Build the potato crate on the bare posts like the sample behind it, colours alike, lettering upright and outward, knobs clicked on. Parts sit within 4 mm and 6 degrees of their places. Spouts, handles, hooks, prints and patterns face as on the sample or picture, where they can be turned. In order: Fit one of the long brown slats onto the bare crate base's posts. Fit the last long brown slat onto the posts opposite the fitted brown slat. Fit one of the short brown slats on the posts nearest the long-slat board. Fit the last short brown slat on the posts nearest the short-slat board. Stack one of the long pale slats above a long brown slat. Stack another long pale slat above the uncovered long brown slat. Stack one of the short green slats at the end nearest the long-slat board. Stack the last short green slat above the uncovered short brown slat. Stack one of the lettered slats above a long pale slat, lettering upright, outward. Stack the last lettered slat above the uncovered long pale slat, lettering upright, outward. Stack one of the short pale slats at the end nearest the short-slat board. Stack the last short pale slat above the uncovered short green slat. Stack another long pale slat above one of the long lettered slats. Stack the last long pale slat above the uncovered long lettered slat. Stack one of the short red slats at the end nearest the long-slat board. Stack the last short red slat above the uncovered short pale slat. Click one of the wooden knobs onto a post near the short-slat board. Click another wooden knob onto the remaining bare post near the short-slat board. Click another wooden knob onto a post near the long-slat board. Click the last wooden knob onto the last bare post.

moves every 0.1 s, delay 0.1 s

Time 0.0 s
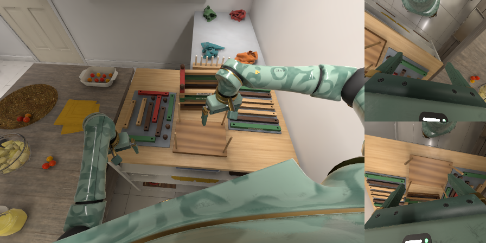C556 R537630340500600500405500470110e602560313 L440653313500600500405500469110e444610241 E482556

hold
L500499501
L499498506502501503500
L498495515505503507500
R500499499 L496491525508505511500
L494487535512507515500
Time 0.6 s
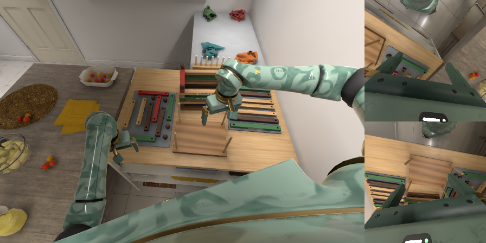C556 R537630340500600500405500470110e602560313 L440652317493600505404495472110e442609244 E482556

L493482544516509518500
L492477550519512522500
L493471556522516526500
L495465560525520529500
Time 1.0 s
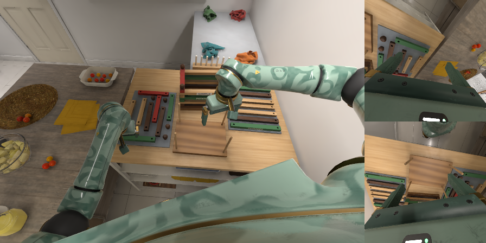C556 R537630340500600500405500470110e602560313 L437645334471592527405476481110e436606250 E482556

L500461558525525531500
L505459555525529533500
L511461549523532534500
L517467540519533534500
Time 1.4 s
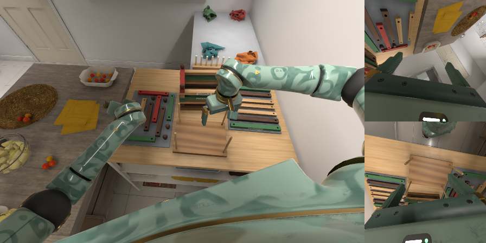C556 R537630340500600500405500470110e602560312 L437627362454550573425433498110e423596261 E482556

L520475530515534534500
L520486521511533533500
L518496512507530531500
L513504505503526528500
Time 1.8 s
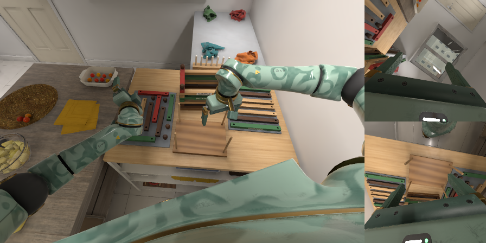C556 R537630340500600500405500470110e602560312 L446618374480515597469405508110e413588267 E482556

L508509501501522524500
L504510499500517518500
L502507498499510512500
L501503499499505505500
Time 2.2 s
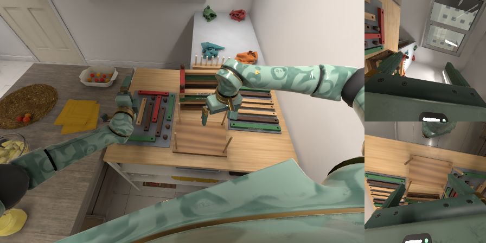C556 R537630340500600500405500470110e602560312 L449621375504511599503401511110e408583268 E482556

hold
L500500499500500500500
L500500499
hold
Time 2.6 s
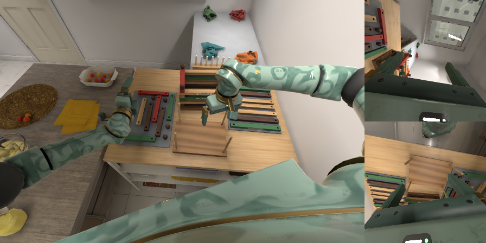C556 R537630340500600500405500470110e602560312 L449622375506511599506401511110e408582268 E482556

L500499500
L503498501500502500500
L507495503500504501500
L511492506499507501500
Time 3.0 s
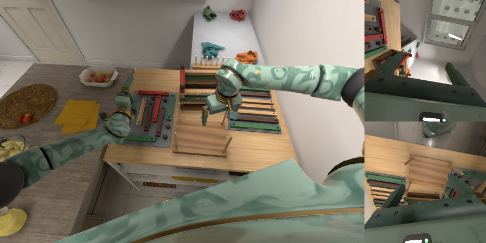C556 R537630340500600500405500470110e602560313 L450621375509511599507401511110e408582269 E482556

L515489508499510501500e499492506
L519487508498513502500e498490507
L523485508497516504500e498486510
L526483507497518505500e498482512
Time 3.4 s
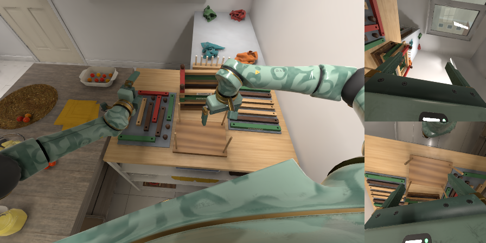C556 R537630340500600500405500470110e602560313 L458615379526515595513402512110e407577272 E482556

L527483505496519507500e498479513
L526484502494521509500
L524484498493522511500
L520486494492522513500
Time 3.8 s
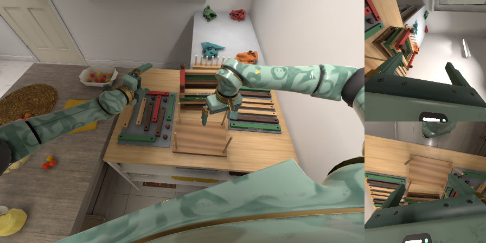C556 R537630340500600500405500470110e602560312 L468609380548525584527404513110e407570277 E482556

L515487491490522515500
L508488488489521517500e500470512
L500490485488519519500e499470508
L491490483486517521500e501468509
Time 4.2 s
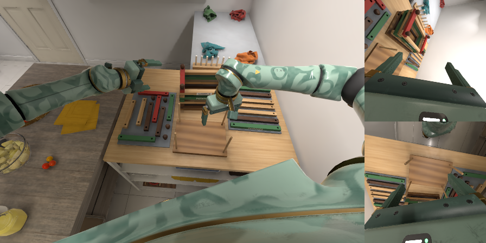C556 R537630340500600500405500470110e602560312 L474604376563549561552416514110e406557282 E482556

L483488482485514522500e501466507
L477486482485511522500e503467507
L471483481485508522500e502467504
L467479481485506522500e504467504
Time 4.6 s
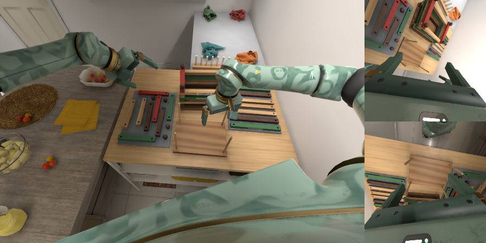C556 R537630340500600500405500470110e602560312 L464598368548581534581444517110e406540286 E482556

L466476481486503521500e504468502
L466474481486500519500e504471500
L468472481487498517500e504474500
L471471482489496515500e504475500
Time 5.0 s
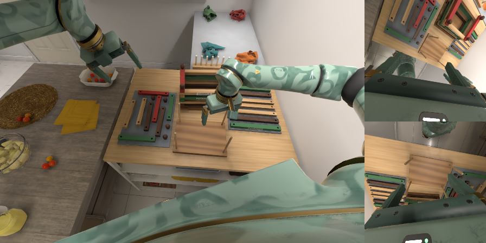C556 R537630340500600500405500470110e602560312 L450587360523596515593474524110e407527286 E482556

L474471483490495514500e505476499
L479474485491495512500e506481499
L484478487493496509500e505485500
L488482489494496507500e503489498
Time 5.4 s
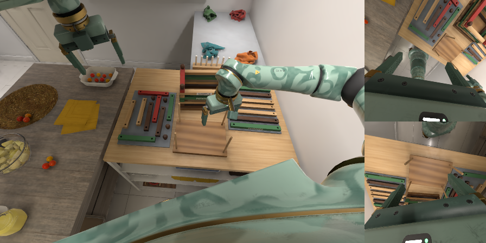C556 R537630340500600500405500470110e602560313 L440576354505600504594494533110e409518285 E482556

L491486492496497505500
L495491495498498503500
L497496497
hold
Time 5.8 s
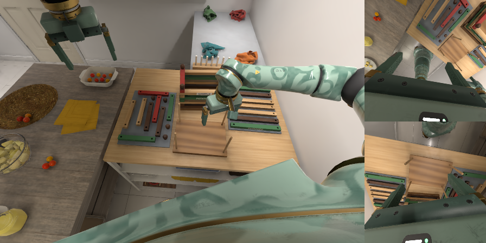C556 R537630340500600500405500470110e602560312 L437572351500600501593500536110e409515284 E482556

L500500500499500500500
hold
hold
R501498501500502500500 L496496498500502500500
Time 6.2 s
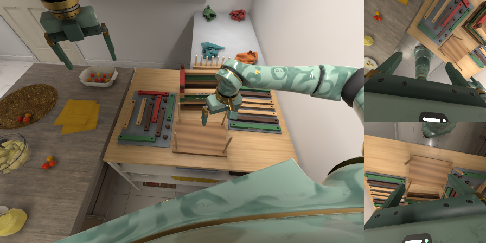C556 R537630340500600500405500470110e602560312 L437572351500600500593500536110e410516285 E482556

R503496502500506500500 L490491495500504500500
R509491505500510500500 L482484493500506500500
R515485509500513500500 L476479491500509500460
R521479514500516500500 L470473489500511500460
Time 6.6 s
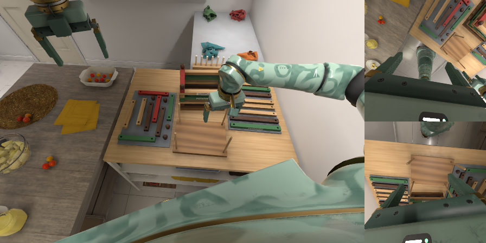C556 R541626343500600500401500483110e605558311 L430566349500600500596500527110e405512281 E482556

R526474517500518500500 L466469488500513500460
R529472519500518500500 L463468487500515500463
R529472520500519500460 L462467487499516500500
R527473518500519500460 L463468487499516500500
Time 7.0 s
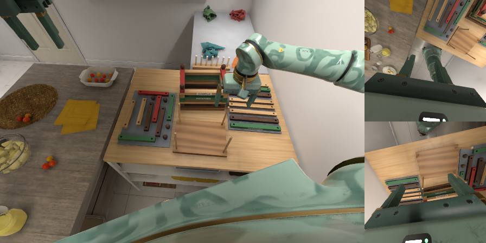C556 R553615351500600500401500510110e611552308 L414552344500600500600500506044e399504274 E482556

R526474518500519500460 L463468488500515500500
R525475517500518500463 L465470488500514500500
R524477516500518500500 L469474489499512500500
R523477516500518500500 L476480492499510501500
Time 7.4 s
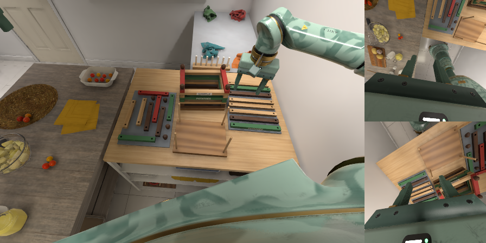C556 R564604358500600500407500538044e614547306 L399540339501600500599499485044e397498268 E482556

R523477516500519499500 L483486495500508501500
R524477517500519499500 L491492497500505501500
R525476518500519500500 L496497498
R527473518500518500500
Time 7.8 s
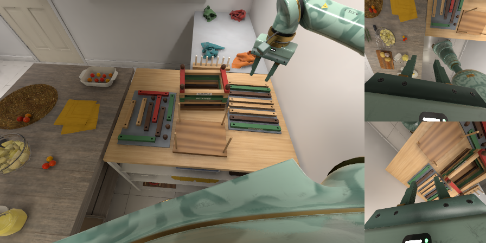C556 R575594366500600500422500563044e615543306 L394536338500600500597500477044e397497267 E482556

R528472519500518500500
R530471521500519500500
R530471521500519499500
R527473519500517499500
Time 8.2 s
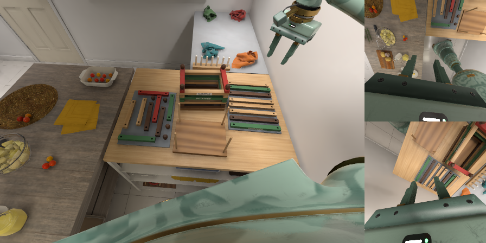C556 R587582375500600500443500582044e613538308 L394536338499600500597501477044e397497267 E482556

R523477516500516499500
R516484511501513499500
R508491506501509500500
R504496503500505500500
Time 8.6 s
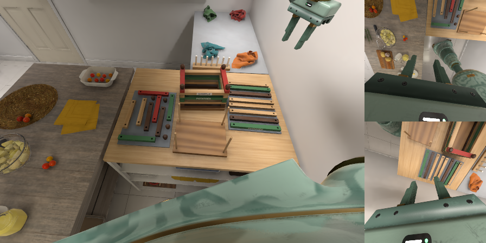C556 R595575380500600500459500591044e611535310 L394536338499600500597501477044e397497267 E482556

hold
hold
hold
R500501499 L500501500
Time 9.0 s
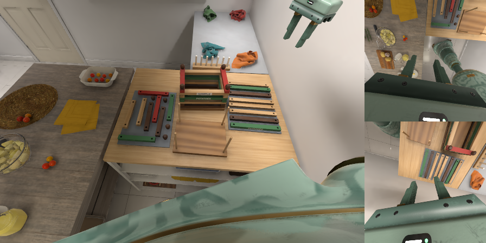C556 R595574380500600500461500592044e610534311 L394536338499600500597501477044e397497267 E482556

R500505499e501505499 L500505499e500506501
R500510499e501509499 L500510499e500512500
R500515500e501513499 L500515499e500516500
R500519500e501516499 L500519500e500519500
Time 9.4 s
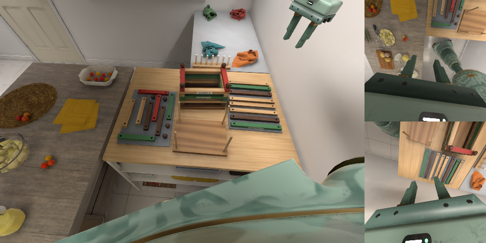C556 R595574380500600500461500592044e611533311 L394536338499600500597501477044e397497267 E482556

R500523499e501520499 L500523500e499522500
R500527499e502522499 L500527499e497524499
R500526500e501522499 L500526499e497524499
R500522500e501521500 L500523499e499522500
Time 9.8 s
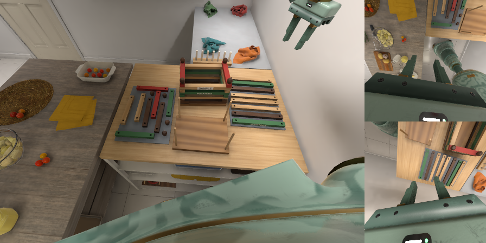C556 R595576380500600500461500592044e611533310 L395537337499600500597501477044e396497267 E482556

R500522500e501521500 L500522500e499522500
R500521499e501520500 L500520500e499521501
R500518499e501518500 L500518499e500519500
R500519499e501519500 L500519499e500520500
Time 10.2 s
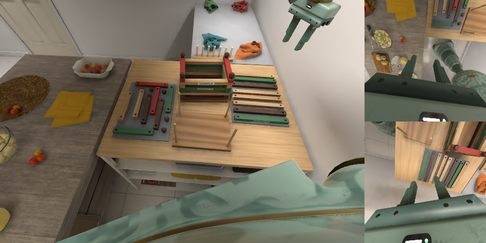C556 R595576379500600500461500592044e611532310 L395538337499600500597500477044e396496266 E482556

R500523499e501522500 L500523499e498523500
R500524500e501522500 L500524500e498523500
R500522500e501522500 L500523500e499522501
R500520500e501521500 L500521500e499521501
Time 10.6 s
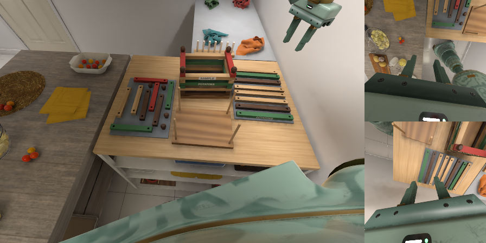C556 R596576379500600500461500592044e612532309 L395538336499600500597501477044e396497266 E482556

R500520499e501521500 L500520499e498521500
R500521499e501521500 L500521499e498521500
R500522499e501522501 L500521499e498521500
R500521500e501522501 L500521499e498522501
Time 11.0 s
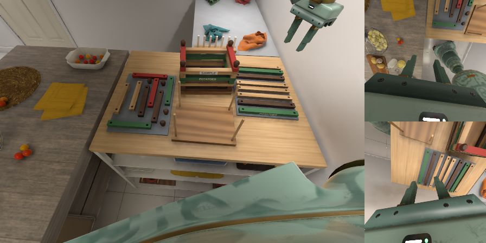C556 R596576378500600500461500592044e613530308 L395537335499600500597501477044e395496265 E482556

R500521500e501522501 L500522500e497522500
R500521500e502521500 L500521499e497521500
R500520499e502520500 L500519499e498520500
R500515499e501519500 L500515499e499519501
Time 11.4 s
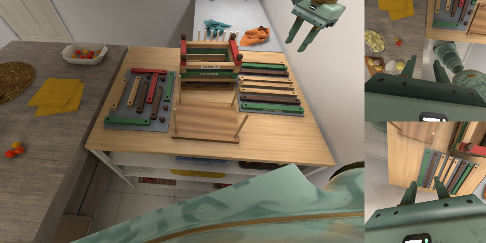C556 R596576376500600500461500592044e614530307 L396537334499600500597501477044e395495263 E482556

R501511499e501515500 L501511499e499514501
R500506499e501508500 L501506499e499507500
R500502499
hold
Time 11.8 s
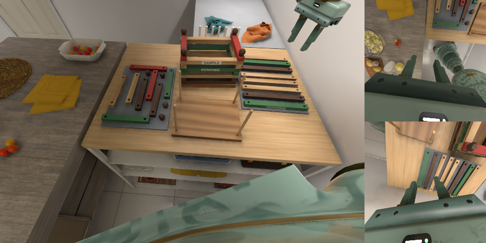C556 R597574375500600500461500592044e615531306 L396535333499600500597501477044e395495262 E482556

hold
hold
hold
hold
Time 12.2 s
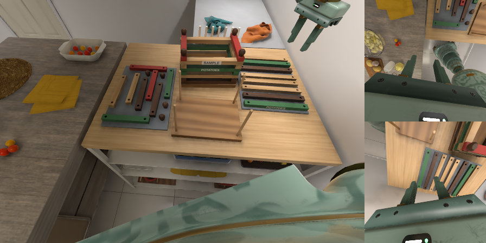C556 R597574375500600500461500592044e615531306 L396536333499600500597501477044e394496262 E482556

R500504499e500504500 L500504499e500504500
R500509499e501509500 L499509500e499509501
R500514500e501514501 L499514500e498515501
R500518501e501518501 L500519500e497519501
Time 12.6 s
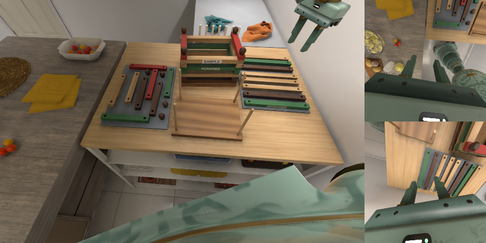C556 R597574374500600500461500592044e615530305 L396536332499600500597501477044e394495261 E482556

R500523500e501523501 L500524500e496523501
R500526500e502525501 L500526500500500499500e494524501
R500528500e502526501 L500528500e493525501
R500526500e502525501 L500526500e494524501
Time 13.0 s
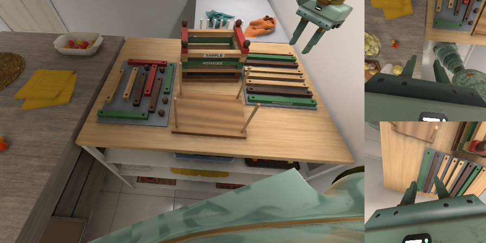C556 R598576372500600500461500592044e617531303 L397537330500600500597500477044e392496259 E482556

R500523499e502524501 L500523500e495523501
R500523499e502524501 L500523499e495523501
R500523499e501524502 L500523499e495523501
R500522500e501524502 L500522500e495523502
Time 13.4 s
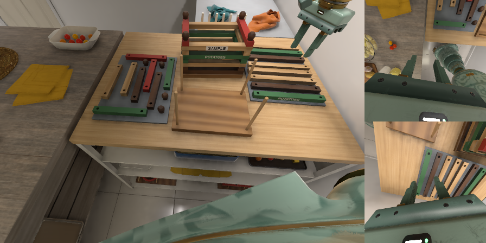C556 R599576369500600500461500592044e619532301 L398538327500600500597500477044e391496256 E482556

R500521500e501524502 L500522500499500500500e495523502
R500521499e501523502 L500520499e495521502
R500519499e501521502 L500518499e495519501
R500517499e501519502 L500517499e495518501
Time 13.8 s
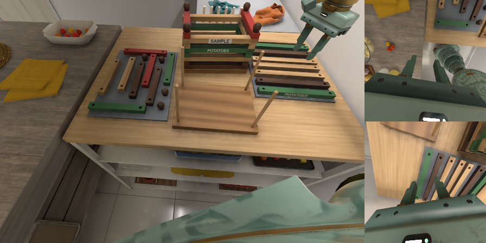C556 R599576366500600500461500592044e621533298 L399538324500600499597500477044e390496254 E482556

R500518499499501500500e501518502 L500518500e495518501
R500516500e501517502 L500516500e496517501
R500518500e502520501 L500518500e495519500
R500520499e502522501 L500520499e494520501
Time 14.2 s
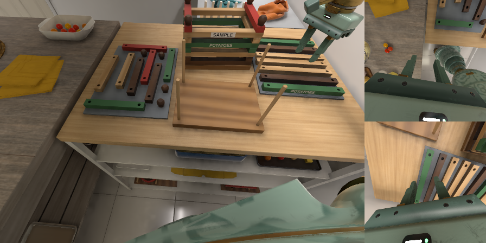C556 R600576363500600499462501592044e622533296 L400538321500600499597500477044e388496252 E482556

R500517499e502520501 L500517499e495518500
R501518500e502520501 L500518499e494520501
R501518499e502521501 L500518499e494521501
R500518499e502522500 L501518499e494520501
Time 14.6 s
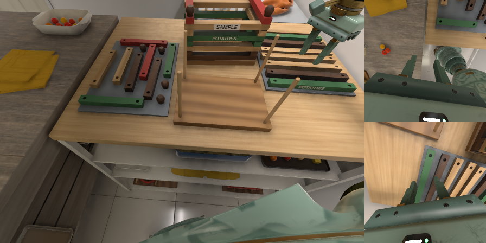C556 R602576359500600499462501592044e624533292 L401537317500600499597500477044e387496248 E482556

R500517499e502521500 L501517499e494519500
R500514499501500500500e502518500 L500513499501500500500e495517500
R500509499e502518501 L500509498e496515500
R500504499e501512501 Le498509500
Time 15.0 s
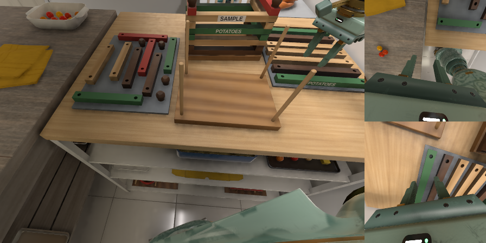C556 R603574356500600500462500592044e626534289 L402535313500600500597500477044e386496245 E482556

hold
L501499498
hold
hold
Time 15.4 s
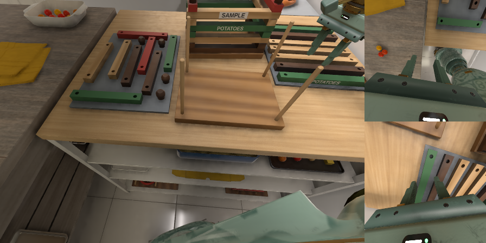C556 R603573355500600500462500592044e626534289 L403534312500600500597500477044e386495244 E482556

hold
L500500500 E500490
E501468
E502445
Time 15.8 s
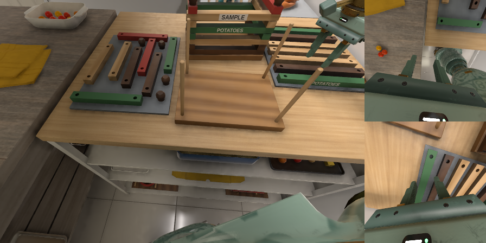C554 R603574354500600500462500592044e626534288 L403535312500600500597500477044e386496244 E482554

E503437
E502451
hold
hold
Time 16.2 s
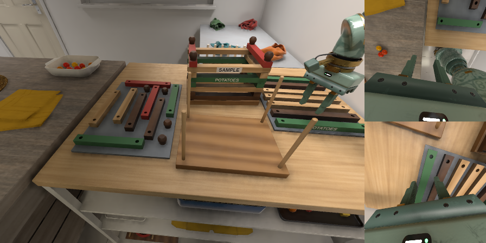C541 R604578351500600500463500593044e627539284 L403539310500600500597500476044e386500242 E483541

hold
hold
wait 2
R506498504500502500500
R514496509500506500500
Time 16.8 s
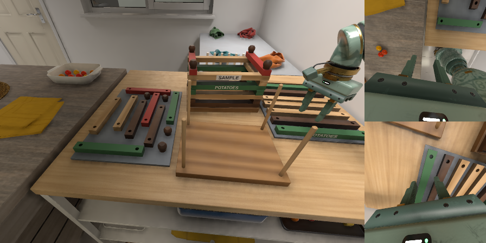C540 R604578351500600500463500593044e627539284 L403540310500600500597500476044e386501242 E483540

R522494515500510500500
R528493520500513500500
R528495521500516500500
R526498518501517500500
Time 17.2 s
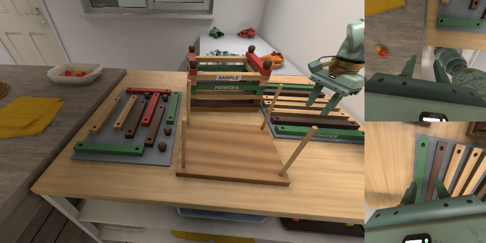C540 R614576358499600499479500598044e623538289 L403540310500600500597500476044e386501242 E483540

R522503513501517499500
R517508509500516499500
R511513506500514499500
R507516503501510500500
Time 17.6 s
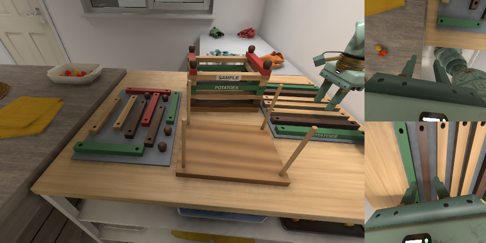C540 R623578363500600499503501600044e620539293 L403540310500600500597500476044e386501242 E483540

R504516501501505500500
R502514500500502500500
R500508499
hold
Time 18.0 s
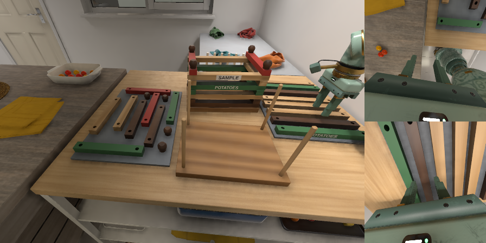C540 R624584364500600500511500599044e621541292 L403540310500600500597500476044e386501242 E483540

hold
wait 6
R500499499
hold
hold
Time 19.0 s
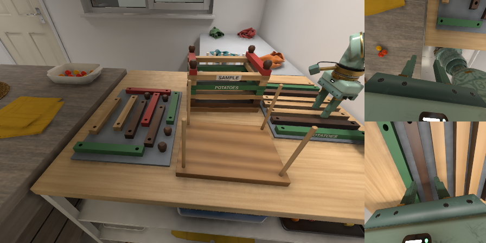C540 R624585363500600500510500599044e621541292 L403540310500600500597500476044e386501242 E483540

hold
R500508498
R499517496500501499500
R499520497
R499520498
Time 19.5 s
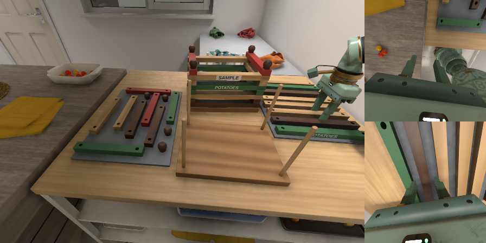C540 R624589363500600500511500599044e622542291 L403540310500600500597500476044e386501242 E483540

R500519499
R500516499
R500509500
hold
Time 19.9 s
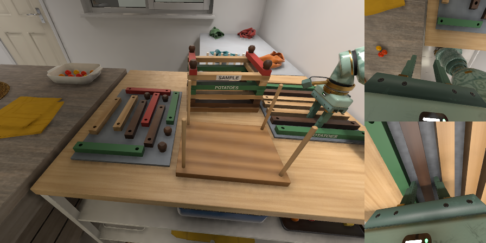C540 R624598362501600499511500599044e622545290 L403540310500600500597500476044e386501242 E483540

hold
R500499499500500500460
R500499499500500500460
R500499499500500500460
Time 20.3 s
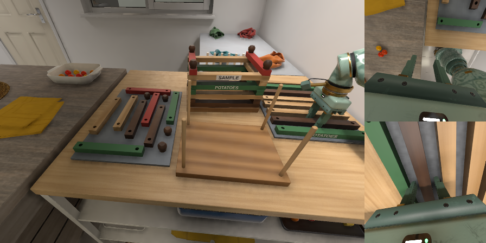C540 R624598362501600500511500599027e622545290 L403540310500600500597500476044e386501242 E483540

hold
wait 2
R500490500
R500481500
R500476499
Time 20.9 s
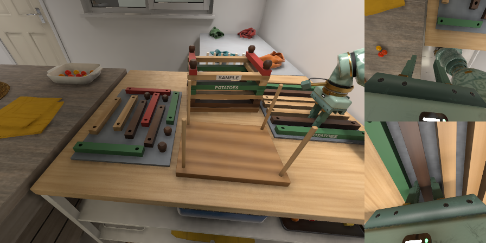C540 R624595362501600500511500599027e622544290 L403540310500600500597500476044e386501242 E483540

R498474499
R492473500
R484472500
R476468500
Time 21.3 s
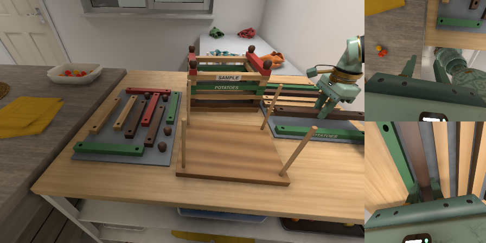C540 R622586362501600500511500599027e622541291 L403540310500600500597500476044e386501242 E483540

R469463501
R465461501
R463460501e489478509
R462461500e488472509
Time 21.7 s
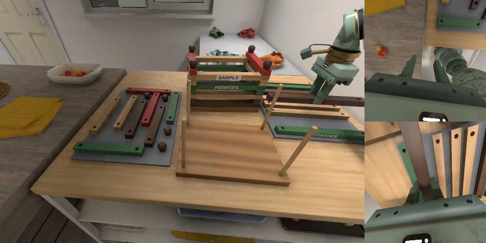C540 R608569363501600500511500599027e618533295 L403540310500600500597500476044e386501242 E483540

R461463499500499500500e486471509 Le500500500
R459466498e484472507
R458468497e483474508
R456470495e482475507
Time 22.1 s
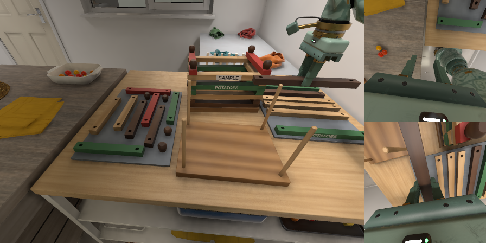C540 R593555363501600500511500599027e613524298 L403540310500600500597500476044e386501242 E483540

R454474493e482478506
R453477492
R451481490
R449486490
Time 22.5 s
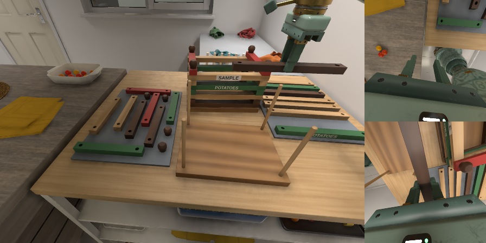C540 R570543361501600500511500599027e602513303 L403540310500600500597500476044e386501242 E483540

R449491491
R451498492
R456504492
R467510494
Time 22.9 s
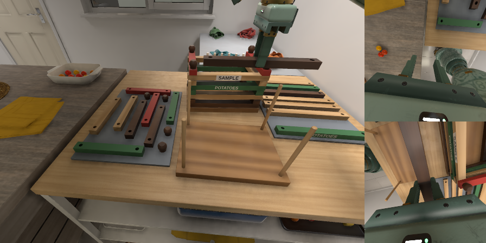C540 R548540357501600500511500599027e593512308 L403540310500600500597500476044e386501242 E483540

R478513496
R489514498
R497512499
R501507499
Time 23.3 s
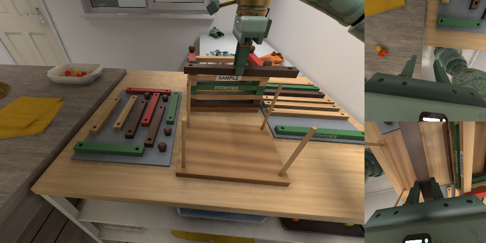C540 R540546356500600500511500599027e591516311 L403540310500600500597500476044e386501242 E483540

R501502499
hold
hold
hold
R500504501
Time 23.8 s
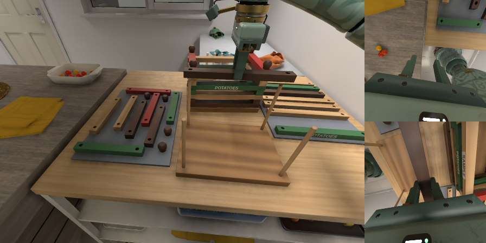C540 R540548356500600500511500599027e591516311 L403540310500600500597500476044e386501242 E483540

R499508503
R499509502
R499507501
R500506499
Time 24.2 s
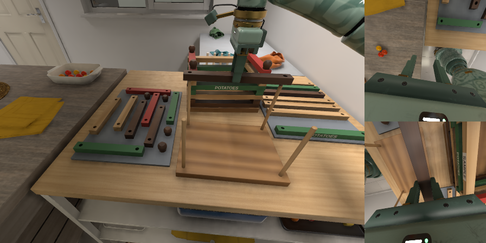C540 R539551357500600500511500599027e591518311 L403540310500600500597500476044e386501242 E483540

R500505499
hold
R500500499
hold
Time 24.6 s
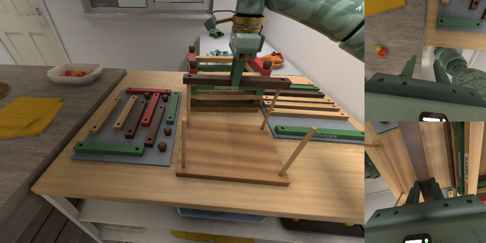C540 R539553357500600500511500599027e591519311 L403540310500600500597500476044e386501242 E483540

hold
R500510500
R500523500
R501533499e507526503
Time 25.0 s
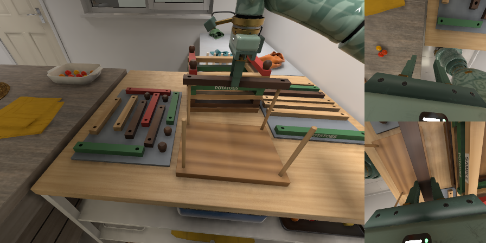C540 R539556357500600500511500599027e592522312 L403540310500600500597500476044e386501242 E483540

R501539499e508528502
R500542500
R500541500
R500541499
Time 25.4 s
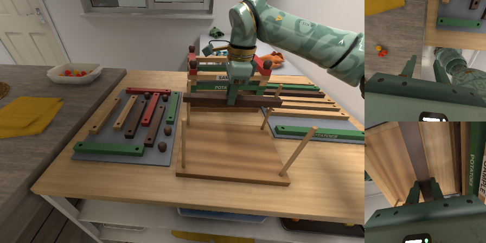C540 R539573357500600500511500599027e595534313 L403540310500600500597500476044e386501242 E483540

R500540499
R500534500
R500527499
R501519499
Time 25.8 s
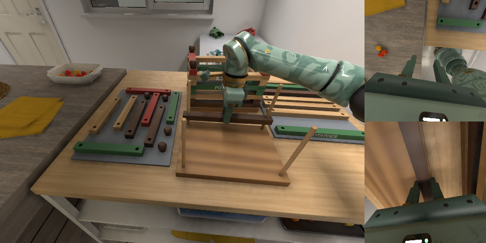C540 R539590357500600500511500599028e596542312 L403540310500600500597500476044e386501242 E483540

R501513499500500500515
R500506500
hold
hold
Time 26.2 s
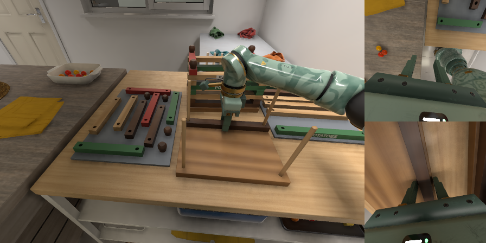C540 R539595357500600500510500599043e596544312 L403540310500600500597500476044e386501242 E483540

hold
hold
R500491499
R501480499
R503469501
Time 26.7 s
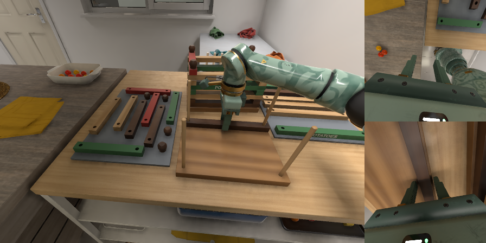C540 R540591357500600500510500599043e596542312 L403540310500600500597500476044e386501242 E483540

R506462503501501500497
R511456507
R517453511501501500500
R521453514
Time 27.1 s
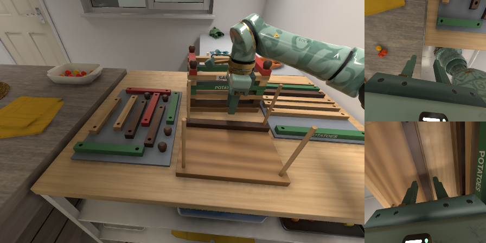C540 R543575359500600501511499599040e597535312 L403540310500600500597500476044e386501242 E483540

R524455516
R527457518501501499500
R530460519502502499500
R533464522502502499500
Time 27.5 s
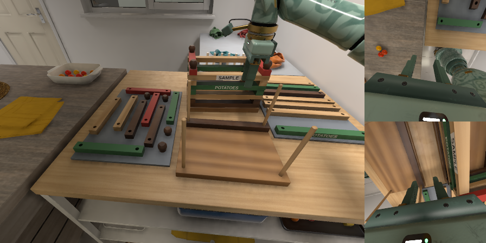C540 R556554368500600502513498599040e595520310 L403540310500600500597500476044e386501242 E483540

R536469524503503499500
R535476525503504499500
R531483523503503499500
R525490519503503499500
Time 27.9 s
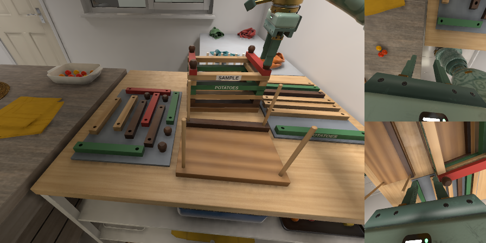C540 R571543378501600505518494598040e590513310 L403540310500600500597500476044e386501242 E483540

R518494515503502499500
R509498508
hold
R501500500
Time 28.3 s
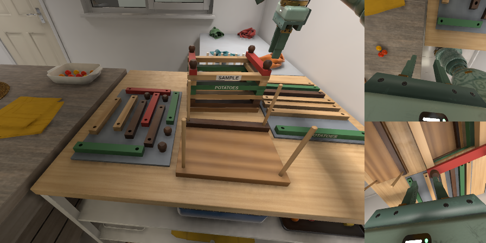C540 R575542382502600508519492598040e587512311 L403540310500600500597500476044e386501242 E483540

hold
hold
hold
B499495501
B499487504
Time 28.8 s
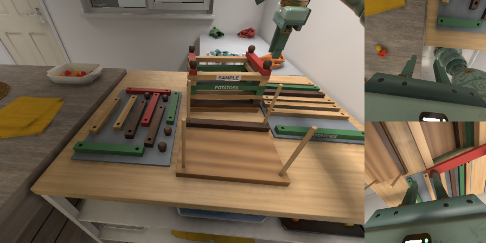C540 R576542382502600508519492598040e587512311 L403540310500600500597500476044e387501242 E483540

B498477507
B497468508
B495461510
B495455512
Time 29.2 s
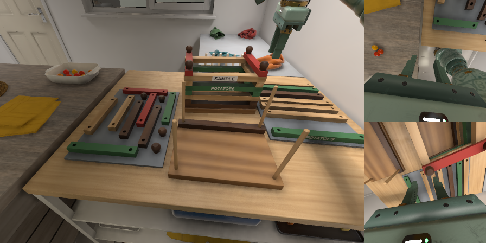C540 R576542382502600508519492598040e589512311 L403540310500600500597500476044e389501241 E483540

B495449514
B495446515
B494445515
B494445515
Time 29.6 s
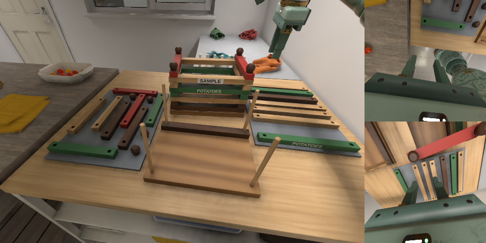C540 R576542382502600508519492598040e589512311 L403540310500600500597500476044e389501241 E483540

B495446515
B495450514
R499500500500501500500 B495454512
B496461510
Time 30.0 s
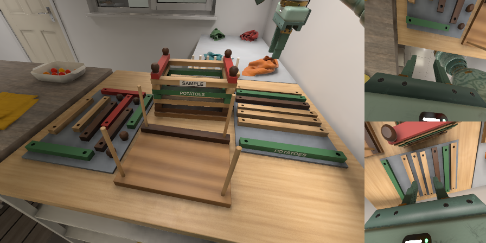C540 R576542382502600508520492598040e588512311 L403540310500600500597500476044e388501241 E483540

B497469508
B498477506
B498486504
hold
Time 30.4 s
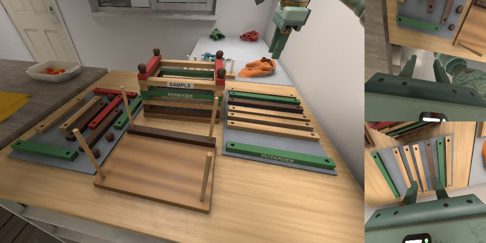C540 R575542382502600508520492598040e587512311 L403540310500600500597500476044e386501241 E483540

hold
hold
hold
hold
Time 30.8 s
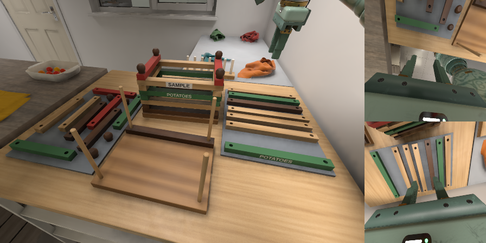C540 R576542382502600508520492598040e587512311 L403540310500600500597500476044e386501242 E483540

hold
hold
hold
hold
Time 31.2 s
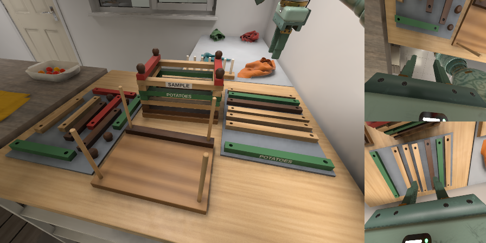C540 R576542382502600508520492598040e587512311 L403540310500600500597500476044e386501242 E483540

R504507501
R508516504
R512527507501501500500
R514535509
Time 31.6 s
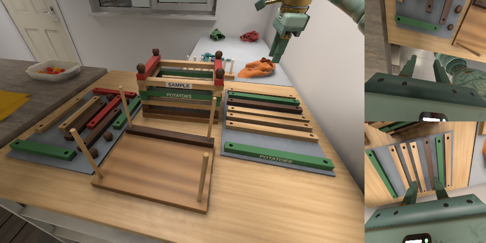C540 R579549384502600508521491597040e589516311 L403540310500600500597500476044e386501242 E483540

R517542509501501500500
R517547510501501500500
R515548511501501500500
R513544510501501500500
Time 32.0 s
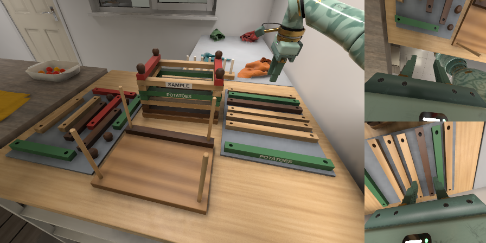C540 R586569388503600509522491597040e593527313 L403540310500600500597500476044e386501242 E483540

R509537506502501500500
R505529503
R503522501
R500516500
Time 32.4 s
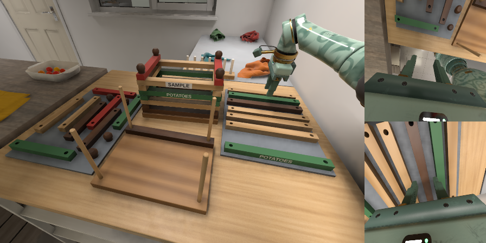C540 R588583390503599511523489597040e595534313 L403540310500600500597500476044e386501242 E483540

R499507500
R500502499
hold
hold
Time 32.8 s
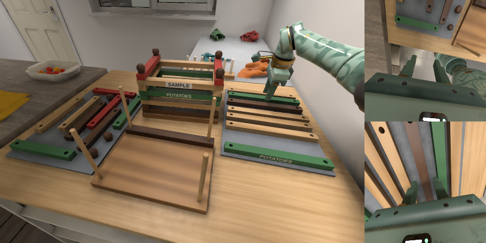C540 R588585390503599511523489597040e595535313 L403540310500600500597500476044e386501242 E483540

hold
R500508500500501500500
R500517501
R500522501
R500521500
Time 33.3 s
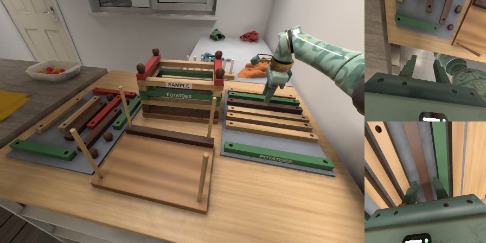C540 R588590391503599511524489596040e595538313 L403540310500600500597500476044e386501242 E483540

R500519499
R500515499
R500509500
hold
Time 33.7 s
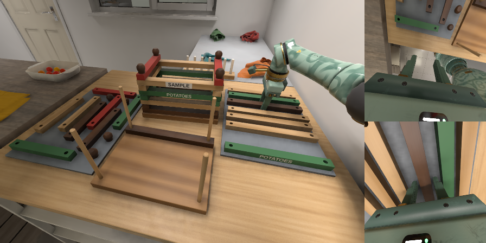C540 R588598391503599511524489597040e595541313 L403540310500600500597500476044e386501242 E483540

hold
R500498499500500500461
hold
hold
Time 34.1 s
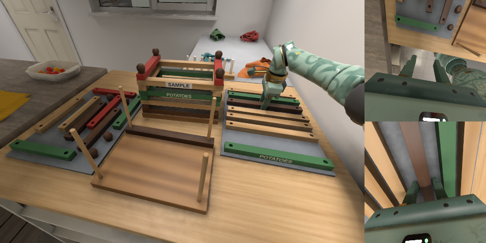C540 R588598391503599511524489597027e595541313 L403540310500600500597500476044e386501242 E483540

hold
hold
hold
R501491500
R500480500
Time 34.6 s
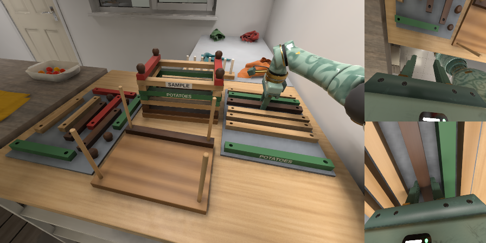C540 R588598391503599510524489597028e595541313 L403540310500600500597500476044e386501242 E483540

R500467499
R499457498
R497450496499500500500
R495447493
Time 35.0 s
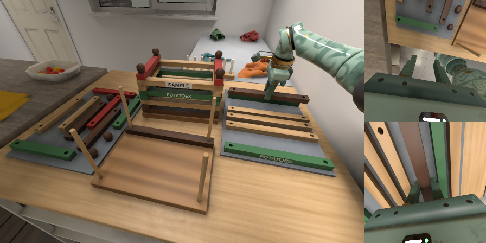C540 R588580390503599510524489597028e594532313 L403540310500600500597500476044e386501242 E483540

R491445490
R487447486499500500500
R482450481
R479454478
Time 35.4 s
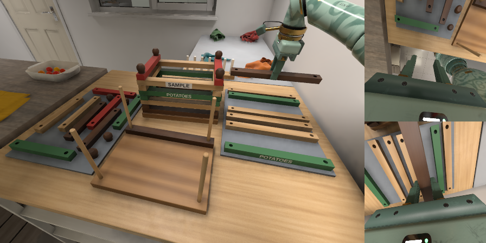C540 R582557385503600509524490597028e594520311 L403540310500600500597500476044e386501242 E483540

R475459474498500501500
R471463470
R468468468
R465473466499499500500e504488492
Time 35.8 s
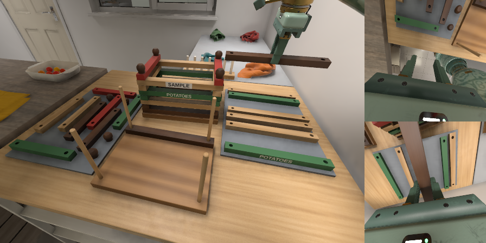C540 R570541373502600508524491597028e596512306 L403540310500600500597500476044e386501242 E483540

R462479464498499500500e501492495
R460485464
R459491464498500501500
R458495463498500501500
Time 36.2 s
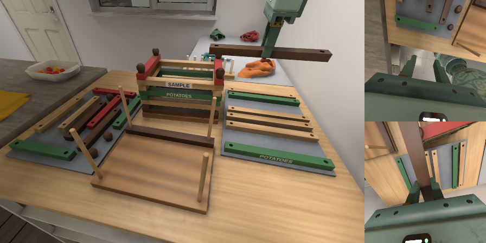C540 R553534358502600507523493597028e596508305 L403540310500600500597500476044e386501242 E483540

R457499463
R457502463498500500500
R457503464
R457503464498500501500
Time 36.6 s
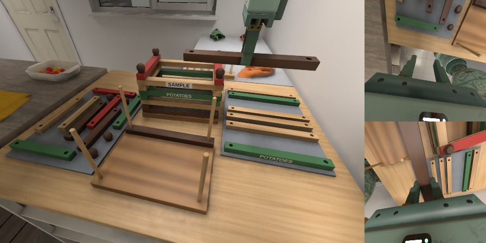C540 R535534343502600505524494597028e591508307 L403540310500600500597500476044e386501242 E483540

R457504464
R456505464
R456506464
R456506464498499501500
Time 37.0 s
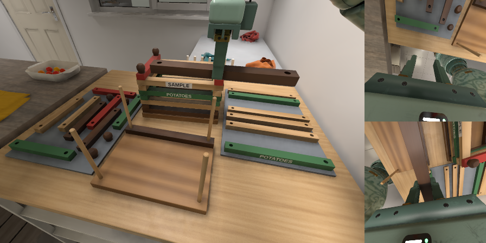C540 R516536328501600505524495597028e580509312 L403540310500600500597500476044e386501242 E483540

R457506464
R457506465498500500500
R456507464
R457508465499500501500
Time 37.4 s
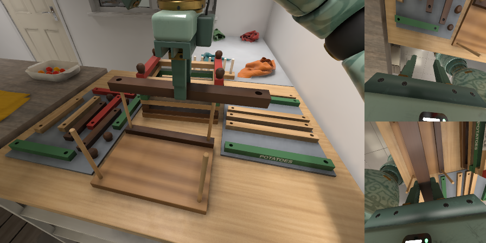C540 R497539313502600502523497597028e563511315 L403540310500600500597500476044e386501242 E483540

R461509468
R466509472498500501500
R474509478
R482509485
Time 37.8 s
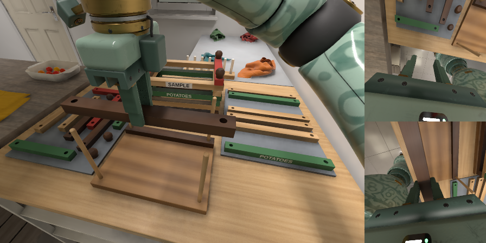C540 R483543302501600501523499597028e548514315 L403540310500600500597500476044e386501242 E483540

R491511492
R497512497499500501500
R500508499
hold
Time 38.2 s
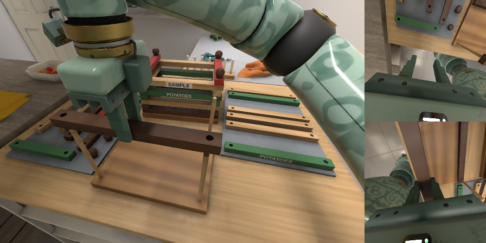C540 R480548300500600500524500597028e546517316 L403540310500600500597500476044e386501241 E483540

hold
hold
hold
R500504500e500507502
R499508501500499501500e499511503
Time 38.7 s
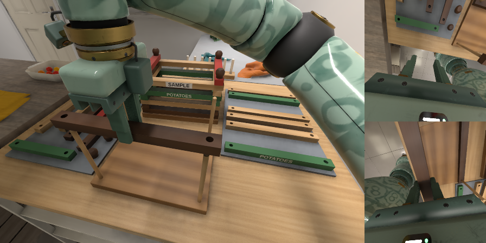C540 R480548300500600500524500597028e545519317 L403540310500600500597500476044e386501242 E483540

R499508501
R500507500
R501506499
R501505499
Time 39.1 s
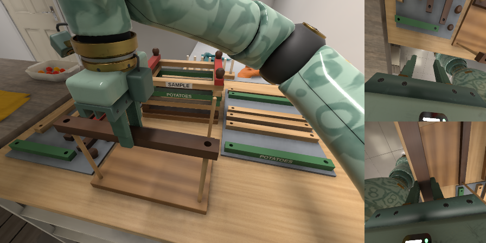C540 R480552300499600500523501597028e545522317 L403540310500600500597500476044e386501242 E483540

hold
R500501500501500501500
hold
hold
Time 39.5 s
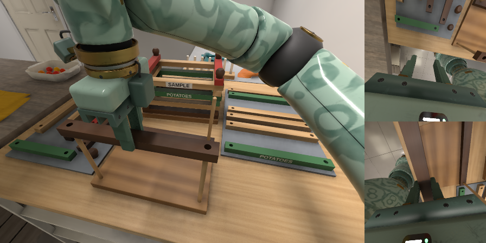C540 R480553300499600500523500597027e546523318 L403540310500600500597500476044e386501242 E483540

R500510500
R500523500
R501533500
R500538500
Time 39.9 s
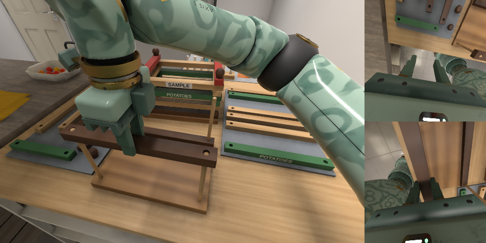C540 R480560300499600500523500597027e546529319 L403540310500600500597500476044e386501242 E483540

R500541500
R501542500e503533502
R501542500e503533501
R500541500e503530500
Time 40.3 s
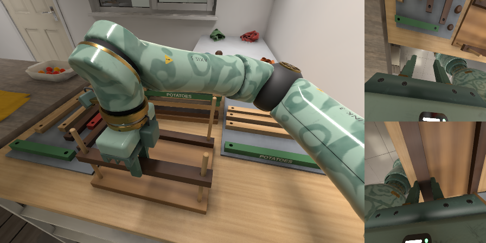C540 R480578300499600500523500597028e547543320 L403540310500600500597500476044e386501242 E483540

R500535500
R500527500
R500519500
R501514500500500500514
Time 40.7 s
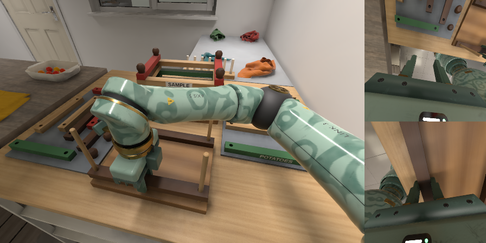C540 R480592300499600500523500597028e548551320 L403540310500600500597500476044e386501242 E483540

R501507500
hold
hold
R500499499
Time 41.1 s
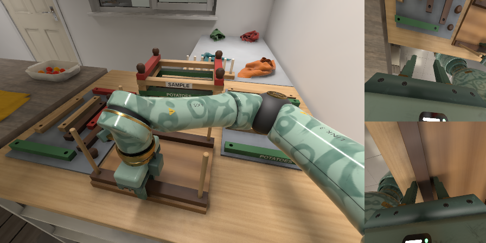C540 R480595300499600500523500597042e549552319 L403540310500600500597500476044e386501242 E483540

hold
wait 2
Re501489501
Re502477502
Re503471503
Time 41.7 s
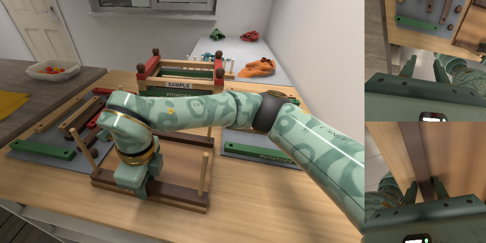C540 R480595300499600500523500597042e549548320 L403540310500600500597500476044e386501242 E483540

Re501470502
Re500471500
hold
hold
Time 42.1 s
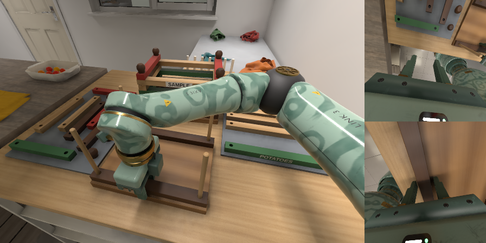C540 R480595300499600500523500597042e550537320 L403540310500600500597500476044e386501242 E483540

hold
hold
hold
R501490499 L504504505
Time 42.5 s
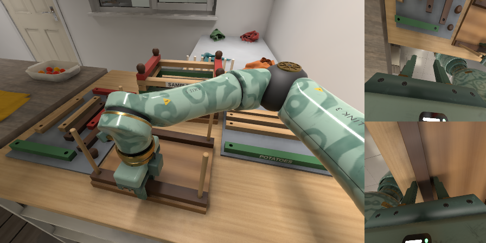C540 R480595300499600500523500597042e550537320 L403540310500600500597500476044e386501242 E483540

R501481500 L508510512
R504476503500499499500 L513517521
R509472505500498499500 L517521527500500500496
R516466510500497500500 L521526532
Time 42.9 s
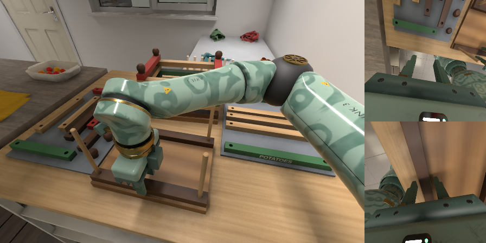C540 R481587301499600500522500598042e552531320 L407545317500600499597500476044e390504250 E483540

R522462514500497500500 L523529535
R526459517499497500500 L524531536
R528458519499497500500 L524532536
R529458520500497500500 L523534535
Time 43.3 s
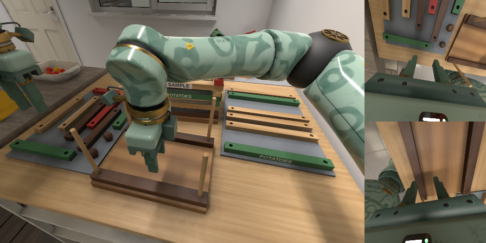C540 R489573307499600500518500598042e560523319 L416556330500600499597499477040e397509261 E483540

R530461521500497499503 L522534534
R532464523500496499500 L520534531
R535468525500496499500 L517533527
R537473527500496500500 L513530520502501501500
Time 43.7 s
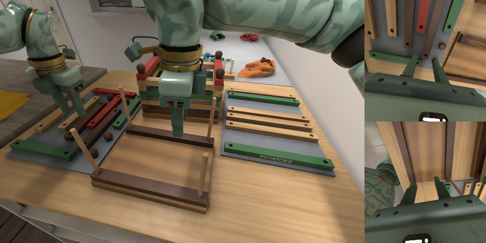C540 R504554318499600500512500599045e577510313 L426573346500600499597499477040e413522277 E483540

R539479529500496500500 L509525513
R540489531501496499500 L504519506501500500500
R540498534501496499500 L501515502
R538507537501496499500 L500508500
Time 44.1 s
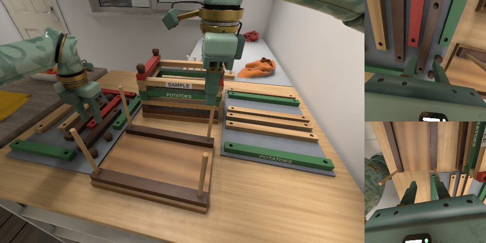C540 R521547331499600500506500600045e590508308 L429584351500600500597500476040e417528280 E483540

R536513539500497499500 L500502500
R533517539500498500500
R530521540501498500500
R528523541501498499500
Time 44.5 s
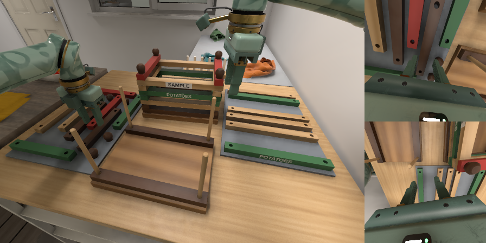C540 R537552347499600499502501600045e595512307 L429585351500600500597500476040e417528280 E483540

R527525540501498499500
R526526540
R526527541501499500500
R525527541501498500500
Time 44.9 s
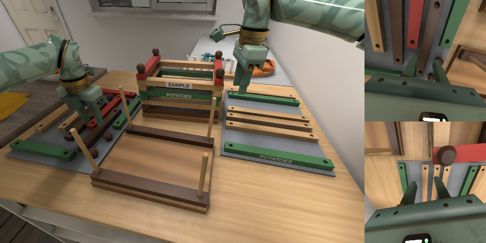C540 R547562362499600499499501600045e595516309 L429585351500600500597500476040e417528280 E483540

R523527540501498499500
R522525537501498499500
R519522533502497499500
R515517526502496499500
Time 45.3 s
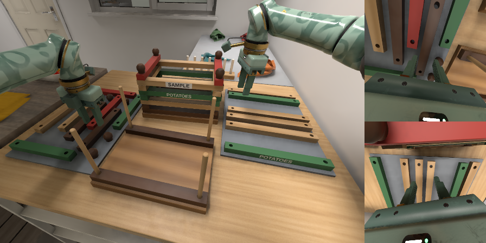C540 R559574381499600499496501600045e585524315 L429585351500600500597500476040e417528280 E483540

R510512517501496499500
R504506509
R501502502501499500500
R500500500
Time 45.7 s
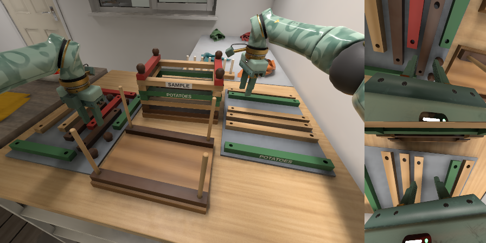C540 R563578387500600500492500600045e581526317 L429585351500600500597500476040e417528280 E483540

L500499499
hold
hold
hold
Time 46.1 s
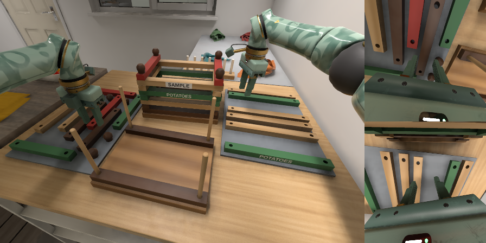C540 R563578387500600500491500600045e581526317 L429585351500600500597500476040e417528280 E483540

hold
L500498499
hold
L500499499
hold
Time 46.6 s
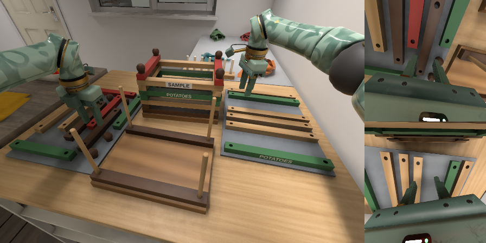C540 R563578387500600500491500600045e581526317 L429585351500600500597500476040e416528280 E483540

hold
L500507499
L499516499
L499520499
L500518499501501500500
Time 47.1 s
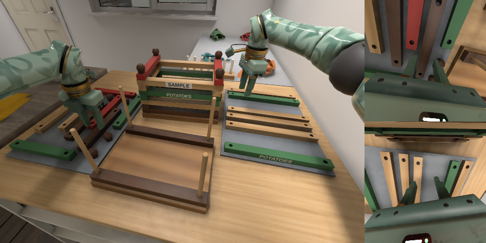C540 R563578387500600500491500600045e581526317 L429591351500600500597500476040e416531280 E483540

L500517499
L500514499
L500508499
L500502499
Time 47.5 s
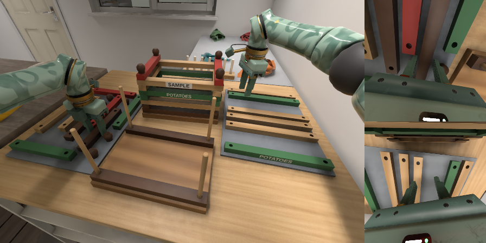C540 R563578387500600500491500600045e581526317 L429597351500600500597500476040e415534280 E483540

hold
L500499499500500500460
hold
hold
hold
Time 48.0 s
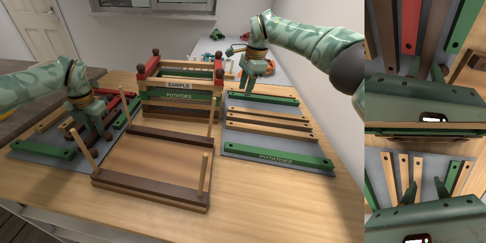C540 R563578387500600500491500600045e581526317 L429597350500600500597500476027e414534280 E483540

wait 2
L500490500
L501479500
L501468499
L502459498
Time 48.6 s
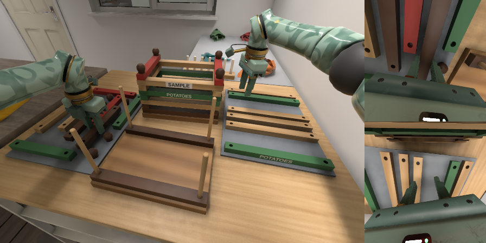C540 R563578387500600500491500600045e581526317 L429591351500600500597500476027e415530279 E483540

L507452495
L513450492
L518450489
L523452486
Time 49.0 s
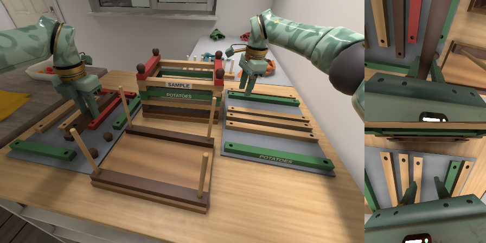C540 R563578387500600500491500600045e581526317 L432574349500600501597500475027e416521278 E483540

L527454484
L529456483
L532459482500499500500
L535462482
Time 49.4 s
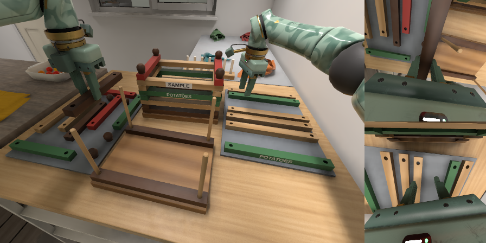C540 R563578387500600500491500600045e581526317 L445551341500600501597500476027e420506274 E483540

L538466481
L542471480
L545476480
R500499499 L548481480
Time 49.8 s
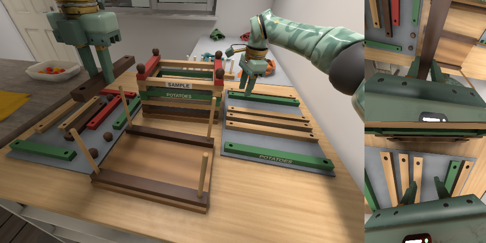C540 R563578387500600500491500600045e581526317 L459539334500600501597501476027e426499272 E483540

L548487479
L549491478
L550497477
L549501477
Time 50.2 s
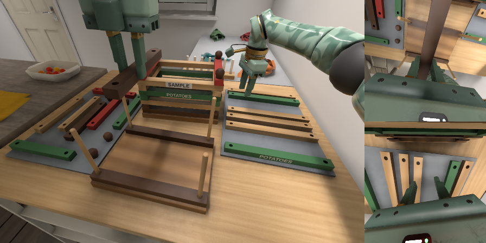C540 R563578387500600500491500600045e581526317 L483533324499600501597501476027e438495271 E483540

L548506476
L546510476500499499500
L543514477
L539515479
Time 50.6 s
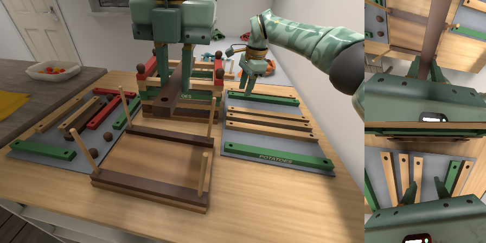C540 R563578387500600500491500600045e581526317 L503536314500600500597500477027e448496272 E483540

L531515484
L521515489
L510514494
L502513497
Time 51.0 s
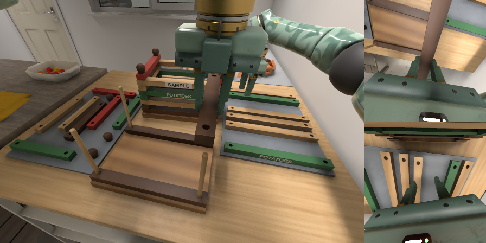C540 R563578387500600500491500600045e581526317 L515543308500600500597500477027e452499274 E483540

L500508499
hold
hold
hold
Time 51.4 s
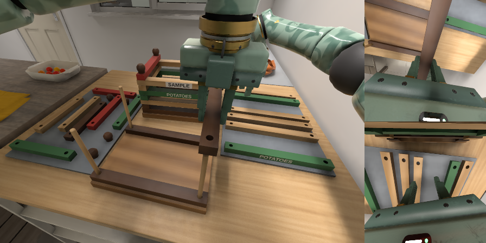C540 R563578387500600500491500600045e581526317 L516546308500600500597500477027e452500274 E483540

hold
L499504498500501500500
L498508497
L498509498500501500500
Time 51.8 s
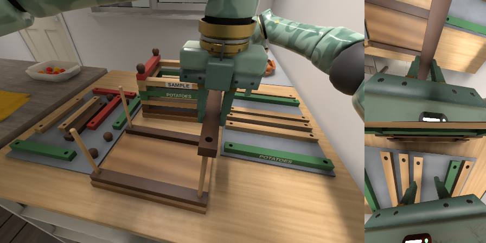C540 R563578387500600500491500600045e581526317 L515548307500600500597500476027e451501275 E483540

L499507499
L500506499
L500505499
L500503499
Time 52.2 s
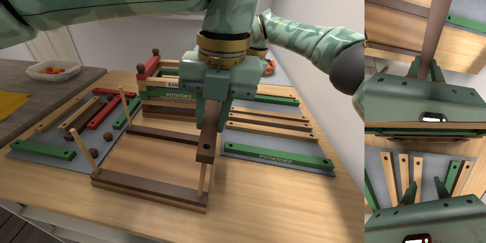C540 R563578387500600500491500600045e581526317 L515551307500600500597500476027e450503276 E483540

hold
hold
L500509499
L500520499e496515508
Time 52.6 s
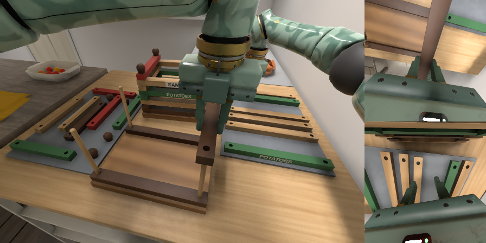C540 R563578387500600500491500600045e581526317 L515553307500600500597500476027e450504277 E483540

L500529499
L500534499
L500537499
L500538499
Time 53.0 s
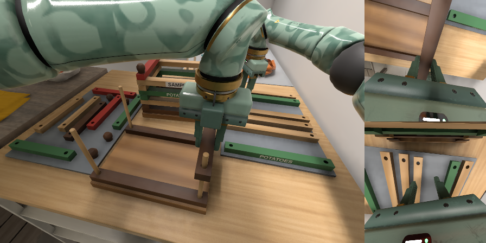C540 R563578387500600500491500600045e581526317 L515568307500600500597500476027e448512281 E483540

L500538499
L500535499
L500528499
L500522499
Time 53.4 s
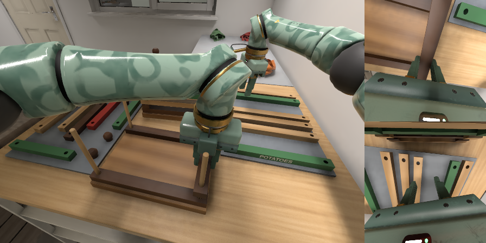C540 R563578387500600500491500600045e581526317 L515583307500600500597500476027e447521283 E483540

L500516499
L500511499500500500515
L500506499
hold
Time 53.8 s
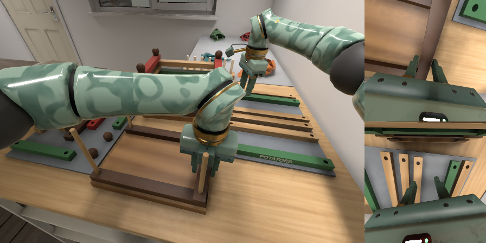C540 R563578387500600500491500600045e581526317 L515588307500600500597500476042e447524284 E483540

hold
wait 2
L500490500
L498481500500500500495
L493477502500499499500
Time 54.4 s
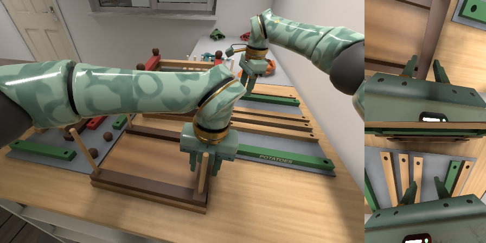C540 R563578387500600500491500600045e581526317 L515585307500600500597500476039e447522284 E483540

L485477504500497499500
L470484506501496498500
L458492506501496497500
L454498504500496497500
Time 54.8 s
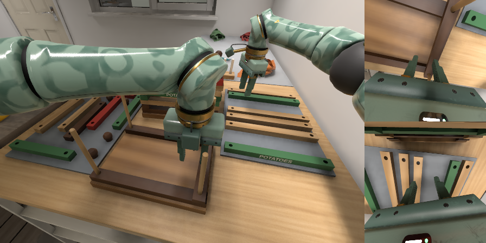C540 R563578387500600500491500600045e581526317 L503578309504600501598497481037e434518282 E483540

L456500501499497498500
L466501499499498499500
L476501499500498499500
L487501500
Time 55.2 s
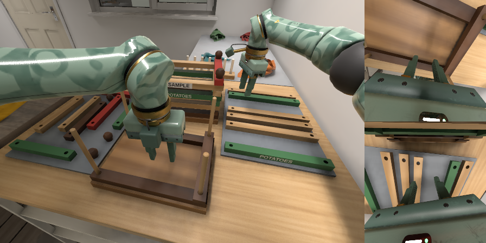C540 R563578387500600500491500600045e581526317 L488578310507600501599494485037e419519279 E483540

hold
hold
L501499499
hold
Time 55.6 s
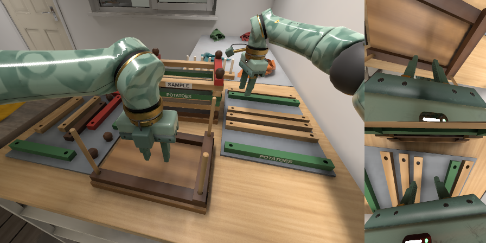C540 R563578387500600500491500600045e581526317 L487578310507600501599494485037e418519278 E483540

B502503496
B505509488
B509515479
B513520472
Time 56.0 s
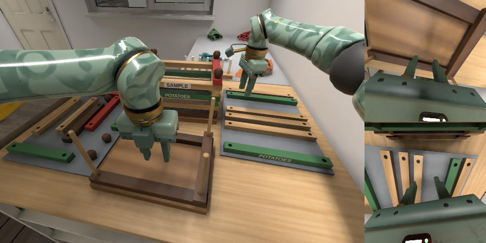C540 R563578387500600500491500600045e581526317 L487578310506600501599494485037e418519278 E483540

B516524465
B518527460
B519530457
B520531456
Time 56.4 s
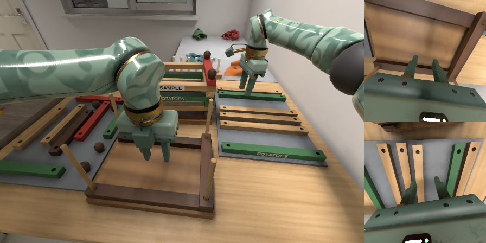C540 R563578387500600500491500600045e581526317 L487578310506600501599494485037e418519278 E483540

B519530456
B518529458
B517527462
B515523468
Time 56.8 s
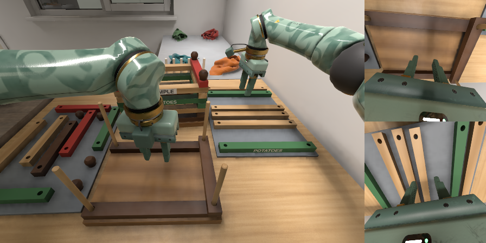C540 R563578387500600500491500600045e581526317 L487578310506600501599494485037e418519278 E483540

B511517475
B508512482
B504506490
hold
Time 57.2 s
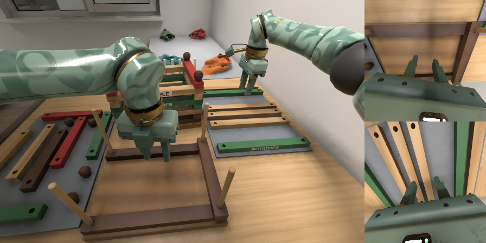C540 R563578387500600500491500600045e581526317 L487578310507600501599494485037e419519278 E483540

hold
hold
hold
R500501499500500500491 L498499499
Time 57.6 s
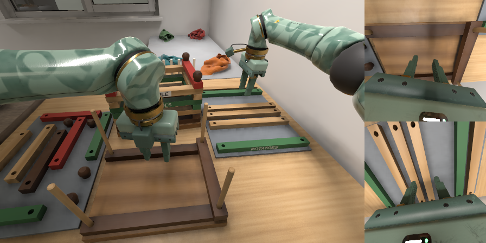C540 R563578387500600500491500600045e581526317 L487578310506600501599494485037e418519278 E483540

R500507499 L492499499500499500500
R499514498 L482498498500498499500
R499517499 L471497497500498498500
R499514499 L462496497500497498500
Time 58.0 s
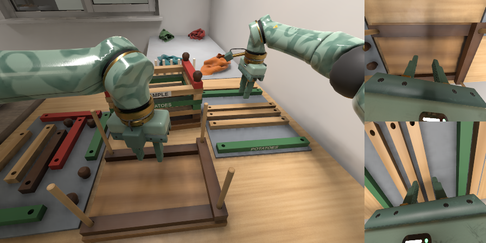C540 R563584387500600500491500600036e582529317 L480578310508600501599492487037e411519275 E483540

R500508499 L453496497500496498500
R500503499 L448496498500495497500
L447495499500495497500
L447496500499495497500
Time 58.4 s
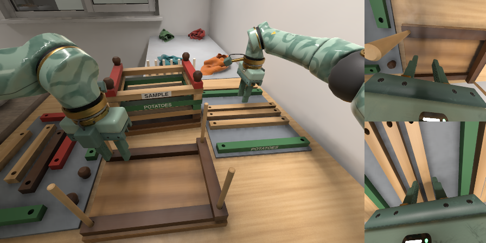C540 R563586387500600500491500600036e583530317 L458576309512599502599488494037e394521264 E483540

L447496502499494497500
L447497504499494497500
L448498506499494497500
L448500507500494496500
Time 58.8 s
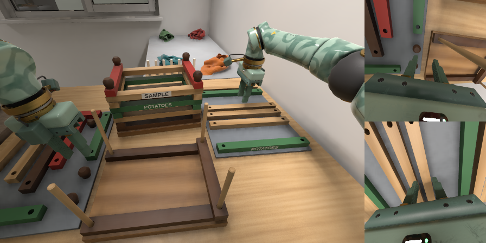C540 R563586387500600500491500600036e583530317 L435575311518598502598482503037e382523252 E483540

L448503508500494496500
L448506510499494497500
L452510513499495498500
L458514513499496498500
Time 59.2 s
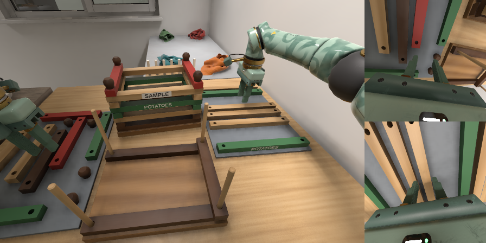C540 R563586387500600500491500600036e583530317 L413577316523597503597477511037e378526246 E483540

L467517510500497499500
L478517507500498500500
L489516504500499500500
L498513502
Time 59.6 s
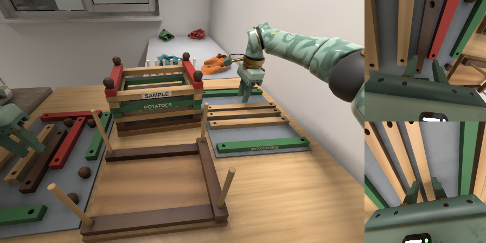C540 R563586387500600500491500600036e583530317 L402585319525597503596475514037e377530246 E483540

L501508500
hold
hold
hold
hold
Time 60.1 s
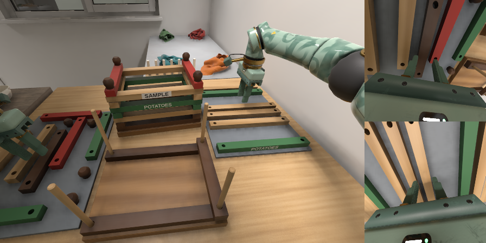C540 R563586387500600500491500600036e583530317 L402587320525597503596475514037e377531246 E483540

L499506500
L499512500501500500500
L499514500
L500511499
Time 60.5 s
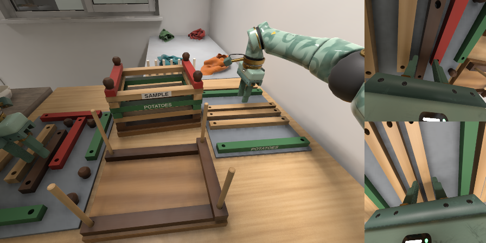C540 R563586387500600500491500600036e583530317 L402591320525597504596475514037e377533246 E483540

L501510499
L500508499
L500504500
hold
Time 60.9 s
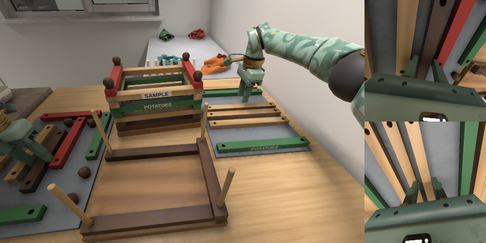C540 R563586387500600500491500600036e583530317 L402595320525597504596475514037e377535246 E483540

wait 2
L500499499
L497500499
L495500499
L496500499
hold
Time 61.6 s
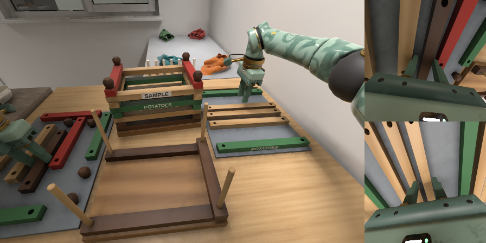C540 R563586387500600500491500600036e583530317 L401595320525597504596475514037e377535246 E483540

L500500499500500503500
L500501499499500505500
L500502500499500508500
L500502500499500510500
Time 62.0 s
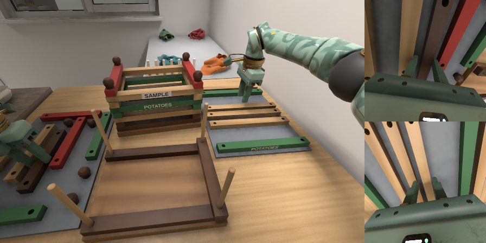C540 R563586387500600500491500600036e583530317 L400595320521598504597479514037e377534247 E483540

L500501500499500510500
L500502499498500510500
L500502499498500509500
L500501500499500507500
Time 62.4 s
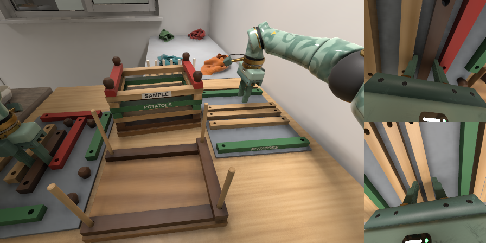C540 R563586387500600500491500600036e583530317 L400597320505600501599495515037e379532250 E483540

hold
hold
hold
L500499499500500500463
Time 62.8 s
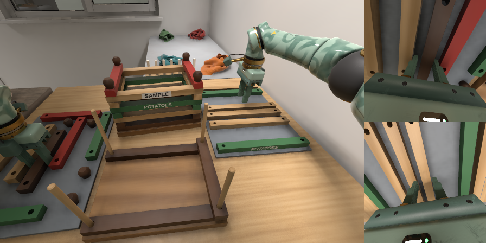C540 R563586387500600500491500600036e583530317 L400597320500600501599500515037e380531251 E483540

hold
hold
hold
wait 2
L500490499
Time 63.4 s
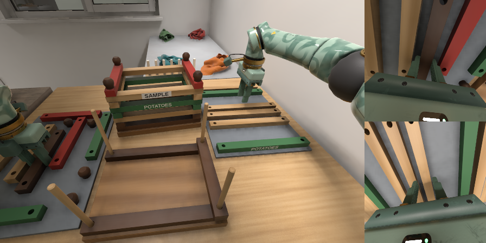C540 R563586387500600500491500600036e583530317 L400597320500600501599500515027e380531251 E483540

L500481499
L501476499
L503474499
L508473496
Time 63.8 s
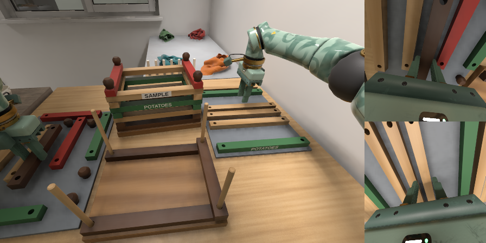C540 R563586387500600500491500600036e583530317 L401587320500600501599500515027e380527250 E483540

L515472492
L523469489
L530464487e505477498
L533461485
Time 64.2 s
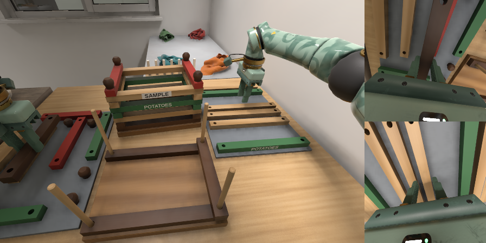C540 R563586387500600500491500600036e583530317 L408576316500600501599500515027e381522249 E483540

L535460484
L536462483
R500499500 L536463483
L537463483500501500500
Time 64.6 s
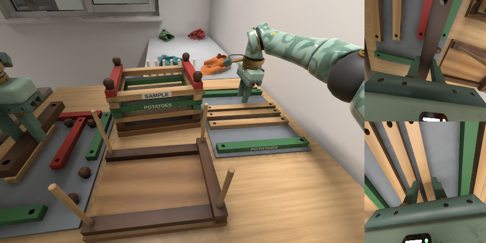C540 R563586387500600500491500600036e582530317 L425558308500600501599500514027e385510248 E483540

L538464483
L540467482
L541471481499501499500
L539479482
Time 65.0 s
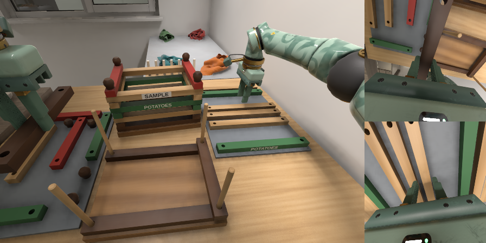C540 R563586387500600500491500600036e582530317 L442544300500600500599500513027e391502250 E483540

L535488484500502500500
L526500487500502500500
L518510491
L509515496500501499500
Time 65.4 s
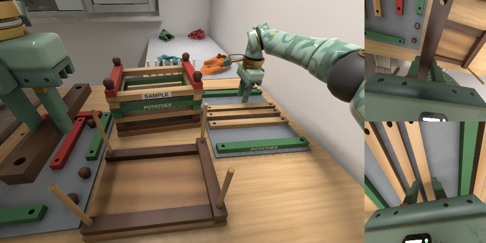C540 R563586387500600500491500600036e582530317 L454543295499600500599501511027e396500254 E483540

L503514499
L500508499
hold
hold
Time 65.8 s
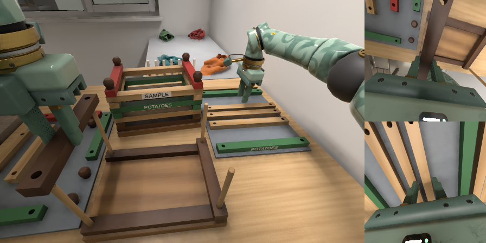C540 R563586387500600500491500600036e582530317 L454547295500600500599500510027e395503255 E483540

hold
hold
L500504501
L499508502
L499508501
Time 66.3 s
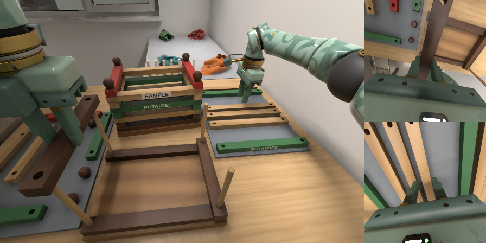C540 R563586387500600500491500600036e582530317 L454549295500600500599500510027e395504255 E483540

L500506500
L501505499
L500504499
L500502500
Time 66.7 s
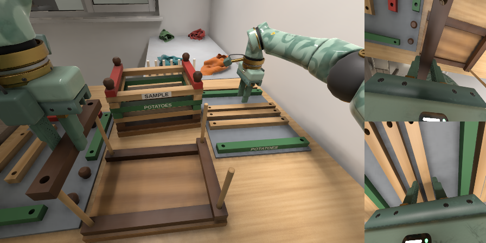C540 R563586387500600500491500600036e582530317 L454552295500600500599500510027e394505256 E483540

hold
hold
hold
R501508500 L500509499
R502517501 L500520499
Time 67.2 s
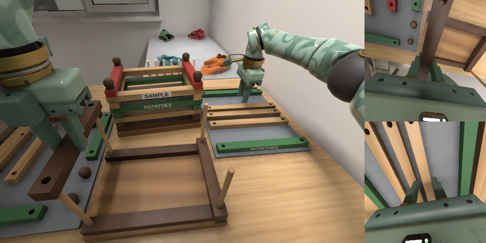C540 R563586387500600500491500600036e582530317 L454552296500600500599500510027e394505256 E483540

R502521501 L500530499
R500519500500499499500 L500535499
R500517499 L500537499
R500515499500500500500 L500538499
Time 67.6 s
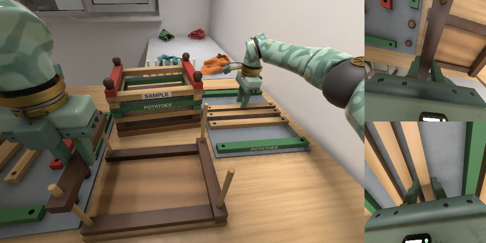C540 R563595388501600500491500600036e582535318 L454566295500600500599500510027e392514259 E483540

R500509499 L500537499
L500535499500500500500
L500528499
L500522499
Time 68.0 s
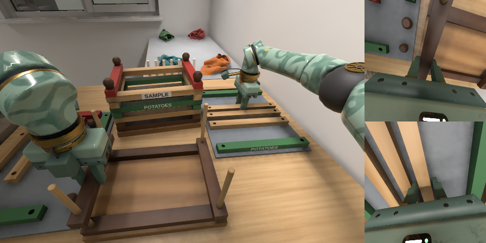C540 R563599388500600500491500600036e582537318 L454582295500600500599500511027e391523262 E483540

L500516499
L500511499
L501505499
hold
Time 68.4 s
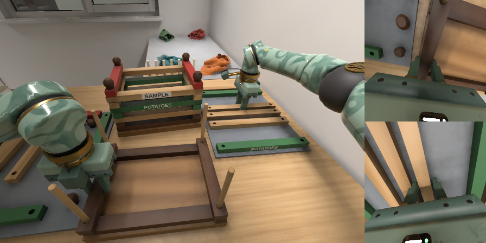C540 R563599388500600500491500600036e582537318 L454589295500600500599500511027e391526262 E483540

R500500500500500500464 L500500499500500500515
hold
R500499499
hold
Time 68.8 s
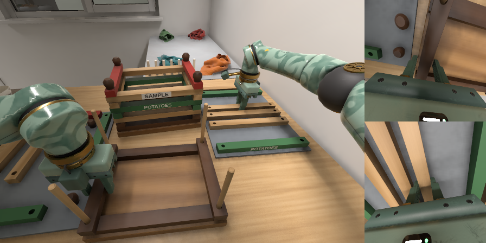C540 R563599388500600500491500600027e582537318 L454589295500600500599500511042e390526262 E483540

hold
hold
R500489500 L500490500
R500479499 L500482500500501500500
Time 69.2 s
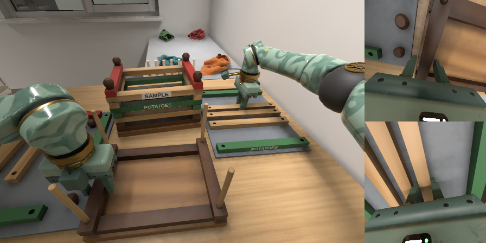C540 R563597388500600500491500600027e582536318 L454588295500600500599500511042e391525262 E483540

R500470498 L498479499500505500500
R501465496 L495481499500511500500
R501459491 L490481500500515500500
R502454486 L485481500500517500500
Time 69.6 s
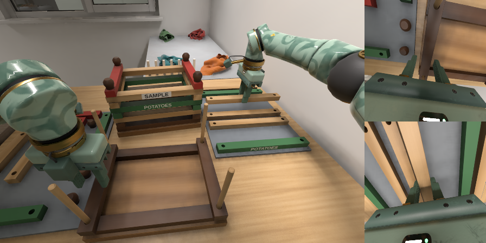C540 R563583386501600500491500600027e584528316 L452579296500600500600500496042e389520259 E483540

R502449483 L480481500500518500500
R502447481 L476483500500518500500
R499447478 L473485500500518500500
R495449476 L473486499500518500500
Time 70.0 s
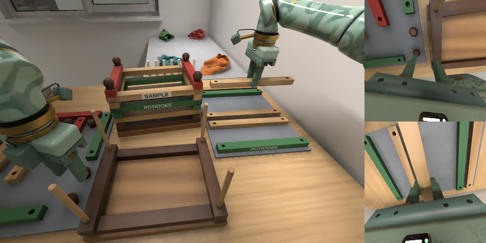C540 R564561378500600500491500600027e589516311 L442572296500600500595500469042e385516251 E483540

R488451474 L474488498500519500500
R481455472499499500500 L474491497500519500500
R471464470 L474494496500518501500
R462473469 L475496495500518501500
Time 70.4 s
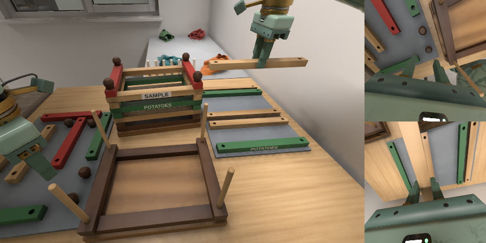C540 R556542367500600500490500600027e590506306 L430568295500600500583500444042e380514243 E483540

R457484469 L476498495500518500500
R453491470 L476500494499518500500
R451496471 L476502493500518500500
R450499471 L476503492500519500500
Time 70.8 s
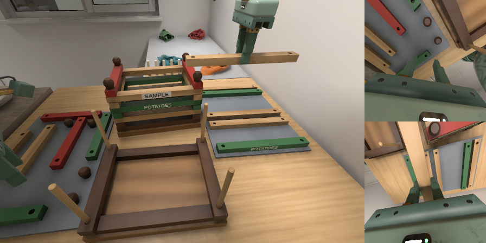C540 R536538354501600500490500600027e586502306 L420568293501600500565500424042e376515235 E483540

R451501471 L476505492500518501500
R451504472 L475507491500518501500
R451505473e473505510 L475510490500518500500
R450506473 L474513489500519500500
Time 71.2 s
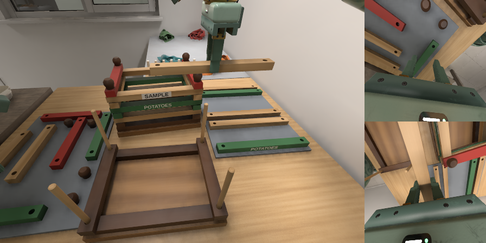C540 R517539344500600500490500600027e579502308 L410571290500600500545500410042e373517229 E483540

R450506473 L474515488500518500500e493509479
R452507474 L476516488500517500500e494507479
R455508475 L480517489500514500500e495509483
R459508478 L484517492500511501500e496511489
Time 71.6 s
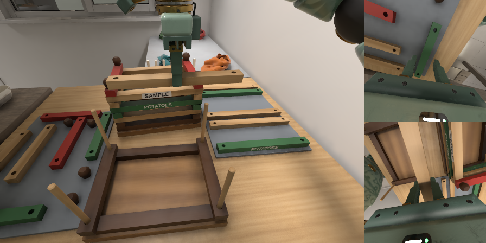C540 R494542332500600500490500600027e561503312 L399578284501600501517500402042e369522218 E483540

R469509483 L491516496499506501500e497509495
R480509489 L497514499500502500500e499504499
R491511494 L501508499e500501500
R497511497 Le500501500
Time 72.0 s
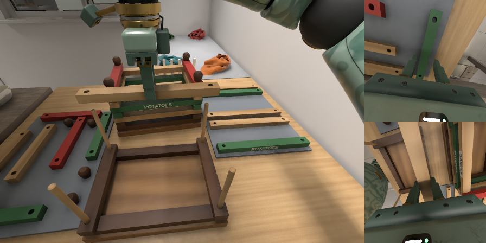C540 R484546326500600500490500600027e553506313 L396584283500600500512500401042e368525217 E483540

R500507499
hold
R501499500
hold
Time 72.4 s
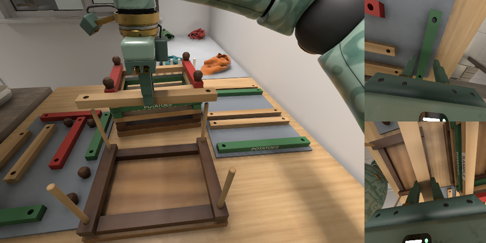C540 R484548326500600500490500600027e554507313 L396584283500600500512500401042e368524216 E483540

hold
hold
hold
R500504500
R500508501
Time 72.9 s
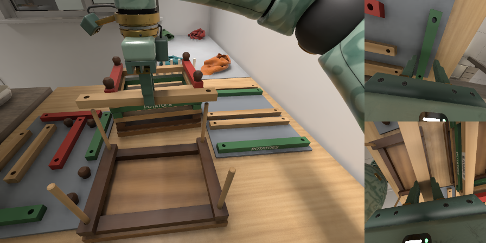C540 R484549326500600500490500600027e554508314 L396584283500600500512500401042e368525216 E483540

R500508501
R500506500
R500505499
R500504499
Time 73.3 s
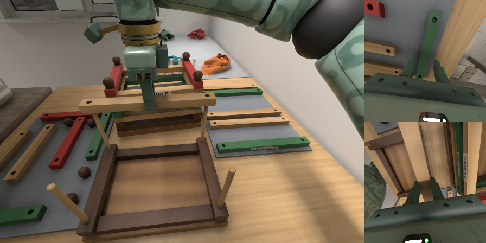C540 R484552327500600500490500600027e554510315 L396584283500600500512500401042e368524216 E483540

hold
hold
hold
R501510499
R501522499
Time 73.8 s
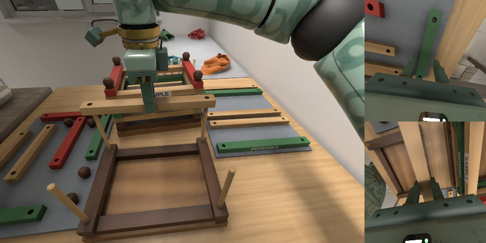C540 R484553327499600500490500600027e554511315 L396584283500600500512500401042e368524216 E483540

R501533500
R500538500
R500540500
R500540500
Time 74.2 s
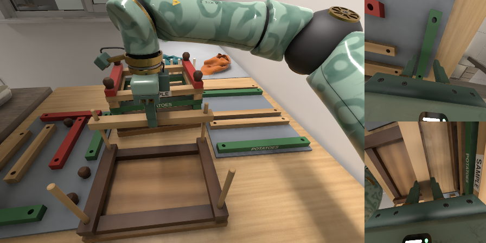C540 R484566327500600500490500600028e555518318 L396584283500600500512500401042e368525216 E483540

R500534500
R501527500
R501518500
R500513499500500500514
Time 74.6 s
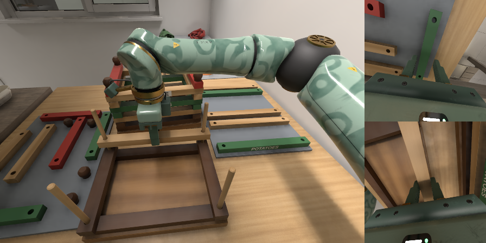C540 R484582327500600500490500599028e556528320 L396584283500600500512500401042e368525216 E483540

R500507499
hold
hold
hold
hold
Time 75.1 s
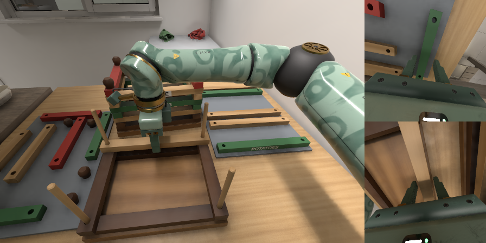C540 R484585327500600500490500600042e556529320 L396584283500600500512500401042e368525216 E483540

R500490500
R501479500
R502467500
R504459502
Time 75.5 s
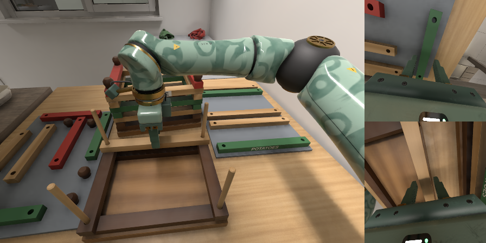C540 R484577327500600500490500600042e556524319 L396584283500600500512500401042e368524216 E483540

R509454507
R516451512
R525456517
R533463521500500500503
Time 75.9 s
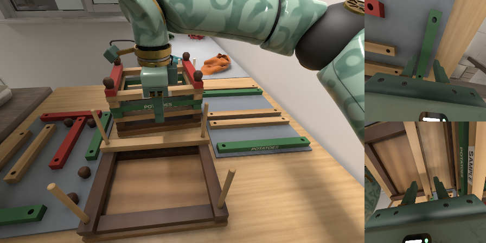C540 R491557332500600500490500600042e561512316 L396584283500600500512500401042e368525217 E483540

R540473525
R544482526
R547491525
R549498525
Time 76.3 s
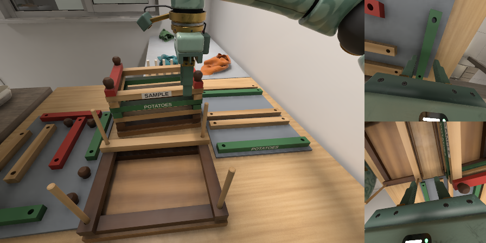C540 R510548343499600500490500600045e574507312 L396584283500600500512500401042e368525216 E483540

R548507525
R546514526
R545520526
R543523526
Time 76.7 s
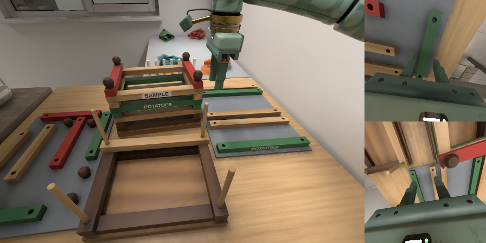C540 R530554354500600499490500600045e587511310 L396584283500600500512500401042e368525216 E483540

R540526525
R539529525
R538530526
R537530525
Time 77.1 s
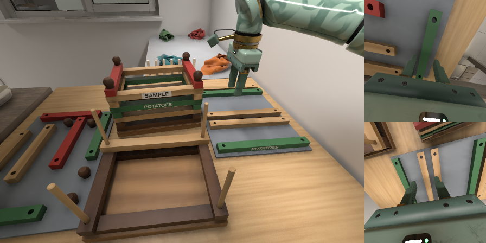C540 R547567365500600499490501599045e593518310 L396584283500600500512500401042e368525216 E483540

R535530523
R532529521
R525526516
R517521511
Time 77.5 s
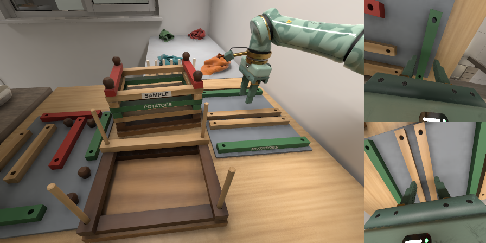C540 R561579374500600499490501600045e595525311 L396584283500600500512500401042e368525216 E483540

R508517506
R502514502501500500500
R500508500
hold
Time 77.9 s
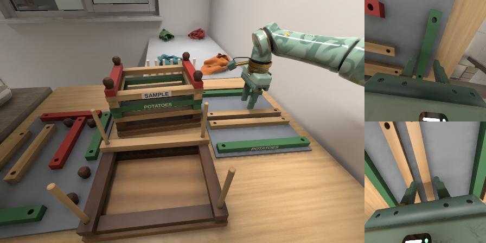C540 R563586376500600500490500600045e596528311 L396584283500600500512500401042e368525216 E483540

hold
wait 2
R498508499500501500500
R497516499
R498520499
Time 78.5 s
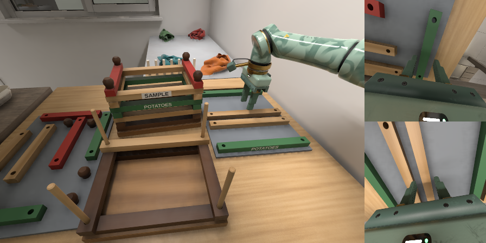C540 R563588376500600500491500600045e596530312 L396584283500600500512500401042e368525217 E483540

R499519500
R500518500
R500514500
R500508499
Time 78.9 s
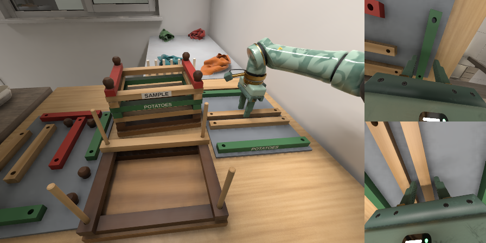C540 R562596376500600500491500600045e596534312 L396584283500600500512500401042e368524216 E483540

R500502499
hold
R501500500500500499460
R501500500500500499460
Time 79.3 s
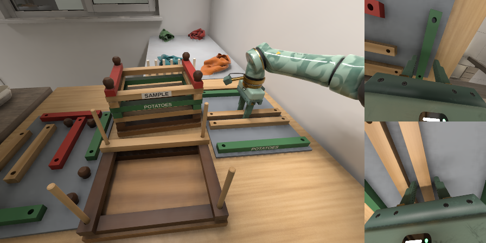C540 R562598376500600500491500600045e596534312 L396584283500600500512500401042e368525216 E483540

R500499500500500500465
hold
R500499499
hold
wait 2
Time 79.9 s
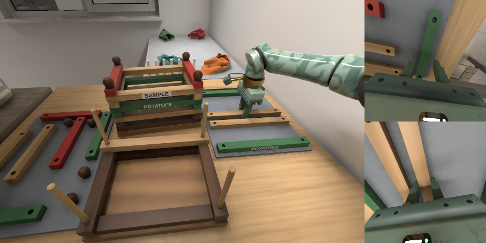C540 R563598376501600500491500600027e596534312 L396584283500600500512500401042e368524216 E483540

R500489500
R500478499
R500466499
R500457499
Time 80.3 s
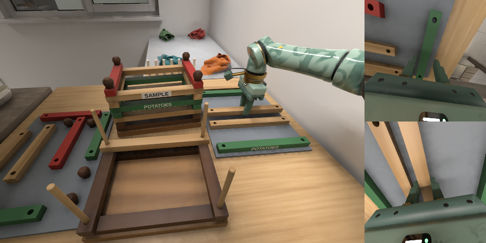C540 R563590376501600500491500600027e596530312 L396584283500600500512500401042e368524216 E483540

R499450498
R499446496
R499444494
R498444493
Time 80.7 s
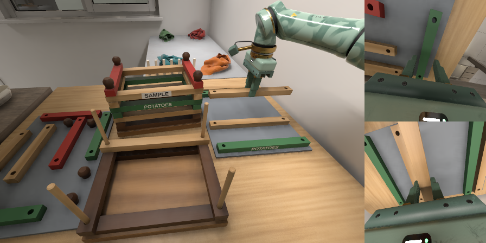C540 R562567375500600500491500600027e594519310 L396584283500600500512500401042e368524216 E483540

R496446489
R494447485
R491450478
R488455471500500500500
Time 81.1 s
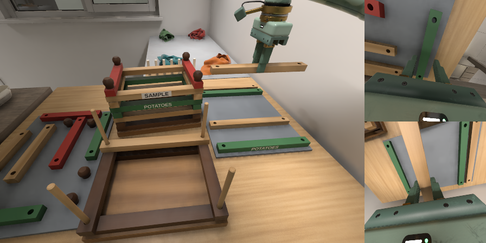C540 R559544368501600500491500600027e592507306 L396584283500600500512500401042e368524216 E483540

R483462464
R478471460
R472481457
R468490456499499500500e505498496
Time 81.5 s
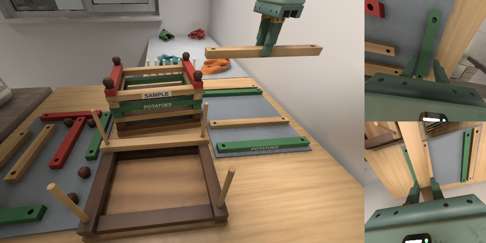C540 R550531352501600501491499600027e594500300 L396584283500600500512500401042e368524216 E483540

R465497456
R465502457
R464506457
R463507457
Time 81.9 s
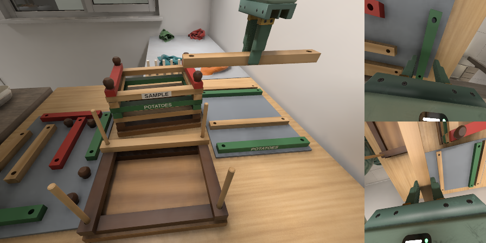C540 R535532334501600501490499600027e594501301 L396584283500600500512500401042e368525217 E483540

R463508457
R463509457
R463509458
R463509457
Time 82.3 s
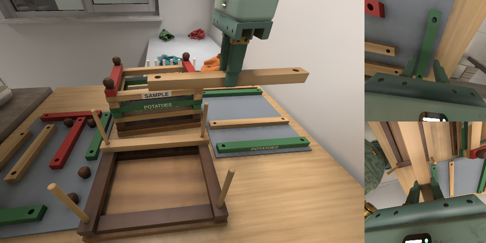C540 R519535316501600501490499600027e586502306 L396584283500600500512500401042e368525217 E483540

R463510457
R463510458
R463511458
R464511459
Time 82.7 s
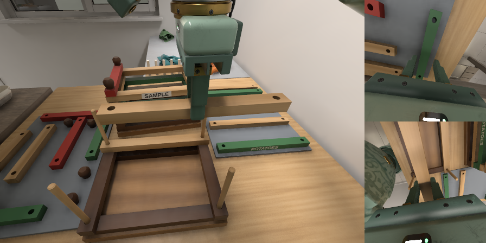C540 R503539299501600501490499600027e571502310 L396584283500600500512500401042e368525217 E483540

R466512461
R470512466
R477512473
R484512481
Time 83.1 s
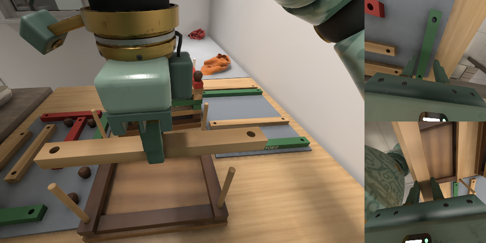C540 R490544284500600500490500600027e555504312 L396584283500600500512500401042e369525217 E483540

R492512490500500500500
R498512496
R500508499
hold
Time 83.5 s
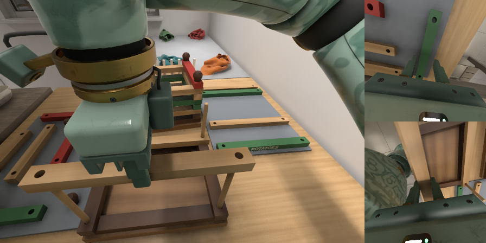C540 R488549282500600500490500600027e552506313 L396584283500600500512500401042e368525217 E483540

hold
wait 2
R499503500e497507503
R498507500e497509504
R498508500500500501500e499505502
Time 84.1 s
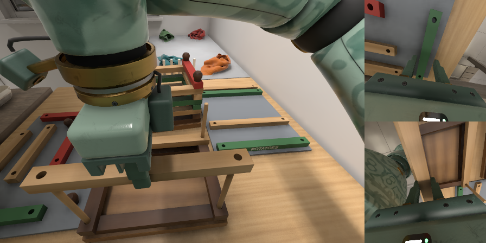C540 R487550282500600500490500600027e551508314 L396584283500600500512500401042e368525217 E483540

R500506499e501504502
R501503499
hold
L500500500
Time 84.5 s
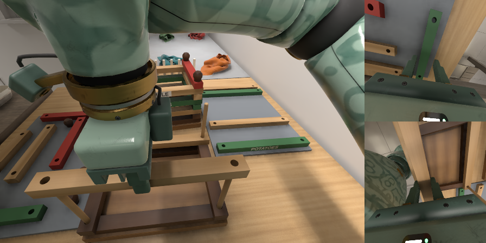C540 R487553282499600500490500600027e551510314 L396584283500600500512500401042e368525217 E483540

hold
R500501499 L500501500
R500510499 L501508500
R500521500 L502516500
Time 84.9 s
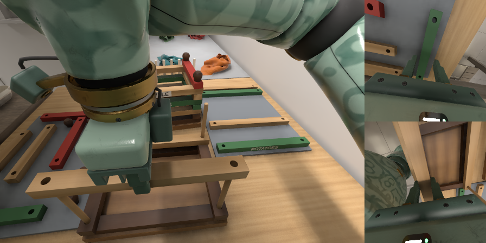C540 R487555282500600500490500600027e550511315 L396586284500600500512500401042e368525217 E483540

R500531500 L501520500500501500500
R501538500 L501521499
R501540500 L500519499
R500539500 L500515500
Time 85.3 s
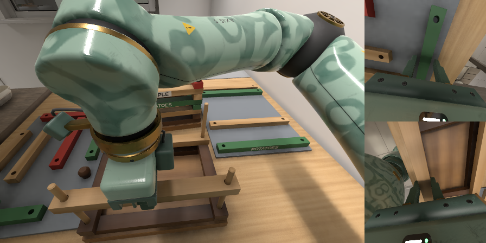C540 R487570282500600500490500600028e550520318 L397595283500600500511500401042e368528218 E483540

R500533500 L500508500
R500526500
R501519500
R501513500
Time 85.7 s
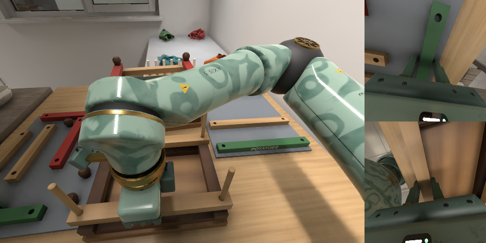C540 R487583282500600500490500600028e549528319 L397597284500600500511500401042e368529218 E483540

R500506499
R500501499
hold
R500499500500500500515 L501500499500500500460
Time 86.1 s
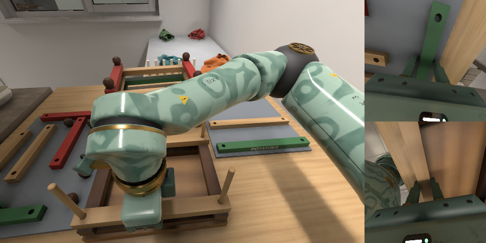C540 R487585282500600500490500600027e549529319 L397597284500600500511500401042e368529218 E483540

L501500500500500500460
L500500500500500500460
L500499500500500500490
R501500499 L500499499500500500490
L500499499500500500490
hold
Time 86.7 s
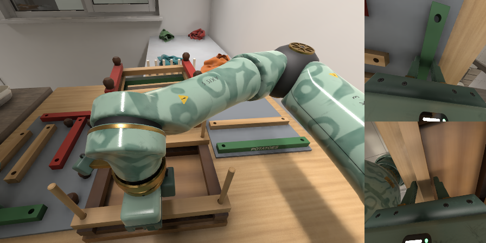C540 R487585282500600500490500600042e549529320 L397597283500600500511500401027e368529218 E483540

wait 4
R500491500 L501490500
R500484500 L501480500
R501482503 L501475500
R503482509500499500500 L503473501500501500500
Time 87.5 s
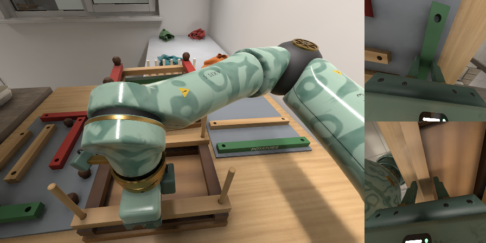C540 R487581282500600500490500600042e549527319 L397593284500600500511500401027e368528218 E483540

R506481519500497500500 L511472504500504500500
R508480528500496500500 L521471508500508501500
R510478536500496500500 L531469512500511501500
R512477542500495500500 L538467515500514500500
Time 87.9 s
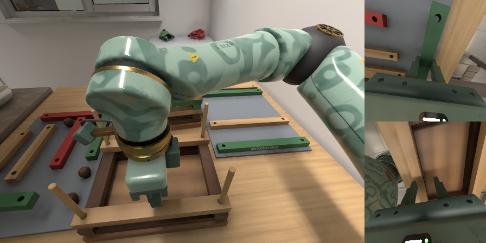C540 R490572292500600500486500599042e559519318 L403580286500600500503500400027e371520223 E483540

R513477545500494500500 L541467516500515499500
R513477545500494500500 L542468516500516499500
R512477545501494500500 L543470517500516500500e523475532
R512478546501494500500 L545470518500516500500e526474531
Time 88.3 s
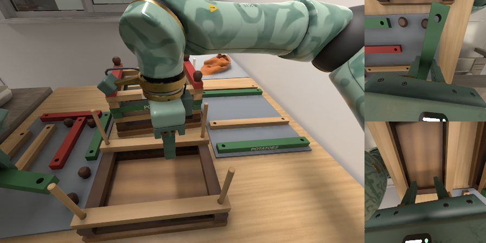C540 R495562312500600499477501597042e568513316 L421566293500600500480500402027e379510237 E483540

R513479546501494500500 L545471518500516499500
R513478546501493500500 L545472518500516499500
R512479546501492500500 L545473517500516500500
R512479546501491500500 L545474517501517500500
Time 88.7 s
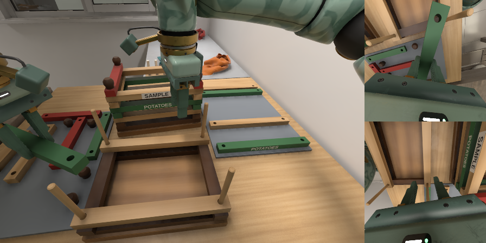C540 R501553332499600500468500595042e570507313 L441553301500600500456500410027e393500250 E483540

R512480546501491500500 L542477516501516499500
R511480546501491500500 L537480513500514499500
R510481542501491500500 L529485510500511500500
R509484536501492499500 L521489507500508500500
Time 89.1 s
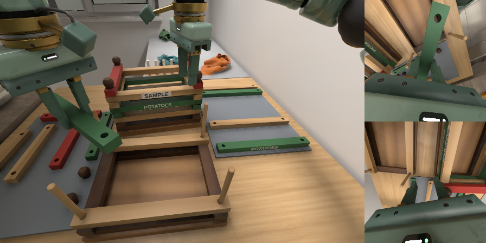C540 R507544352499600499455500589042e564503311 L458544307500600499437500422027e407495259 E483540

R506487528501494499500 L511494503
R504491520501495500500
R501496510
R500499503
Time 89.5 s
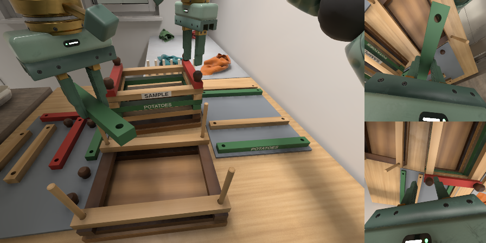C540 R510539363499600499448500585042e557502311 L462542309500600500433500426027e409494260 E483540

hold
hold
L500499500 B500500499
B499502492
B497507478
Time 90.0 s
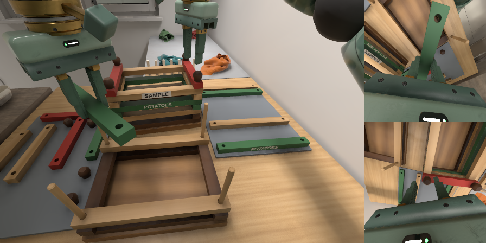C540 R509539363500600500448500585042e557502311 L462542309500600500433500425027e410494260 E483540

B496512463
B495515450
B494518439
B493521431
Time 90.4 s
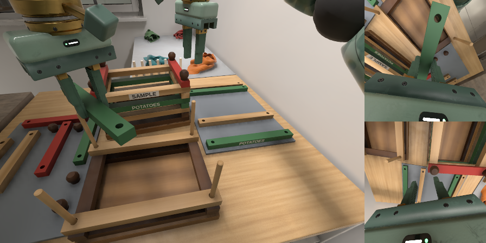C540 R509539363500600500448500585042e559502309 L462542309500600500433500425027e410494262 E483540

B492522428
B492521430
B493520436
B494517444
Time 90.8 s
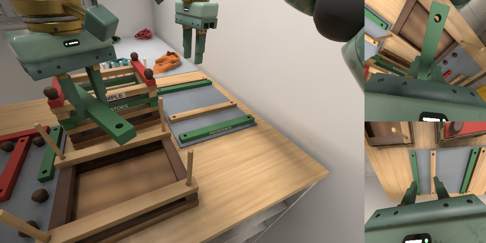C540 R509539363499600500448500585042e558502309 L462542309500600500433500425027e410494262 E483540

B496513455
B497509469
B498505485
R500499499
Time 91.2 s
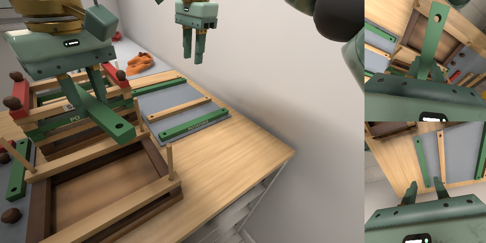C540 R509539363499600500448500585042e557502311 L462542309500600500433500425027e409494260 E483540

hold
hold
hold
hold
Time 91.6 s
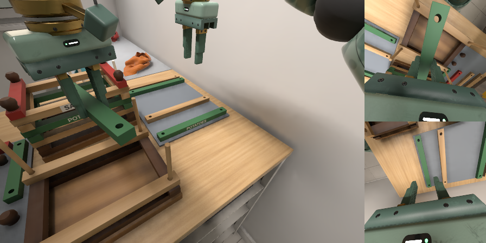C540 R510539363500600500448500585042e557502311 L462542309500600500433500425027e409494260 E483540

hold
E504500
E524502
E555504
E588507
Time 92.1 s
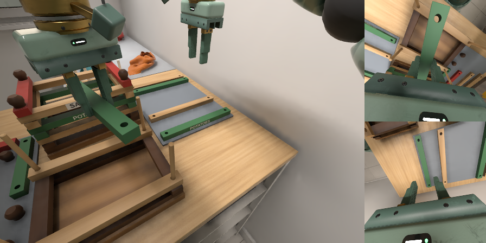C541 R521539362500600500455500589042e564502306 L469542312500600500427500432027e412494268 E488541

E609508
E612509
E594507
E561505
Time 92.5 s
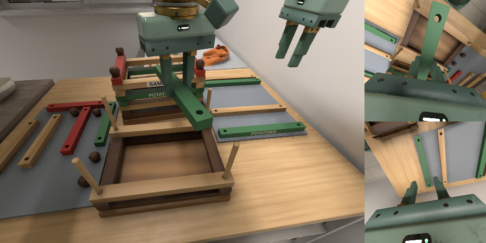C543 R578538340500600500499500600042e591501271 L509541318500600500404500471027e439493304 E514543

hold
hold
hold
hold
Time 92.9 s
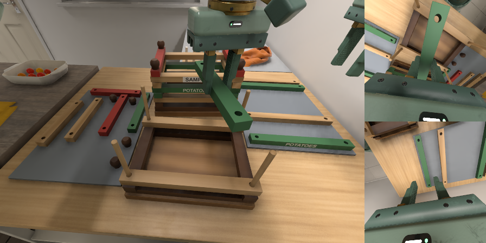C543 R589538331500600500510500600042e595501261 L518541317500600500402500481027e447493310 E520543

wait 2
R501508499 L507497497500502500500
R502518498 L515494495500505500500
R503529497 L525493493500508500500
R504537497 L532493491500510500500
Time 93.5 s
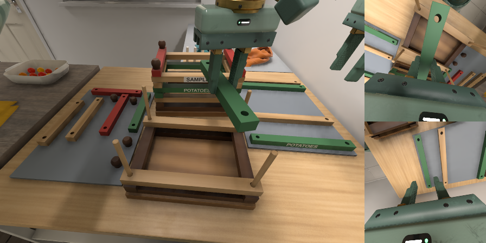C543 R590544331500600500510500599042e600504260 L523539315500600499401499486027e453492309 E520543

R504546497 L535497489501512499500
R504551497500500500500 L534503489501513499500
R503551497 L525510492500511499500
R503548497 L514515495500508499500
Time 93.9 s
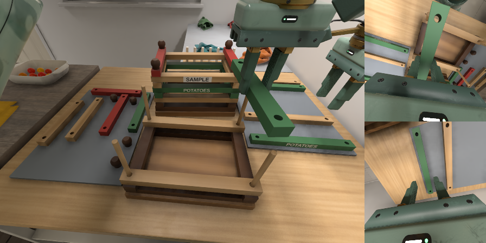C543 R591564330500600500510500600042e608515259 L537540311500600500400500504027e466493306 E520543

R502541498 L505515498
R501533498 L501513499500501500500
R500524498 L499507499
R499516499
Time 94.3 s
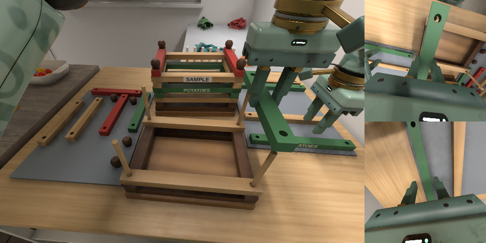C543 R592580329500600500510500600042e611522259 L540545311500600500400500509027e468496307 E520543

R499508499
L500499499
hold
hold
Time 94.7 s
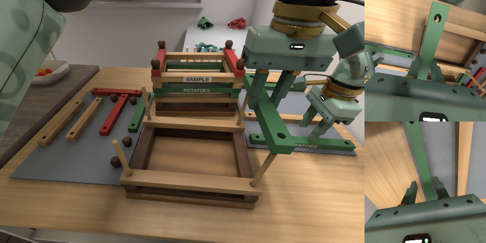C543 R592585329500600500510500600042e611525259 L540546311500600500400500509027e468496307 E520543

hold
L500503497
R500499500 L500507496500501500500
L500508497
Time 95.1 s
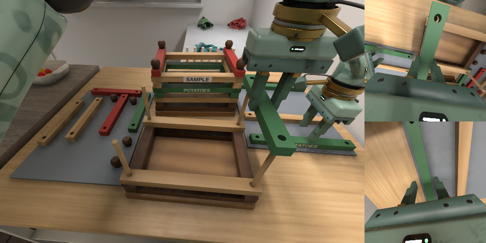C543 R592585329500600500510500600042e611525259 L540548310500600500400500509027e468497308 E520543

L500507498
L500505499
L500504499
hold
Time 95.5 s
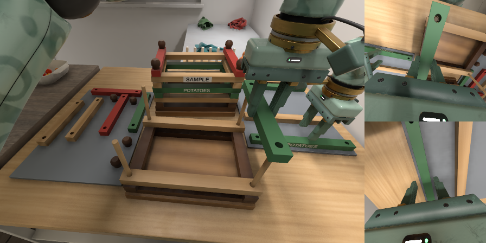C543 R592585329500600500510500600042e611525259 L540550309500600500400500510027e468498309 E520543

L499501500
hold
hold
L500508499
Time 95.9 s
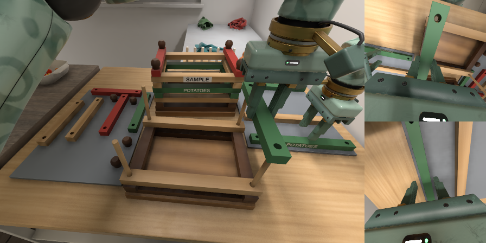C543 R592585329500600500510500600042e611525259 L540551310500600500400500510027e468499309 E520543

L500518499
L499528499
L499533499
L499535499
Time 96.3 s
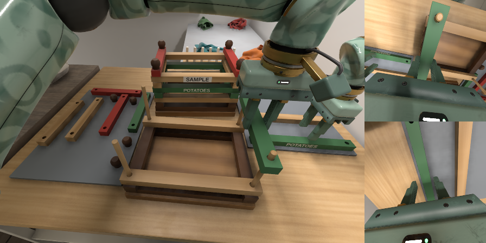C543 R592585329500600500510500600042e611525259 L540562309500600500400500510027e468504312 E520543

L500533500
L500527500
L500520499
L499515499
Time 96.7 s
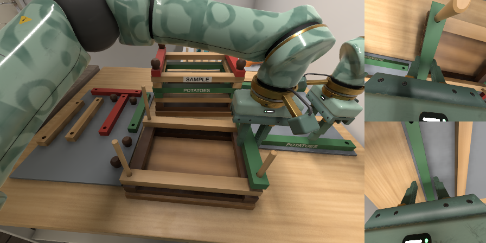C543 R592585329500600500510500600042e611525259 L540575310500600500400500510027e468511315 E520543

L499511499500500500515
L500505499
L500501499
hold
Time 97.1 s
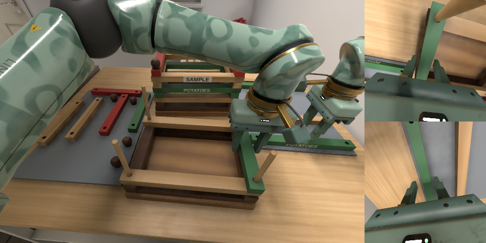C543 R592585329500600500510500600042e611525259 L540578309500600500400500510042e469513316 E520543

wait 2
L500491499
L499484500
L496482502
L492483506
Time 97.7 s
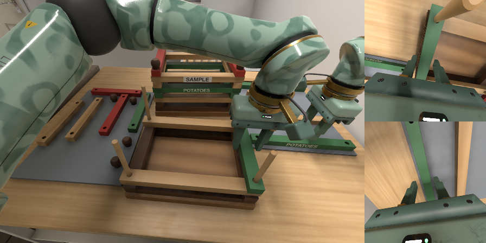C543 R592585329500600500510500600042e611525259 L540574310500600500400500510042e468510315 E520543

L485483514
L478482521
L470481527
L466481531
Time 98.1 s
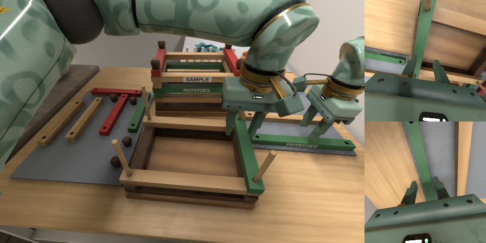C543 R592585329500600500510500600042e611525259 L534567315500600500400500510042e462507316 E520543

L464482533
L462483533
L461485531
L460486530501499501500
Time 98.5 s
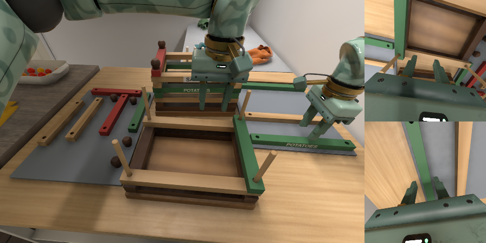C543 R592585329500600500510500600042e611525259 L516559331501600500400501510042e444503316 E520543

L458489529
L456492527
L455499524
L454506522
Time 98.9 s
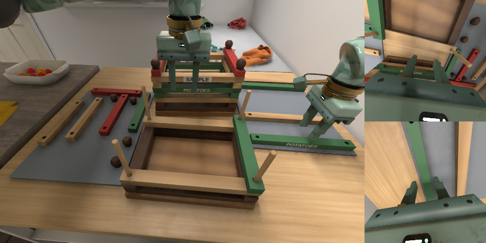C543 R592585329500600500510500600042e611525259 L498555344500600500400500509042e430503315 E520543

L454514519
L456519517500499500500
L457524515
L459527513
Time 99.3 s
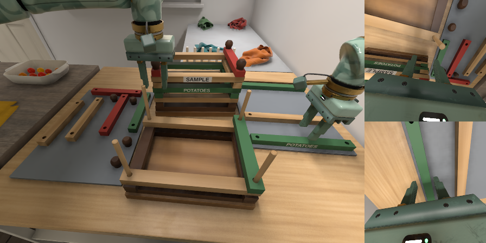C543 R592585329500600500510500600042e611525259 L478562353501600500400501508042e415508313 E520543

L464530511
L470531509
L479530506
L489526503
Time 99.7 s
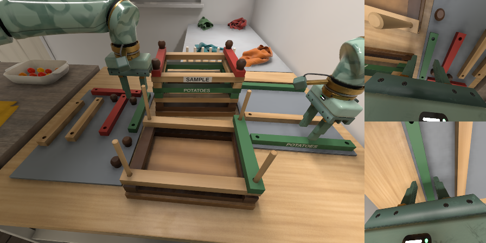C543 R592585329500600500510500600042e611525259 L464575357501600500400501508042e407516312 E520543

L496521501
L499515500
L500507499
hold
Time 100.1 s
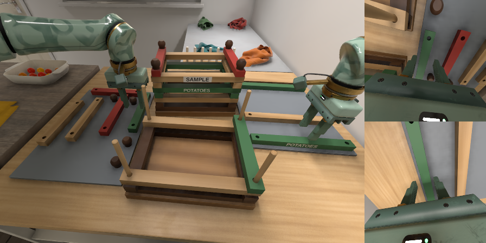C543 R592585329500600500510500600042e611525259 L462583358500600500400500508042e406519313 E520543

L500499499
hold
hold
L500508498
L500516496500499500500
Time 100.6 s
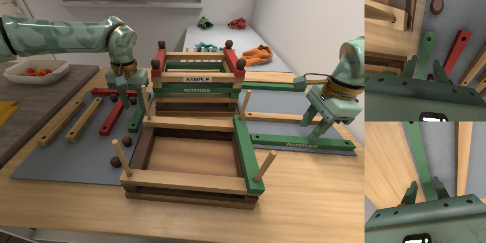C543 R592585329500600500510500600042e611525259 L462584358500600501400500508042e406520313 E520543

L500520496
L500520498
L500517499
L500514499
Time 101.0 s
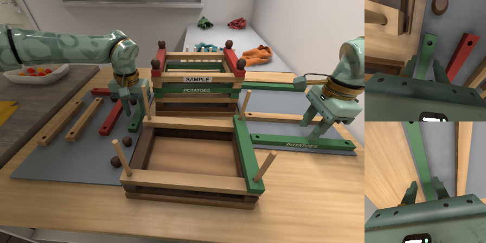C543 R592585329500600500510500600042e611525259 L462593357500600500400500507042e406524314 E520543

L500509499
hold
hold
L500499499500500500460
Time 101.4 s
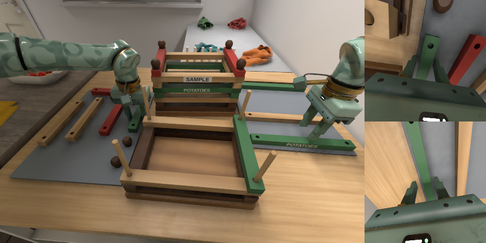C543 R592585329500600500510500600042e611525259 L462596357500600500400500507042e406525314 E520543

L500499499500500500460
L500499500500500500468
hold
hold
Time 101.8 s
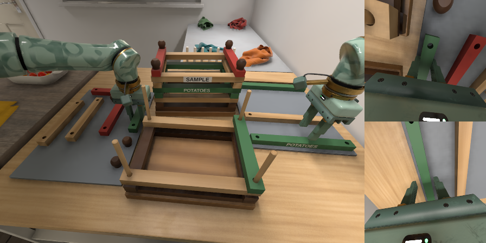C543 R592585329500600500510500600042e611525259 L462596357500600500400500507027e406525314 E520543

hold
L500490499
L500479499
L500467499
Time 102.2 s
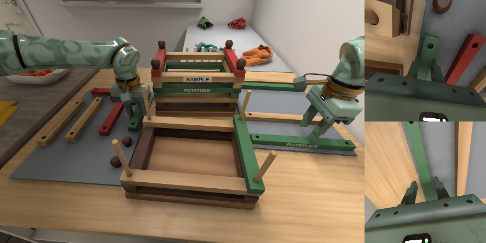C543 R592585329500600500510500600042e611525259 L462592357500600500400500507027e406523313 E520543

L500459497
L500452491
L500449484
L501450476
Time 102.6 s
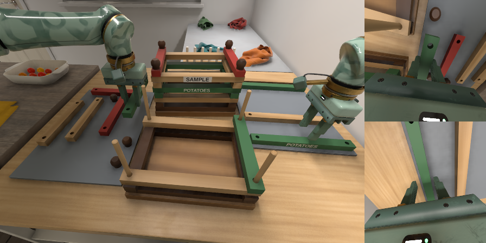C543 R592585329500600500510500600042e611525259 L462575354500600501400500507027e405517311 E520543

L501454469e493477485
L502458464
L503460461
L505464458499501500500
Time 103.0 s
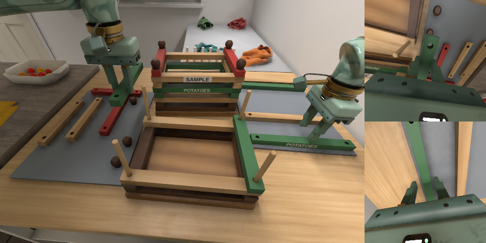C543 R592585329500600500510500600042e611525259 L463554339500600501400500507027e400506303 E520543

L507467456
L511471454
R500499499 L515476453e505492498
L518484454
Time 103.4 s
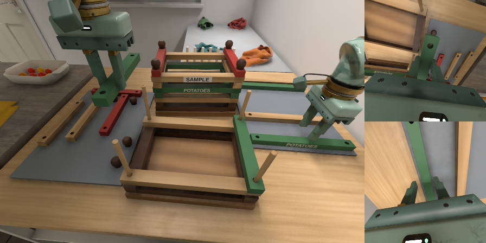C543 R592585329500600500510500600042e611525259 L467541320500600501400500508027e399501300 E520543

L518493457
L515504467499501500500
L511513478
L507516489
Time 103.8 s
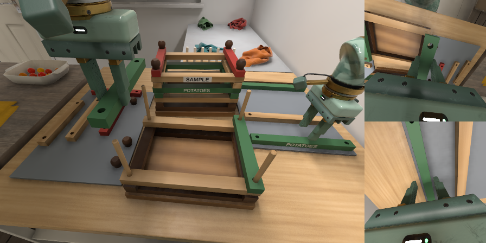C543 R592584329500600500510500600042e611525259 L474542305500600500400500509027e403500301 E520543

L503515496
L500509499
hold
hold
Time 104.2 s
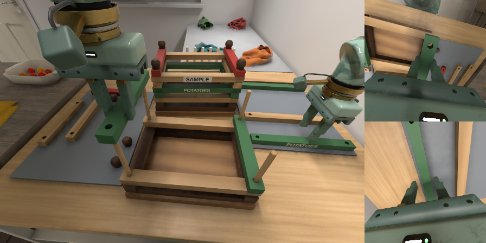C543 R592584329500600500510500600042e611525259 L474546304500600500400500509027e403502302 E520543

L500499499
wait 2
L500503499501500500500
L500507499
L499508499
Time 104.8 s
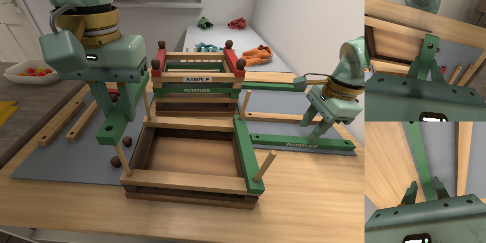C543 R592585329500600500510500600042e611525259 L474548304500600500400500509027e403503303 E520543

L499506500
L500505500
L500505499
hold
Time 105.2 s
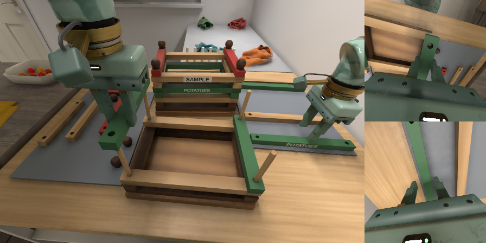C543 R592585329500600500510500600042e611525259 L474551304500600500400500509027e402504303 E520543

hold
hold
R499508500 L500508500
R498516500500500499500 L500519500
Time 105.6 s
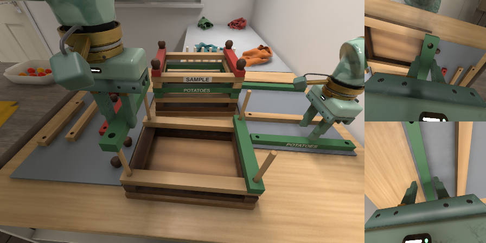C543 R592585329500600500510500600042e611525259 L474551304500600500400500509027e402504304 E520543

R498520500 L500528499
R499520500 L500533499
R500517499 L499534499
R500515499 L499533499
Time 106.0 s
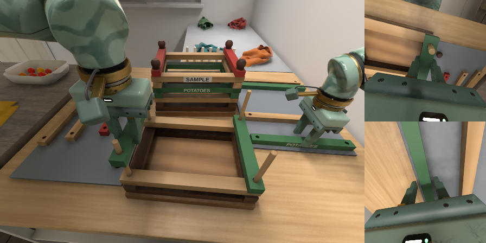C543 R592594329501600500510500600042e611530260 L474566304500600500400500509027e402511307 E520543

R500509499 L500528499e500510505
L500520499e502505503
L500514499
L499511499
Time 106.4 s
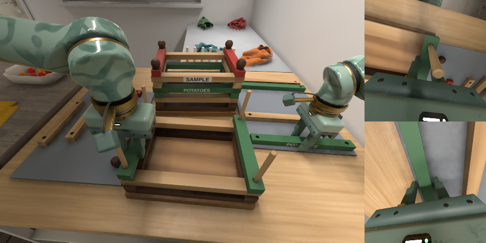C543 R592597329501600500510500600042e611531260 L474576304500600501400500509027e403515309 E520543

L499506499
hold
L500499499
R500499500500500500460 L500499499500500500515
R500499500500500500460
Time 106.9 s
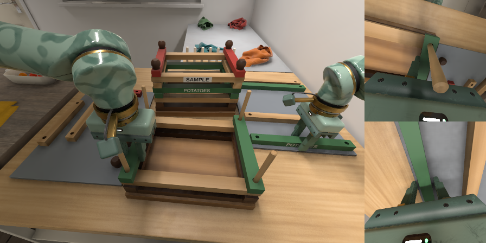C543 R592597329501600500510500600042e611531260 L474578304500600500400500509027e403515309 E520543

R500499499500500500460
hold
hold
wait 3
R499490500 L500492500
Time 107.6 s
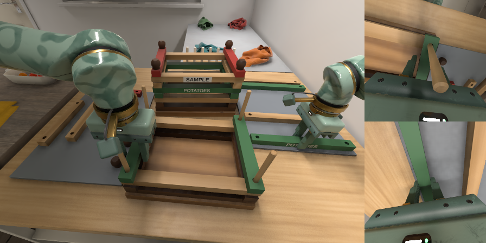C543 R592597329501600500510500600027e611531260 L474578304500600500400500509042e403515309 E520543

R499481499 L500483500
R499474498 L499481501500497500500
R498470497 L497485503500493500500
R494467493 L496488506500488500500
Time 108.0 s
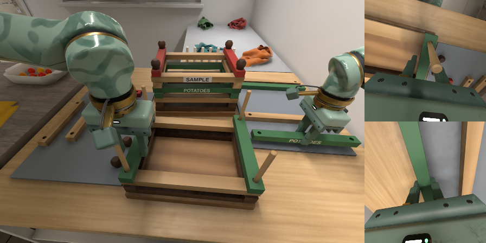C543 R592589329501600500510500600027e611526259 L474572305500600501400500506042e402513308 E520543

R489465488 L494491507500485500500
R484460483 L494492508500483500500
R480457480 L493493509500482500500
R477456478 L493494510500482500500
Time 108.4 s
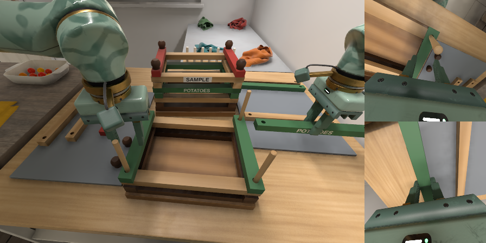C543 R587575325501600501510499600027e612519256 L472568308500600500401500486042e400513306 E520543

R474458477 L493495509500482501500
R472461477 L493496509501482501500
R468465477 L493496510501482500500
R461471478 L493496511500482500500
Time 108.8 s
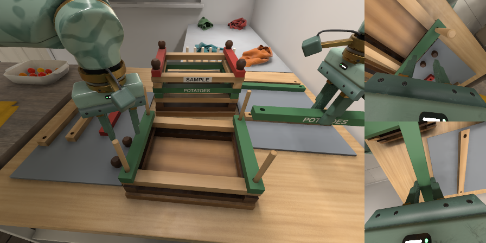C543 R575555314501600501510499600027e610506251 L469566313500600500410500457042e397514305 E520543

R455479479 L492497511500482500500
R452485481499499500500 L491498512501482500500
R451488483e481494514 L491499513501482500500
R449491484 L490500514500482500500e495501496
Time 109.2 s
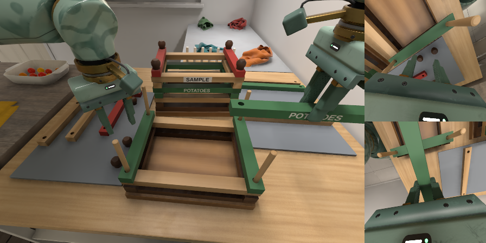C543 R556547306501600500509500600027e603502255 L465565318500600500425500434042e394516303 E520543

R448493484 L490502515500482500500
R448494484 L489503515501483500500
R449495485 L488504516500483500500
R449496486 L488505518500482500500
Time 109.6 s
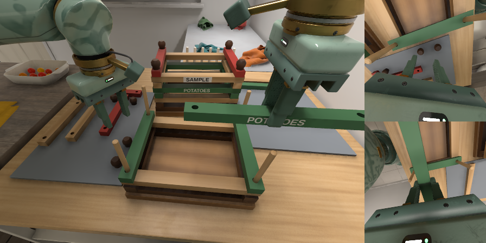C543 R536544300501600500509500600027e595500261 L461566324500600500443500418042e393517302 E520543

R449497486 L487506520501482501500
R453498487 L486507521501482501500
R459499488 L486508523500482500500
R469502491 L486508524500482500500
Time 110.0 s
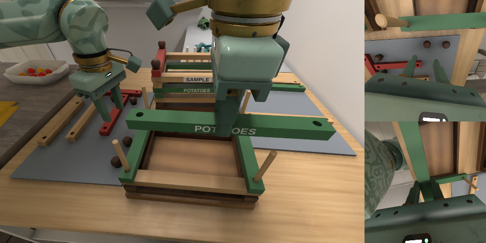C543 R512543294501600500509500600027e577498268 L455569334500600500471500404042e391520302 E520543

R480506494 L486509525501482500500
R490509497 L486510525501482500500
R497510499 L485510526501483500500
R500507499 L485510527501483501500
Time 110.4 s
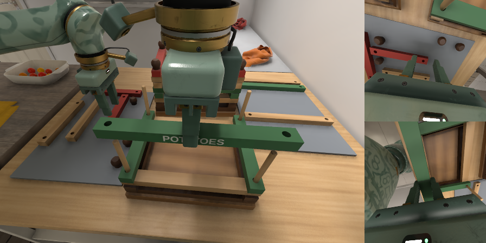C543 R504546292500600500509500600027e573500270 L449574345500600500498500400042e391523303 E520543

L485510527501482501500
L485510526501482500500
L486509524501482500500
L488508520500483500500
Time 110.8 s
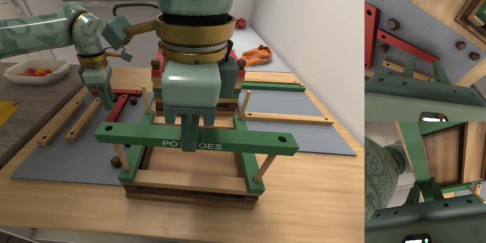C543 R505547291500600500509500600027e573500270 L443578356500600500521500402042e392524304 E520543

L491506517500486500500
L494504512501489500500
L497502506501492501500
L498500502501495501500
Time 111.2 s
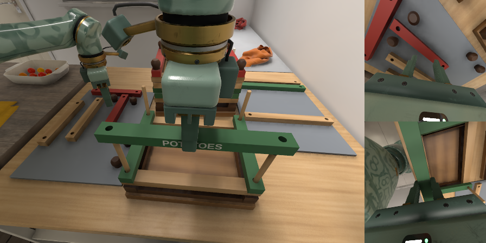C543 R505547291500600500509500600027e573500270 L439581364500600499544499410042e395525307 E520543

hold
hold
hold
R500504500
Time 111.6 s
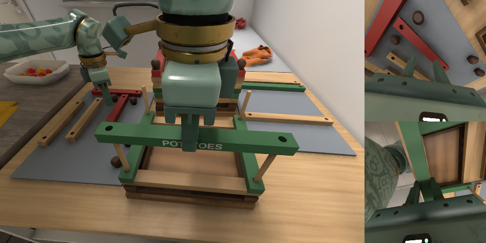C543 R505547291500600500509500600027e573500270 L438581364500600500546500411042e395525307 E520543

R500509500
R501510500
R501507500
R500503499
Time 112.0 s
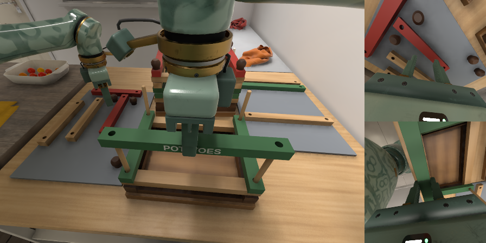C543 R505551292500600500509500600027e574502272 L438581364500600500546500411042e395525307 E520543

hold
hold
R500510499
R500521499e501516508
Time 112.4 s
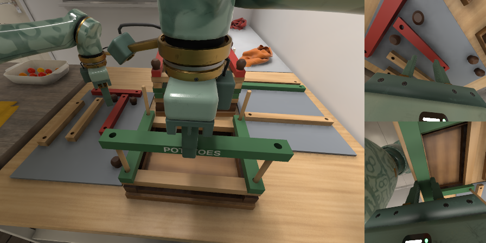C543 R505553292500600500509500600027e574503272 L438581364500600500546500411042e395525307 E520543

R500530500
R500535500
R500532500
R501526500
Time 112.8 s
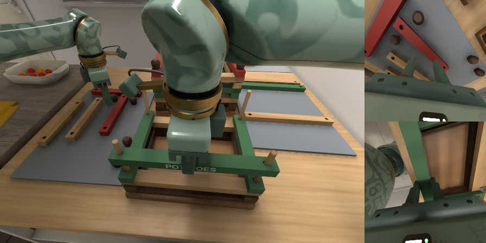C543 R504567292500600500509500600028e575512276 L438581364500600500546500411042e395525307 E520543

R501518500
R500513499500500500514
R500507499
hold
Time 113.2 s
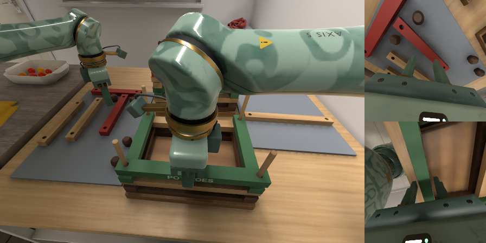C543 R505573291500600500509500600042e575516277 L438581364500600500546500411042e395525307 E520543

hold
hold
hold
R500490500
R501481500
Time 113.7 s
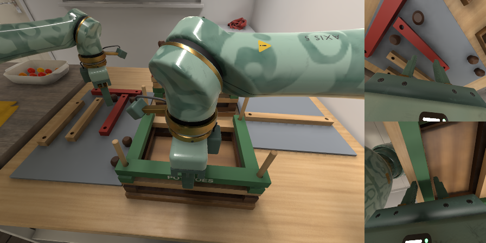C543 R505572291500600500509500600042e575515277 L438581364499600500546500411042e395525307 E520543

R507476500501504499500
R514474500501507499540
R526472500501511499540
R537470501502514498540
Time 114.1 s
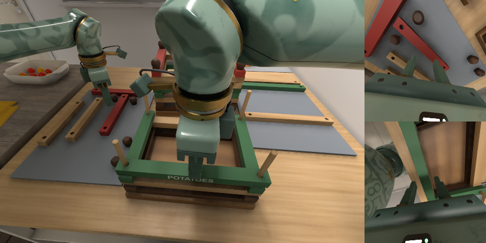C543 R511561292501600501519499598077e580508273 L438581364500600500546500411042e395525307 E520543

R545470502502515497518
R549471503502516497500
R550474504503517498500
R550476505503517498500
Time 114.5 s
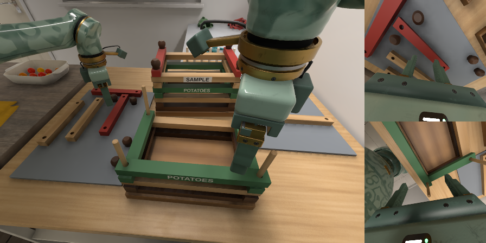C543 R529550293504600503539495592095e591502265 L438581364500600500546500411042e395525307 E520543

R547480505503516497500
R540483505503515497500
R527489504502512498500
R515494502501509499500
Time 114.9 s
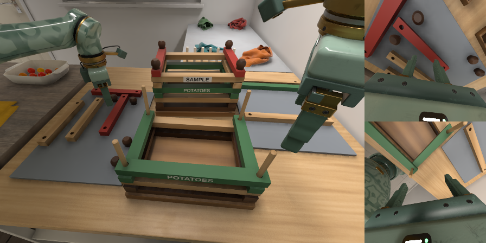C543 R548541295508599506560490579095e603497252 L438581364500600500546500411042e395525307 E520543

R506497501501505499500
hold
hold
hold
B500499503
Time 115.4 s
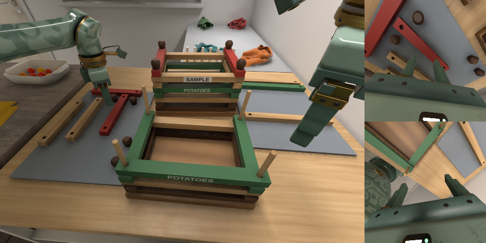C543 R550541296509599507564489576095e603497251 L438581364500600500546500411042e395525307 E520543

B499495510
B499490521
B499485532
R500500499 B498480543
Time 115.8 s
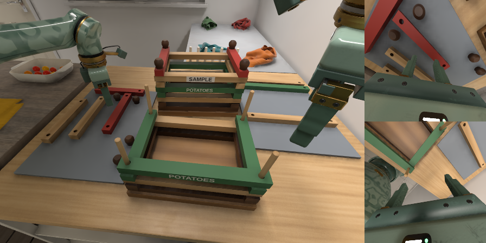C543 R550541296510599507563489576095e603497252 L438581364499600500546500411042e394525305 E520543

B498476553
B498472561
B498469566
B498466572
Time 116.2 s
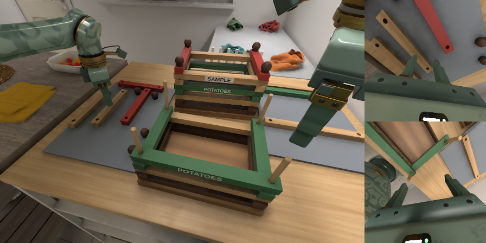C543 R550541296510599507563489576095e604497253 L438581364500600500546500411042e394525303 E520543

B498464576
B498463579
B498464579
B498464577
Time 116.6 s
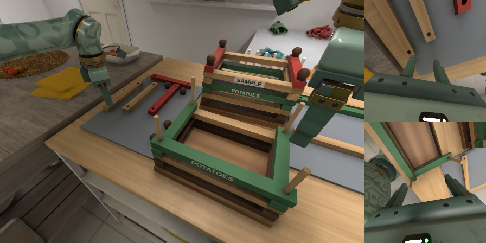C543 R550541296510599507563489576095e603497254 L438581364500600500546500411042e393525303 E520543

B498466574
B499468570
B499471563
B498474555
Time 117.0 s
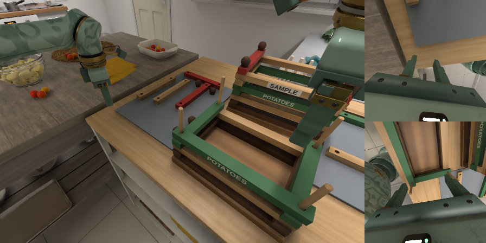C543 R550541296510599507563489576095e603497253 L438581364500600500546500411042e394525304 E520543

B498478547
B498483537
B499488526
B499493515
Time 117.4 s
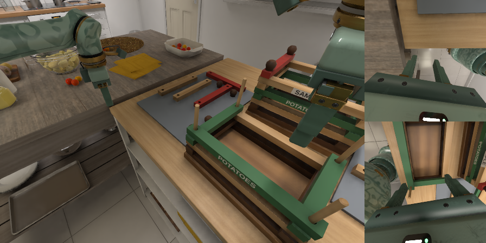C543 R550541296509599507563489576095e603497252 L438581364500600500546500411042e394525306 E520543

hold
hold
hold
hold
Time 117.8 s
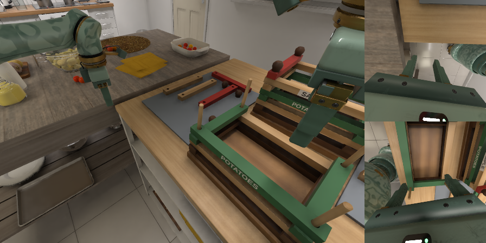C543 R550541296510599507563489576095e603497251 L438581364500600500546500411042e395525307 E520543

hold
E496501
E482506
E467511
E464512
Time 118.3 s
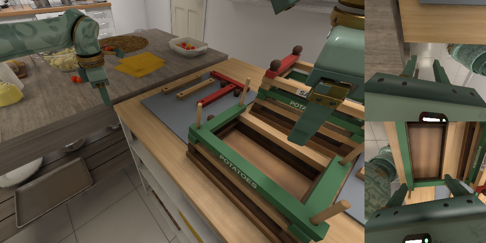C544 R547541298509599507560489579095e602497255 L433581362500600500550500413042e392525303 E518544

hold
hold
hold
hold
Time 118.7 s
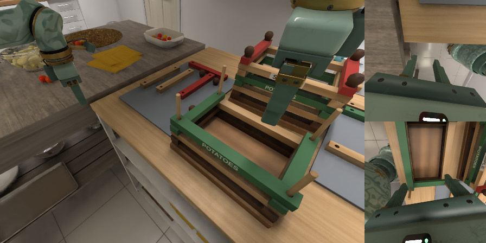C546 R540540303508599508552489585095e599496266 L420580354499600500558500419042e385524291 E512546

hold
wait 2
R508499502501503500500
R518498506501506500500
R529496509502509500500
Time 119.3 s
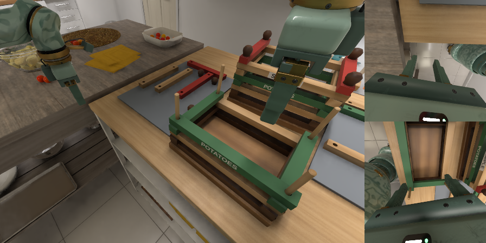C546 R542540304509599509554488583095e601496265 L419580354500600500559500419042e385524291 E512546

R537495512503512499500
R544495514504515499500
R548495516505516499500
R550494517505517499500
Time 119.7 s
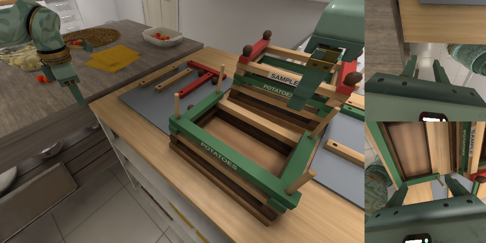C546 R559538309511599511569484571095e610497258 L419580354500600500559500419042e385524291 E512546

R551494517505517500500
R552496516505517500500
R552498515505517500500
R552498515505517500500
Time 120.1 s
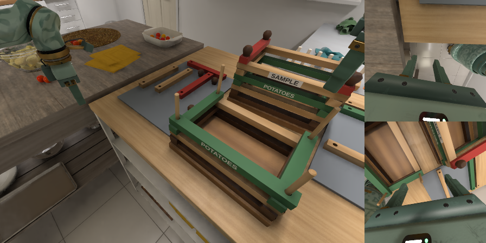C546 R581536316514598515585480550095e617500251 L419580354500600500559500419042e385524291 E512546

R552499514506517499500
R552501513506517499500
R553502513506517500500
R553504512506517501500
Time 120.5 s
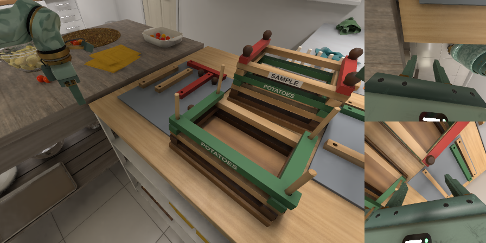C546 R604537322518597518594478525095e621503247 L419580354500600500559500419042e385524291 E512546

R553505511507517501500
R552506510507517500500
R551507510507517501500
R551510510507517501500
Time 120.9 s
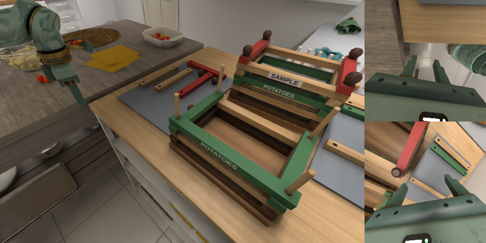C546 R627539327521595522598478498095e624508246 L419580354500600500559500419042e385524291 E512546

R551513510507517501500
R549516509507517501500
R546519509507516501500
R542525508508516502500
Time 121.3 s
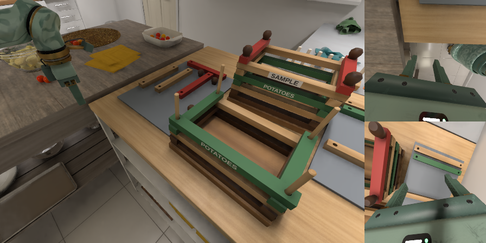C546 R649546330525594525594482472095e626514248 L419580354500600500559500419042e385524291 E512546

R539531508508516502500
R535537507508516502500
R530541506508516502500
R524543505508516502500
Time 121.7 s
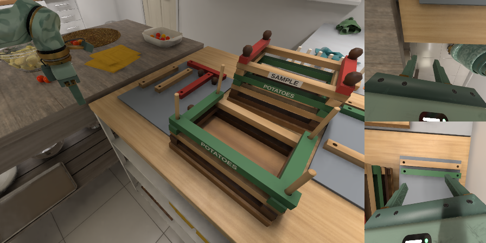C546 R665560333528592529585490449095e628524250 L419580354500600500559500419042e385524291 E512546

R518542504508515502500
R511536503507512502500
R505529501505509502500
R501522501503505501500
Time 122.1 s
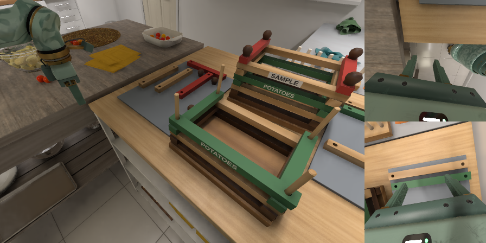C546 R672577334531590532573499432095e629532249 L419580354499600500559500419042e384524291 E512546

R500516500
R500508500
hold
hold
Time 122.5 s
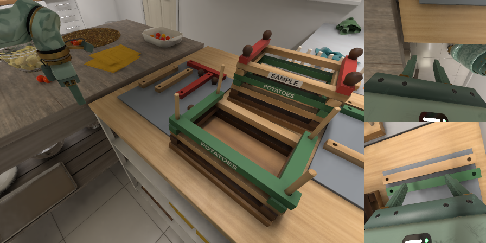C546 R672583335532589532571500430095e629534249 L419580354499600500559500419042e385524291 E512546

R499499499
hold
hold
hold
R506502503
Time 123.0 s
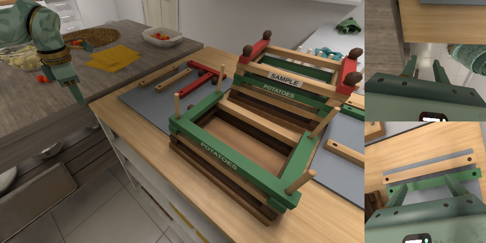C546 R672583334532589532571500430095e630534249 L419580354499600500559500419042e385524291 E512546

R512505505
R512509505500499500500
R509511504
R505512502
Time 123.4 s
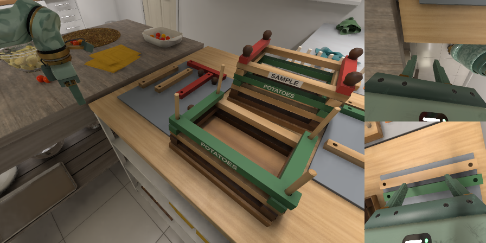C546 R677587337531589532572500430095e627537254 L419580354499600500559500419042e385524291 E512546

R502511500
R499510499500500501500
R497508497499500502500
R494506493497500503500
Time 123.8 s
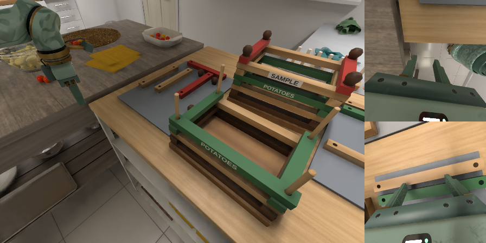C546 R677592336530590532572501430095e626539255 L419580354499600500559500419042e385524291 E512546

R490504489495500505500
R485503484493500507500
R482503481491500508500
R481502480491500509500
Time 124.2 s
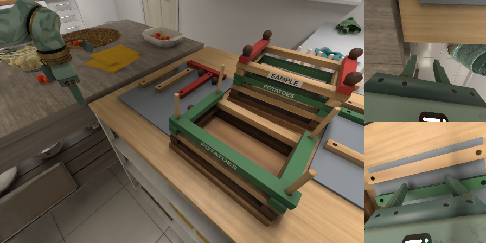C546 R671593330521595523572500430095e627538253 L419580354499600500559500419042e385524291 E512546

R482501481491500509500
R485500484492500507500
R488500487494500506500
R493500492
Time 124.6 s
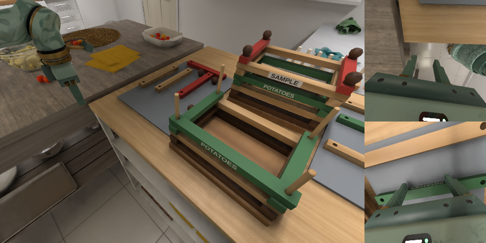C546 R664594324511599512572501430095e628536251 L419580354499600500559500419042e385524291 E512546

R498499497499500501500
hold
hold
R500491500
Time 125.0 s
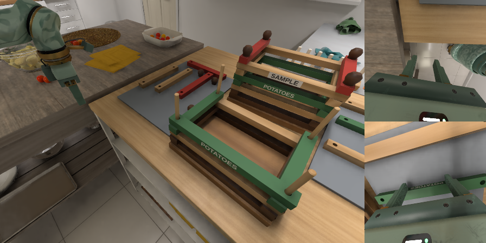C546 R664594323510599511572501430095e628536251 L419580354499600500559500419042e385524291 E512546

R500481499
R499469499500499500500
R499463499499497500500
R499464499498491500500
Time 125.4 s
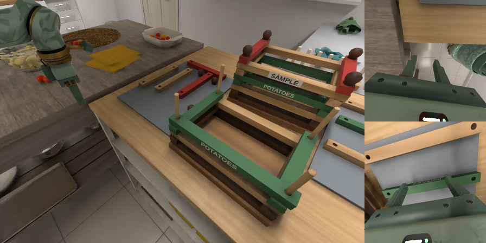C546 R664582323510599511573500432095e628531251 L419580354499600500559500419042e385524291 E512546

R499470499498485499500
R498481498498483499500
R498489498497482499500
R498494499497482499500
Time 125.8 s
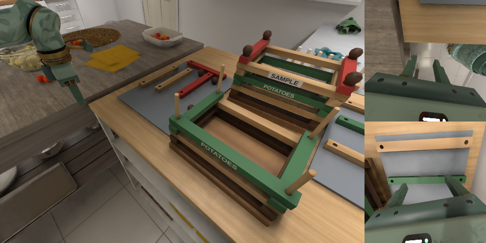C546 R663573322508599509587497451095e626526253 L419580354499600500559500419042e385524291 E512546

R498496499497482500460
R498497497498483500460
R498497497498483500460
R498498497498482500484
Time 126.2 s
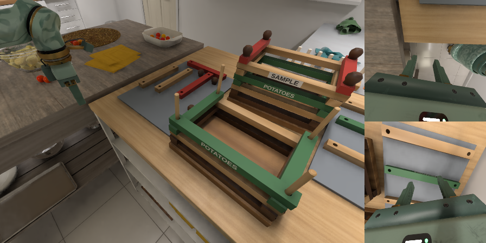C546 R662572322507599508596496473051e626525254 L419580354499600500559500419042e385524291 E512546

R498498498498482500500
R498499497498483500500
R497499497498482500500
R497499496498482500500
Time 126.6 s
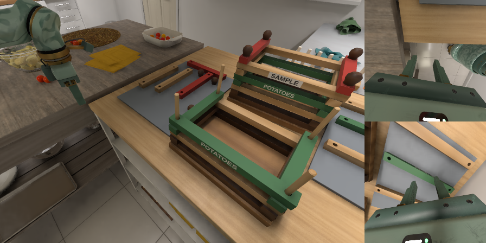C546 R661572321504600506600495503044e625524254 L419580354499600500559500419042e385524291 E512546

R497500497498482500500
R498502497498483500500
R498503497498483500500
R498503497498482500500
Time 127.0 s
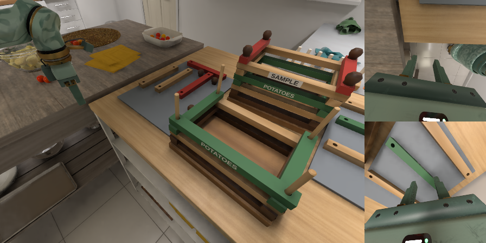C546 R660572320503600503595496530044e625524254 L419580354499600500559500419042e385524291 E512546

R499505497499482501500
R499507497499482501500
R499509497498483501500
R499511498498483500500
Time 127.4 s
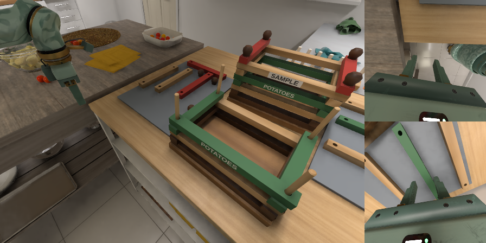C546 R660576319501600501584498554044e625525254 L419580354499600500559500419042e385524291 E512546

R499511499499484500500
R500509499500487501500
R500509499500491501500
R500510499500495500500
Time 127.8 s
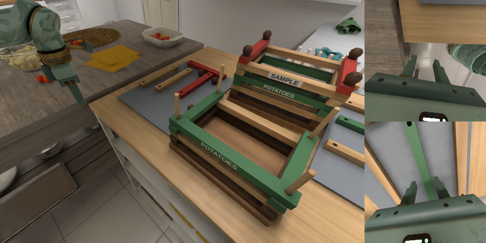C546 R660580319500600500571500570044e626527254 L419580354499600500559500419042e385524291 E512546

R500511499500498500500
R500507499
hold
R499499500
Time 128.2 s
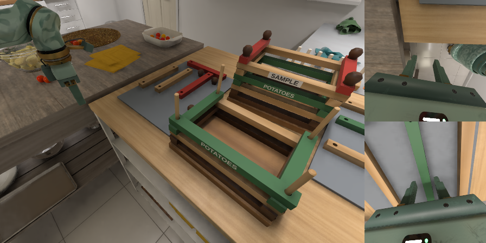C546 R660583318500600500570500571044e626529254 L419580354499600500559500419042e385524291 E512546

hold
hold
hold
R498508500
R497517501
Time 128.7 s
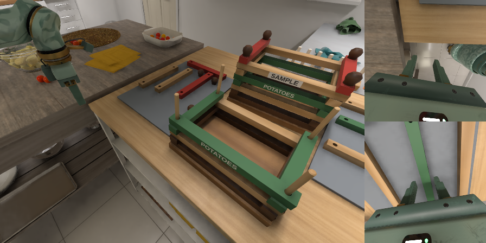C546 R659585319500600500570500571044e626529254 L419580354500600500559500419042e385524291 E512546

R497521501
R499521501
R500519500
R499515500
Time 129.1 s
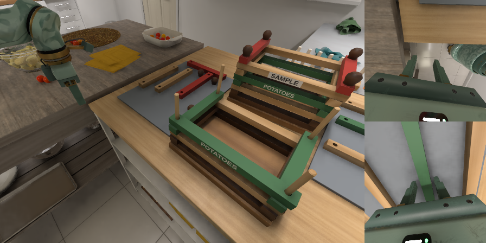C546 R659594319500600500570500571044e626534254 L419580354499600500559500419042e385524291 E512546

R499508499
hold
hold
R500499500500500500460
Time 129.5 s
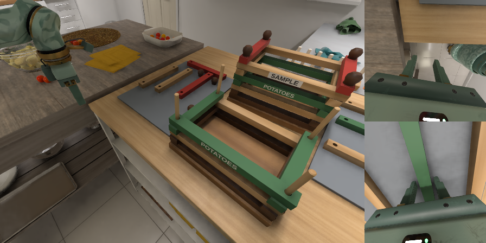C546 R658596319500600500570500571044e627535254 L419580354499600500559500419042e385524291 E512546

R500500500499500500460
R500500500499500500472
hold
R500500499
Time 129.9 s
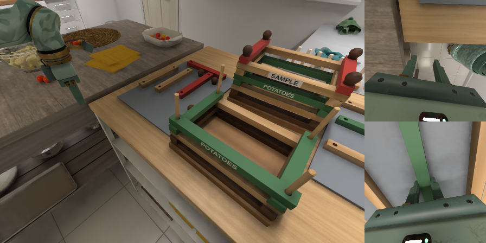C546 R658596319500600500570500571027e626535255 L419580354499600500559500419042e385524291 E512546

hold
hold
R500490499
R500479499
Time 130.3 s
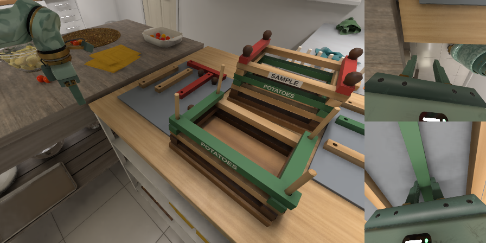C546 R658595319500600500570500571027e626534254 L419580354499600500559500419042e385524291 E512546

R499466499
R499456499
R497448500
R494445500500499500500
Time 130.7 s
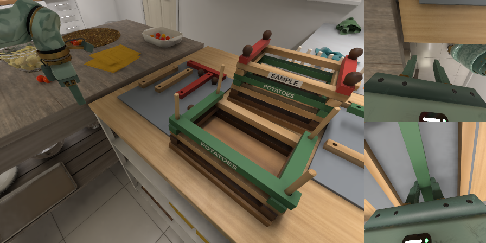C546 R658577319500600500570500571027e625525255 L419580354499600500559500419042e385524291 E512546

R490444500
R485446500500498500500
R477448502500497500500
R470453503500497500500
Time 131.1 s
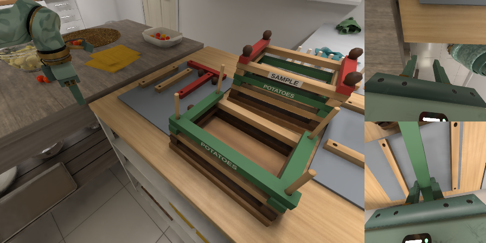C546 R652554320500600500568500573027e621514256 L419580354499600500559500419042e385524291 E512546

R461461504500496500500
R454470504499495500500
R450477504499495500500
R447483504500495500500
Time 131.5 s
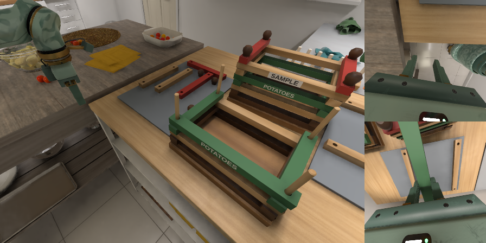C546 R633540322501600500563500578027e618505254 L419580354499600500559500419042e385524291 E512546

R445488504500495501500
R444492505500495501500
R443497505500495501500
R444500505500495501500
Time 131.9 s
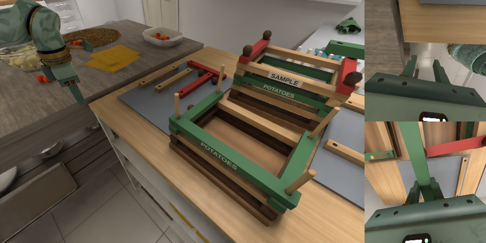C546 R609537325501600500557499582027e615502255 L419580354499600500559500419042e385524291 E512546

R444502505500496501500
R444503506500496500500
R444503507500495500500
R444503508500494501500
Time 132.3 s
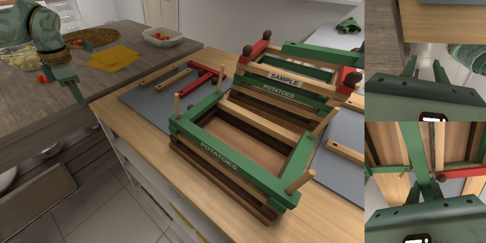C546 R585538328501600500551500586027e609501262 L419580354499600500559500419042e385524291 E512546

R445503509500493501500
R446503509500493501500
R449503510500493501500
R454503509500493500500
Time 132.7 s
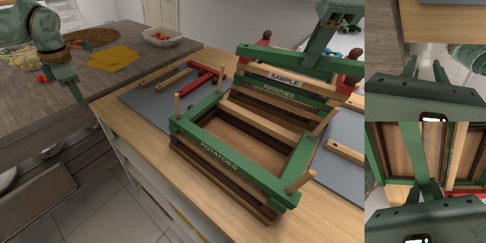C546 R561539332500600499542500591027e597501272 L419580354499600500559500419042e385524291 E512546

R465502507501494500500
R476501505501495501500
R489500502
R496500500
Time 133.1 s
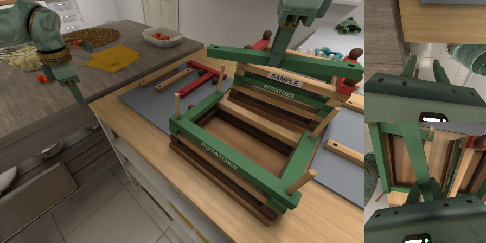C546 R550540335500600500536500593027e590501276 L419580354499600500559500419042e385524291 E512546

hold
hold
B500500499
B501503493
B502509480
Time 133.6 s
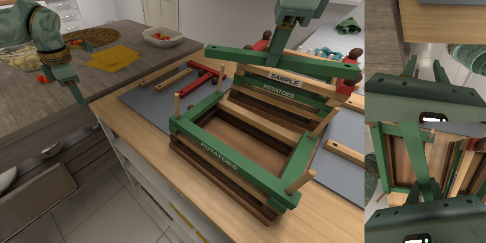C546 R550540335500600500536500593027e590501276 L419580354500600500559500419042e385524292 E512546

R500499500 B503515465
B504521452
B505525442
B506528435
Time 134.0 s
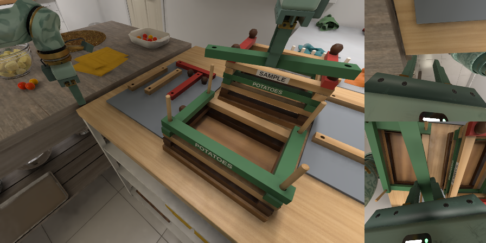C546 R550540335500600500536500593027e590501274 L419580354500600500559500419042e385524294 E512546

B506531429
B507532426
B507531428
B507529433
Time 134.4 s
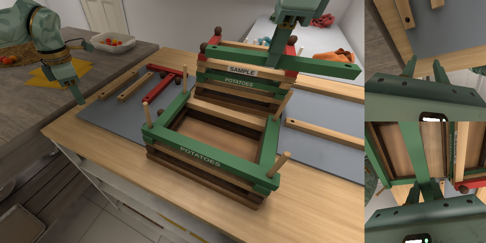C546 R550540335500600500536500593027e590501276 L419580354500600500559500419042e385524291 E512546

B505525440
B504521449
B503516462
B502511476
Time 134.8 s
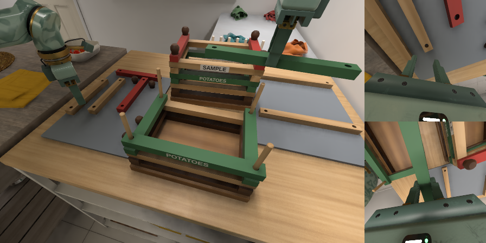C546 R550540335500600500536500593027e590501275 L419580354499600500559500419042e385524293 E512546

B501505490
hold
hold
hold
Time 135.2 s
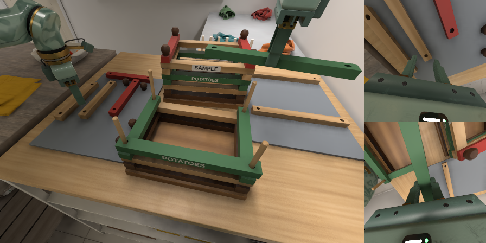C546 R550540335500600500536500593027e590501276 L419580354499600500559500419042e385524291 E512546

hold
R492498501500499500500 L498498502500497500500
R482497502500498500500 L496496505500494500500
R471495503500498500500 L493494509500491500500
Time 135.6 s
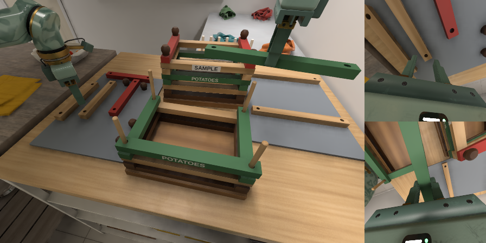C546 R548540335500600500535500594027e586501277 L419579355499600500561500421042e385524291 E512546

R462494505500498500500 L490492512500489500500
R455494506501497500500 L488491515501486500500
R450495506501496500500 L487491516501484500500
R451500505500494500500 L487492516500483500500
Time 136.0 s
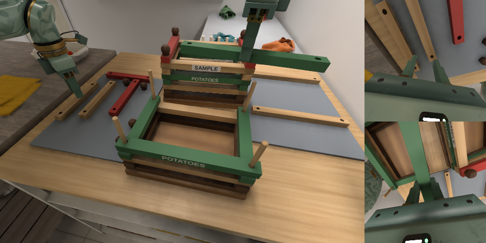C546 R531538338500600500531500595027e569500281 L414576361500600500575500434042e388523294 E512546

R455506504500493500500 L487494516500483500500
R468513503501494500500 L487498514501483501500
R480517502501496500500 L487500513501483501500
R491516500 L487504512501484500500
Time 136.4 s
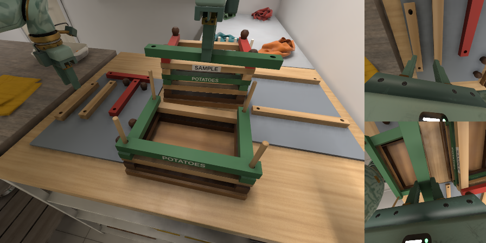C546 R514542340501600500523500597027e556503284 L409575368500600500589500455042e393523298 E512546

R498514499 L488508510501485500500
R501507500 L491510507500488500500
R500502499 L494511504500491500500
R500499499 L497511501501494501500
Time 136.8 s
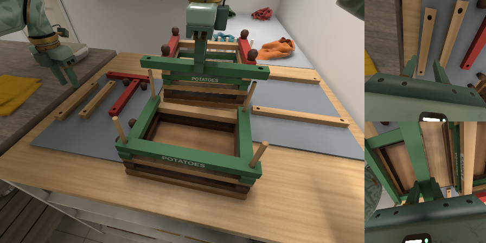C546 R512547340500600500522500598027e557505285 L404578372501600500597499474042e395526300 E512546

L499511499
L500507499500500500500
hold
hold
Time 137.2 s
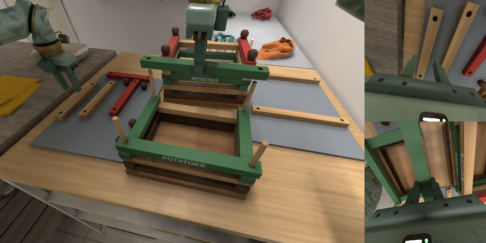C546 R512547340500600500522500598027e558505285 L403583372500600500597500478042e394527300 E512546

hold
R499504499
R498509498500500501500
R499509498
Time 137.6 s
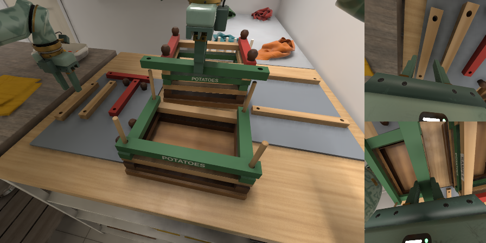C546 R512547340500600500522500598027e558506285 L403582372500600500597500478042e394527300 E512546

R500507499
hold
hold
R500499499
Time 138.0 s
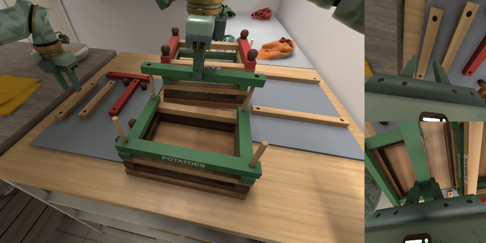C546 R512551340499600500522500598027e559508286 L403582372500600500597500478042e394527300 E512546

hold
R500501499 L500500500
R500509499 L501507501
R500519499 L501515502
R500530500 L501520502
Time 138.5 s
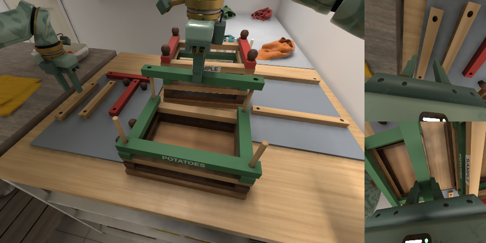C546 R512555340499600500522500598027e561510287 L404586373500600500597500478042e395529301 E512546

R501536500 L500521501
R501532499 L500518500
R500525499 L500514499
R500517499e503514504 L500508499
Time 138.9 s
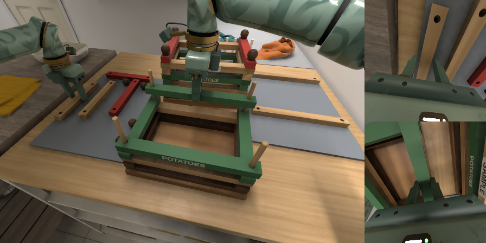C546 R512569340499600500522500598027e564518289 L404594373500600500597500478042e395533302 E512546

R500512499
R500506499
hold
R500499499
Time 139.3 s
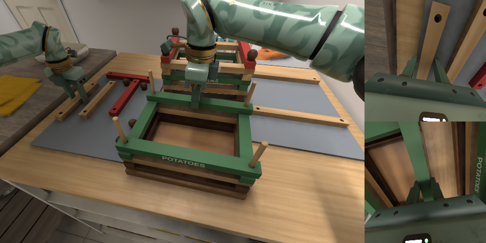C546 R512573340499600500522500598027e565521290 L404595373500600500597500478042e395533302 E512546

R500499499500500500515 L500499499501500500460
L500499499501500500460
L500499499500499500473
hold
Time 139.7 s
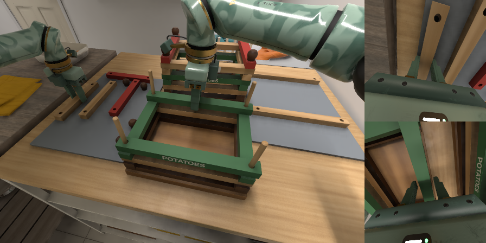C546 R512573340499600500522500598042e565521290 L404595373500600500598500478027e395533301 E512546

hold
hold
R500492500 L500490500
R501483500 L500480500
R505478499 L501476499
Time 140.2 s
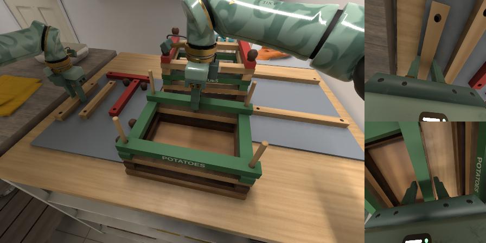C546 R512572340499600500522500598042e565520290 L404594373500600500598500478027e395533301 E512546

R509476500 L502476497
R518473502 L507477494
R526469503 L514478490
R533466503 L524475484
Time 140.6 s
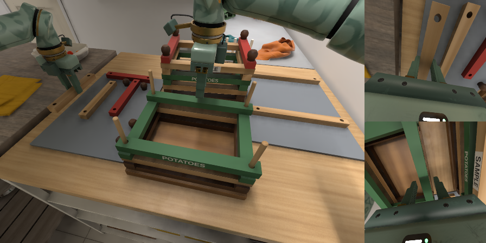C546 R518560340499600500522500598042e568512287 L406583372500600501598500478027e394527299 E512546

R538466504 L531472479
R543471504 L534470476
R547479505 L537469475
R550489505 L538469475
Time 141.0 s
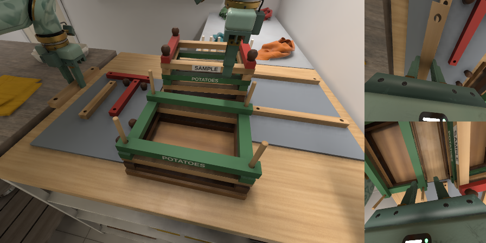C546 R535547343499600500522500598042e576505283 L419571363500600501598501478027e391521296 E512546

R551497504 L539470474
R550506503 L539471474
R550512503 L539471474
R548517504 L539470474
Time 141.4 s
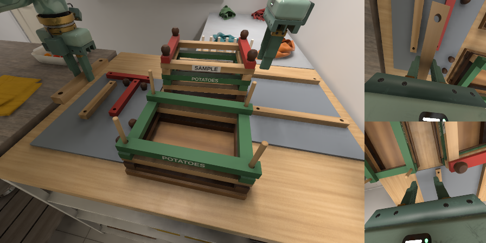C546 R557547344499600500522500598042e588506279 L435558352500600501598501478027e392515295 E512546

R547522504 L539471473
R545526503 L540472472
R542529503 L541474472
R539532503 L541476473
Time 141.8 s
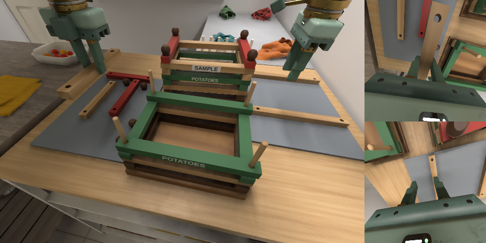C546 R575556346499600500522500598042e596510277 L450547342500600501598501478027e397510296 E512546

R538535503 L541478472500500499500
R536534503 L538485474e520488506
R533533502 L534493477e519491506
R526529502 L526504483
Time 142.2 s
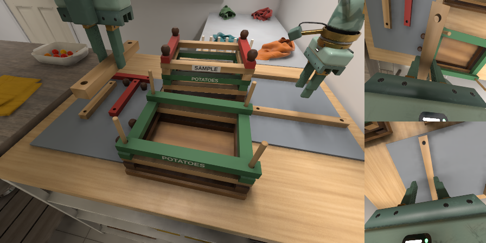C546 R593572347499600500522500598042e604521276 L469538329500600501598500478027e407503299 E512546

R518524502 L519512488
R509518501 L509515494
R503514499500501500500 L502514498
R500507499 L500508499
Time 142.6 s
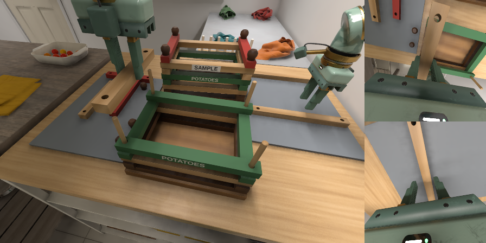C546 R600582348500600500522500598042e606526275 L476543324500600500598500478027e409506302 E512546

hold
hold
hold
hold
L500504499
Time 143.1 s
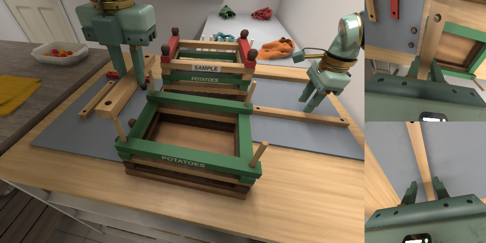C546 R600583347499600500523500597042e606526275 L476545324500600500598500478027e409506302 E512546

L500508499500501500500
L500508499
L500506499
L500504499
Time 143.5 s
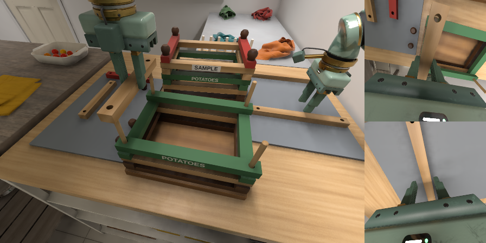C546 R600583347499600500523500597042e606526275 L476548324500600500597500477027e408508303 E512546

L500504499
hold
hold
hold
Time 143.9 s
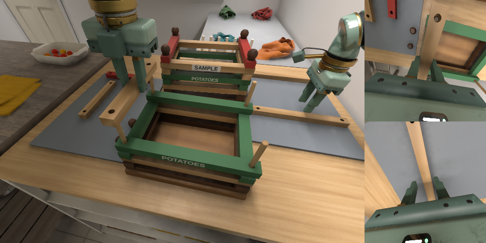C546 R600583347499600500523500597042e606526275 L476550324500600500597500477027e408509303 E512546

L500507499
L500516499
R500500500 L500524499
L500527499
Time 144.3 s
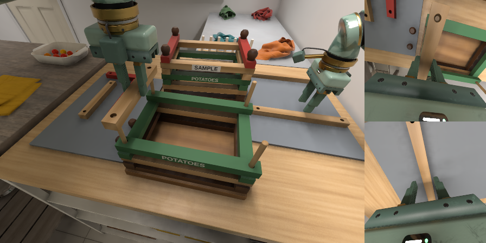C546 R600583348499600500523500597042e606526276 L476554324500600500597500477027e407512304 E512546

L500524499
L499518499
L499513499
L500510499500500500515
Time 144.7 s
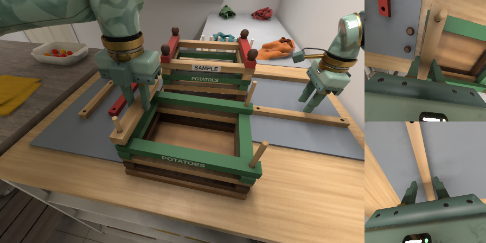C546 R600583348499600500523500597042e606526275 L476563324500600500597500478027e406516305 E512546

L500506499
hold
hold
hold
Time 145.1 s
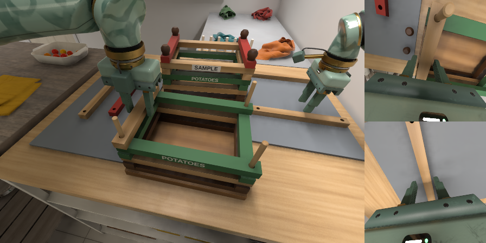C546 R600583348499600500523500597042e606526276 L476566324500600500597500478042e406518306 E512546

hold
L500490500
L499482500
L495479504
L489481510
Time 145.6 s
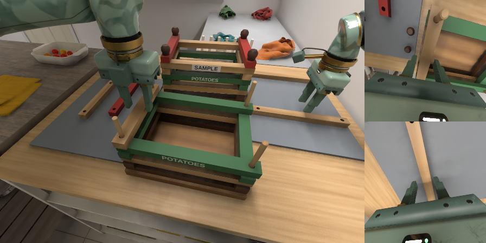C546 R600583348499600500523500597042e606526276 L475561325500600500597500477042e406515305 E512546

L479484520500499500500
L471488529
L465492535
L462497538500499501500
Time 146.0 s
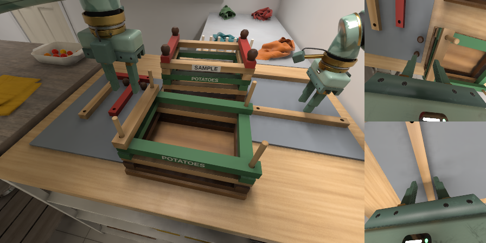C546 R600583348499600500523500597042e606526276 L464555337501600500598499478042e402513301 E512546

L460504539
L461510539
L461516537501499500500
L461521535
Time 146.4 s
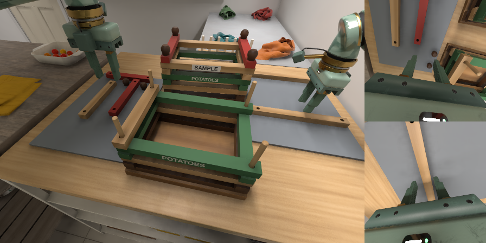C546 R600583348499600500523500597042e606526276 L447559353501600499598499480042e399515300 E512546

L461525534
L463526533
L465527530
L468527528
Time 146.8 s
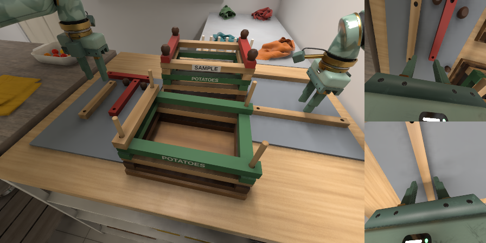C546 R600583348499600500523500597042e606526275 L431570368501600499598499480042e400521303 E512546

L475524522501499501500
L482521515
L491518507
L498516502
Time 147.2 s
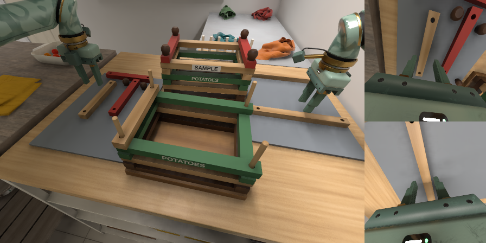C546 R600583348499600500523500597042e606526275 L423580375500600500598500481042e403526306 E512546

L500509500
hold
hold
hold
hold
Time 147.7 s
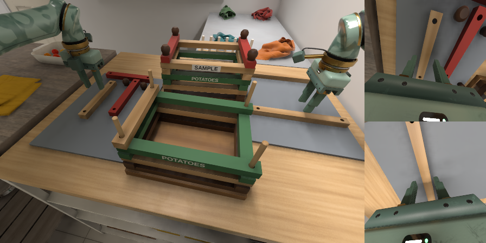C546 R600583348499600500523500597042e606526276 L423582375500600500598500481042e402527306 E512546

L501508499
L501516499
L500520499
L499520499
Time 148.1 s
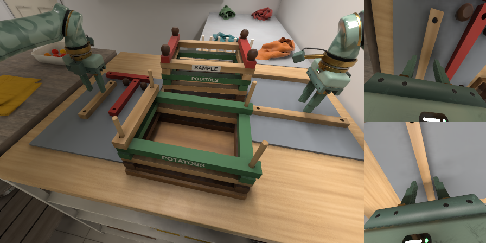C546 R600583348499600500523500597042e606526275 L423588375500600500598500481042e402530306 E512546

L500518499
L500515499
L500509499
hold
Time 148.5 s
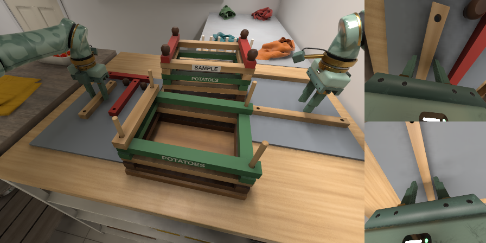C546 R600583348499600500523500597042e606526275 L423595375500600500598500481042e402533306 E512546

hold
L500499499500501499460
L500499499500501499460
L499499499500500500465
hold
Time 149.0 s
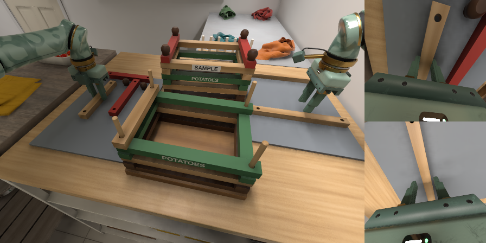C546 R600583348499600500523500597042e606526276 L423594375501600500598499480027e401533306 E512546

L500499500
hold
hold
hold
L500490499
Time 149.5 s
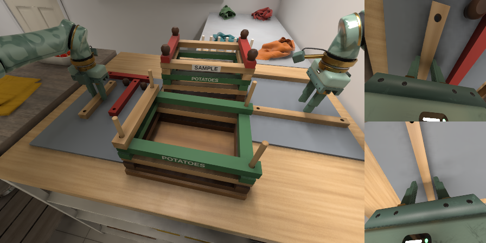C546 R600583348499600500523500597042e606526276 L423594375500600500598500481027e402533306 E512546

L500481499
L500476499
L502475498
L507474494
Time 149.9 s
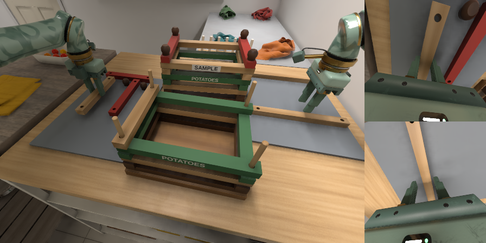C546 R600583348499600500523500597042e606526276 L423587375501600500598500481027e402529305 E512546

L513474489
L521470483
L527466479
L530465477
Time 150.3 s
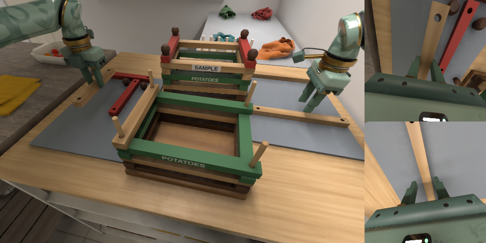C546 R600583348499600500523501597042e606526276 L430575369500600500598500480027e400522303 E512546

L532465475
L534466475
L536467475500501500500
L538468474
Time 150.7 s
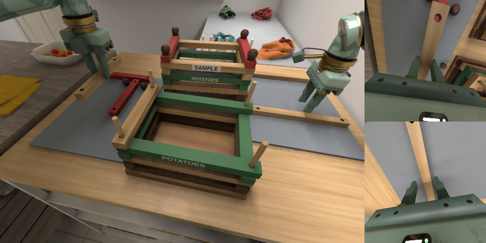C546 R600583348499600500523501597042e606526276 L444560359500600501598500480027e401515302 E512546

L539471474
L541474475
L543477475
L544481475
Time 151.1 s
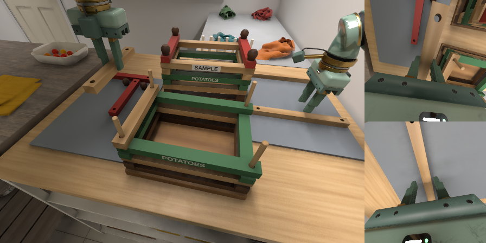C546 R600583348500600500523500597042e606526276 L461548348500600501598500480027e408508303 E512546

L545484475
L546488476
L547491476
L548493476
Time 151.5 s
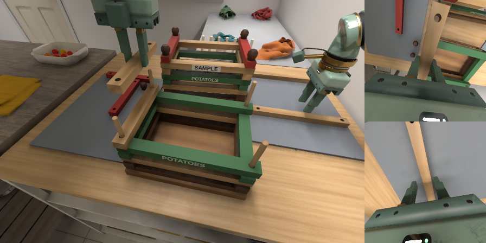C546 R600583348500600500523500597042e606526276 L481542337500600500598500480027e420504306 E512546

L548494476
L548495476
L548496477
L549497477
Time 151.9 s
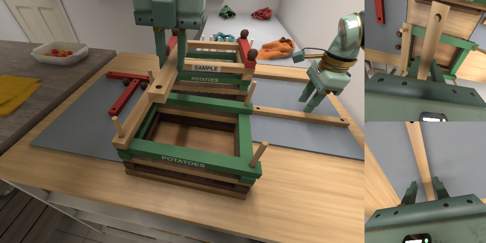C546 R600583348500600500523500597042e606526276 L502540327499600500598501480027e437502308 E512546

L549498477500501499500
L549499477
L547500477
L543501479
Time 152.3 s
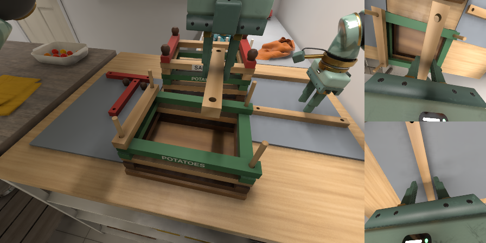C546 R600583348499600500523500597042e606526276 L523539317500600500598500479027e456501306 E512546

L537502482
L529504486
L519506491
L509509496
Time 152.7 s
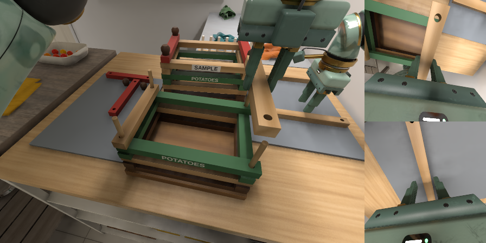C546 R600584348499600500523500597042e606526276 L538541310500600500598500479027e468502303 E512546

L502511498
L499507499
hold
hold
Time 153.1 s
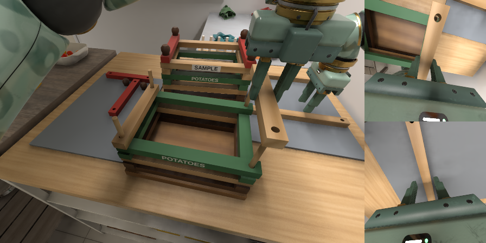C546 R600583348499600500523500597042e606526276 L539545309500600500598500479027e468504304 E512546

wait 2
L500503501500501500500
L500507501
L500508500
L500506500
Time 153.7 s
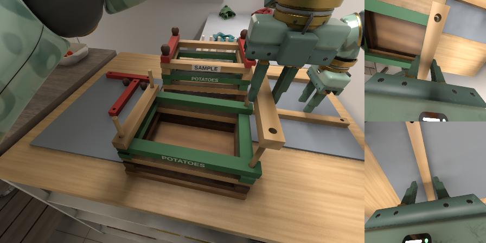C546 R600583348499600500523500597042e606526276 L539546310500600500598500478027e468505304 E512546

L500505499
L500504499
L500502499
hold
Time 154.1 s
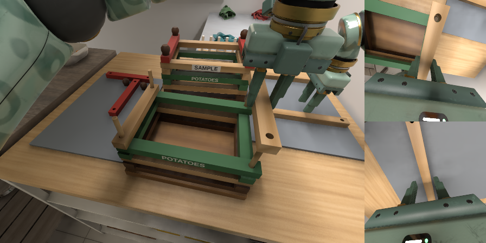C546 R600583348499600500523500597042e606526276 L539549310500600500598500478027e468507305 E512546

hold
R500508500 L499507499
R500517500 L499516499
R500521501 L500524500
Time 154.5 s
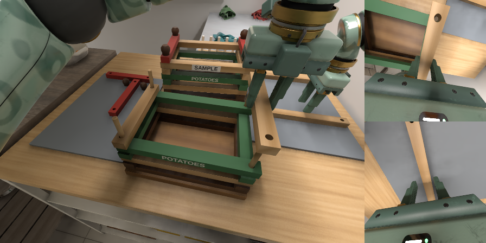C546 R600586348499600500523501597042e606528276 L539552310500600500598500478027e468509306 E512546

R500520500 L500527500
R499517500 L500524499
R500514499 L499518499
R500508499 L499513499
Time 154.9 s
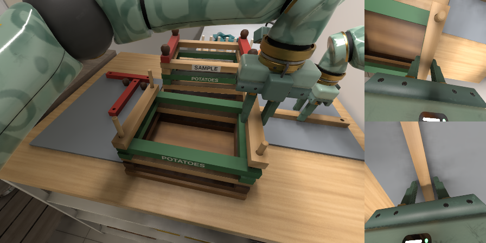C546 R600594348499600500523501597042e606532276 L539562310500600500598500478027e467515309 E512546

L500510499
L500505499
hold
hold
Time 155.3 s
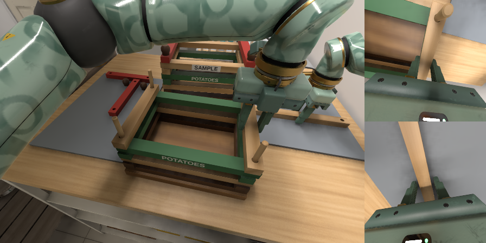C546 R600596348499600500523500597042e606533276 L539566310500600500598500478027e467517309 E512546

R500499500500500499460 L500499499500501500515
R500499500500500499460
R499499499500500500473
L499500500
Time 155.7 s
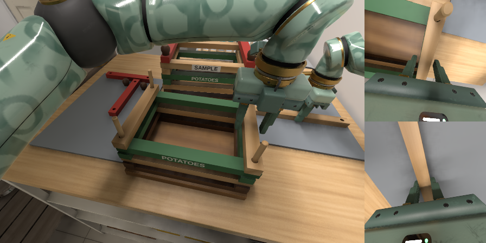C546 R600596348500600500523500597027e606533276 L539566310500600500597500477042e467517309 E512546

hold
R500499500
L500499499
hold
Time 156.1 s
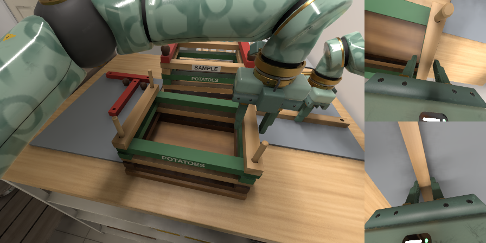C546 R600596348500600500523500597027e606533276 L539566310500600500597500477042e467517309 E512546

hold
R500490499 L500491499
R499480499 L499483500
R499474499 L495482501500501500500
R497472499 L488486504500503500500
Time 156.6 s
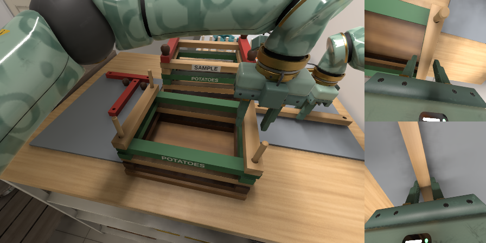C546 R600592348500600500523500597027e606531276 L539563310500600500597500477042e467515309 E512546

R490472498 L478489509500505500500
R482469496 L467490513500506500500
R474464494 L457490516500507500500
R468460493 L451490519500507500500
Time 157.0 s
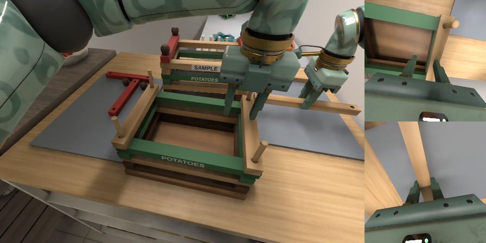C546 R596580347500600500523500597027e605524275 L530558314500600500596500471042e458511310 E512546

R464458493 L449490520500507500500
R463459493 L449491520500507501500e454499500
R462459493e484480503 L448492521500507501500e457498497
R461460493 L448493521500507501500
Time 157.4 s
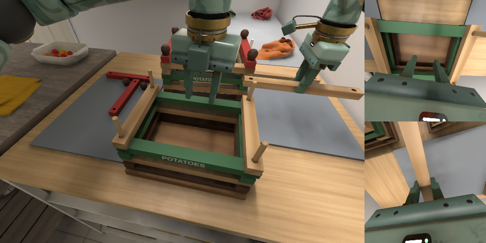C546 R579561345500600500523500597027e599512276 L506554324501600500591499459042e433509311 E512546

R459463494500499500500 L448493521500507501500
R456466495 L448493520500508501500
R452473494 L448493520500509500500
R449481495 L449494521500510500500
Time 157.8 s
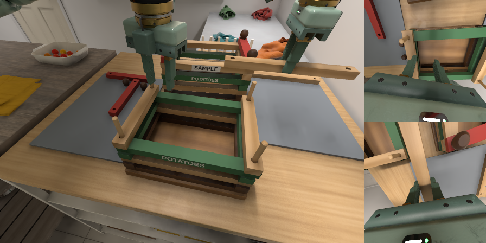C546 R561545343500600500522500598027e588504278 L484551333500600500586500449042e415508306 E512546

R447488496 L449496521500513501500
R446493496 L449498521500515501500
R445496496 L448499522500516500500
R446498496 L448500522500517500500
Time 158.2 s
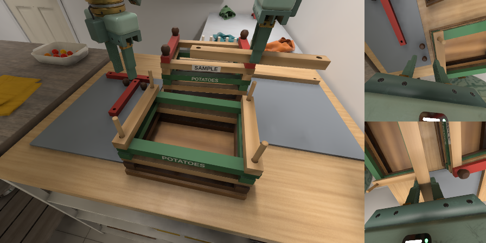C546 R538541341500600500522500598027e573502282 L461550343501600500574499433042e403508300 E512546

R449500496 L448501522500517501500
R454502496 L450502522500515501500
R465505497 L453502520501513501500
R476508498 L458502518501512500500
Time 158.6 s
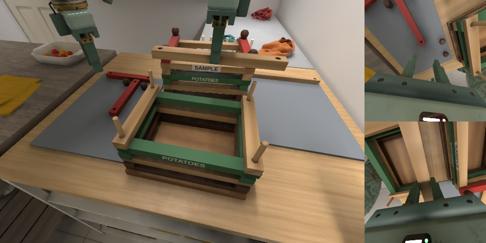C546 R516542340500600500522500598027e558503284 L439551353501600499556499417042e396509296 E512546

R488511499 L468501514500509500500
R497512499500499500500 L478500510500506501500
R501507500 L489500505
L497499501501501501500
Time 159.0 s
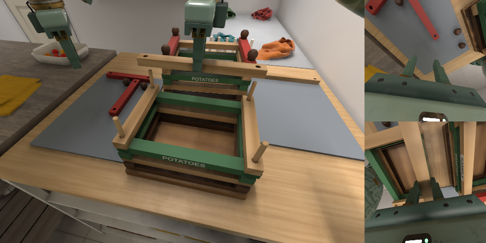C546 R512546340500600500522500598027e557505284 L427551358501600499547499411042e395510295 E512546

R500499499
hold
hold
hold
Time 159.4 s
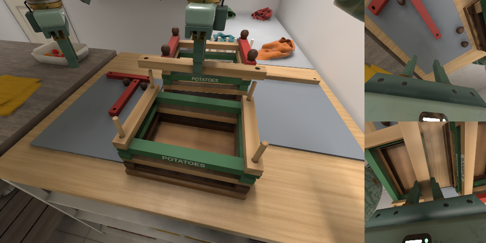C546 R512547340500600500521500598027e557505285 L427551359500600500546500411042e395510295 E512546

L500500499
hold
L501500499
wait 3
R502503498
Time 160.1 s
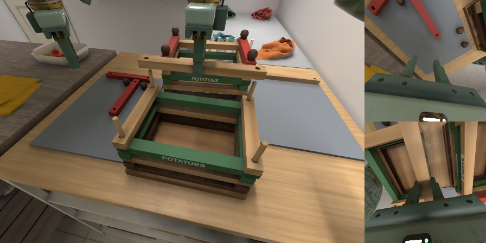C546 R512547340500600500521500598027e557505285 L427551358500600500546500411042e395510295 E512546

R504506498500501500500
R503506498
R501505499
R500505499
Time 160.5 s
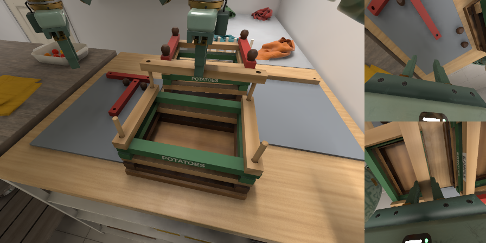C546 R513549339500600500522500598027e559507285 L427551358500600500546500411042e395510295 E512546

R500504499
R500502499
hold
hold
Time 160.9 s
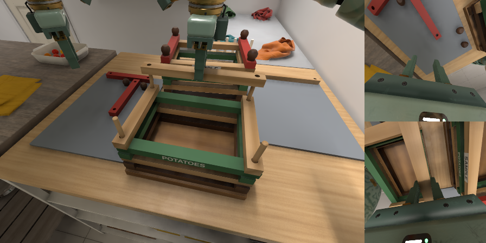C546 R513551339500600500522500598027e560507286 L427551358500600500546500411042e395510295 E512546

hold
R500508499
R500517499
R500521500
R501520499e508515505
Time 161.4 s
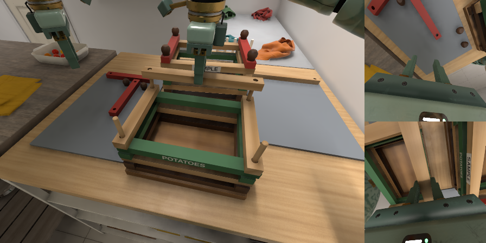C546 R513556339500600500522500597027e562511287 L427551358500600500546500411042e395510295 E512546

R501516499
R500512499500500500515
R500506499
hold
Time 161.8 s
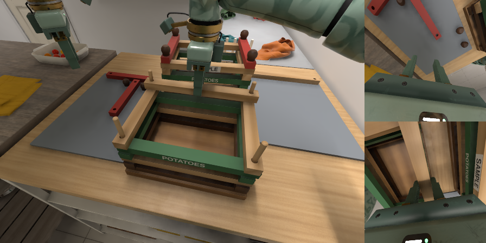C546 R513562339500600500522500597043e564515288 L427552359500600500546500411042e395510295 E512546

hold
hold
hold
R500491500
R501482499
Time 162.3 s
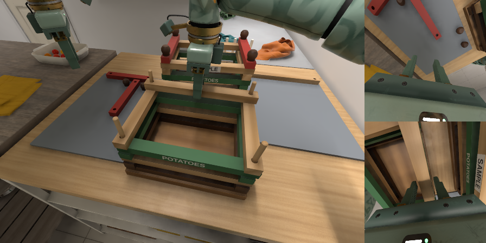C546 R513562339500600500522500598042e563514288 L427552359500600500546500411042e395510295 E512546

R506477499501503499500
R513476498502506499540
R525475497503509498540
R537474496503512497540
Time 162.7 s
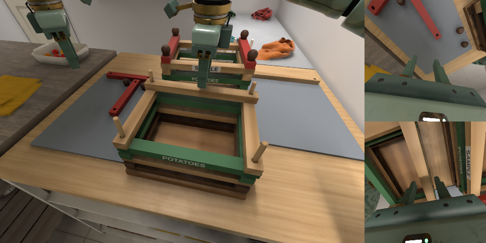C546 R519551339502600502530497595077e567507285 L427552359500600500546500411042e395510295 E512546

R546477496504515496518
R550480495505516496500
R552485493505516496500
R553489492505516497500
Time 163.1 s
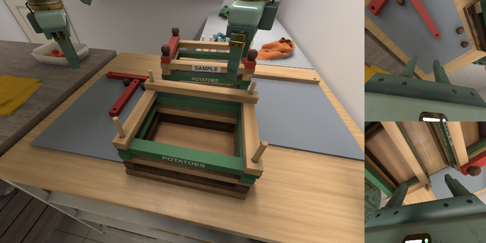C546 R537544337507599508548490587095e578502281 L427552359500600500546500411042e395510295 E512546

R549492493505515497500
R542493494504513498500
R529495495503510498500
R517497496502507498500
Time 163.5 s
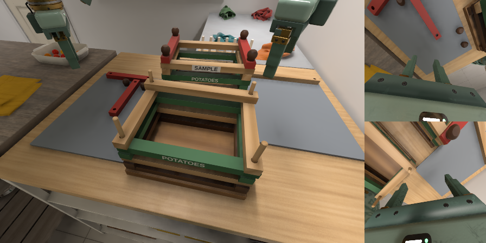C546 R558540334513598513566482573095e595500272 L427552359500600500546500411042e395510295 E512546

R507499498
hold
R500499500500500500500
hold
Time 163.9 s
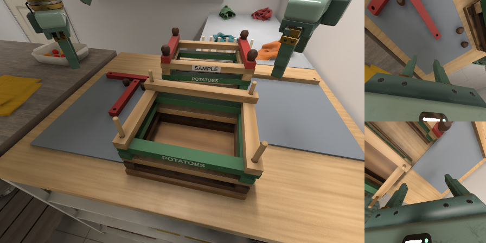C546 R560540334515598513568480571095e596499271 L427552359500600500546500411042e395510295 E512546

hold
B500499507
B499496519
B499493533
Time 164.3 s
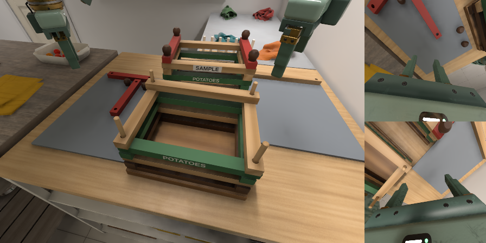C546 R560540334514598513568480571095e596499271 L427552359500600500546500411042e395510295 E512546

B499491545
B498489555
B498487564
B498486571
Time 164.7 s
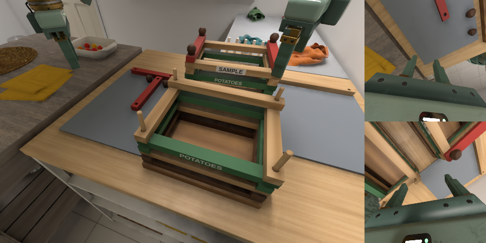C546 R560540334515598513568480571095e596499271 L427552359500600500546500411042e395510295 E512546

B498485575
B498485574
B498485573
B498486569
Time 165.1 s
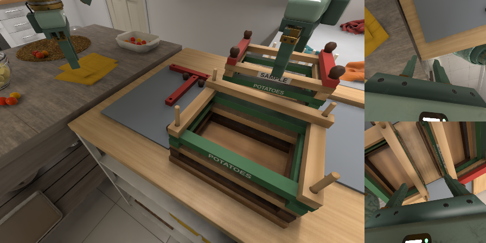C546 R560540334515598513568480571095e596499271 L427552359500600500546500411042e395510295 E512546

B498487563
B498489552
B498491542
B499494529
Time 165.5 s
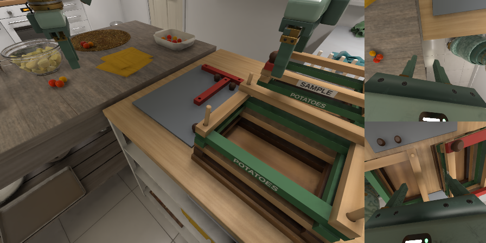C546 R560540334515598513568480571095e596499271 L427552359500600500546500411042e395510295 E512546

B500497516
L500500500
hold
hold
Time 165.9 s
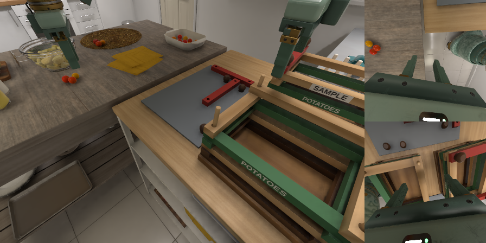C546 R560540334515598513568480571095e596499271 L427552359500600500546500411042e395510295 E512546

hold
hold
hold
E492499
E469497
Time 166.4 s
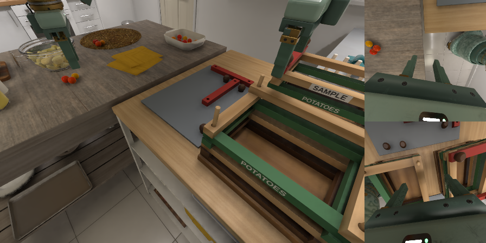C546 R559540334514598513567480571095e596499272 L426552358500600500546500411042e394510294 E511546

E437493
E403489
E379486
E368485
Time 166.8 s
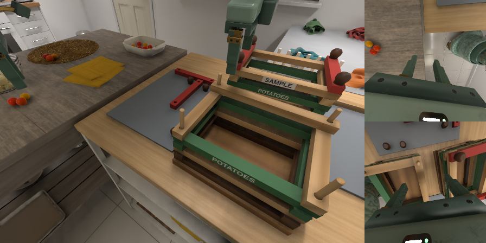C544 R520541347509598518539480590095e576500301 L387553324500600500574500432042e379511254 E491544

E373486
E393489
E426492
hold
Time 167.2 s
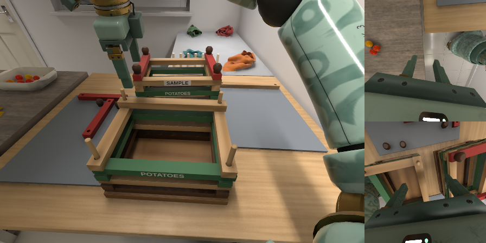C541 R462542342500598520492480598095e534501327 L356554259500600500597500475042e382512193 E463540

hold
hold
hold
hold
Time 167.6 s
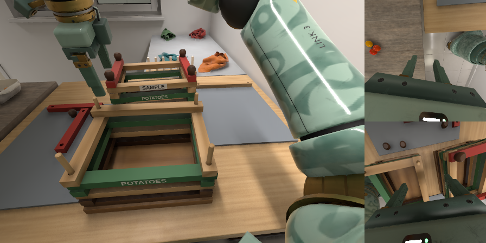C540 R456542339499598520486480597095e528501329 L354554250500600500598500481042e384512185 E460540

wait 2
R505499504501503501500
R511498509502506502500
R520497518503509502500
R528496527504512503500
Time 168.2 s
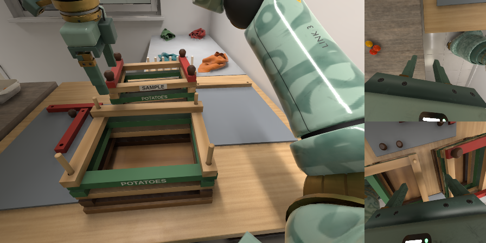C540 R460541343498597522495477597095e532501330 L354554250500600500598500481042e384512185 E460540

R535495534505513504500
R540495537505514504500
R541494538506515505500
R540494538506515505500
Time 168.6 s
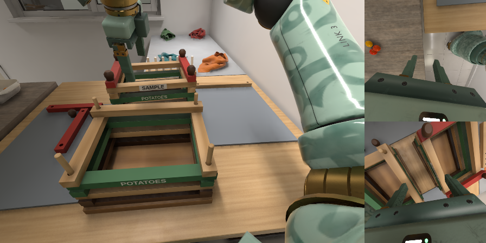C540 R476540359497595530517470594095e548503333 L354554250500600500598500481042e384512185 E460540

R539494538506515505500
R539495538506516506500
R537495536506516507500
R537495535506516507500
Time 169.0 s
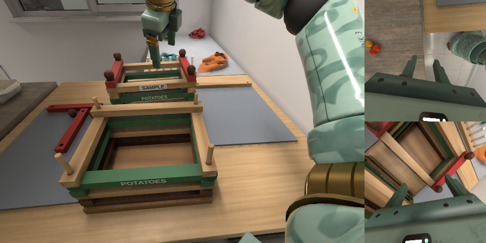C540 R493537375496592539541466584095e562506334 L354554250500600500598500481042e384512185 E460540

R536496534506516507500
R535498535506516508500
R534502535506515508500
R535507535506515509500
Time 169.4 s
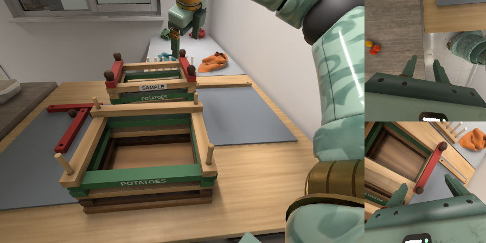C540 R509537391496588548564465569095e572512334 L354554250500600500598500481042e384512185 E460540

R535513534506515509500
R534518534506515509500
R534523535506514509500
R533526534506513510500
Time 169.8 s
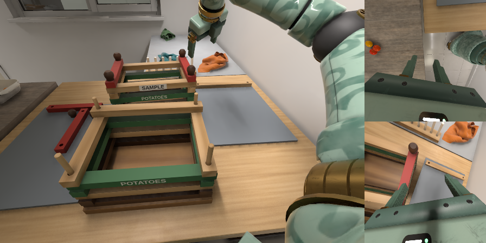C540 R524545406496583556581470550095e581521334 L354554250500600500598500481042e384512185 E460540

R532529532506513510500
R531531531505512510500
R529533531505511509500
R528534530505511509500
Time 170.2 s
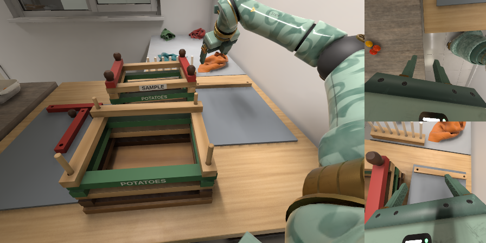C540 R536556418495578562592479534095e586528333 L354554250500600500598500481042e384512185 E460540

R528534529505511510500
R528535529505510510500
R526534527505510509500
R523532525505509509500
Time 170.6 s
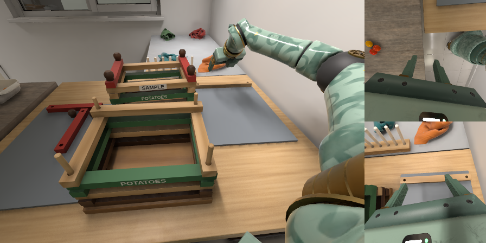C540 R548572431495573568598490518095e589535332 L354554250500600500598500481042e384512185 E460540

R518527519504507508500
R512523513503505506500
R506518506
R501514502500501501500
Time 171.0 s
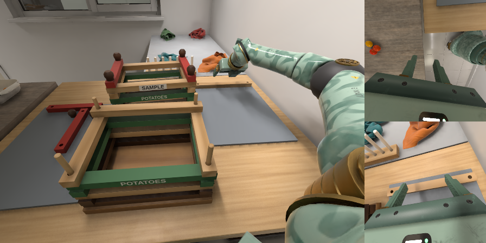C540 R556584438495569572600500508095e588540333 L354554250500600500598500481042e384512185 E460540

R499507500
hold
R500499499
hold
hold
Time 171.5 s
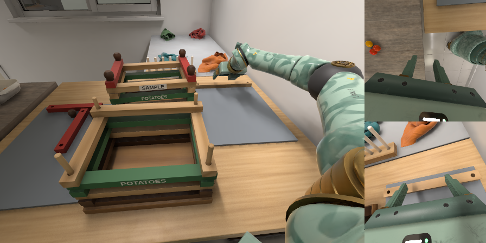C540 R555586439495569572600500507095e588541333 L354554250500600500598500481042e384512185 E460540

R500501508
R499503516
R498505519
R499506518501500500500
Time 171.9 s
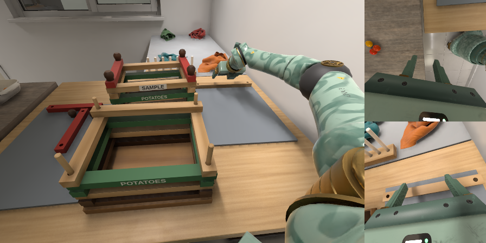C540 R555588444495569572600500507095e581542336 L354554250500600500598500481042e384512185 E460540

R500508512
R500511505
R500512501
R501511499
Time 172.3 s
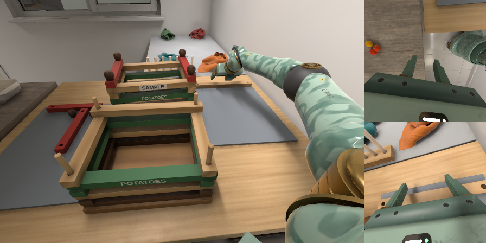C540 R555592448495569572600500507095e576545338 L354554250500600500598500481042e384512185 E460540

R501507494497500499500
R501503487494500499500e505492500
R502500480490500499500e509489497
R503500474488500499500
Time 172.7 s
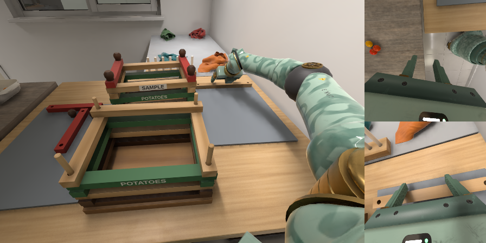C540 R555595443496575566600499507095e578543338 L354554250500600500598500481042e384512185 E460540

R503501471486500499500
R502501470485500499500
R502501470485500499500
R502500470485500499500
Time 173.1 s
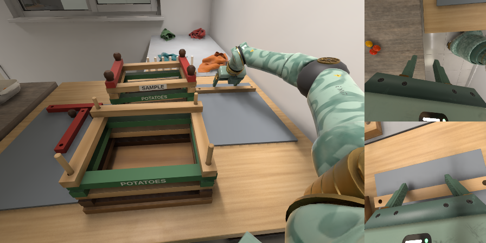C540 R556595430497587550600499507095e583540336 L354554250500600500598500481042e384512185 E460540

R502501469485500499500
R502501471486500499500
R503501475487500499500
R502500480490500500500
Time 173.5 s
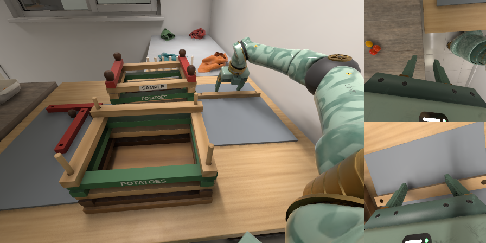C540 R557596418498595531600500507095e585538334 L354554250500600500598500481042e384512185 E460540

R501500489494500500500
R501500496
hold
hold
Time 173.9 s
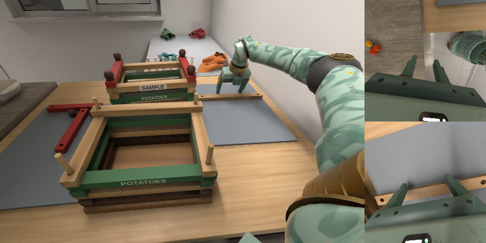C540 R557596416498597526600500507095e586538334 L354554250500600500598500481042e384512185 E460540

hold
R500490500
R500480500
R500469499500498499500
R500464498500496499500
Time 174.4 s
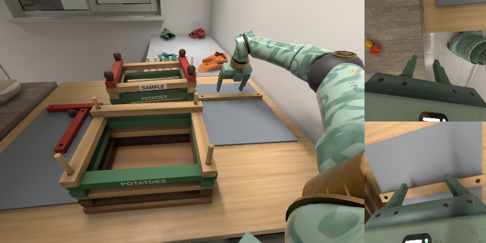C540 R557588416498597526600499508095e586535334 L354554250500600500598500481042e384512185 E460540

R501468498499491498500
R501477497498485496500
R501485496497483495500
R501491496497483495500
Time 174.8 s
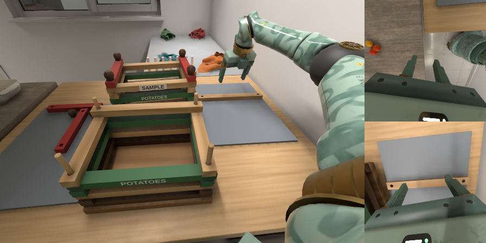C540 R557577414498597523596495527095e584531334 L354554250500600500598500481042e384512185 E460540

R501494496497483496500
R501495497497483497460
R501497496498482497460
R500497496498482496465
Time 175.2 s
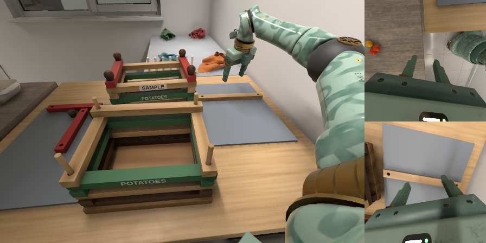C540 R558576413498598519587492548063e583530335 L354554250500600500598500481042e384512185 E460540

R500497496497483496500
R500497496497483497500
R500498496497483498500
R500499496498483498500
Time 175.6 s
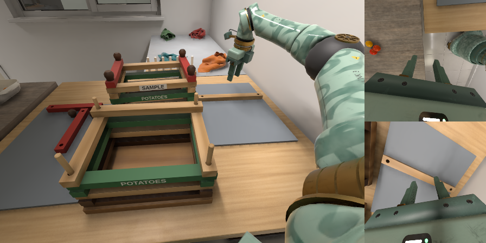C540 R558575412499599514571491570044e581529335 L354554250500600500598500481042e384512185 E460540

R500499496498482498500
R500500496497482497500
R499500497497483498500
R499501497497483498500
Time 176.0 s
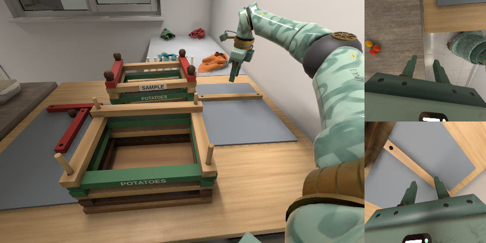C540 R557575410499600509547492588044e579528336 L354554250500600500598500481042e384512185 E460540

R501502497497482498500
R501504498497482499500
R500506499498483499500
R501508499498483499500
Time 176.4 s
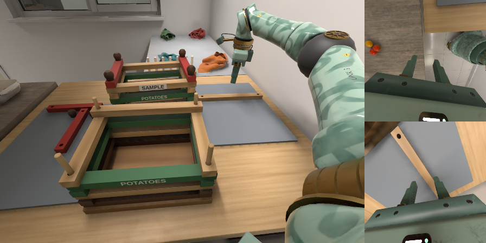C540 R557577409500600505521495598044e577528337 L354554250500600500598500481042e384512185 E460540

R501509499497483499500
R501510499497484500500
R501510499498487500500
R501509499499490500500
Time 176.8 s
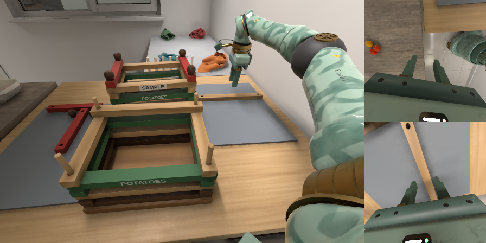C540 R558581409499600501500499600044e575529338 L354554250500600500598500481042e384512185 E460540

R500510500
R500511500500499500500
R500507500
R501502499500500500500
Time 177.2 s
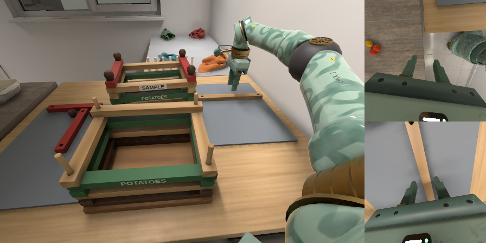C540 R558585409500600500493500600044e574531338 L354554250500600500598500481042e384512185 E460540

hold
hold
hold
R500508500
R500517499
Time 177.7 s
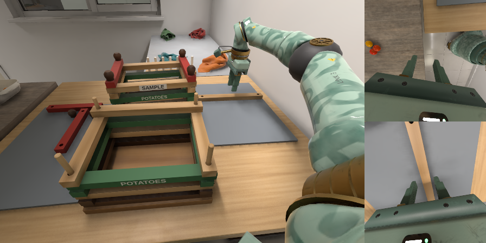C540 R558586409500600500493500600044e574532339 L354554250500600500598500481042e384512185 E460540

R500520499
R500520500
R500518500
R501515499
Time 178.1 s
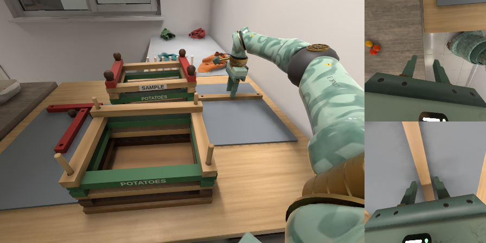C540 R557594409500600500493500600044e575535339 L354554250500600500598500481042e384512185 E460540

R500508499
R500502500
hold
R501500500500500500460
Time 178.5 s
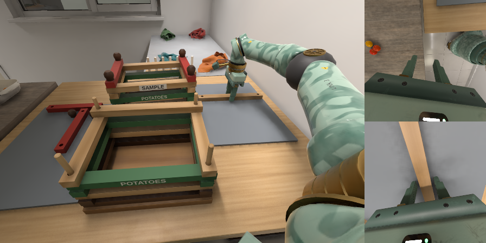C540 R557598409500600500493500600044e575537339 L354554250500600500598500481042e384512185 E460540

R501500499500500500460
R500499499500500500463
hold
hold
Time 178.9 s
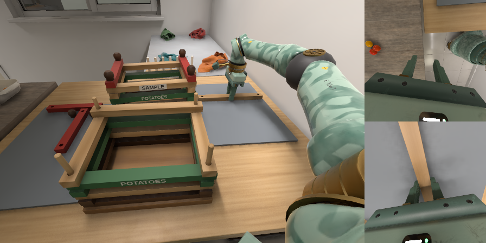C540 R558598409500600500493500600027e575537339 L354554250500600500598500481042e384512185 E460540

hold
R501490500
R501479499
R500468497500497500500
R500460495500494500500
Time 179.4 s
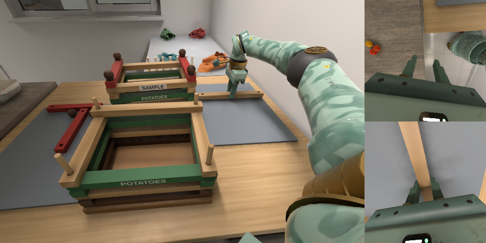C540 R558592409500600500493500600027e576533338 L354554250500600500598500481042e384512185 E460540

R501454489500491500500
R501451482500489500500e516476490 Le500500500
R501450476499489500500
R499450473499489500500
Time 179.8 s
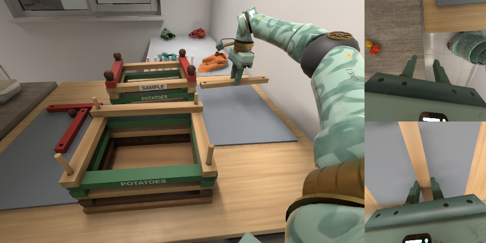C540 R558575405500600501481499598027e580526336 L354554250500600500598500481042e384512185 E460540

R496453472499486500500
R492457472499484499500
R486464473500483499500e507489492
R481472473500483500500
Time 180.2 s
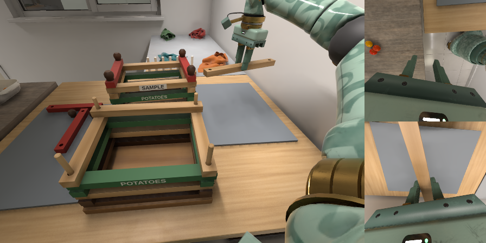C540 R555553392500600500459500591027e587518330 L354554250500600500598500481042e384512185 E460540

R475481468499485500500
R468487461499489500500
R465491457499492500500
R465493457499494500500
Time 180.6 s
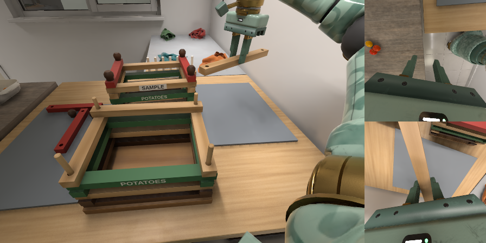C540 R543546378500600501442500581027e589516328 L354554250500600500598500481042e384512185 E460540

R465495457499495500500
R465497456499496500500
R466497456499497501500
R465498456499498501500
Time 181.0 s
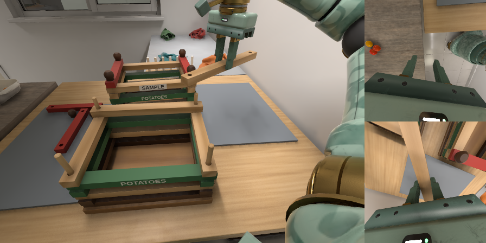C540 R528544360501600501436500577027e587515329 L354554250500600500598500481042e384512185 E460540

R465498457499498500500
R465499457499498500500
R465499456
R465499456499499501500
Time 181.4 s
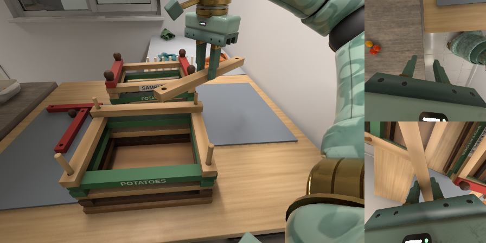C540 R513543342500600500434500576027e579512332 L354554250500600500598500481042e384512185 E460540

R466499457499498500500e470489506
R466499456e466488505
R465499456500498501500
R465499456500498501500
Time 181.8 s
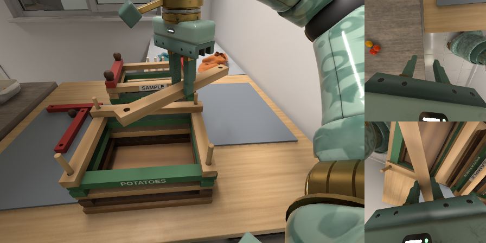C540 R498543323501600500433500574027e564507334 L354554250500600500598500481042e384512185 E460540

R465499456499498500500
R465499457499498500500
R468499460499497501500
R471499463499496501500
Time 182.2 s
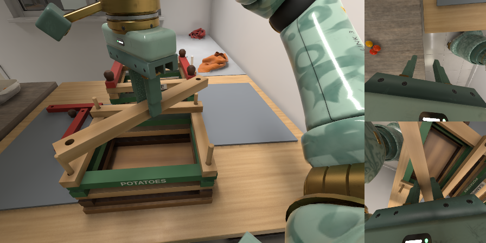C540 R483542306501600501431500572027e545503333 L354554250500600500598500481042e384512185 E460540

R478500472499496500500
R485500481499496500500
R493500489499497501500
R498499496
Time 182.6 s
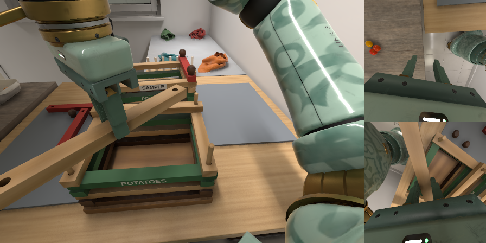C540 R474542295501600500426500568027e535502331 L354554250500600500598500481042e384512186 E460540

hold
hold
hold
B500501495
B501504487
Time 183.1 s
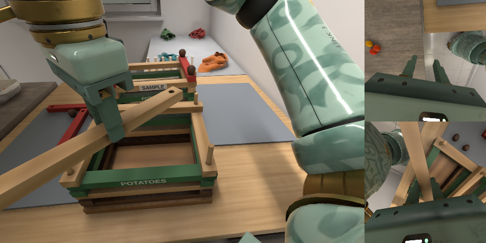C540 R474542295500600500426500567027e535502331 L354554250500600500598500481042e384512186 E460540

B502507477
B502510468
B502512458
B503515450
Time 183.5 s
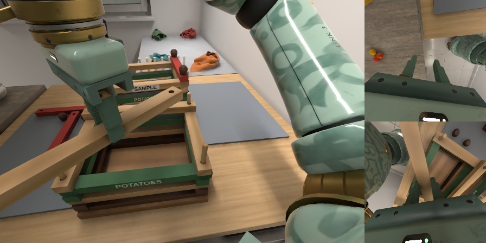C540 R474542295500600500426500567027e537502330 L354554250500600500598500481042e383512188 E460540

B504517443
B505519436
B505520432
B506521427
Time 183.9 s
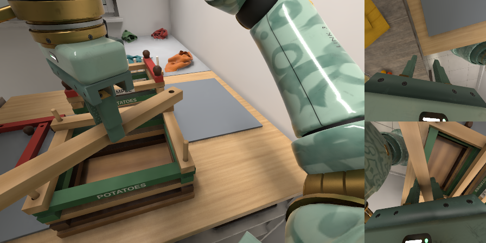C540 R474542295500600500426500567027e537502330 L354554250500600500598500481042e383512189 E460540

B506522423
B506524419
B506524420
B506523420
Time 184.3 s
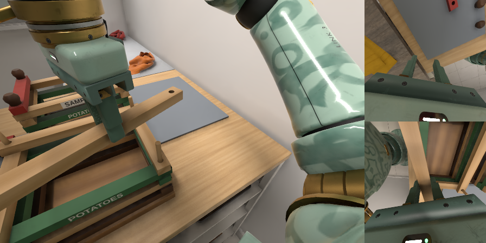C540 R474542295500600500426500567027e537502330 L354554250500600500598500481042e383512189 E460540

B506523420
B506523423
B506522426
B505521429
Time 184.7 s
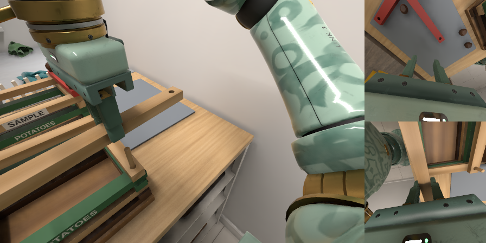C540 R474542295500600500426500567027e537502330 L354554250500600500598500481042e383512189 E460540

B505519436
B504516444
B504514450
B503513457
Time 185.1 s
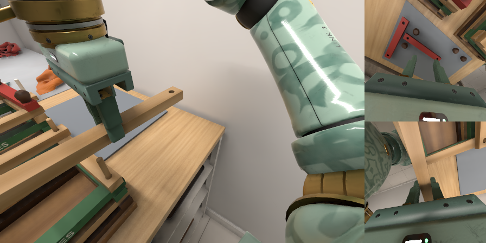C540 R474542295500600500426500567027e536502331 L354554250500600500598500481042e383512188 E460540

B502510466
B501507477
B501504486
hold
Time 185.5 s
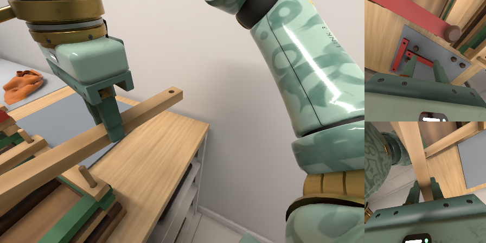C540 R474542295500600500426500567027e535502331 L354554250500600500598500481042e384512186 E460540

hold
hold
hold
hold
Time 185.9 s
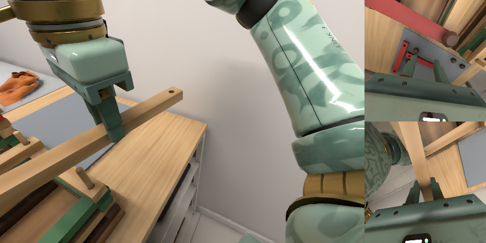C540 R474542295500600500426500567027e535502331 L354554250500600500598500481042e384512186 E460540

E503500
E519500
E547500
E581500
E611500
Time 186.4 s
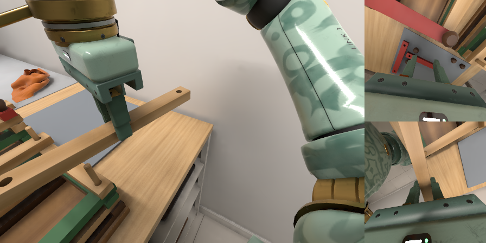C540 R479542297500600500431500572027e542502329 L356554260500600500597500474042e381512194 E464540

E631500
E638500
E630500
E609500
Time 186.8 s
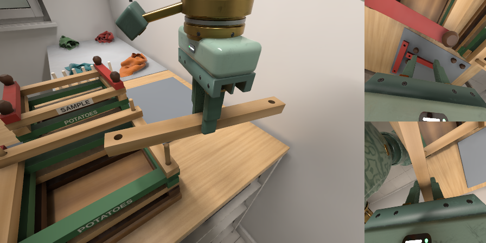C540 R521542297500600500483500599027e591502289 L398554336500600500566500425042e382512267 E498540

E577500
hold
hold
hold
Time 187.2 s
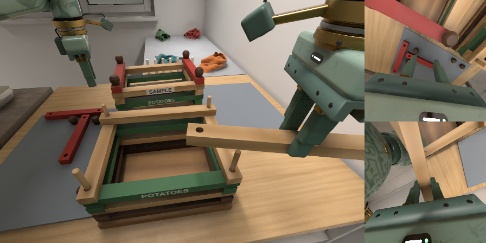C540 R541542288500600500516500599027e605502257 L438554363500600500538500407042e401512303 E517540

hold
hold
hold
hold
R492498500500499500500 L493503503500501500500
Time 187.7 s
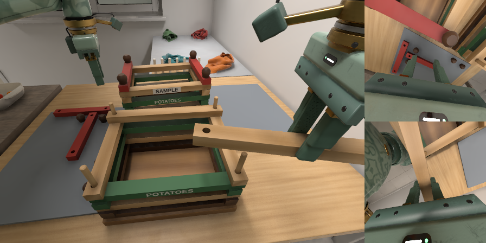C540 R542542287500600500517500599027e606502256 L440554364500600500537500407042e402512304 E517540

R483497500500497500500 L486507506500503500500
R472496501500496500500 L477512511500504500500
R464495501500496500500 L471516514500505500497
R456494501500496500500 L465520516500506500500
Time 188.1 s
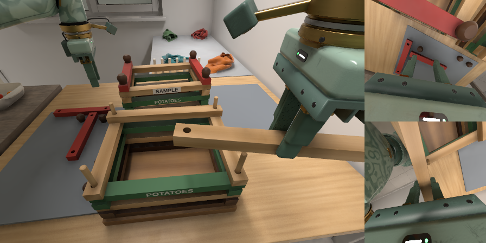C540 R531541288500600500512500599027e597500261 L431559369500600500532500405040e400515304 E517540

R451494502500495500500 L461522518500507500500
R448496502501493500500 L459523519500508500500
R449499502501492501500 L460524518501508501500
R452503501500491501500 L463526516501508501500
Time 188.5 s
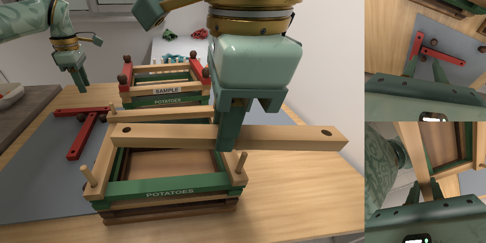C540 R509539289500600500502500600027e577497269 L414569377500600500521500402039e400520306 E517540

R457507501500491500500 L467526514500508500500
R469512501501492500500 L475524510500506500500
R481516501501495501500 L484522506501505501500
R492516500500498501500 L493518503501503501500
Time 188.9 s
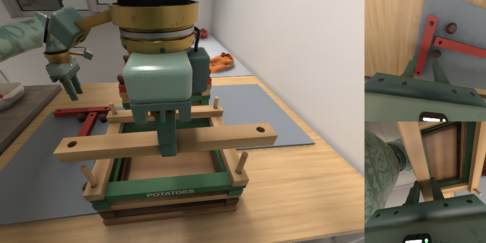C540 R496543290501600500491500600027e566497272 L403579381500600499512499401039e403525309 E517540

R498513499 L498514501
R500507499 L500508500
R501502499
hold
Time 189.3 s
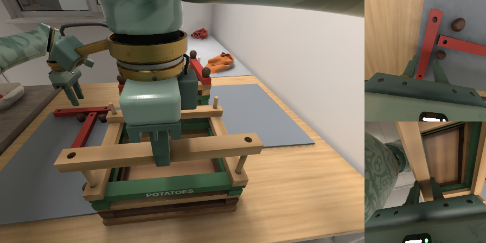C540 R494548290500600500490500600027e564501274 L402585382500600500510500401039e403529310 E517540

hold
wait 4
L500498499
hold
hold
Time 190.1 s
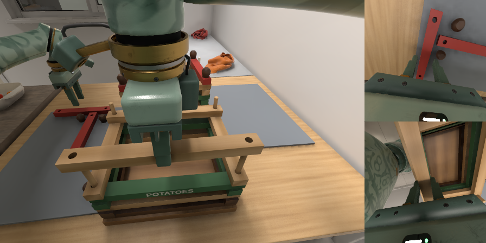C540 R495548290500600500490500600027e565501274 L402584382500600500510500401039e402529310 E517540

hold
R501504500500500501500
R502508500
R502509500500500501500
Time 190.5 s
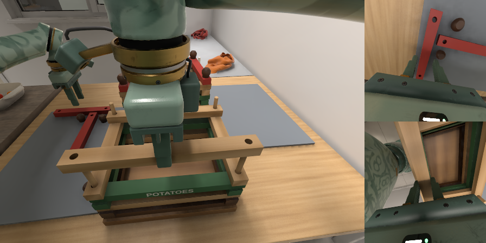C540 R495550290499600500490500600027e566502275 L402584382500600500510500401039e402529310 E517540

R500507499
R500504499
hold
hold
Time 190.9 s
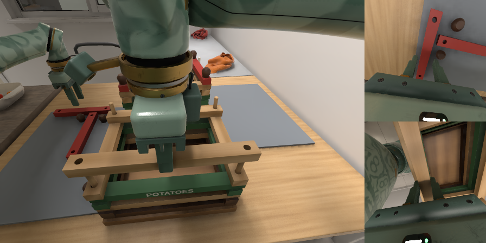C540 R495552290499600500490500600027e566504276 L402584382500600500510500401039e402529310 E517540

hold
R500508499 L501508500
R500517499 L501517500500501499500
R500521500 L501522501
R500520500 L500521500
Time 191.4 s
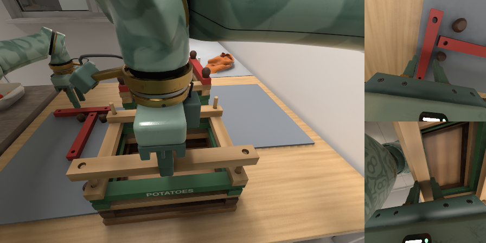C540 R495557290499600500490500600027e567507277 L402589382500600500510500400039e403532310 E517540

R500516499 L500518499
R500511499e500511505 L500515499
R500506499e502508503 L500509499
R500502499
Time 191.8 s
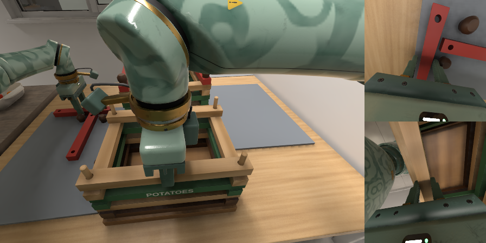C540 R495564290499600500490500600027e567511279 L402596383501600500510500400039e402535310 E517540

hold
R500499499500500500515 L500498499500500500461
hold
hold
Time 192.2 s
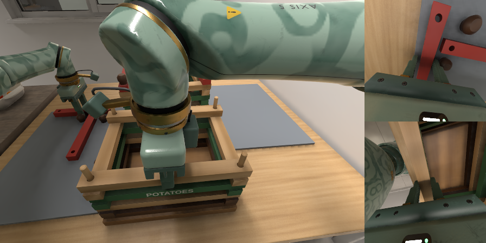C540 R495564290499600500490500600043e567512279 L402597382501600500510500400027e402535310 E517540

hold
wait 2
R500492499 L500490500
R501484500 L500481500
R505482500 L501474499501499500500
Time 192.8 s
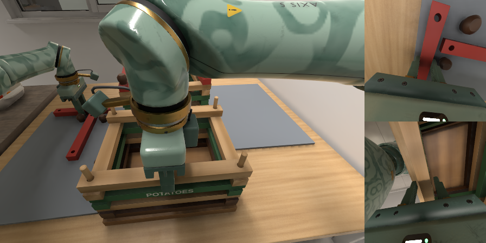C540 R495562290498600500490500600042e567510278 L402595383501600500510500400027e403533310 E517540

R510484502 L502472498
R520485506 L506469494500497500500
R531485510 L511467491499494500500
R541484512 L516460487500491500500
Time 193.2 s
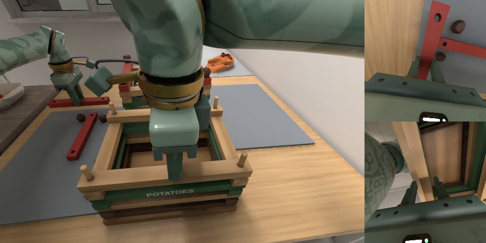C540 R500556291498600500490500600042e571507276 L403584382501600501512501401027e401529309 E517540

R547483514 L520455484500489500500
R549483515 L522453482500488500500
R549484516 L523454482499488500500
R549485516 L525457481499489500500
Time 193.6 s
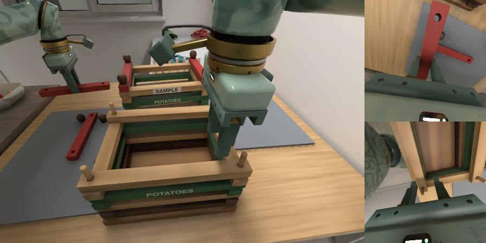C540 R522548299498600500490500600042e589503268 L412563374500600501529501404027e398517303 E517540

R550486516 L528458480500489500500
R550487516 L532462478500489500500
R551488517 L536467476499489500500
R551490517 L541474475499490500500
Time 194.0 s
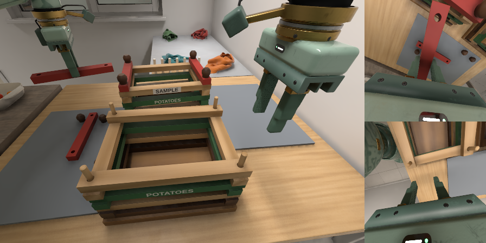C540 R544543306498600500490500600042e600500259 L425547365500600501545501411027e399509300 E517540

R551492517 L544480475500491499500
R551494518 L545486474500492499500
R551497518 L546492474499493500500
R551498519 L548496474499493500500
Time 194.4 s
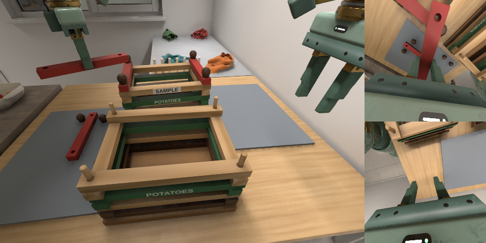C540 R563540312498600499490500600042e605500255 L441539356500600501555501417027e400506300 E517540

R551499519501500499500 L549499474500493499500
R551500519 L549500474500494499500
R550500519 L549501474499493499500
R547500519 L549502475499492499500
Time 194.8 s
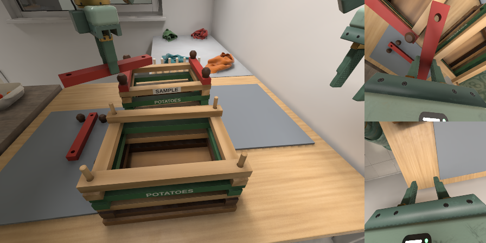C540 R588540321499600500490500600042e607501253 L464538343500600501565501424027e409505304 E517540

R541500517 L549503475500492499500
R532499513 L549503474500492499500
R522499509 L549503474500491499500
R511499505 L549503475500490499500
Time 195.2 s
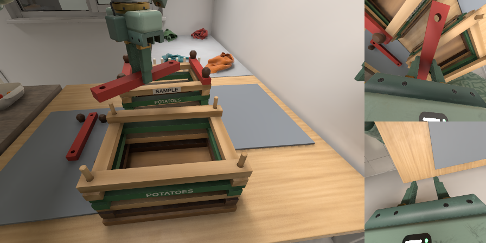C540 R603540327499600500490500600042e604502257 L482539334500600501573501431027e417504308 E517540

L548504475499490500500
L545505477499491500500
L540504480500492499500
L531503484500493499500
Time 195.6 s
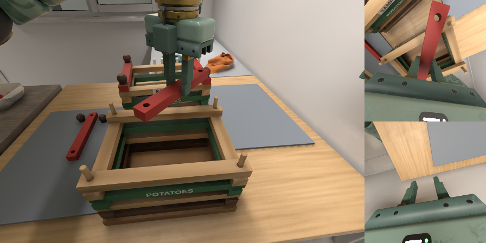C540 R606540328499600500490500600042e603502258 L504541323499600500583501444027e437504313 E517540

L521502489500494499500
L511501494
hold
L500499499
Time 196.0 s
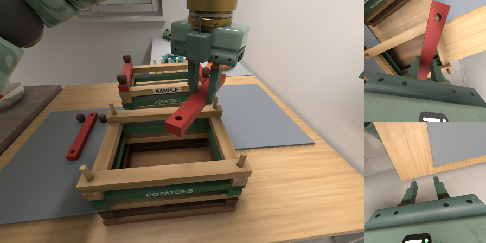C540 R606540328500600500490500600042e603502258 L512542319500600500586500450027e442505313 E517540

hold
B500500501
B502498510
B504495526
B507492543
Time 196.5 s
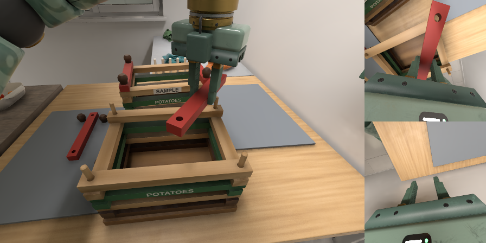C540 R606540328500600500490500600042e603502260 L512542319500600500586500450027e441505313 E517540

B509490555
B510489562
B510489563
B509490556
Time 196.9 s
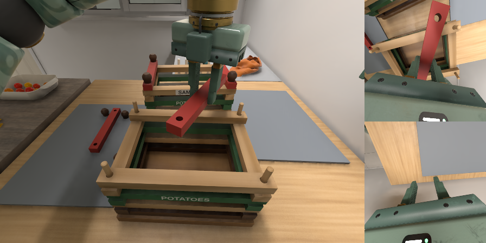C540 R606540328500600500490500600042e603502261 L512542319500600500586500450027e440505312 E517540

B507492545
B505495530
hold
hold
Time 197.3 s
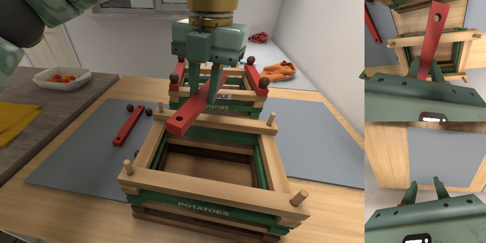C540 R606540328500600500490500600042e603502258 L512542319500600500586500450027e442505313 E517540

hold
hold
hold
hold
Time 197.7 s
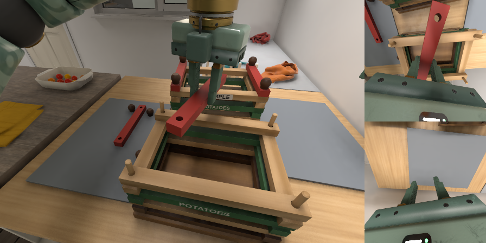C540 R606540328500600500490500600042e603502258 L512542319500600500586500450027e442505313 E517540

hold
L508498495500498500500
L517497490500497500500
L527495484500496500500
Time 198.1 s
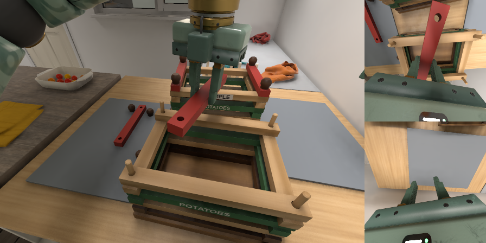C540 R606540328500600500490500600042e603502258 L514542317500600500587500451027e446504313 E517540

L535493479500494500500
L542493475501492500500
L546494473501490499500
L546498472500488499500
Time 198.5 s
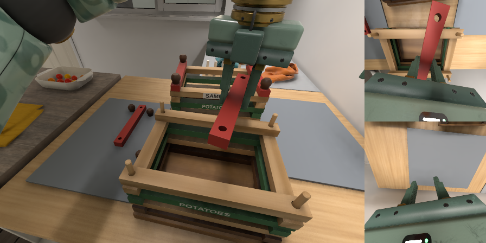C540 R606540328500600500490500600042e603502258 L528540310499600500591501458027e458502310 E517540

L542504474500487499500
L533511479500489499500
L522515486500492499500
L510516493500495500500
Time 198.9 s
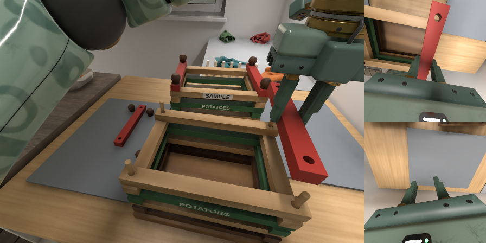C540 R606540328500600500490500600042e603502258 L546542298500600500597500476027e477505304 E517540

L502515498
L500509500
hold
L499499499
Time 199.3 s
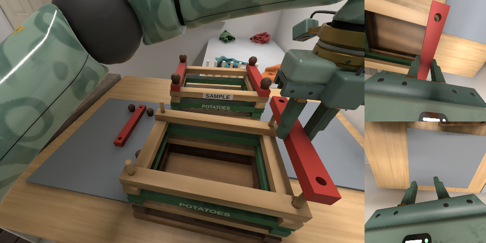C540 R606540328500600500490500600042e603502258 L548547297500600500598500479027e478507305 E517540

hold
hold
hold
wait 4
L499505499
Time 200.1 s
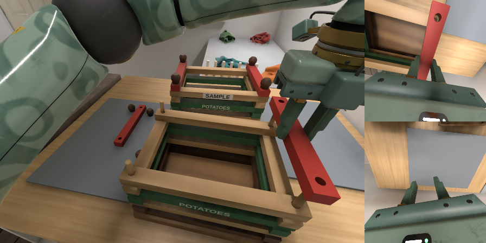C540 R606540328500600500490500600042e603502258 L548547297500600500598500479027e478507305 E517540

L499510498
L499510499
L500507500
L500504499
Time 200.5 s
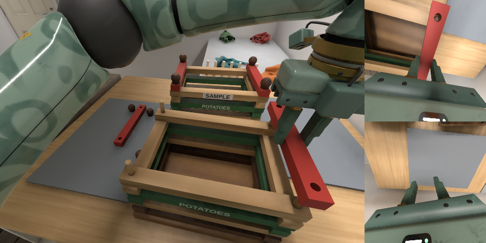C540 R606540328500600500490500600042e603502258 L548551297500600500598500479027e478510306 E517540

hold
hold
hold
L499504500
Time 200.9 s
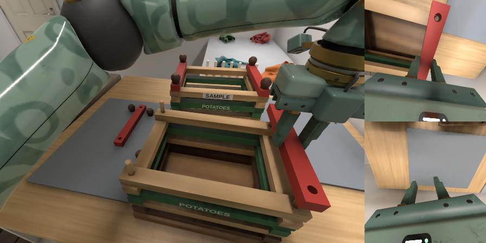C540 R606540328500600500490500600042e603502258 L548552297500600500598500479027e478510306 E517540

L499510500
L499511499
L499510499
L499509499
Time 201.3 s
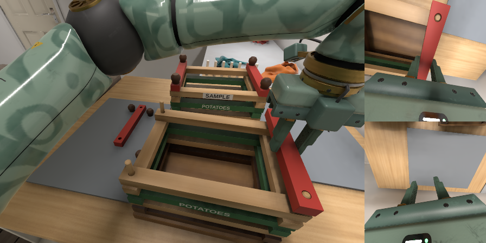C540 R606540328500600500490500600042e603502258 L548557297500600500598500479027e477513308 E517540

L499508499500500500515
hold
L500501500
hold
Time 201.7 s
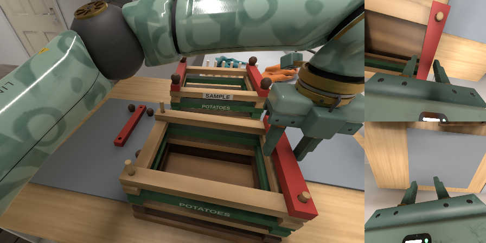C540 R606540328500600500490500600042e603502258 L548559297500600500598500479042e477514308 E517540

hold
hold
L499491499
L499484500e500493498
L497483502
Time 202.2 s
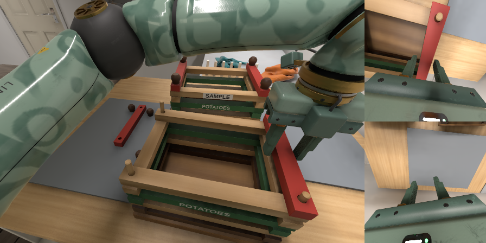C540 R606540328500600500490500600042e603502258 L548556297500600500598500479042e477513308 E517540

L493485506
L485486513
L477486520
L470486527
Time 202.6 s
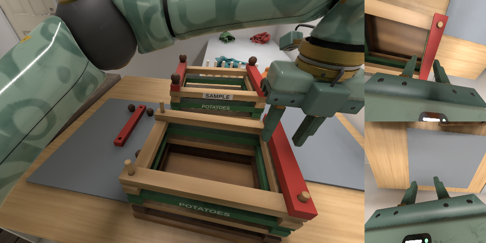C540 R606540328500600500490500600042e603502258 L543550302500600500598500479042e471509309 E517540

L464486531
L462487533
L462489533
L461491534
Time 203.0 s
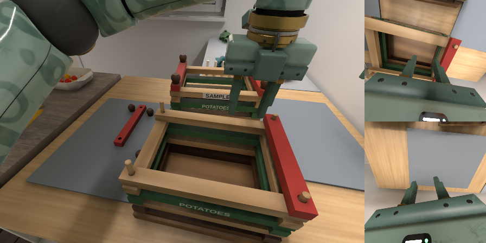C540 R606540328500600500490500600042e603502258 L528545315500600500598500479042e456506312 E517540

L459492533500499500500
L459497531
L458501531
L458507529
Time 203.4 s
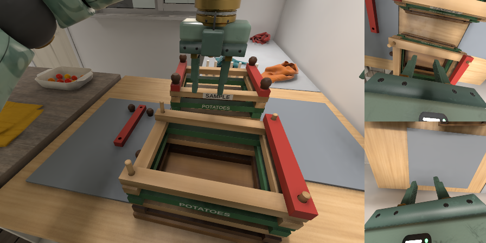C540 R606540328500600500490500600042e603502258 L511543330501600500598499480042e440505313 E517540

L457514526
L458520524
L460522523
L461525523
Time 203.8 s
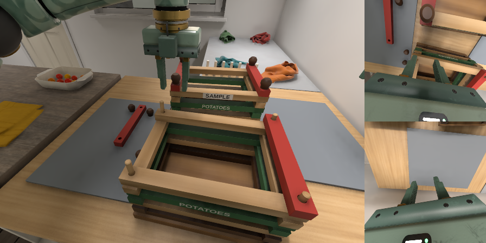C540 R606540328500600500490500600042e603502258 L493549342501600500598499480042e426510314 E517540

L462527522
L462528521
L463529521500499500500
L463530521
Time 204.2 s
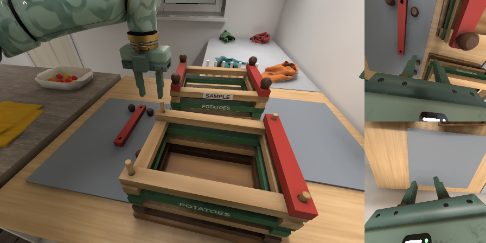C540 R606540328500600500490500600042e603502258 L476562352501600500598499480042e414518313 E517540

L464530520
L466530519
L470528517
L477524513
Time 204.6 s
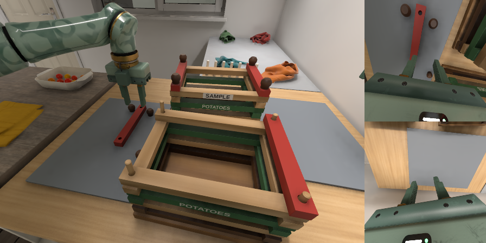C540 R606540328500600500490500600042e603502258 L463573359501600500598499481042e408524312 E517540

L485520508
L492516503
L498513500
L500507499
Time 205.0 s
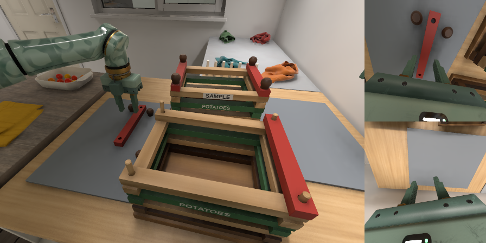C540 R606540328500600500490500600042e603502258 L455584364501600500598499481042e405529311 E517540

hold
hold
L500499500
hold
hold
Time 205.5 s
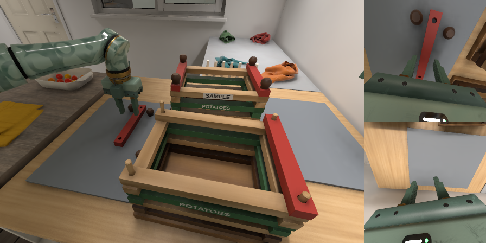C540 R606540328500600500490500600042e603502258 L455585364501600500598499481042e405529311 E517540

hold
L500508499
L500516500
L499520500
L499520500
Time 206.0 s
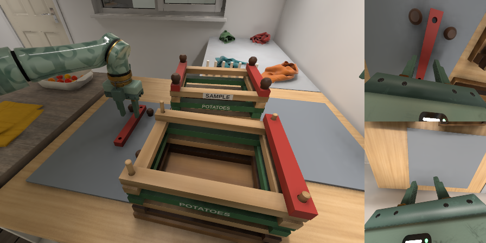C540 R606540328500600500490500600042e603502258 L456589364501600500598499481042e405532312 E517540

L500519499
L500515499
L500508499
hold
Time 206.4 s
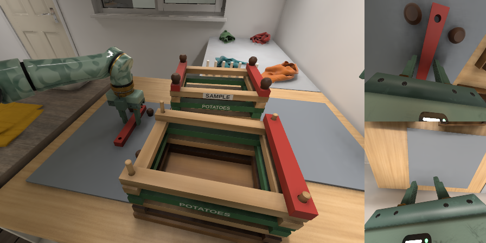C540 R606540328500600500490500600042e603502258 L455597364500600500598500481042e405535312 E517540

hold
L500499499500500500460
L500499500500500500460
L500499500500500500471
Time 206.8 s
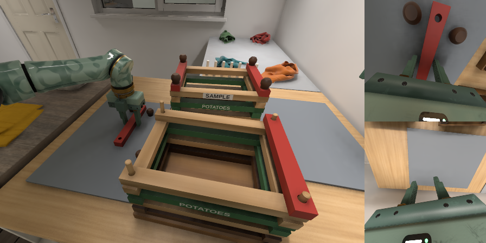C540 R606540328500600500490500600042e603502258 L455597364501600500598499481027e405535312 E517540

hold
hold
hold
L500490499
L500481499
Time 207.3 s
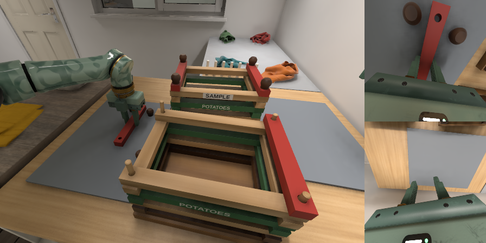C540 R606540328500600500490500600042e603502258 L456596364501600500598499481027e405535312 E517540

L500475499
L501472498
L505470493
L510468486
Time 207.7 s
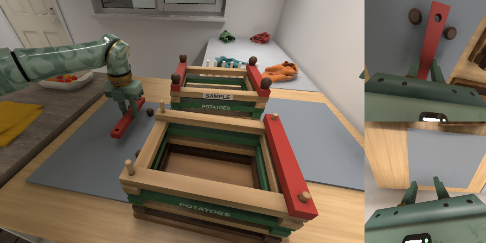C540 R606540328500600500490500600042e603502258 L456584363501600500598499481027e405529311 E517540

L514463480
L517459476
L520458472
L521459470
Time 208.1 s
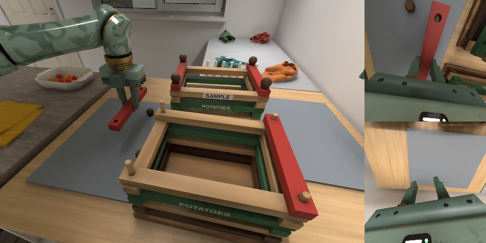C540 R606540328500600500490500600042e603502258 L463568353501600501598500481027e406521310 E517540

L521461467
L521464464
L521467461500501500500
L521471458
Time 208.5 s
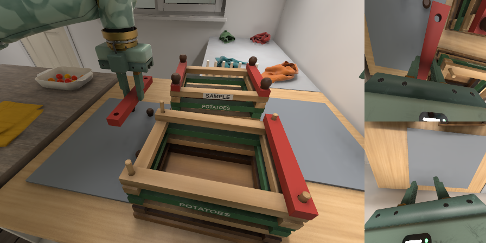C540 R606540328500600500490500600042e603502258 L472552338500600501598500480027e408513308 E517540

L521474456
L520477456
L518483459
L516489464
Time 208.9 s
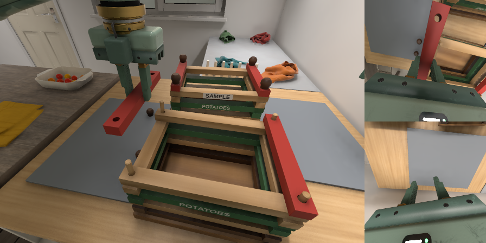C540 R606540328500600500490500600042e603502258 L481543319500600501598500480027e412508308 E517540

L512500473
L508509481
L504513490
L501513496
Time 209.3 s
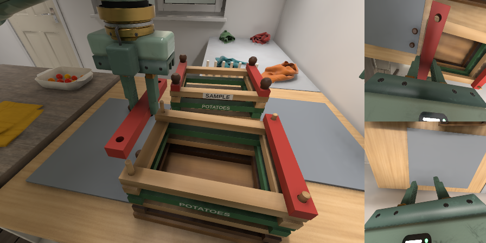C540 R606540328500600500490500600042e603502258 L484545311500600501598500480027e415509310 E517540

L500508499
hold
hold
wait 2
L500505499500501500500
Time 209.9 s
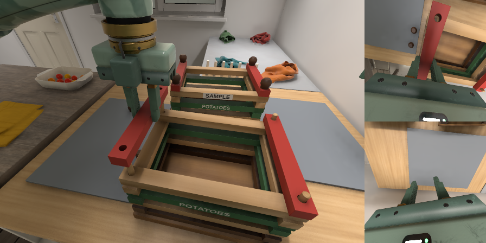C540 R606540328500600500490500600042e603502258 L484548311500600500598500480027e414511310 E517540

L501510499
L501510499
L500507499
L499504499
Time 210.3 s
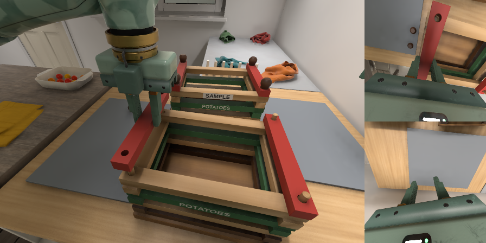C540 R606540328500600500490500600042e603502258 L485551311500600500598500479027e414513311 E517540

L500501499499500500500
hold
hold
L500505499
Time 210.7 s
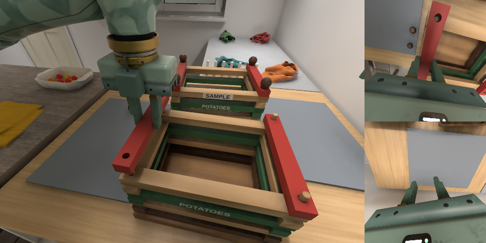C540 R606540328500600500490500600042e603502258 L485552311500600499598500479027e414513311 E517540

L500510499
L500511500
L500509500
L499509499
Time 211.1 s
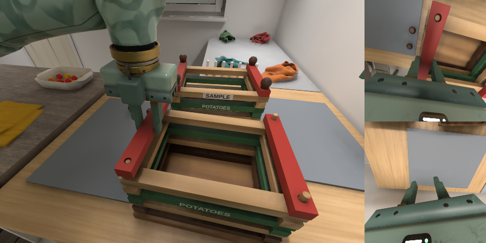C540 R606540328500600500490500600042e603502258 L485556311500600500598500479027e414516312 E517540

L499508499500500500515
L500504499
hold
hold
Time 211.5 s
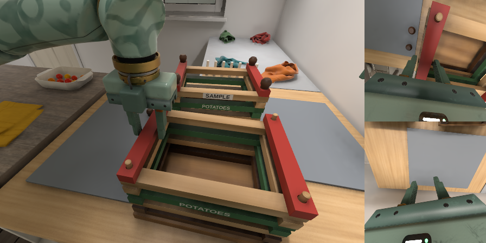C540 R606540328500600500490500600042e603502258 L485559311500600499598500479042e414517312 E517540

hold
hold
L500491500
L499482501
L496479505500503500500
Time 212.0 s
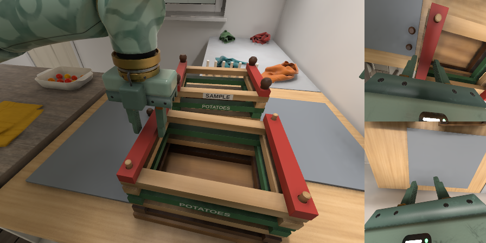C540 R606540328500600500490500600042e603502258 L484555311500600499598500479042e414515312 E517540

L493482513500506500500
L486486526500509500500
L480490537501511500508
L477497544501512500500
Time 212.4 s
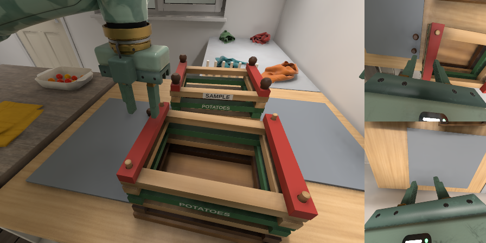C540 R606540328500600500490500600042e603502258 L480549319500600499595499469042e412512310 E517540

L476504548500512500500
L476511550500511500500
L476516549501509501500
L477520548501508501500
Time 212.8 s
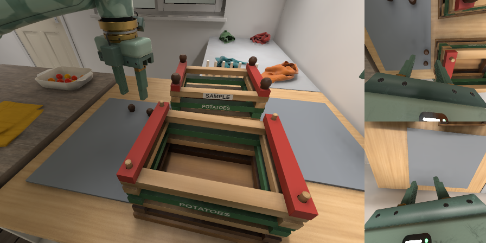C540 R606540328500600500490500600042e603502258 L469553343500600499588499452050e408513308 E517540

L478523547501507500500
L478526546501505500500
L479527546501504500500
L480528545501504500500
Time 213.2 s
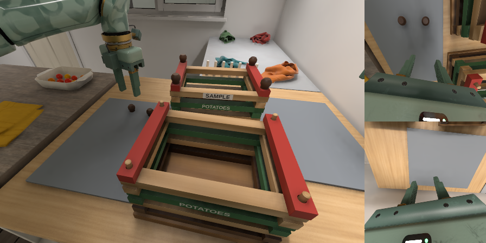C540 R606540328500600500490500600042e603502258 L461562360501600499584499446050e409517310 E517540

L480528544501504501500
L481528542501505501500
L483528538501505500500
L486526530502505500500
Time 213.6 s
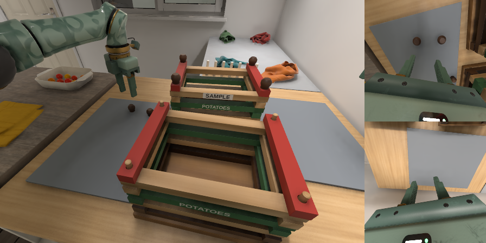C540 R606540328500600500490500600042e603502258 L452575381500600499580499439050e420525317 E517540

L491522521502506500500
L496519511
L499515504
L500508500
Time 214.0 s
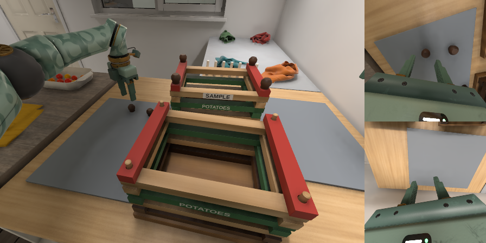C540 R606540328500600500490500600042e603502258 L449584387500600500576500435050e425530319 E517540

hold
L500500499500501500500
hold
hold
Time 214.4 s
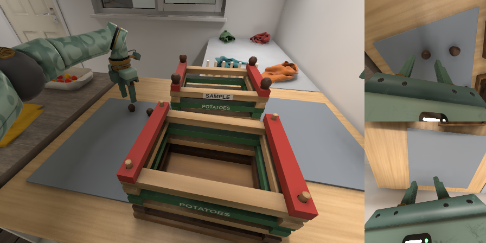C540 R606540328500600500490500600042e603502258 L449585387500600500576500435050e425530319 E517540

hold
L501508499
L502516499
L501520499500499500500
L500520499
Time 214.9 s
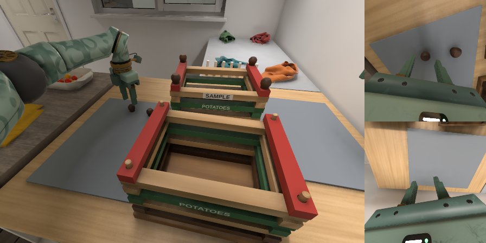C540 R606540328500600500490500600042e603502258 L450588387500600500576500435050e425532319 E517540

L500518499
L500515500
L500508500
hold
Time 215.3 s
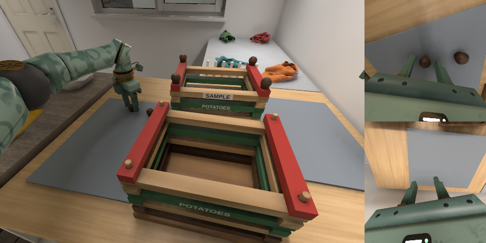C540 R606540328500600500490500600042e603502258 L450596387500600500576500435050e424536319 E517540

hold
L500499499500500500460
L500499500500500500460
L500499500500500500460
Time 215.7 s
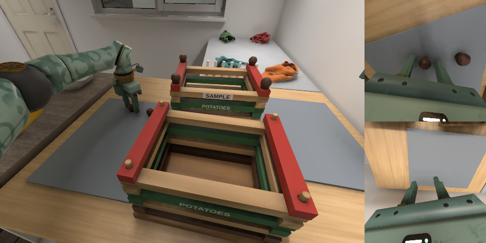C540 R606540328500600500490500600042e603502258 L450597387500600500576500435043e424537319 E517540

L500500499500500500490
L500500499500500500490
L499499499500500500490
hold
hold
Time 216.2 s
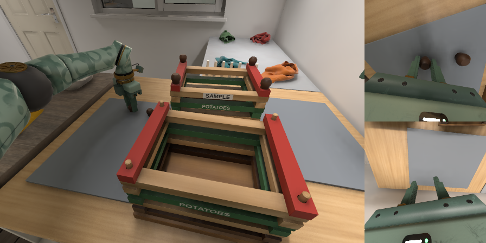C540 R606540328500600500490500600042e603502258 L450597387500600500576500435027e424537319 E517540

hold
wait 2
L500491500
L500481500
L501475499
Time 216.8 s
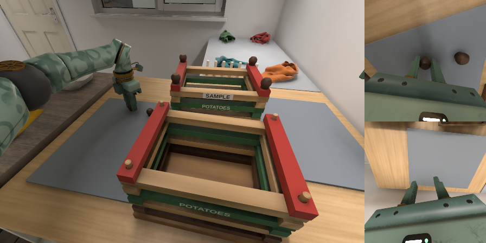C540 R606540328500600500490500600042e603502258 L450593387500600500576500435027e424535319 E517540

L502475497500499500500
L505475492500496500500
L509473487500494500500
L516469480500492500500
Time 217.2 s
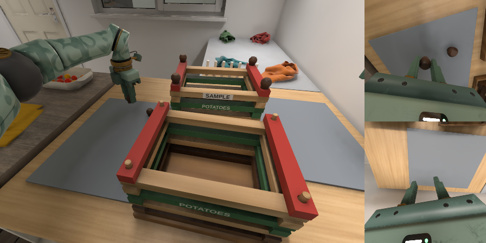C540 R606540328500600500490500600042e603502258 L452582384500600500579500439027e422528318 E517540

L520466474500491500500
L523463471500490500500
L523463469499490500500
L524465468499489500500
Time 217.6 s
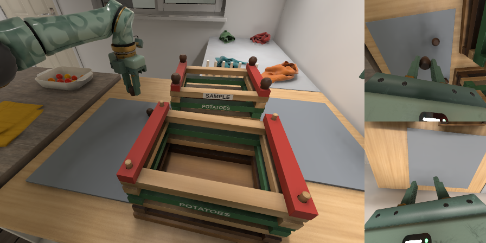C540 R606540328500600500490500600042e603502258 L462567372500600501587500451027e418520315 E517540

L525466467499488500500
L526467465499487500500
L526469463500486500500
L527471462500484500500
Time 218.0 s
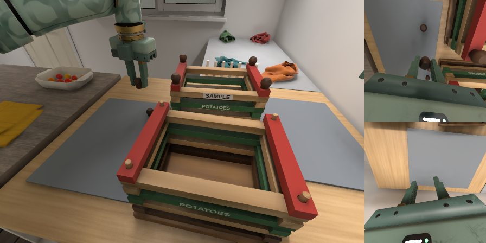C540 R606540328500600500490500600042e603502258 L472553357500600501595501469027e418512312 E517540

L527473461499483500500
L527476459499483499500
L526480458500483499500
L523487459500484500500
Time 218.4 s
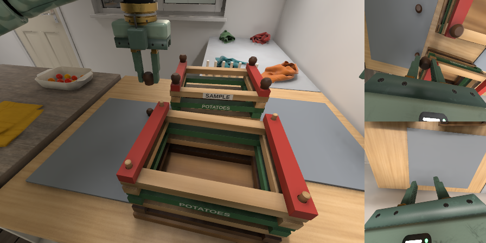C540 R606540328500600500490500600042e603502258 L482544342500600501600500491027e419508311 E517540

L519494462499487500500
L513503472499489499500
L508511483499491499500
L504514492499494500500
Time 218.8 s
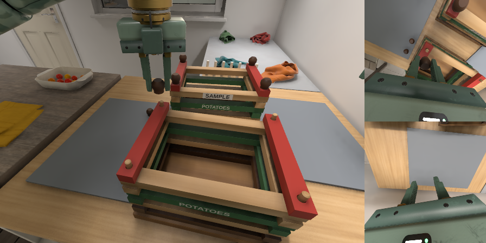C540 R606540328500600500490500600042e603502258 L489544328500600501599500512027e422509312 E517540

L501513497
L500507499
hold
L500500499
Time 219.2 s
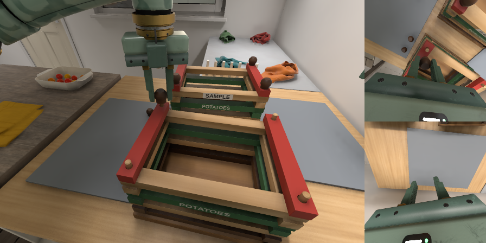C540 R606540328500600500490500600042e603502258 L490547327500600500599500514027e422511313 E517540

hold
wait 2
L499500505
L498502510
L498504511
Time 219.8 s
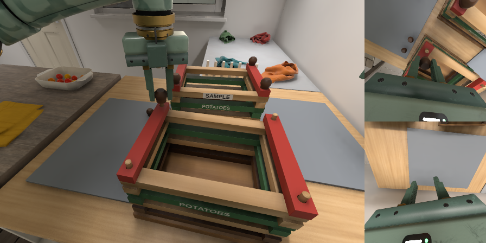C540 R606540328500600500490500600042e603502258 L490548329500600500599500514027e422511313 E517540

L499505511
L499505507
L499505503
L500506500
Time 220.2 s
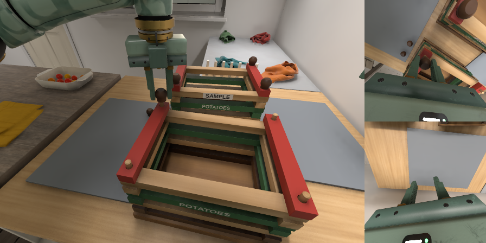C540 R606540328500600500490500600042e603502258 L489550333500600500599500514027e422512314 E517540

L500505499
L500503499
hold
hold
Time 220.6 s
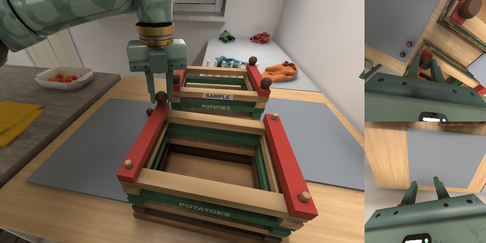C540 R606540328500600500490500600042e603502258 L489552333500600500599500514027e422513314 E517540

hold
L500502499
L500505499
L500506499
L500506499
L500508499
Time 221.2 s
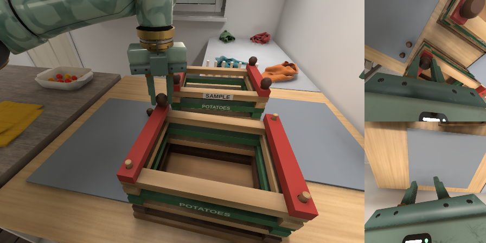C540 R606540328500600500490500600042e603502258 L489553333500600500599500514027e421514314 E517540

L500510499
hold
hold
hold
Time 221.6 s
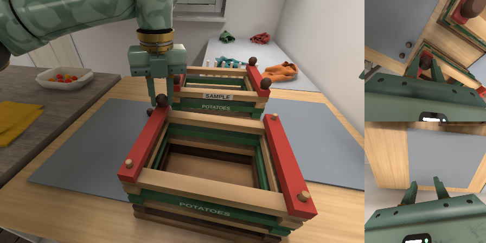C540 R606540328500600500490500600042e603503258 L489554333500600501599500514028e421515315 E517540

hold
L500503499
L500499499
L500498499
hold
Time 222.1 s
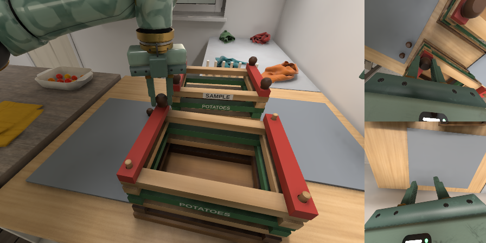C540 R606540328500600500490500600042e603502258 L489554333500600500599500514027e421515314 E517540

hold
hold
L500497499500500500517
hold
hold
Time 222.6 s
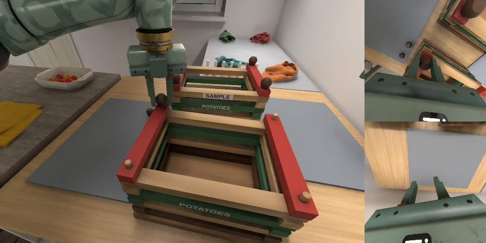C540 R606540328500600500490500600042e603502258 L489554333500600500599499514041e421515314 E517540

hold
hold
hold
L500491500
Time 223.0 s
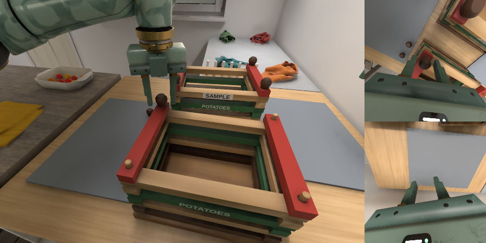C540 R606540328500600500490500600042e603502258 L489554333500600500599500514044e421514314 E517540

L500482500500499500500
L499477499500496500500
L497476499500492500500
L494479499500487500500
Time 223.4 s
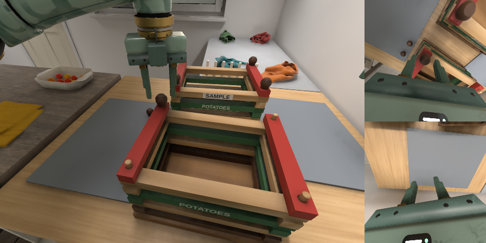C540 R606540328500600500490500600042e603502258 L489546333500600500598500518044e422509312 E517540

L491484499500483500500
L488488499500481501500
L487492499500481501506
L485497498500482500500
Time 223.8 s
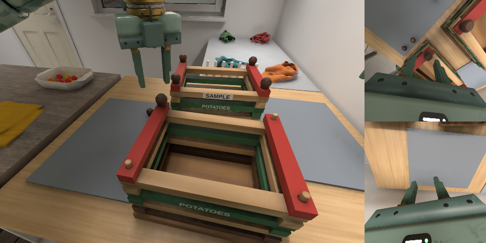C540 R606540328500600500490500600042e603502258 L485540333500600500591500542044e419507310 E517540

L484502498500482500500
L484507498500482500500
L485511497500482500500
L486516496500482500500
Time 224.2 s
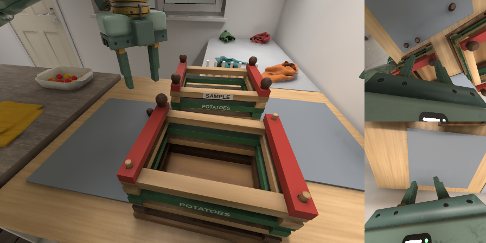C540 R606540328500600500490500600042e603502258 L478541332500600500576500565050e413511309 E517540

L488522495500482500500
L490528494500482500500
Re500500500 L492533493500482501500e488528503
L494539492500482501500e489530503
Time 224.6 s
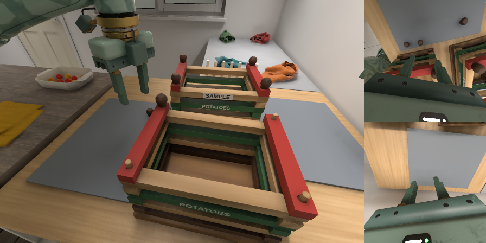C540 R606540328500600500490500600042e603502258 L473552330500600500555500583050e407520310 E517540

L496543491500482500500
L497544492500482500500
L497544492500483500500
L498537495500487500500
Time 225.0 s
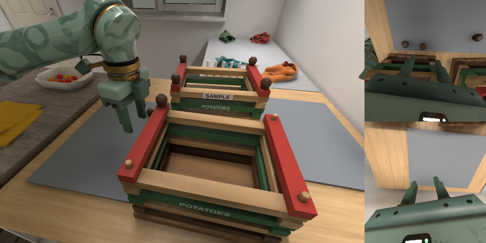C540 R606540328500600500490500600042e603503258 L472571327500600500530500595050e403533311 E517540

L499530497500490500500
L499522498
L500516499500498500500
L500508499
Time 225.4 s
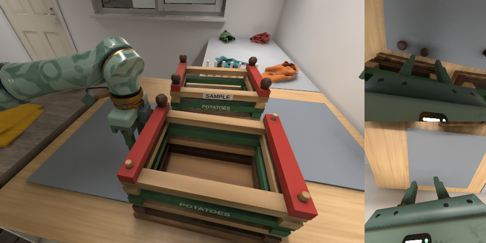C540 R606540328500600500490500600042e603503258 L471584326500600500519500598050e402539310 E517540

hold
hold
hold
hold
L498508499
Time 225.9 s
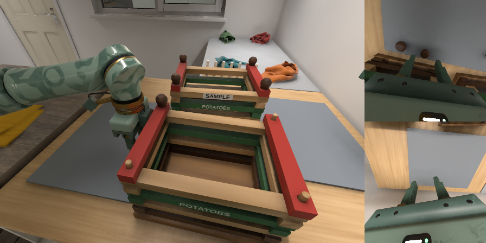C540 R606540328500600500490500600042e603503258 L471585326500600500518500598050e402540310 E517540

L497516498
L497520498
L499520499
L500518499
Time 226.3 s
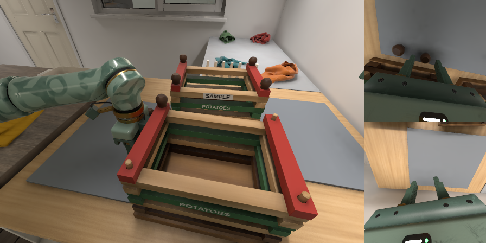C540 R606540328500600500490500600042e603503258 L470592326499600500518500598050e401543310 E517540

L500515499
L499509499
hold
hold
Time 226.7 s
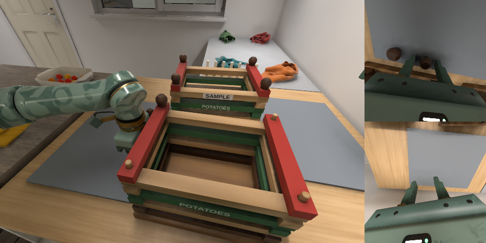C540 R606540328500600500490500600042e603503258 L470597326500600500518500598050e400546309 E517540

L500499500500500499460
L500499500500500499460
L500499499500500500466
hold
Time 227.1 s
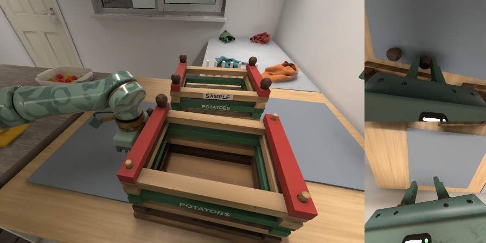C540 R606540328500600500490500600042e603503258 L470597326500600500518500598027e400546309 E517540

hold
L500500500
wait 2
L500490499
L500480499500501500500
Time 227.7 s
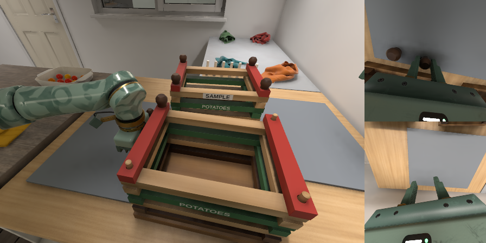C540 R606540328500600500490500600042e603503258 L470597326500600500518500598027e400546309 E517540

L499471499500503500500
L498465498500506500500
L494458494500511500500
L490452489500515500500
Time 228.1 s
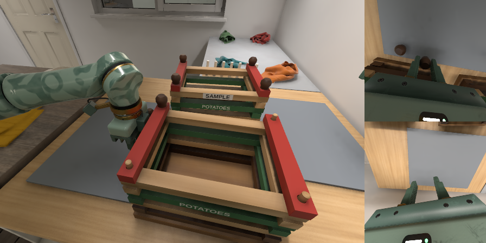C540 R606540328500600500490500600042e603503258 L470584325500600500525500597027e399538309 E517540

L490450486500517500500
L492450483500517500500
L498453477499517500500
L504457471499518501500
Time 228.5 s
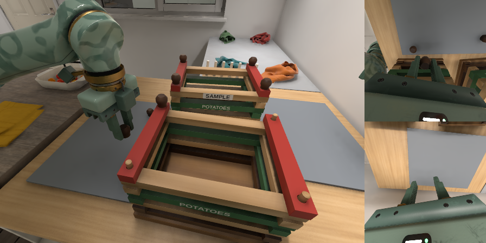C540 R606540328500600500490500600042e603503258 L466562318501600501548499588027e398527306 E517540

L511462466500518501500
L517466461500517500500
L521472459499517500500
L523477459499517500500
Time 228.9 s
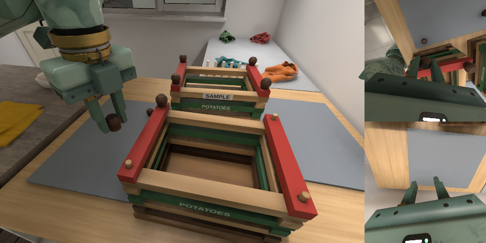C540 R606540328500600500490500600042e603503258 L471546303500600501569499572027e406517308 E517540

L523486461499517500500
L522494463499516500500e532489510
L517503473499513499500e525498509
L512509482499510499500e516504508
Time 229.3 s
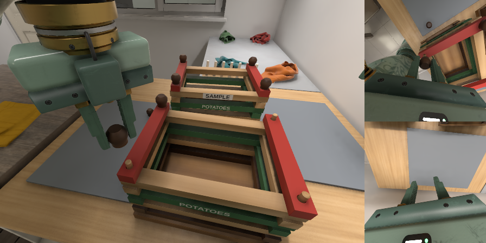C540 R606540328500600500490500600042e603503258 L480542287499600501585500553027e418512312 E517540

L506514491e508509507
L502513497499502500500e503508504
L500508499e499507503
hold
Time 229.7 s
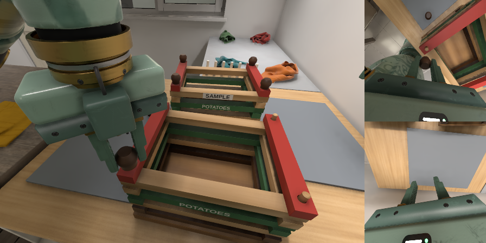C540 R606540328500600500490500600042e603503258 L482547284500600500588500547027e421515314 E517540

hold
hold
hold
L497501504
L495503508
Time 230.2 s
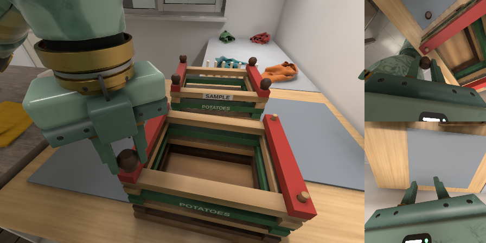C540 R606540329500600500490500600042e603503258 L482547285500600499588500547027e420516314 E517540

L494505510
L494506509
L496506506
L498506503
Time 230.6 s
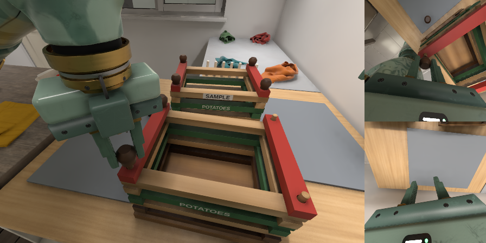C540 R606540329500600500490500600042e603503258 L480550288500600499588500547027e416517314 E517540

L499506500
L500506499
hold
hold
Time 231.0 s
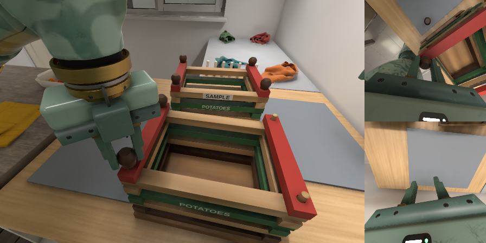C540 R606540329500600500490500600042e603503258 L480553289500600500588500547027e415519314 E517540

hold
L500502500
L500505500
L500507499
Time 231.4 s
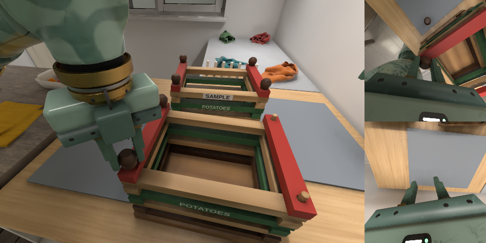C540 R606540329500600500490500600042e603503258 L480553289500600499588500547027e415519314 E517540

L500507499
L500508499
L499511500
L500510500
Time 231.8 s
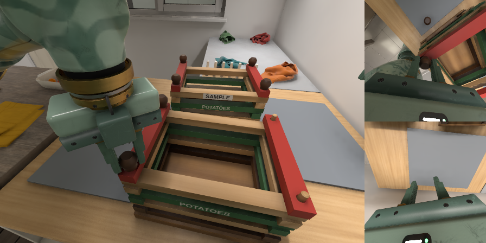C540 R606540329500600500490500600042e603503259 L480555289500600500588500547028e415521314 E517540

hold
hold
L500502500
L500498500
hold
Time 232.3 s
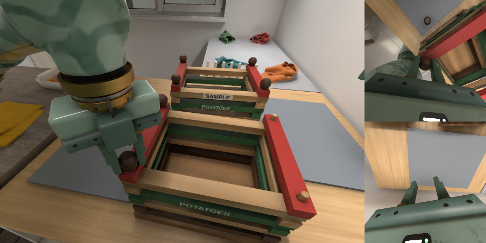C540 R606540329500600500490500600042e603503259 L480555289500600500588500547027e415521314 E517540

hold
L500499499
hold
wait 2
L500499499500500500517
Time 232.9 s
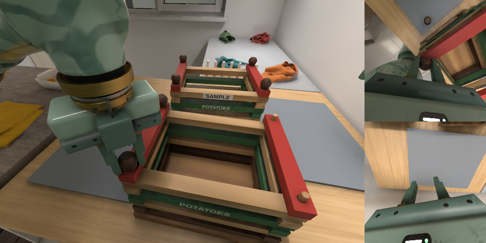C540 R606540329500600500490500600042e603503258 L480555289500600500588500547027e415521314 E517540

hold
hold
hold
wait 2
L500491500
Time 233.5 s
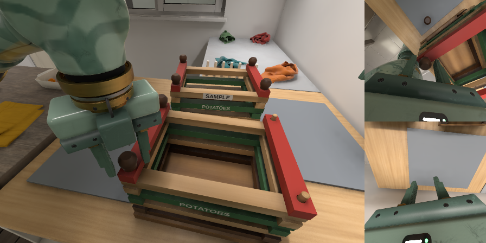C540 R606540329500600500490500600042e603503258 L480555289500600500588500547044e415521314 E517540

L500482501
L499476501500498500500
L496476503500496500500
L490480511500493500500
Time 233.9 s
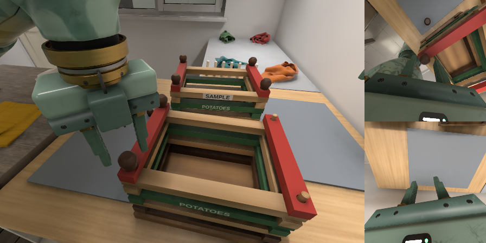C540 R606540329500600500490500600042e603503258 L479546290500600500587500549044e414515312 E517540

L484488519500490500506
L481502524501488500500
L481516524501487500500
L482529523500488501500
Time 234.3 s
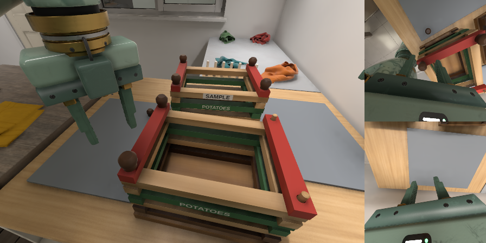C540 R606540329500600500490500600042e603503258 L472546300501600500577500564050e404517308 E517540

L484538520500489501500
L488544516501490500500
L491546511501493500500
L494546506501495500500
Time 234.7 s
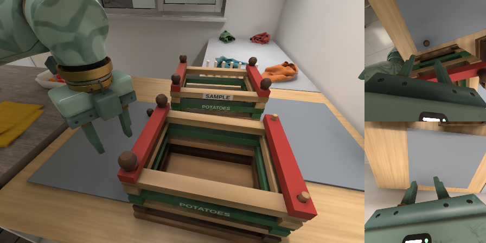C540 R606540329500600500490500600042e603503258 L466565307500600500567500574050e397529306 E517540

L497542503
L499535501500499500500
L499527500
L499520499
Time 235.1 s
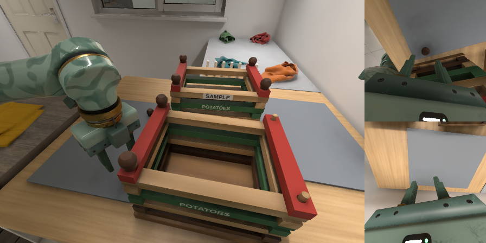C540 R606540329500600500490500600042e603503258 L465581308500600500565500576050e394537305 E517540

L500514499
L500507499
L500502500
hold
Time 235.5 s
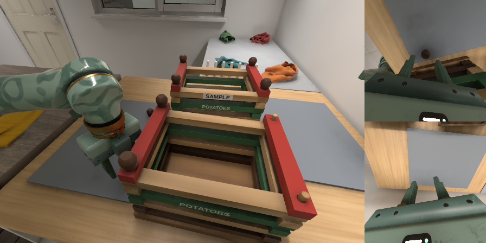C540 R606540329500600500490500600042e603503258 L465585308500600500565500576050e394539305 E517540

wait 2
L500508500
L500517501
L499521500
L499520500
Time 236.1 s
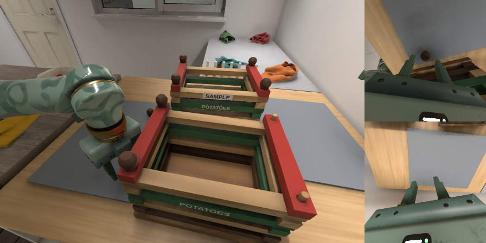C540 R606540329500600500490500600042e603503258 L465590309500600500565500576050e393542305 E517540

L500518499
L500515499
L500509499
hold
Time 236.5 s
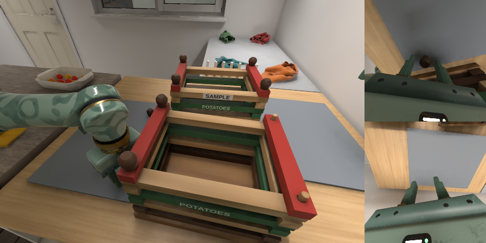C540 R606540329500600500490500600042e603503258 L465597309500600500565500576050e393545304 E517540

hold
L500499500500500500460
L500499500500500500460
L500499499500500500460
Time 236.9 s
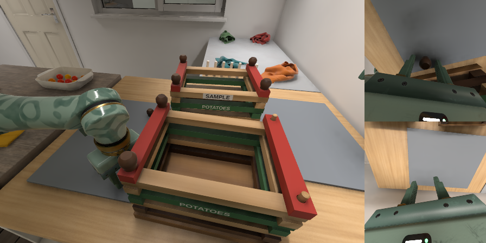C540 R606540329500600500490500600042e603503258 L465598309500600500565500576034e393545304 E517540

L500500499500500500490
L500500500500500500490
L500500500500500500490
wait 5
L500491499
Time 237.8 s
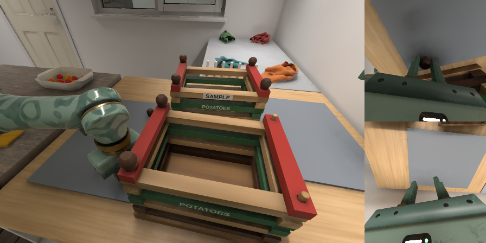C540 R606540329500600500490500600042e603503258 L465598309500600500565500576028e393545304 E517540

L500480499
L500469500500501500500
L500461500500504500500
L501453500500508500500
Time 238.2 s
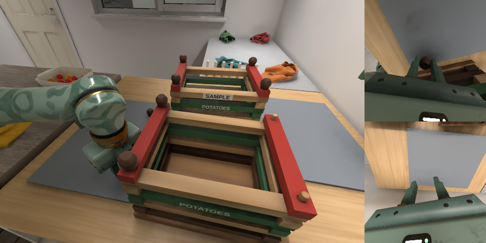C540 R606540329500600500490500600042e603503258 L465588309500600500566500575028e394540305 E517540

L502449499500511500500
L503448498500513500500e508469502
L504447498500513500500
L507447497500514501500
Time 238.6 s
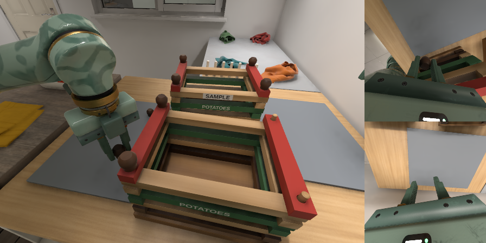C540 R606540329500600500490500600042e603503258 L466566308500600500578499563028e397527306 E517540

L509448495500514501500
L513449494500515500500
L517451492499516500500
L524457489500517500500
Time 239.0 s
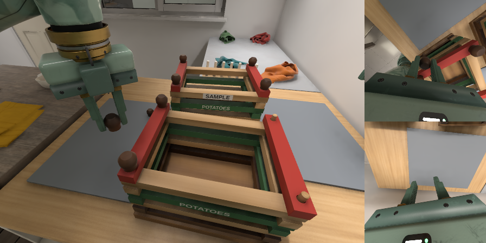C540 R606540329500600500490500600042e603503258 L471543306500600500590500544028e405513306 E517540

L532464486500517500500
L539475483500516500500
L544485480500516500500
L546492479500517499500
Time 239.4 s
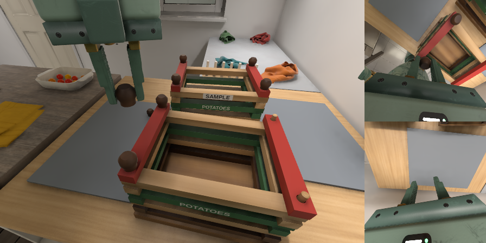C540 R606540329500600500490500600042e603503258 L483531301499600500597501523028e417504308 E517540

L548496478500517499500
L548500477500518499500
L548504477499518499500
L548507477499518499500
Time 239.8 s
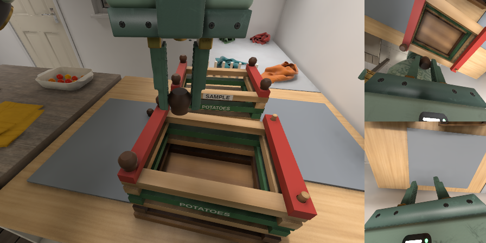C540 R606540329500600500490500600042e603503258 L506528290499600500600501494028e444498310 E517540

L547511477500518499500
L546514477500517499500
L544517477500517499500
L540521478500516499500
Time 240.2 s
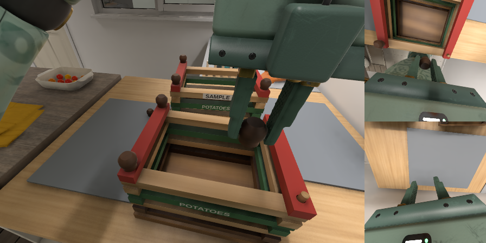C540 R606540329500600500490500600042e603503258 L526533280499600500595501468028e464499306 E517540

L535524479500515499500
L526523484500512499500
L517521489500509499500
L508519495500505499500
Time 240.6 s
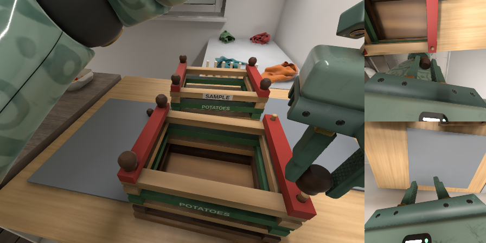C540 R606540329500600500490500600042e603503258 L539543272499600500586501449028e477504304 E517540

L502515499
L499508500
hold
L500500499
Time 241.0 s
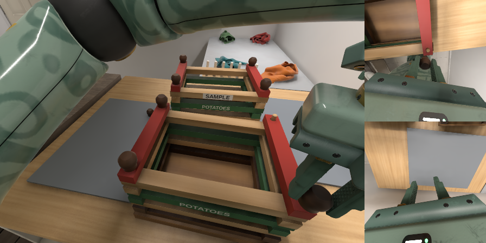C540 R606540329500600500490500600042e603503258 L540548271500600500585500447028e477506305 E517540

hold
hold
hold
L502500504
L506502508
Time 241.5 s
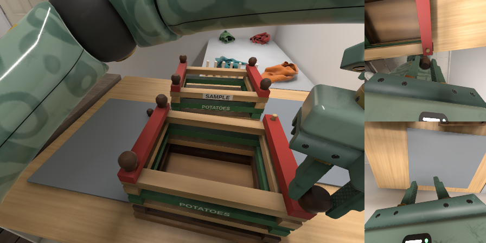C540 R606540329500600500490500600042e603503258 L541548272500600500585500447028e478506305 E517540

L507503510
L507504509
L504505505
L502506502
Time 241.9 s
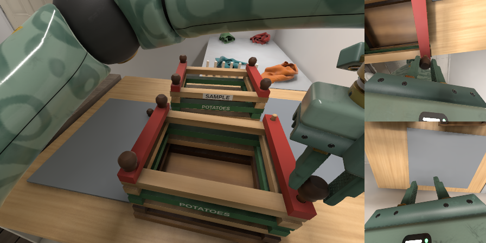C540 R606540329500600500490500600042e603503258 L543550276500600500585500447028e479507305 E517540

L500506500
L500505500e502508503
L500503500e502506502
hold
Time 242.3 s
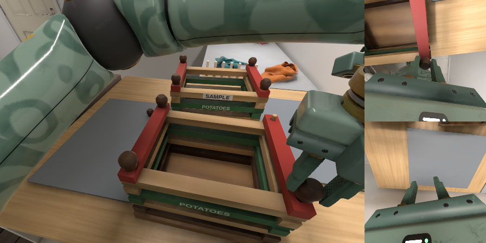C540 R606540329500600500490500600042e603503258 L544553276500600500585500447028e479510306 E517540

hold
L500503500
L500506500
L499506499
L499506499
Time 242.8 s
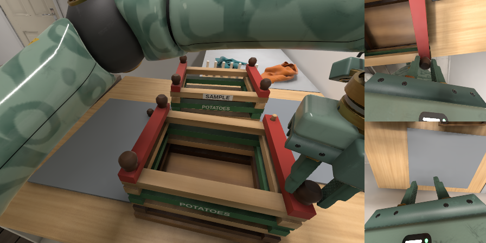C540 R606540329500600500490500600042e603503258 L544554276500600500585500447028e479511306 E517540

L500508500
L500510500
L500510500
L500509500
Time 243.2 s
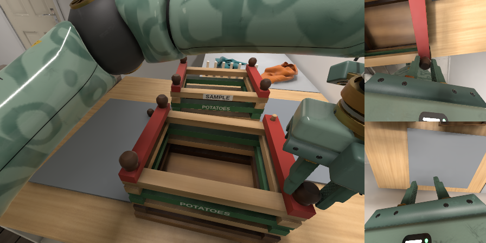C540 R606540329500600500490500600042e604503259 L544555276500600500585500447028e479512307 E517540

hold
hold
L500503500
L500499500
L500498500
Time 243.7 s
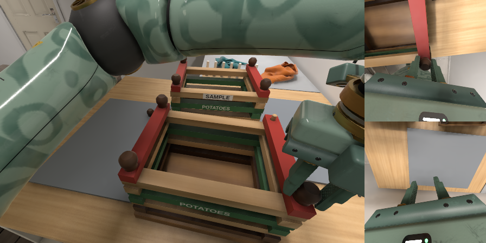C540 R606540329500600500490500600042e603503258 L544555276500600500585500447028e479512306 E517540

hold
hold
hold
L500500499500500500500
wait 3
L500500500500500500516
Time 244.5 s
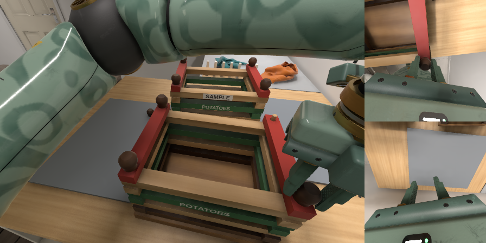C540 R606540329500600500490500600042e603503258 L544555276500600500585500447028e479512306 E517540

hold
hold
L499499499
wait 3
L500490500
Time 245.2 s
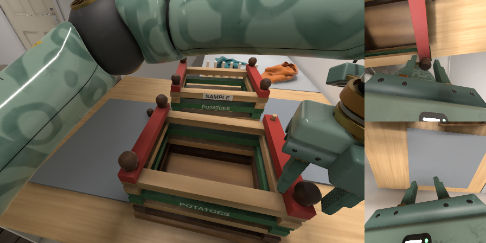C540 R606540329500600500490500600042e603503258 L544555276500600500585500447044e479512306 E517540

L500480500
L499478501
L496480503
L490484511
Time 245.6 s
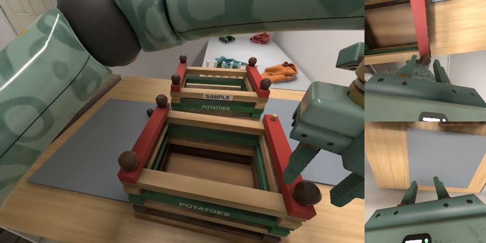C540 R606540329500600500490500600042e603503258 L543548276500600500585500447044e478506304 E517540

L482487519500501500500
L473488528500502500500
L468488535500502500500
L465488539500502501500
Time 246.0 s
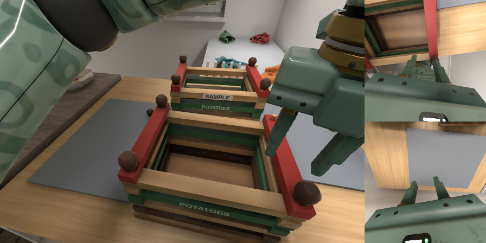C540 R606540329500600500490500600042e603503258 L535542286501600500584499445044e465503308 E517540

L463489540500502501506
L463489541
L463491541500502500500
L463493541
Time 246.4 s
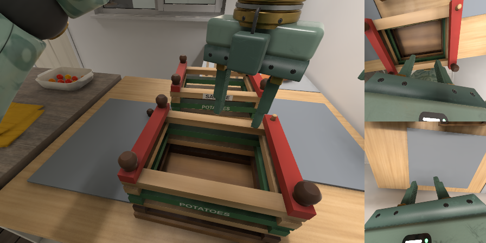C540 R606540329500600500490500600042e603503258 L519537304501600500582499443050e447501311 E517540

L462496542501502501500
L463499542
L463502542500501501500
L464506542500501500500
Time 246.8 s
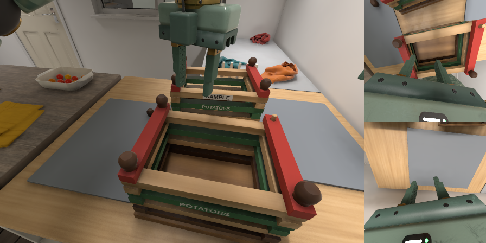C540 R606540329500600500490500600042e603503258 L503536323500600500581500441050e433501311 E517540

L465510541
L467516541501501501500
L470521541
L473527540
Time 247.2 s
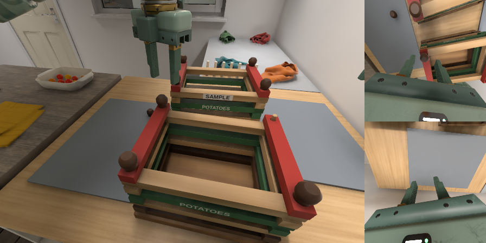C540 R606540329500600500490500600042e604503258 L488542341500600500580500440050e424505311 E517540

L476531539501501500500
L479534538
L482536538501501500500
L484538537
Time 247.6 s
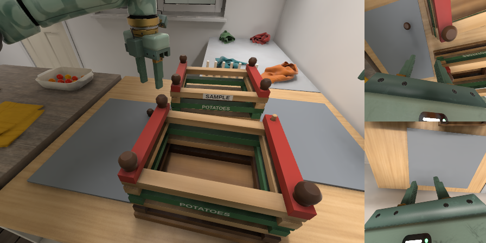C540 R606540329500600500490500600042e604503258 L478556358500600500579499439050e422514314 E517540

L486539536500502500500
L487539533
L488538531501502500500
L491533525501502500500
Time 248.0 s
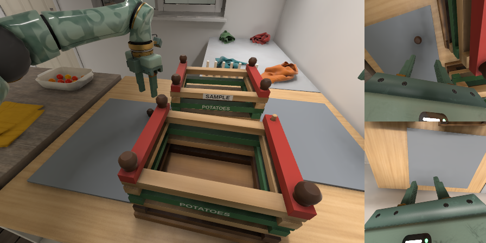C540 R606540329500600500490500600042e603503258 L472573373500600499578499437050e427523318 E517540

L494528517501502500500
L498521509501502500500
L500516503
L501508500
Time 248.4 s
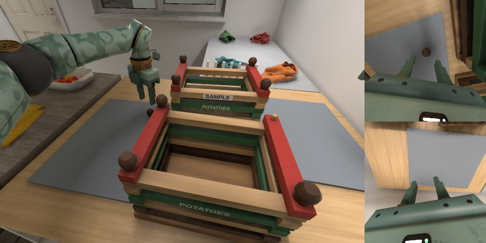C540 R606540329500600500490500600042e603503258 L469584380500600499576499435050e430529320 E517540

hold
hold
hold
L500500499
hold
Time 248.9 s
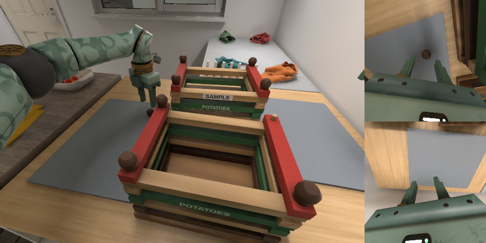C540 R606540329500600500490500600042e603503258 L469585380500600500576500435050e429529320 E517540

hold
hold
L501507499
L503516499
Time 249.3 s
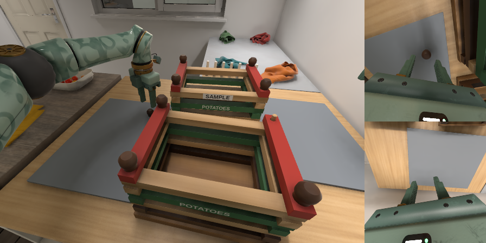C540 R606540329500600500490500600042e603503258 L470587380500600500576500435050e429530320 E517540

L503520499
L501520499
L500518499
L500515499
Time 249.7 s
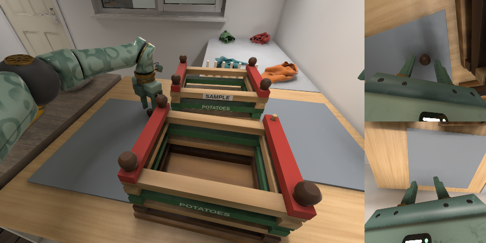C540 R606540329500600500490500600042e603503258 L470596380500600499576499435050e429535321 E517540

L500508500
hold
hold
L500499499501500500460
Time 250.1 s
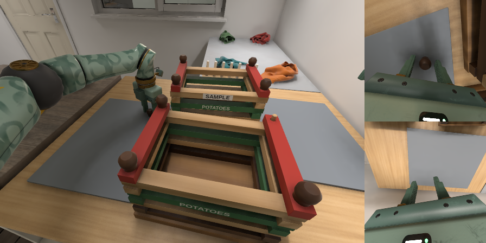C540 R606540329500600500490500600042e603503258 L470598380500600500576500435050e430536321 E517540

L500499499500500500460
L500499499500500500464
hold
hold
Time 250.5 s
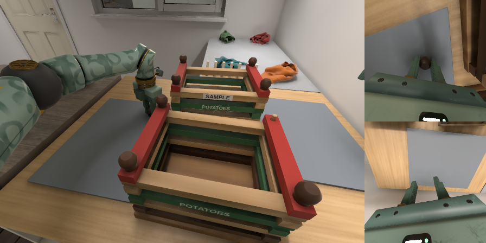C540 R606540329500600500490500600042e603503258 L470598380500600500576500435028e429536321 E517540

hold
L500490500
L500480500
L500470499
L500462498
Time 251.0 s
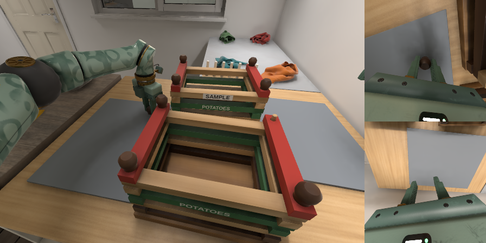C540 R606540329500600500490500600042e603503258 L470594380500600500576500435028e429534320 E517540

L503455494500499500500
L506451490
L509450485500499500500
L512453480499498500500
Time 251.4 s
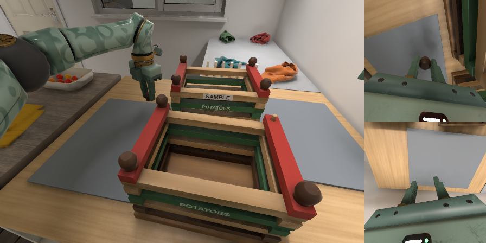C540 R606540329500600500490500600042e603503258 L472573377500600501577500436028e429521318 E517540

L515457475
L518459471500499500500
L521462469500499500500e502480493
L524465468e506483494
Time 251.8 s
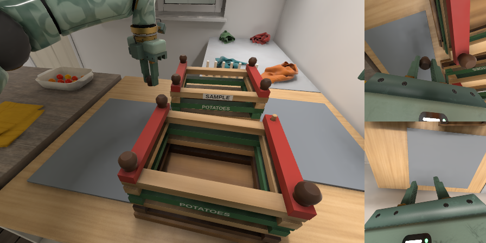C540 R606540329500600500490500600042e603503258 L479554366500600501578500437028e429511315 E517540

L529469469499498500500
L533473469
L537478469500498500500
L540482470
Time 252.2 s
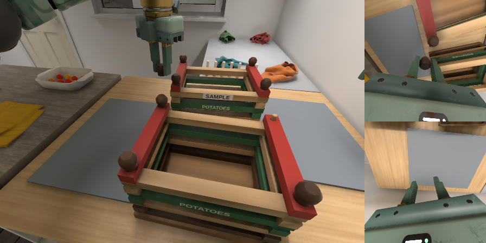C540 R606540329500600500490500600042e603503258 L490543354500600500579500439028e433505313 E517540

L542487472500498500500
L544491473
L544495472500498500500
L544498471500498499500
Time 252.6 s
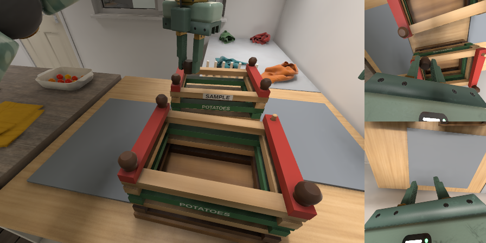C540 R606540329500600500490500600042e603503258 L511536340499600500581500441028e450501310 E517540

L544501472500498499500
L544504473
L545507472500499500500
L544509472500498499500
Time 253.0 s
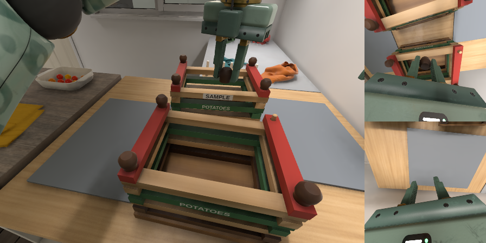C540 R606540329500600500490500600042e603503258 L530537328500600500582500443028e466501307 E517540

L539510474500498499500
L534511477500498499500
L527512483
L518512489500498500500
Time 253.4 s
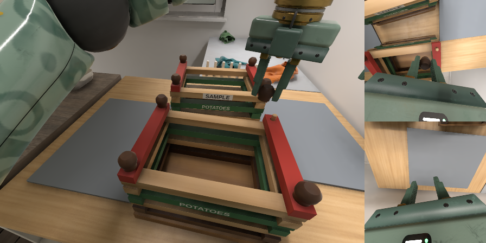C540 R606540329500600500490500600042e603503258 L546542317500600500584500446028e479505303 E517540

L508513494
L502512498e498512506
L499507499e498507505
Le498503502
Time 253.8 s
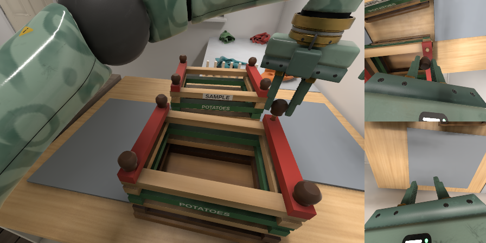C540 R606540329500600500490500600042e603503258 L550548315500600499585500447028e480508304 E517540

hold
hold
hold
L503501505
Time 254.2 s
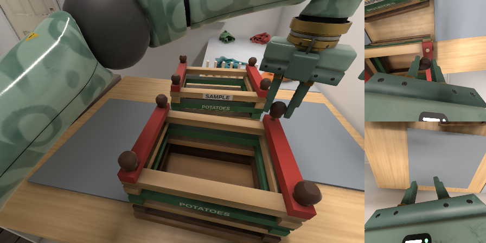C540 R606540329500600500490500600042e603503258 L550548315500600500585500447028e480509304 E517540

L507504510
L508507510
L506507507
L502507503
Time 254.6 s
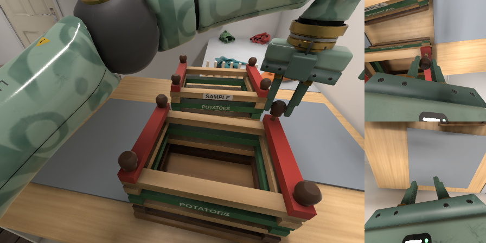C540 R606540329500600500490500600042e603503258 L552550319500600499585500447028e484511303 E517540

L500507500
L500504500
hold
hold
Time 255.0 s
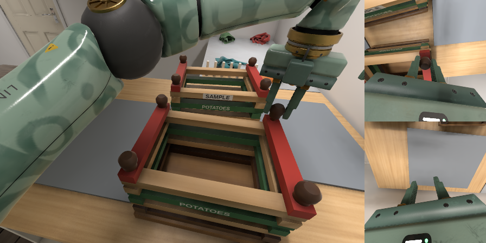C540 R606540329500600500490500600042e603503258 L553553320500600499585500447028e484512303 E517540

L499499499
hold
hold
L500502499
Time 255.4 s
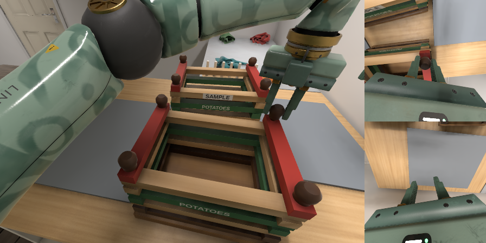C540 R606540329500600500490500600042e603503258 L553553320500600500585500447028e484512303 E517540

L500505499
L499506500
L499506500
L499508499
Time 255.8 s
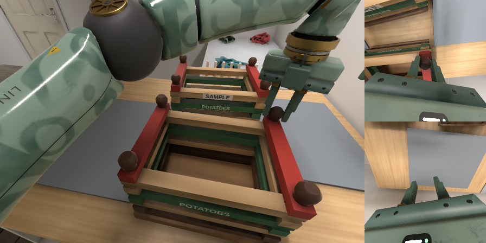C540 R606540329500600500490500600042e603503258 L553554320500600500585500447028e484513304 E517540

L499510499
L499510499
hold
hold
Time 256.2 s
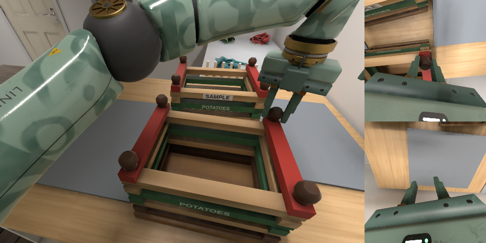C540 R606540329500600500490500600042e603503259 L553555320501600500585499447028e483513305 E517540

hold
L499502499
L499499499
L499498499
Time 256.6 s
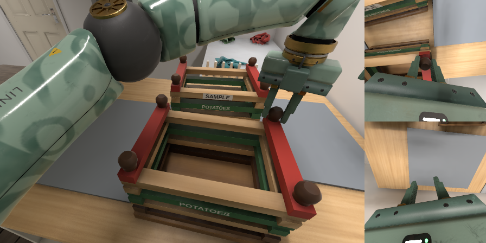C540 R606540329500600500490500600042e603503258 L553555320500600500585500447027e483513304 E517540

hold
hold
L499497499500500500517
hold
hold
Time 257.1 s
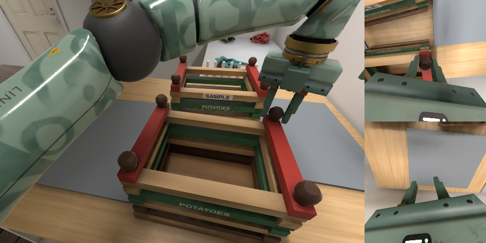C540 R606540329500600500490500600042e603503258 L553554320500600500585500447044e483513304 E517540

hold
hold
L500500500
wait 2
L500490499
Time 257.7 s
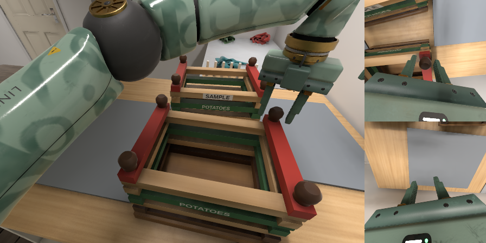C540 R606540329500600500490500600042e603503258 L553554320500600500585500447044e484513304 E517540

L500479499500500500515
L499469499
L499465499
L500467500
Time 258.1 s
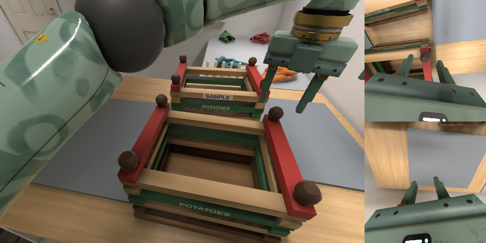C540 R606540329500600500490500600042e603503258 L553543320500600500585500447059e486506299 E517540

L500474499
L500486499
hold
hold
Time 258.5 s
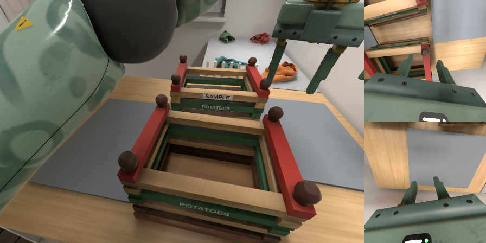C540 R606540329500600500490500600042e603503258 L553536319500600499585500447059e489503294 E517540

hold
hold
hold
hold
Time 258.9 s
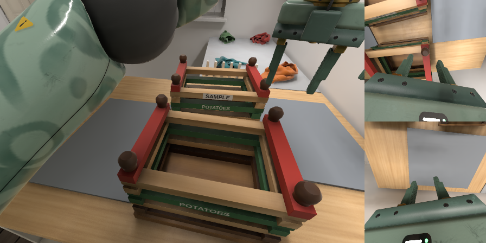C540 R606540329500600500490500600042e603503258 L553536319500600500585500447059e489503294 E517540

hold
hold
hold
hold
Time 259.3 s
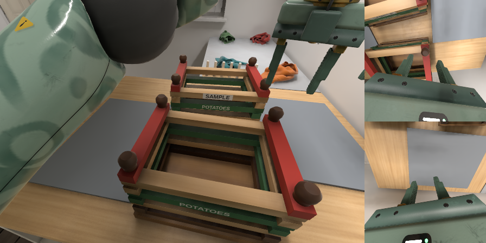C540 R606540329500600500490500600042e603503258 L553536320500600499585500447059e489503294 E517540

done
